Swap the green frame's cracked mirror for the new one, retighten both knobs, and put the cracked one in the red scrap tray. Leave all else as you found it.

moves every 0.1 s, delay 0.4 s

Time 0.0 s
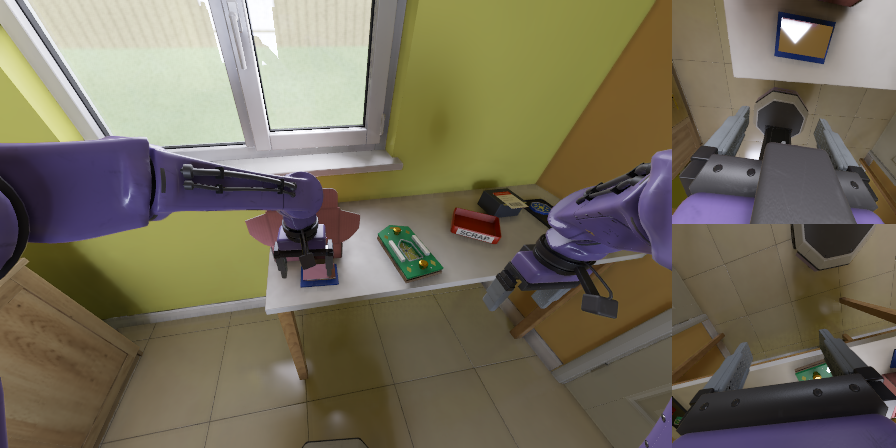C540 R588604307500600500400500495094e538509252 L481609331500600500600500505094e442516267

hold
B500500498
B500500491
B500500481
B500500471
R501500499 B500500463
R501500499 L502500500 B500500455
R501500499 B500500447
B500500439
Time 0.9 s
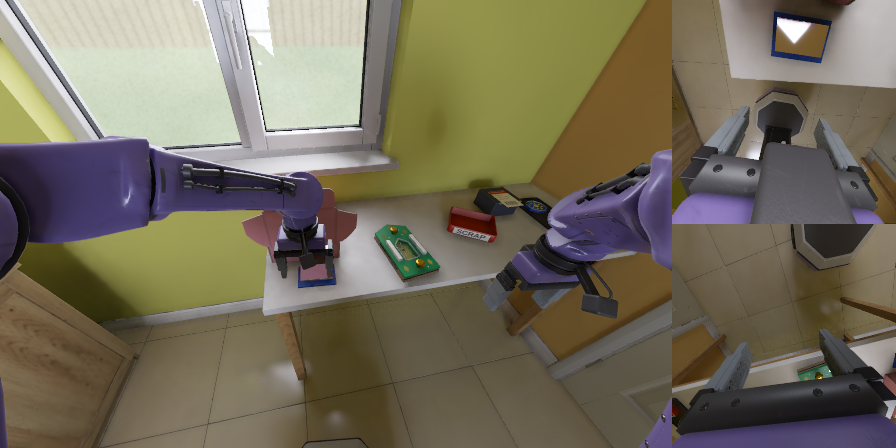C540 R588604307500600500400500495094e539509251 L481609331500600500600500505094e443516268

B500500433
R501500499 B500500428
B500500423
B500500419
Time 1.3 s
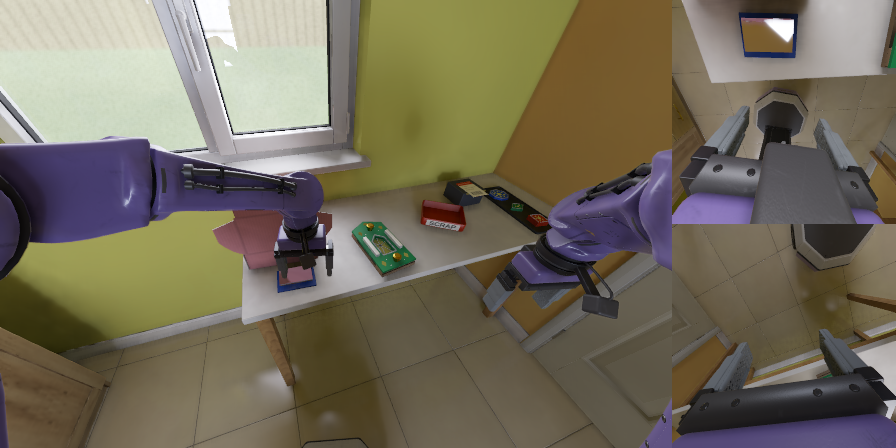C540 R588604307500600500400500495094e539509251 L482609331500600500600500505094e443516269

B500500416
B500500415
B500500414
B500500414
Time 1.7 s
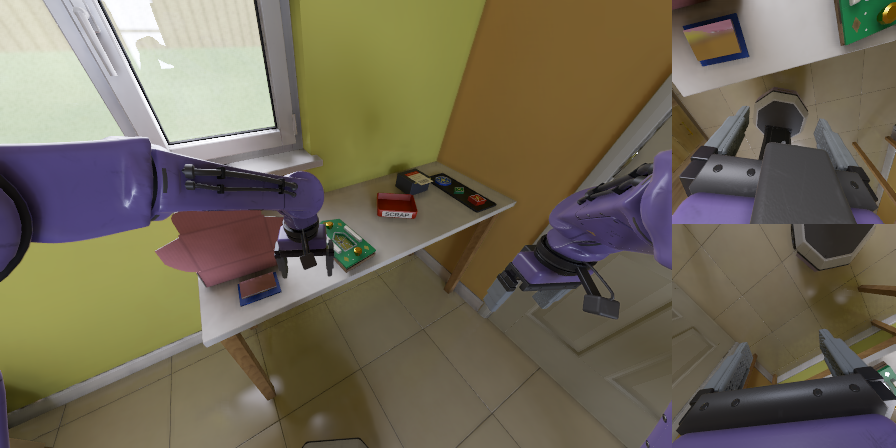C540 R588604306500600500400500495094e540509250 L482609331500600500600500505094e444516269

B500500415
B500500418
B500500422
B500500427
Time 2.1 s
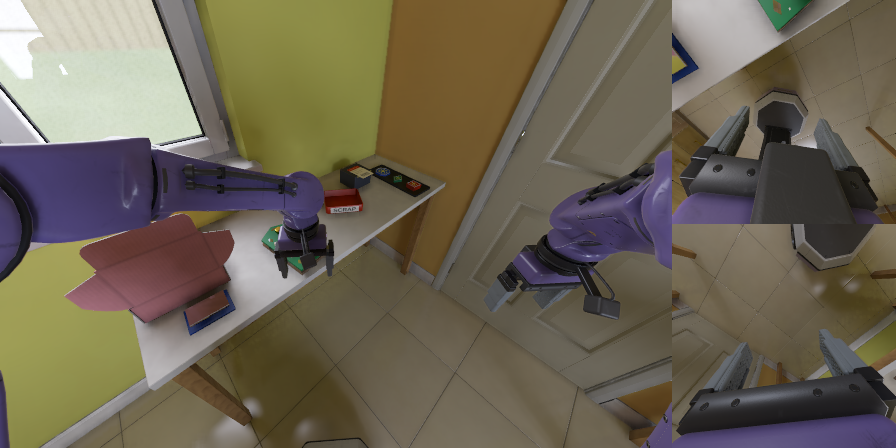C540 R588604306500600500400500495094e540509250 L482609331500600500600500505094e444516269

B500500432
B500500438
B500500445
B500500454
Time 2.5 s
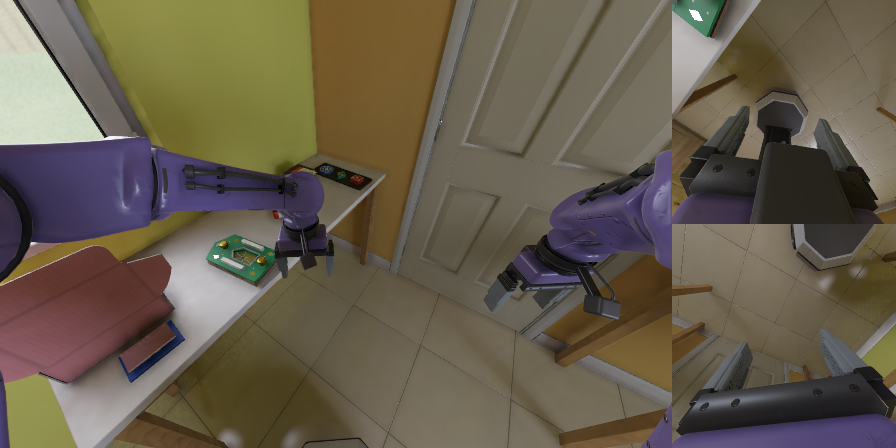C540 R588604306500600500400500495094e539509251 L482609331500600500600500505094e443516269

B500500462
R499500501 B500500471
B500500479
R499500501 L499500500 B500500489
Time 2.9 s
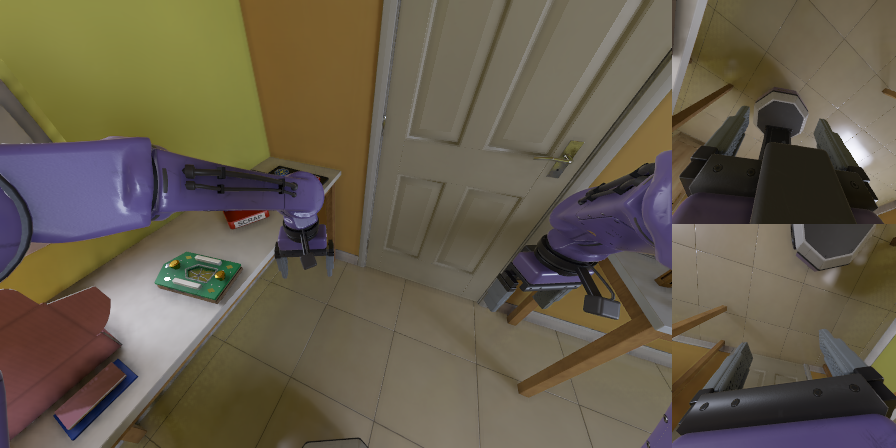C540 R588604306500600500400500495094e539509251 L482609331500600500600500505094e443516268

L498500500 B502500496
B507500501
B516500501
R499500502 B525500501
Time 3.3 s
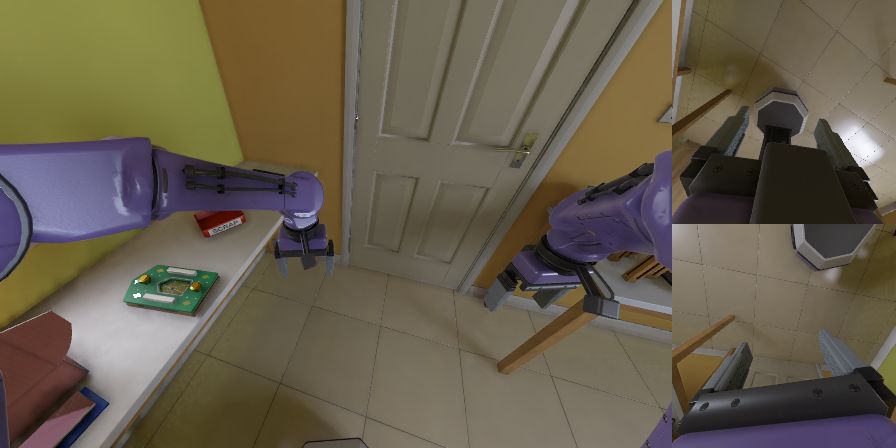C540 R588604307500600500400500495094e538509252 L482609331500600500600500505094e442516267

B534500501
B541500501
B548500501
B554500500
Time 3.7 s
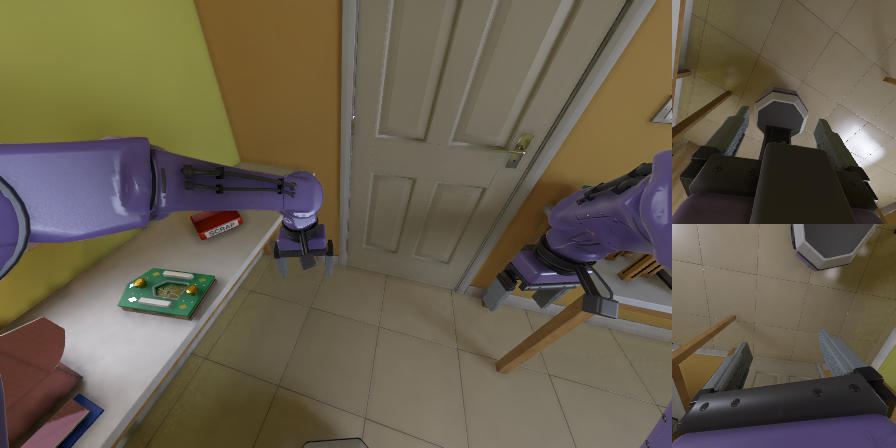C540 R588603307500600500400500495094e538509254 L481609331500600501600500505094e442516270

B560500501
B565500501
B569500501
B572500501
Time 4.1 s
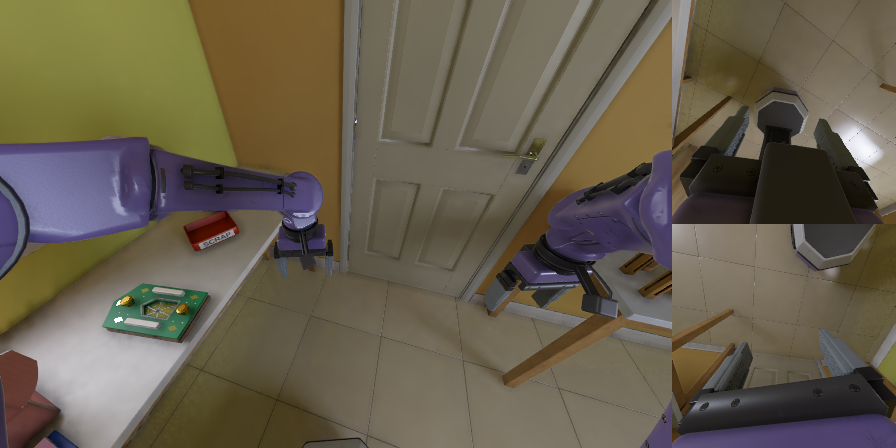C540 R588603307500600500400500495094e538509252 L481609331500600500600500505094e442516268

L500500500 B574500501
B574500501
B573500501
B572500501
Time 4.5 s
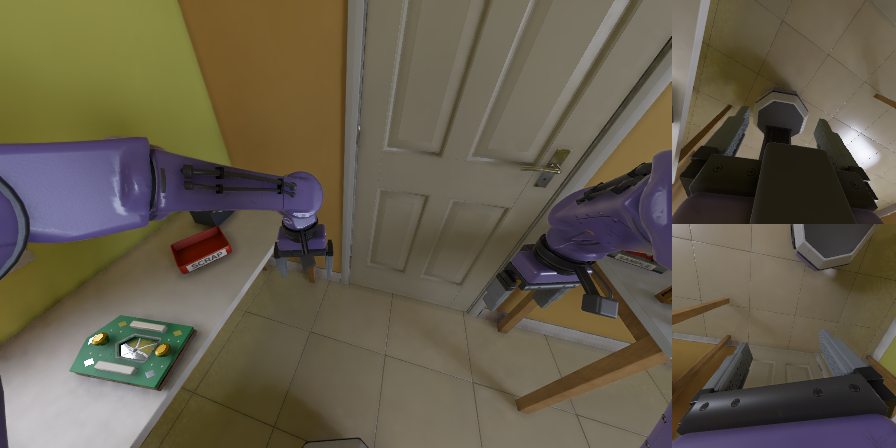C540 R588604307500600500400500495094e538509256 L481609331500600500600500505094e441516271

B570500501
B566500500
B562500500
B556500501
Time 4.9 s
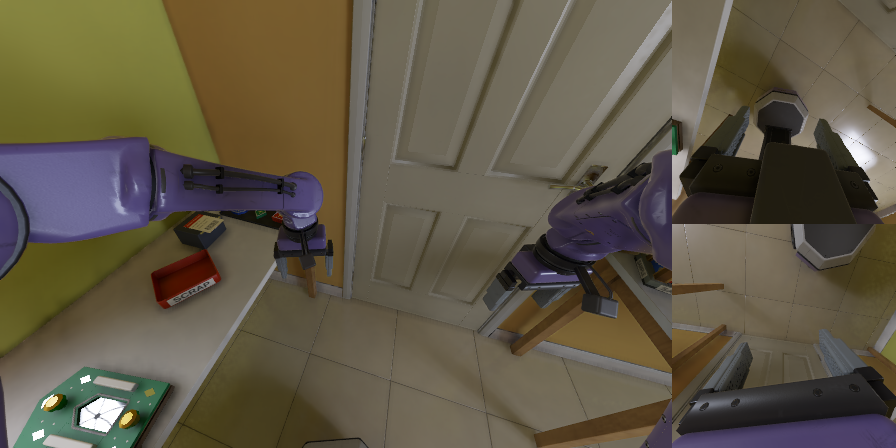C540 R588604307500600500400500495094e538509255 L481609331500600500600500505094e441516271

B550500501
B543500501
B536500500
B528500500
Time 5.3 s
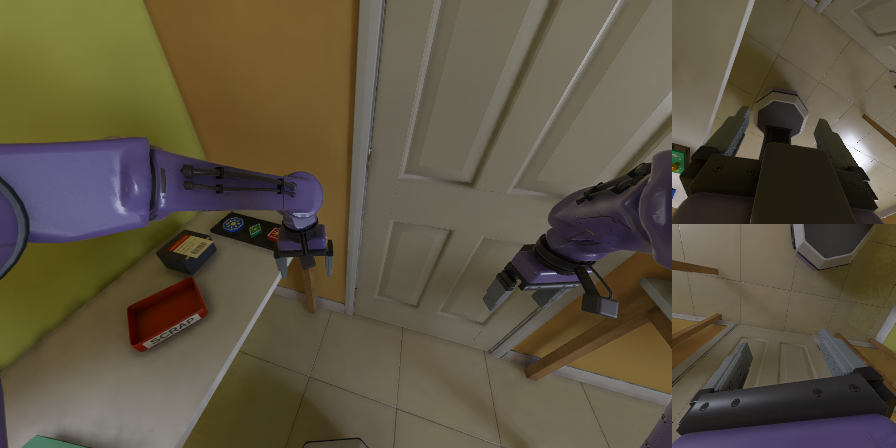C540 R588604307500600500400500495094e538509254 L481609331500600500600500505094e442516270

B519500500
B510500500
B503500501
B500500505
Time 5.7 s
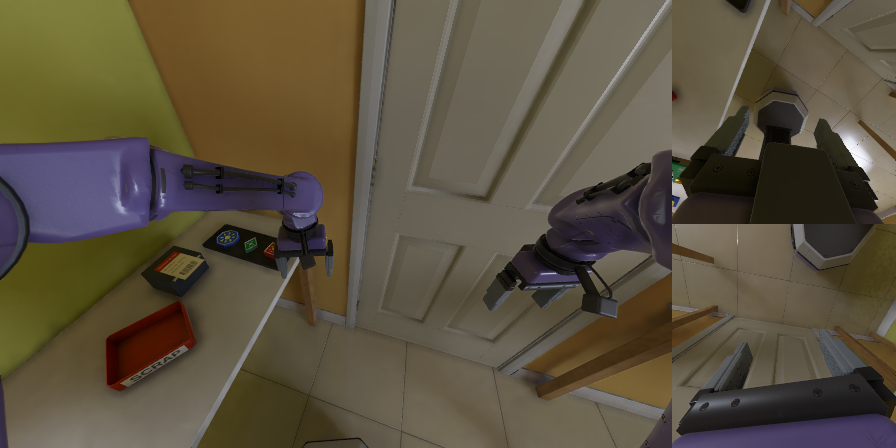C540 R588604307500600500400500495094e538509252 L481609330500600500600500505094e442516268

B499500512
B500500520
B500500526
R499500501 B500500532
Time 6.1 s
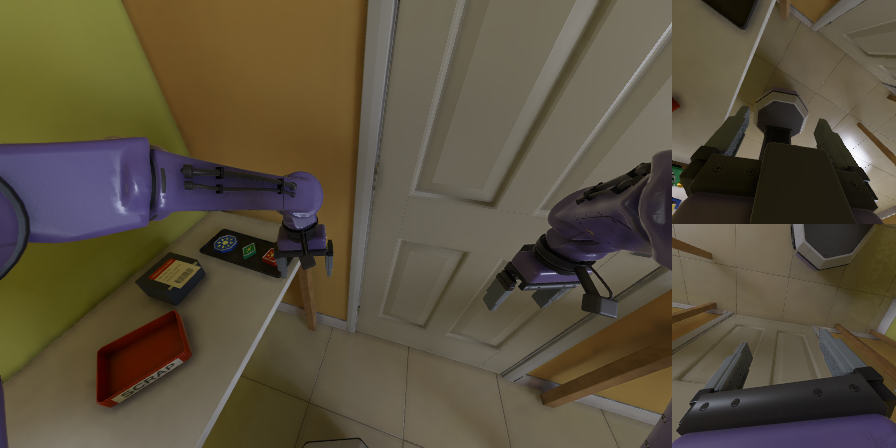C540 R588604307500600500400500495094e538509252 L481609331500600500600500505094e442516267

L499500500 B500500538
L499499499 B500500544
B500500549
R499500501 B500500555
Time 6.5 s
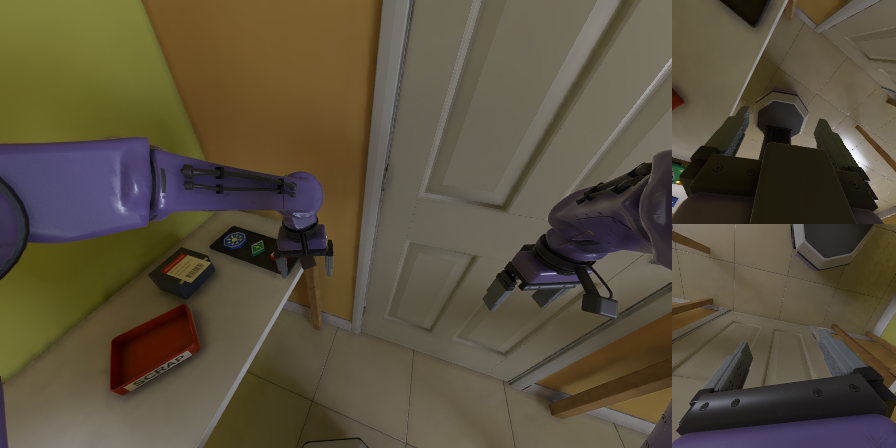C540 R588604307500600500400500495094e538509252 L481609331500600500600500505094e441516266

L499500500 B500500560
B500500565
B500500569
B500500573
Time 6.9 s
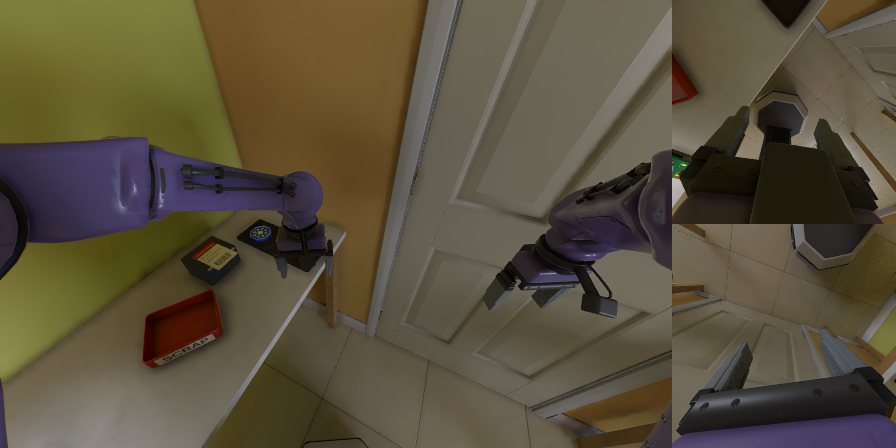C540 R588604307500600500400500495094e537509253 L481609331500600500600500505094e440516266

R499500500 B500500577
B500500580
L499500499 B500500583
B500500585
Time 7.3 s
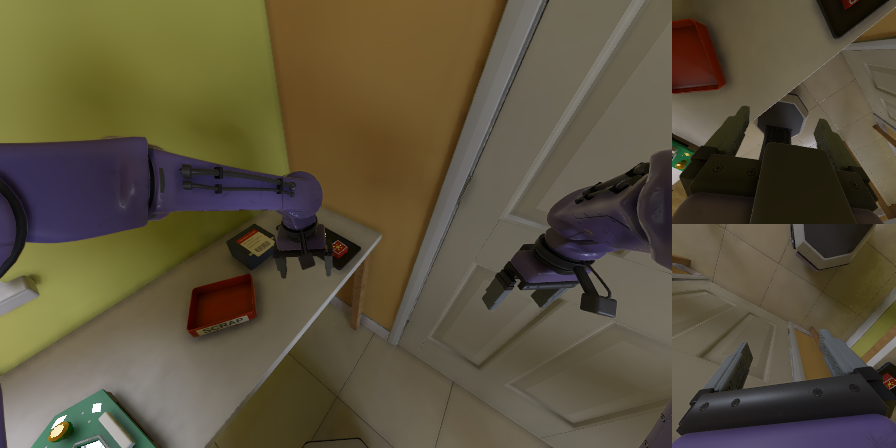C540 R588604307500600500400500495094e537509253 L481609331500600500600500505094e440516266

B500500587
B500500588
B500500589
B500500590
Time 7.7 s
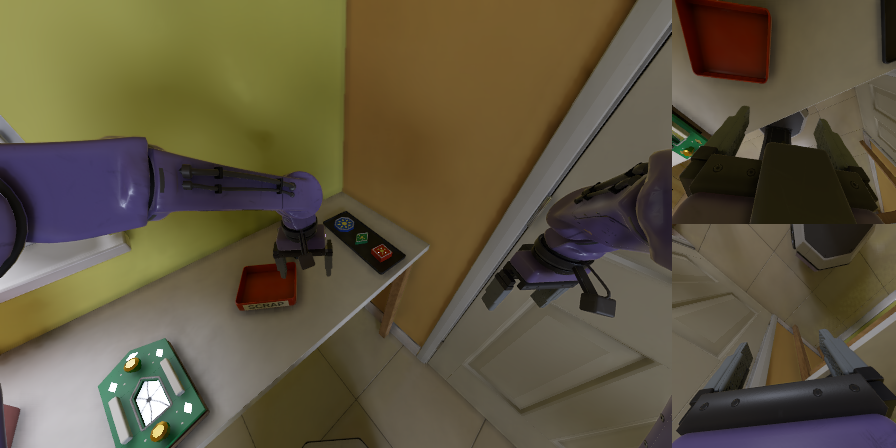C540 R588604307500600500400500495094e537509253 L481609331500600500600500505094e440516265

B500500590
B500500589
B500500588
B500500586
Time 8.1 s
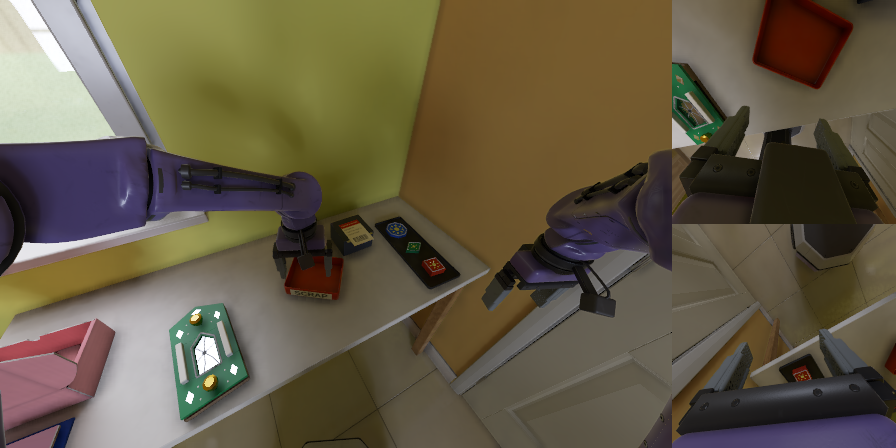C540 R588604307500600500400500495094e538509252 L481609330500600500600500505094e441516267

B500500584
B500500581
B500500579
B500500575
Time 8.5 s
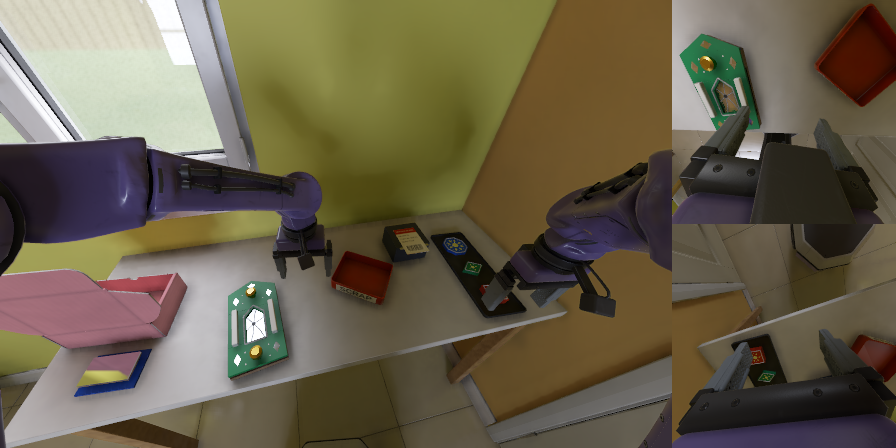C540 R588604307500600500400500495094e537509253 L481609330500600500600500505094e440516265

B500500571
B500500566
B500500562
B500500557
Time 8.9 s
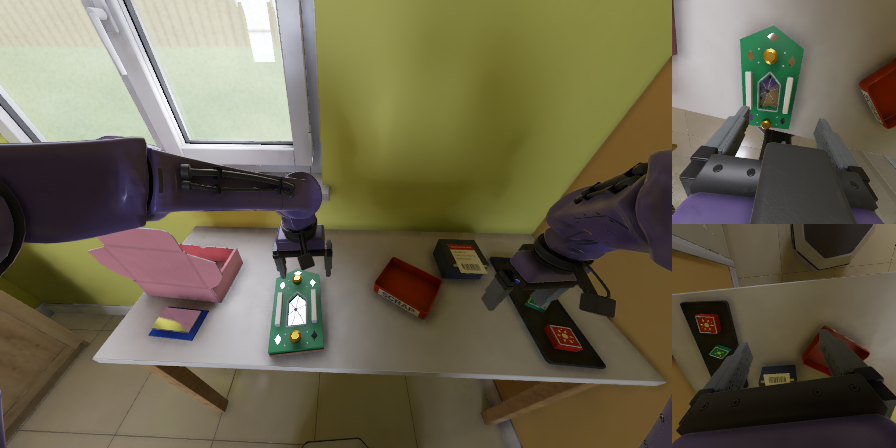C540 R588604307500600500400500495094e537509253 L481609330500600500600500505094e440516265

L501500500 B500500552
B500500546
R501500499 B500500540
B500500534
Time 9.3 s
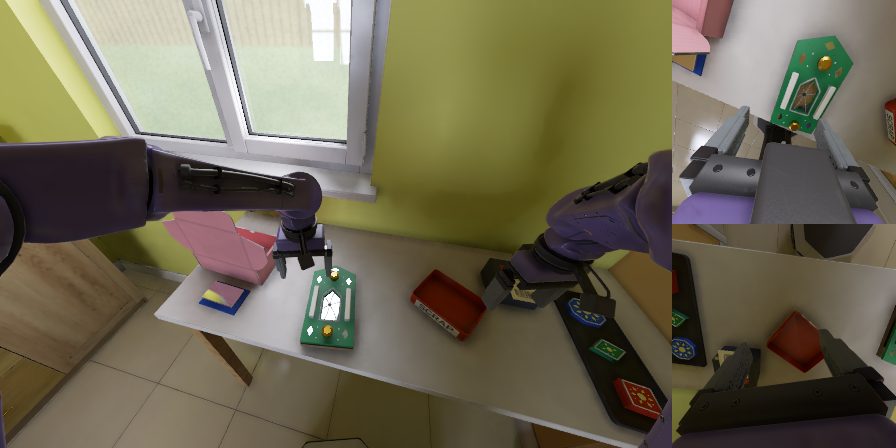C540 R588604307500600500400500495094e537509253 L481609330500600500600500505094e440516266

L501499500 B500500528
B500500521
B500500515
R501500499 L501500500 B500500508
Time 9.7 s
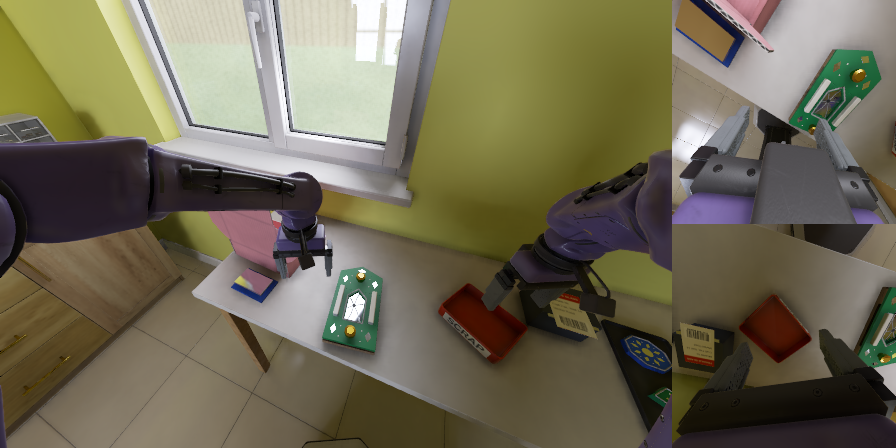C540 R588604307500600500400500495094e538509252 L481609331500600500600500505094e441516266

hold
hold
hold
hold
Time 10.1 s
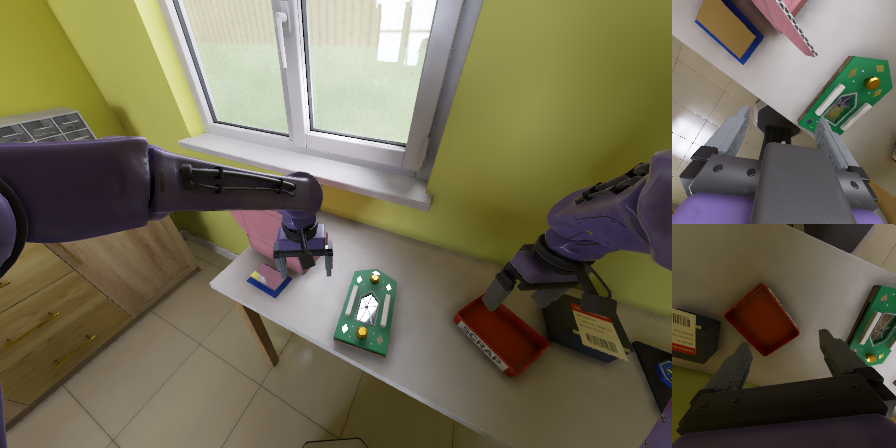C540 R588604307500600500400500495094e538509252 L481609331500600500600500505094e442516267

hold
R496503504500503500460 L503501498500509500460
R491508508500505500460e501501504 L507503495500520500460
R483514515500510500461e502502508 L513506491500535500470
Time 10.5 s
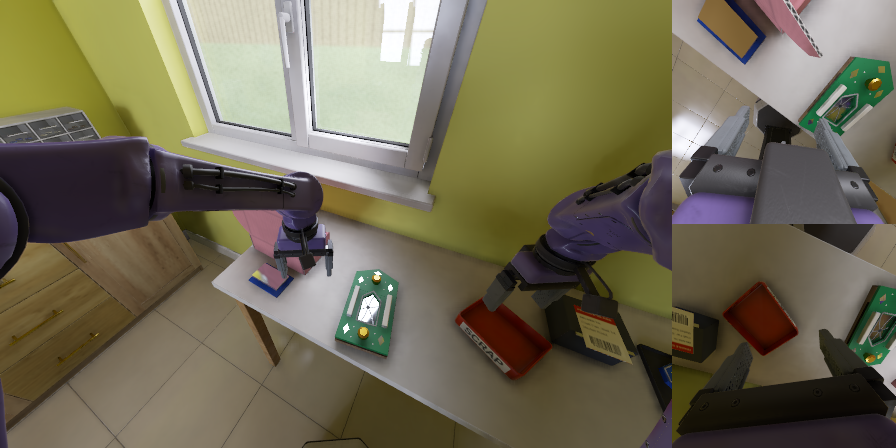C540 R588604307500600500400500495094e538509252 L481609331500600500600500505094e442516267

R477519521500514500500e505502511 L517509489500548500500
R470523526500518500500e506503515 L520511487500557500500
R465526529500522500500e507504518 L521511486500562500500
R461527531500525500500e508504520 L522511485500563500500
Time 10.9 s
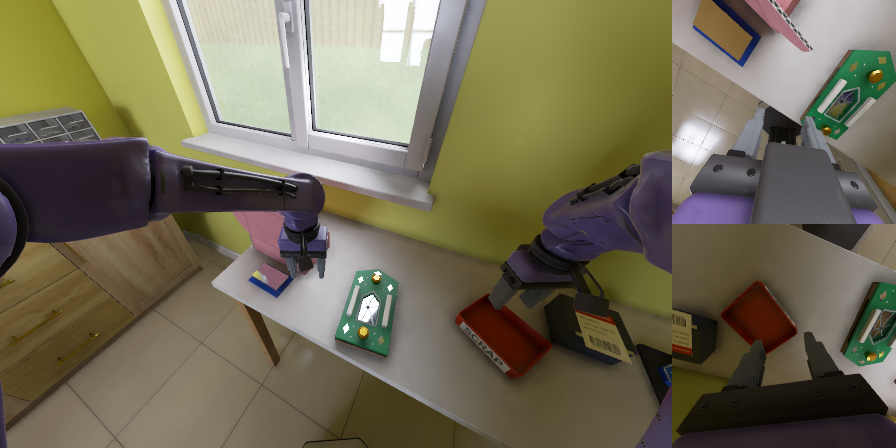C540 R586606309500600500400500500046e538510253 L483610329500600500599500488048e440516268

R459526533501529500500e509505522 L523511485500564500500
R457524533501532500500e508507522 L523511485500564500500
R455522532501535501500e506508522 L523511485500564500500
R453519531501538501500e502510521 L523511485500565500500
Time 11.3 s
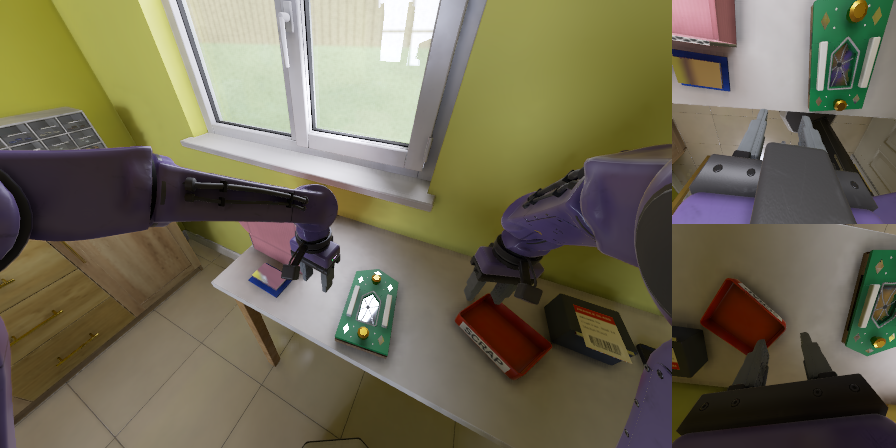C540 R576613317500600499402501522046e540511258 L489613325500600500572500431046e436519273

R452515530501540501500e499510520 L523511485500565500500
R452511529501542500500e498511519 L522511485500565499500
R453509527500543500500e497511518 L523511485500564499500
R454508525500544500500e497512517 L522512485500564500500
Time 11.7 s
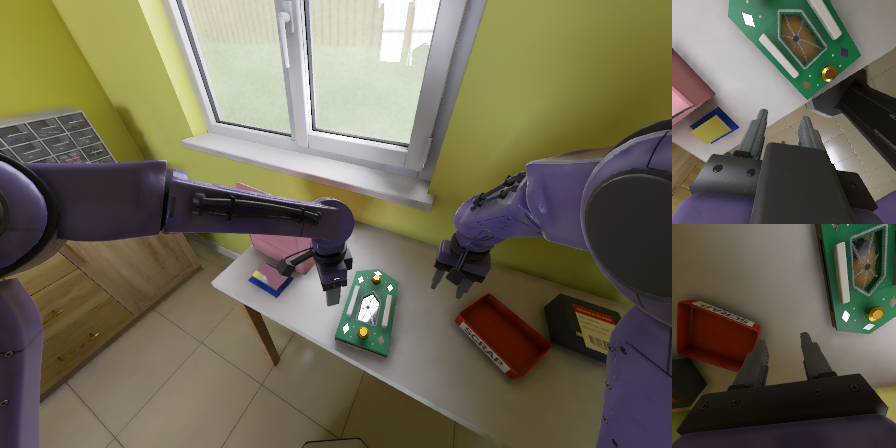C540 R562621328500600500417501555046e542513265 L497617320500600500510500400046e433525279

R455509524501544501500e496513518 L523513485500564500500
R457510523501543501500e497514519 L523515485500564500500
R459512522501541501500e497515520 L523516485500564500500
R464515520500536500500e497516520 L521519485500561500500
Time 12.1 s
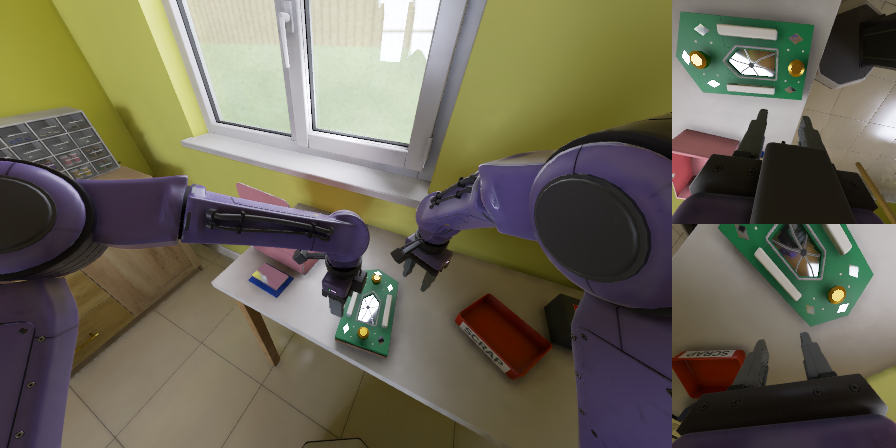C540 R548624337501600499450501587046e541517271 L504620315500600500443500418046e432533286

R470518516500530500500e496517519 L520521487500555500500
R479518511501521500500e498514516 L515524490500543499500
R488516507501513500500e500511512 L511524493500530499500
R494511503 L506517495500517499500
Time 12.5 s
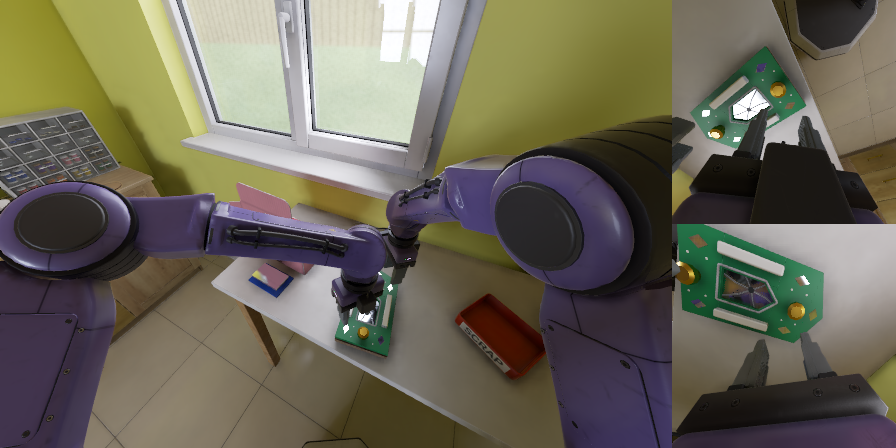C540 R534628344500600500493500600046e539522278 L511625311500600500403500474046e434542292

L503510497500508500500
hold
hold
R500500500
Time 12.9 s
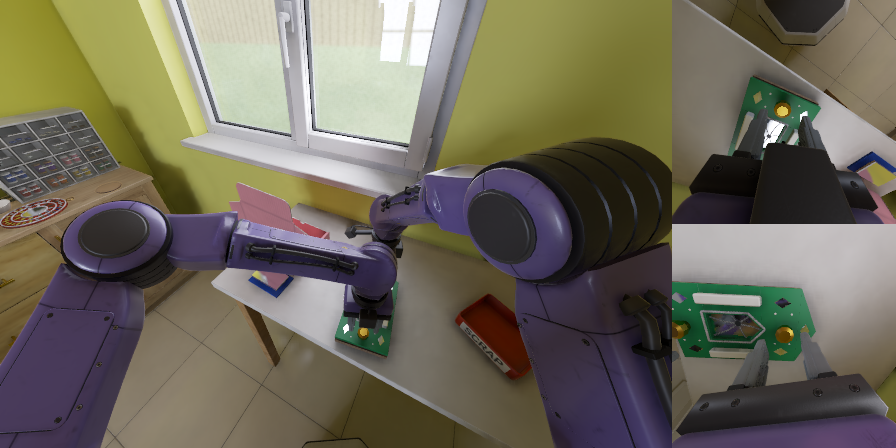C540 R529633347501600500512500599046e539526282 L515633308500600500401500514046e436550296

L500500500500500500500
R500505500 L500505500
R500516500e506507510 L499515500
R500522500e508510513 L499522500
R500523501e507510513 L500523500
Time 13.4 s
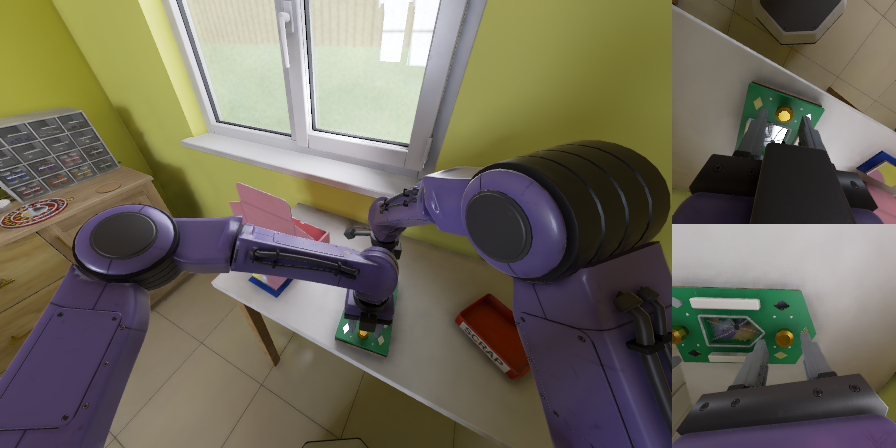C540 R529634347500600500512500599046e539526282 L515634308500600500401500517046e437551296

R500517501e503508509 L500517501
R500510500500500501500e501505505 L500510500
R499505499500500501473e500503502 L500505500500500500473
Re500501501
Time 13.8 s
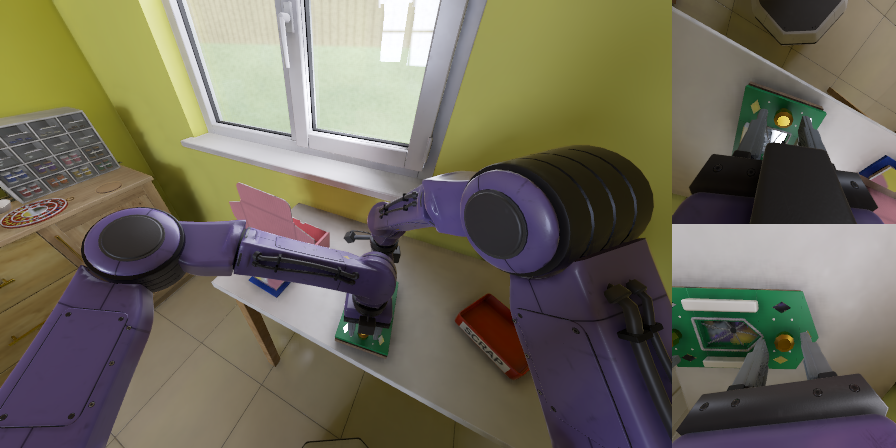C540 R529639347500600500512500599046e541528285 L515639308500600500401500517046e438554297

L500501500
R500500500
R500500500500487500500 L500500500500487500500
R500500500500463500500 L500500500500463500500
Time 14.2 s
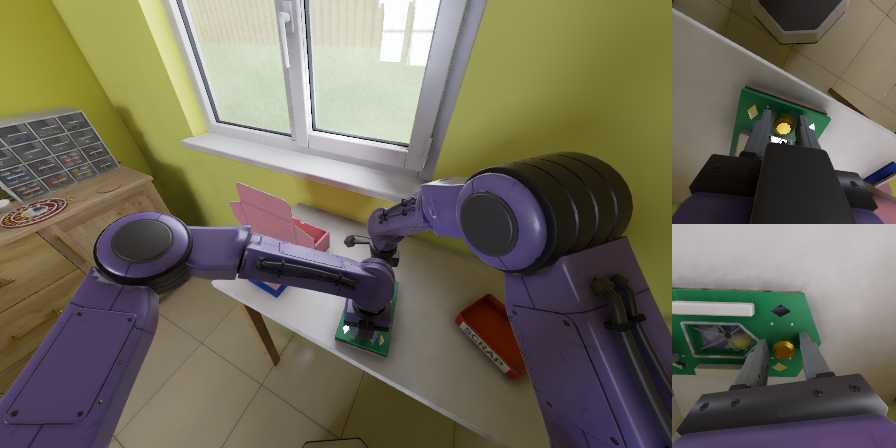C540 R529642347500600500512500599027e541530287 L515641308500600500401500517027e438555298

R500500500500440500500 L500500500500440500500e512477491
R500500500500426500500 L500501500500426500500
R500500500500420500500 L500501500500420500500e518471486
R500500500500419500500 L500501500500418500500
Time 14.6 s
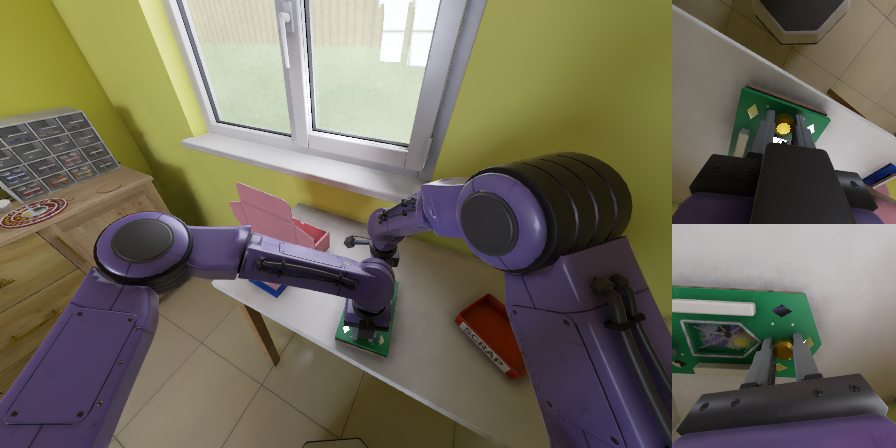C540 R529642347500600500500500600027e542530287 L515642308500600500400500505027e439554297

R500500500500418500500e539508510 L500501500500418500500e522471482
R500501500500418500500 L500501500500418501500
R500501500500418500500 L500501500500418501500
R500501500499418500500 L500501500500418501500e528476476
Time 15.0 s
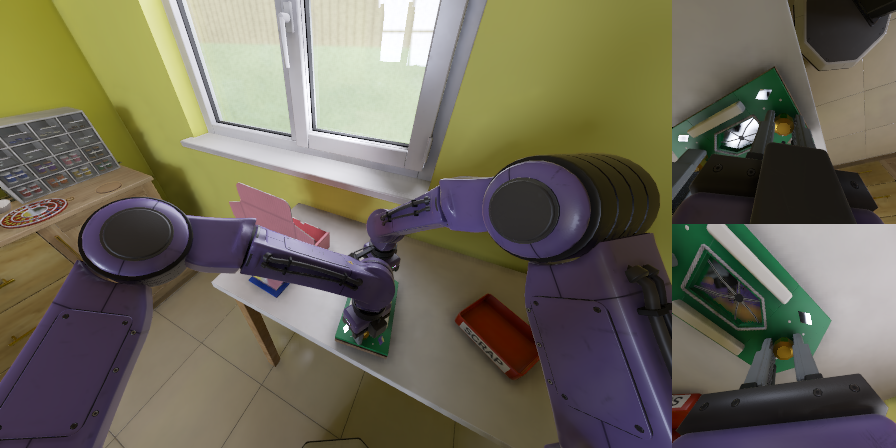C540 R529642347500600500426500567027e552530290 L515642308500600500429500430027e444544293

R500501500499418500500 L500501500500418501500
R500501500499418500500 L500501500500418501500e522485481
R500501500499418500500 L500501500500418500500e514491488
R500501500500418500500 L500501500500417500500e506496495
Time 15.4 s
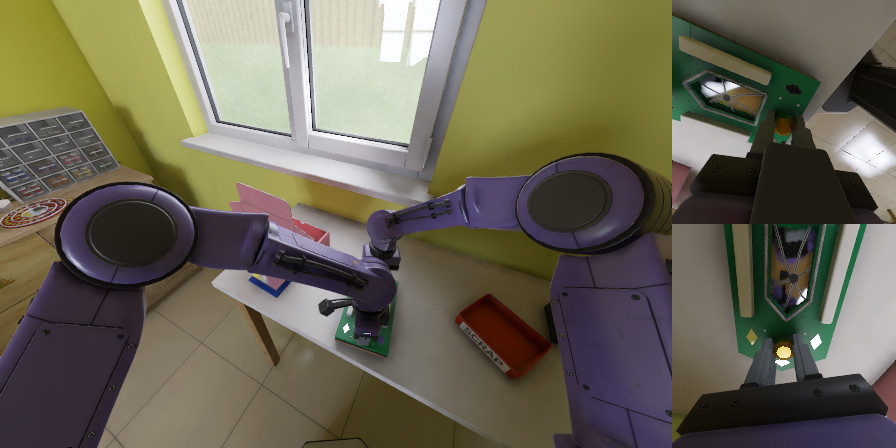C540 R529642347500600501401500484027e564533292 L515641308500600500511500401027e452535286

R500501500500418500500 L500501500500418500500e503499499
R500501500500418500500 L500501500500418500500e501500500
R500501500500418500500 L500501500500418500500e501501500
R500501500500418500500 L500501500500418500500e501501500
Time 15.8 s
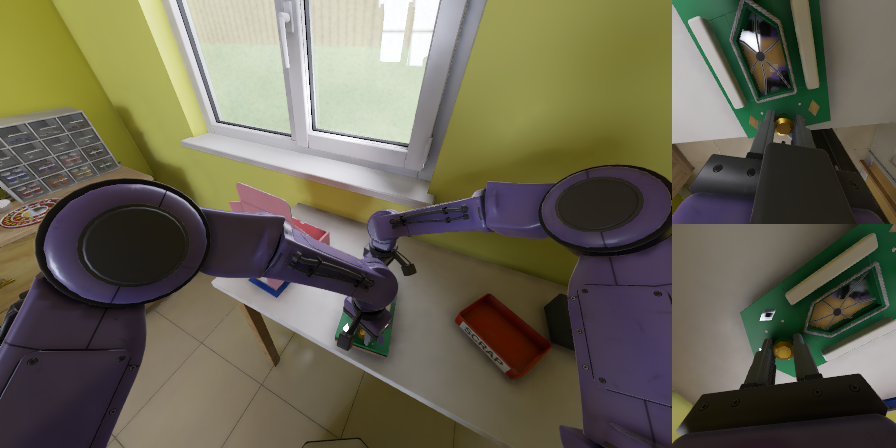C540 R529641347500600500451500413027e574539295 L515641308500600500584500446027e457532281

R500501500499418500500 L500501500500418500500e501501500
R500501500499418500500 L500501500500418500500e500501501
R500501500499431500500 L500501500500431500500e499501502
R500501500499455500500 L500501500500455500500
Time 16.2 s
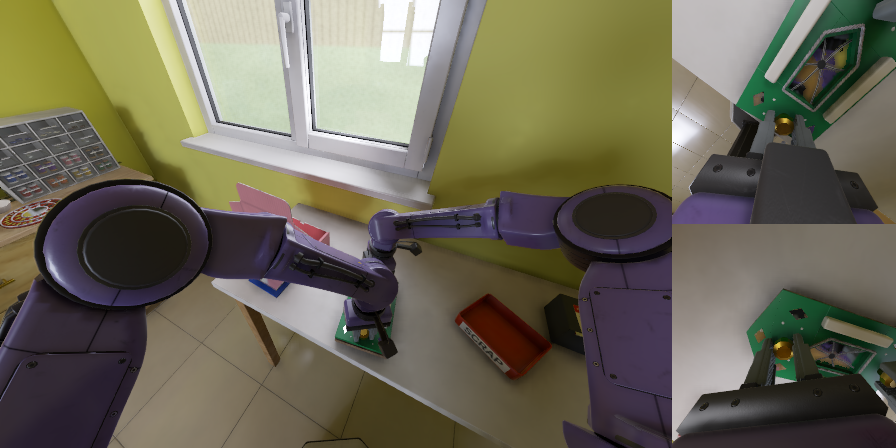C540 R529641347500600500538500407027e582547296 L515641308500600500594500533027e458531281

hold
hold
hold
hold
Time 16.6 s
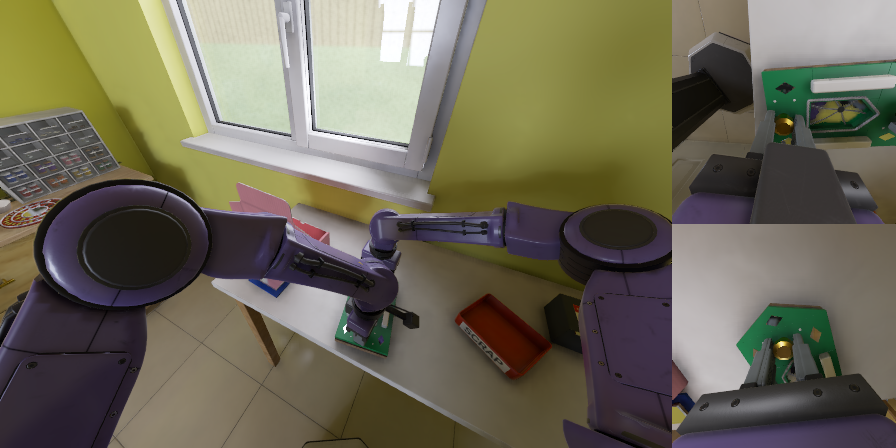C540 R529642347500600500592500460027e587554297 L515641308500600500544500590027e458531281

R500501500500500500511 L500501500500500500511
hold
hold
hold
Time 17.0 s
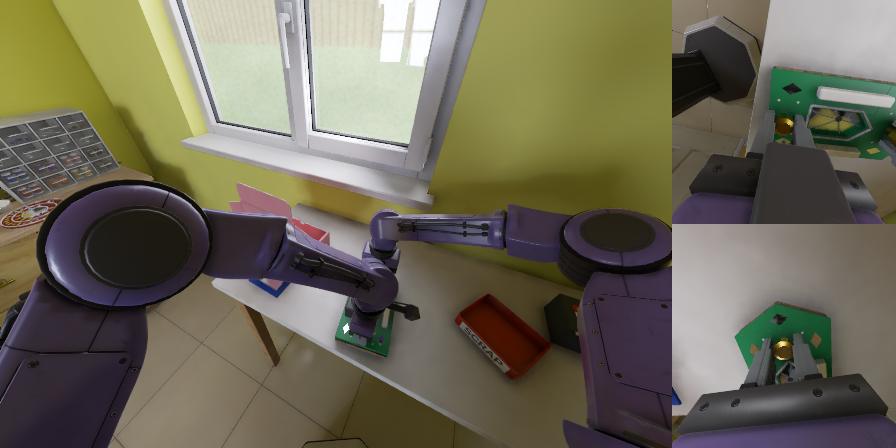C540 R529642347500600500594500466027e588554297 L515642308500600500538500593027e458532281

R500499500500504500500 L500500499500505500500
R500500500500525500500 L500500499500525500500
R500500500500549500500e491487499 L500500500499549500500e480514517
R500500500500568500500 L500500500500569500500
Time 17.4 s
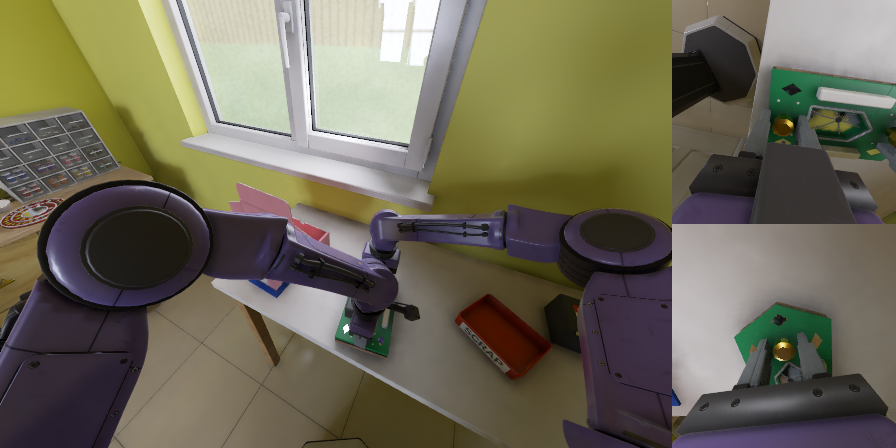C540 R529642347500600500594500466038e588554297 L515642308500600500538500593038e458532281

R500500500499577500500 L500500500500578500500e471525525
R499499500499581500500 L500500500500581500500
R500499500500582500500e478477496 L500500500500581500500e473529523
R500499500500582500500 L500500501500581500500
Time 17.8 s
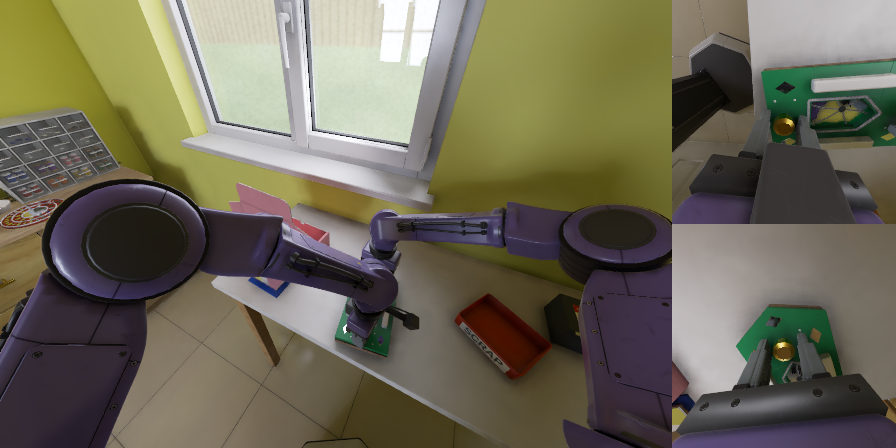C540 R529642347500600500574500432038e585551297 L515642308500600500571500570038e454534285

R500500500500582500500 L499500501500581500500e476532519
R500500500500582500500 L500500501500582500500
R500500500500582500500 L500500500500582500500e480533515
R500500500500582500500 L500500500500582500500
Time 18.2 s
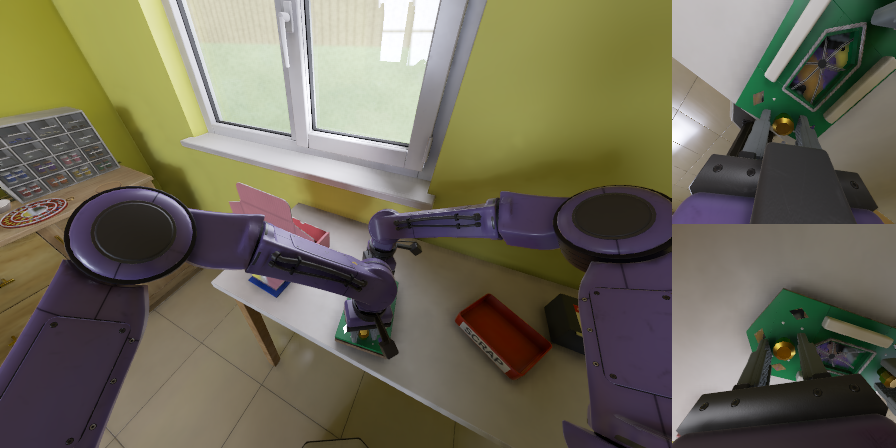C540 R529642347500600500494500400038e579543296 L515642308500600500599500489038e445543292

R500499500500582500500e468483493 L500500500500582500500e484532511
R501499500500582500500 L500500500500582500500
R501499500500582500500 L500500500500581500500e487533508
R500500500500581500500 L500500500500581500500
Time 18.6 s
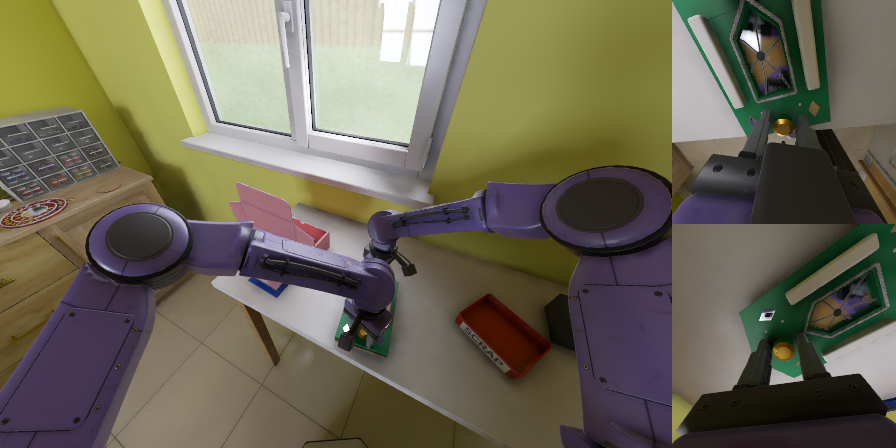C540 R529642347500600500418500442038e569536294 L515642308500600500554500416038e439553297

R500500500500581500500 L500500500500582500500e489531505
R500500500500581500500 L500500500500582500500e491531504
R500499501500582500500 L500500500500582500500
R500499500500582500500 L500500500500582500500e494530502
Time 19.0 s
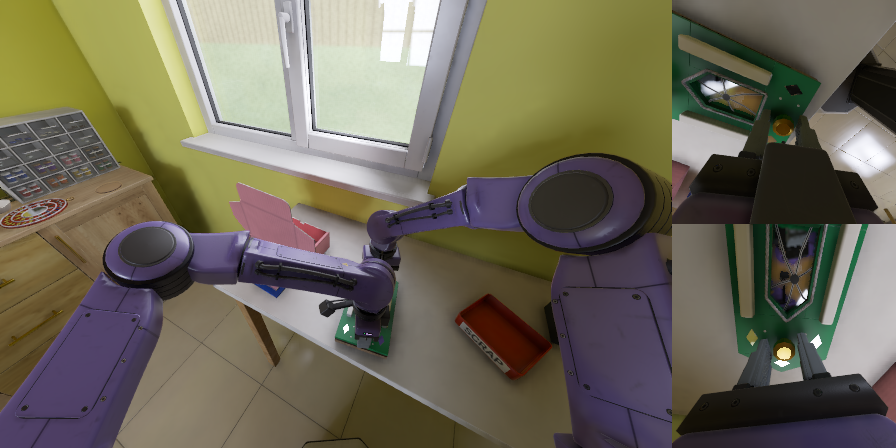C540 R529642347500600500404500528038e558531291 L515642308500600500468500405038e435563299

R500499501500578500500 L500500500500578500500
R500500500500558500500 L500500500500558499500
R500500500500534500481 L500500500500534499481
hold
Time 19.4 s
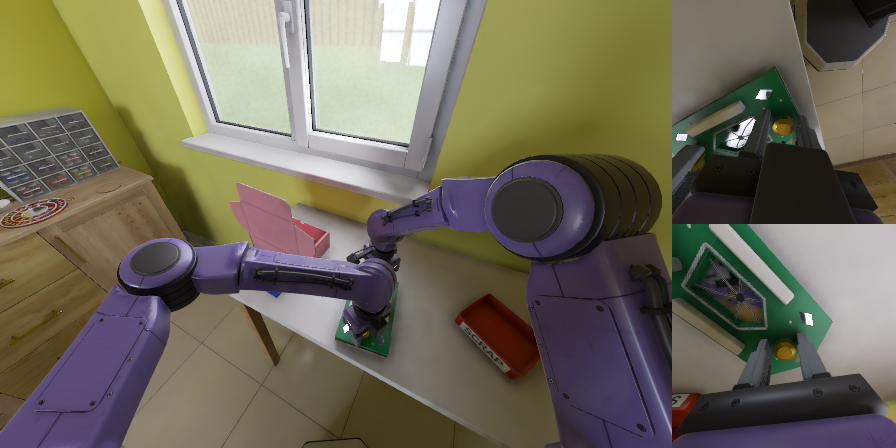C540 R529642347500600500461500592038e547530288 L515642308500600500406500466038e433572301

L500500500500505500500
hold
R500500500500496500500 L500500500500496500500
R500500500500475500500 L500500500500475500500e500494500
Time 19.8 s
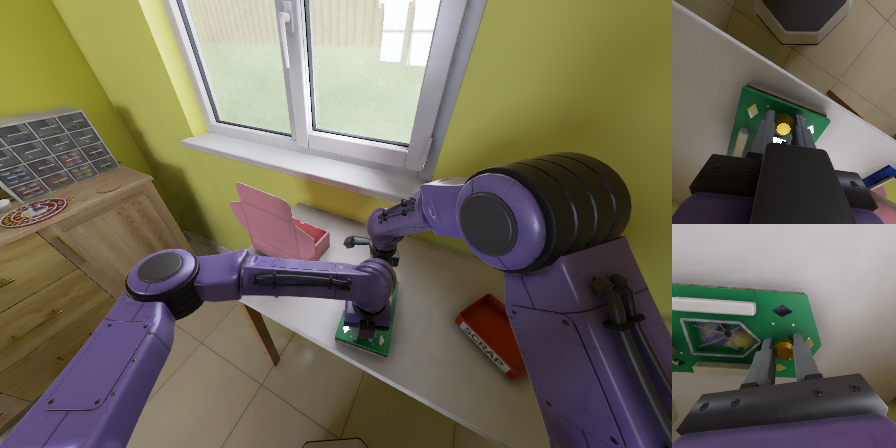C540 R529642347500600500511500599027e541530287 L515642308500600500401500516027e432577301

R500500500500451500490 L500500500500451500500e503487500
R500500500500431500500e532500508 L500500500500431500500
R500500500500422500500 L500500500500422500500
R500500500500419501500 L500500500500419500500e508472498
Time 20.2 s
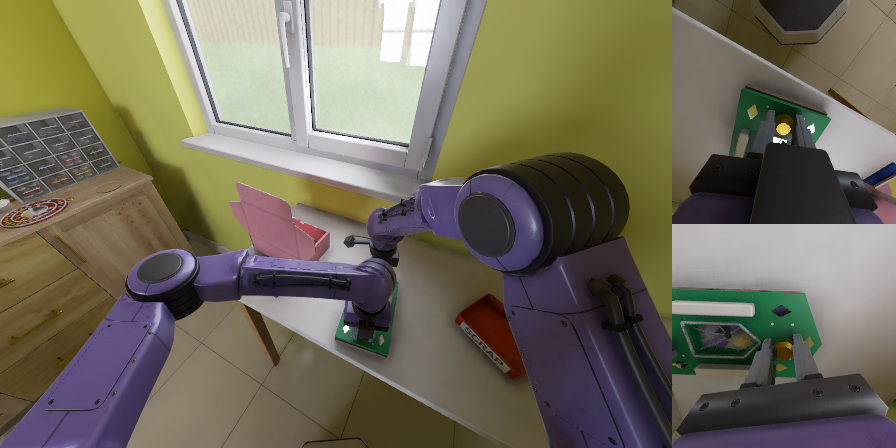C540 R529642347500600500506500600027e541530287 L515642308500600500401500511027e432576301

R500500500500419501500 L500500500500418500500
R500500500500418501500 L500500500500418501500e509469495
R500500500500418501500 L500500500500418500500
R500500500499418500500 L500501500500418501500e512470493
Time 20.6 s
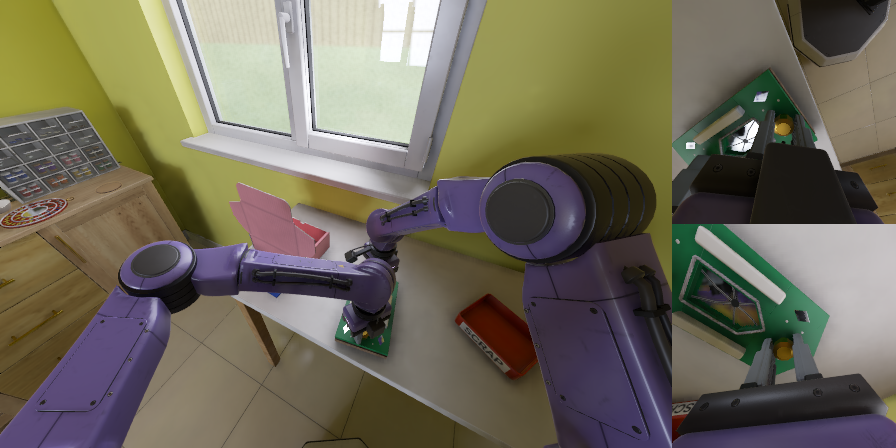C540 R529642347501600500434500575027e551530289 L515641308500600500422500438027e433569300

R500500500499418500500 L500501500500418500500
R500500500499418500500e537519509 L500501500499418500500e514471491
R500500500500418500500 L500501500499418500500e516470489
R500500500500418500500 L500501499499417500500e517471488
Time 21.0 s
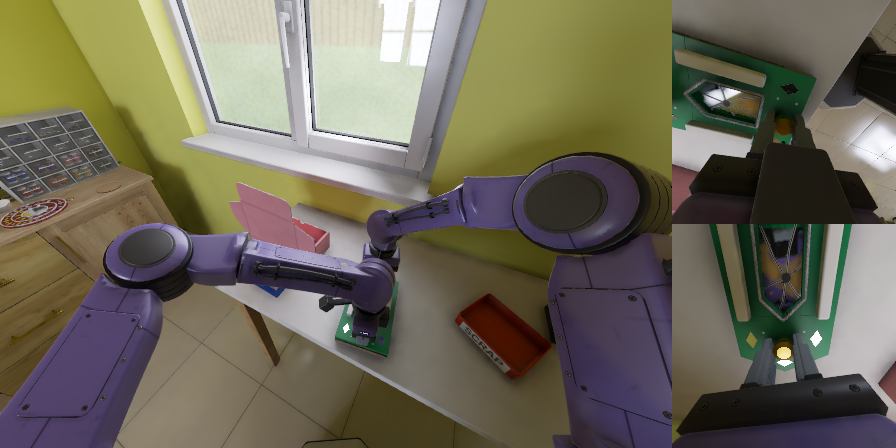C540 R529641347500600500400500495027e562533292 L515641308500600500499500400027e436559299

R500500500500419500500 L500501499500417500500
R500500500500418500500 L500501499500418500500e521471484
R500500500500418500500 L500501499500418500500
R500501500500418500500 L500501499500418500500e524474480
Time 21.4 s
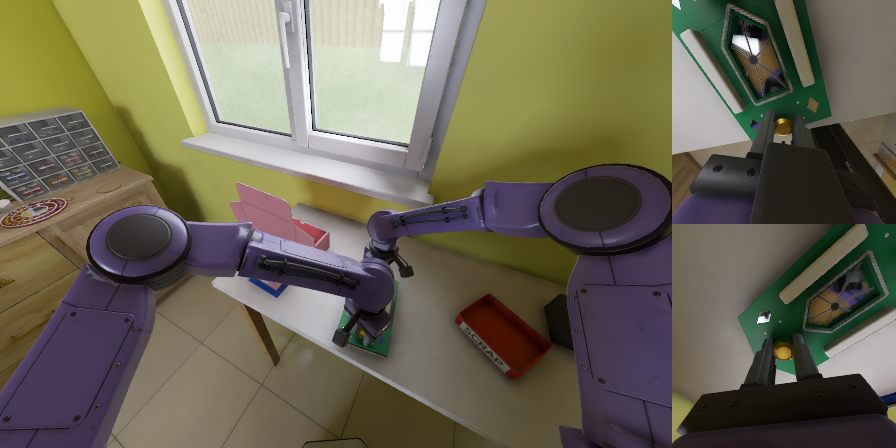C540 R529642347500600500442500419027e573539295 L515641308500600500578500437027e441549295

R500501500500418500500 L500501499500418500500
R500501500500418500500e520527504 L500501499500418500500e528476477
R500501500500422500500 L500501500500422500500
R500501500500443500500 L500501500500442500500
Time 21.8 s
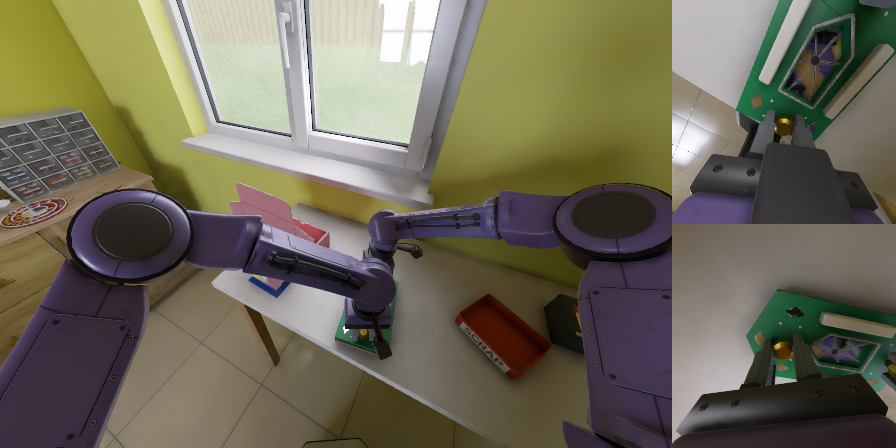C540 R529642347500600500527500404027e582546296 L515641308500600500598500522027e448540290

hold
R500501500500487500500
hold
hold
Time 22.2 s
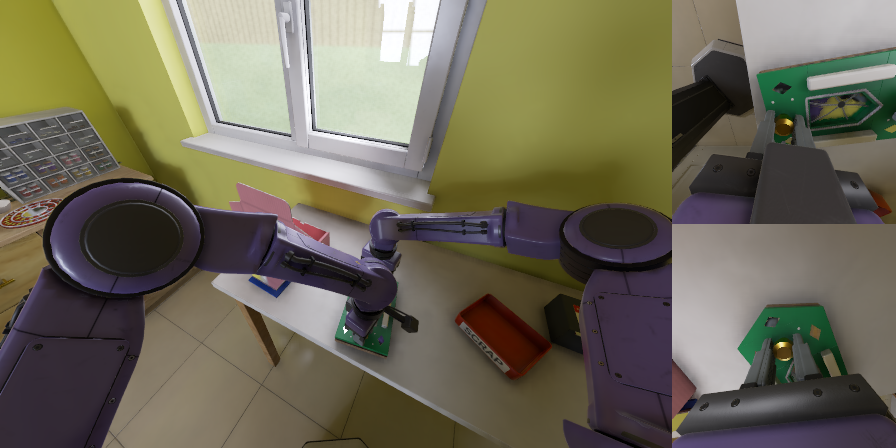C540 R529642347500600500590500456027e587553297 L515642308500600500549500587027e456533283

hold
hold
R500501500500500500511 L500501500500501500511
hold
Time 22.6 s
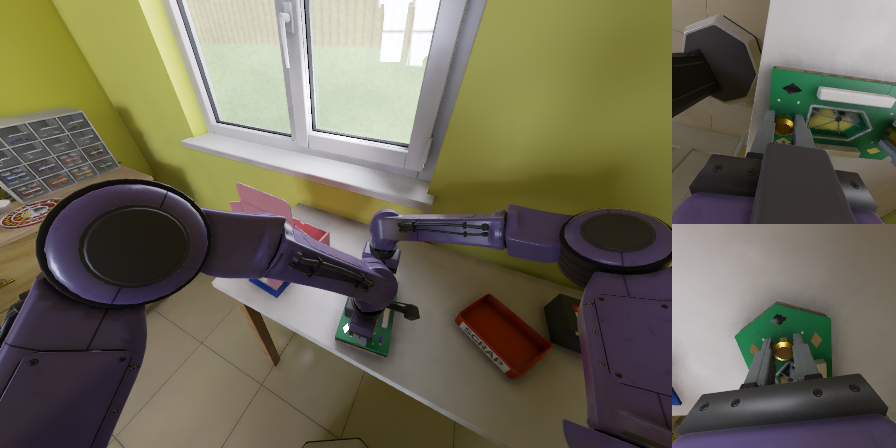C540 R529642347500600500594500466027e588554297 L515642308500600500538500593027e457532281

hold
hold
hold
hold
R500499500500513500500 L500500499500513500500
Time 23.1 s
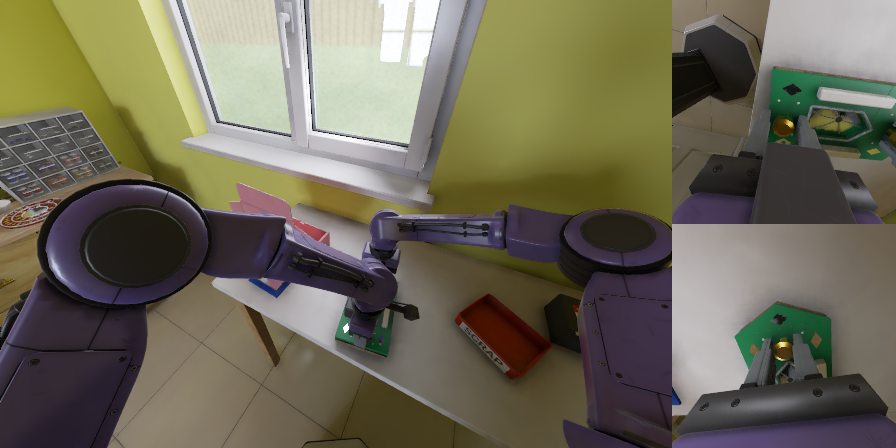C540 R529642347500600500594500467027e588554297 L515642308500600500538500593038e457532281

R500499500500537500500e494491499 L500500499500537500500e486511513
R500499500499560500500 L500500499500560500500
R499500500499574500500 L500500500500574500500e473523524
R500500500499580500500 L499500501500579500500
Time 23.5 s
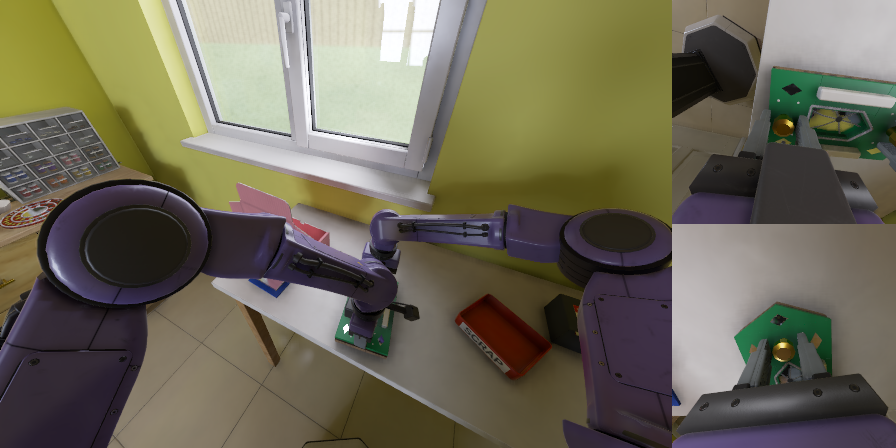C540 R529642347500600500593500465038e588554297 L515642308500600500540500592038e457532281

R500500500500581500500e480477497 L500500501500581500500e473529523
R500500500500582500500 L500500501501582500500
R500500500500582500500 L500500500500582500500e476531519
R500500500500582500500 L499500500500582500500
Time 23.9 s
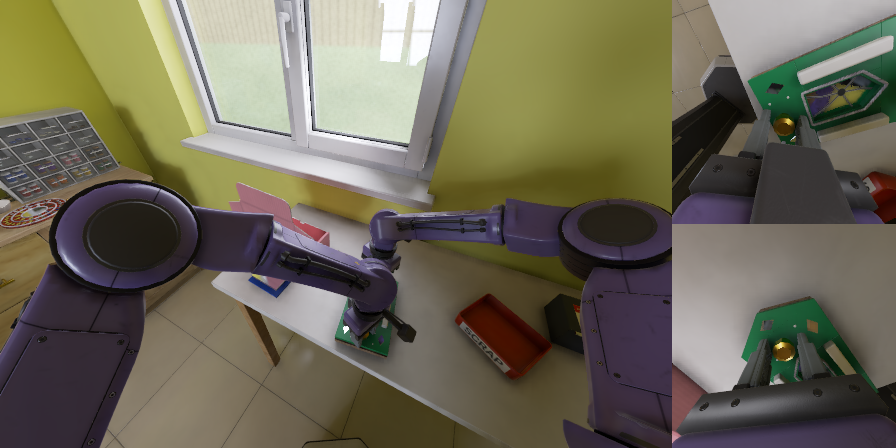C540 R529642347500600500548500412038e583548296 L515642308500600500590500544038e450538288

R500499500500582500500e471478494 L499500500500581500500e480533516
R500499500500582500500 L500500501500581500500
R500499500499582500500 L500500500500581500500e484534512
R501500500499582500500 L500500501500582500500
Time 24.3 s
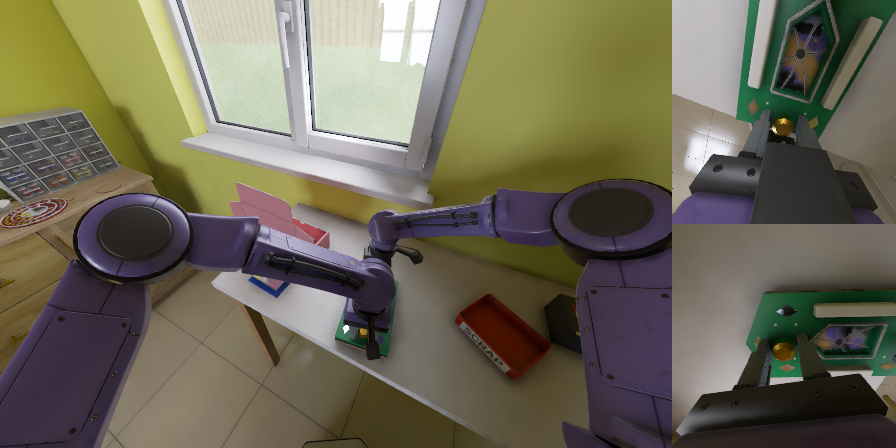C540 R529642347500600500462500408038e576541295 L515642308500600500590500457038e442547294

R500500500500581500500 L500500500500582499500e485532508
R500499500500581500500 L500500500500582499500e488532507
R500499500500582500500 L500500500500582499500
R500499500500582500500e466492492 L500500500501582500500e492531504
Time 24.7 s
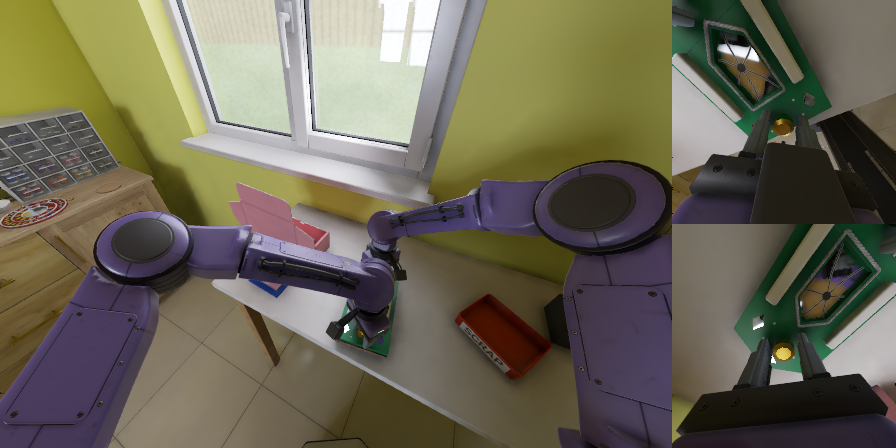C540 R529642347500600500404500472038e566534293 L515642308500600499523500403038e437557298

R500500501500582500500 L500500500501582500500
R500500500500581500500 L500501500501581500500e493530502
R500500500500581500500 L500500500500581500500
R500499500500569500500 L500501500500569500500e496526501
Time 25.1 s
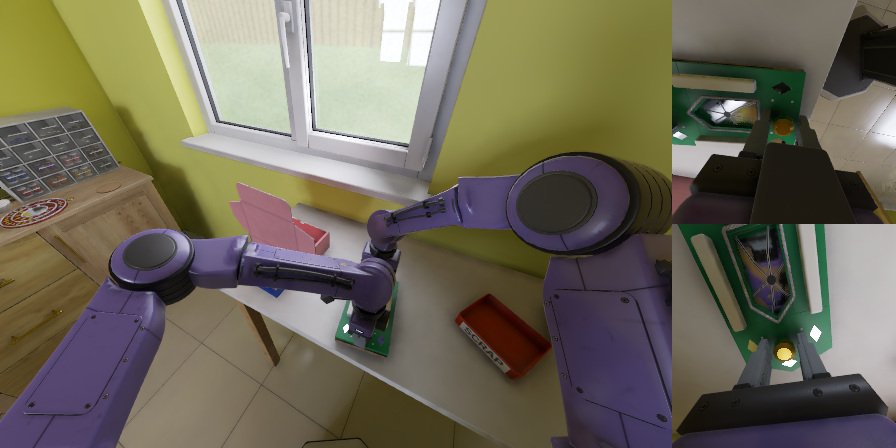C540 R529642347500600500412500548038e557531291 L515642308500600499448499415038e435565300

R500499500500546500500 L500500500500546500500
R500500500500523500481 L500500500500524500481
hold
R501500500
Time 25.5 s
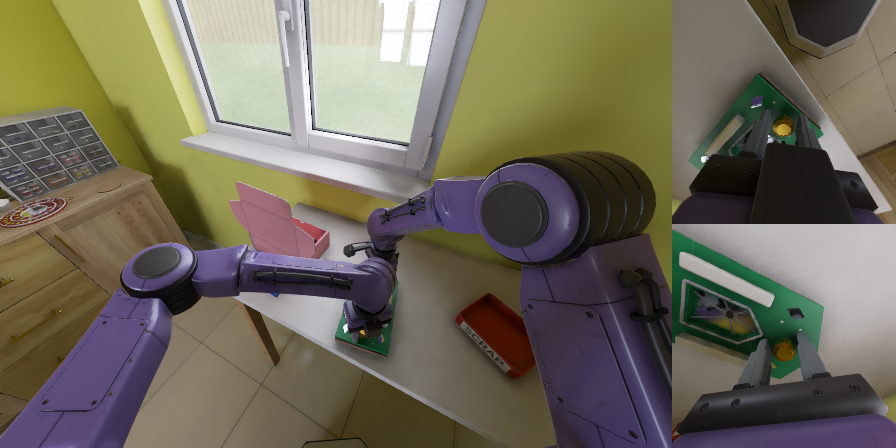C540 R529641347500600500491500600038e544529287 L515641308500600500400500496038e432574301

hold
R501500500500487500500 L500500500500486500500
R501500500500463500500 L500500500500462500500e501487500
R501500500500440500500 L500500500500440500500e502481500
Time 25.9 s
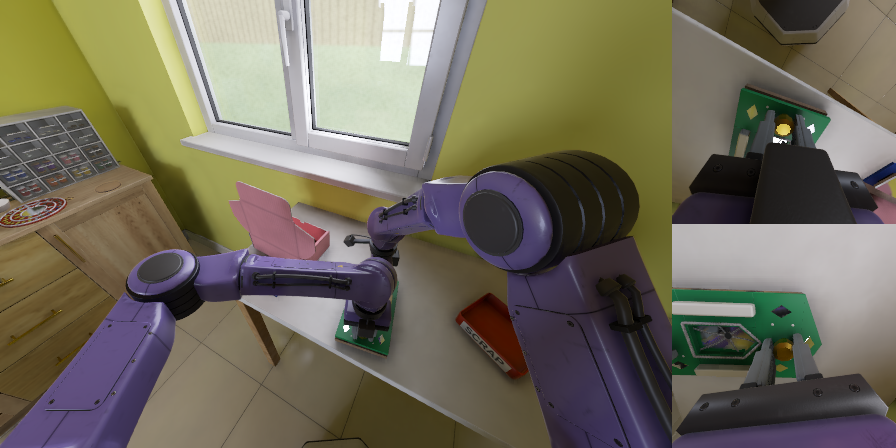C540 R529641347500600500512500599027e541529286 L515641308500600500401500517027e432577301

R501500500500426500500e533500511 L500500500500426500500
R500500500500420500500 L500500500500421500500
R500500500500418500500 L500500500500418500500e506470497
R500500500500418500500 L500500500500418500500
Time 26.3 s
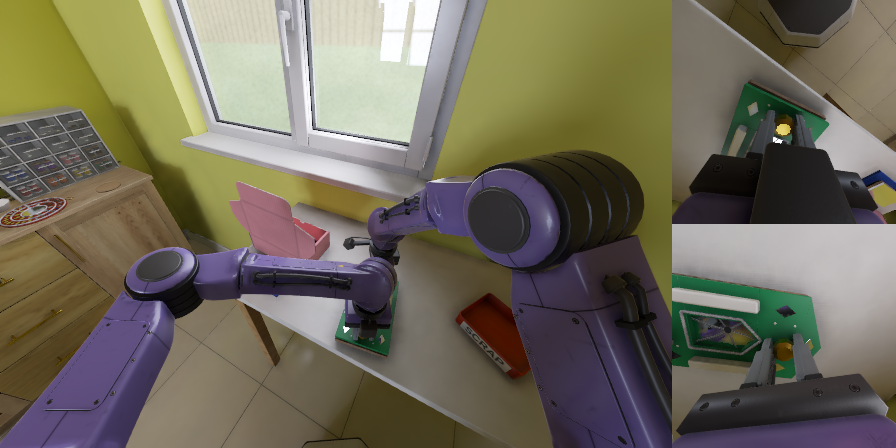C540 R529642347500600500482500598027e545529288 L515642308500600500401500487027e433575301

R500500501500418500500 L500500500500418500500e509469495
R500500501499418500500 L500500500500418500500e511470494
R500500501499418500500 L500500500500418501500
R500500501499418500500e537519509 L500500500500417501500e514469491
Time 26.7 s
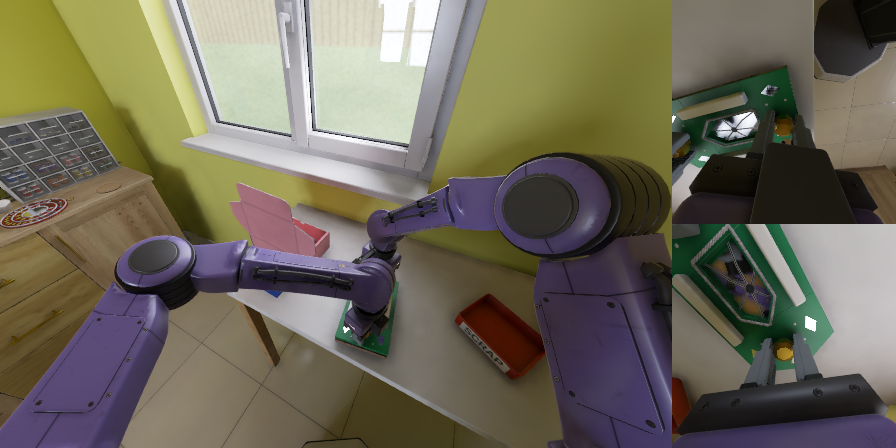C540 R529642347500600500413500549027e556531290 L515642308500600500446500416027e434566300

R500500501500418500500 L500500500500417501500
R500500500500418500500 L500500500500418500500e516471489
R500500500500418501500 L500500500500418500500
R500501500500418501500e530524507 L500500500500418500500e520470485
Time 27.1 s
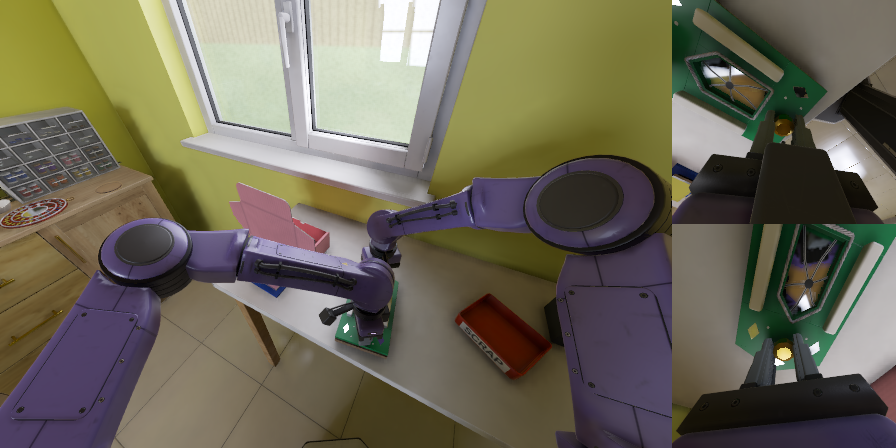C540 R529642347500600500407500462027e567535293 L515642308500600500533500405027e438556298

R500501500500418501500 L500500500500418500500
R500501500500418500500e526527505 L500500500500418500500e523472481
R499501500500418500500 L500500500500418500500
R499501500500418500500 L500500500500418500500e526475478
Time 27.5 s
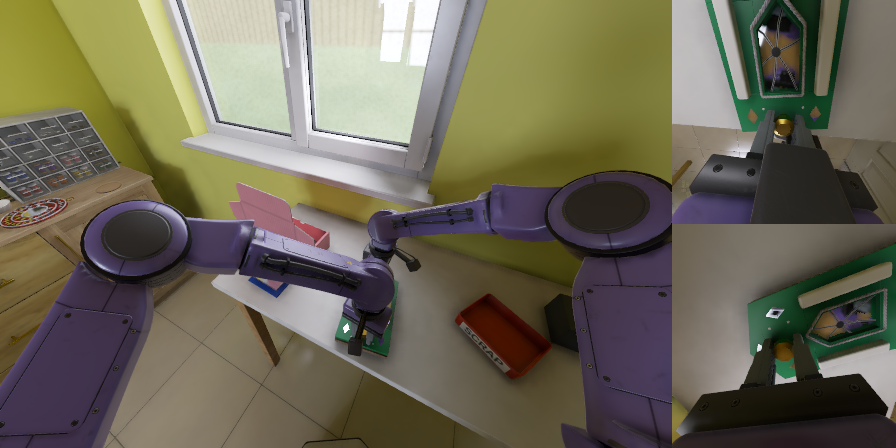C540 R529642347500600500472500404027e577541295 L515642308500600500594500467027e443546294

R500501500500418500500 L500500500500417500500
R500501500500432500500 L500500500500431501500
R500501500500456500500e510514501 L500500500500455501500
hold
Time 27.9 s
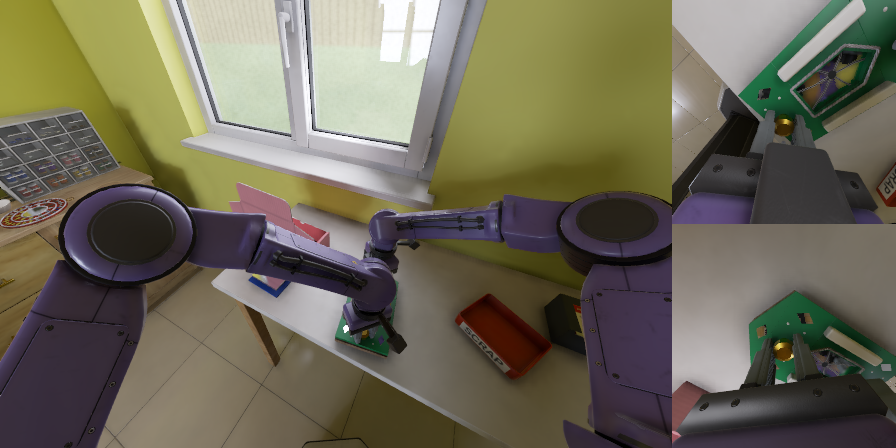C540 R529641347500600500558500418027e584549297 L515641308500600500585500553027e450537287

R500501500500492500500
hold
hold
hold
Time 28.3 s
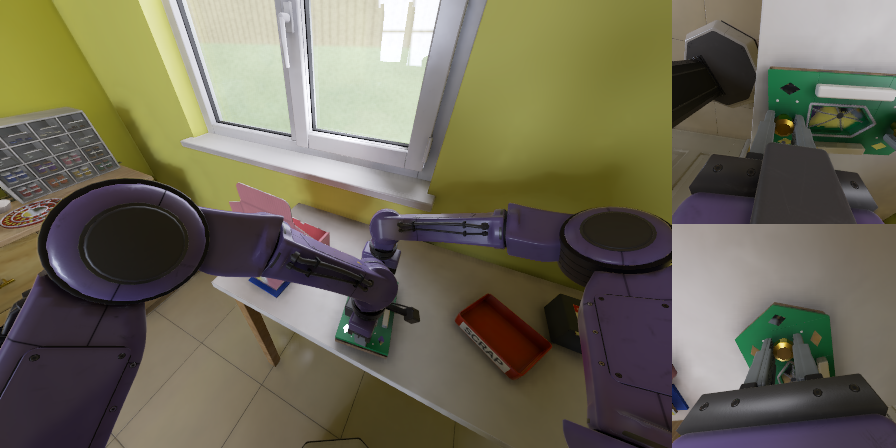C540 R529642347500600500593500463027e588553297 L515642308501600500541500591027e456532282

R500501500500500500511 L499501500500500500511
hold
hold
L500500500
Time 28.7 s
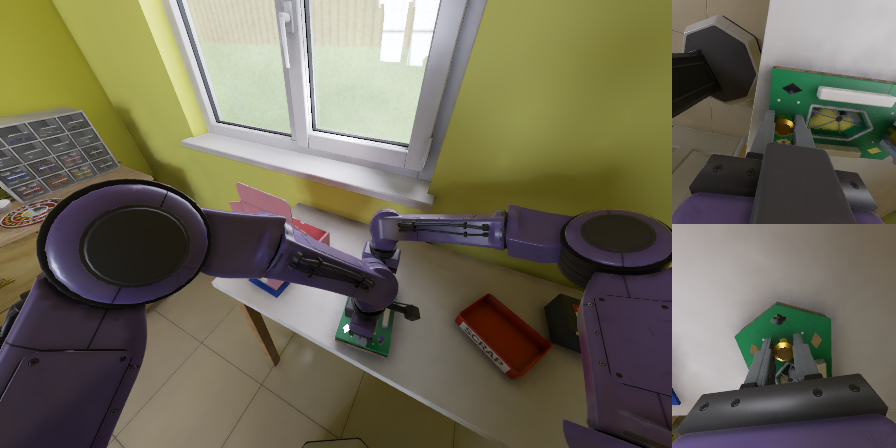C540 R529642347500600500594500467027e588555297 L515642308500600500538500592027e457532281

R499499499500505500500 L500499500500504500500e497503504
R500499499500525500500 L500499500500525500500e489508510
R500500500499549500500 L500500500500549500500
R500500500499568500500 L500500500500568500500e475521522
R499500500500578500500 L500500500500577500500
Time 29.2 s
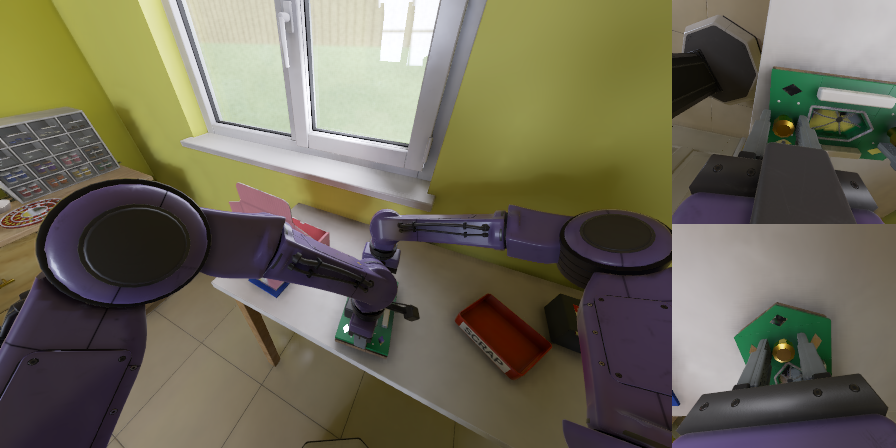C540 R529642347500600500594500467038e588555297 L515642308500600500538500592038e457532281

R499499500500581500500e481477497 L500500500500580500500e473528524
R500499500500582500500 L500500500500581500500
R500499500500582500500 L500500501500582500500e476531520
R500500500500582500500 L500500501500582500500
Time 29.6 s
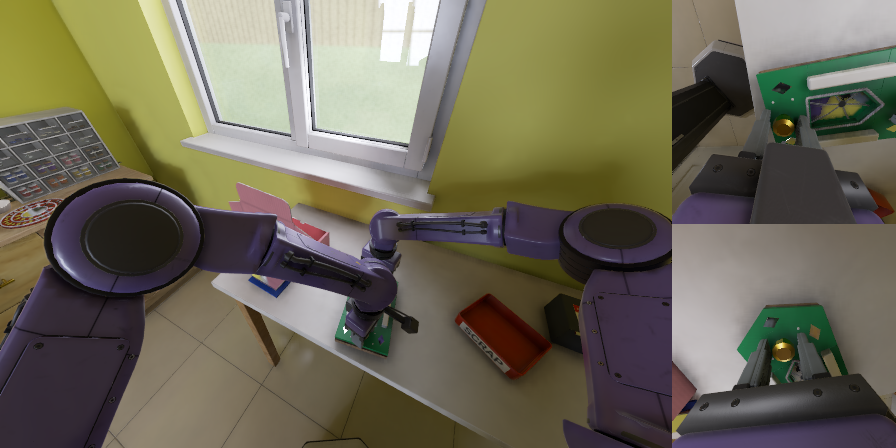C540 R529642347500600500566500425038e584549297 L515642308500600500578500562038e450537287

R500500500500582500500 L500500501500582500500e479533516
R500500500500582500500 L500500500500581499500
R501499500500582500500e471481494 L500500500500581499500e482533512
R501499500500582500500 L500500500500581500500
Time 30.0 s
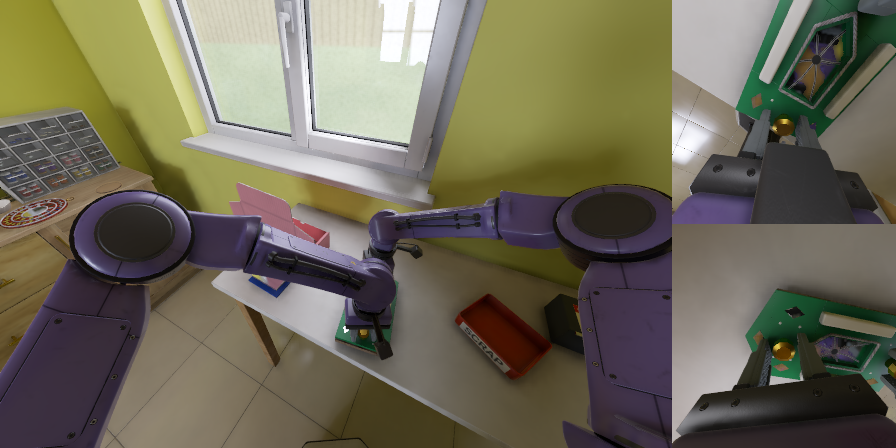C540 R529642347500600500483500401038e577542295 L515642308500600499598500478038e443546294

R500499500500581500500 L500500500501582500500e487533509
R500500500500581500500 L500500500501582500500
R500500500500582500500 L500500500500582500500e489532506
R500500501500582500500 L499500500500582500500
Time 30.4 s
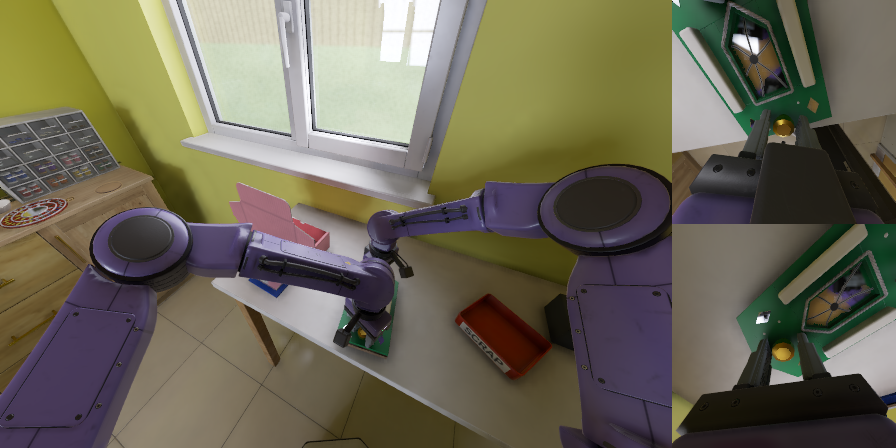C540 R529642347500600500413500452038e568535293 L515642308500600499544499410038e438556298

R500500501500582500500 L500500500500582500500e493532504
R500499501500581500500 L500500500500582500500
R500499500500581500500e468497491 L500500500500582500500e494531502
R500500500500578500500 L500500500500578500500
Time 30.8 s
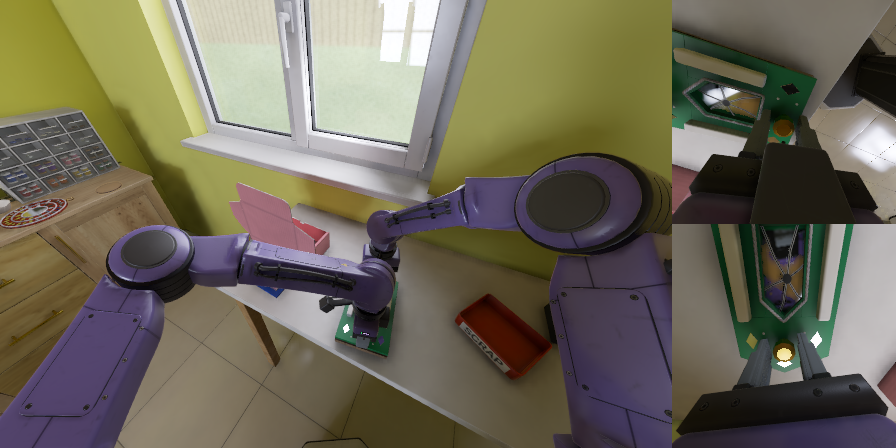C540 R529642347500600500407500538038e556531291 L515642308500600500458500409038e434566300

R500500500500558500500 L500500500500558499500
R500500500500534500481 L500500500500534499481
hold
hold
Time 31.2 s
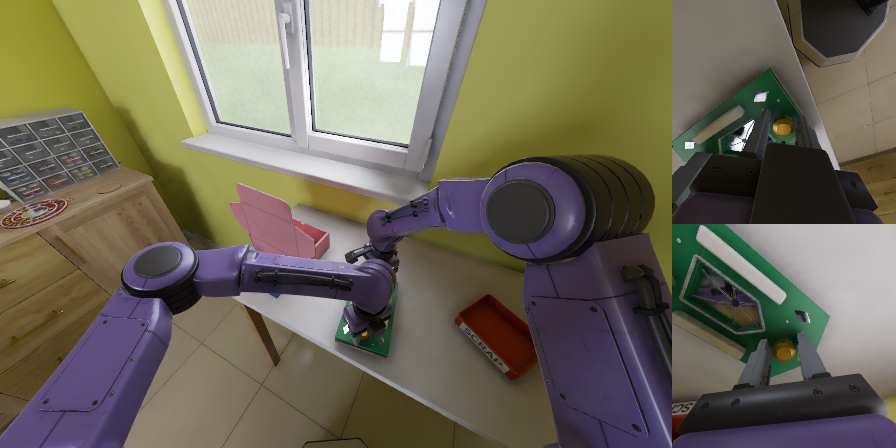C540 R529642347500600500471500596038e545530288 L515642308500600500403500476038e433576301

hold
R500500500500496500500 L500500500500496500500
R500500500500475500500 L500500500500475500500e501495501
R500500500500451500500 L500500500500451500500
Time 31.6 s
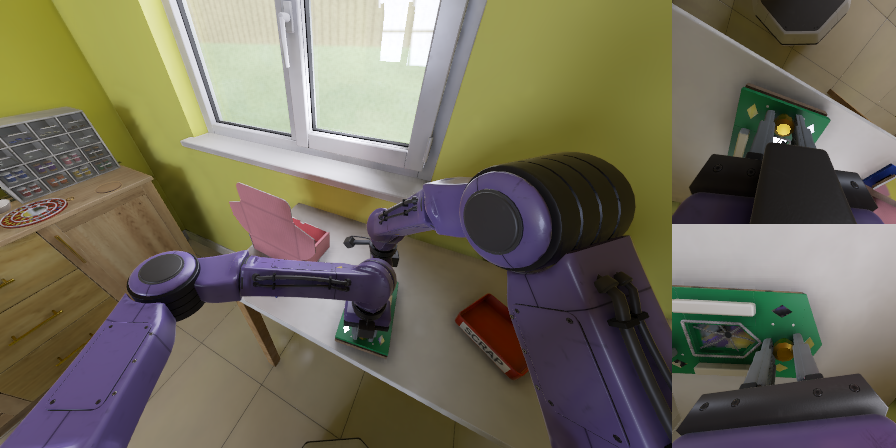C540 R529642347500600500511500599027e542530287 L515642308500600500401500516027e432578301

R500500500500432500500 L500500500500432500500e503477499
R500500500500423500500 L500500500500422500500e506474499
R500500500500419501500 L500500500500419500500
R500500500500418501500 L500500500500418500500e507471497
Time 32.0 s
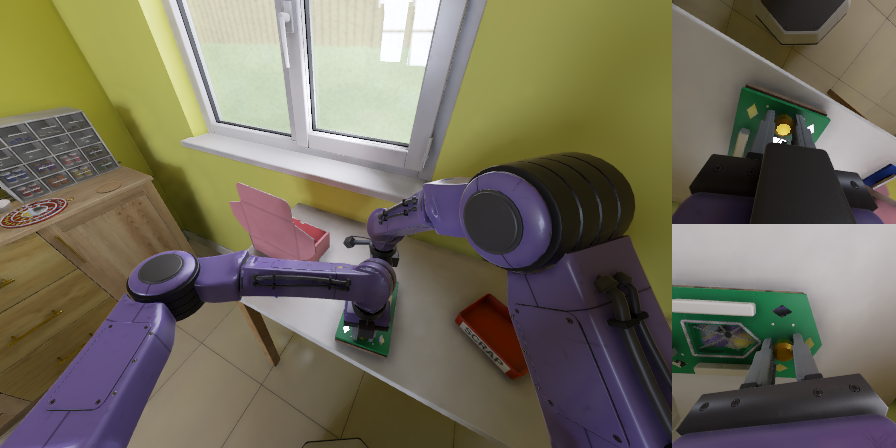C540 R529642347500600500499500600027e544530288 L515642308500600500400500504027e432576301

R500499500500418501500 L500500500500418501500
R500499500500418501500e539511509 L500500500500418500500e510471495
R500499500500418501500 L500500500500418500500
R500499500500418501500 L500499500500418500500e512472493
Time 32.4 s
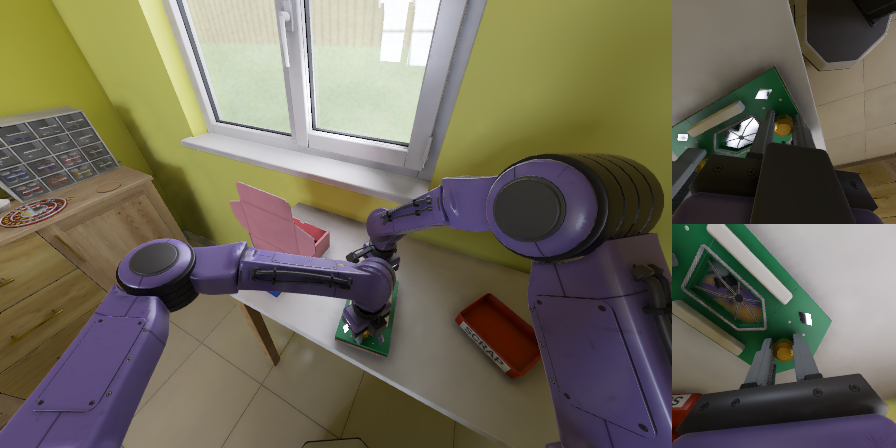C540 R529642347500600500426500567027e554531290 L515641308500600500429500429027e434567300

R500499500500418500500 L500499500500418500500
R500498500500418500500e536521508 L500499500500417500500e515470489
R500498500500418500500 L500498500500417500500
R500498500500418500500 L500498500500418500500e518469486
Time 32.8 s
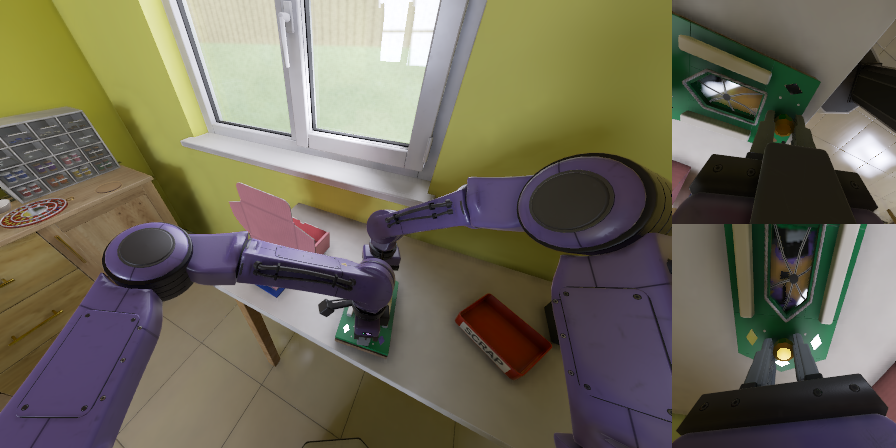C540 R529642347500600500401500484027e566534293 L515641308500600500511500401027e437557298

R500497500500418500500 L500498500500418500500
R500497500500418500500e526524505 L500498500500418500500e521470482
R500497500500418500500 L500497500500418500500
R500497500500418500500 L500497500500418500500e524472478
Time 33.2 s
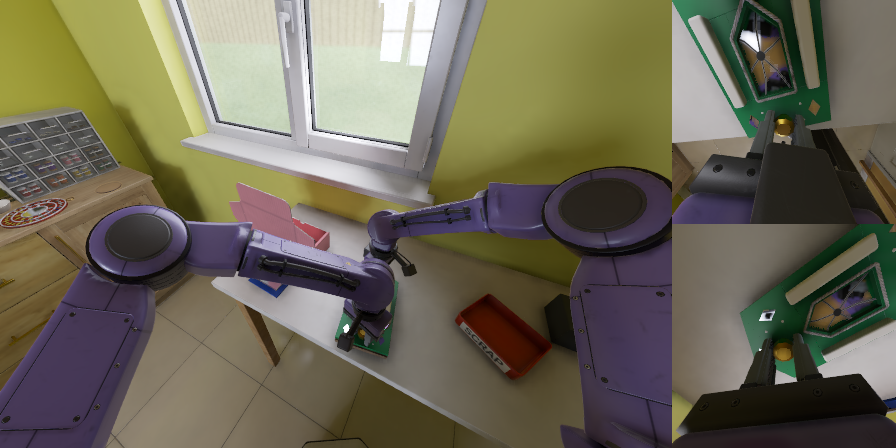C540 R529642347500600500451500413027e576541295 L515641308500600500585500447027e442547294

R500496500500418500500 L500497500500418500500
R500497500500422500500e517523502 L499497500500422500500e525477476
R500497499500443500500 L499498500500442500500
hold
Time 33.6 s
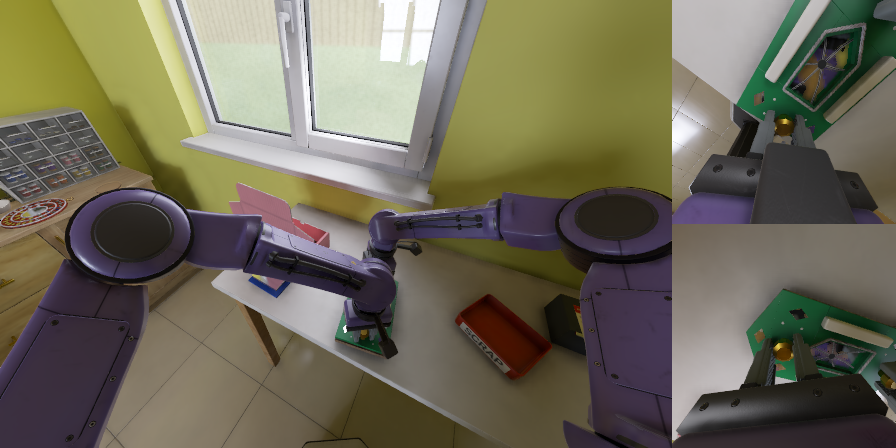C540 R529641347500600500538500408027e584548296 L515641308500600500594500533027e449538288

R500498499500487500500
hold
hold
hold
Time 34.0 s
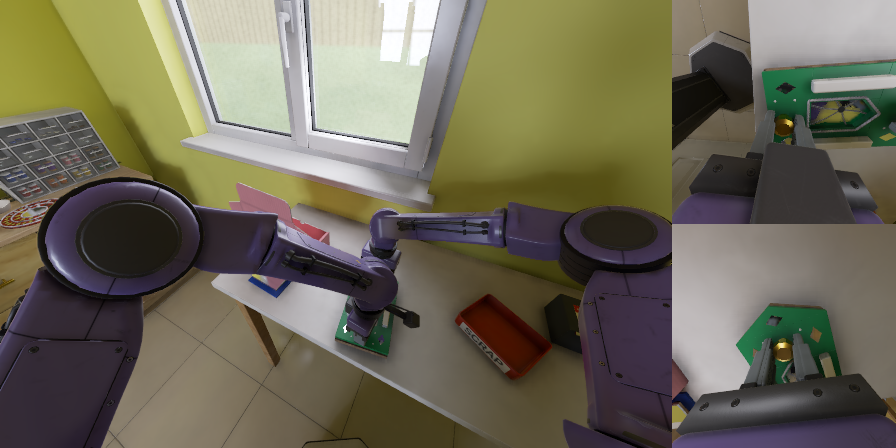C540 R529641347500600500592500461027e588554297 L515641308500600500544500590027e456532282

hold
R500500500 L500500499
R500501500 L500502499
R500502500
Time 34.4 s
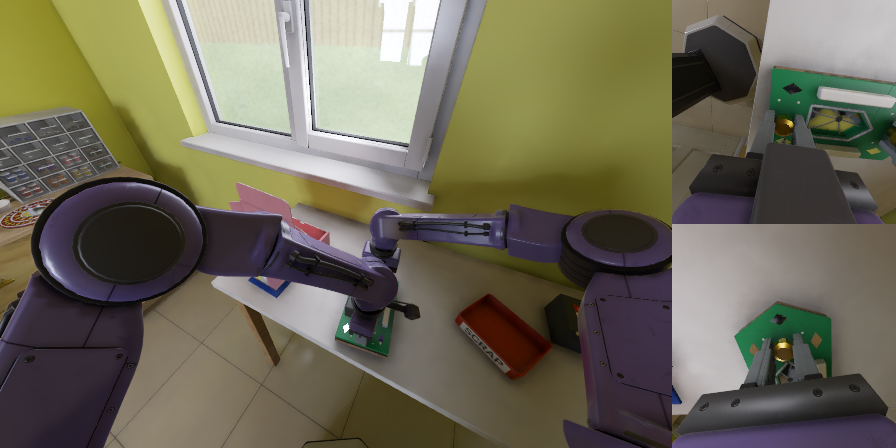C540 R529641347500600500594500467027e588554297 L515641308500600500538500592027e456532281

R500501499500500500511 L500502499500500500511
R500500499
hold
hold
R500501500500504500500 L499500500500504500500
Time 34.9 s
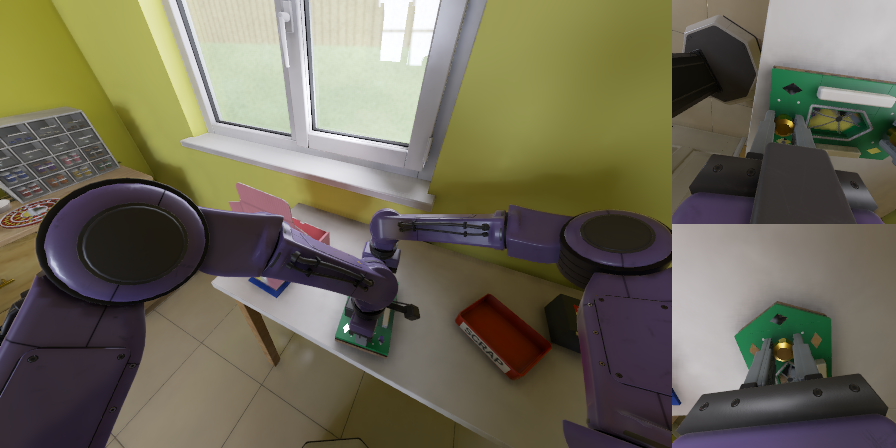C540 R529642347500600500594500467038e588555297 L515641308500600500538500592027e456532282

R500500500500525500500 L500500500500525500500e490507509
R499500500500549500500 L500500500500549500500
R499499500500568500500e487481498 L500500500500568500500e475521522
R499500500500577500500 L499500501500577500500
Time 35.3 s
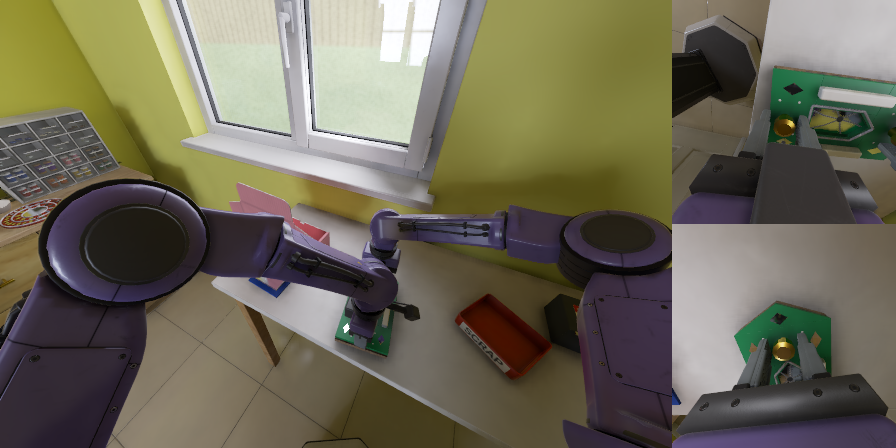C540 R529642347500600500594500467038e588555297 L515642308500600500538500592038e457532282

R500499500500581500500 L499499501500580500500e473528523
R500499500500582500500 L500499500500581500500
R501499500500582500500e477477496 L500500500500582500500e476531520
R500500500500582500500 L500500500500582500500
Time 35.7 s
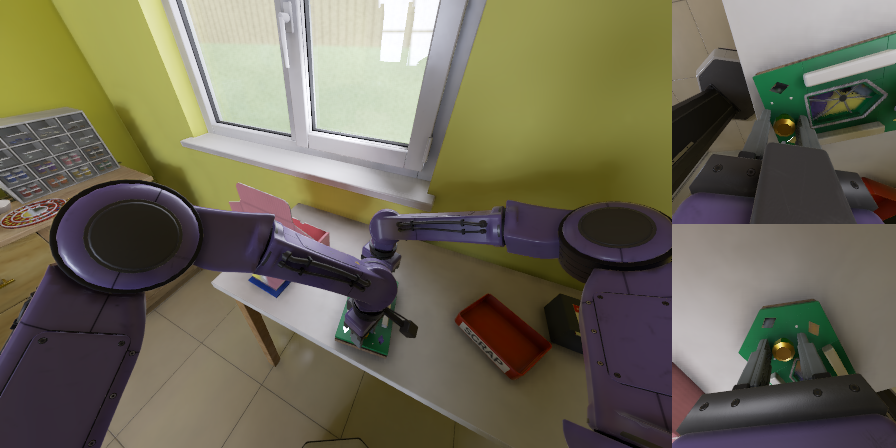C540 R529642347500600500558500418038e585550297 L515642308500600500585500553038e450537287

R500500500499582500500 L500500500500582499500e479533516
R500500500499582500500 L500500501500581499500
R500499500500582500500e470481494 L500500500500581499500e483533512
R500499500500582500500 L500500500501581500500e486532510
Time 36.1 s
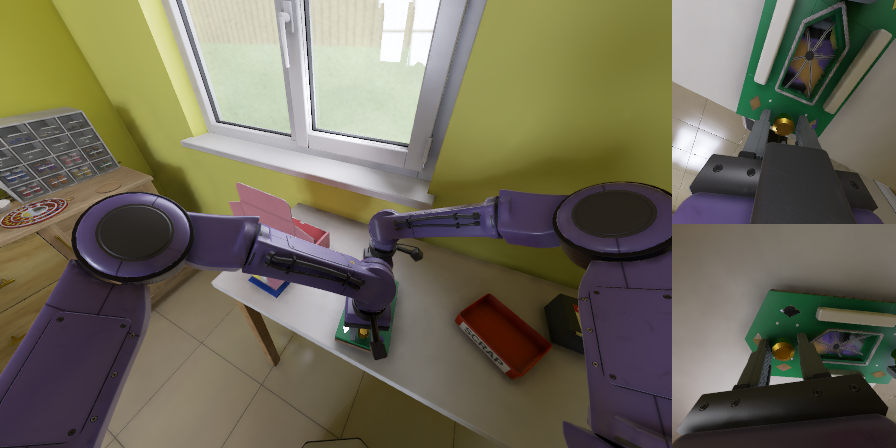C540 R529642347500600500473500404038e578542295 L515642308500600500595500467038e443547294

R500499500500582500500 L500500500501582500500
R501500500500582500500 L500500500501582500500e488531507
R501499500500581500500 L500500500500582500500
R500499500500581500500 L499500500500582500500e491532505
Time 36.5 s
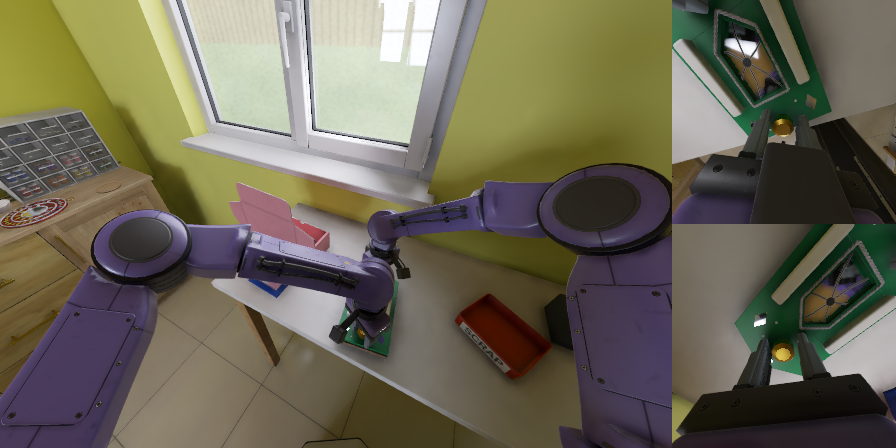C540 R529642347500600500408500461038e568535293 L515641308500600499534499406038e437557298

R500500500500581500500 L500500500500582500500
R500500501500582500500 L500500500500582500500e494533503
R500500501500582500500e466497491 L500500500500582500500
R500499501500578500500 L500500500500578500500
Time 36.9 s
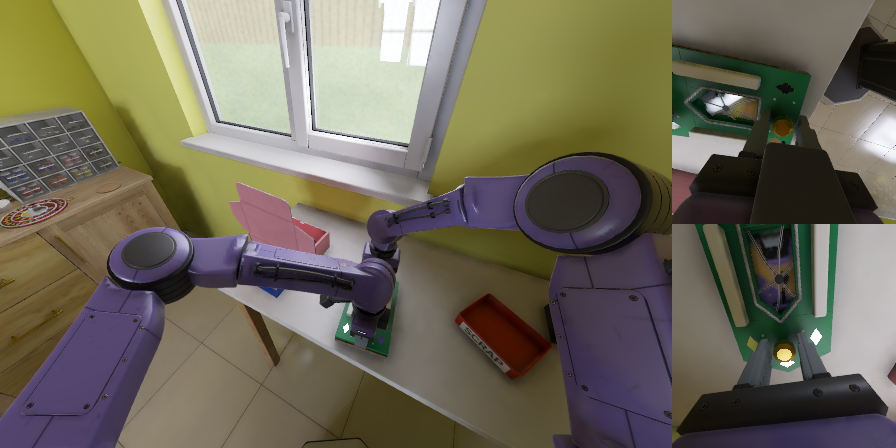C540 R529642347500600500412500548038e557531291 L515641308500600500448500415038e434566300

R500500500500558500500 L500501500501558500500
R500499500500534500500 L500500500501534500500
L500500500
hold
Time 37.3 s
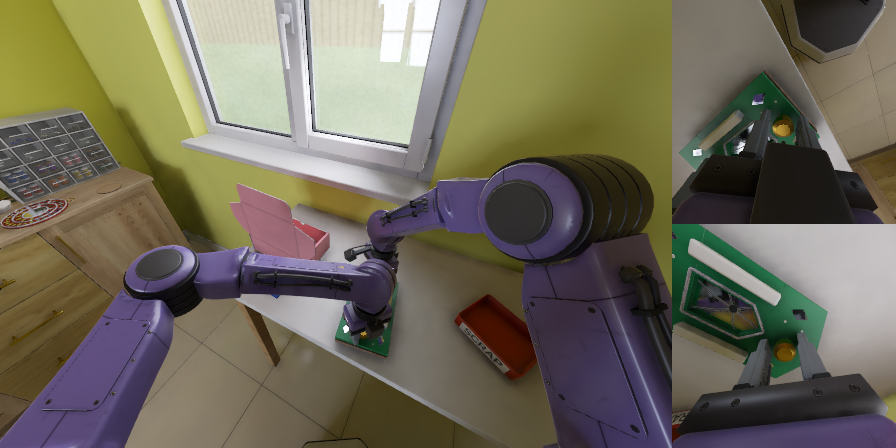C540 R529642347500600500482500598038e546530288 L515642308500600499401500487038e432577301

hold
hold
hold
R500500500500500500481 L500500500500500500481
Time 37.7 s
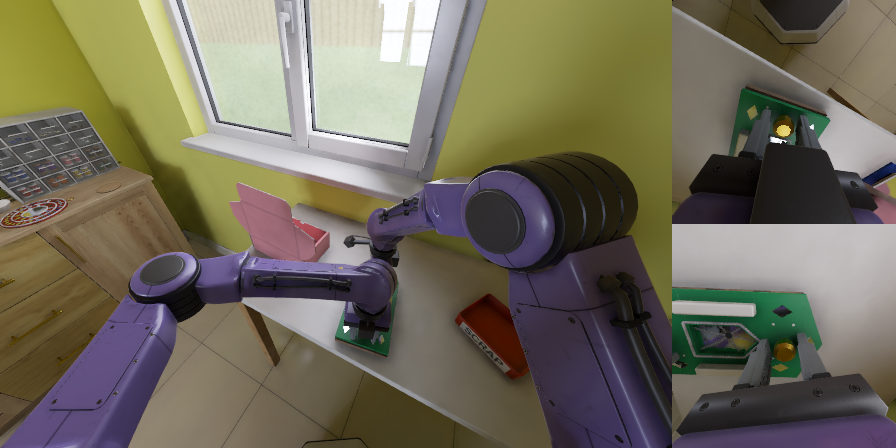C540 R529642347500600500512500599038e542530287 L515641308500600500401500517038e432578301

hold
hold
hold
hold
R500500500500500500490
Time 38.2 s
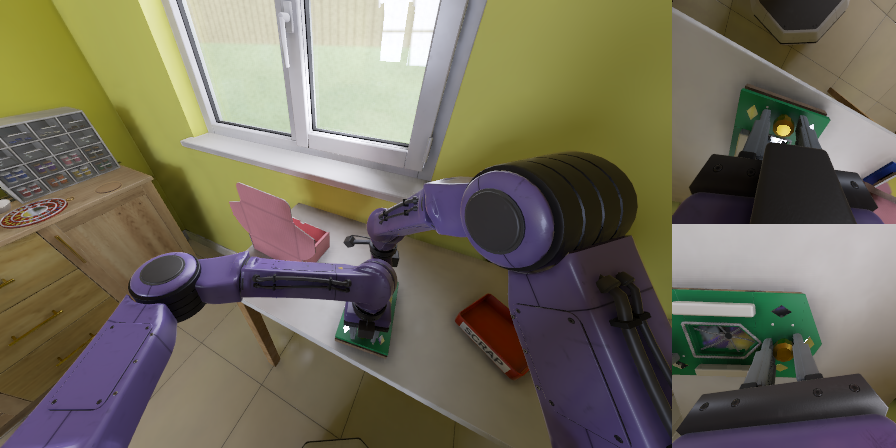C540 R529642347500600500512500599027e542530287 L515642308500600500401500517038e432578301

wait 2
R500500500500487500500 L500500500500487500490
R500500500500463500500 L500500500500463500500e500487500
R500500500500440500500 L500500500500440500500
R500500500500426500500 L500500500500426500500e502475499
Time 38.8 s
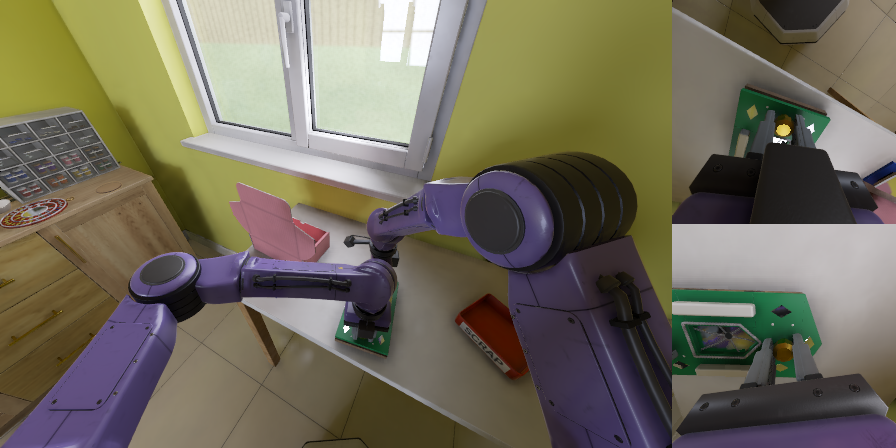C540 R529642347500600500512500599027e542530287 L515642308500600500401500517027e432578301

R500500500500420500500 L500500500500420500500
R500500500500418500500 L500500500500418500500e506474498
R500500500500418500500 L500500500500418500500
R500500500500418500500e539511510 L500500500500418500500e507472496
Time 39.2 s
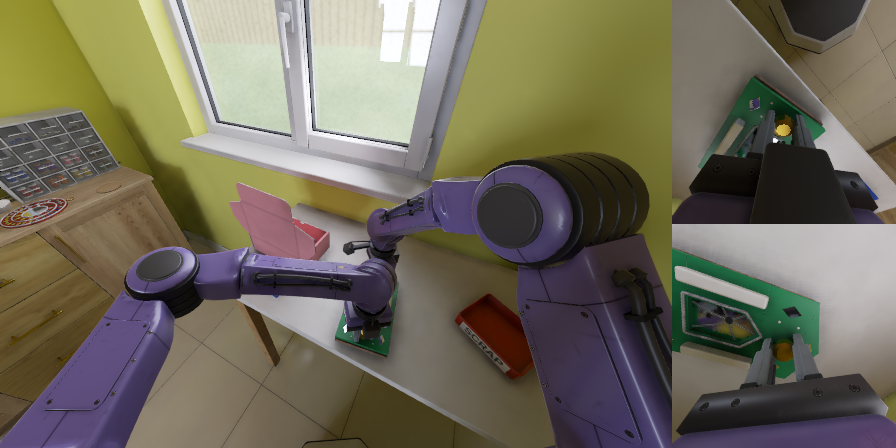C540 R529642347500600500462500592027e548530289 L515642308500600500406500467027e433573301

R500500500500418500500 L500500500500418500500
R500500500500418500500 L500500499500418500500e510471493
R500500500500418500500 L500500499500418500500
R500500500500418500500 L500500499500418500500e513470490
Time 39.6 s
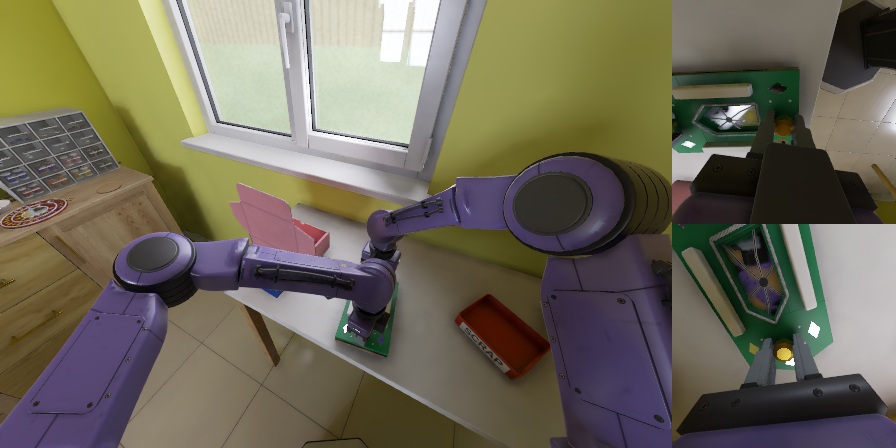C540 R529642347500600500404500528027e559532292 L515642308500600500467500406027e435564300

R499500500500418500500 L500500499500418500500e515470489
R500500500500418500500 L500500500500417500500
R500500500500418500500 L500500500500417500500e519469485
R500500500500418500500 L500500500500417500500
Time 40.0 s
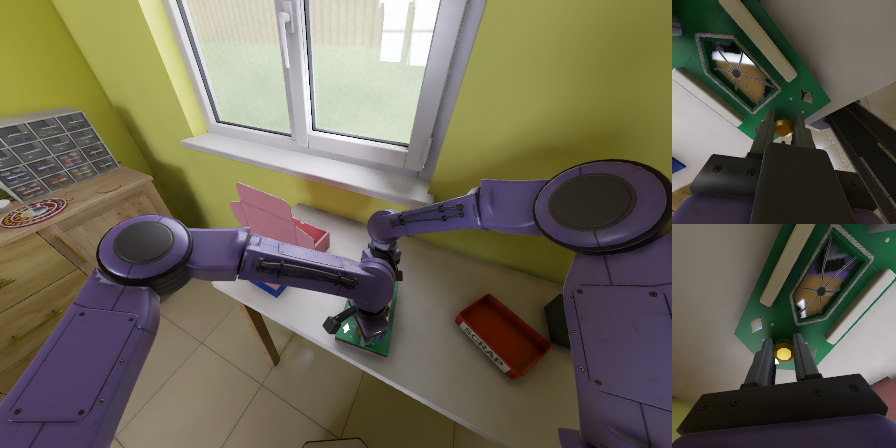C540 R529641347500600500418500442027e571537294 L515641308500600500553500415027e439554297

R500500500500418500500e525526505 L500500500500418500500e523472482
R500500500500418500500 L500500500500418501500
R500501500500418500500 L500500500500418501500e526475479
R500501500500418500500 L500500500500418501500
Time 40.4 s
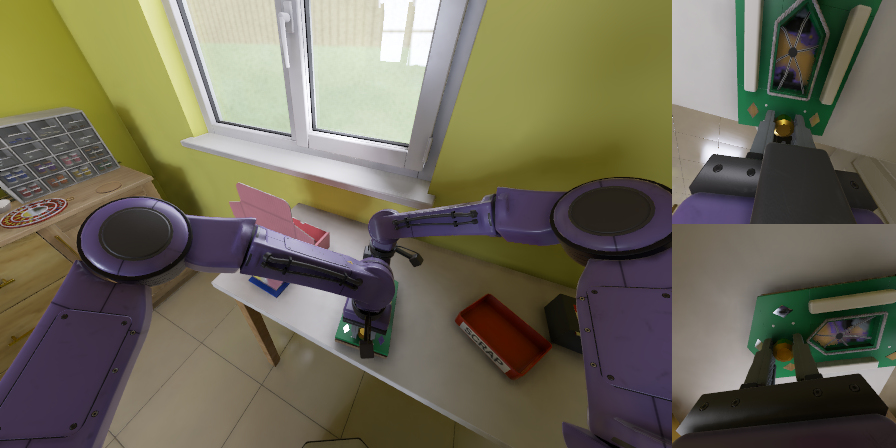C540 R529641347500600500494500400027e580544296 L515641308500600500599500489027e444544293

R500496500500432500500 L500496500500431501500
R500488500500456500500e511508498 L500487500500455501500e511483483
R500483500500478500500 L500483500
L499485500
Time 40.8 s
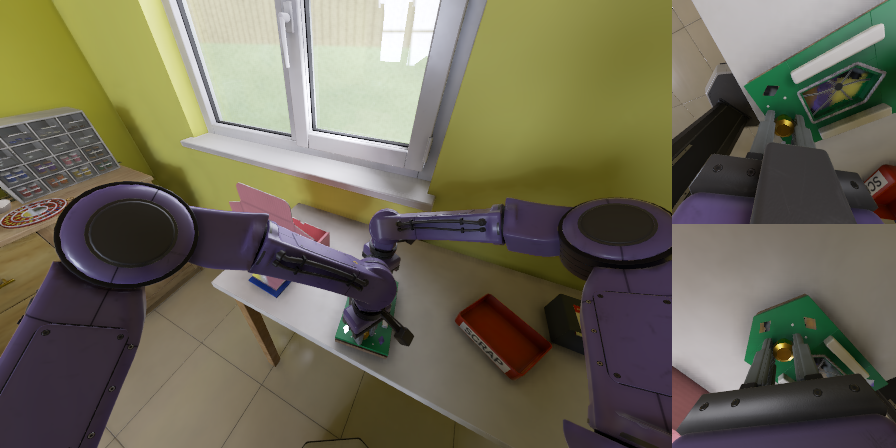C540 R529642347500600500575500433027e586552297 L515641308500600500571500571027e452535286

R499489499
hold
L500497500500500500500
hold
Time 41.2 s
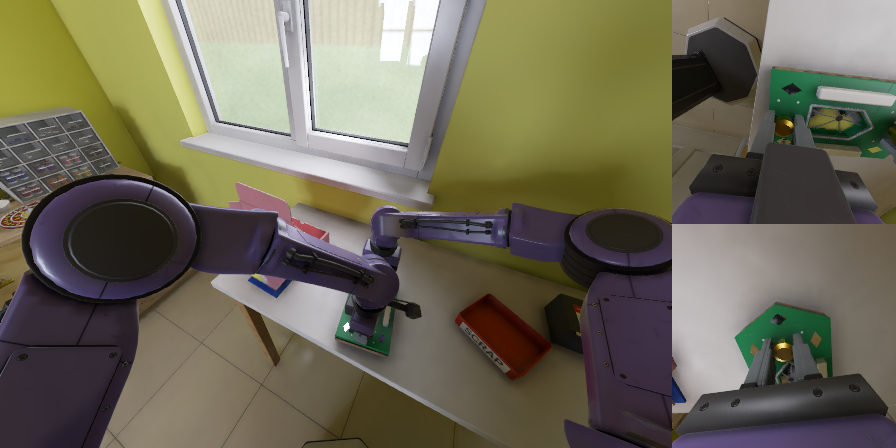C540 R529638347500600500594500467027e589553296 L515638308500600500538500592027e454531281

hold
hold
hold
hold
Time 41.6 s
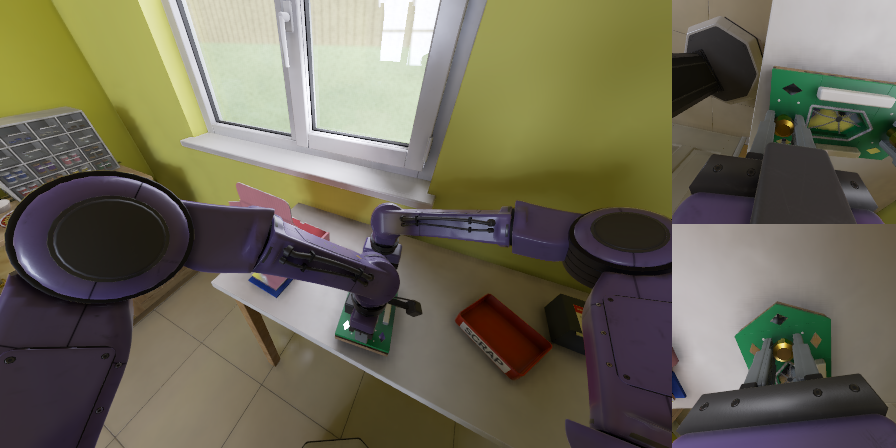C540 R529637347500600500594500467027e589553296 L515637308500600500538500592027e454530281

R499498499
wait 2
R499503499 L500504500
R500508499 L500509500
R500511499 L500512500
R500510499 L500510500
R499506498 L500507500
R499503498
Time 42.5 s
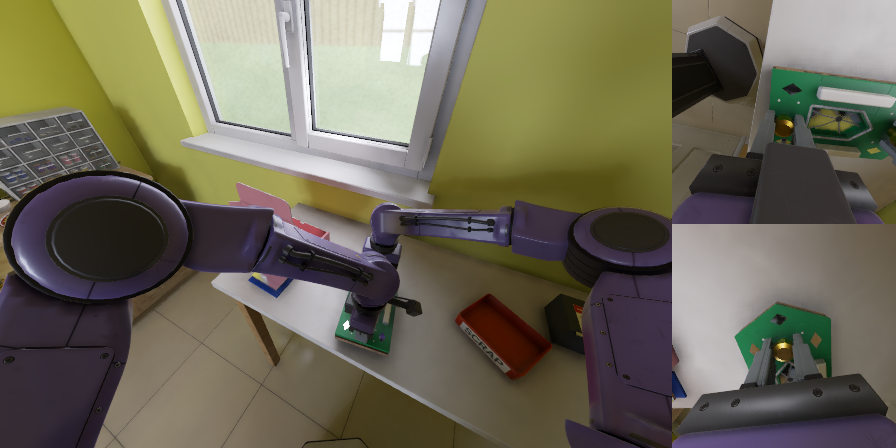C540 R529638347500600500594500467027e589553296 L515637308500600500538500593027e455531281

L500501499
R499501498500500500511 L499501499500500500511
hold
R500500499
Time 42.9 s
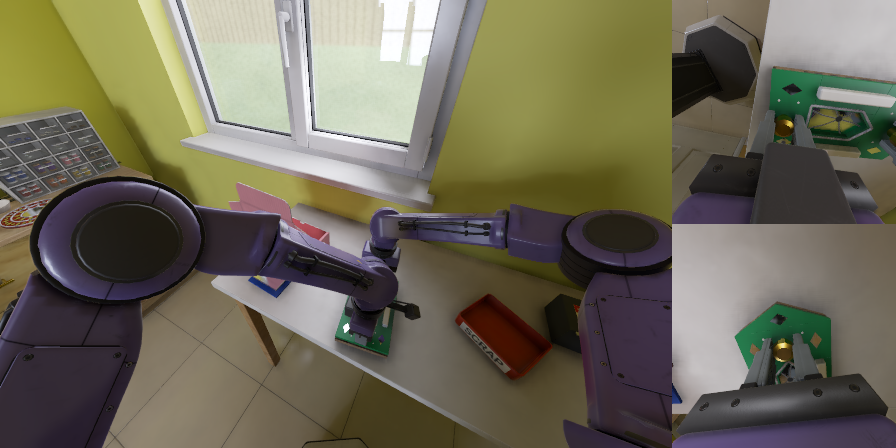C540 R529641347500600500594500467027e588554297 L515641308500600500538500592027e456532282

hold
R501500500500504500500 L500500500500504500500
R500500500500525500500 L500500500500525500500
R500500500500549500500e492488499 L500500500500549500500e482515517
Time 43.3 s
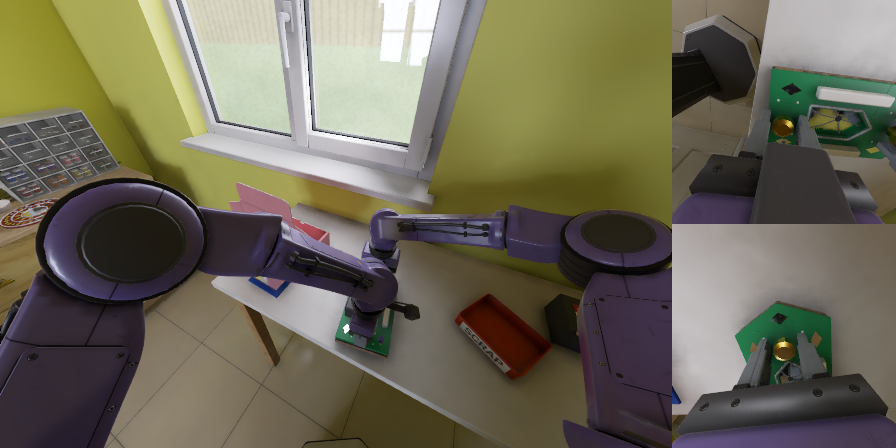C540 R528641347500600500594500467038e588555297 L515641308500600500538500593038e456532282

R499500500500568500500 L500500500500568500500
R499500500499577500500 L500500500500577500500e473526524
R500500500500580500500 L500500500500580500500
R500499500500581500500 L500500500500581500500e475530521
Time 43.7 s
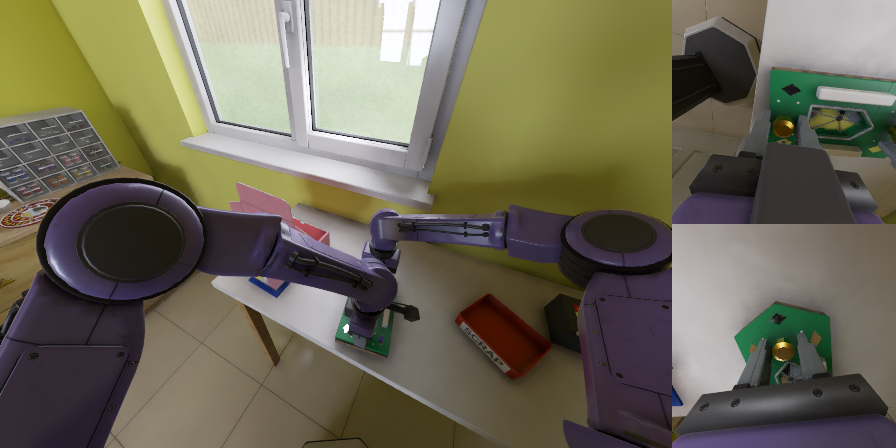C540 R528641347500600500590500456038e587553297 L515641308500600500549500587038e454534284

R501499500500582500500 L500500500500581500500e477531519
R500499500500578500500 L499500501501577500500
R500499500500558500500 L499500501501557500500e485523512
R500500500500534500481 L500500501500534500481
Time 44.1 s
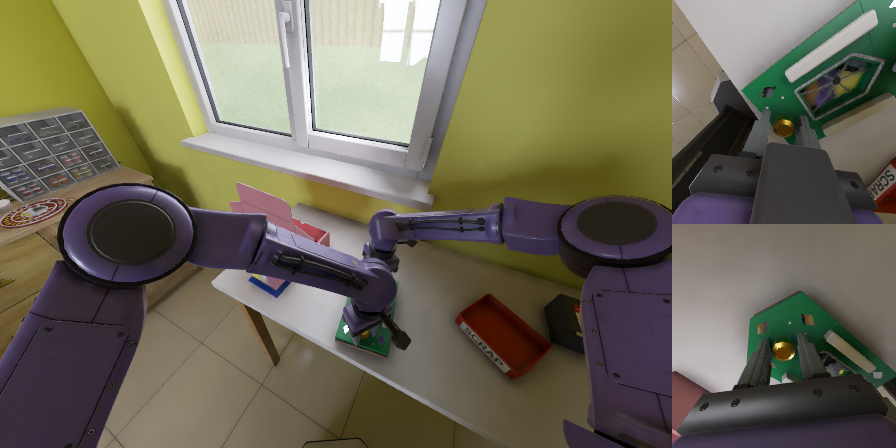C540 R528642347500600500529500404038e582546296 L515641308500600500597500523038e446542291

hold
R501500500
L501500500500501500500
R500500499500496500500e505504501 L500500500500496500500
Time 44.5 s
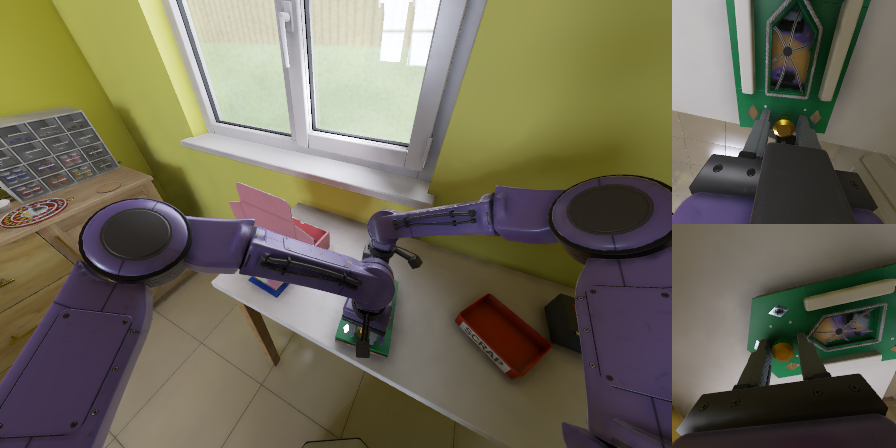C540 R529641347500600500453500412038e575540295 L515641308500600500586500449032e441550295

R500500499500475500500 L500500500500475500500
R500500499500451500500 L500500500500450500500e512480490
R500500499500431500500 L501500500500431500500
R500500500499422500500 L500500500500422500500e522471483
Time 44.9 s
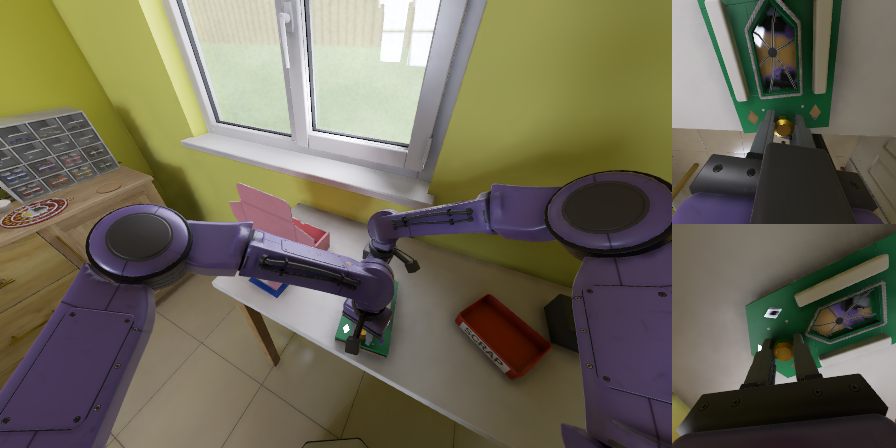C540 R529642347500600500447500415027e575540295 L515642308500600500581500442027e440551296

R500500500499419500500 L500500500500419500500
R500500500500418500500e522526504 L500500500500418500500e525473479
R500500500500418500500 L500500500500417500500
R500499500500422500500 L500498500500421500500e525478477
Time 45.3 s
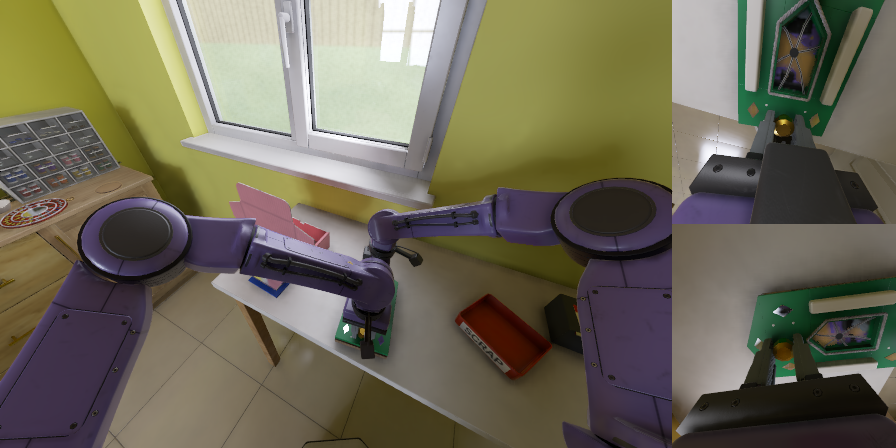C540 R529641347500600500494500400027e581545296 L515641308500600500599500489027e445543292

R500491500500443500500 L500491500500442500500
R500484500500467500500 L500484500
R500483500 L500484500
hold
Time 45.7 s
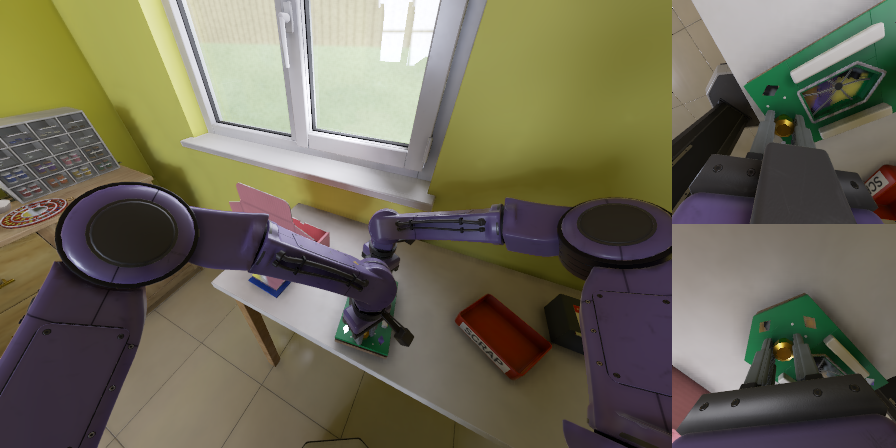C540 R528641347500600500574500433027e587552297 L515641308500600500571500571027e453535285

L499495500
hold
hold
hold
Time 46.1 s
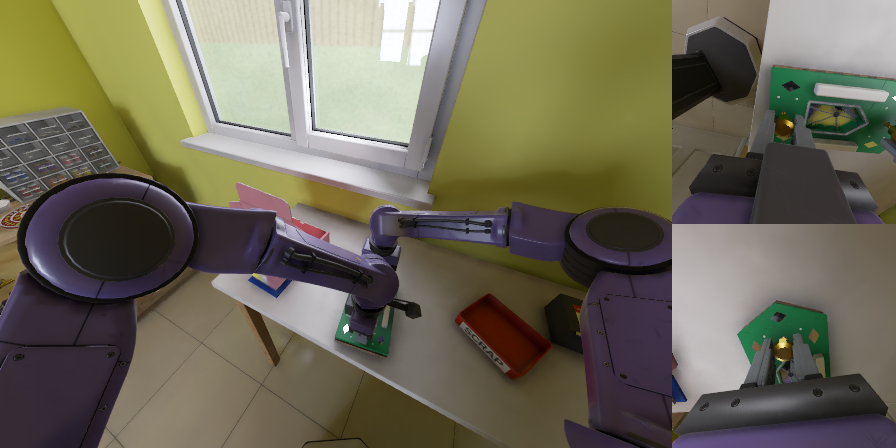C540 R528637347500600500594500466027e588553296 L515637308500600500538500592027e454531281

R504497495 L491497505500508500500
R509496491 L481495513500517500500
R518495485 L465495524500532500500e459508516
R524496479 L452496533500544500500e445514520
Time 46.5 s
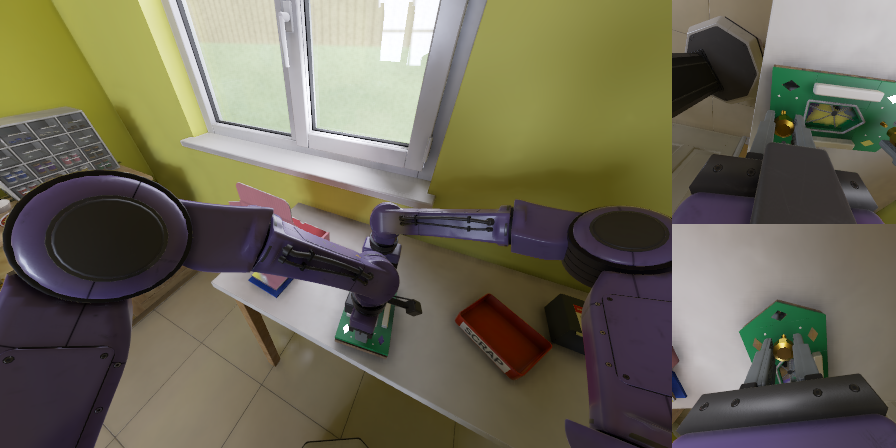C540 R528637347500600500594500467027e588553296 L515637308500600500538500592027e454530281

R532497473e537499477 L441498539500553500500e435521520
R537499468 L436500543500558500500e432526517
R541500465 L433500544500560501500e432530512
R541503464 L433501544501561501500e436533508
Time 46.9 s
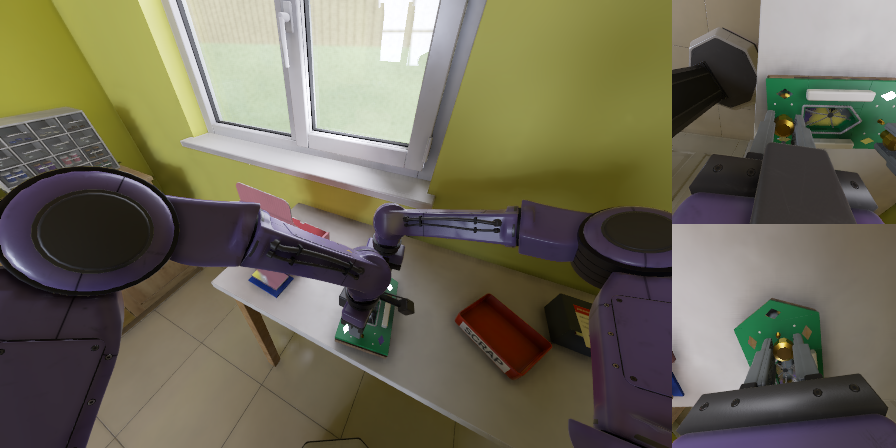C540 R531636345500600500594500466027e591552294 L510636311500600500552500586027e448531283

R536512467 L434506543501560501500e442536504
R530522472 L438513541501556500500e451538503
R520529481 L452526532500543501500e467537504
R512531489 L468536521500529501500
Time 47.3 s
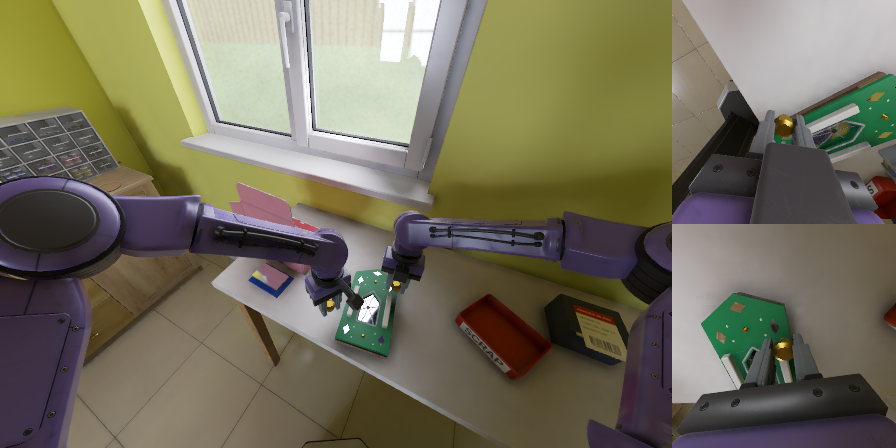C540 R543636334500600500594500466027e607552283 L489635326501600499594500534027e422541290

R506527495 L484536510
R502522498 L494528504501507500500
R501514499 L499516501
R500508499500499501519 L500509500501501500519
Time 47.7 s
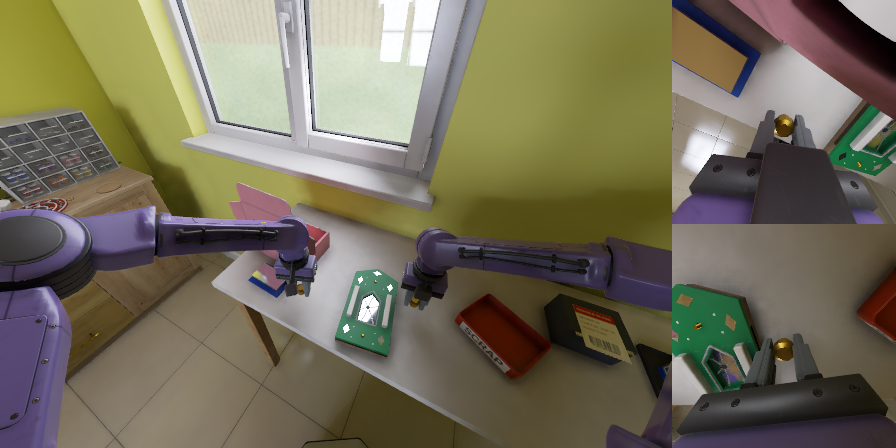C540 R552641327500600500594500466027e613556278 L472639337501600500598499482027e411550291

L501503500500500500500
R500501500
hold
R500498500 L500498500
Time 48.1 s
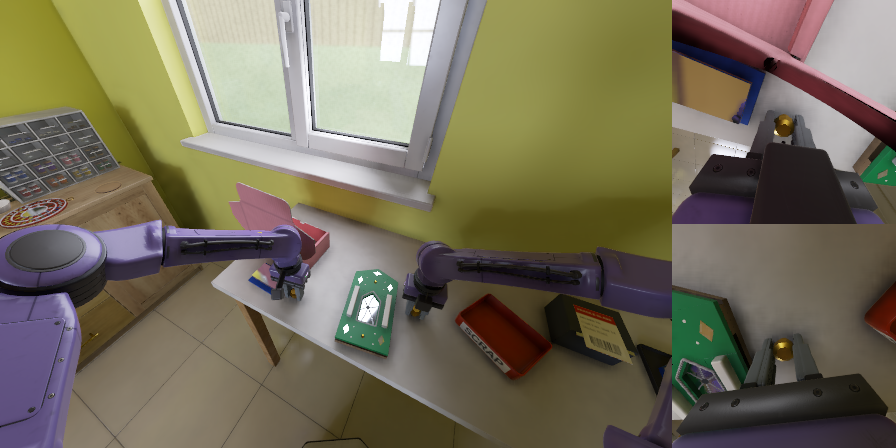C540 R553649325500600500594500466033e613558279 L468649340500600500595500469027e409557293

R500489500 L500490500
R498478500500500500488 L500479500500500500533
R489467500 L500472499
R476462499 L500470499e495487493
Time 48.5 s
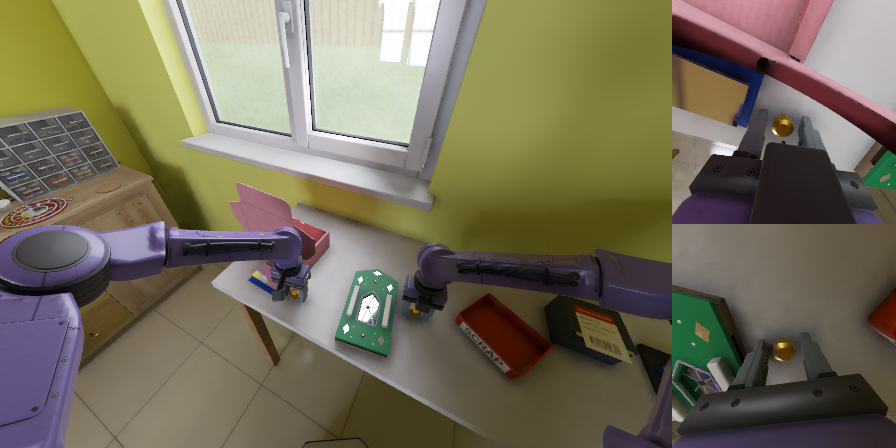C540 R553649325499600500594500467046e614559279 L468649340500600500595500469046e410557293

R461469499 L500474499
R451481500500499499500e468482525 L499480500
R453492500 L499488501
R462498500
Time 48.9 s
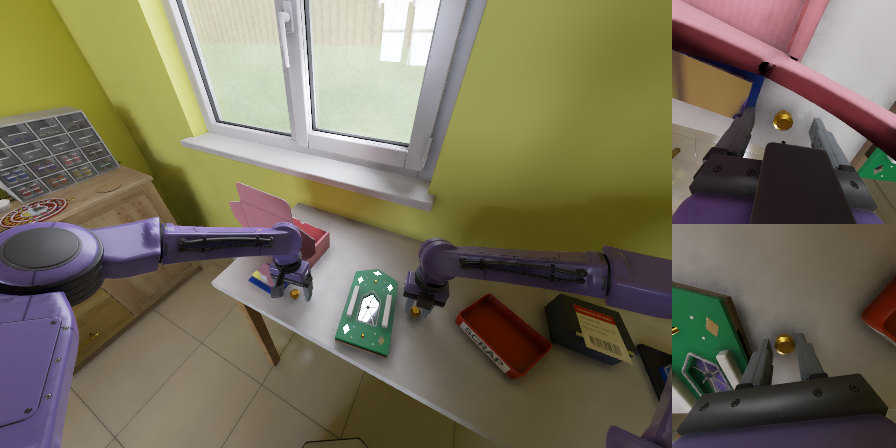C540 R552643326499600500594501467034e613555278 L468643340500600500595500469079e409553291

R477500500 L500498500
R488500500
hold
hold
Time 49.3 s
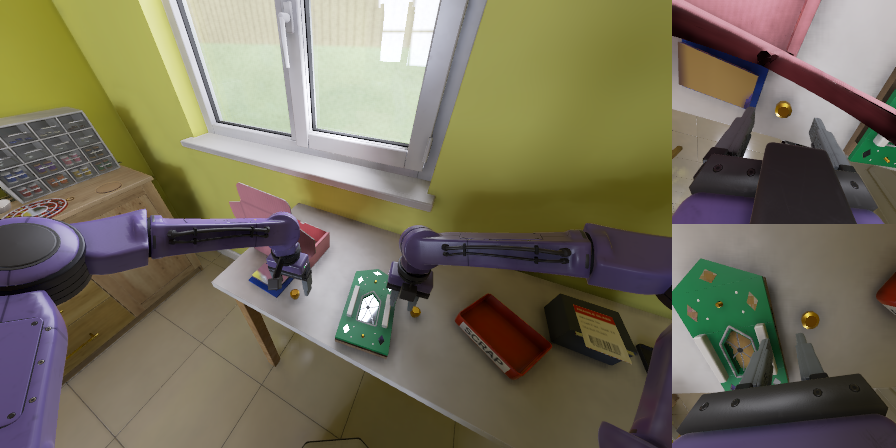C540 R538636325501600500595499468034e603550285 L468637340500600500595500469079e409551290

hold
hold
hold
R501500500
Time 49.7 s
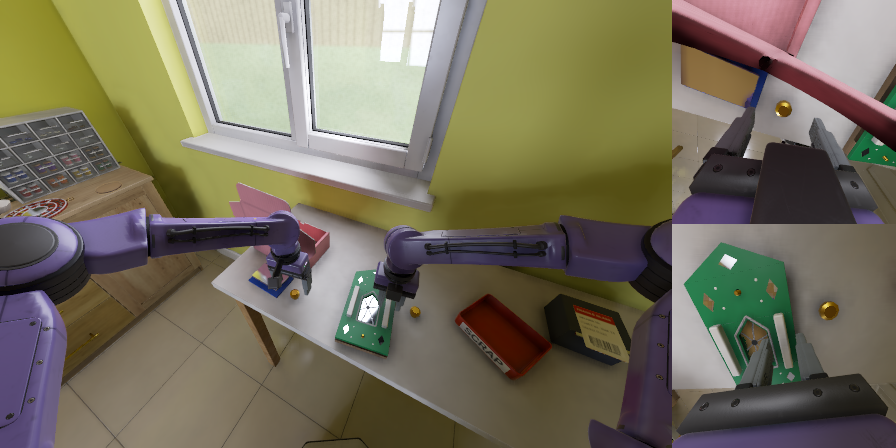C540 R534637326500600500595500468034e601549287 L468637340500600500595500469079e408551290

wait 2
R501507500
R501514500
R500517500
R500515500
R500510500
R500506500500500500466
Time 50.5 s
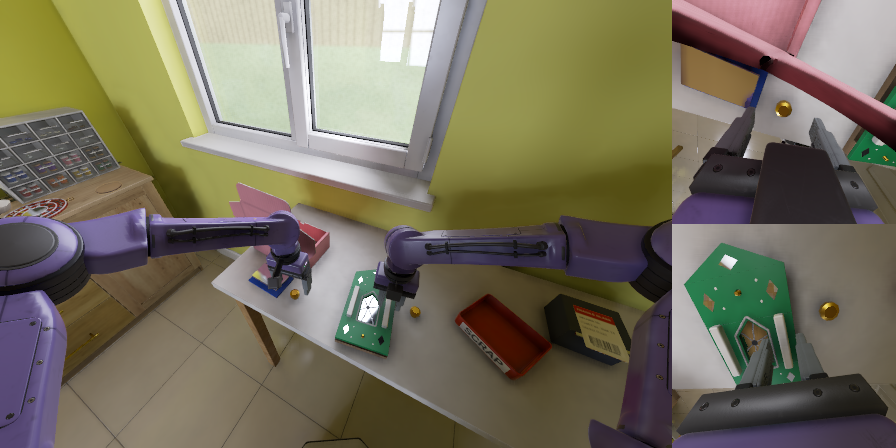C540 R534637326500600500595500468034e601550288 L468637340500600500595500469079e408551290

hold
hold
hold
R500499500
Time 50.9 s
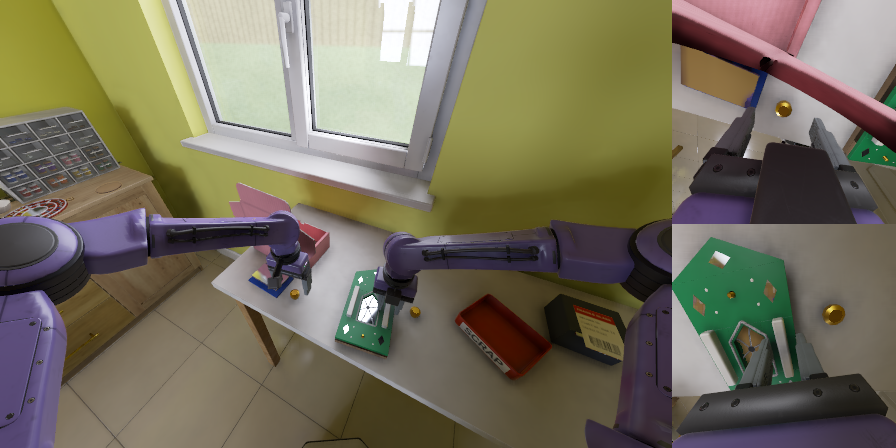C540 R534642326500600500595500468034e600552289 L468637340500600500595500469079e408551290

R500494500
R500487500 L502500499
R500479500 L510500495
R502474498e508493490 L521499489
R518473493 L537499480
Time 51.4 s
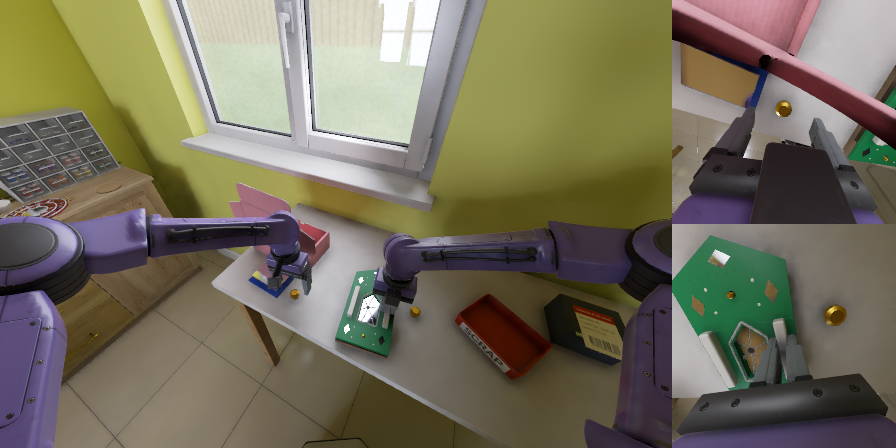C540 R534642326500600500595500468014e600552289 L468637340500600500595500469079e408551290

R538475486 L552499474e530494508
R561482479 L565500472e541494510
R575490473 L572499474e550497511
R578496470 L577500480e558501511
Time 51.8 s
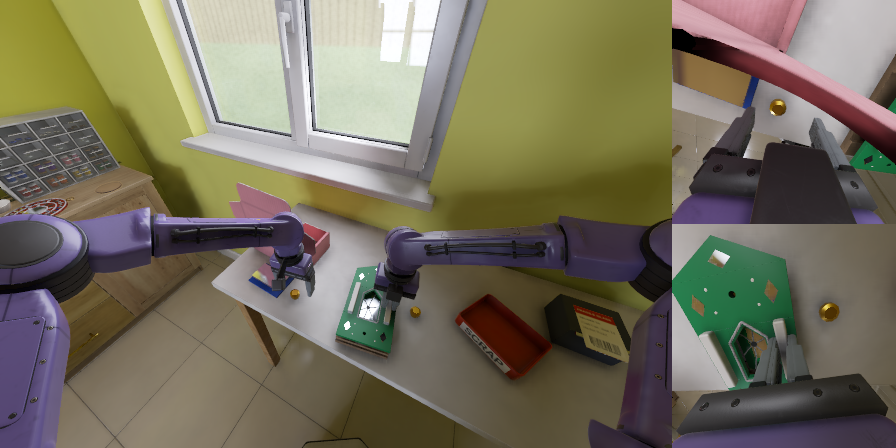C540 R535635325501600500595499468014e603549286 L474637337500600500595500469079e412550291

R573500471 L578500487e562506509
R558501476 L574500493e561511507
R542501482500499500500 L566501497
R525501489 L551503499
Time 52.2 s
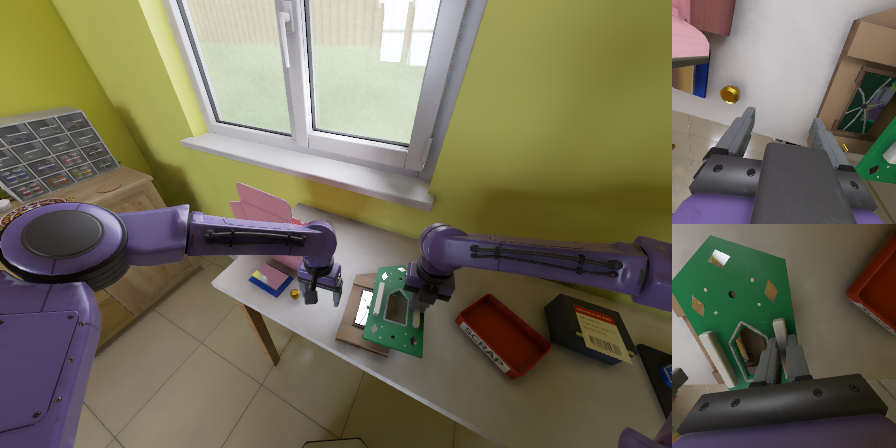C540 R556630318500600500595500468014e620555268 L494637329499600500595501469079e426548294

L537505500
L521504501
L510503501
hold
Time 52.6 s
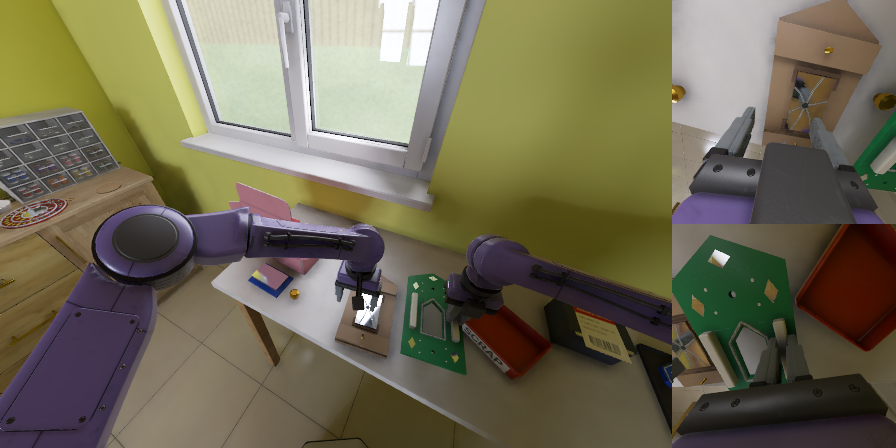C540 R571631312500600500595500468014e629569251 L516637327499600500595501469079e445552296

hold
hold
L500510500
L500520500
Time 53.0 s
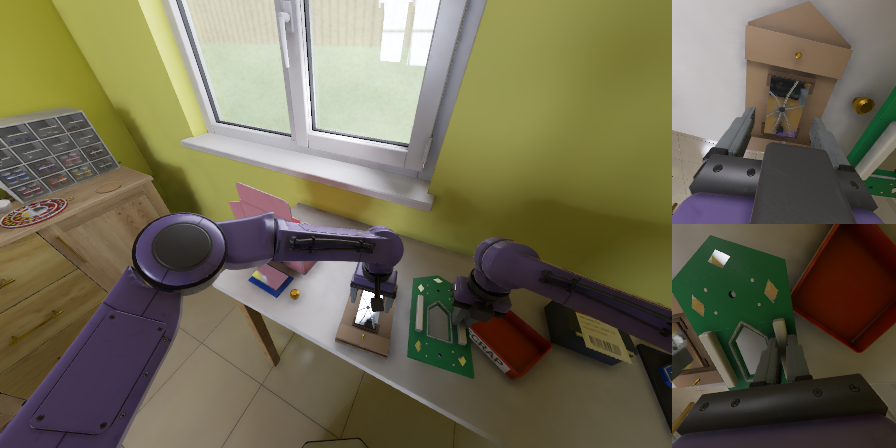C540 R573631311500600500595500469014e630571250 L522638327499600500595500469079e450554296

L500524500500501499500
R500499500 L500521500e501513504
L500514500e499510503
L500508499500500500473
hold
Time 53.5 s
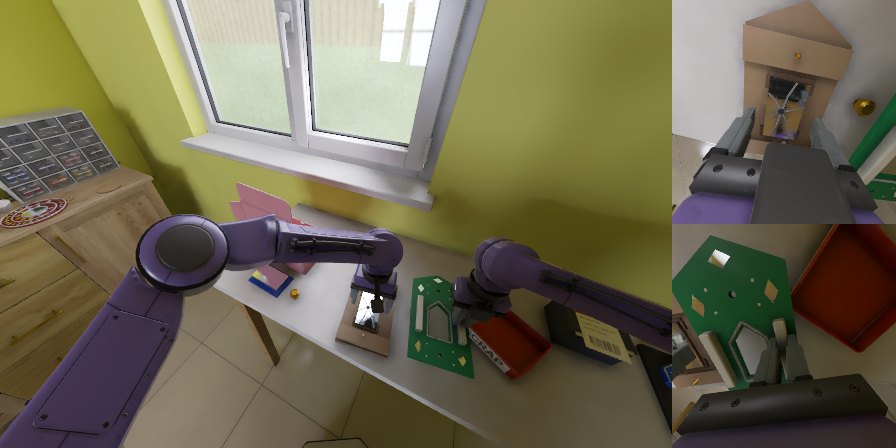C540 R573631311500600500595500469014e630571250 L522642327500600500595500469079e451556296

hold
hold
L500498500
L499487500500500500494
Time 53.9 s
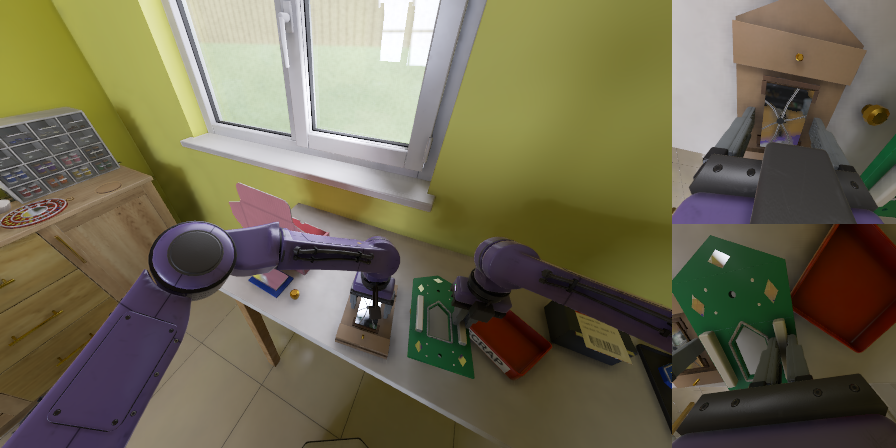C540 R573631311500600500595500469014e630571250 L522647327500600500595500468057e451559297

L497475500500499500500
L484471501501494500500
L468475502500487500500e471476496
L450485503500480500500e458477496
L438492504499475500500e452479495
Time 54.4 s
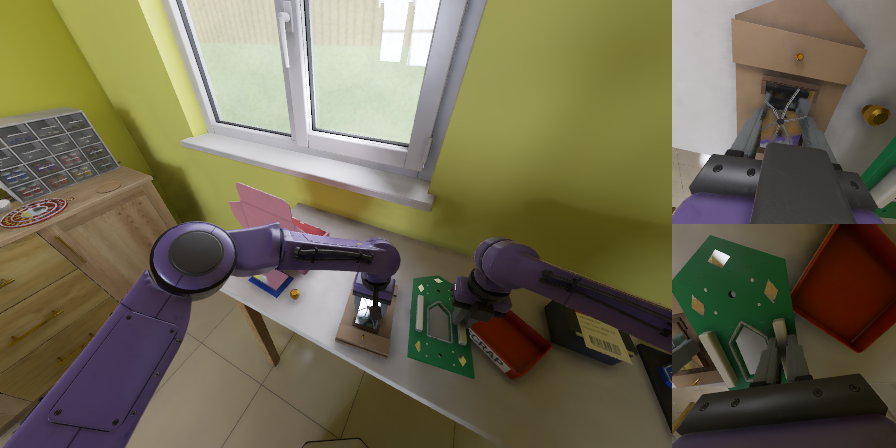C540 R573631311500600500595500469014e630571250 L522646327500600500595500468056e451558297

L432498504500472500500e449480492
L432503504500472500500e452484491
L444513503500477500500
L460521502499484500500
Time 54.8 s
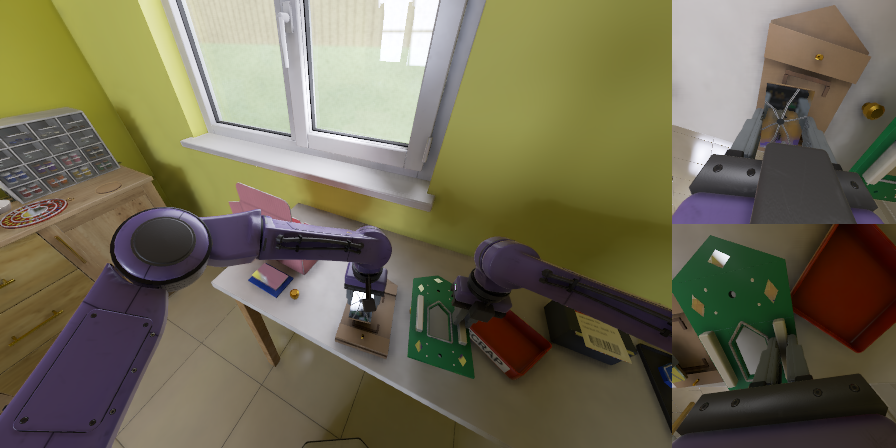C540 R573631311500600500595500469014e630571250 L512638328501600500598500482056e439549295

L477522501499491501500
L490516500
L496508500
hold
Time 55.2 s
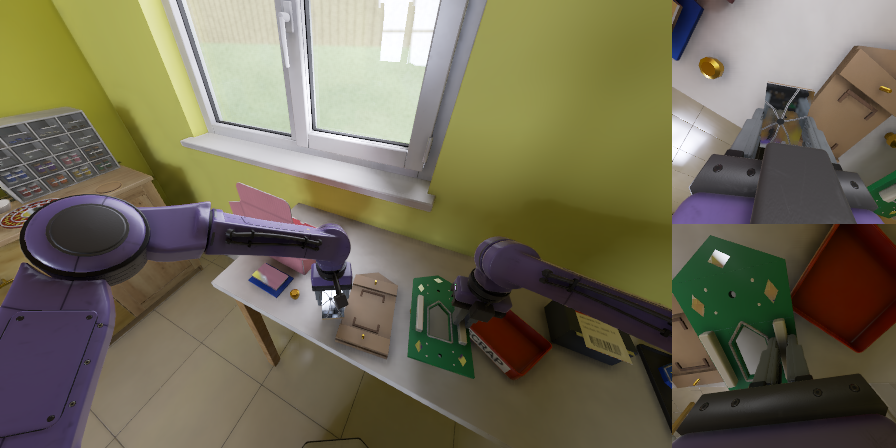C540 R573631311500600500595500469014e630571250 L492639330501600501600499510056e426546293

hold
hold
L500500500
hold
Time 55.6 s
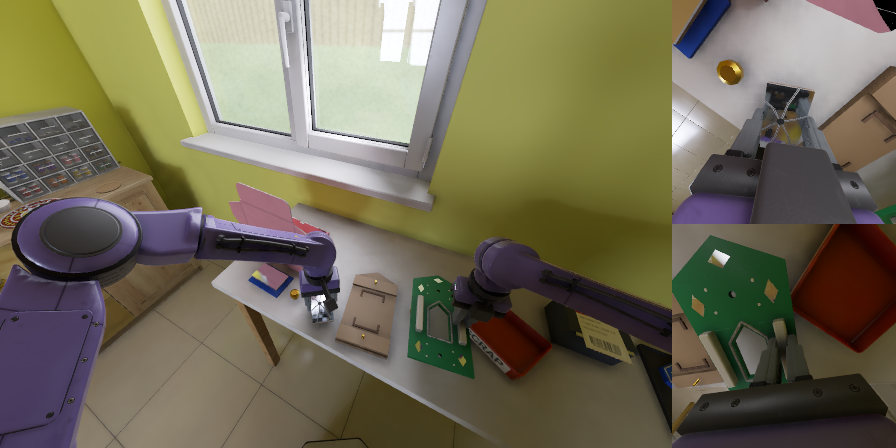C540 R573631311500600500595500469014e630571250 L488645330500600500599500515056e426547293

L500503500
L500509500
L500513500
L500513500
L500510500
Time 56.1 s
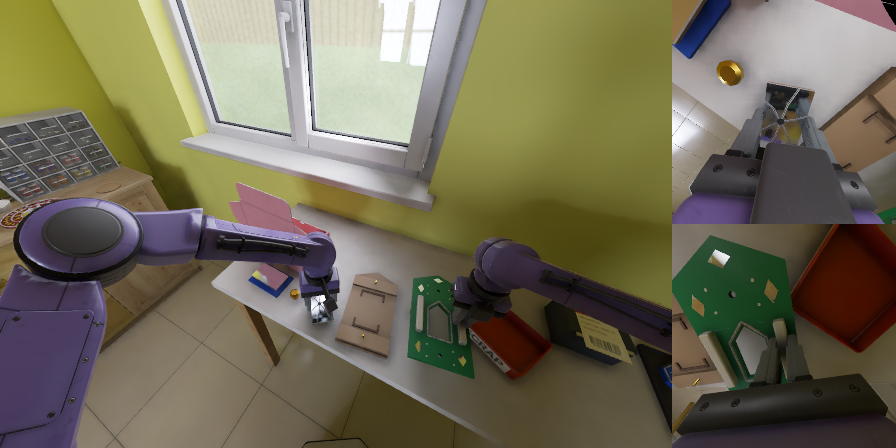C540 R573631311500600500595500469014e630571250 L488645330500600500599500515056e426547294

L500506500
hold
L500501499
hold
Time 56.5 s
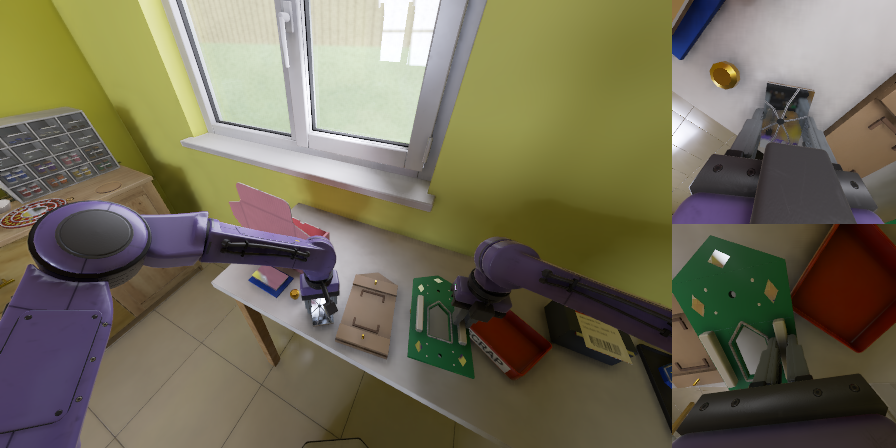C540 R573631311500600500595500469014e630571250 L488649330500600500599500515056e427549294

hold
hold
L500501500500500500513
hold
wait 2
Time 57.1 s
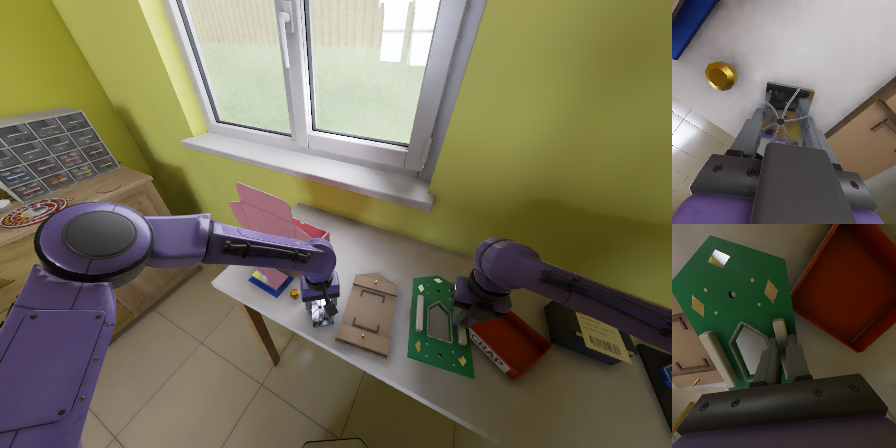C540 R573631311500600500595500469014e630571250 L488650330500600500599500515056e427549295

L499497500
L499487500e495495497
L498475500500499500510e492489494
L489468502500494500500e486484490
L477468505500489500500e480482487
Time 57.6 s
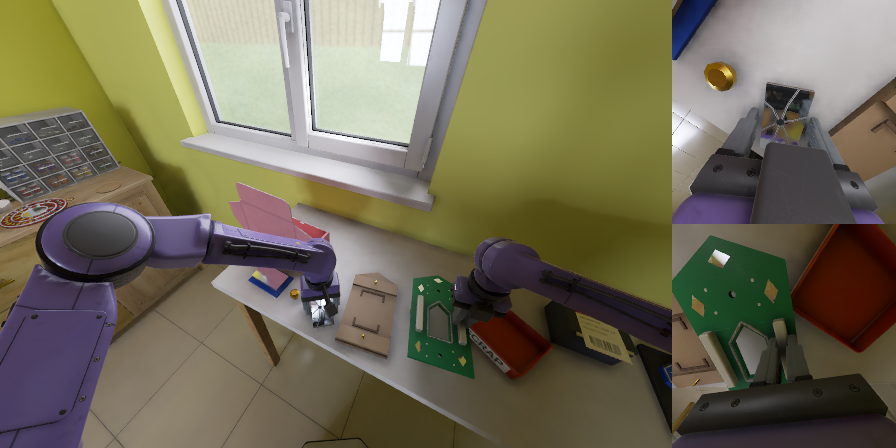C540 R573631311500600500595500469014e630571250 L488650330500600500599500515069e427549295

L459478511500480500500e472484485
L445488515500474500500e467489485
L437496521500469500500e467493486
L435499527500466500500e471497488
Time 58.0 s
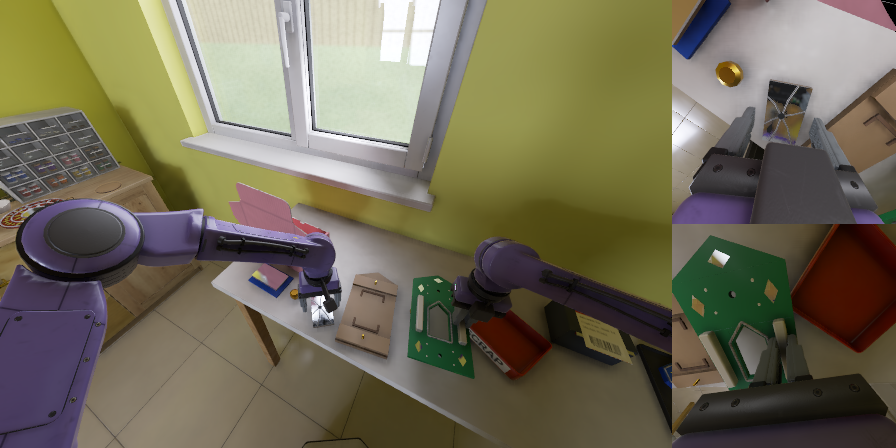C540 R573631311500600500595500469014e630571250 L487643330500600500598500518079e423545292

L439500533500464500500e479502493
L444500539500464500500e486506498
L452500540500466500500e494509503
L460501538500470500500e499510505
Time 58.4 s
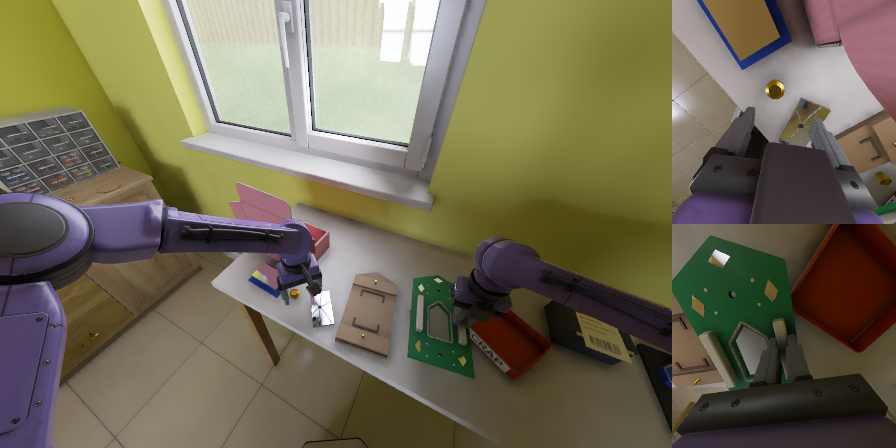C540 R573631311500600500595500469014e630571250 L470639336500600500590500545079e413542288

L471502531500477500500e502510506
L480503523500484501500e503509506
L488503514500491501500
hold
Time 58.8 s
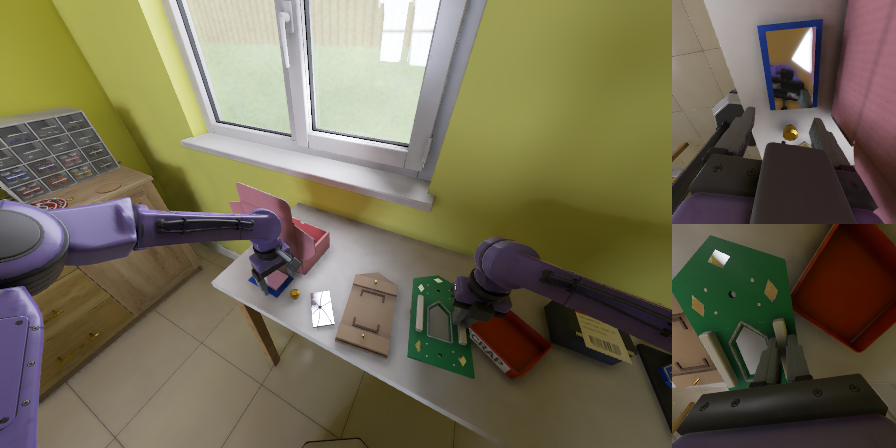C540 R573631311500600500595500469014e630571250 L453639348501600500566500575079e410544288

hold
hold
hold
L501507499
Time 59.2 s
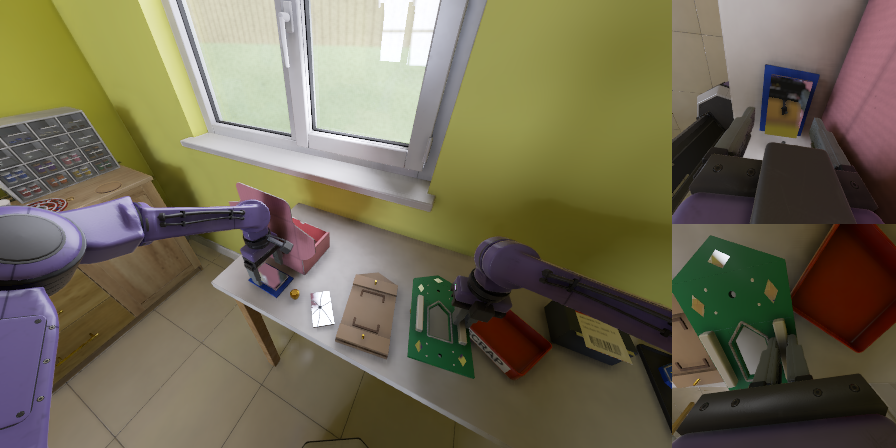C540 R573631311500600500595500469014e630571250 L447640355500600500552500586079e411547289

L501515499
L501518499
L501516499
L501510499
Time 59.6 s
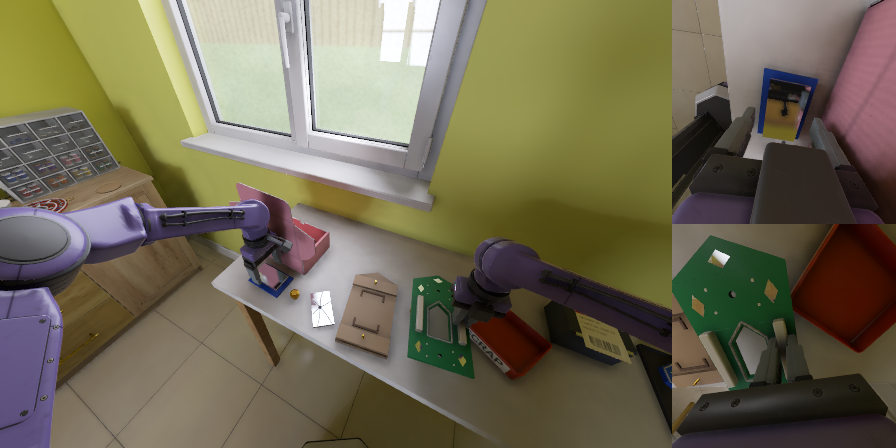C540 R573631311500600500595500469014e630571250 L446640355500600500551500586079e411547289

L500505499501500500473
L500502500
hold
hold
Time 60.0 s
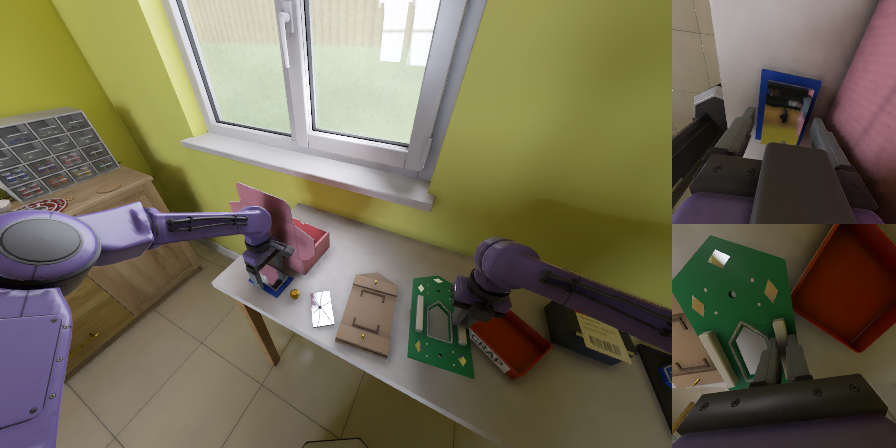C540 R573631311500600500595500469014e630571250 L447645355500600500551500586079e412549291

L500499500
L500491500500500500494
L501481498500501500500
L511472489500508500500
L524469476500516500500e496480488
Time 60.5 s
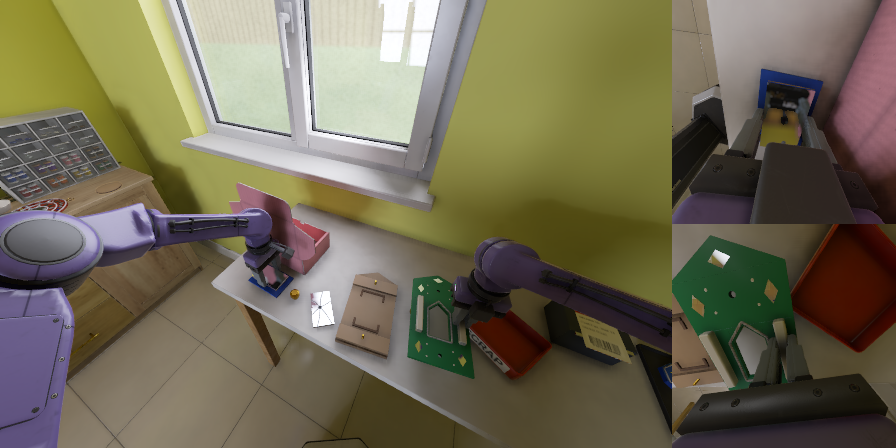C540 R573631311500600500595500469014e630571250 L447646355500600500551500586056e412549291

L540476461500526500500e498480488
L553486450500534500500e503483491
L563495445499540500500e511487497
L570498447499543500500e520492503
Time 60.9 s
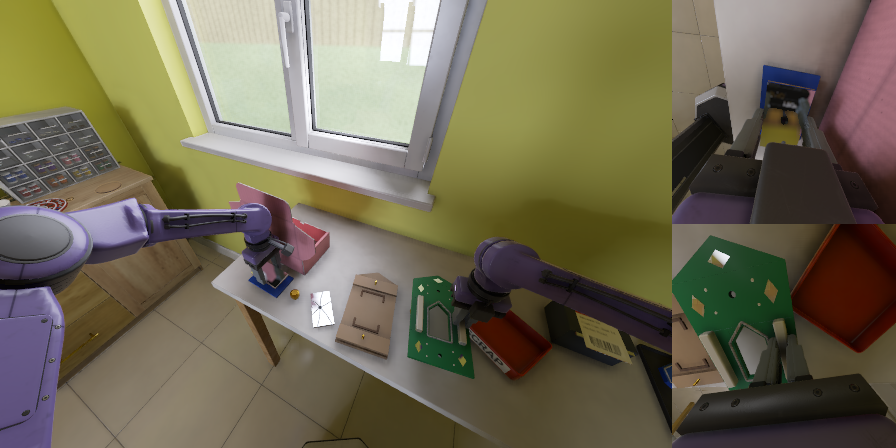C540 R573631311500600500595500469014e630571250 L450639352500600501557499582056e411545288

L577499456499544500500e531499510
R500499500500500501500 L582500465500543500500e540506515
L586500477500542500500e549513519
L588500487500541499500e556520520
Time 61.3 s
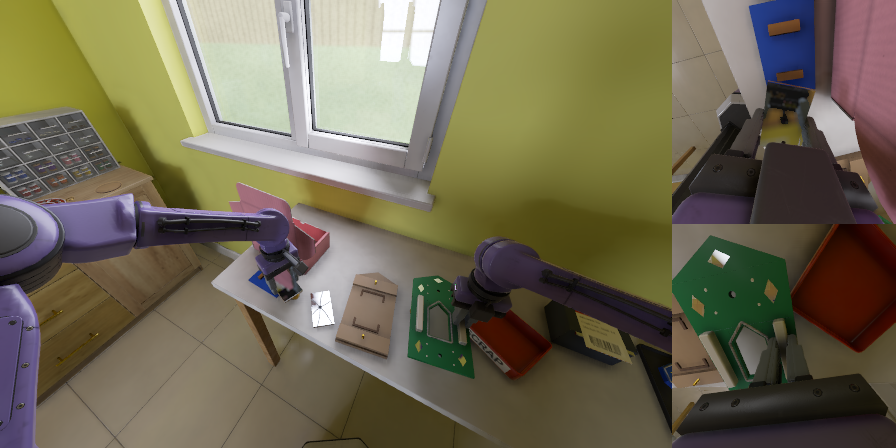C540 R573631311500600500595500469014e630571250 L468636337500600501584500554056e414540287

L589499495500540499500e562525518
L587501499500538499500e564530514
L573511500500531499500e557533511
L555521500500523499500e545533508
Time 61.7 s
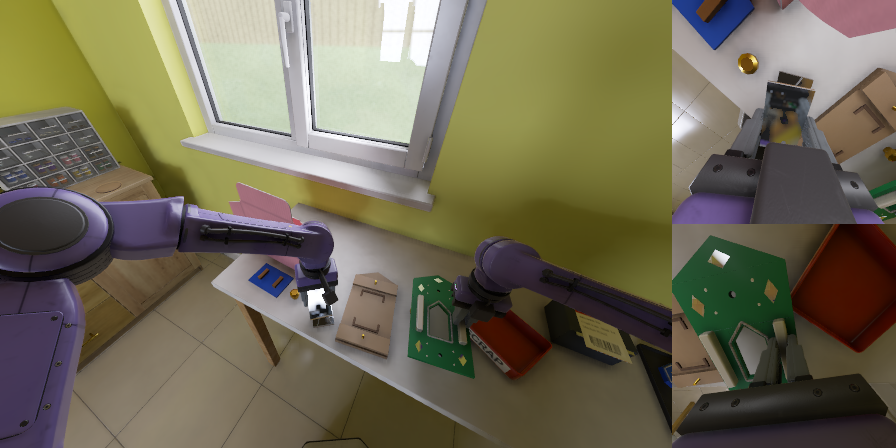C540 R573631311500600500595500469014e630571250 L494636328499600500599501510056e428543292

L533523500
L515518501501506499500
L505510501
hold
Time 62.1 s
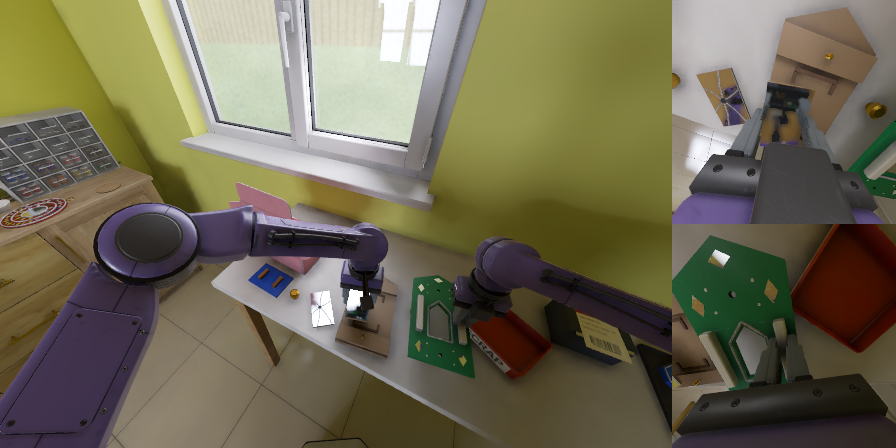C540 R573631311500600500595500469014e630571250 L518638327500600500596500474056e446552296

L500501500500500500500
hold
hold
hold
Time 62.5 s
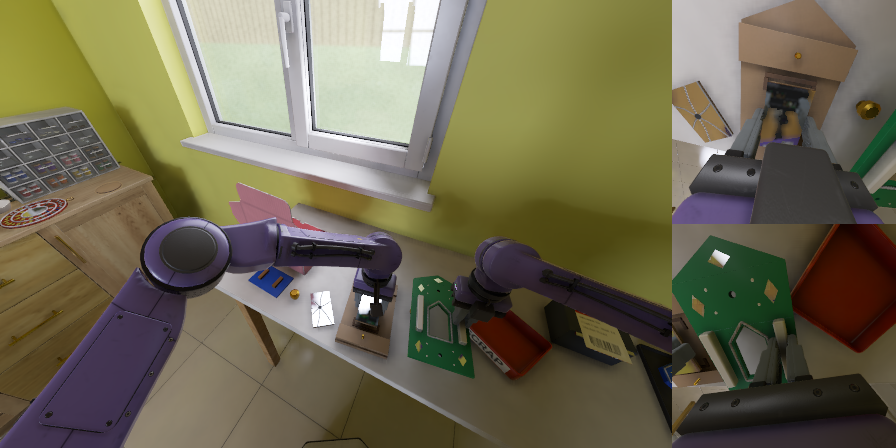C540 R573631311500600500595500469014e630571249 L522643327500600500595500468056e450556296

hold
hold
L499499500
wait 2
L499502499
L499505499500501500500
L499508499
L500509500
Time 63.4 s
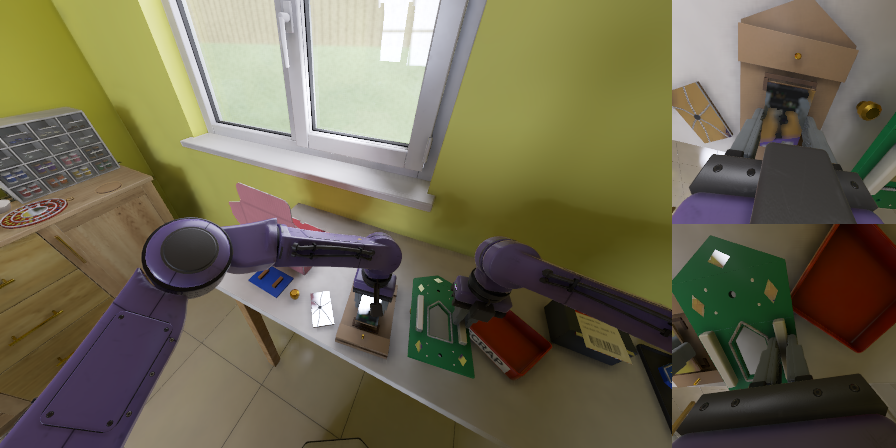C540 R573631311500600500595500469014e630571249 L522643327500600500595500468056e450556296

L500508500
L500506500
hold
hold
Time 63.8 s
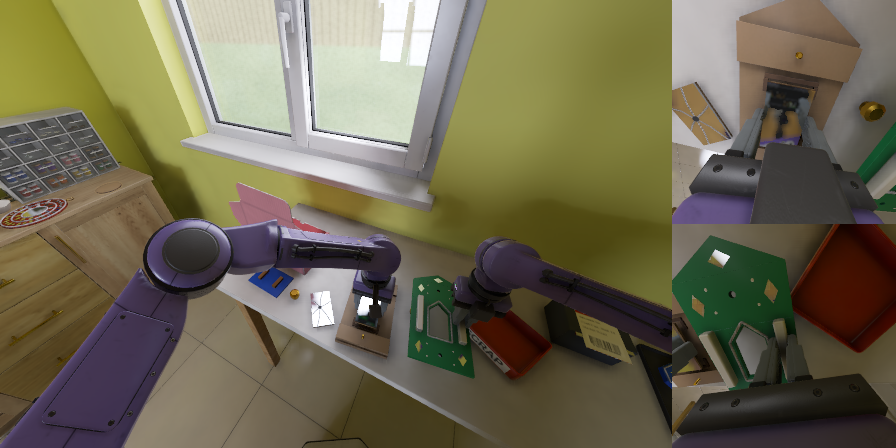C540 R573631311500600500595500469014e630571249 L522645327500600500595500468056e450557297

hold
L500501500500500500512
hold
hold
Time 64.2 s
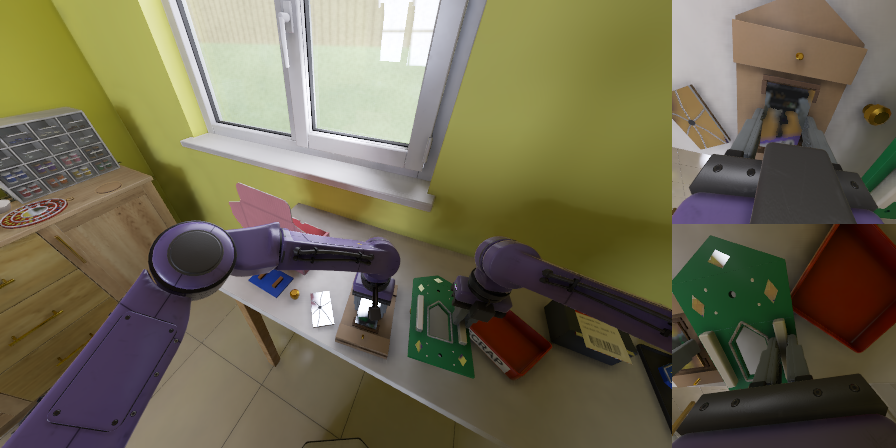C540 R573631311500600500595500469014e630571250 L522646327500600500595500467056e451558297

hold
L499498499
L499488499
L497477499500499500478
L483473500500495500500e480481497
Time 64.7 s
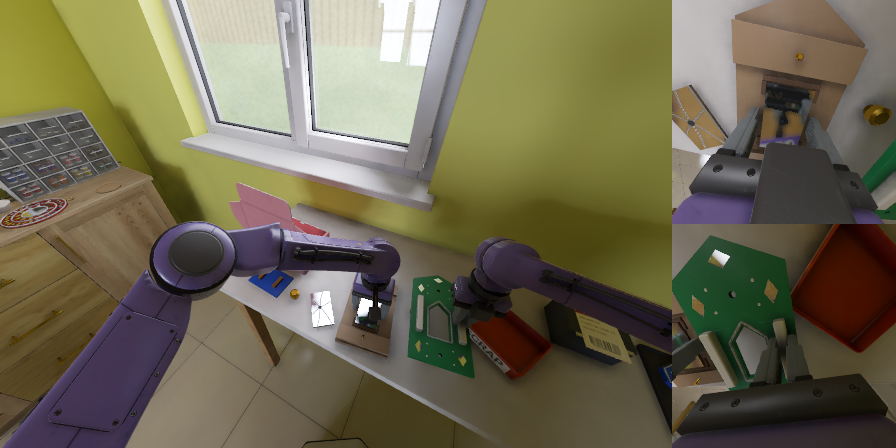C540 R573631311500600500595500469014e630571249 L522647327500600500595500467068e451558297

R498499500 L466476499500491500500e466478497
R489499503 L446486499500487500500e452477496
R476498508 L433493501500484500500e445478494
R459498515 L426498505500481500500e442481491
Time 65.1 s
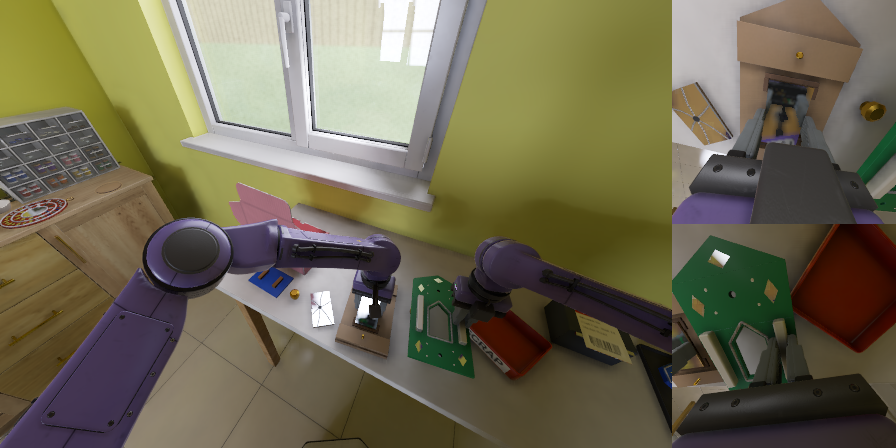C540 R573631311500600500595500469014e630571249 L521642327500600500595500469046e449555296

R444498521 L423499510499480500500e443486489
R432499525 L424500517499479500500e447491488
R426500526501501501500e446460566 L427500523499479500500e453496488
R428503524e444473560 L434501526500480500500e461500490
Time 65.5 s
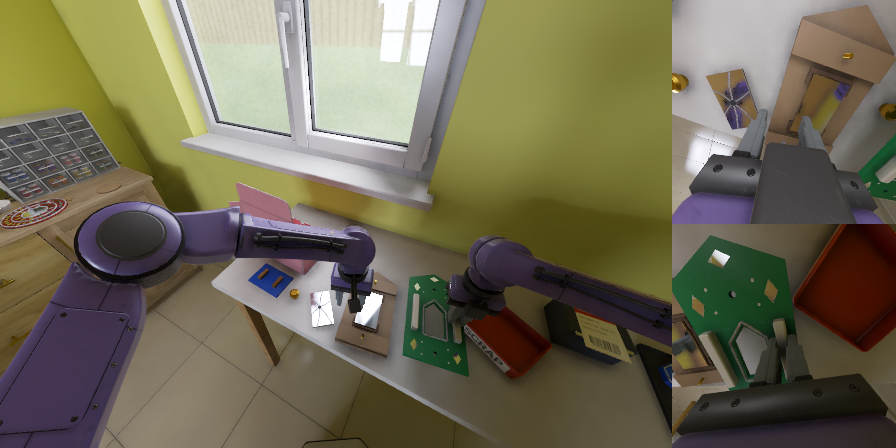C540 R567631313500600500595500468014e627564256 L502638328500600501599500484046e433548295

R436508521e448485550 L443503525500483501500e470503492
R453514515e460495537 L459507520500487501500
R471517509e474502524 L473511513500492501500
R486514505e487505513 L487510507
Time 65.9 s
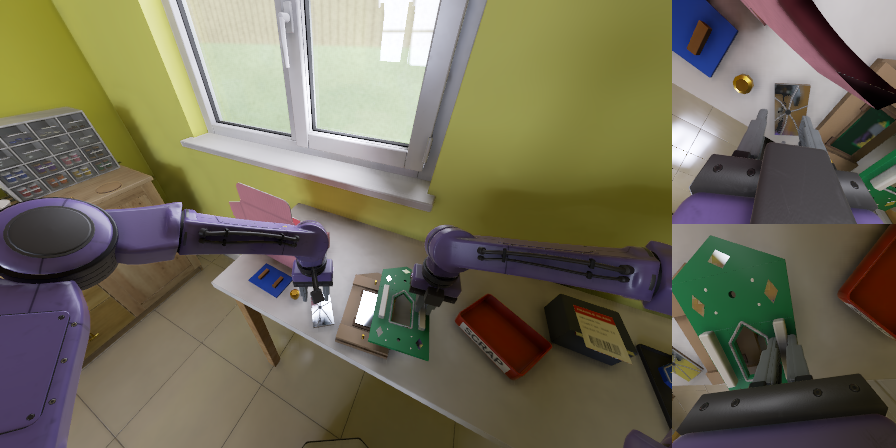C540 R547631321501600500595499468014e612550276 L480638334501600500600499507046e418546291

hold
R498502500500500501500 L498502501
hold
hold
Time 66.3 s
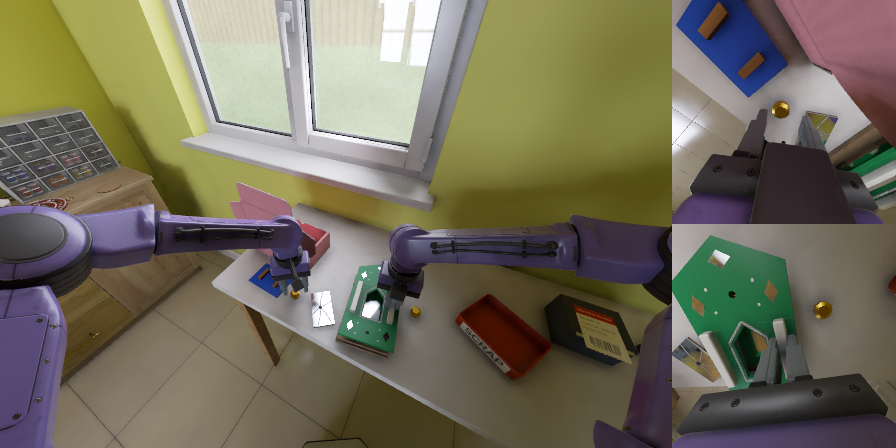C540 R535636325500600500595500468014e602549286 L469641340500600500598500518046e412548290

R500499500
R500500501
R500501501
R500504501
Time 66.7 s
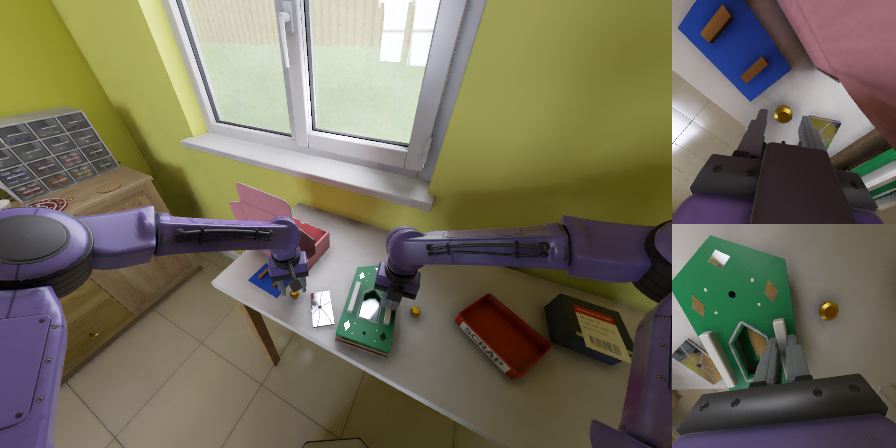C540 R534637325500600500595500468014e601549287 L468641340500600500598500518046e412548290

R500507500
R500510500
R500512500
R500511500
R500508500
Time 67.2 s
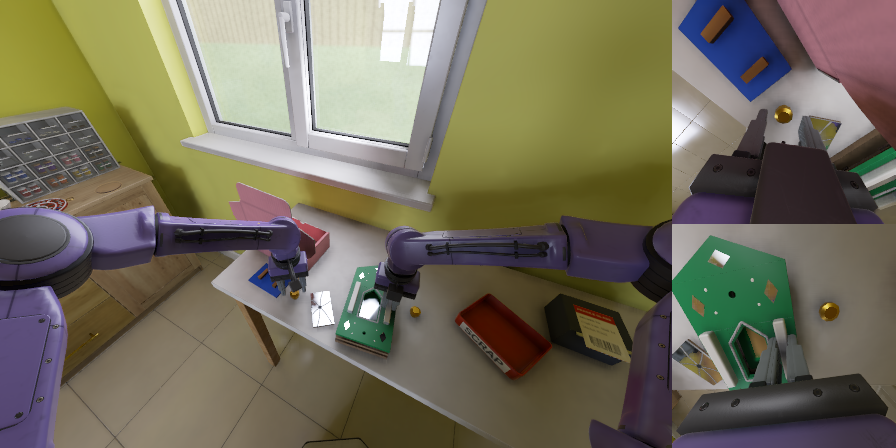C540 R534638326500600500595500468014e601550287 L468641340500600500598500518046e412548290

R500504500
hold
hold
hold
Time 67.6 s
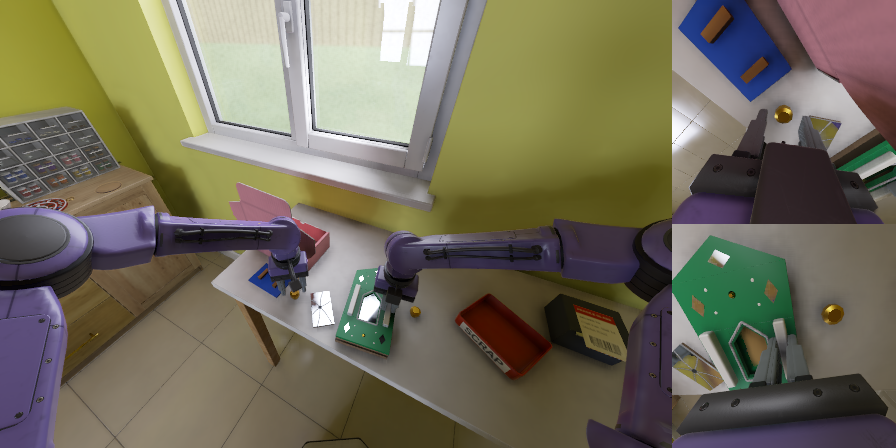C540 R534641326500600500595500468014e600551288 L468641340500600500598500518046e412548290

hold
R499500500
R499501499
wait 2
R499501500500500500517
hold
R500501500
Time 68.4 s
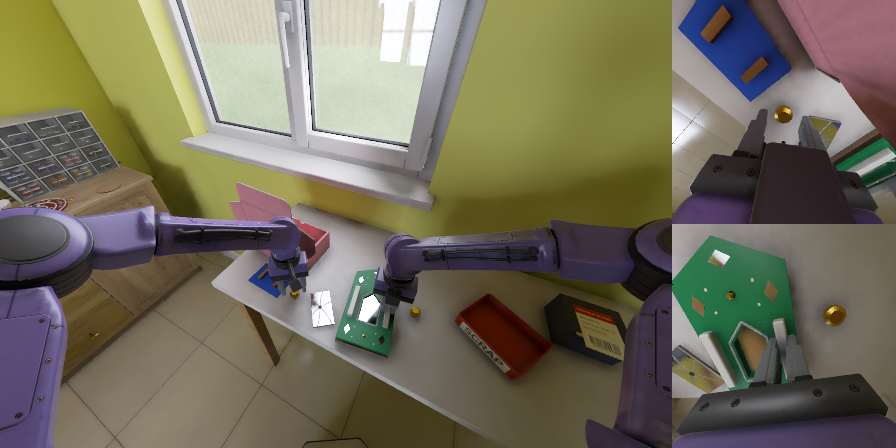C540 R534642326500600500595500468014e600551289 L468641340500600500598500518046e412548290

hold
R500499500
R500493500
R503486500500500500515
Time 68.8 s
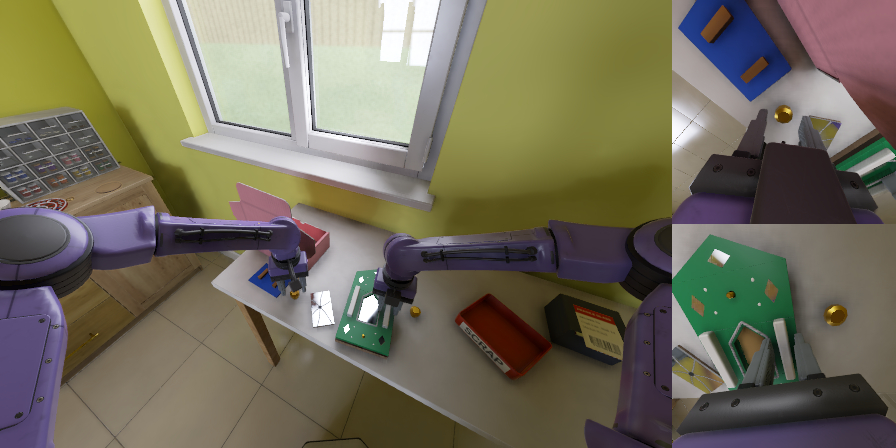C540 R534642326500600500595500468031e600551289 L468641340500600500598500518046e412548290

R517483500
R534485499e530503476
R548493499500501500500
R552501499
R542510500
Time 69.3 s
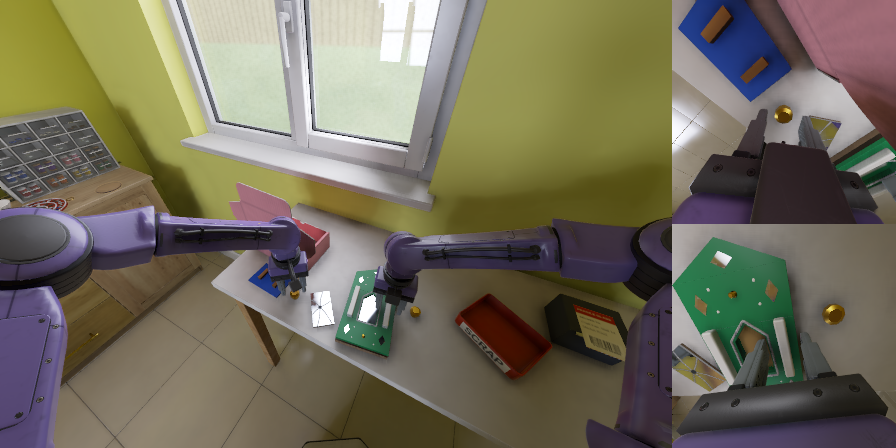C540 R535639326500600500595500468046e601550287 L468641340500600500598500518046e412548290

R528514500
R514512500
hold
R502503500
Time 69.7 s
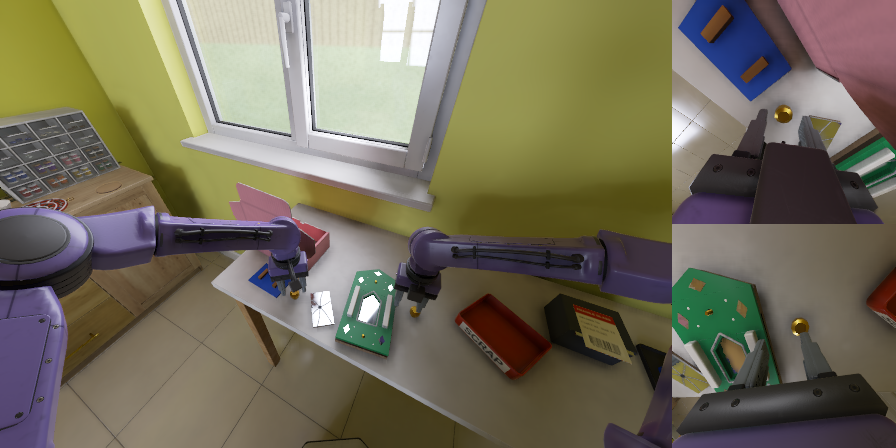C540 R550638326499600500594501467046e612553278 L468641340500600500598500518046e412548290

hold
hold
hold
R499509499 L500510499
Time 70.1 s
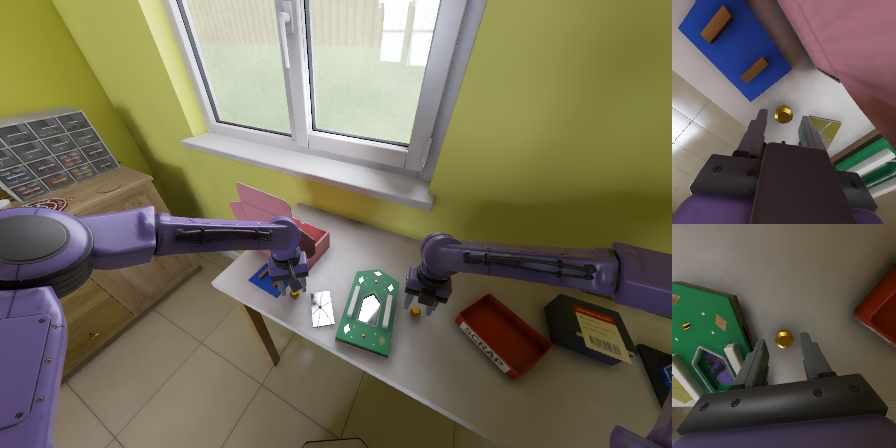C540 R553642325500600500594500467046e614555277 L468641340500600500598500518046e412548290

R499518499 L500519499
R500522499 L500523499
R500520500 L500519500
R500513500 L500512500
R500507499500500500473 L500507500500500500472
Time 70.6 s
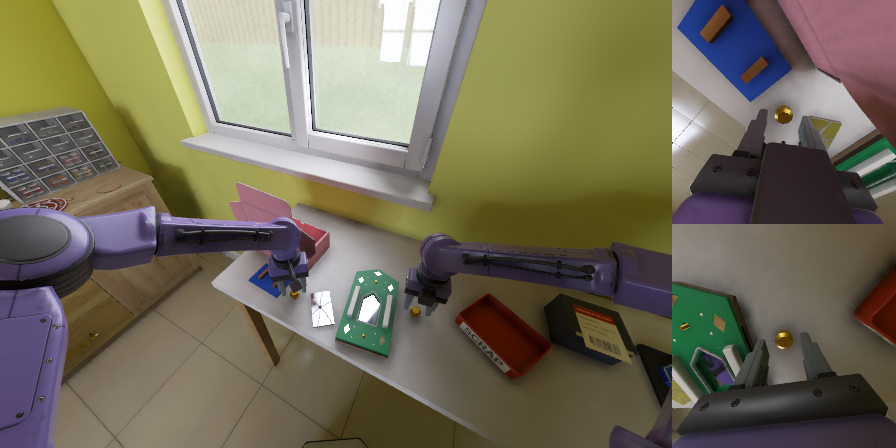C540 R553644325500600500594500467046e614556278 L468644340500600500598500518046e413549291

hold
hold
hold
R500498501500500500490 L500499499500500500490
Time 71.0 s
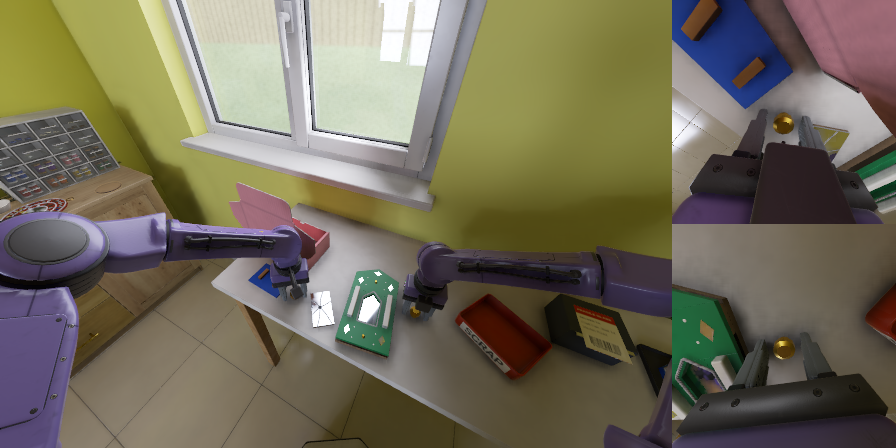C540 R553649325500600500594500467036e613557279 L468649340500600500598500518040e413551292

R500488500500500500490 L499489499500500500490
R499476501e504495493 L501477498500499500500e495490494
R496468503 L510465493500494500500
R491467507 L522462485500487500500
R481473516 L538471474500477500500
R472482524 L552483466500469500500e537472495
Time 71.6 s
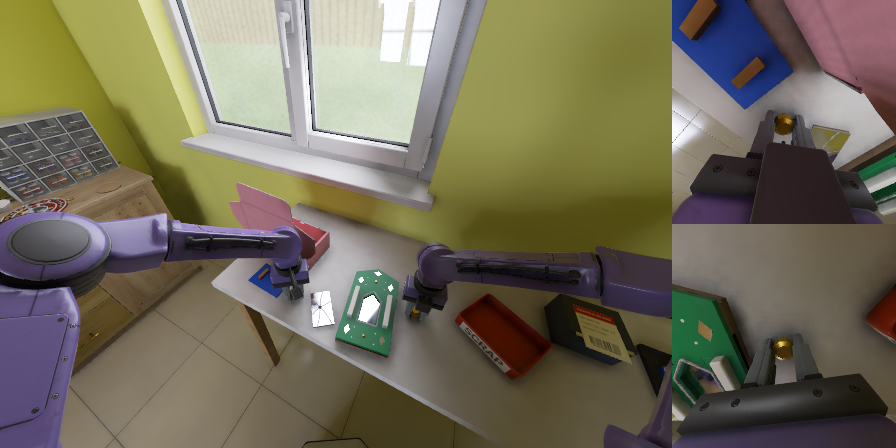C540 R553648325500600500594500467027e613556278 L468648339500600500598500519027e413550291

R465490531 L560494460499464500500
R461496533 L564498457499461499500
R461498533 L565500455500461499500
R464499530 L564500455500461499500e560480488
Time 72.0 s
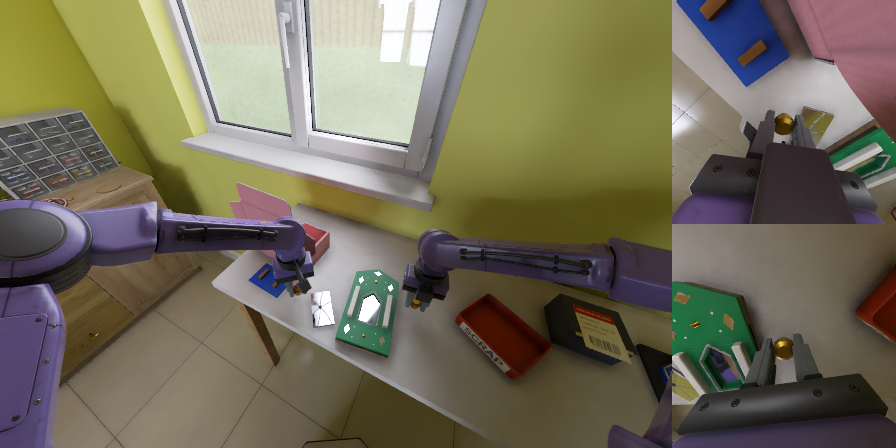C540 R550638328500600500594500467027e610553281 L476637335500600501594500534027e419541289

R469499526 L560500458500464500500e557485486
R474500522 L553500463500467500500e550490486
R479500518 L542500471500474500500e540493487
R485500513 L531500479500481499500e530495489
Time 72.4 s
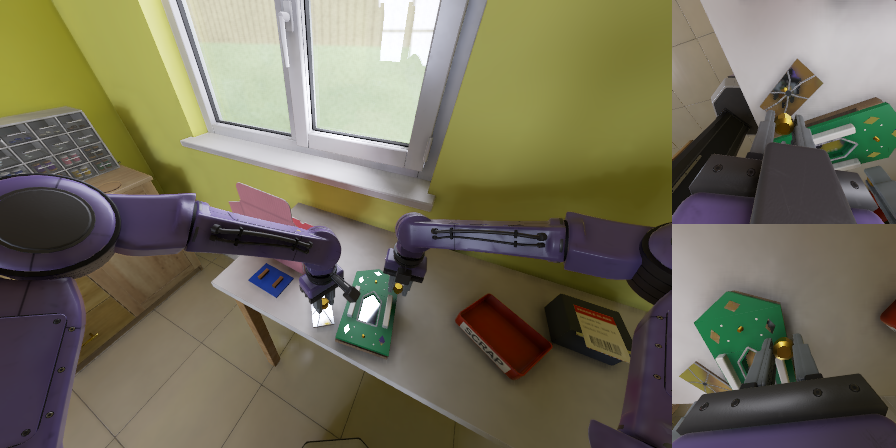C540 R540636337501600499594499467027e600551288 L493636323500600500576500565027e432535287

R491499508 L518500487500488499500e517497493
R495499503 Le508498496
L503499497
hold
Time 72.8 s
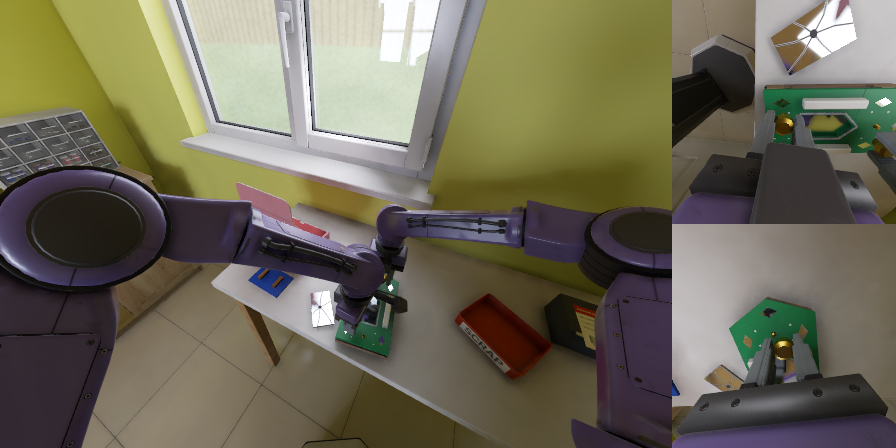C540 R530636346500600499594500467027e589551295 L512636310499600500545500589027e451531282

hold
R500500500
R500502500 L500502500
R500507500 L500507500
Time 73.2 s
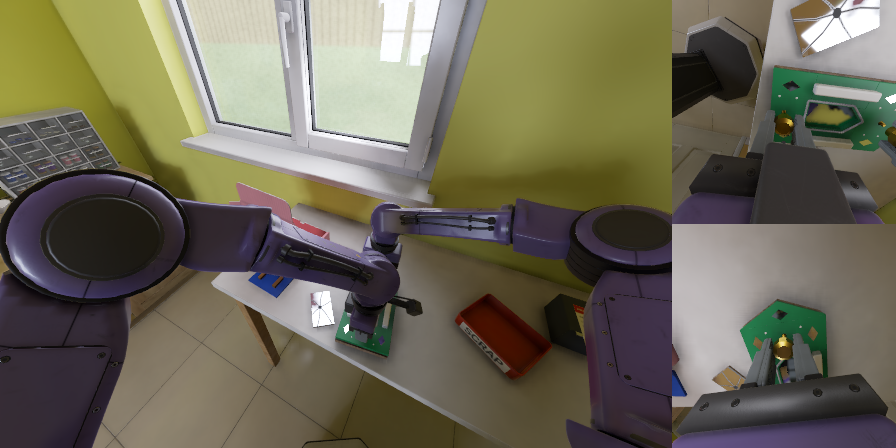C540 R529636347500600500594500467027e588552296 L515636308500600500538500593027e454530281

R500511500 L500511500
R500512500 L500512500
R500510500 L500510500
R500508500 L499508500
R500505500 L499505500
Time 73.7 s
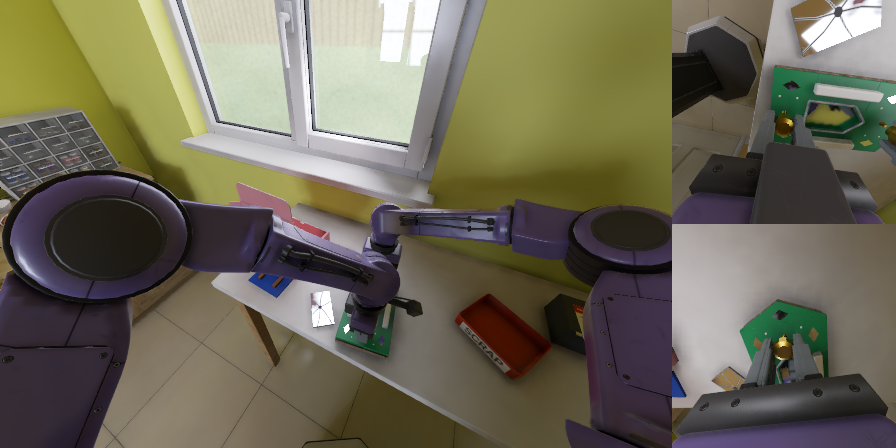C540 R529638347500600500594500467027e588552296 L515638308500600500538500593027e454531282

hold
L500502500
hold
hold
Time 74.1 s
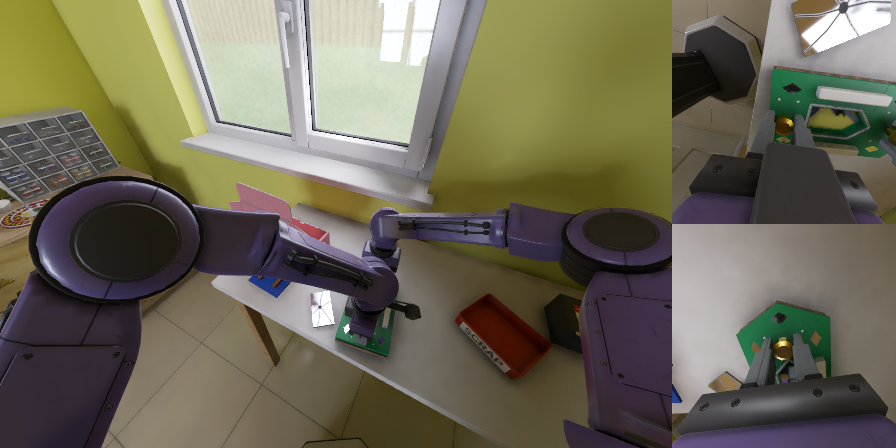C540 R529641347500600500594500467027e588554297 L515640308500600500538500593027e455532282

R500501500500525500500e497496500 L500502500500525500500
R500501500500550500500 L500502500500550500500e482516517
R500501500500571500500 L500502500500571500500
R500501500500579500500 L500502500500579500500e473528525
R500501500500582500500 L500502500500582500500
R500501500500582500500e479477497 L500502500500583500500e474532523
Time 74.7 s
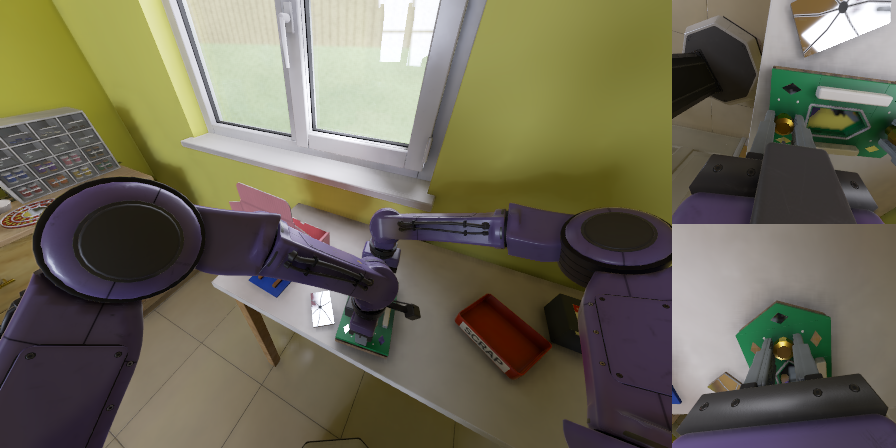C540 R529641347500600500590500457027e587553297 L515641308500600500548500588027e453534284

R500501500500582500500 L500502500500583500500
R500501500500582500500 L500502500500583500500e478534518
R500501500500582500500 L500502500500583500500
R500501500500583500500 L500502500500583500500e482536514
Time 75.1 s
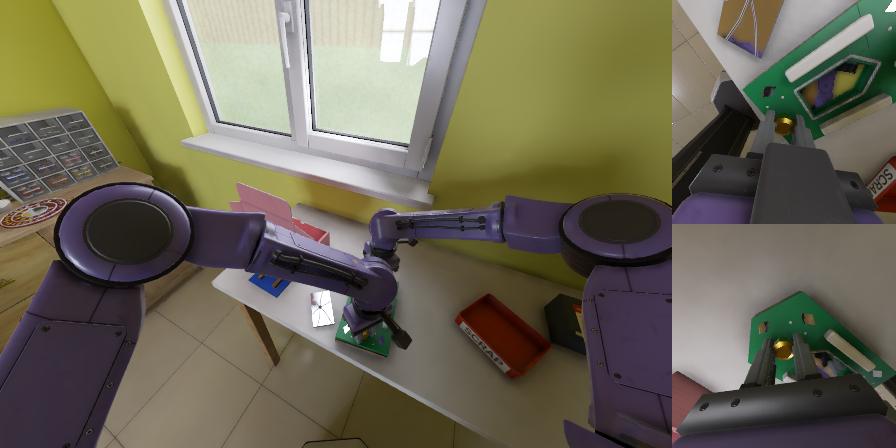C540 R529641347500600500527500404027e581545296 L515641308500600500597500523027e446542291

R500501500500583500500 L500502500500583500500
R500501500500582500500e467483493 L500502500500583500500e486535511
R500501500500582500500 L500502500500583500500e488534509
R500501500500582500500 L500502500500583500500e490536508
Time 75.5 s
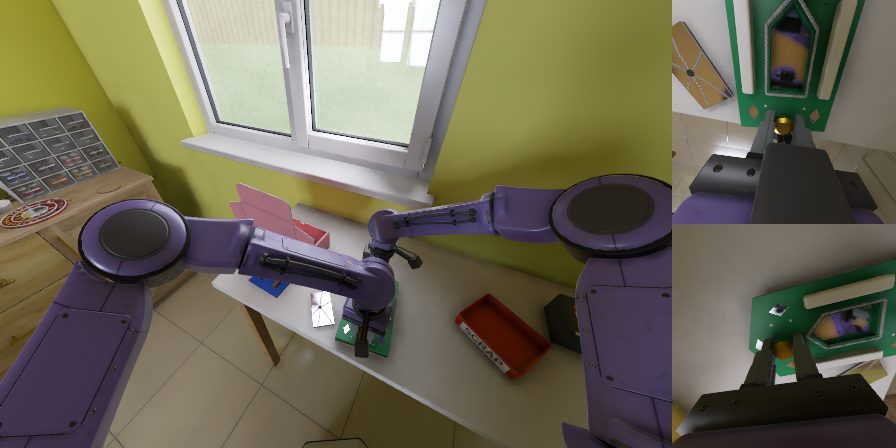C540 R529641347500600500452500413027e575540295 L515641308500600500585500448027e440549295

R500501500500582500500 L500501500500583500500
R500501500500582500500 L500501500501583500500e493534505
R500501500500582500500 L500501500501583500500
R500501500500582500500 L500501500500583500500e493531502
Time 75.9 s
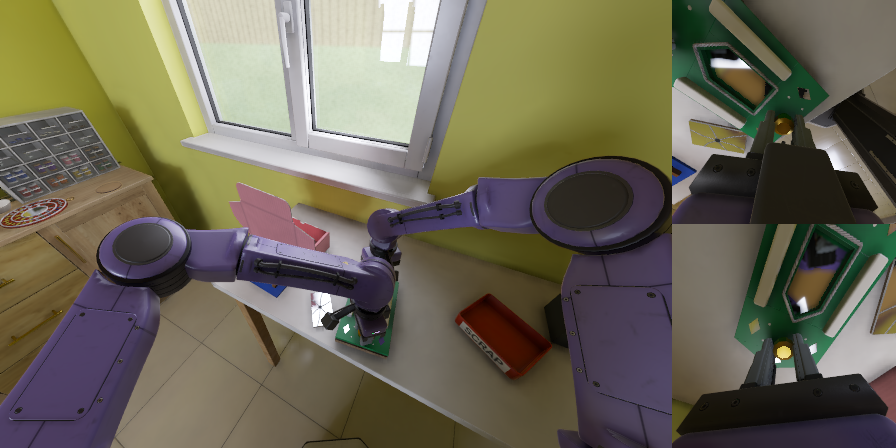C540 R529641347500600500400500495027e562532292 L515641308500600500501500400027e435562299

R500501500500582500500 L500501500500583500500
R500501500500578500500e468500491 L500501500500579500500e496530500
R500501500500557500500 L500501501500558500500
R500501500500533500500 L500501501500534499500
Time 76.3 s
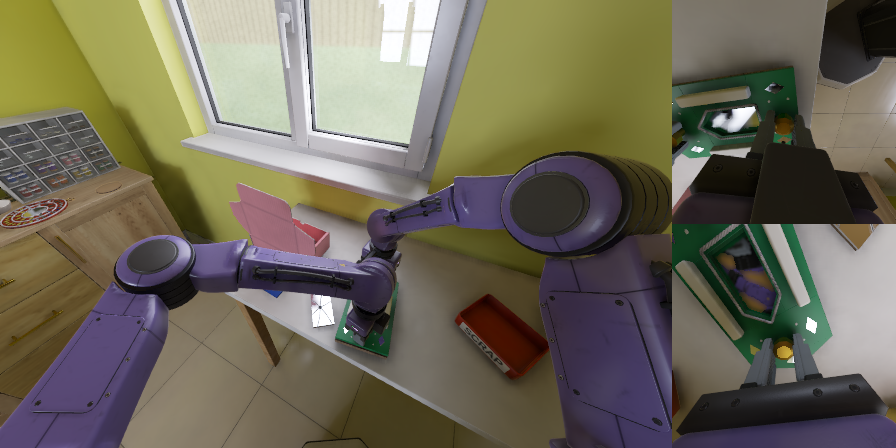C540 R529641347500600500426500567027e553530290 L515641308500600500430500429027e433570300

hold
hold
hold
hold
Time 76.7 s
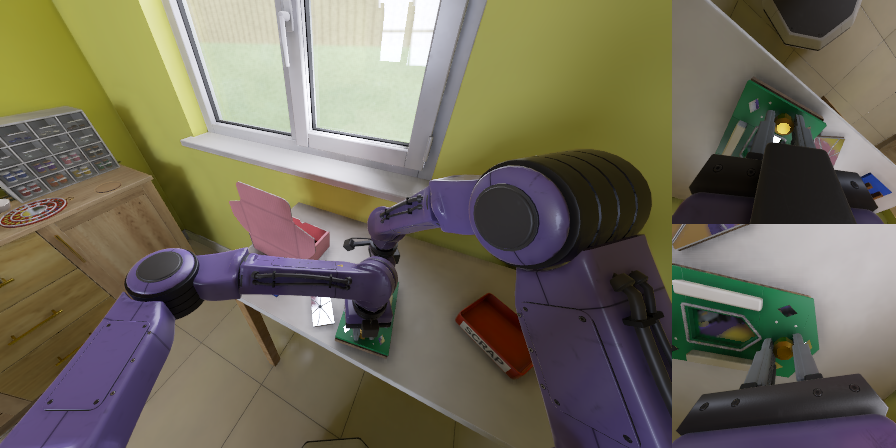C540 R529641347500600500505500600027e543529287 L515641308500600500400500510027e432578301

hold
R500501500500500500511 L500501501500500500511
hold
hold
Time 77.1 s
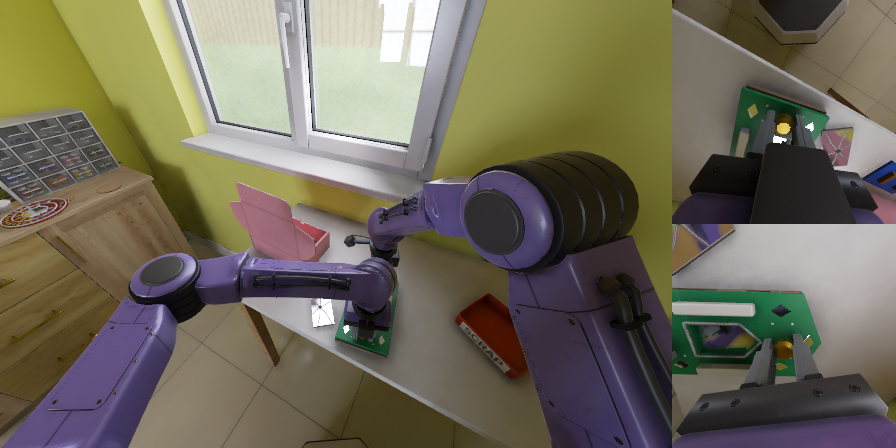C540 R529641347500600500512500599027e542529287 L515641308500600500401500517027e432579301

hold
R499500500500486500500 L500500499500486499500
R499500500500463500500 L500500499500463500500e501489501
R500500500500440500500 L500500500500440500500
R500500500500426500500 L500500500500426500500e503474499
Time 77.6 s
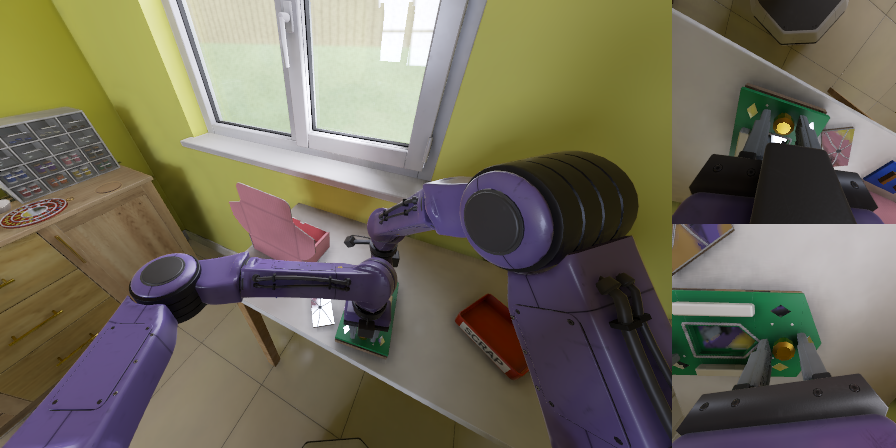C540 R529641347500600500512500599038e542529286 L515641308500600500401500517038e432579301

R501500500500420500500 L501500500500420500500e506473499
R500500500500419500500 L500500500500419500500
R500499500500419500500 L500499500500418500500e507470497
R500500500500419500500 L500500500500418500500
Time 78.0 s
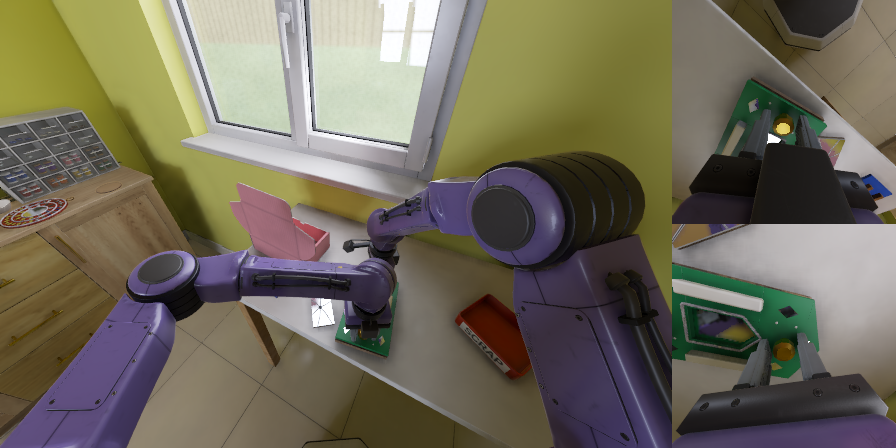C540 R529642347500600500472500596038e548530288 L515641308500600500403500477038e432574301

R500500500500418500500e539514509 L500500500500418500500e509471495
R500499501500418500500 L500500500500418500500
R500500501500418500500 L500500500499418500500e511470492
R500499501500419500500 L500500500499418500500e512470491
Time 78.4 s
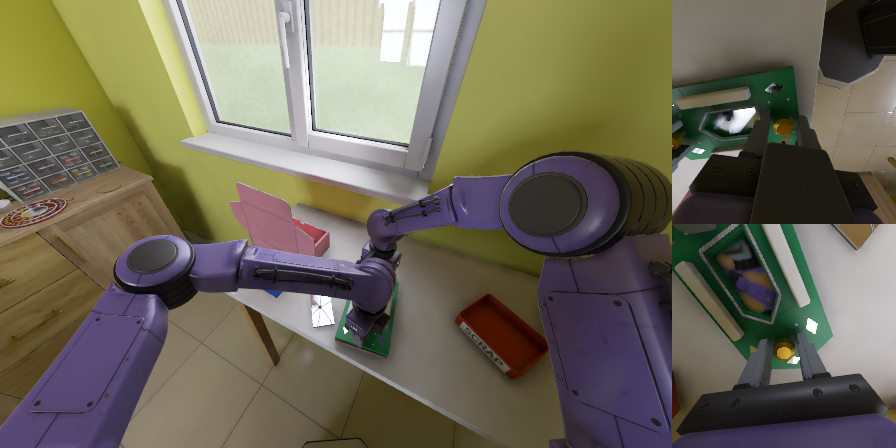C540 R529642347500600500408500540038e559531291 L515641308500600500456500410038e434565300

R500500500500419500500 L500499500500418500500
R500500500500419500500 L499500500500418500500e516470488
R501500500500418500500 L499499500500418500500
R501500500500418500500e528525505 L499500500500418500500e518471485
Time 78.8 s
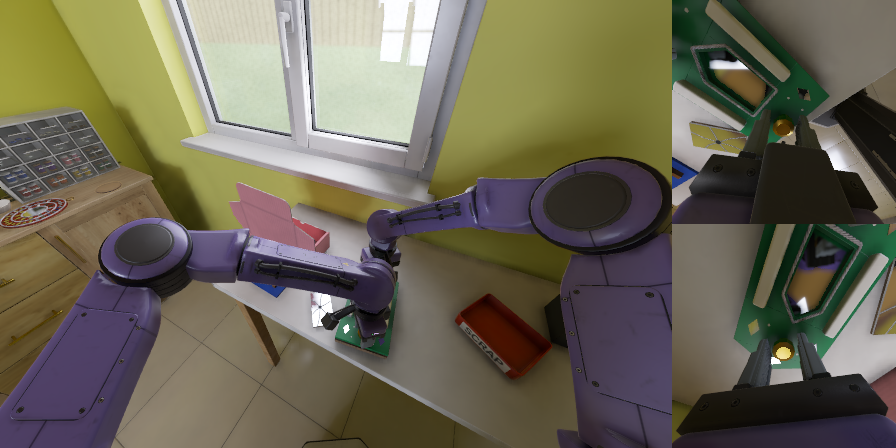C540 R529641347500600500412500453038e570536294 L515641308500600500543500409038e438555297

R500500500500418500500 L500500500500418500500
R500500500500419500500 L500500500500418500500e522473481
R500500500500419501500 L500500500500418500500
R500500500500419501500 L500499500500419500500e525475477
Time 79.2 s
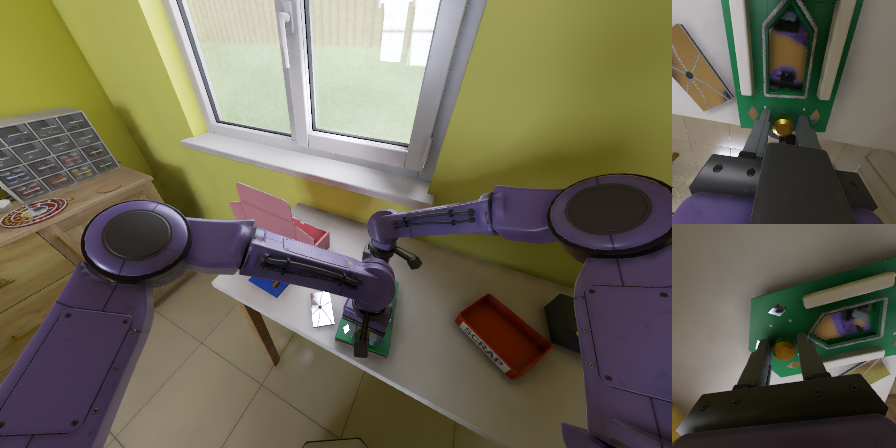C540 R529641347500600500482500402038e579543296 L515641308500600500597500477038e444545293

R500500500500431500500 L500499500500431500500
R500500500501454500500 L500499501500454500500
R500500500501476500481 L499500501500477500481
R500500500500491500500
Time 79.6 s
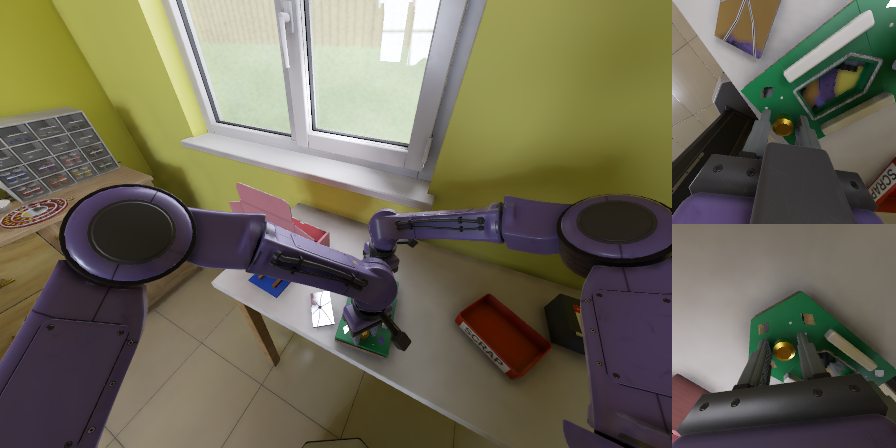C540 R529641347500600500565500424038e586551297 L515641308500600500579500561038e451536286

L499500500
hold
R499500500500514500500e499499500 L500500500500513500500
R499500500500538500500 L500500500500537500500e485511513
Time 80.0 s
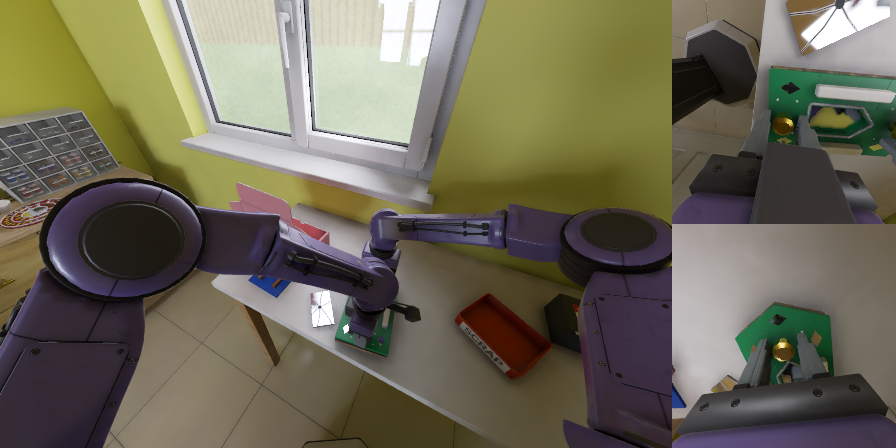C540 R529641347500600500594500465027e588554297 L515641308500600500539500592027e455533283

R499500500500560500500 L500500500500560500500
R499500500500574500500 L500500500500574499500e473524523
R499500500500580500500 L500500500500580499500
R500500500500582500500e480477496 L500500500500581499500e473530522
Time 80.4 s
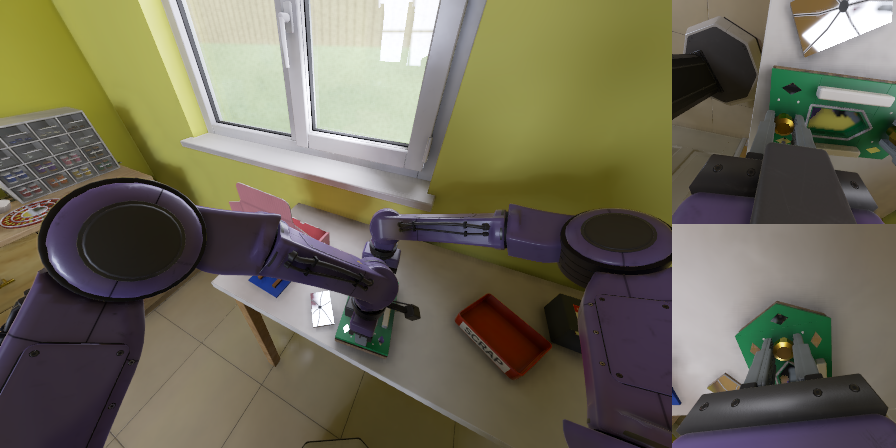C540 R529641347500600500592500460027e588554297 L515641308500600500544500590027e454534284

R500500500500582500500 L500500500500582500500
R500500500500582500500 L500500500500582500500e477534519
R500500500500582500500 L500500500500582500500
R500500500500582500500 L500500501500582500500e481535515
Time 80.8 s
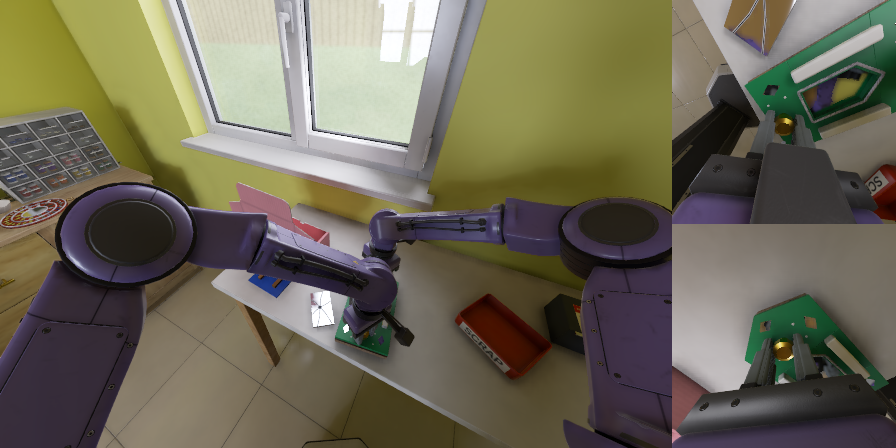C540 R529641347500600500538500407027e582546296 L515641308500600500594500533027e446541291

R500500500500582500500 L500500501500582500500
R500500500500582500500e470482493 L500500501500582500500e485534511
R500500500500582500500 L501500501500582500500
R500500500500582500500 L501500500500582500500e488532507
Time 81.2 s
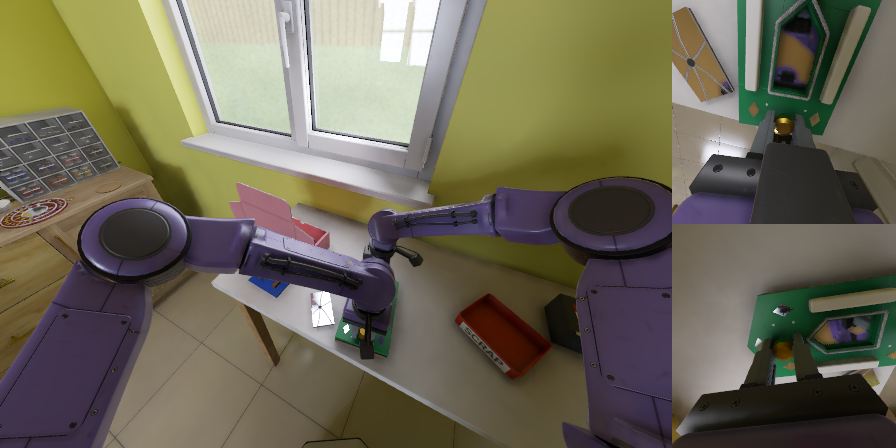C540 R529641347500600500451500413027e574539295 L515641308500600500585500447027e440551296

R500500500500582500500 L501500500500582500500e490532506
R500499500500582500500 L500500500500582500500
R500499500500582500500 L500500500500582500500e494532504
R500499500500582500500 L500500500500582500500
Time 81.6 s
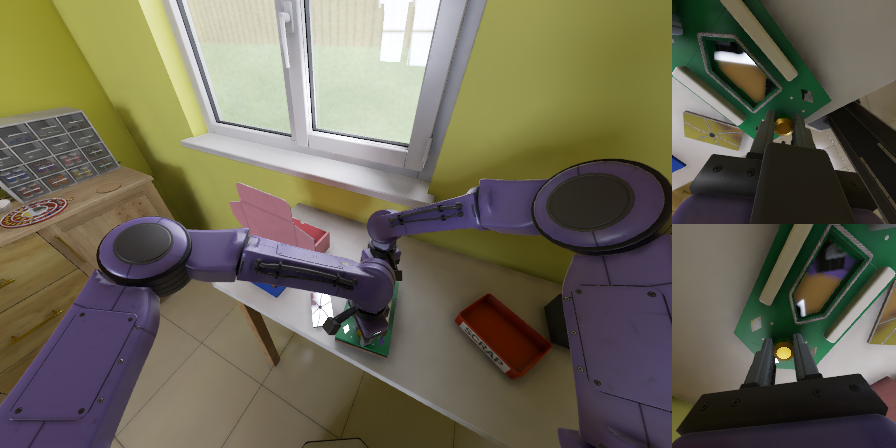C540 R529641347500600500401500484027e564533292 L515641308500600500511500401027e435561299

R500499500500582500500 L500499500500582500500e495532502
R500499500500582500500 L500499500500582500500
R500499500500569500500 L500499500500569500500
R500499500500545500500 L500499500500545500500e500514500
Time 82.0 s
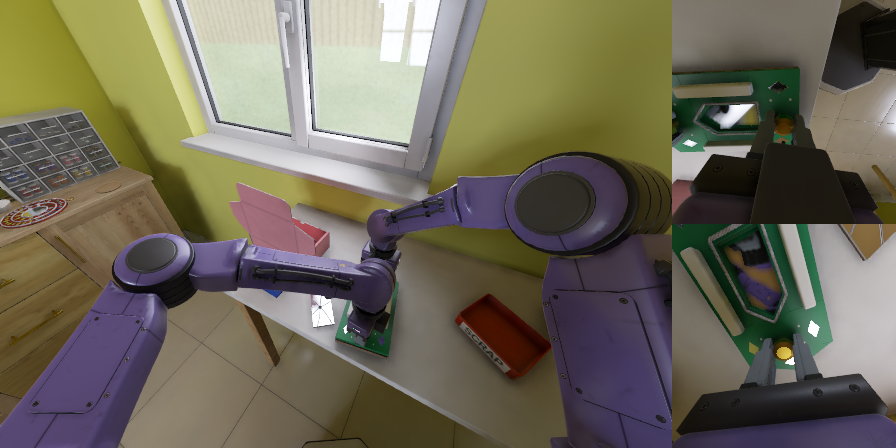C540 R529642347500600500426500567027e552530290 L515641308500600500429500429027e433571300

Re493501497
L500499499500508500500
hold
hold
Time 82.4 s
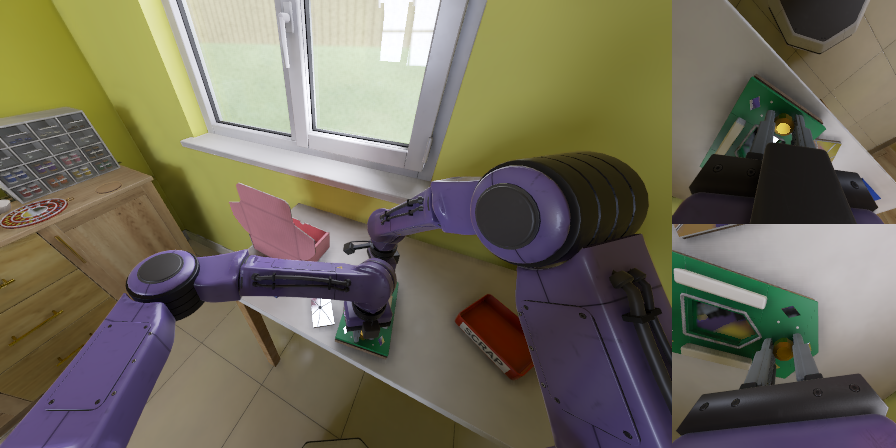C540 R529642347500600500501500600027e543530287 L515641308500600500400500505027e432579301

hold
hold
hold
hold
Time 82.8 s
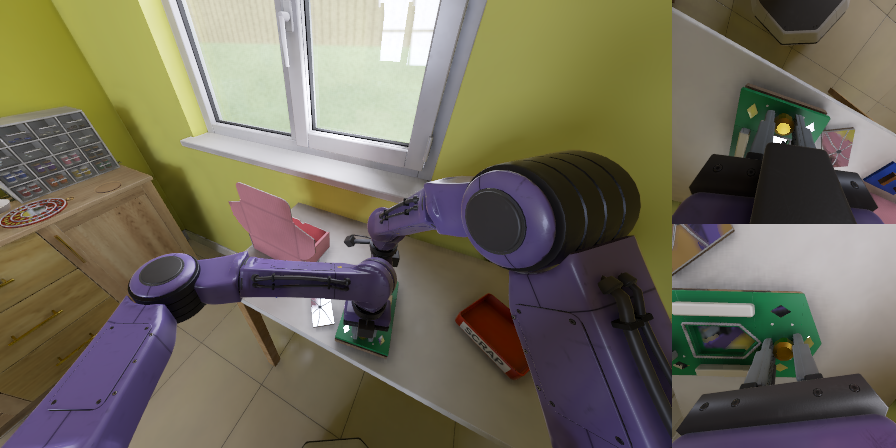C540 R529641347500600500512500599027e542529286 L515641308500600500401500517027e432579300

R500498500
hold
hold
R500498500500500499511 L500499499500500500511
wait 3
R500500499500496500500 L500501501500496500500
R500500499500476500500 L500500501500475500500e501494500
R500500499500451500500 L500500500500451500500
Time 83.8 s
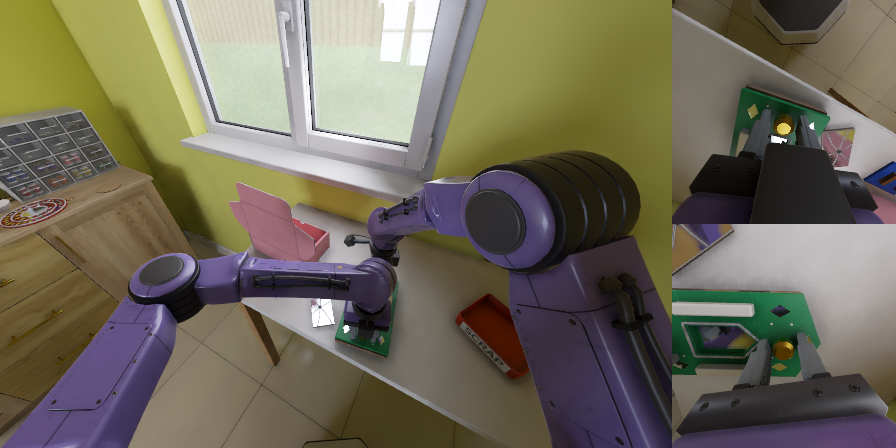C540 R529641347500600500512500599038e542529287 L515641308500600500401500517038e432579301

R500500500500432500500 L500500499500432500500e503479500
R500500500500422500500 L500500500500423500500
R500500500500420500500e538505510 L500500500500419500500e505473498
R500500500500418500500 L500499500500418500500
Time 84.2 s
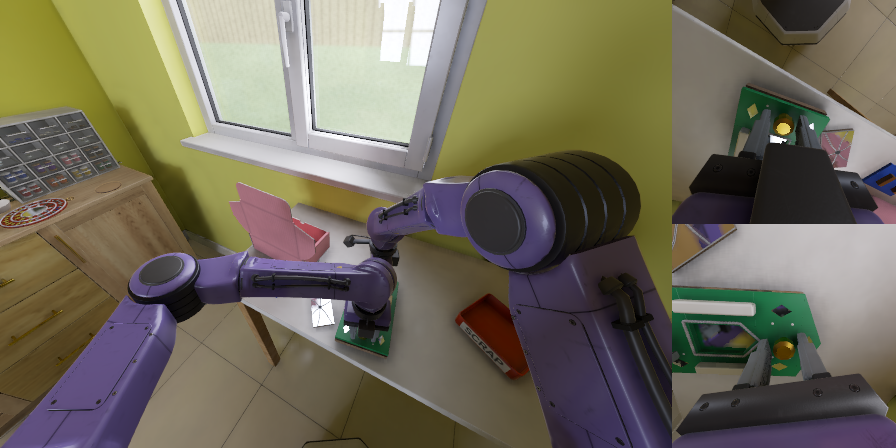C540 R529641347500600500500500600038e544529287 L515641308500600500400500505038e432577301

R500499500500418500500 L500499500500418500500e509472497
R500499500500418500500 L500499500499418500500
R500500500500419500500 L500500500499418500500e509470494
R500500501500419500500 L500500500499418500500e511470493
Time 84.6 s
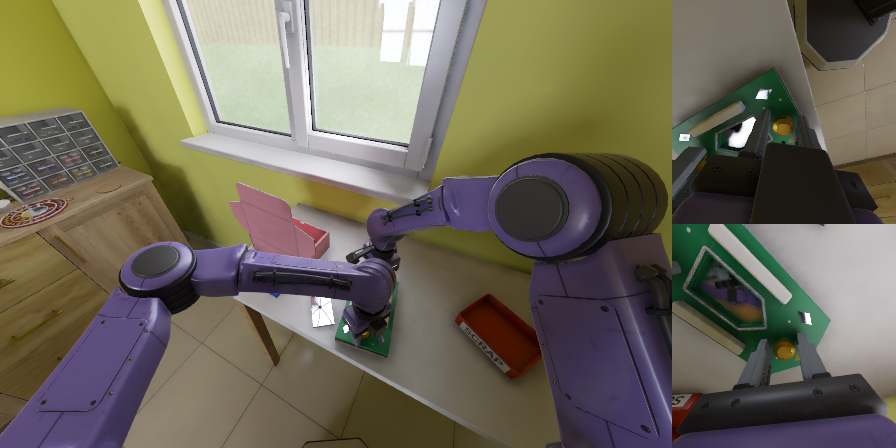C540 R529641347500600500426500568038e555530290 L515641308500600500429501430038e433569300

R500500501500419500500 L500500500500418500500
R501499501500419500500 L500499500500418500500e513469490
R500500500500418500500 L500499500500418500500
R500500500500418500500e531524506 L500500500500418500500e516471488
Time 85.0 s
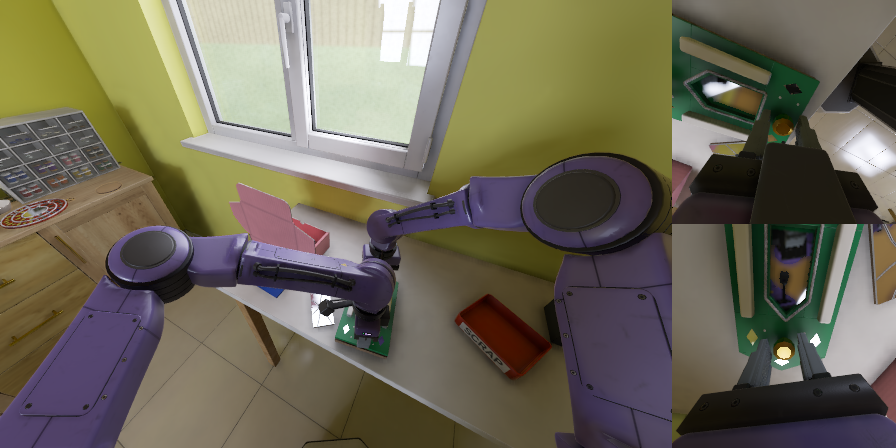C540 R529641347500600500401500485038e566534293 L515641308500600500510500401038e436559299

R500500500500418500500 L500500500500418500500
R500500500500419500500 L500500500500418500500e519471484
R500500500500419500500 L500499500500418500500
R500500500500419500500e521525503 L500499500500418500500e522473480
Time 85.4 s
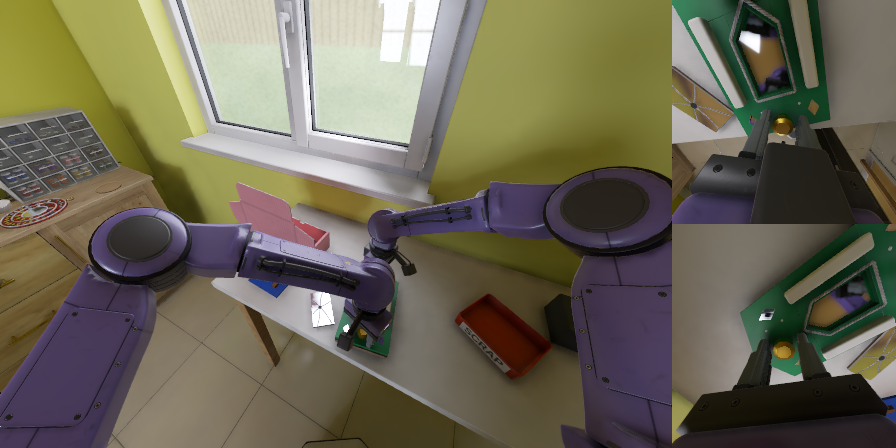C540 R529641347500600500450500413038e576541295 L515641308500600500584500446038e441549295

R500499500501418500500 L499499500500418500500
R501500500501422500500 L500500500500422499500e524477478
R501500500500442500500 L500500501500443500500
R500500500500466500481 L500500501500466500481
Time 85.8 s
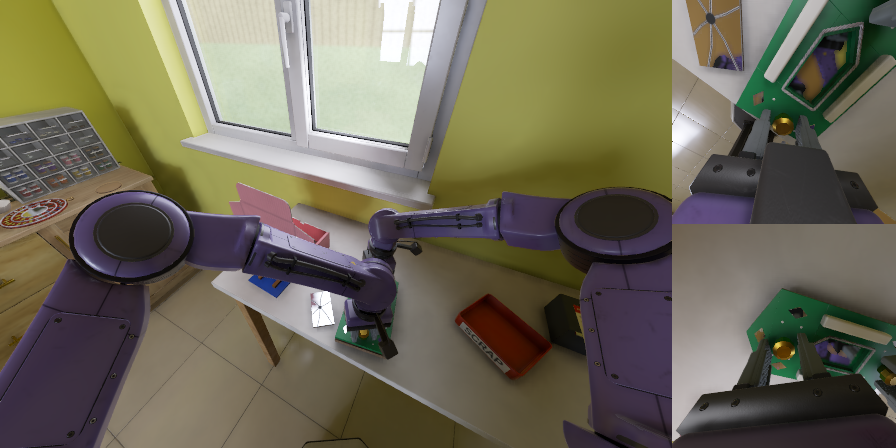C540 R529641347500600500536500407038e584548296 L515641308500600500595500532038e448539289

R500500500500485500500
hold
hold
R499500500500504500500 L499500500500504500500
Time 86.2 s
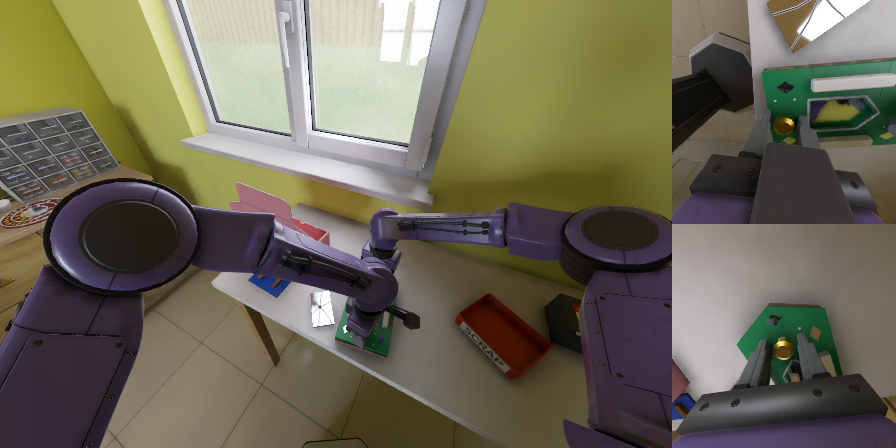C540 R529641347500600500591500459038e588554297 L515641308500600500545500589035e454533284

R499500500500525500500e497496500 L499500500500525500500
R499500500500550500490 L499500500500549500500e481514516
R499500500500569500500 L499500500500569500500
R499500500500578500500 L500500500500578500500e473526523
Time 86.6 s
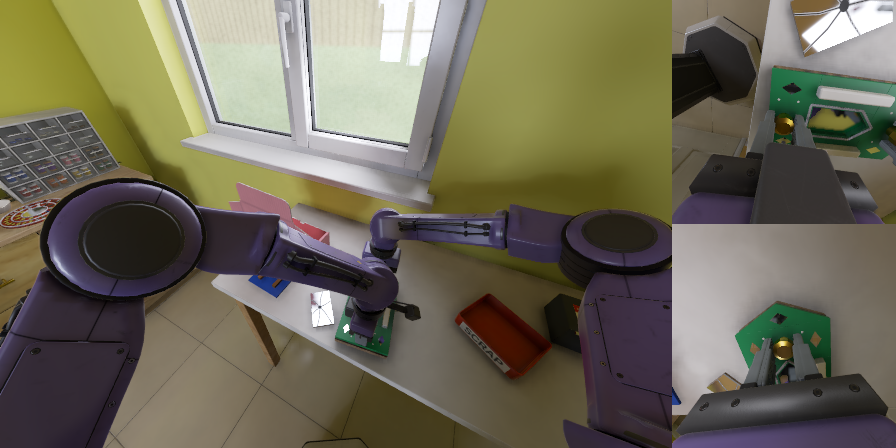C540 R529641347500600500594500466027e588554297 L515641308500600500538500592027e455533283

R499500500500581500500 L500500500500581500500
R499500500500582500500 L500500500500582500500e474532521
R499500500500582500500 L500499500499582500500
R500500500500582500500e475477495 L500499500499582500500e478534517
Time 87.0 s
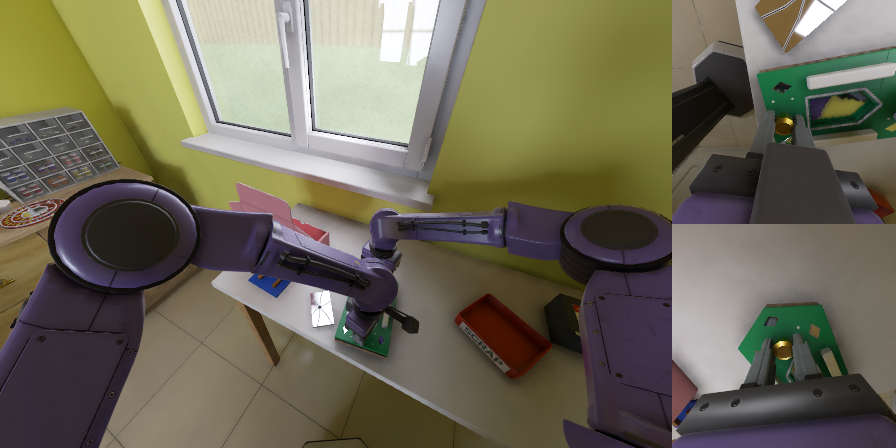C540 R529641347500600500566500425027e585550297 L515641308500600500579500562027e449538289

R500500500500582500500 L500499501499582500500
R500500500500582500500 L500499501500582500500e483534513
R500499500500582500500 L500499501500582500500
R500499500500582500500e468482493 L501499501500582500490e486533509
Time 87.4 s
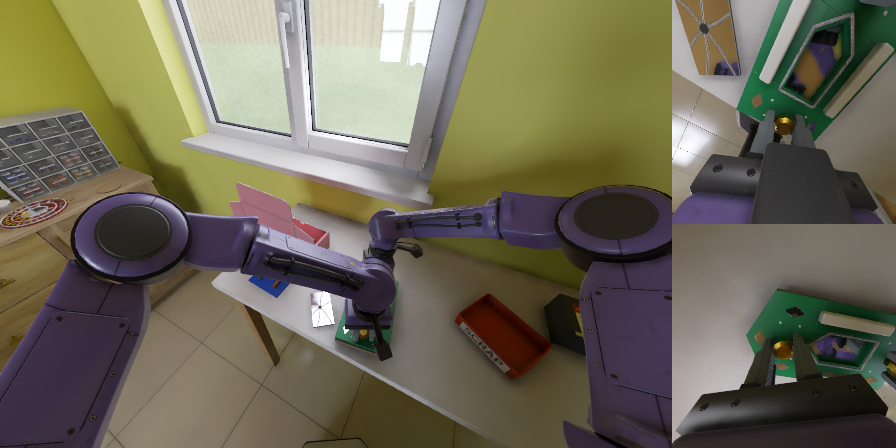C540 R529641347500600500483500402027e578542295 L515641308500600501597500477027e441548295

R500499500500582500500 L501499500500582500500
R500499499500582500500 L501499500500582500500e491534507
R500499499500582500500 L500499500500582500500
R500499499500583500500 L500499500500582500500e492532504
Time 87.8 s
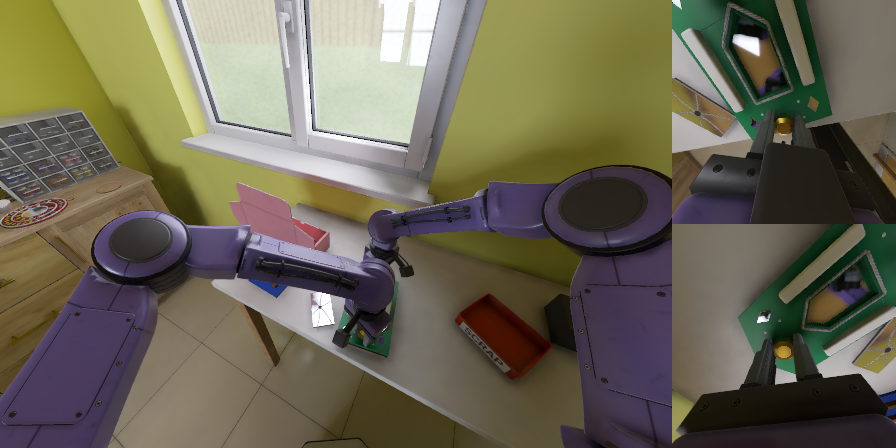C540 R529641347500600500418500443027e571537294 L515641308500600500553500415027e437556298

R500499500500582500500 L500499500500582500500
R500499500500582500500 L500499500500582500500e495531502
R500499500500582500500e466497492 L500499500500582500500
R500499500500578500500 L500499500500578500500
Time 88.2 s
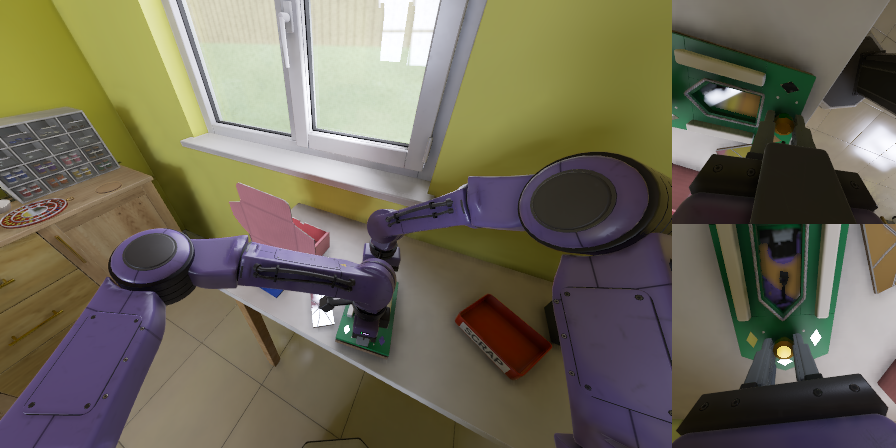C540 R529641347500600500408500539027e557531290 L515641308500600500456500410027e433568300

R500499500500557500500 L500500500500557500500
R500499500500533500500 L500499499500533500500
hold
hold
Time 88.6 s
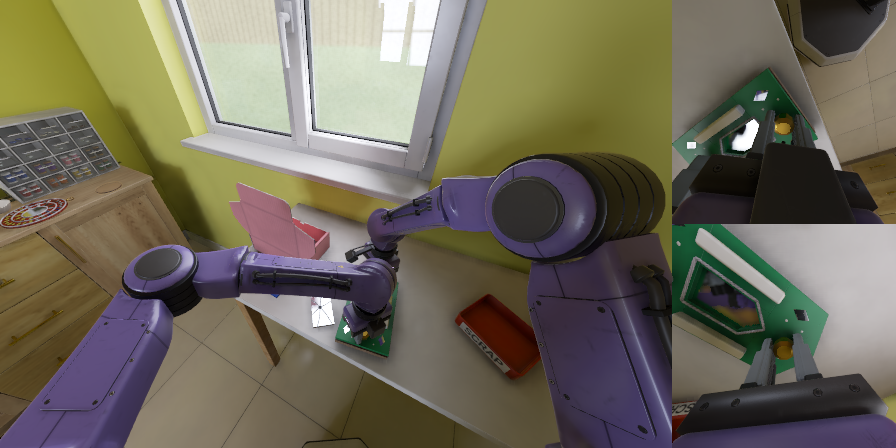C540 R529641347500600500473500596027e546529288 L515642308500600500402500478027e432578301

hold
hold
R500499500500500500511 L500499499500500500511
hold
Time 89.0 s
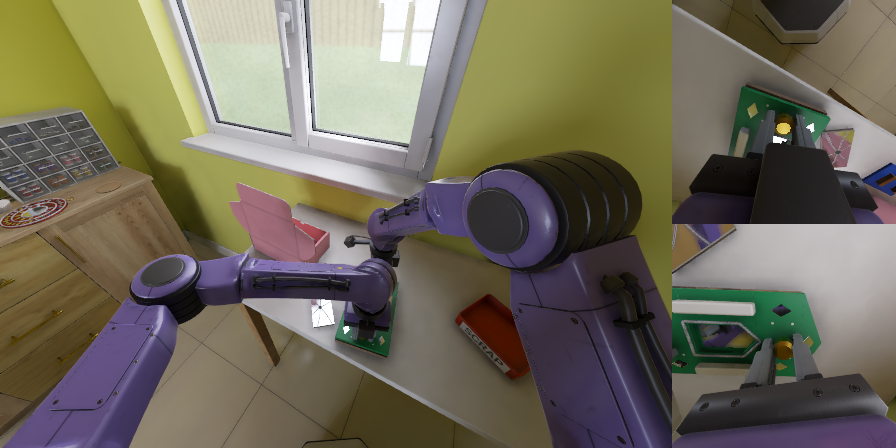C540 R529641347500600500512500599027e542529287 L515641308500600500401500517027e432580300

hold
hold
R500500500500486500500 L500500500500487500500
R500500499500463500500 L500500500500463500500e501489501
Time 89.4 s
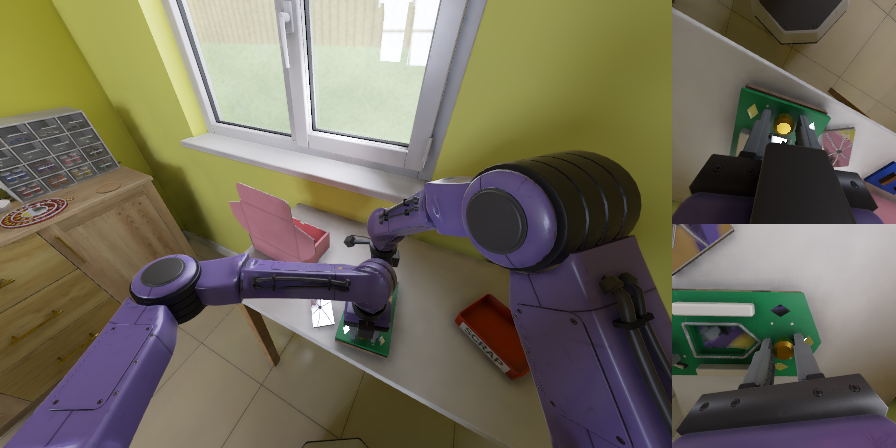C540 R529641347500600500513500599038e542529287 L515641308500600500401500517038e432580301

R500500499500440500500 L500500500500440500500
R500500499500426500500 L500500500500426500500e504478500
R500500500500420500500 L500500500500421500500
R500500500500419500500e537507510 L500500500499419500500e505473498
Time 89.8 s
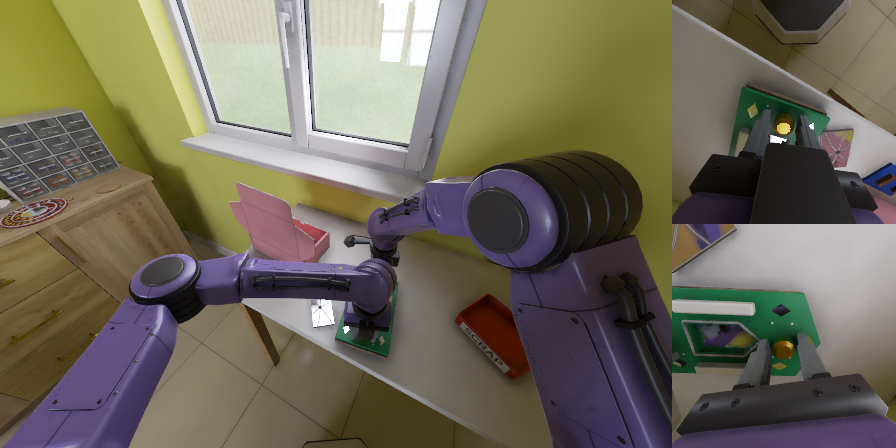C540 R529641347500600500500500600038e544529287 L515641308500600500400500505038e432578301

R500500500500419500500 L500500500500418500500e506471497
R500500500500419500500 L500499500500418500500
R500499501500418500500 L500499500500418500500e508470495
R500499501500418500500 L500499500500418500500
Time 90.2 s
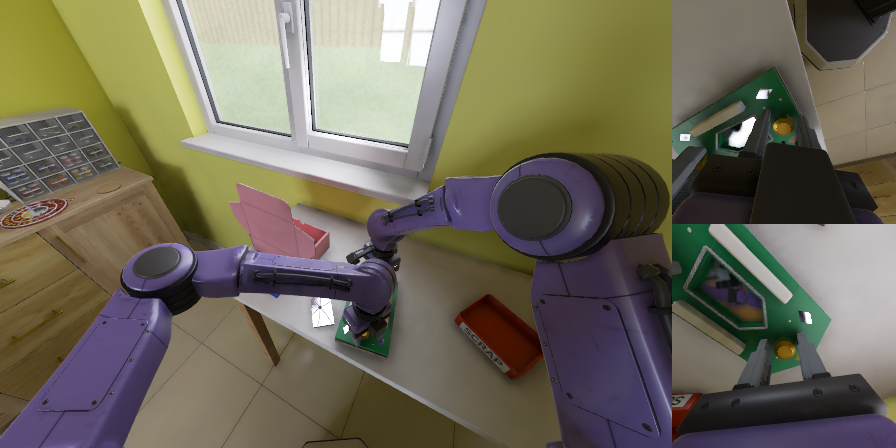C540 R529641347500600500426500568038e554530290 L515642308500600500428500430038e433571300

R500500500500418500500e535518509 L500500500500418500500e510471493
R500500500500419500500 L500500500500418499500
R500500500500419500500 L500500500499418499500e513471490
R500500500500419500500 L500499500499418499500e515469488
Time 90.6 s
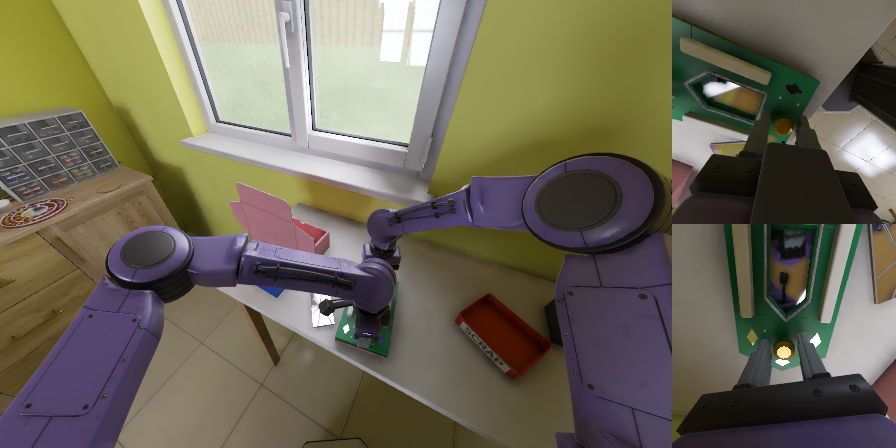C540 R529641347500600500401500485038e565534293 L515641308500600500510500400038e436561299

R500500500500418500500 L500499500499418500500e517470487
R500500500501418500500 L500499500500418500500
R501500500501418501500e525525504 L500500500500418500500e521470483
R501500500500418501500 L500500500500418500500
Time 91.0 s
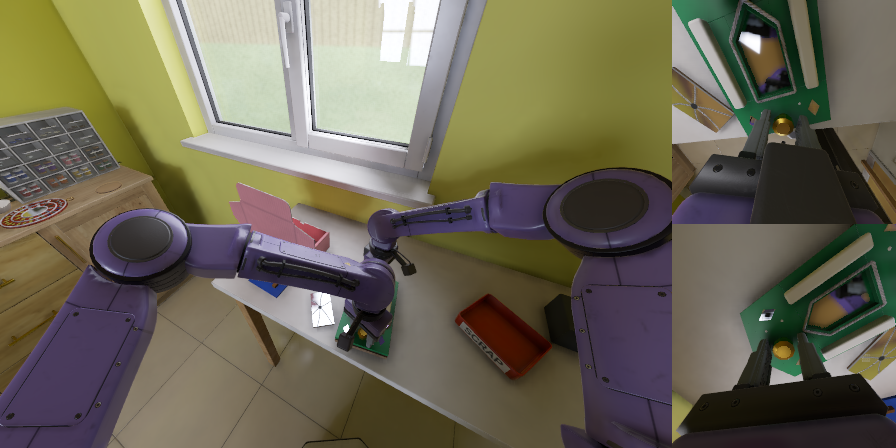C540 R529641347500600499450500414038e575540295 L515641308500600500584500445038e440551296

R500499500500419500500e521526503 L499500500500418500500e523474480
R500499501500419500500 L499499500500418500500
R500500500500432500500 L499499501500431500500
R500500500500454500500 L500499501500454500500
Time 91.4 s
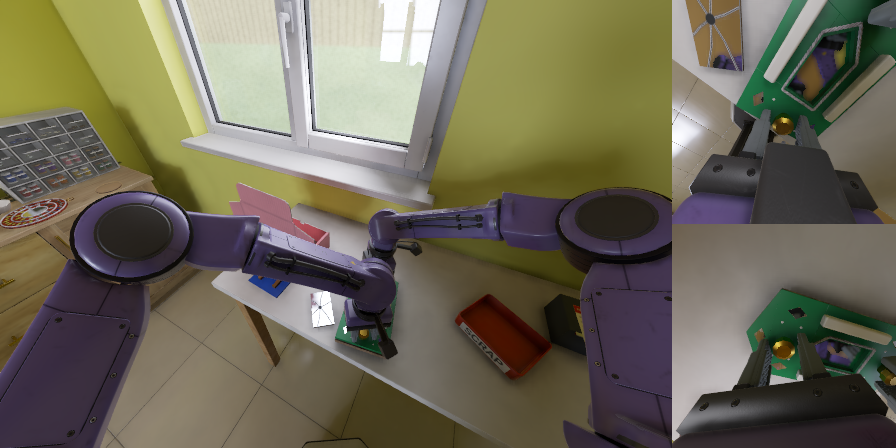C540 R529641347500600500536500407038e584548296 L515641308500600500595500531038e446541291

R500500500501476500481 L500500500500477500481
L500500500
hold
hold
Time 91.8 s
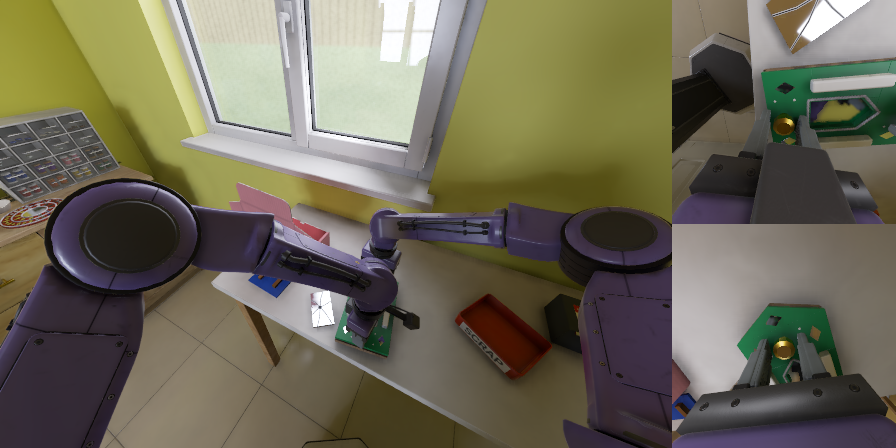C540 R529641347500600500589500454038e587553297 L515641308500600500550500587038e452535285

R499500500500514500500 L499500500500513500500e493505506
R499500500500538500500 L499500500500537500500
R499500500500560500500e490485498 L499500500500560500500e477520520
R499500500500574500500 L500500500500575500500
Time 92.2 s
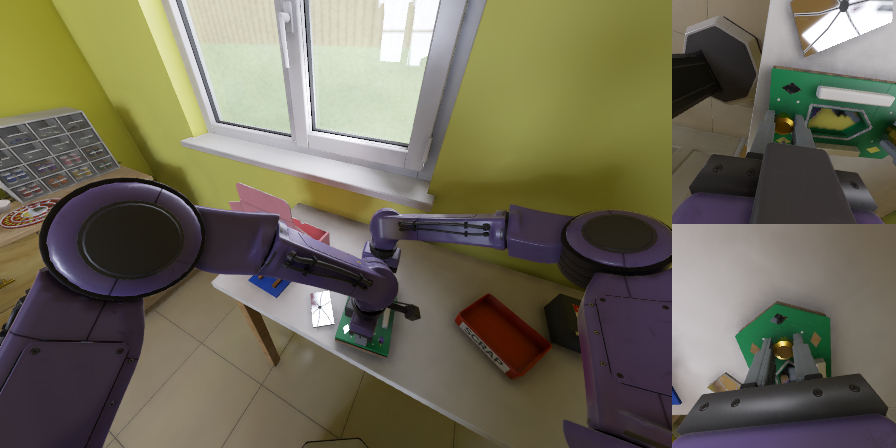C540 R529641347500600500594500466027e588555297 L515641308500600500538500592027e455533283

R499500500500580500500 L500500500500580500500e473529523
R499500500500582500500 L500500500500581500500
R500500500500582500500e479477496 L500500500500582500500e475533520
R500500500500582500500 L500500500499582500500
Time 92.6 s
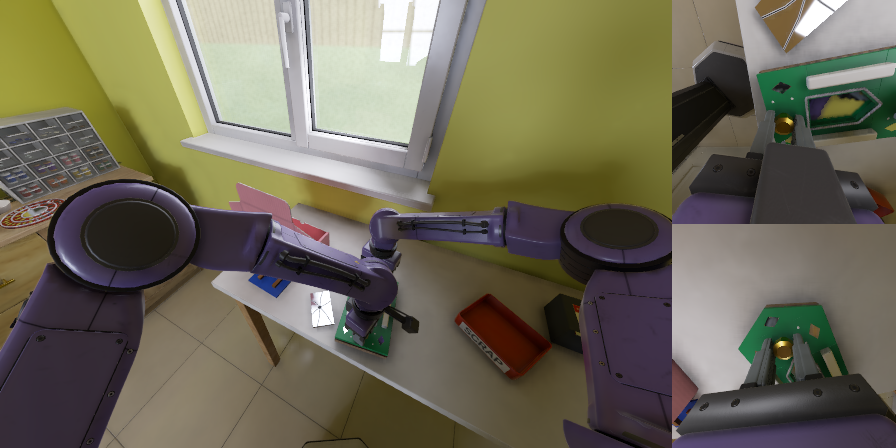C540 R529641347500600500566500425027e586551297 L515641308500600500579500562027e449538288

R500500500500582500500 L500500500499582500500e480535516
R500500500500582500500 L500500500499582500500
R500500500500582500500 L500500500500582500500e484534512
R500500500500583500500 L500500501500582500500
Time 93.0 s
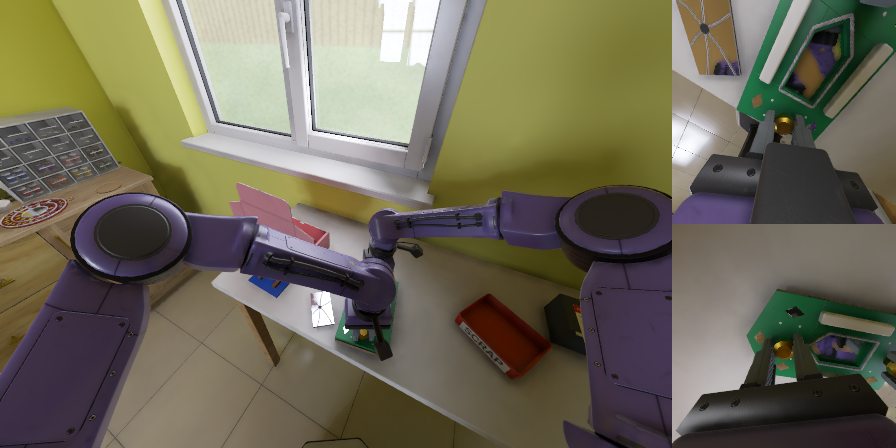C540 R529641347500600500483500402027e579543296 L515641308500600501597500477027e442547294

R500500500500583500500e467483493 L500500501500582500500e488533509
R500500500500582500500 L500500500500582500500e490533507
R500500500500582500500 L501500500500582500500
R500500500500582500500 L501500500500582500500e492530504
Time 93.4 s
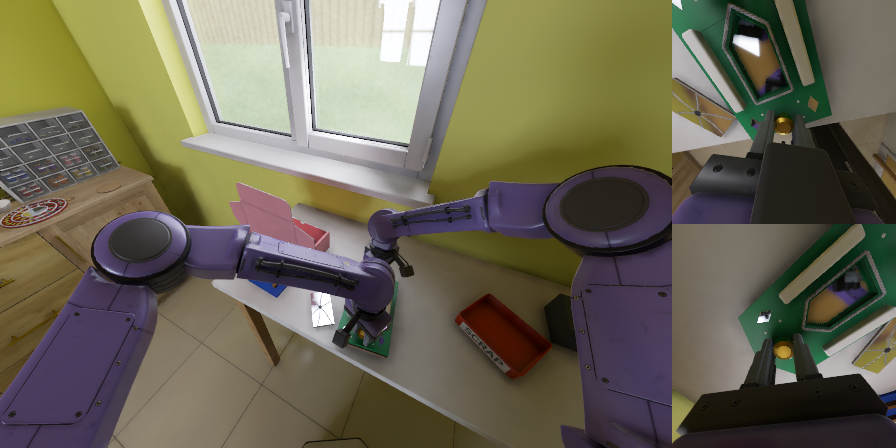C540 R529641347500600500412500452027e570536293 L515641308500600500543500410027e437557298

R500500500500582500500 L501500500500582500500e493530503
R500500500500582500500 L500500500500582500500e493531502
R500500500500582500500 L500500500500582500500e495530502
R500500500500582500500 L500500500500582500500e495531500
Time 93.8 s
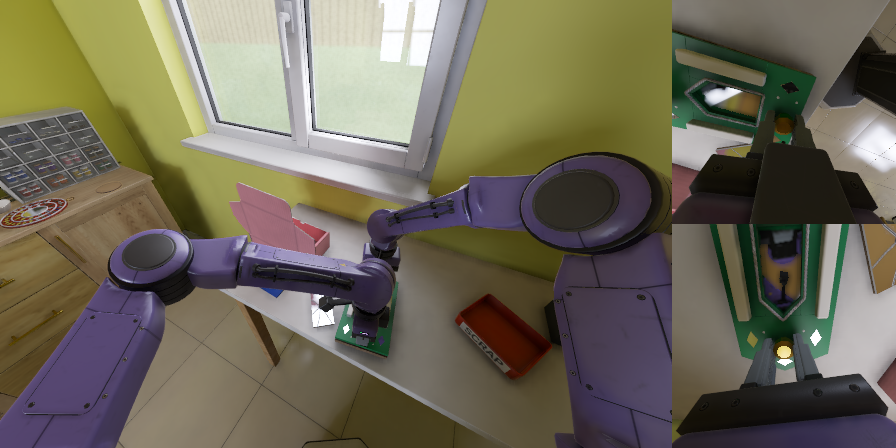C540 R529641347500600500408500539027e559531291 L515641308500600500456500410027e434567300

R500500500500569500500 L500500500500569500500
R500500500500545499500 L500499500500545500500
hold
L500499500500508500500
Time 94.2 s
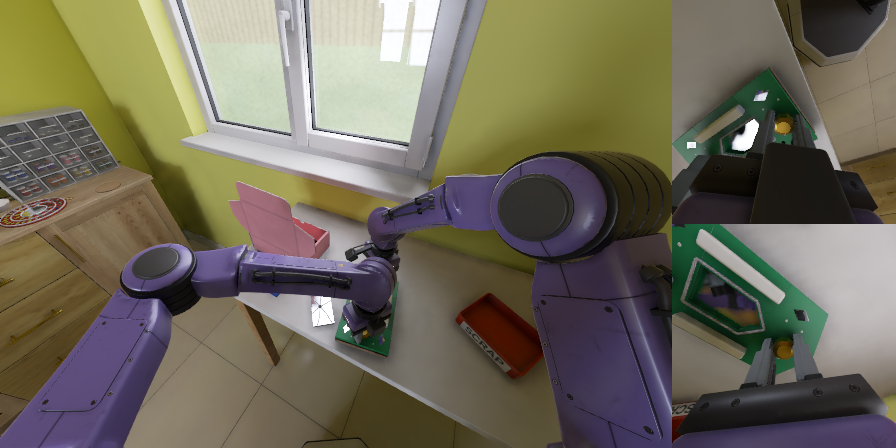C540 R529641347499600500474500596027e548529288 L515641308500600500402500478027e432576301

hold
hold
hold
hold
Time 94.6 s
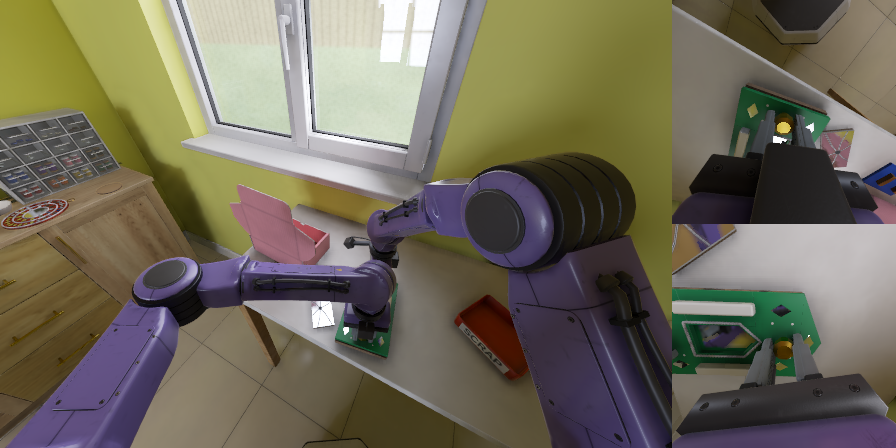C540 R529642347500600500512500599027e542530287 L515642308500600500401500517027e432582301

hold
hold
R501500500 L501499500
hold
hold
hold
R500500500500500500511 L500499500500500500511
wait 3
R500500500500487500500 L500500500500487500500
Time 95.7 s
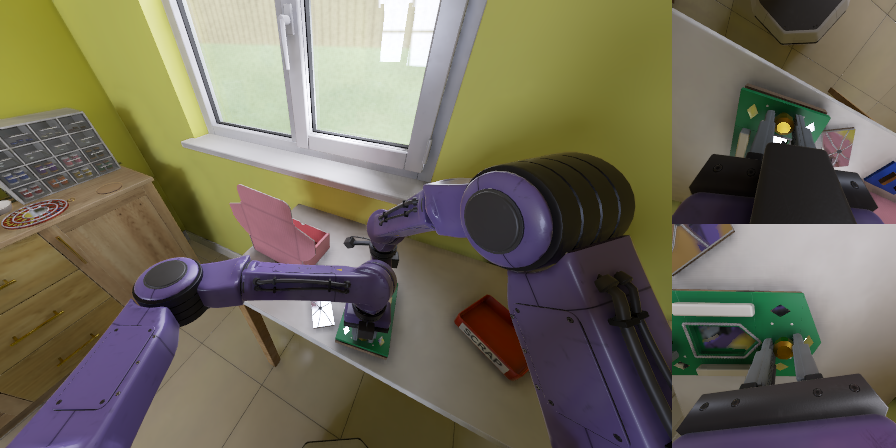C540 R529642347500600500512500599027e542530287 L515642308500600500401500517027e432582301

R500500500500463500500 L500500500500463500500e502486501
R500500500500440500500 L500500500500440500500e503480501
R500500500500426500500 L500499500500426500500
R500500500500421500500 L500499500500421500500e504472499
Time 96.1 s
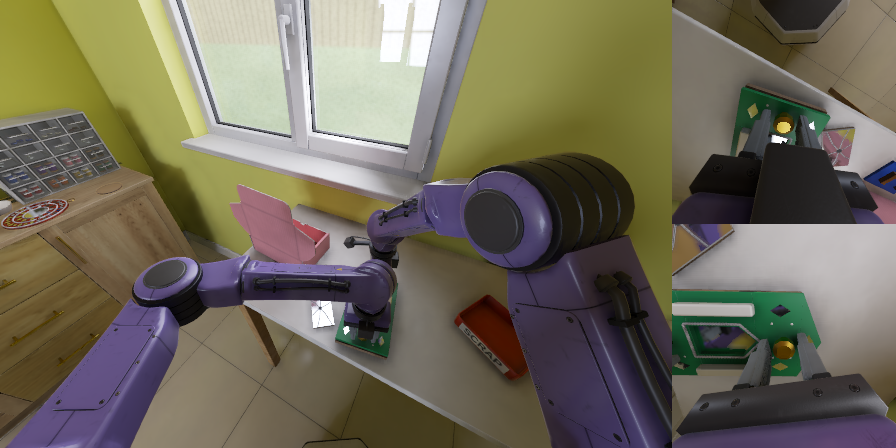C540 R529642347500600500510500599038e543530287 L515642308500600500401500515038e432581301

R500500500500419500500 L500500499500419500500e505474499
R500500500500418500500 L500500499500418500500
R500499500500418500500 L500499500500418500500e507471497
R500500500500418500500 L500500500500418500500
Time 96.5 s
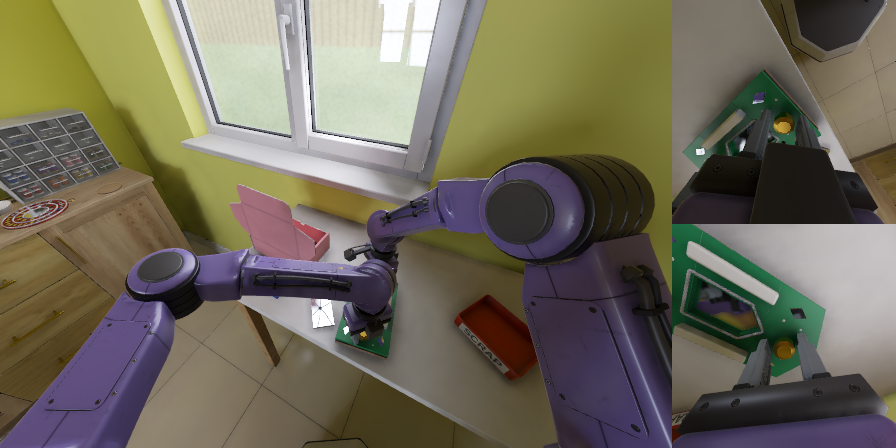C540 R529643347500600500443500582038e551530290 L515642308500600500415500448038e433574301

R500500500500419500500e537516508 L500500500499418500500e509471495
R500499500500419500500 L500499500499418500500e510472494
R501500500500419500500 L500499500500418500500
R501500501500418500500 L500499500500418500500e513470491
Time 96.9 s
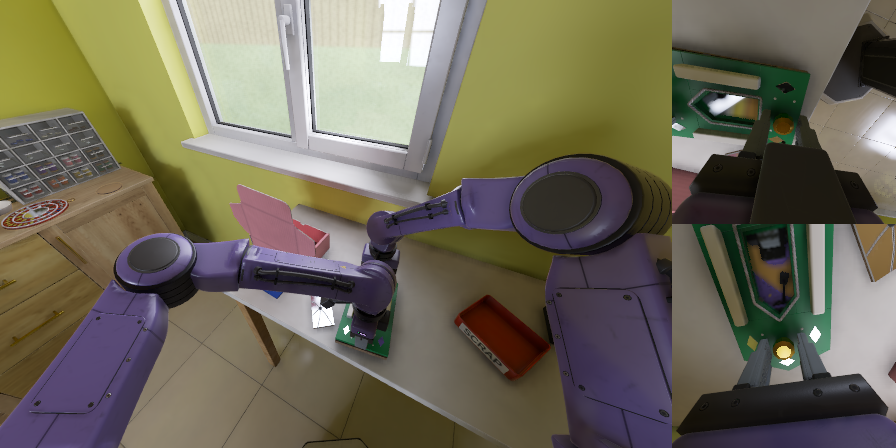C540 R529643347500600500400500507038e562533293 L515642308500600501487500401038e435565300

R500500501500418500500 L500500500500418500500
R500500500500418500500 L500500500500418499500e515470488
R500500500500419500500 L500500500500418500500
R500500500500419501500e526525504 L499500500500418500500e519471484
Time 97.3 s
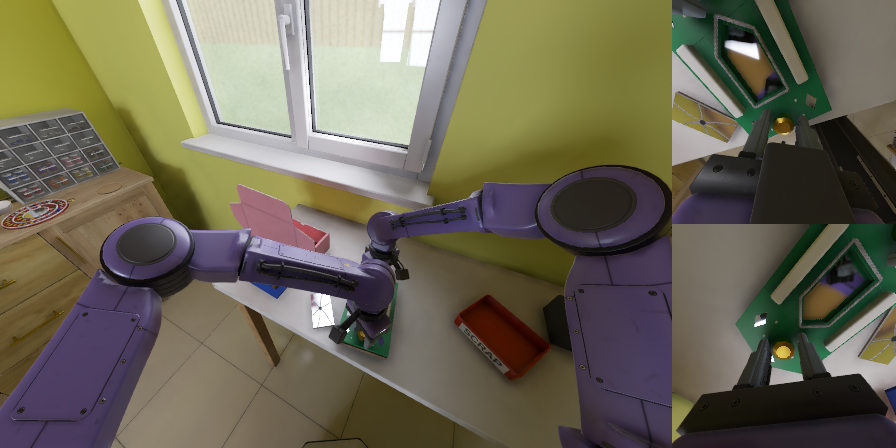C540 R529643347500600499432500427038e573539295 L515642308500600500570500428038e439555297

R500499500500419501500 L500500500500418500500
R500499500500418501500 L500499500500418500500e522473481
R500499500501418500500 L500499500500418500500
R500500500501431500500e515522502 L500499501500431500500
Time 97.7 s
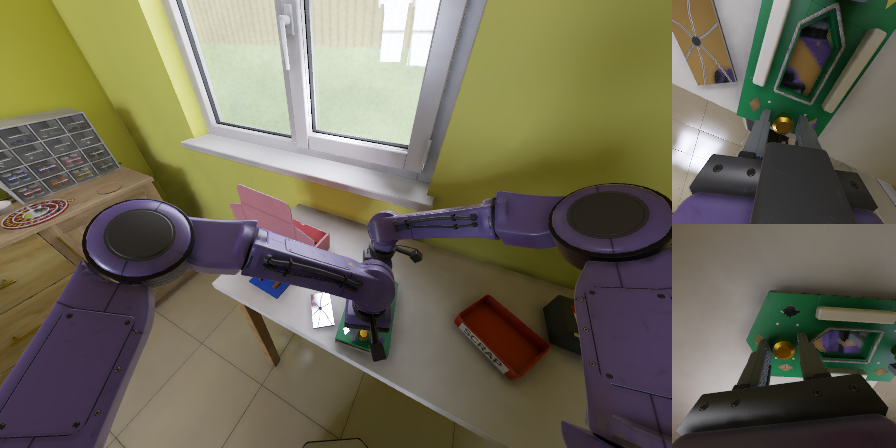C540 R529643347500600499514499401038e581546297 L515642308500600500600500510038e444545293

R500500500501454500500 L499500501500454500500
R501500500500477500481 L500500501500477500481
R500500500
hold
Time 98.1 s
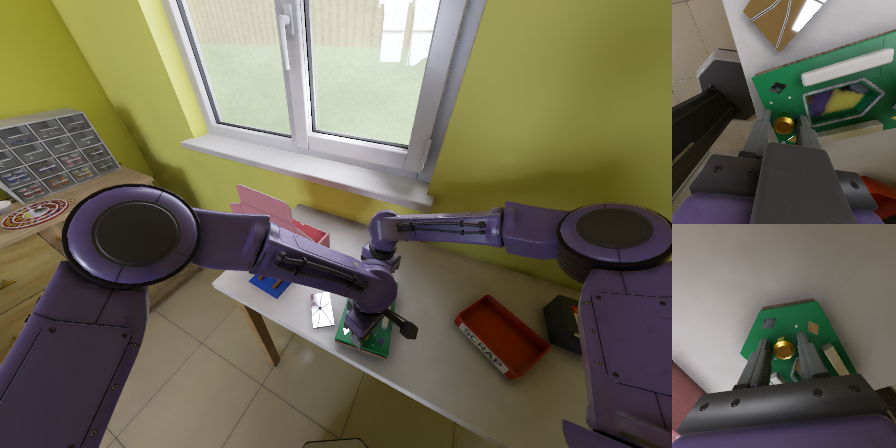C540 R529642347500600500585500448038e587554297 L515642308500600500556500583038e452537287

hold
R500500500500513500500 L500499500500513499500e493504505
R499500500500537500500 L500499500500537499500e485512512
R499500500500560500500 L500499500500560499500e477519518
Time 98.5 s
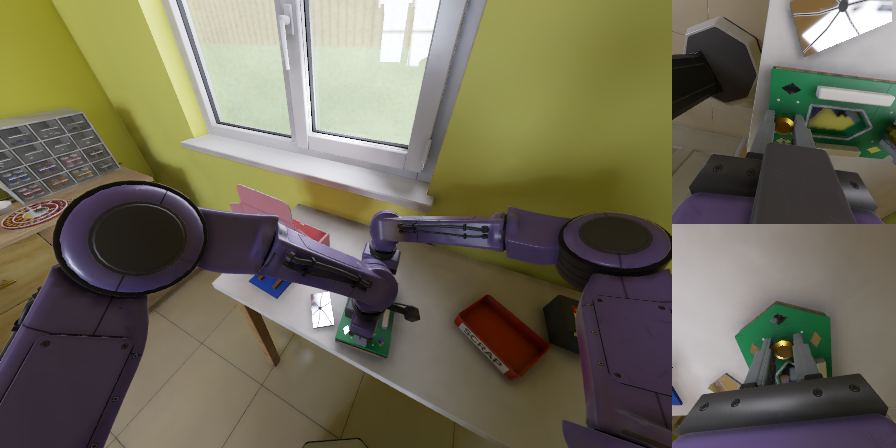C540 R529642347500600500594500466027e589556297 L515642308500600500539500592027e454535285

R499500500500574500500 L500499500500575499500e474525521
R499500500500580500500 L500499500500580499500e474529521
R500500500500582500500 L500499500500581499500e475531520
R500500500500582500500 L500499500500582500500
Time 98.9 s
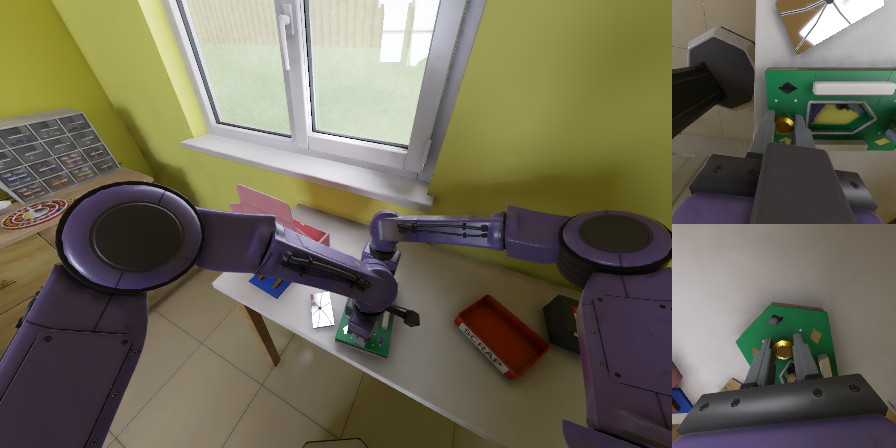C540 R529642347500600500580500440027e587553297 L515642308500600500564500577027e451537288

R500500500500582500500 L500499500500582500500e479532516
R500500500500582500500 L500499500500582500500
R500500500500582500500 L500499500500582500500e482533512
R500500500500582500500 L500499500500582500500
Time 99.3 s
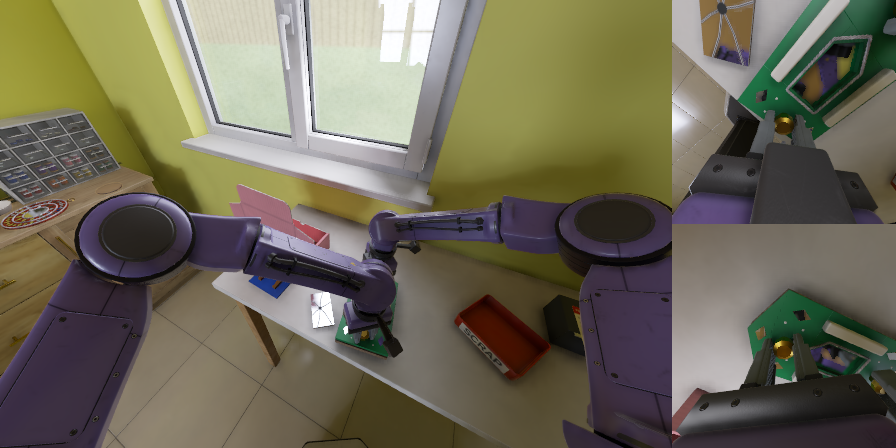C540 R529642347500600500505500400027e581546296 L515642308500600500600500500027e443546294

R500500500500582500500 L500499500500582500500e486533509
R500500500500582500500 L500499500500582500500
R500500500500583500500 L500499500500582500500e488532506
R500500500500583500500 L500499500500582500500
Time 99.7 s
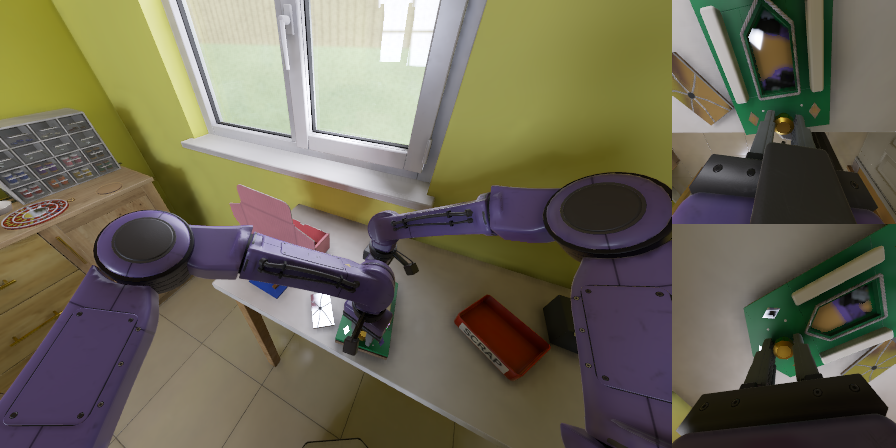C540 R529643347500600500433500426027e575540295 L515642308500600500570500429027e439554297

R500500500500582500500e466490492 L500499500500582500500e492532504
R500500500500582500500 L500499500500582500500
R500500500500582500500 L500499500500582500500e495532502
R500500500500582500500 L500499500500582500500
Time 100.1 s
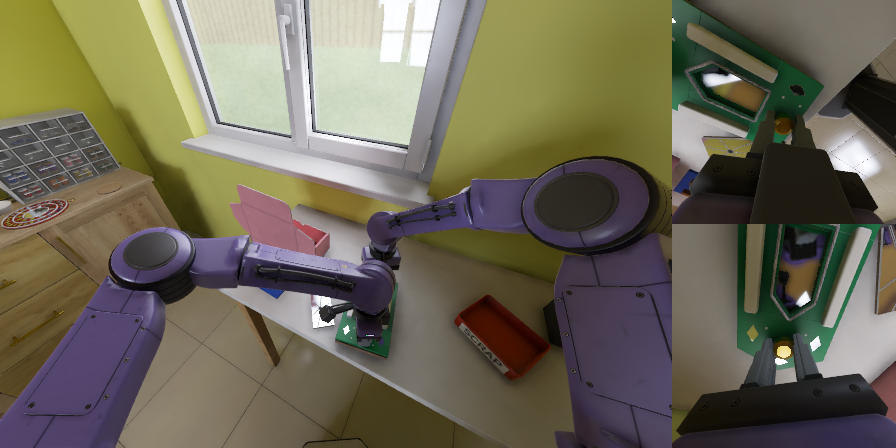C540 R529642347500600500402500518027e561533292 L515642308500600500478500403027e434566300

R500500500500582500500 L500499500500582500500e498528500
R500500500500568500500 L500499500500569500500
R500500500500545500500 L500499500500545500500
hold
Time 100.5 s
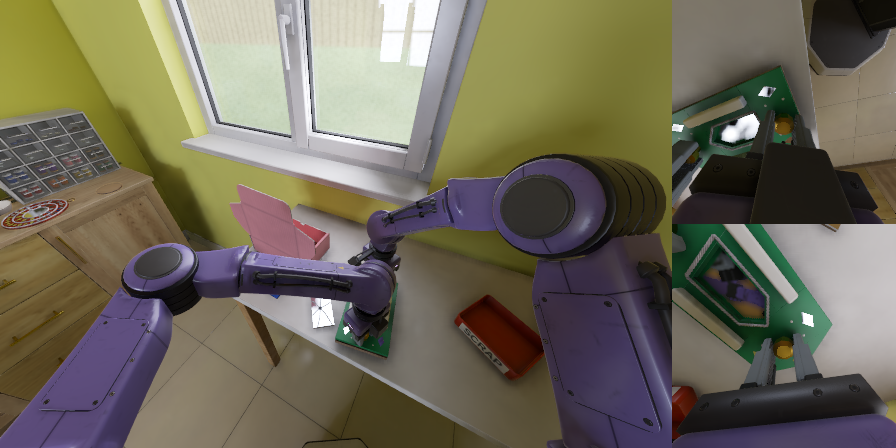C540 R529643347500600500453500588027e550530289 L515642308500600500410500457027e432576301

L500499500500508500500
hold
hold
hold
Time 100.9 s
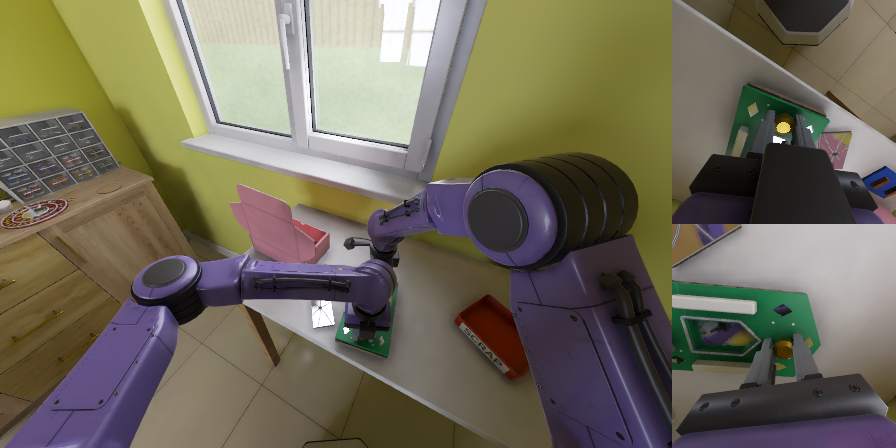C540 R529642347500600500509500600027e543530288 L515642308500600500401500513027e432580301

R500500500500500500511 L500499500500500500511
hold
hold
hold
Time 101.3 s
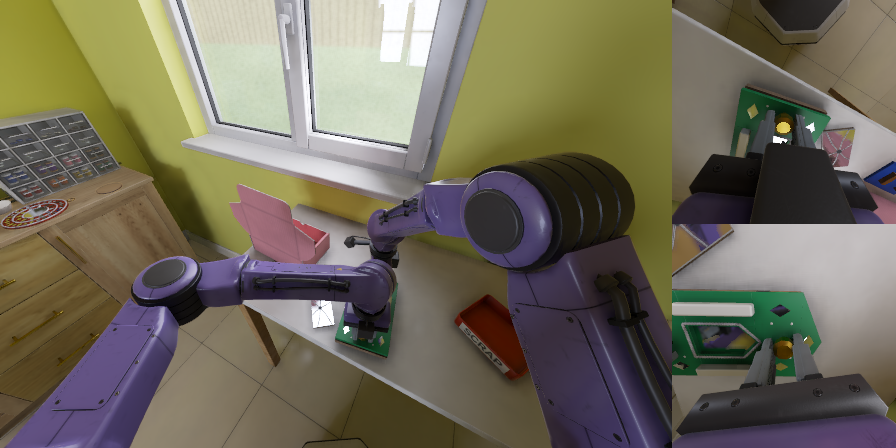C540 R529642347500600500513500599027e542530287 L515642308500600500401500517027e432581301

R500500500500496500500 L500500500500497500500
R500500499500478500500 L500500500500478500500e500497500
R500499499500456500500 L500500499500457500500
R500499499500439500500e527500507 L500500500500439500500e502482501
R500500500500431500500 L501500500500432500500
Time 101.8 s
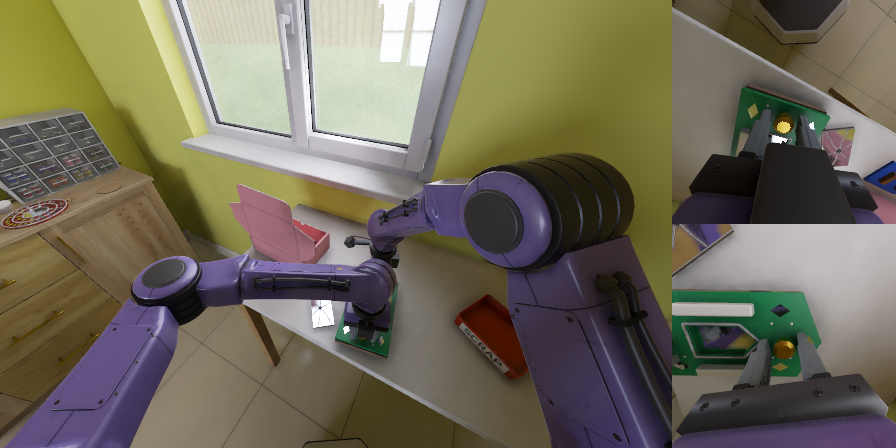C540 R529642347500600500513500599038e543530287 L515642308500600500401500517038e432581301

R500500500500429500500 L500500500500429500500e505477500
R500500501500428500500 L500500500500428500500
R500499500500428500500e533508508 L500500499500427500500e505475498
R500500500500428500500 L500500499499427500500
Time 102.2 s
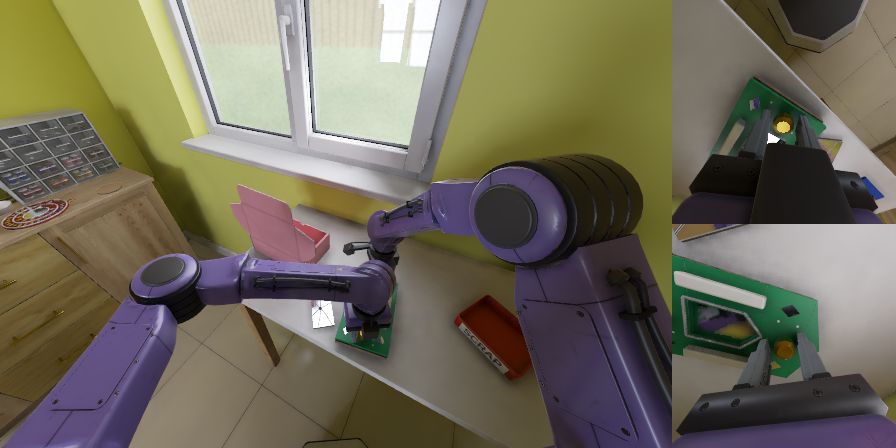C540 R529643347500600500468500595038e549530289 L515643308500600500404500473038e432577301

R500499500500428500500 L500499500499427500500e508476497
R500500500500431500500 L500499500499431500500
R500499501501449500500 L500499500500449500500
R500500500500470500481 L500500500500470500481
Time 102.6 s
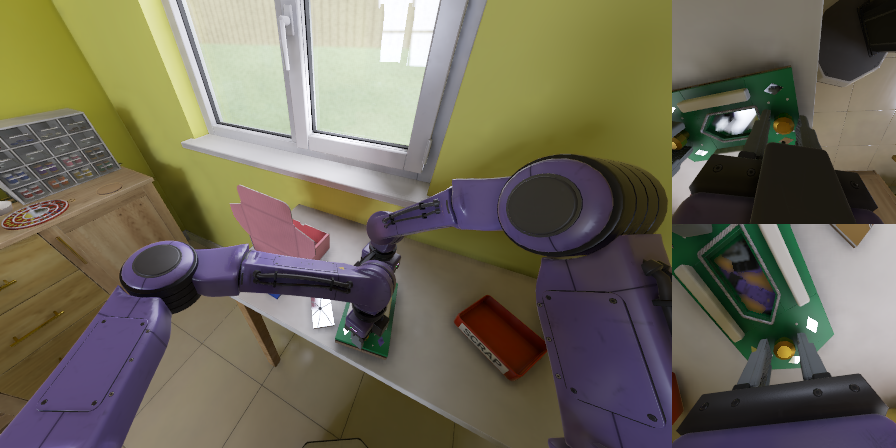C540 R529643347500600500415500553038e556532291 L515643308500600500443500418038e433571300

L500500500500487500500
R499500500500496500500
hold
R500500500500504500500 L499500500500504500500
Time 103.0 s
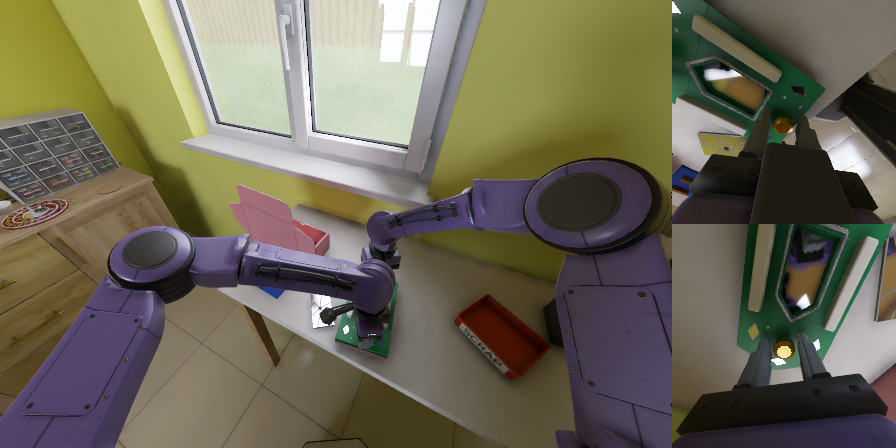C540 R529643347500600500403500477038e566535293 L515642308500600500518500402038e436561299

R499500500500525500500 L499500500500525500500e494511502
R499500500500549500500 L499500500500549500500e493522504
R500500500500569500500 L499500500500569500500
R500500500500574500500e470489493 L500500500500574500500e493529503
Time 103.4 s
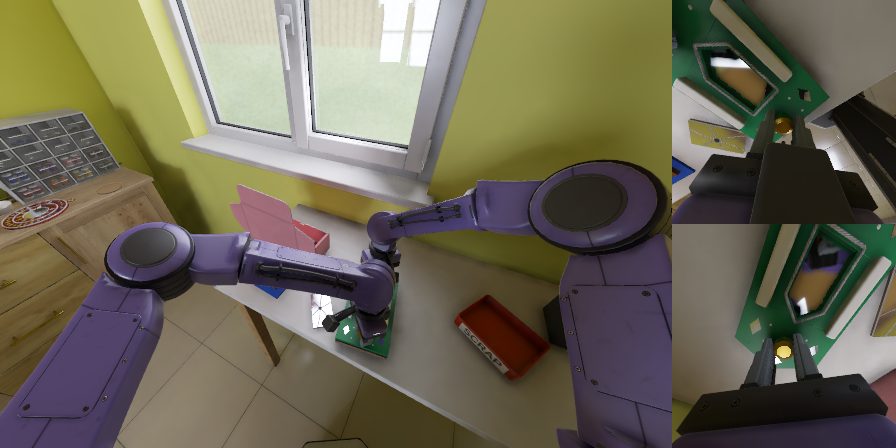C540 R529643347500600500404500471027e567535294 L515642308500600500525500403027e436561299

R500500500500557500500 L501500500500557500500
R499500500500534500500
hold
hold
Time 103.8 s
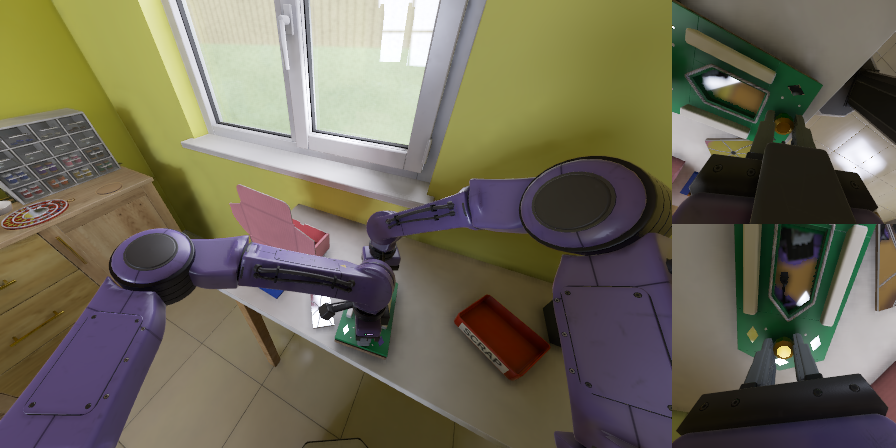C540 R529643347500600500402500519027e560532292 L515642308500600500475500403027e434568300

hold
hold
L501500500500518499500
R499500501500501500490 L501500500500531499500e499513501
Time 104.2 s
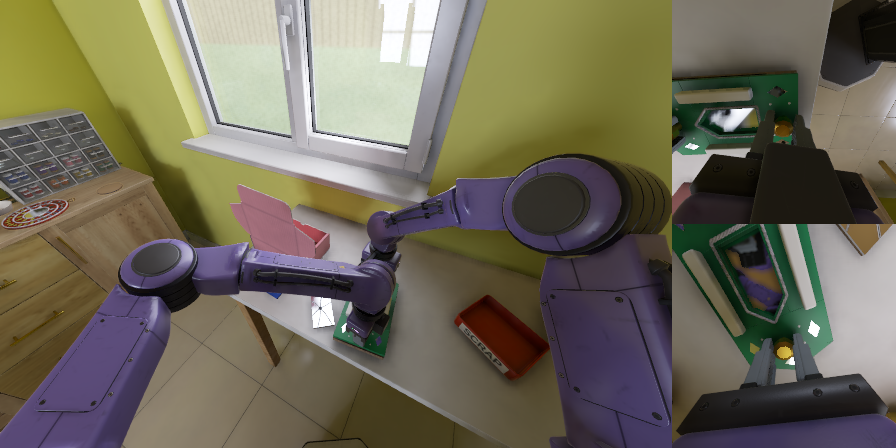C540 R529643347500600500416500555027e556532291 L515642308500600500441500419027e433571301

L501500500500531499500
L501500501500521500500
hold
hold
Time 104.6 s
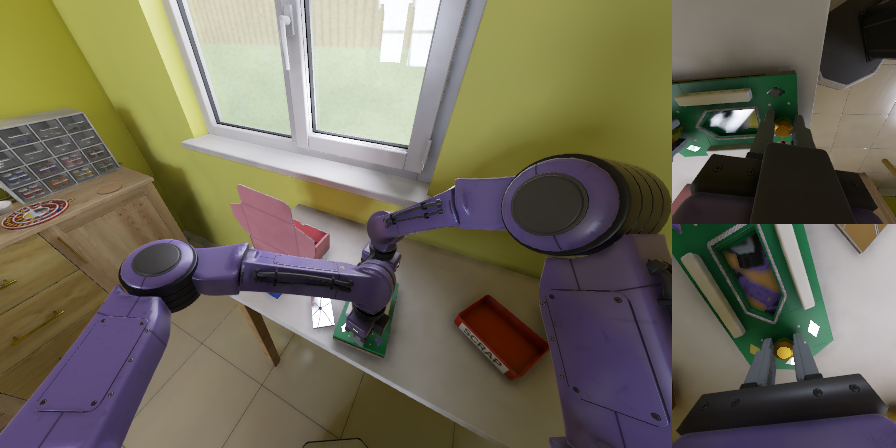C540 R529643347500600500417500556027e556532291 L515642308500600500435500424027e433572301

hold
hold
hold
hold
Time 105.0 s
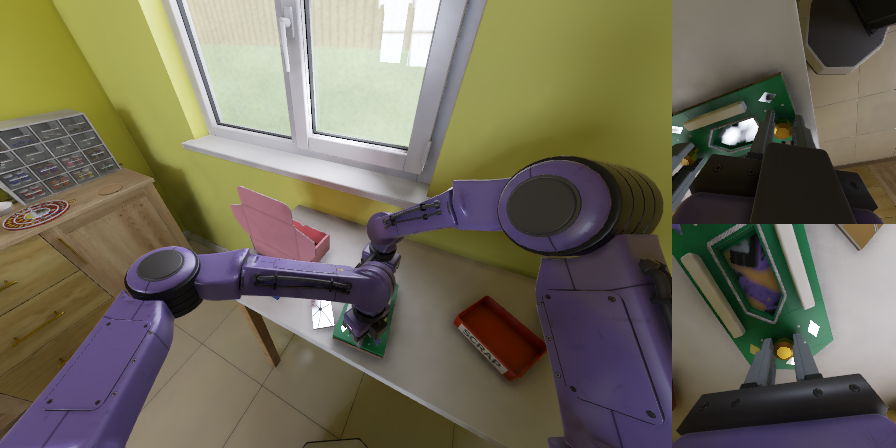C540 R529644348500600500417500556027e556532292 L515644307500600499419499441027e433575301

R499500499500508500500
R499500499500517500500
R498500499500524500500
R499500499500526501500
R499500499500520501500 L501500501501500499500
hold
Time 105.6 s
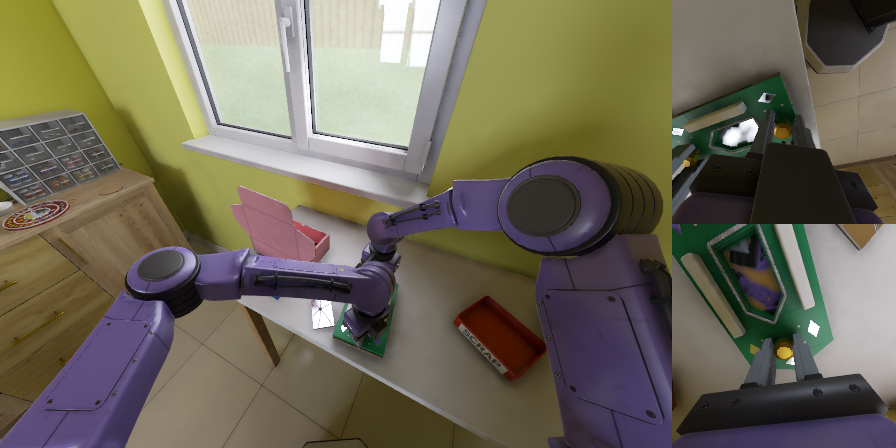C540 R529644348500600500419500559027e555532292 L515644308500600499419499441027e433575301

hold
hold
hold
R500500500500502500513 L501500500501499499513
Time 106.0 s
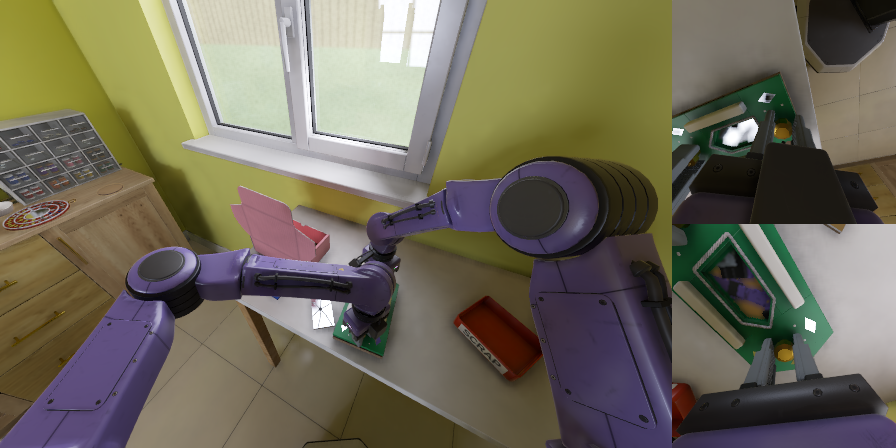C540 R529644347500600500435500576027e552531291 L515644308500600499418499442027e433575301

hold
L501500500
hold
R500498500 L500498500500500500500
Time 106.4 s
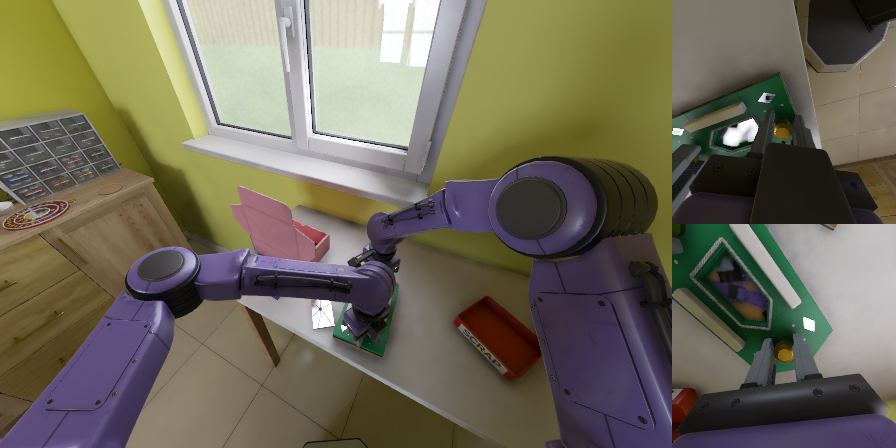C540 R529644347500600500436500577027e552531291 L515644308500600500418499442030e433575301

R500489500 L500489500
R498480499500499500532 L500477500500500500540
R489478495500492500500 L499461497500500500540e496476498
R478483490500484500500 L496450492500500500533e495471497
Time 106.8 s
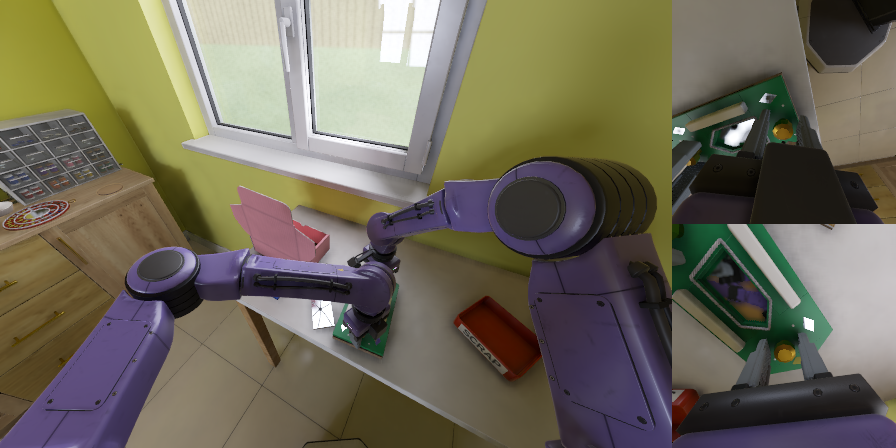C540 R529644347500600500437500578040e552531291 L515644308500600500419500442040e432575301

R465490485500474500500 L488449477e487469495
R456495481500468500500 L479456461
R450497479500464500500 L470472445
R448498478500462500500 L465485435e469479490
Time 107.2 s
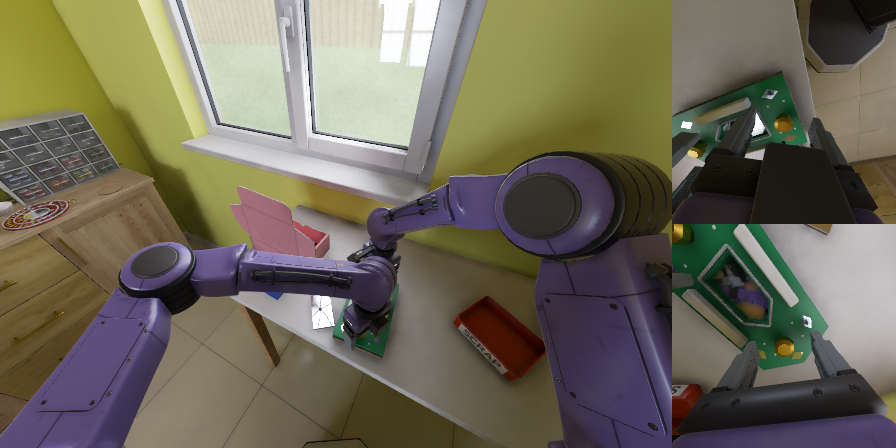C540 R527639346500600500435500576072e552528288 L515636307500600500419500442093e431569300

R448499477500461500500 L465495434e472484490
R448500478500462500500 L468499439e477488491
R451502479500463500500 L474501452e483490493
R454505481500466500500 L481501464e489493495
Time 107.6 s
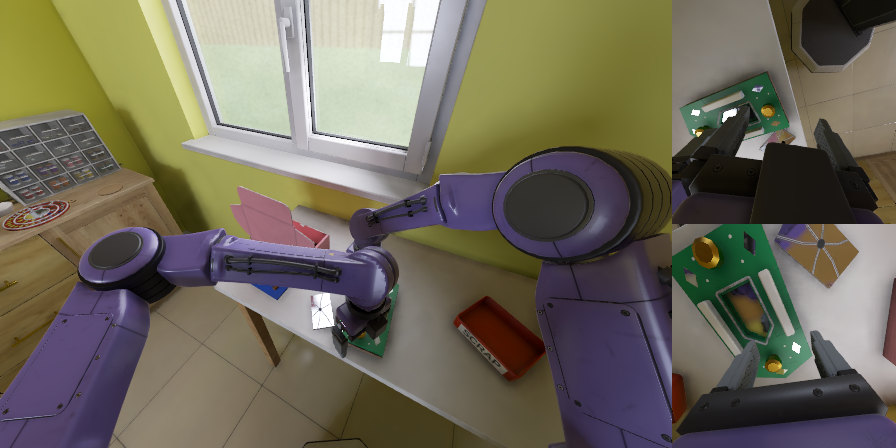C540 R514637341500600500413500549072e548528287 L509623296501600501419501442094e423560298

R463510484500472501500 L488501478
R472516488500479501500
R483518493500487501500
R490517496
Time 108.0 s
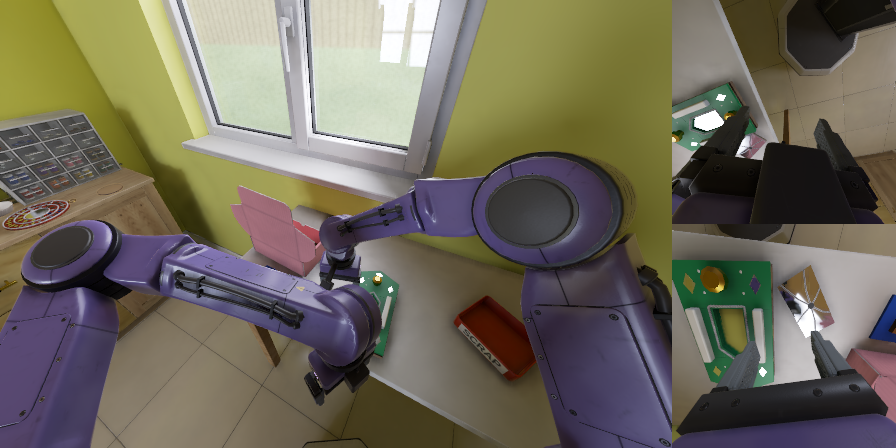C540 R498637334500600500400500510072e543530288 L499622278501600501419501442094e417556295

hold
R498505499500499500500
hold
hold
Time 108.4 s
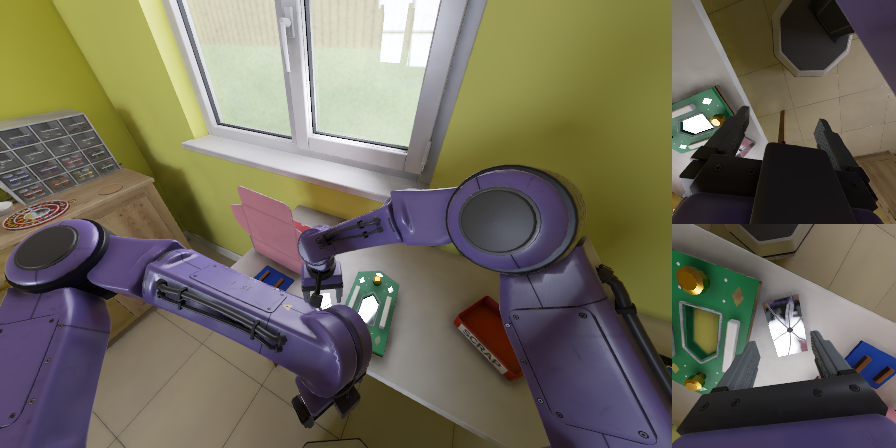C540 R489642331500600500401500487072e539534290 L497622274500600500419500442094e416556295

hold
hold
hold
hold
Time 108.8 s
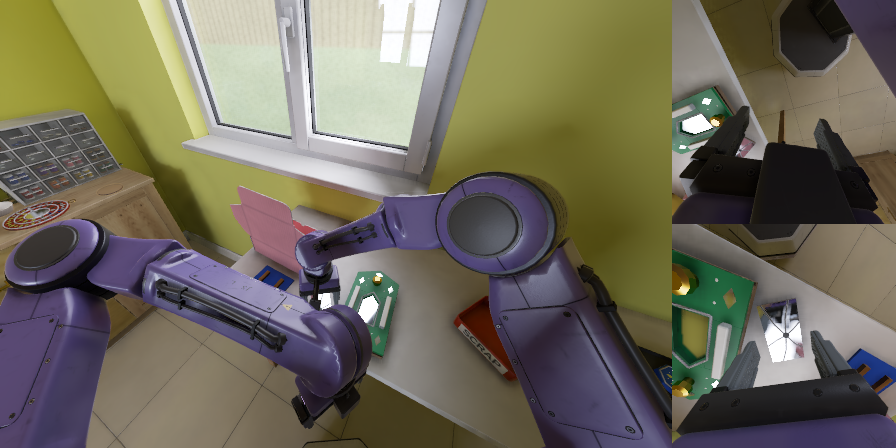C540 R488644330500600500401500485072e538535290 L497622274500600500419500442094e416556295

hold
R501512500e500507505
R501522500e497513508
R501527500
R501522500
R501514500
R501508500500500500480 L500500499
hold
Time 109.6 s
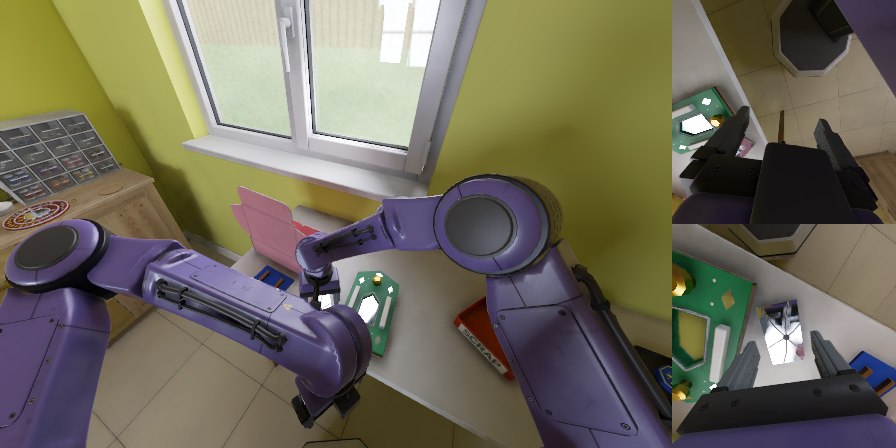C540 R488648330500600500401500485072e538538292 L497622274500600500419500442094e416556295

hold
hold
R500500500
R500492500500500500494
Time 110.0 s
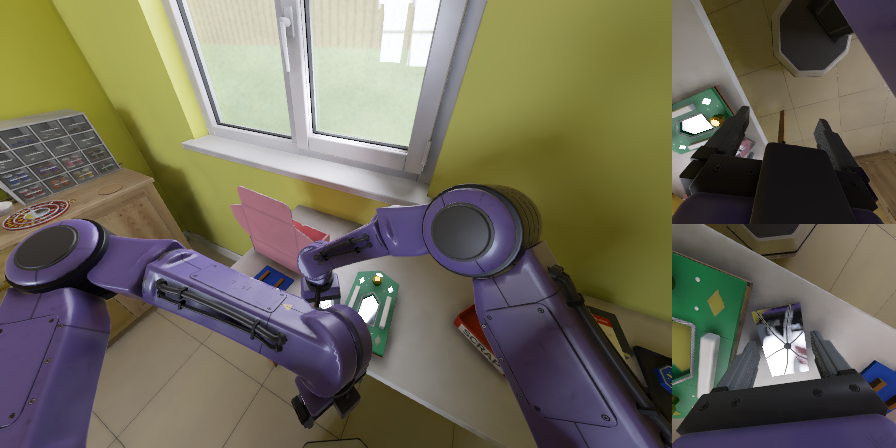C540 R489652330500600500401500485056e537540293 L497622274500600500419500442094e416556295

R500483500
R499471500
R502463499
R512456498500499500500
R526455495500498500500
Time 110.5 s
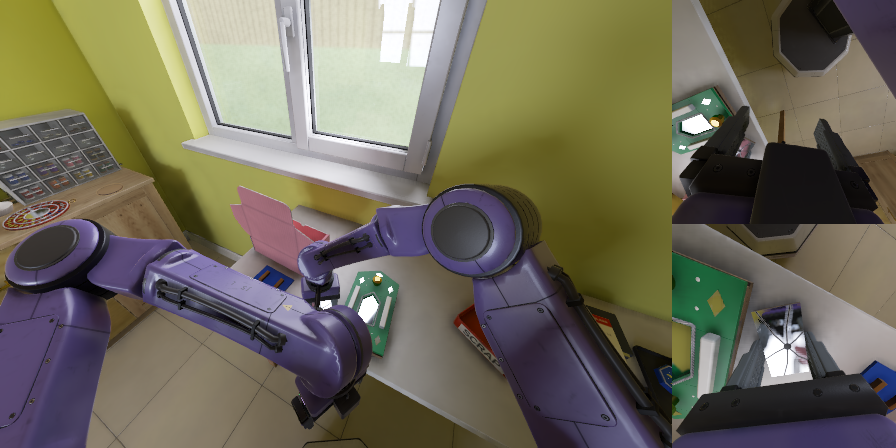C540 R489651330500600500401500485056e537539292 L497622273500600500419500442094e416556295

R548465492500497500500e544469484
R567479488500496500500e554473485
R580492486500495499500e560478485 L501500500
R585498485499494499500
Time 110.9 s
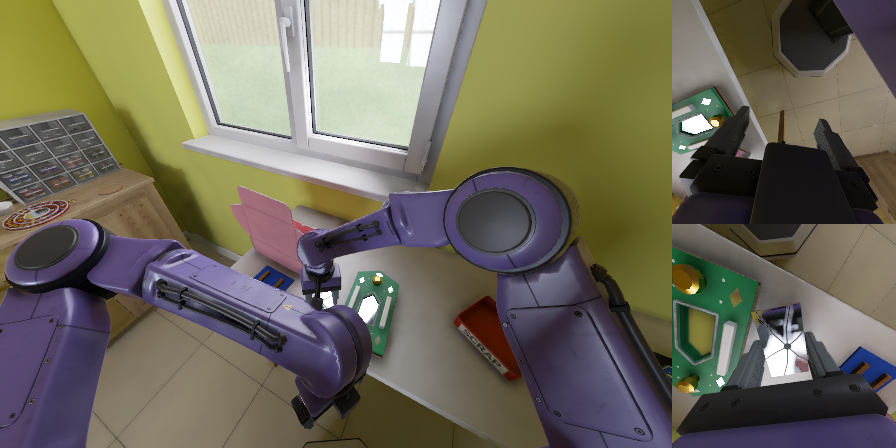C540 R492638330500600500401500484056e543531288 L497622273500600500419500442094e417556295

R587500484499494499500
R587500484499495499500
R587501483500495500500
R587501483500495500500e563497469
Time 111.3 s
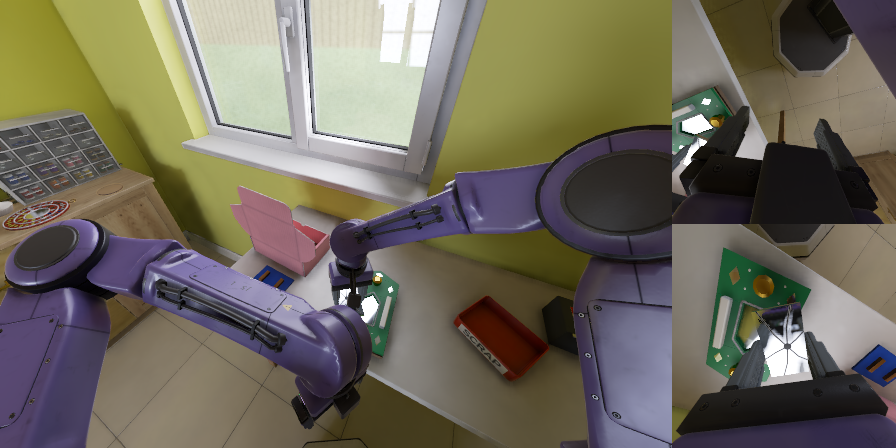C540 R510633327500600501402500480056e555524284 L497622273500600500419500442094e416556295

R587501483500494500500e563502465
R587501484499494499500e561506462
R587501484499494499500e557510458
R586501484499495499500e552512456
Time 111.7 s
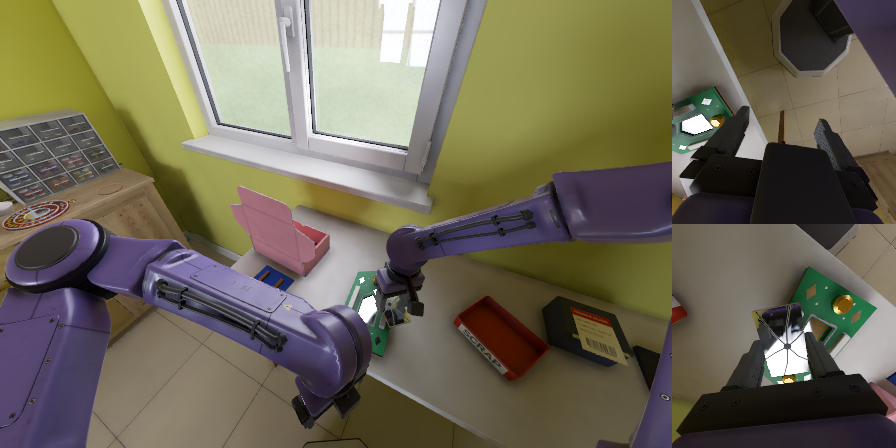C540 R541633321499600501403499474056e580520274 L497623274500600500419500442094e416556295

R580501484499495499500e538509459
R573502485499495499500e503490473
R569502487499495499500e478479486
R569503489500496498500e473479495
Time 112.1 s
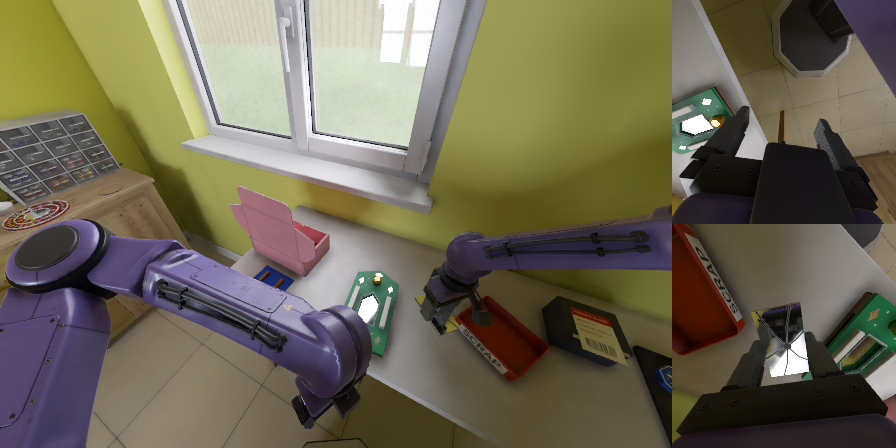C540 R568633317499600501405499468056e599522261 L497623273500600500419500442094e416556295

R563507491501497498500e483489500
R548514492e493498507
R531517494500498499500e499503511
R516514497e500504510
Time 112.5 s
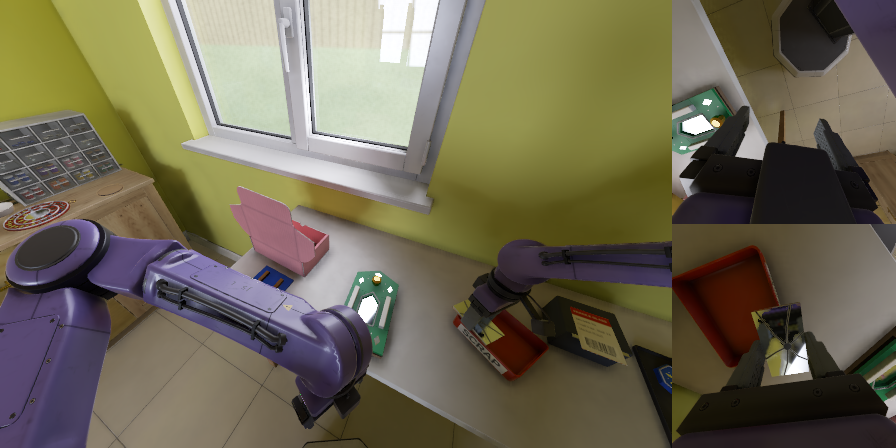C540 R590634312499600499407499463056e598519254 L497623274500600500419500442094e416556295

R506507499
hold
hold
hold
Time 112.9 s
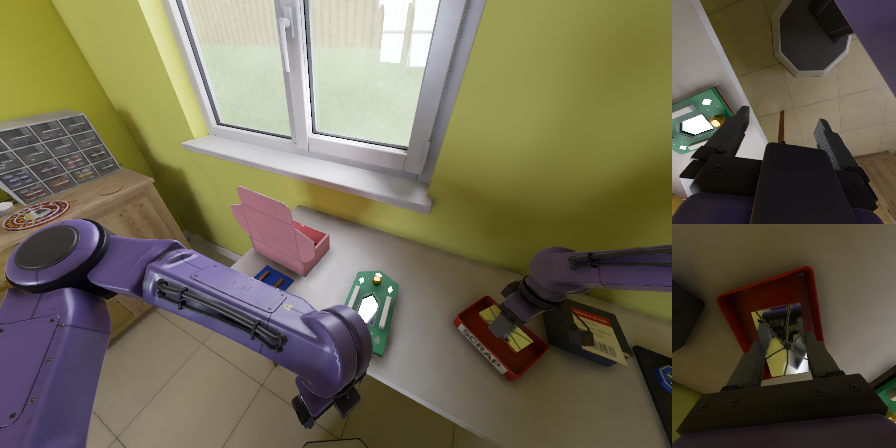C540 R602638310500600500408500461056e597519256 L497623274500600500419500442094e416556295

R500509500e500508500
R499518501
R499527501
R500530500
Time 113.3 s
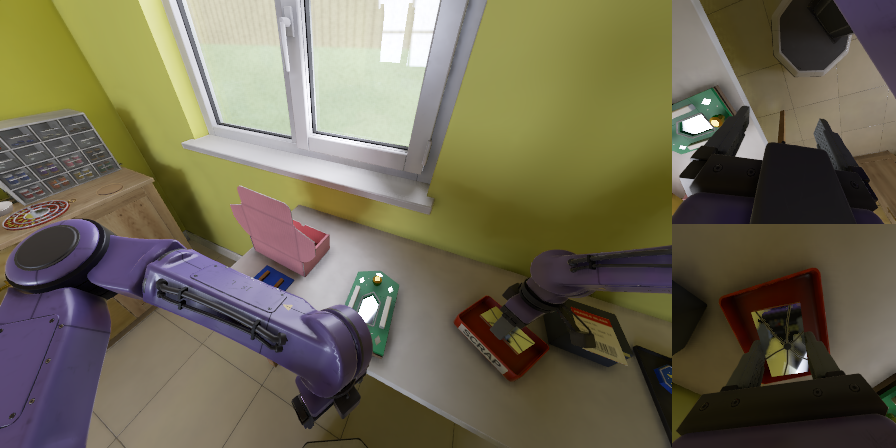C540 R603639310500600500408500460056e597519257 L497622274500600500419500442094e416556295

R500527500
R500522500
R500513500
R500507500
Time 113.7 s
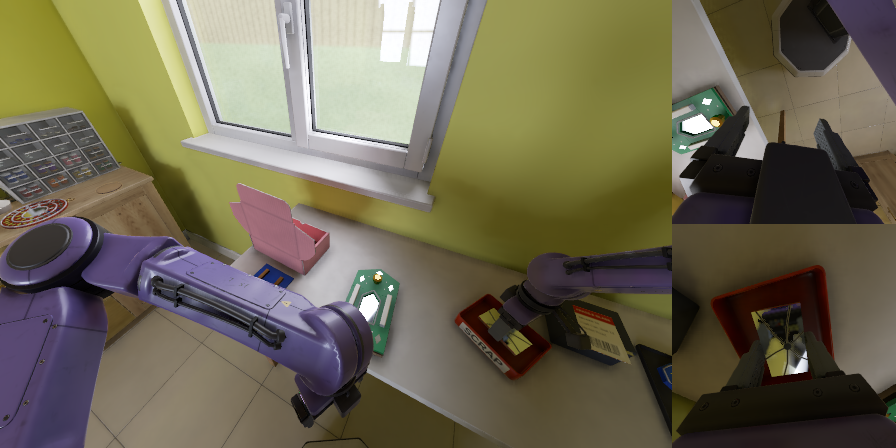C540 R603643310500600500408500460056e598521261 L497620274500600500419500442094e416554294

hold
hold
hold
R500502500500500500512
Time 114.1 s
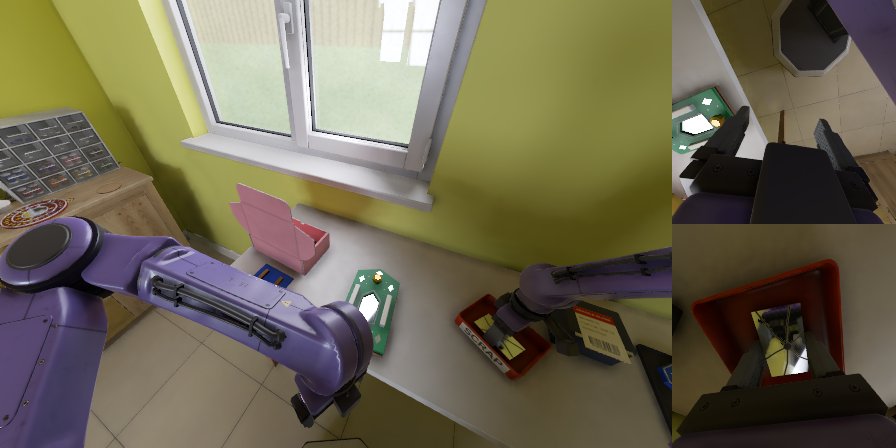C540 R603649310500600500408500460056e599524265 L497620274500600500419500442094e416555294

hold
hold
R500500500
R500497500
R499489499
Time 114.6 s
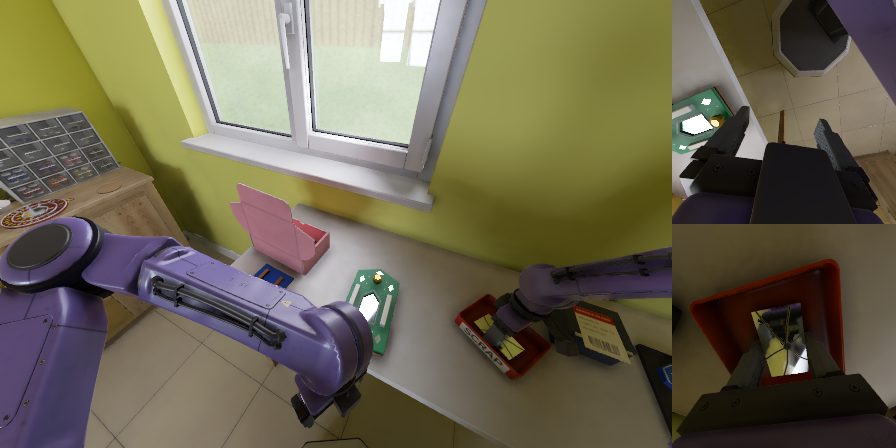C540 R603649310500600500408500460068e599524265 L497620274500600500419500442094e416555295

R500478500
R500461500
R500447500500500500526e483474467
R500440499e464468472
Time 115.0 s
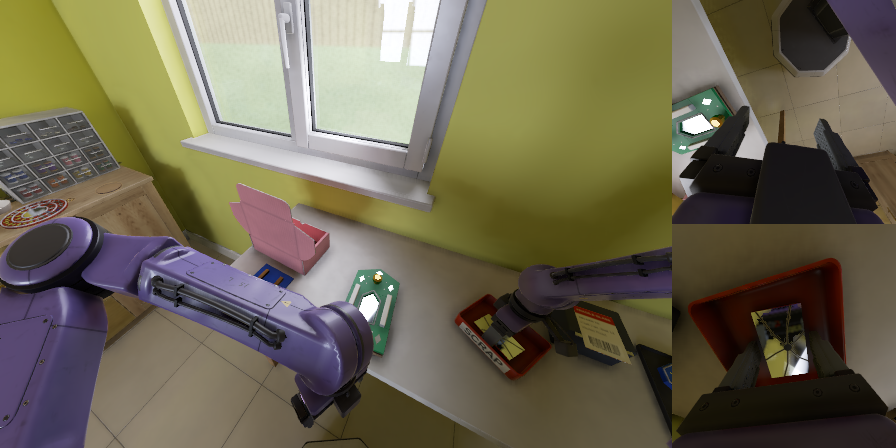C540 R603649310500600500408500460068e599524264 L497620274500600500419500442094e416555294

R499442499e446467484
R499455500e447474494
R499469501e458483498
R500483501e476492500
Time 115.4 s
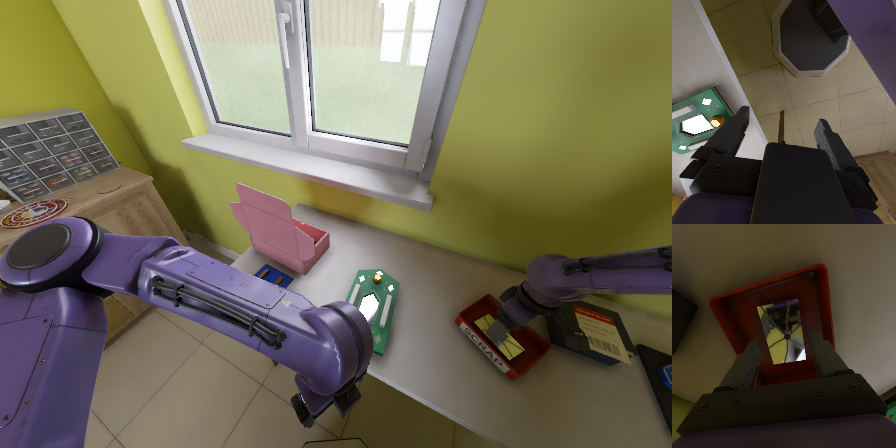C540 R603637310500600500408500460087e594516256 L497620274500600500419500442094e416555294

hold
hold
hold
R499500500
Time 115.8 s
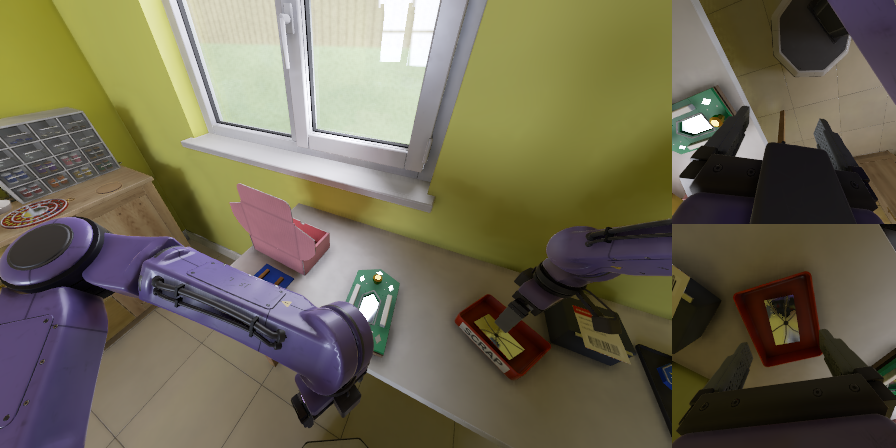C540 R603624310500600500408500460094e582510254 L497620274500600500419500442094e417555295

hold
hold
hold
hold
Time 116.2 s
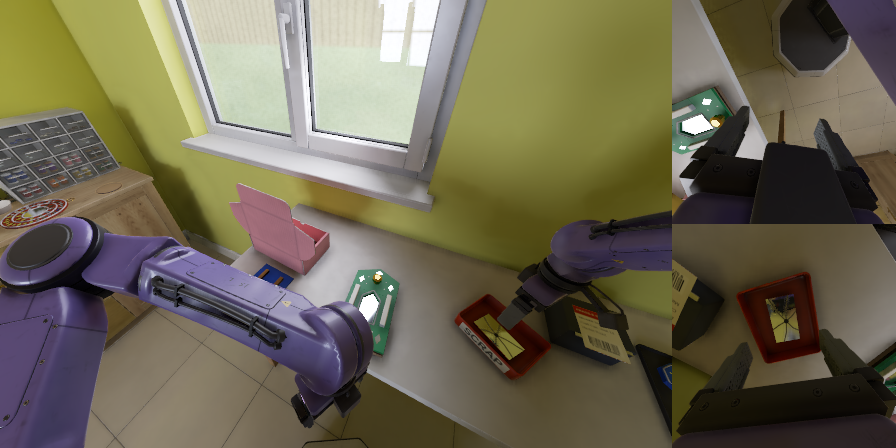C540 R603622310500600500408500460094e578510254 L497620274500600500419500442094e416555294

hold
hold
hold
hold
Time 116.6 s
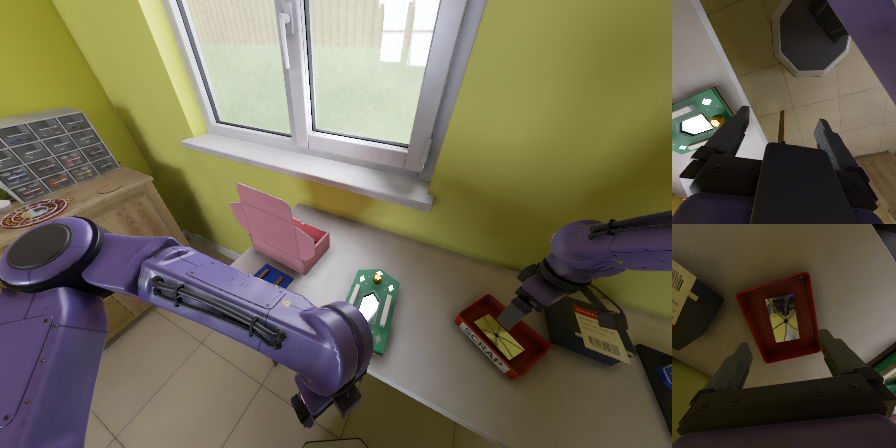C540 R603622310500600500408500460094e578510254 L497620274500600500419500442094e416555294

hold
hold
hold
hold
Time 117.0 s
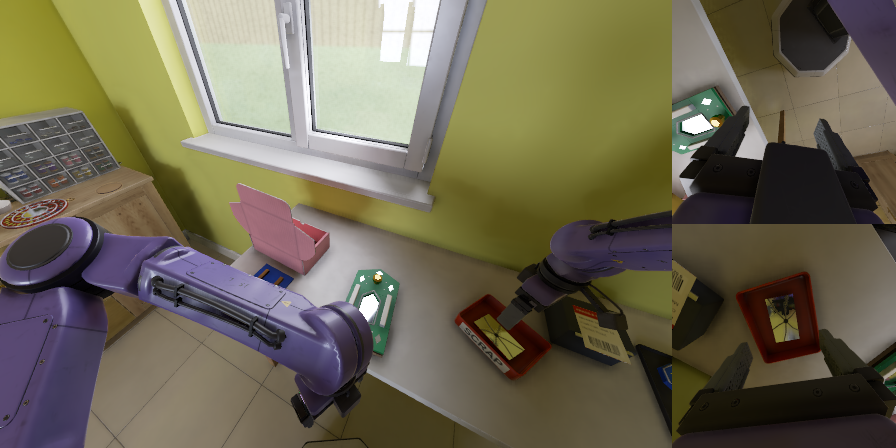C540 R603622310500600500408500460094e578510254 L497620274500600500419500442094e416555294

done
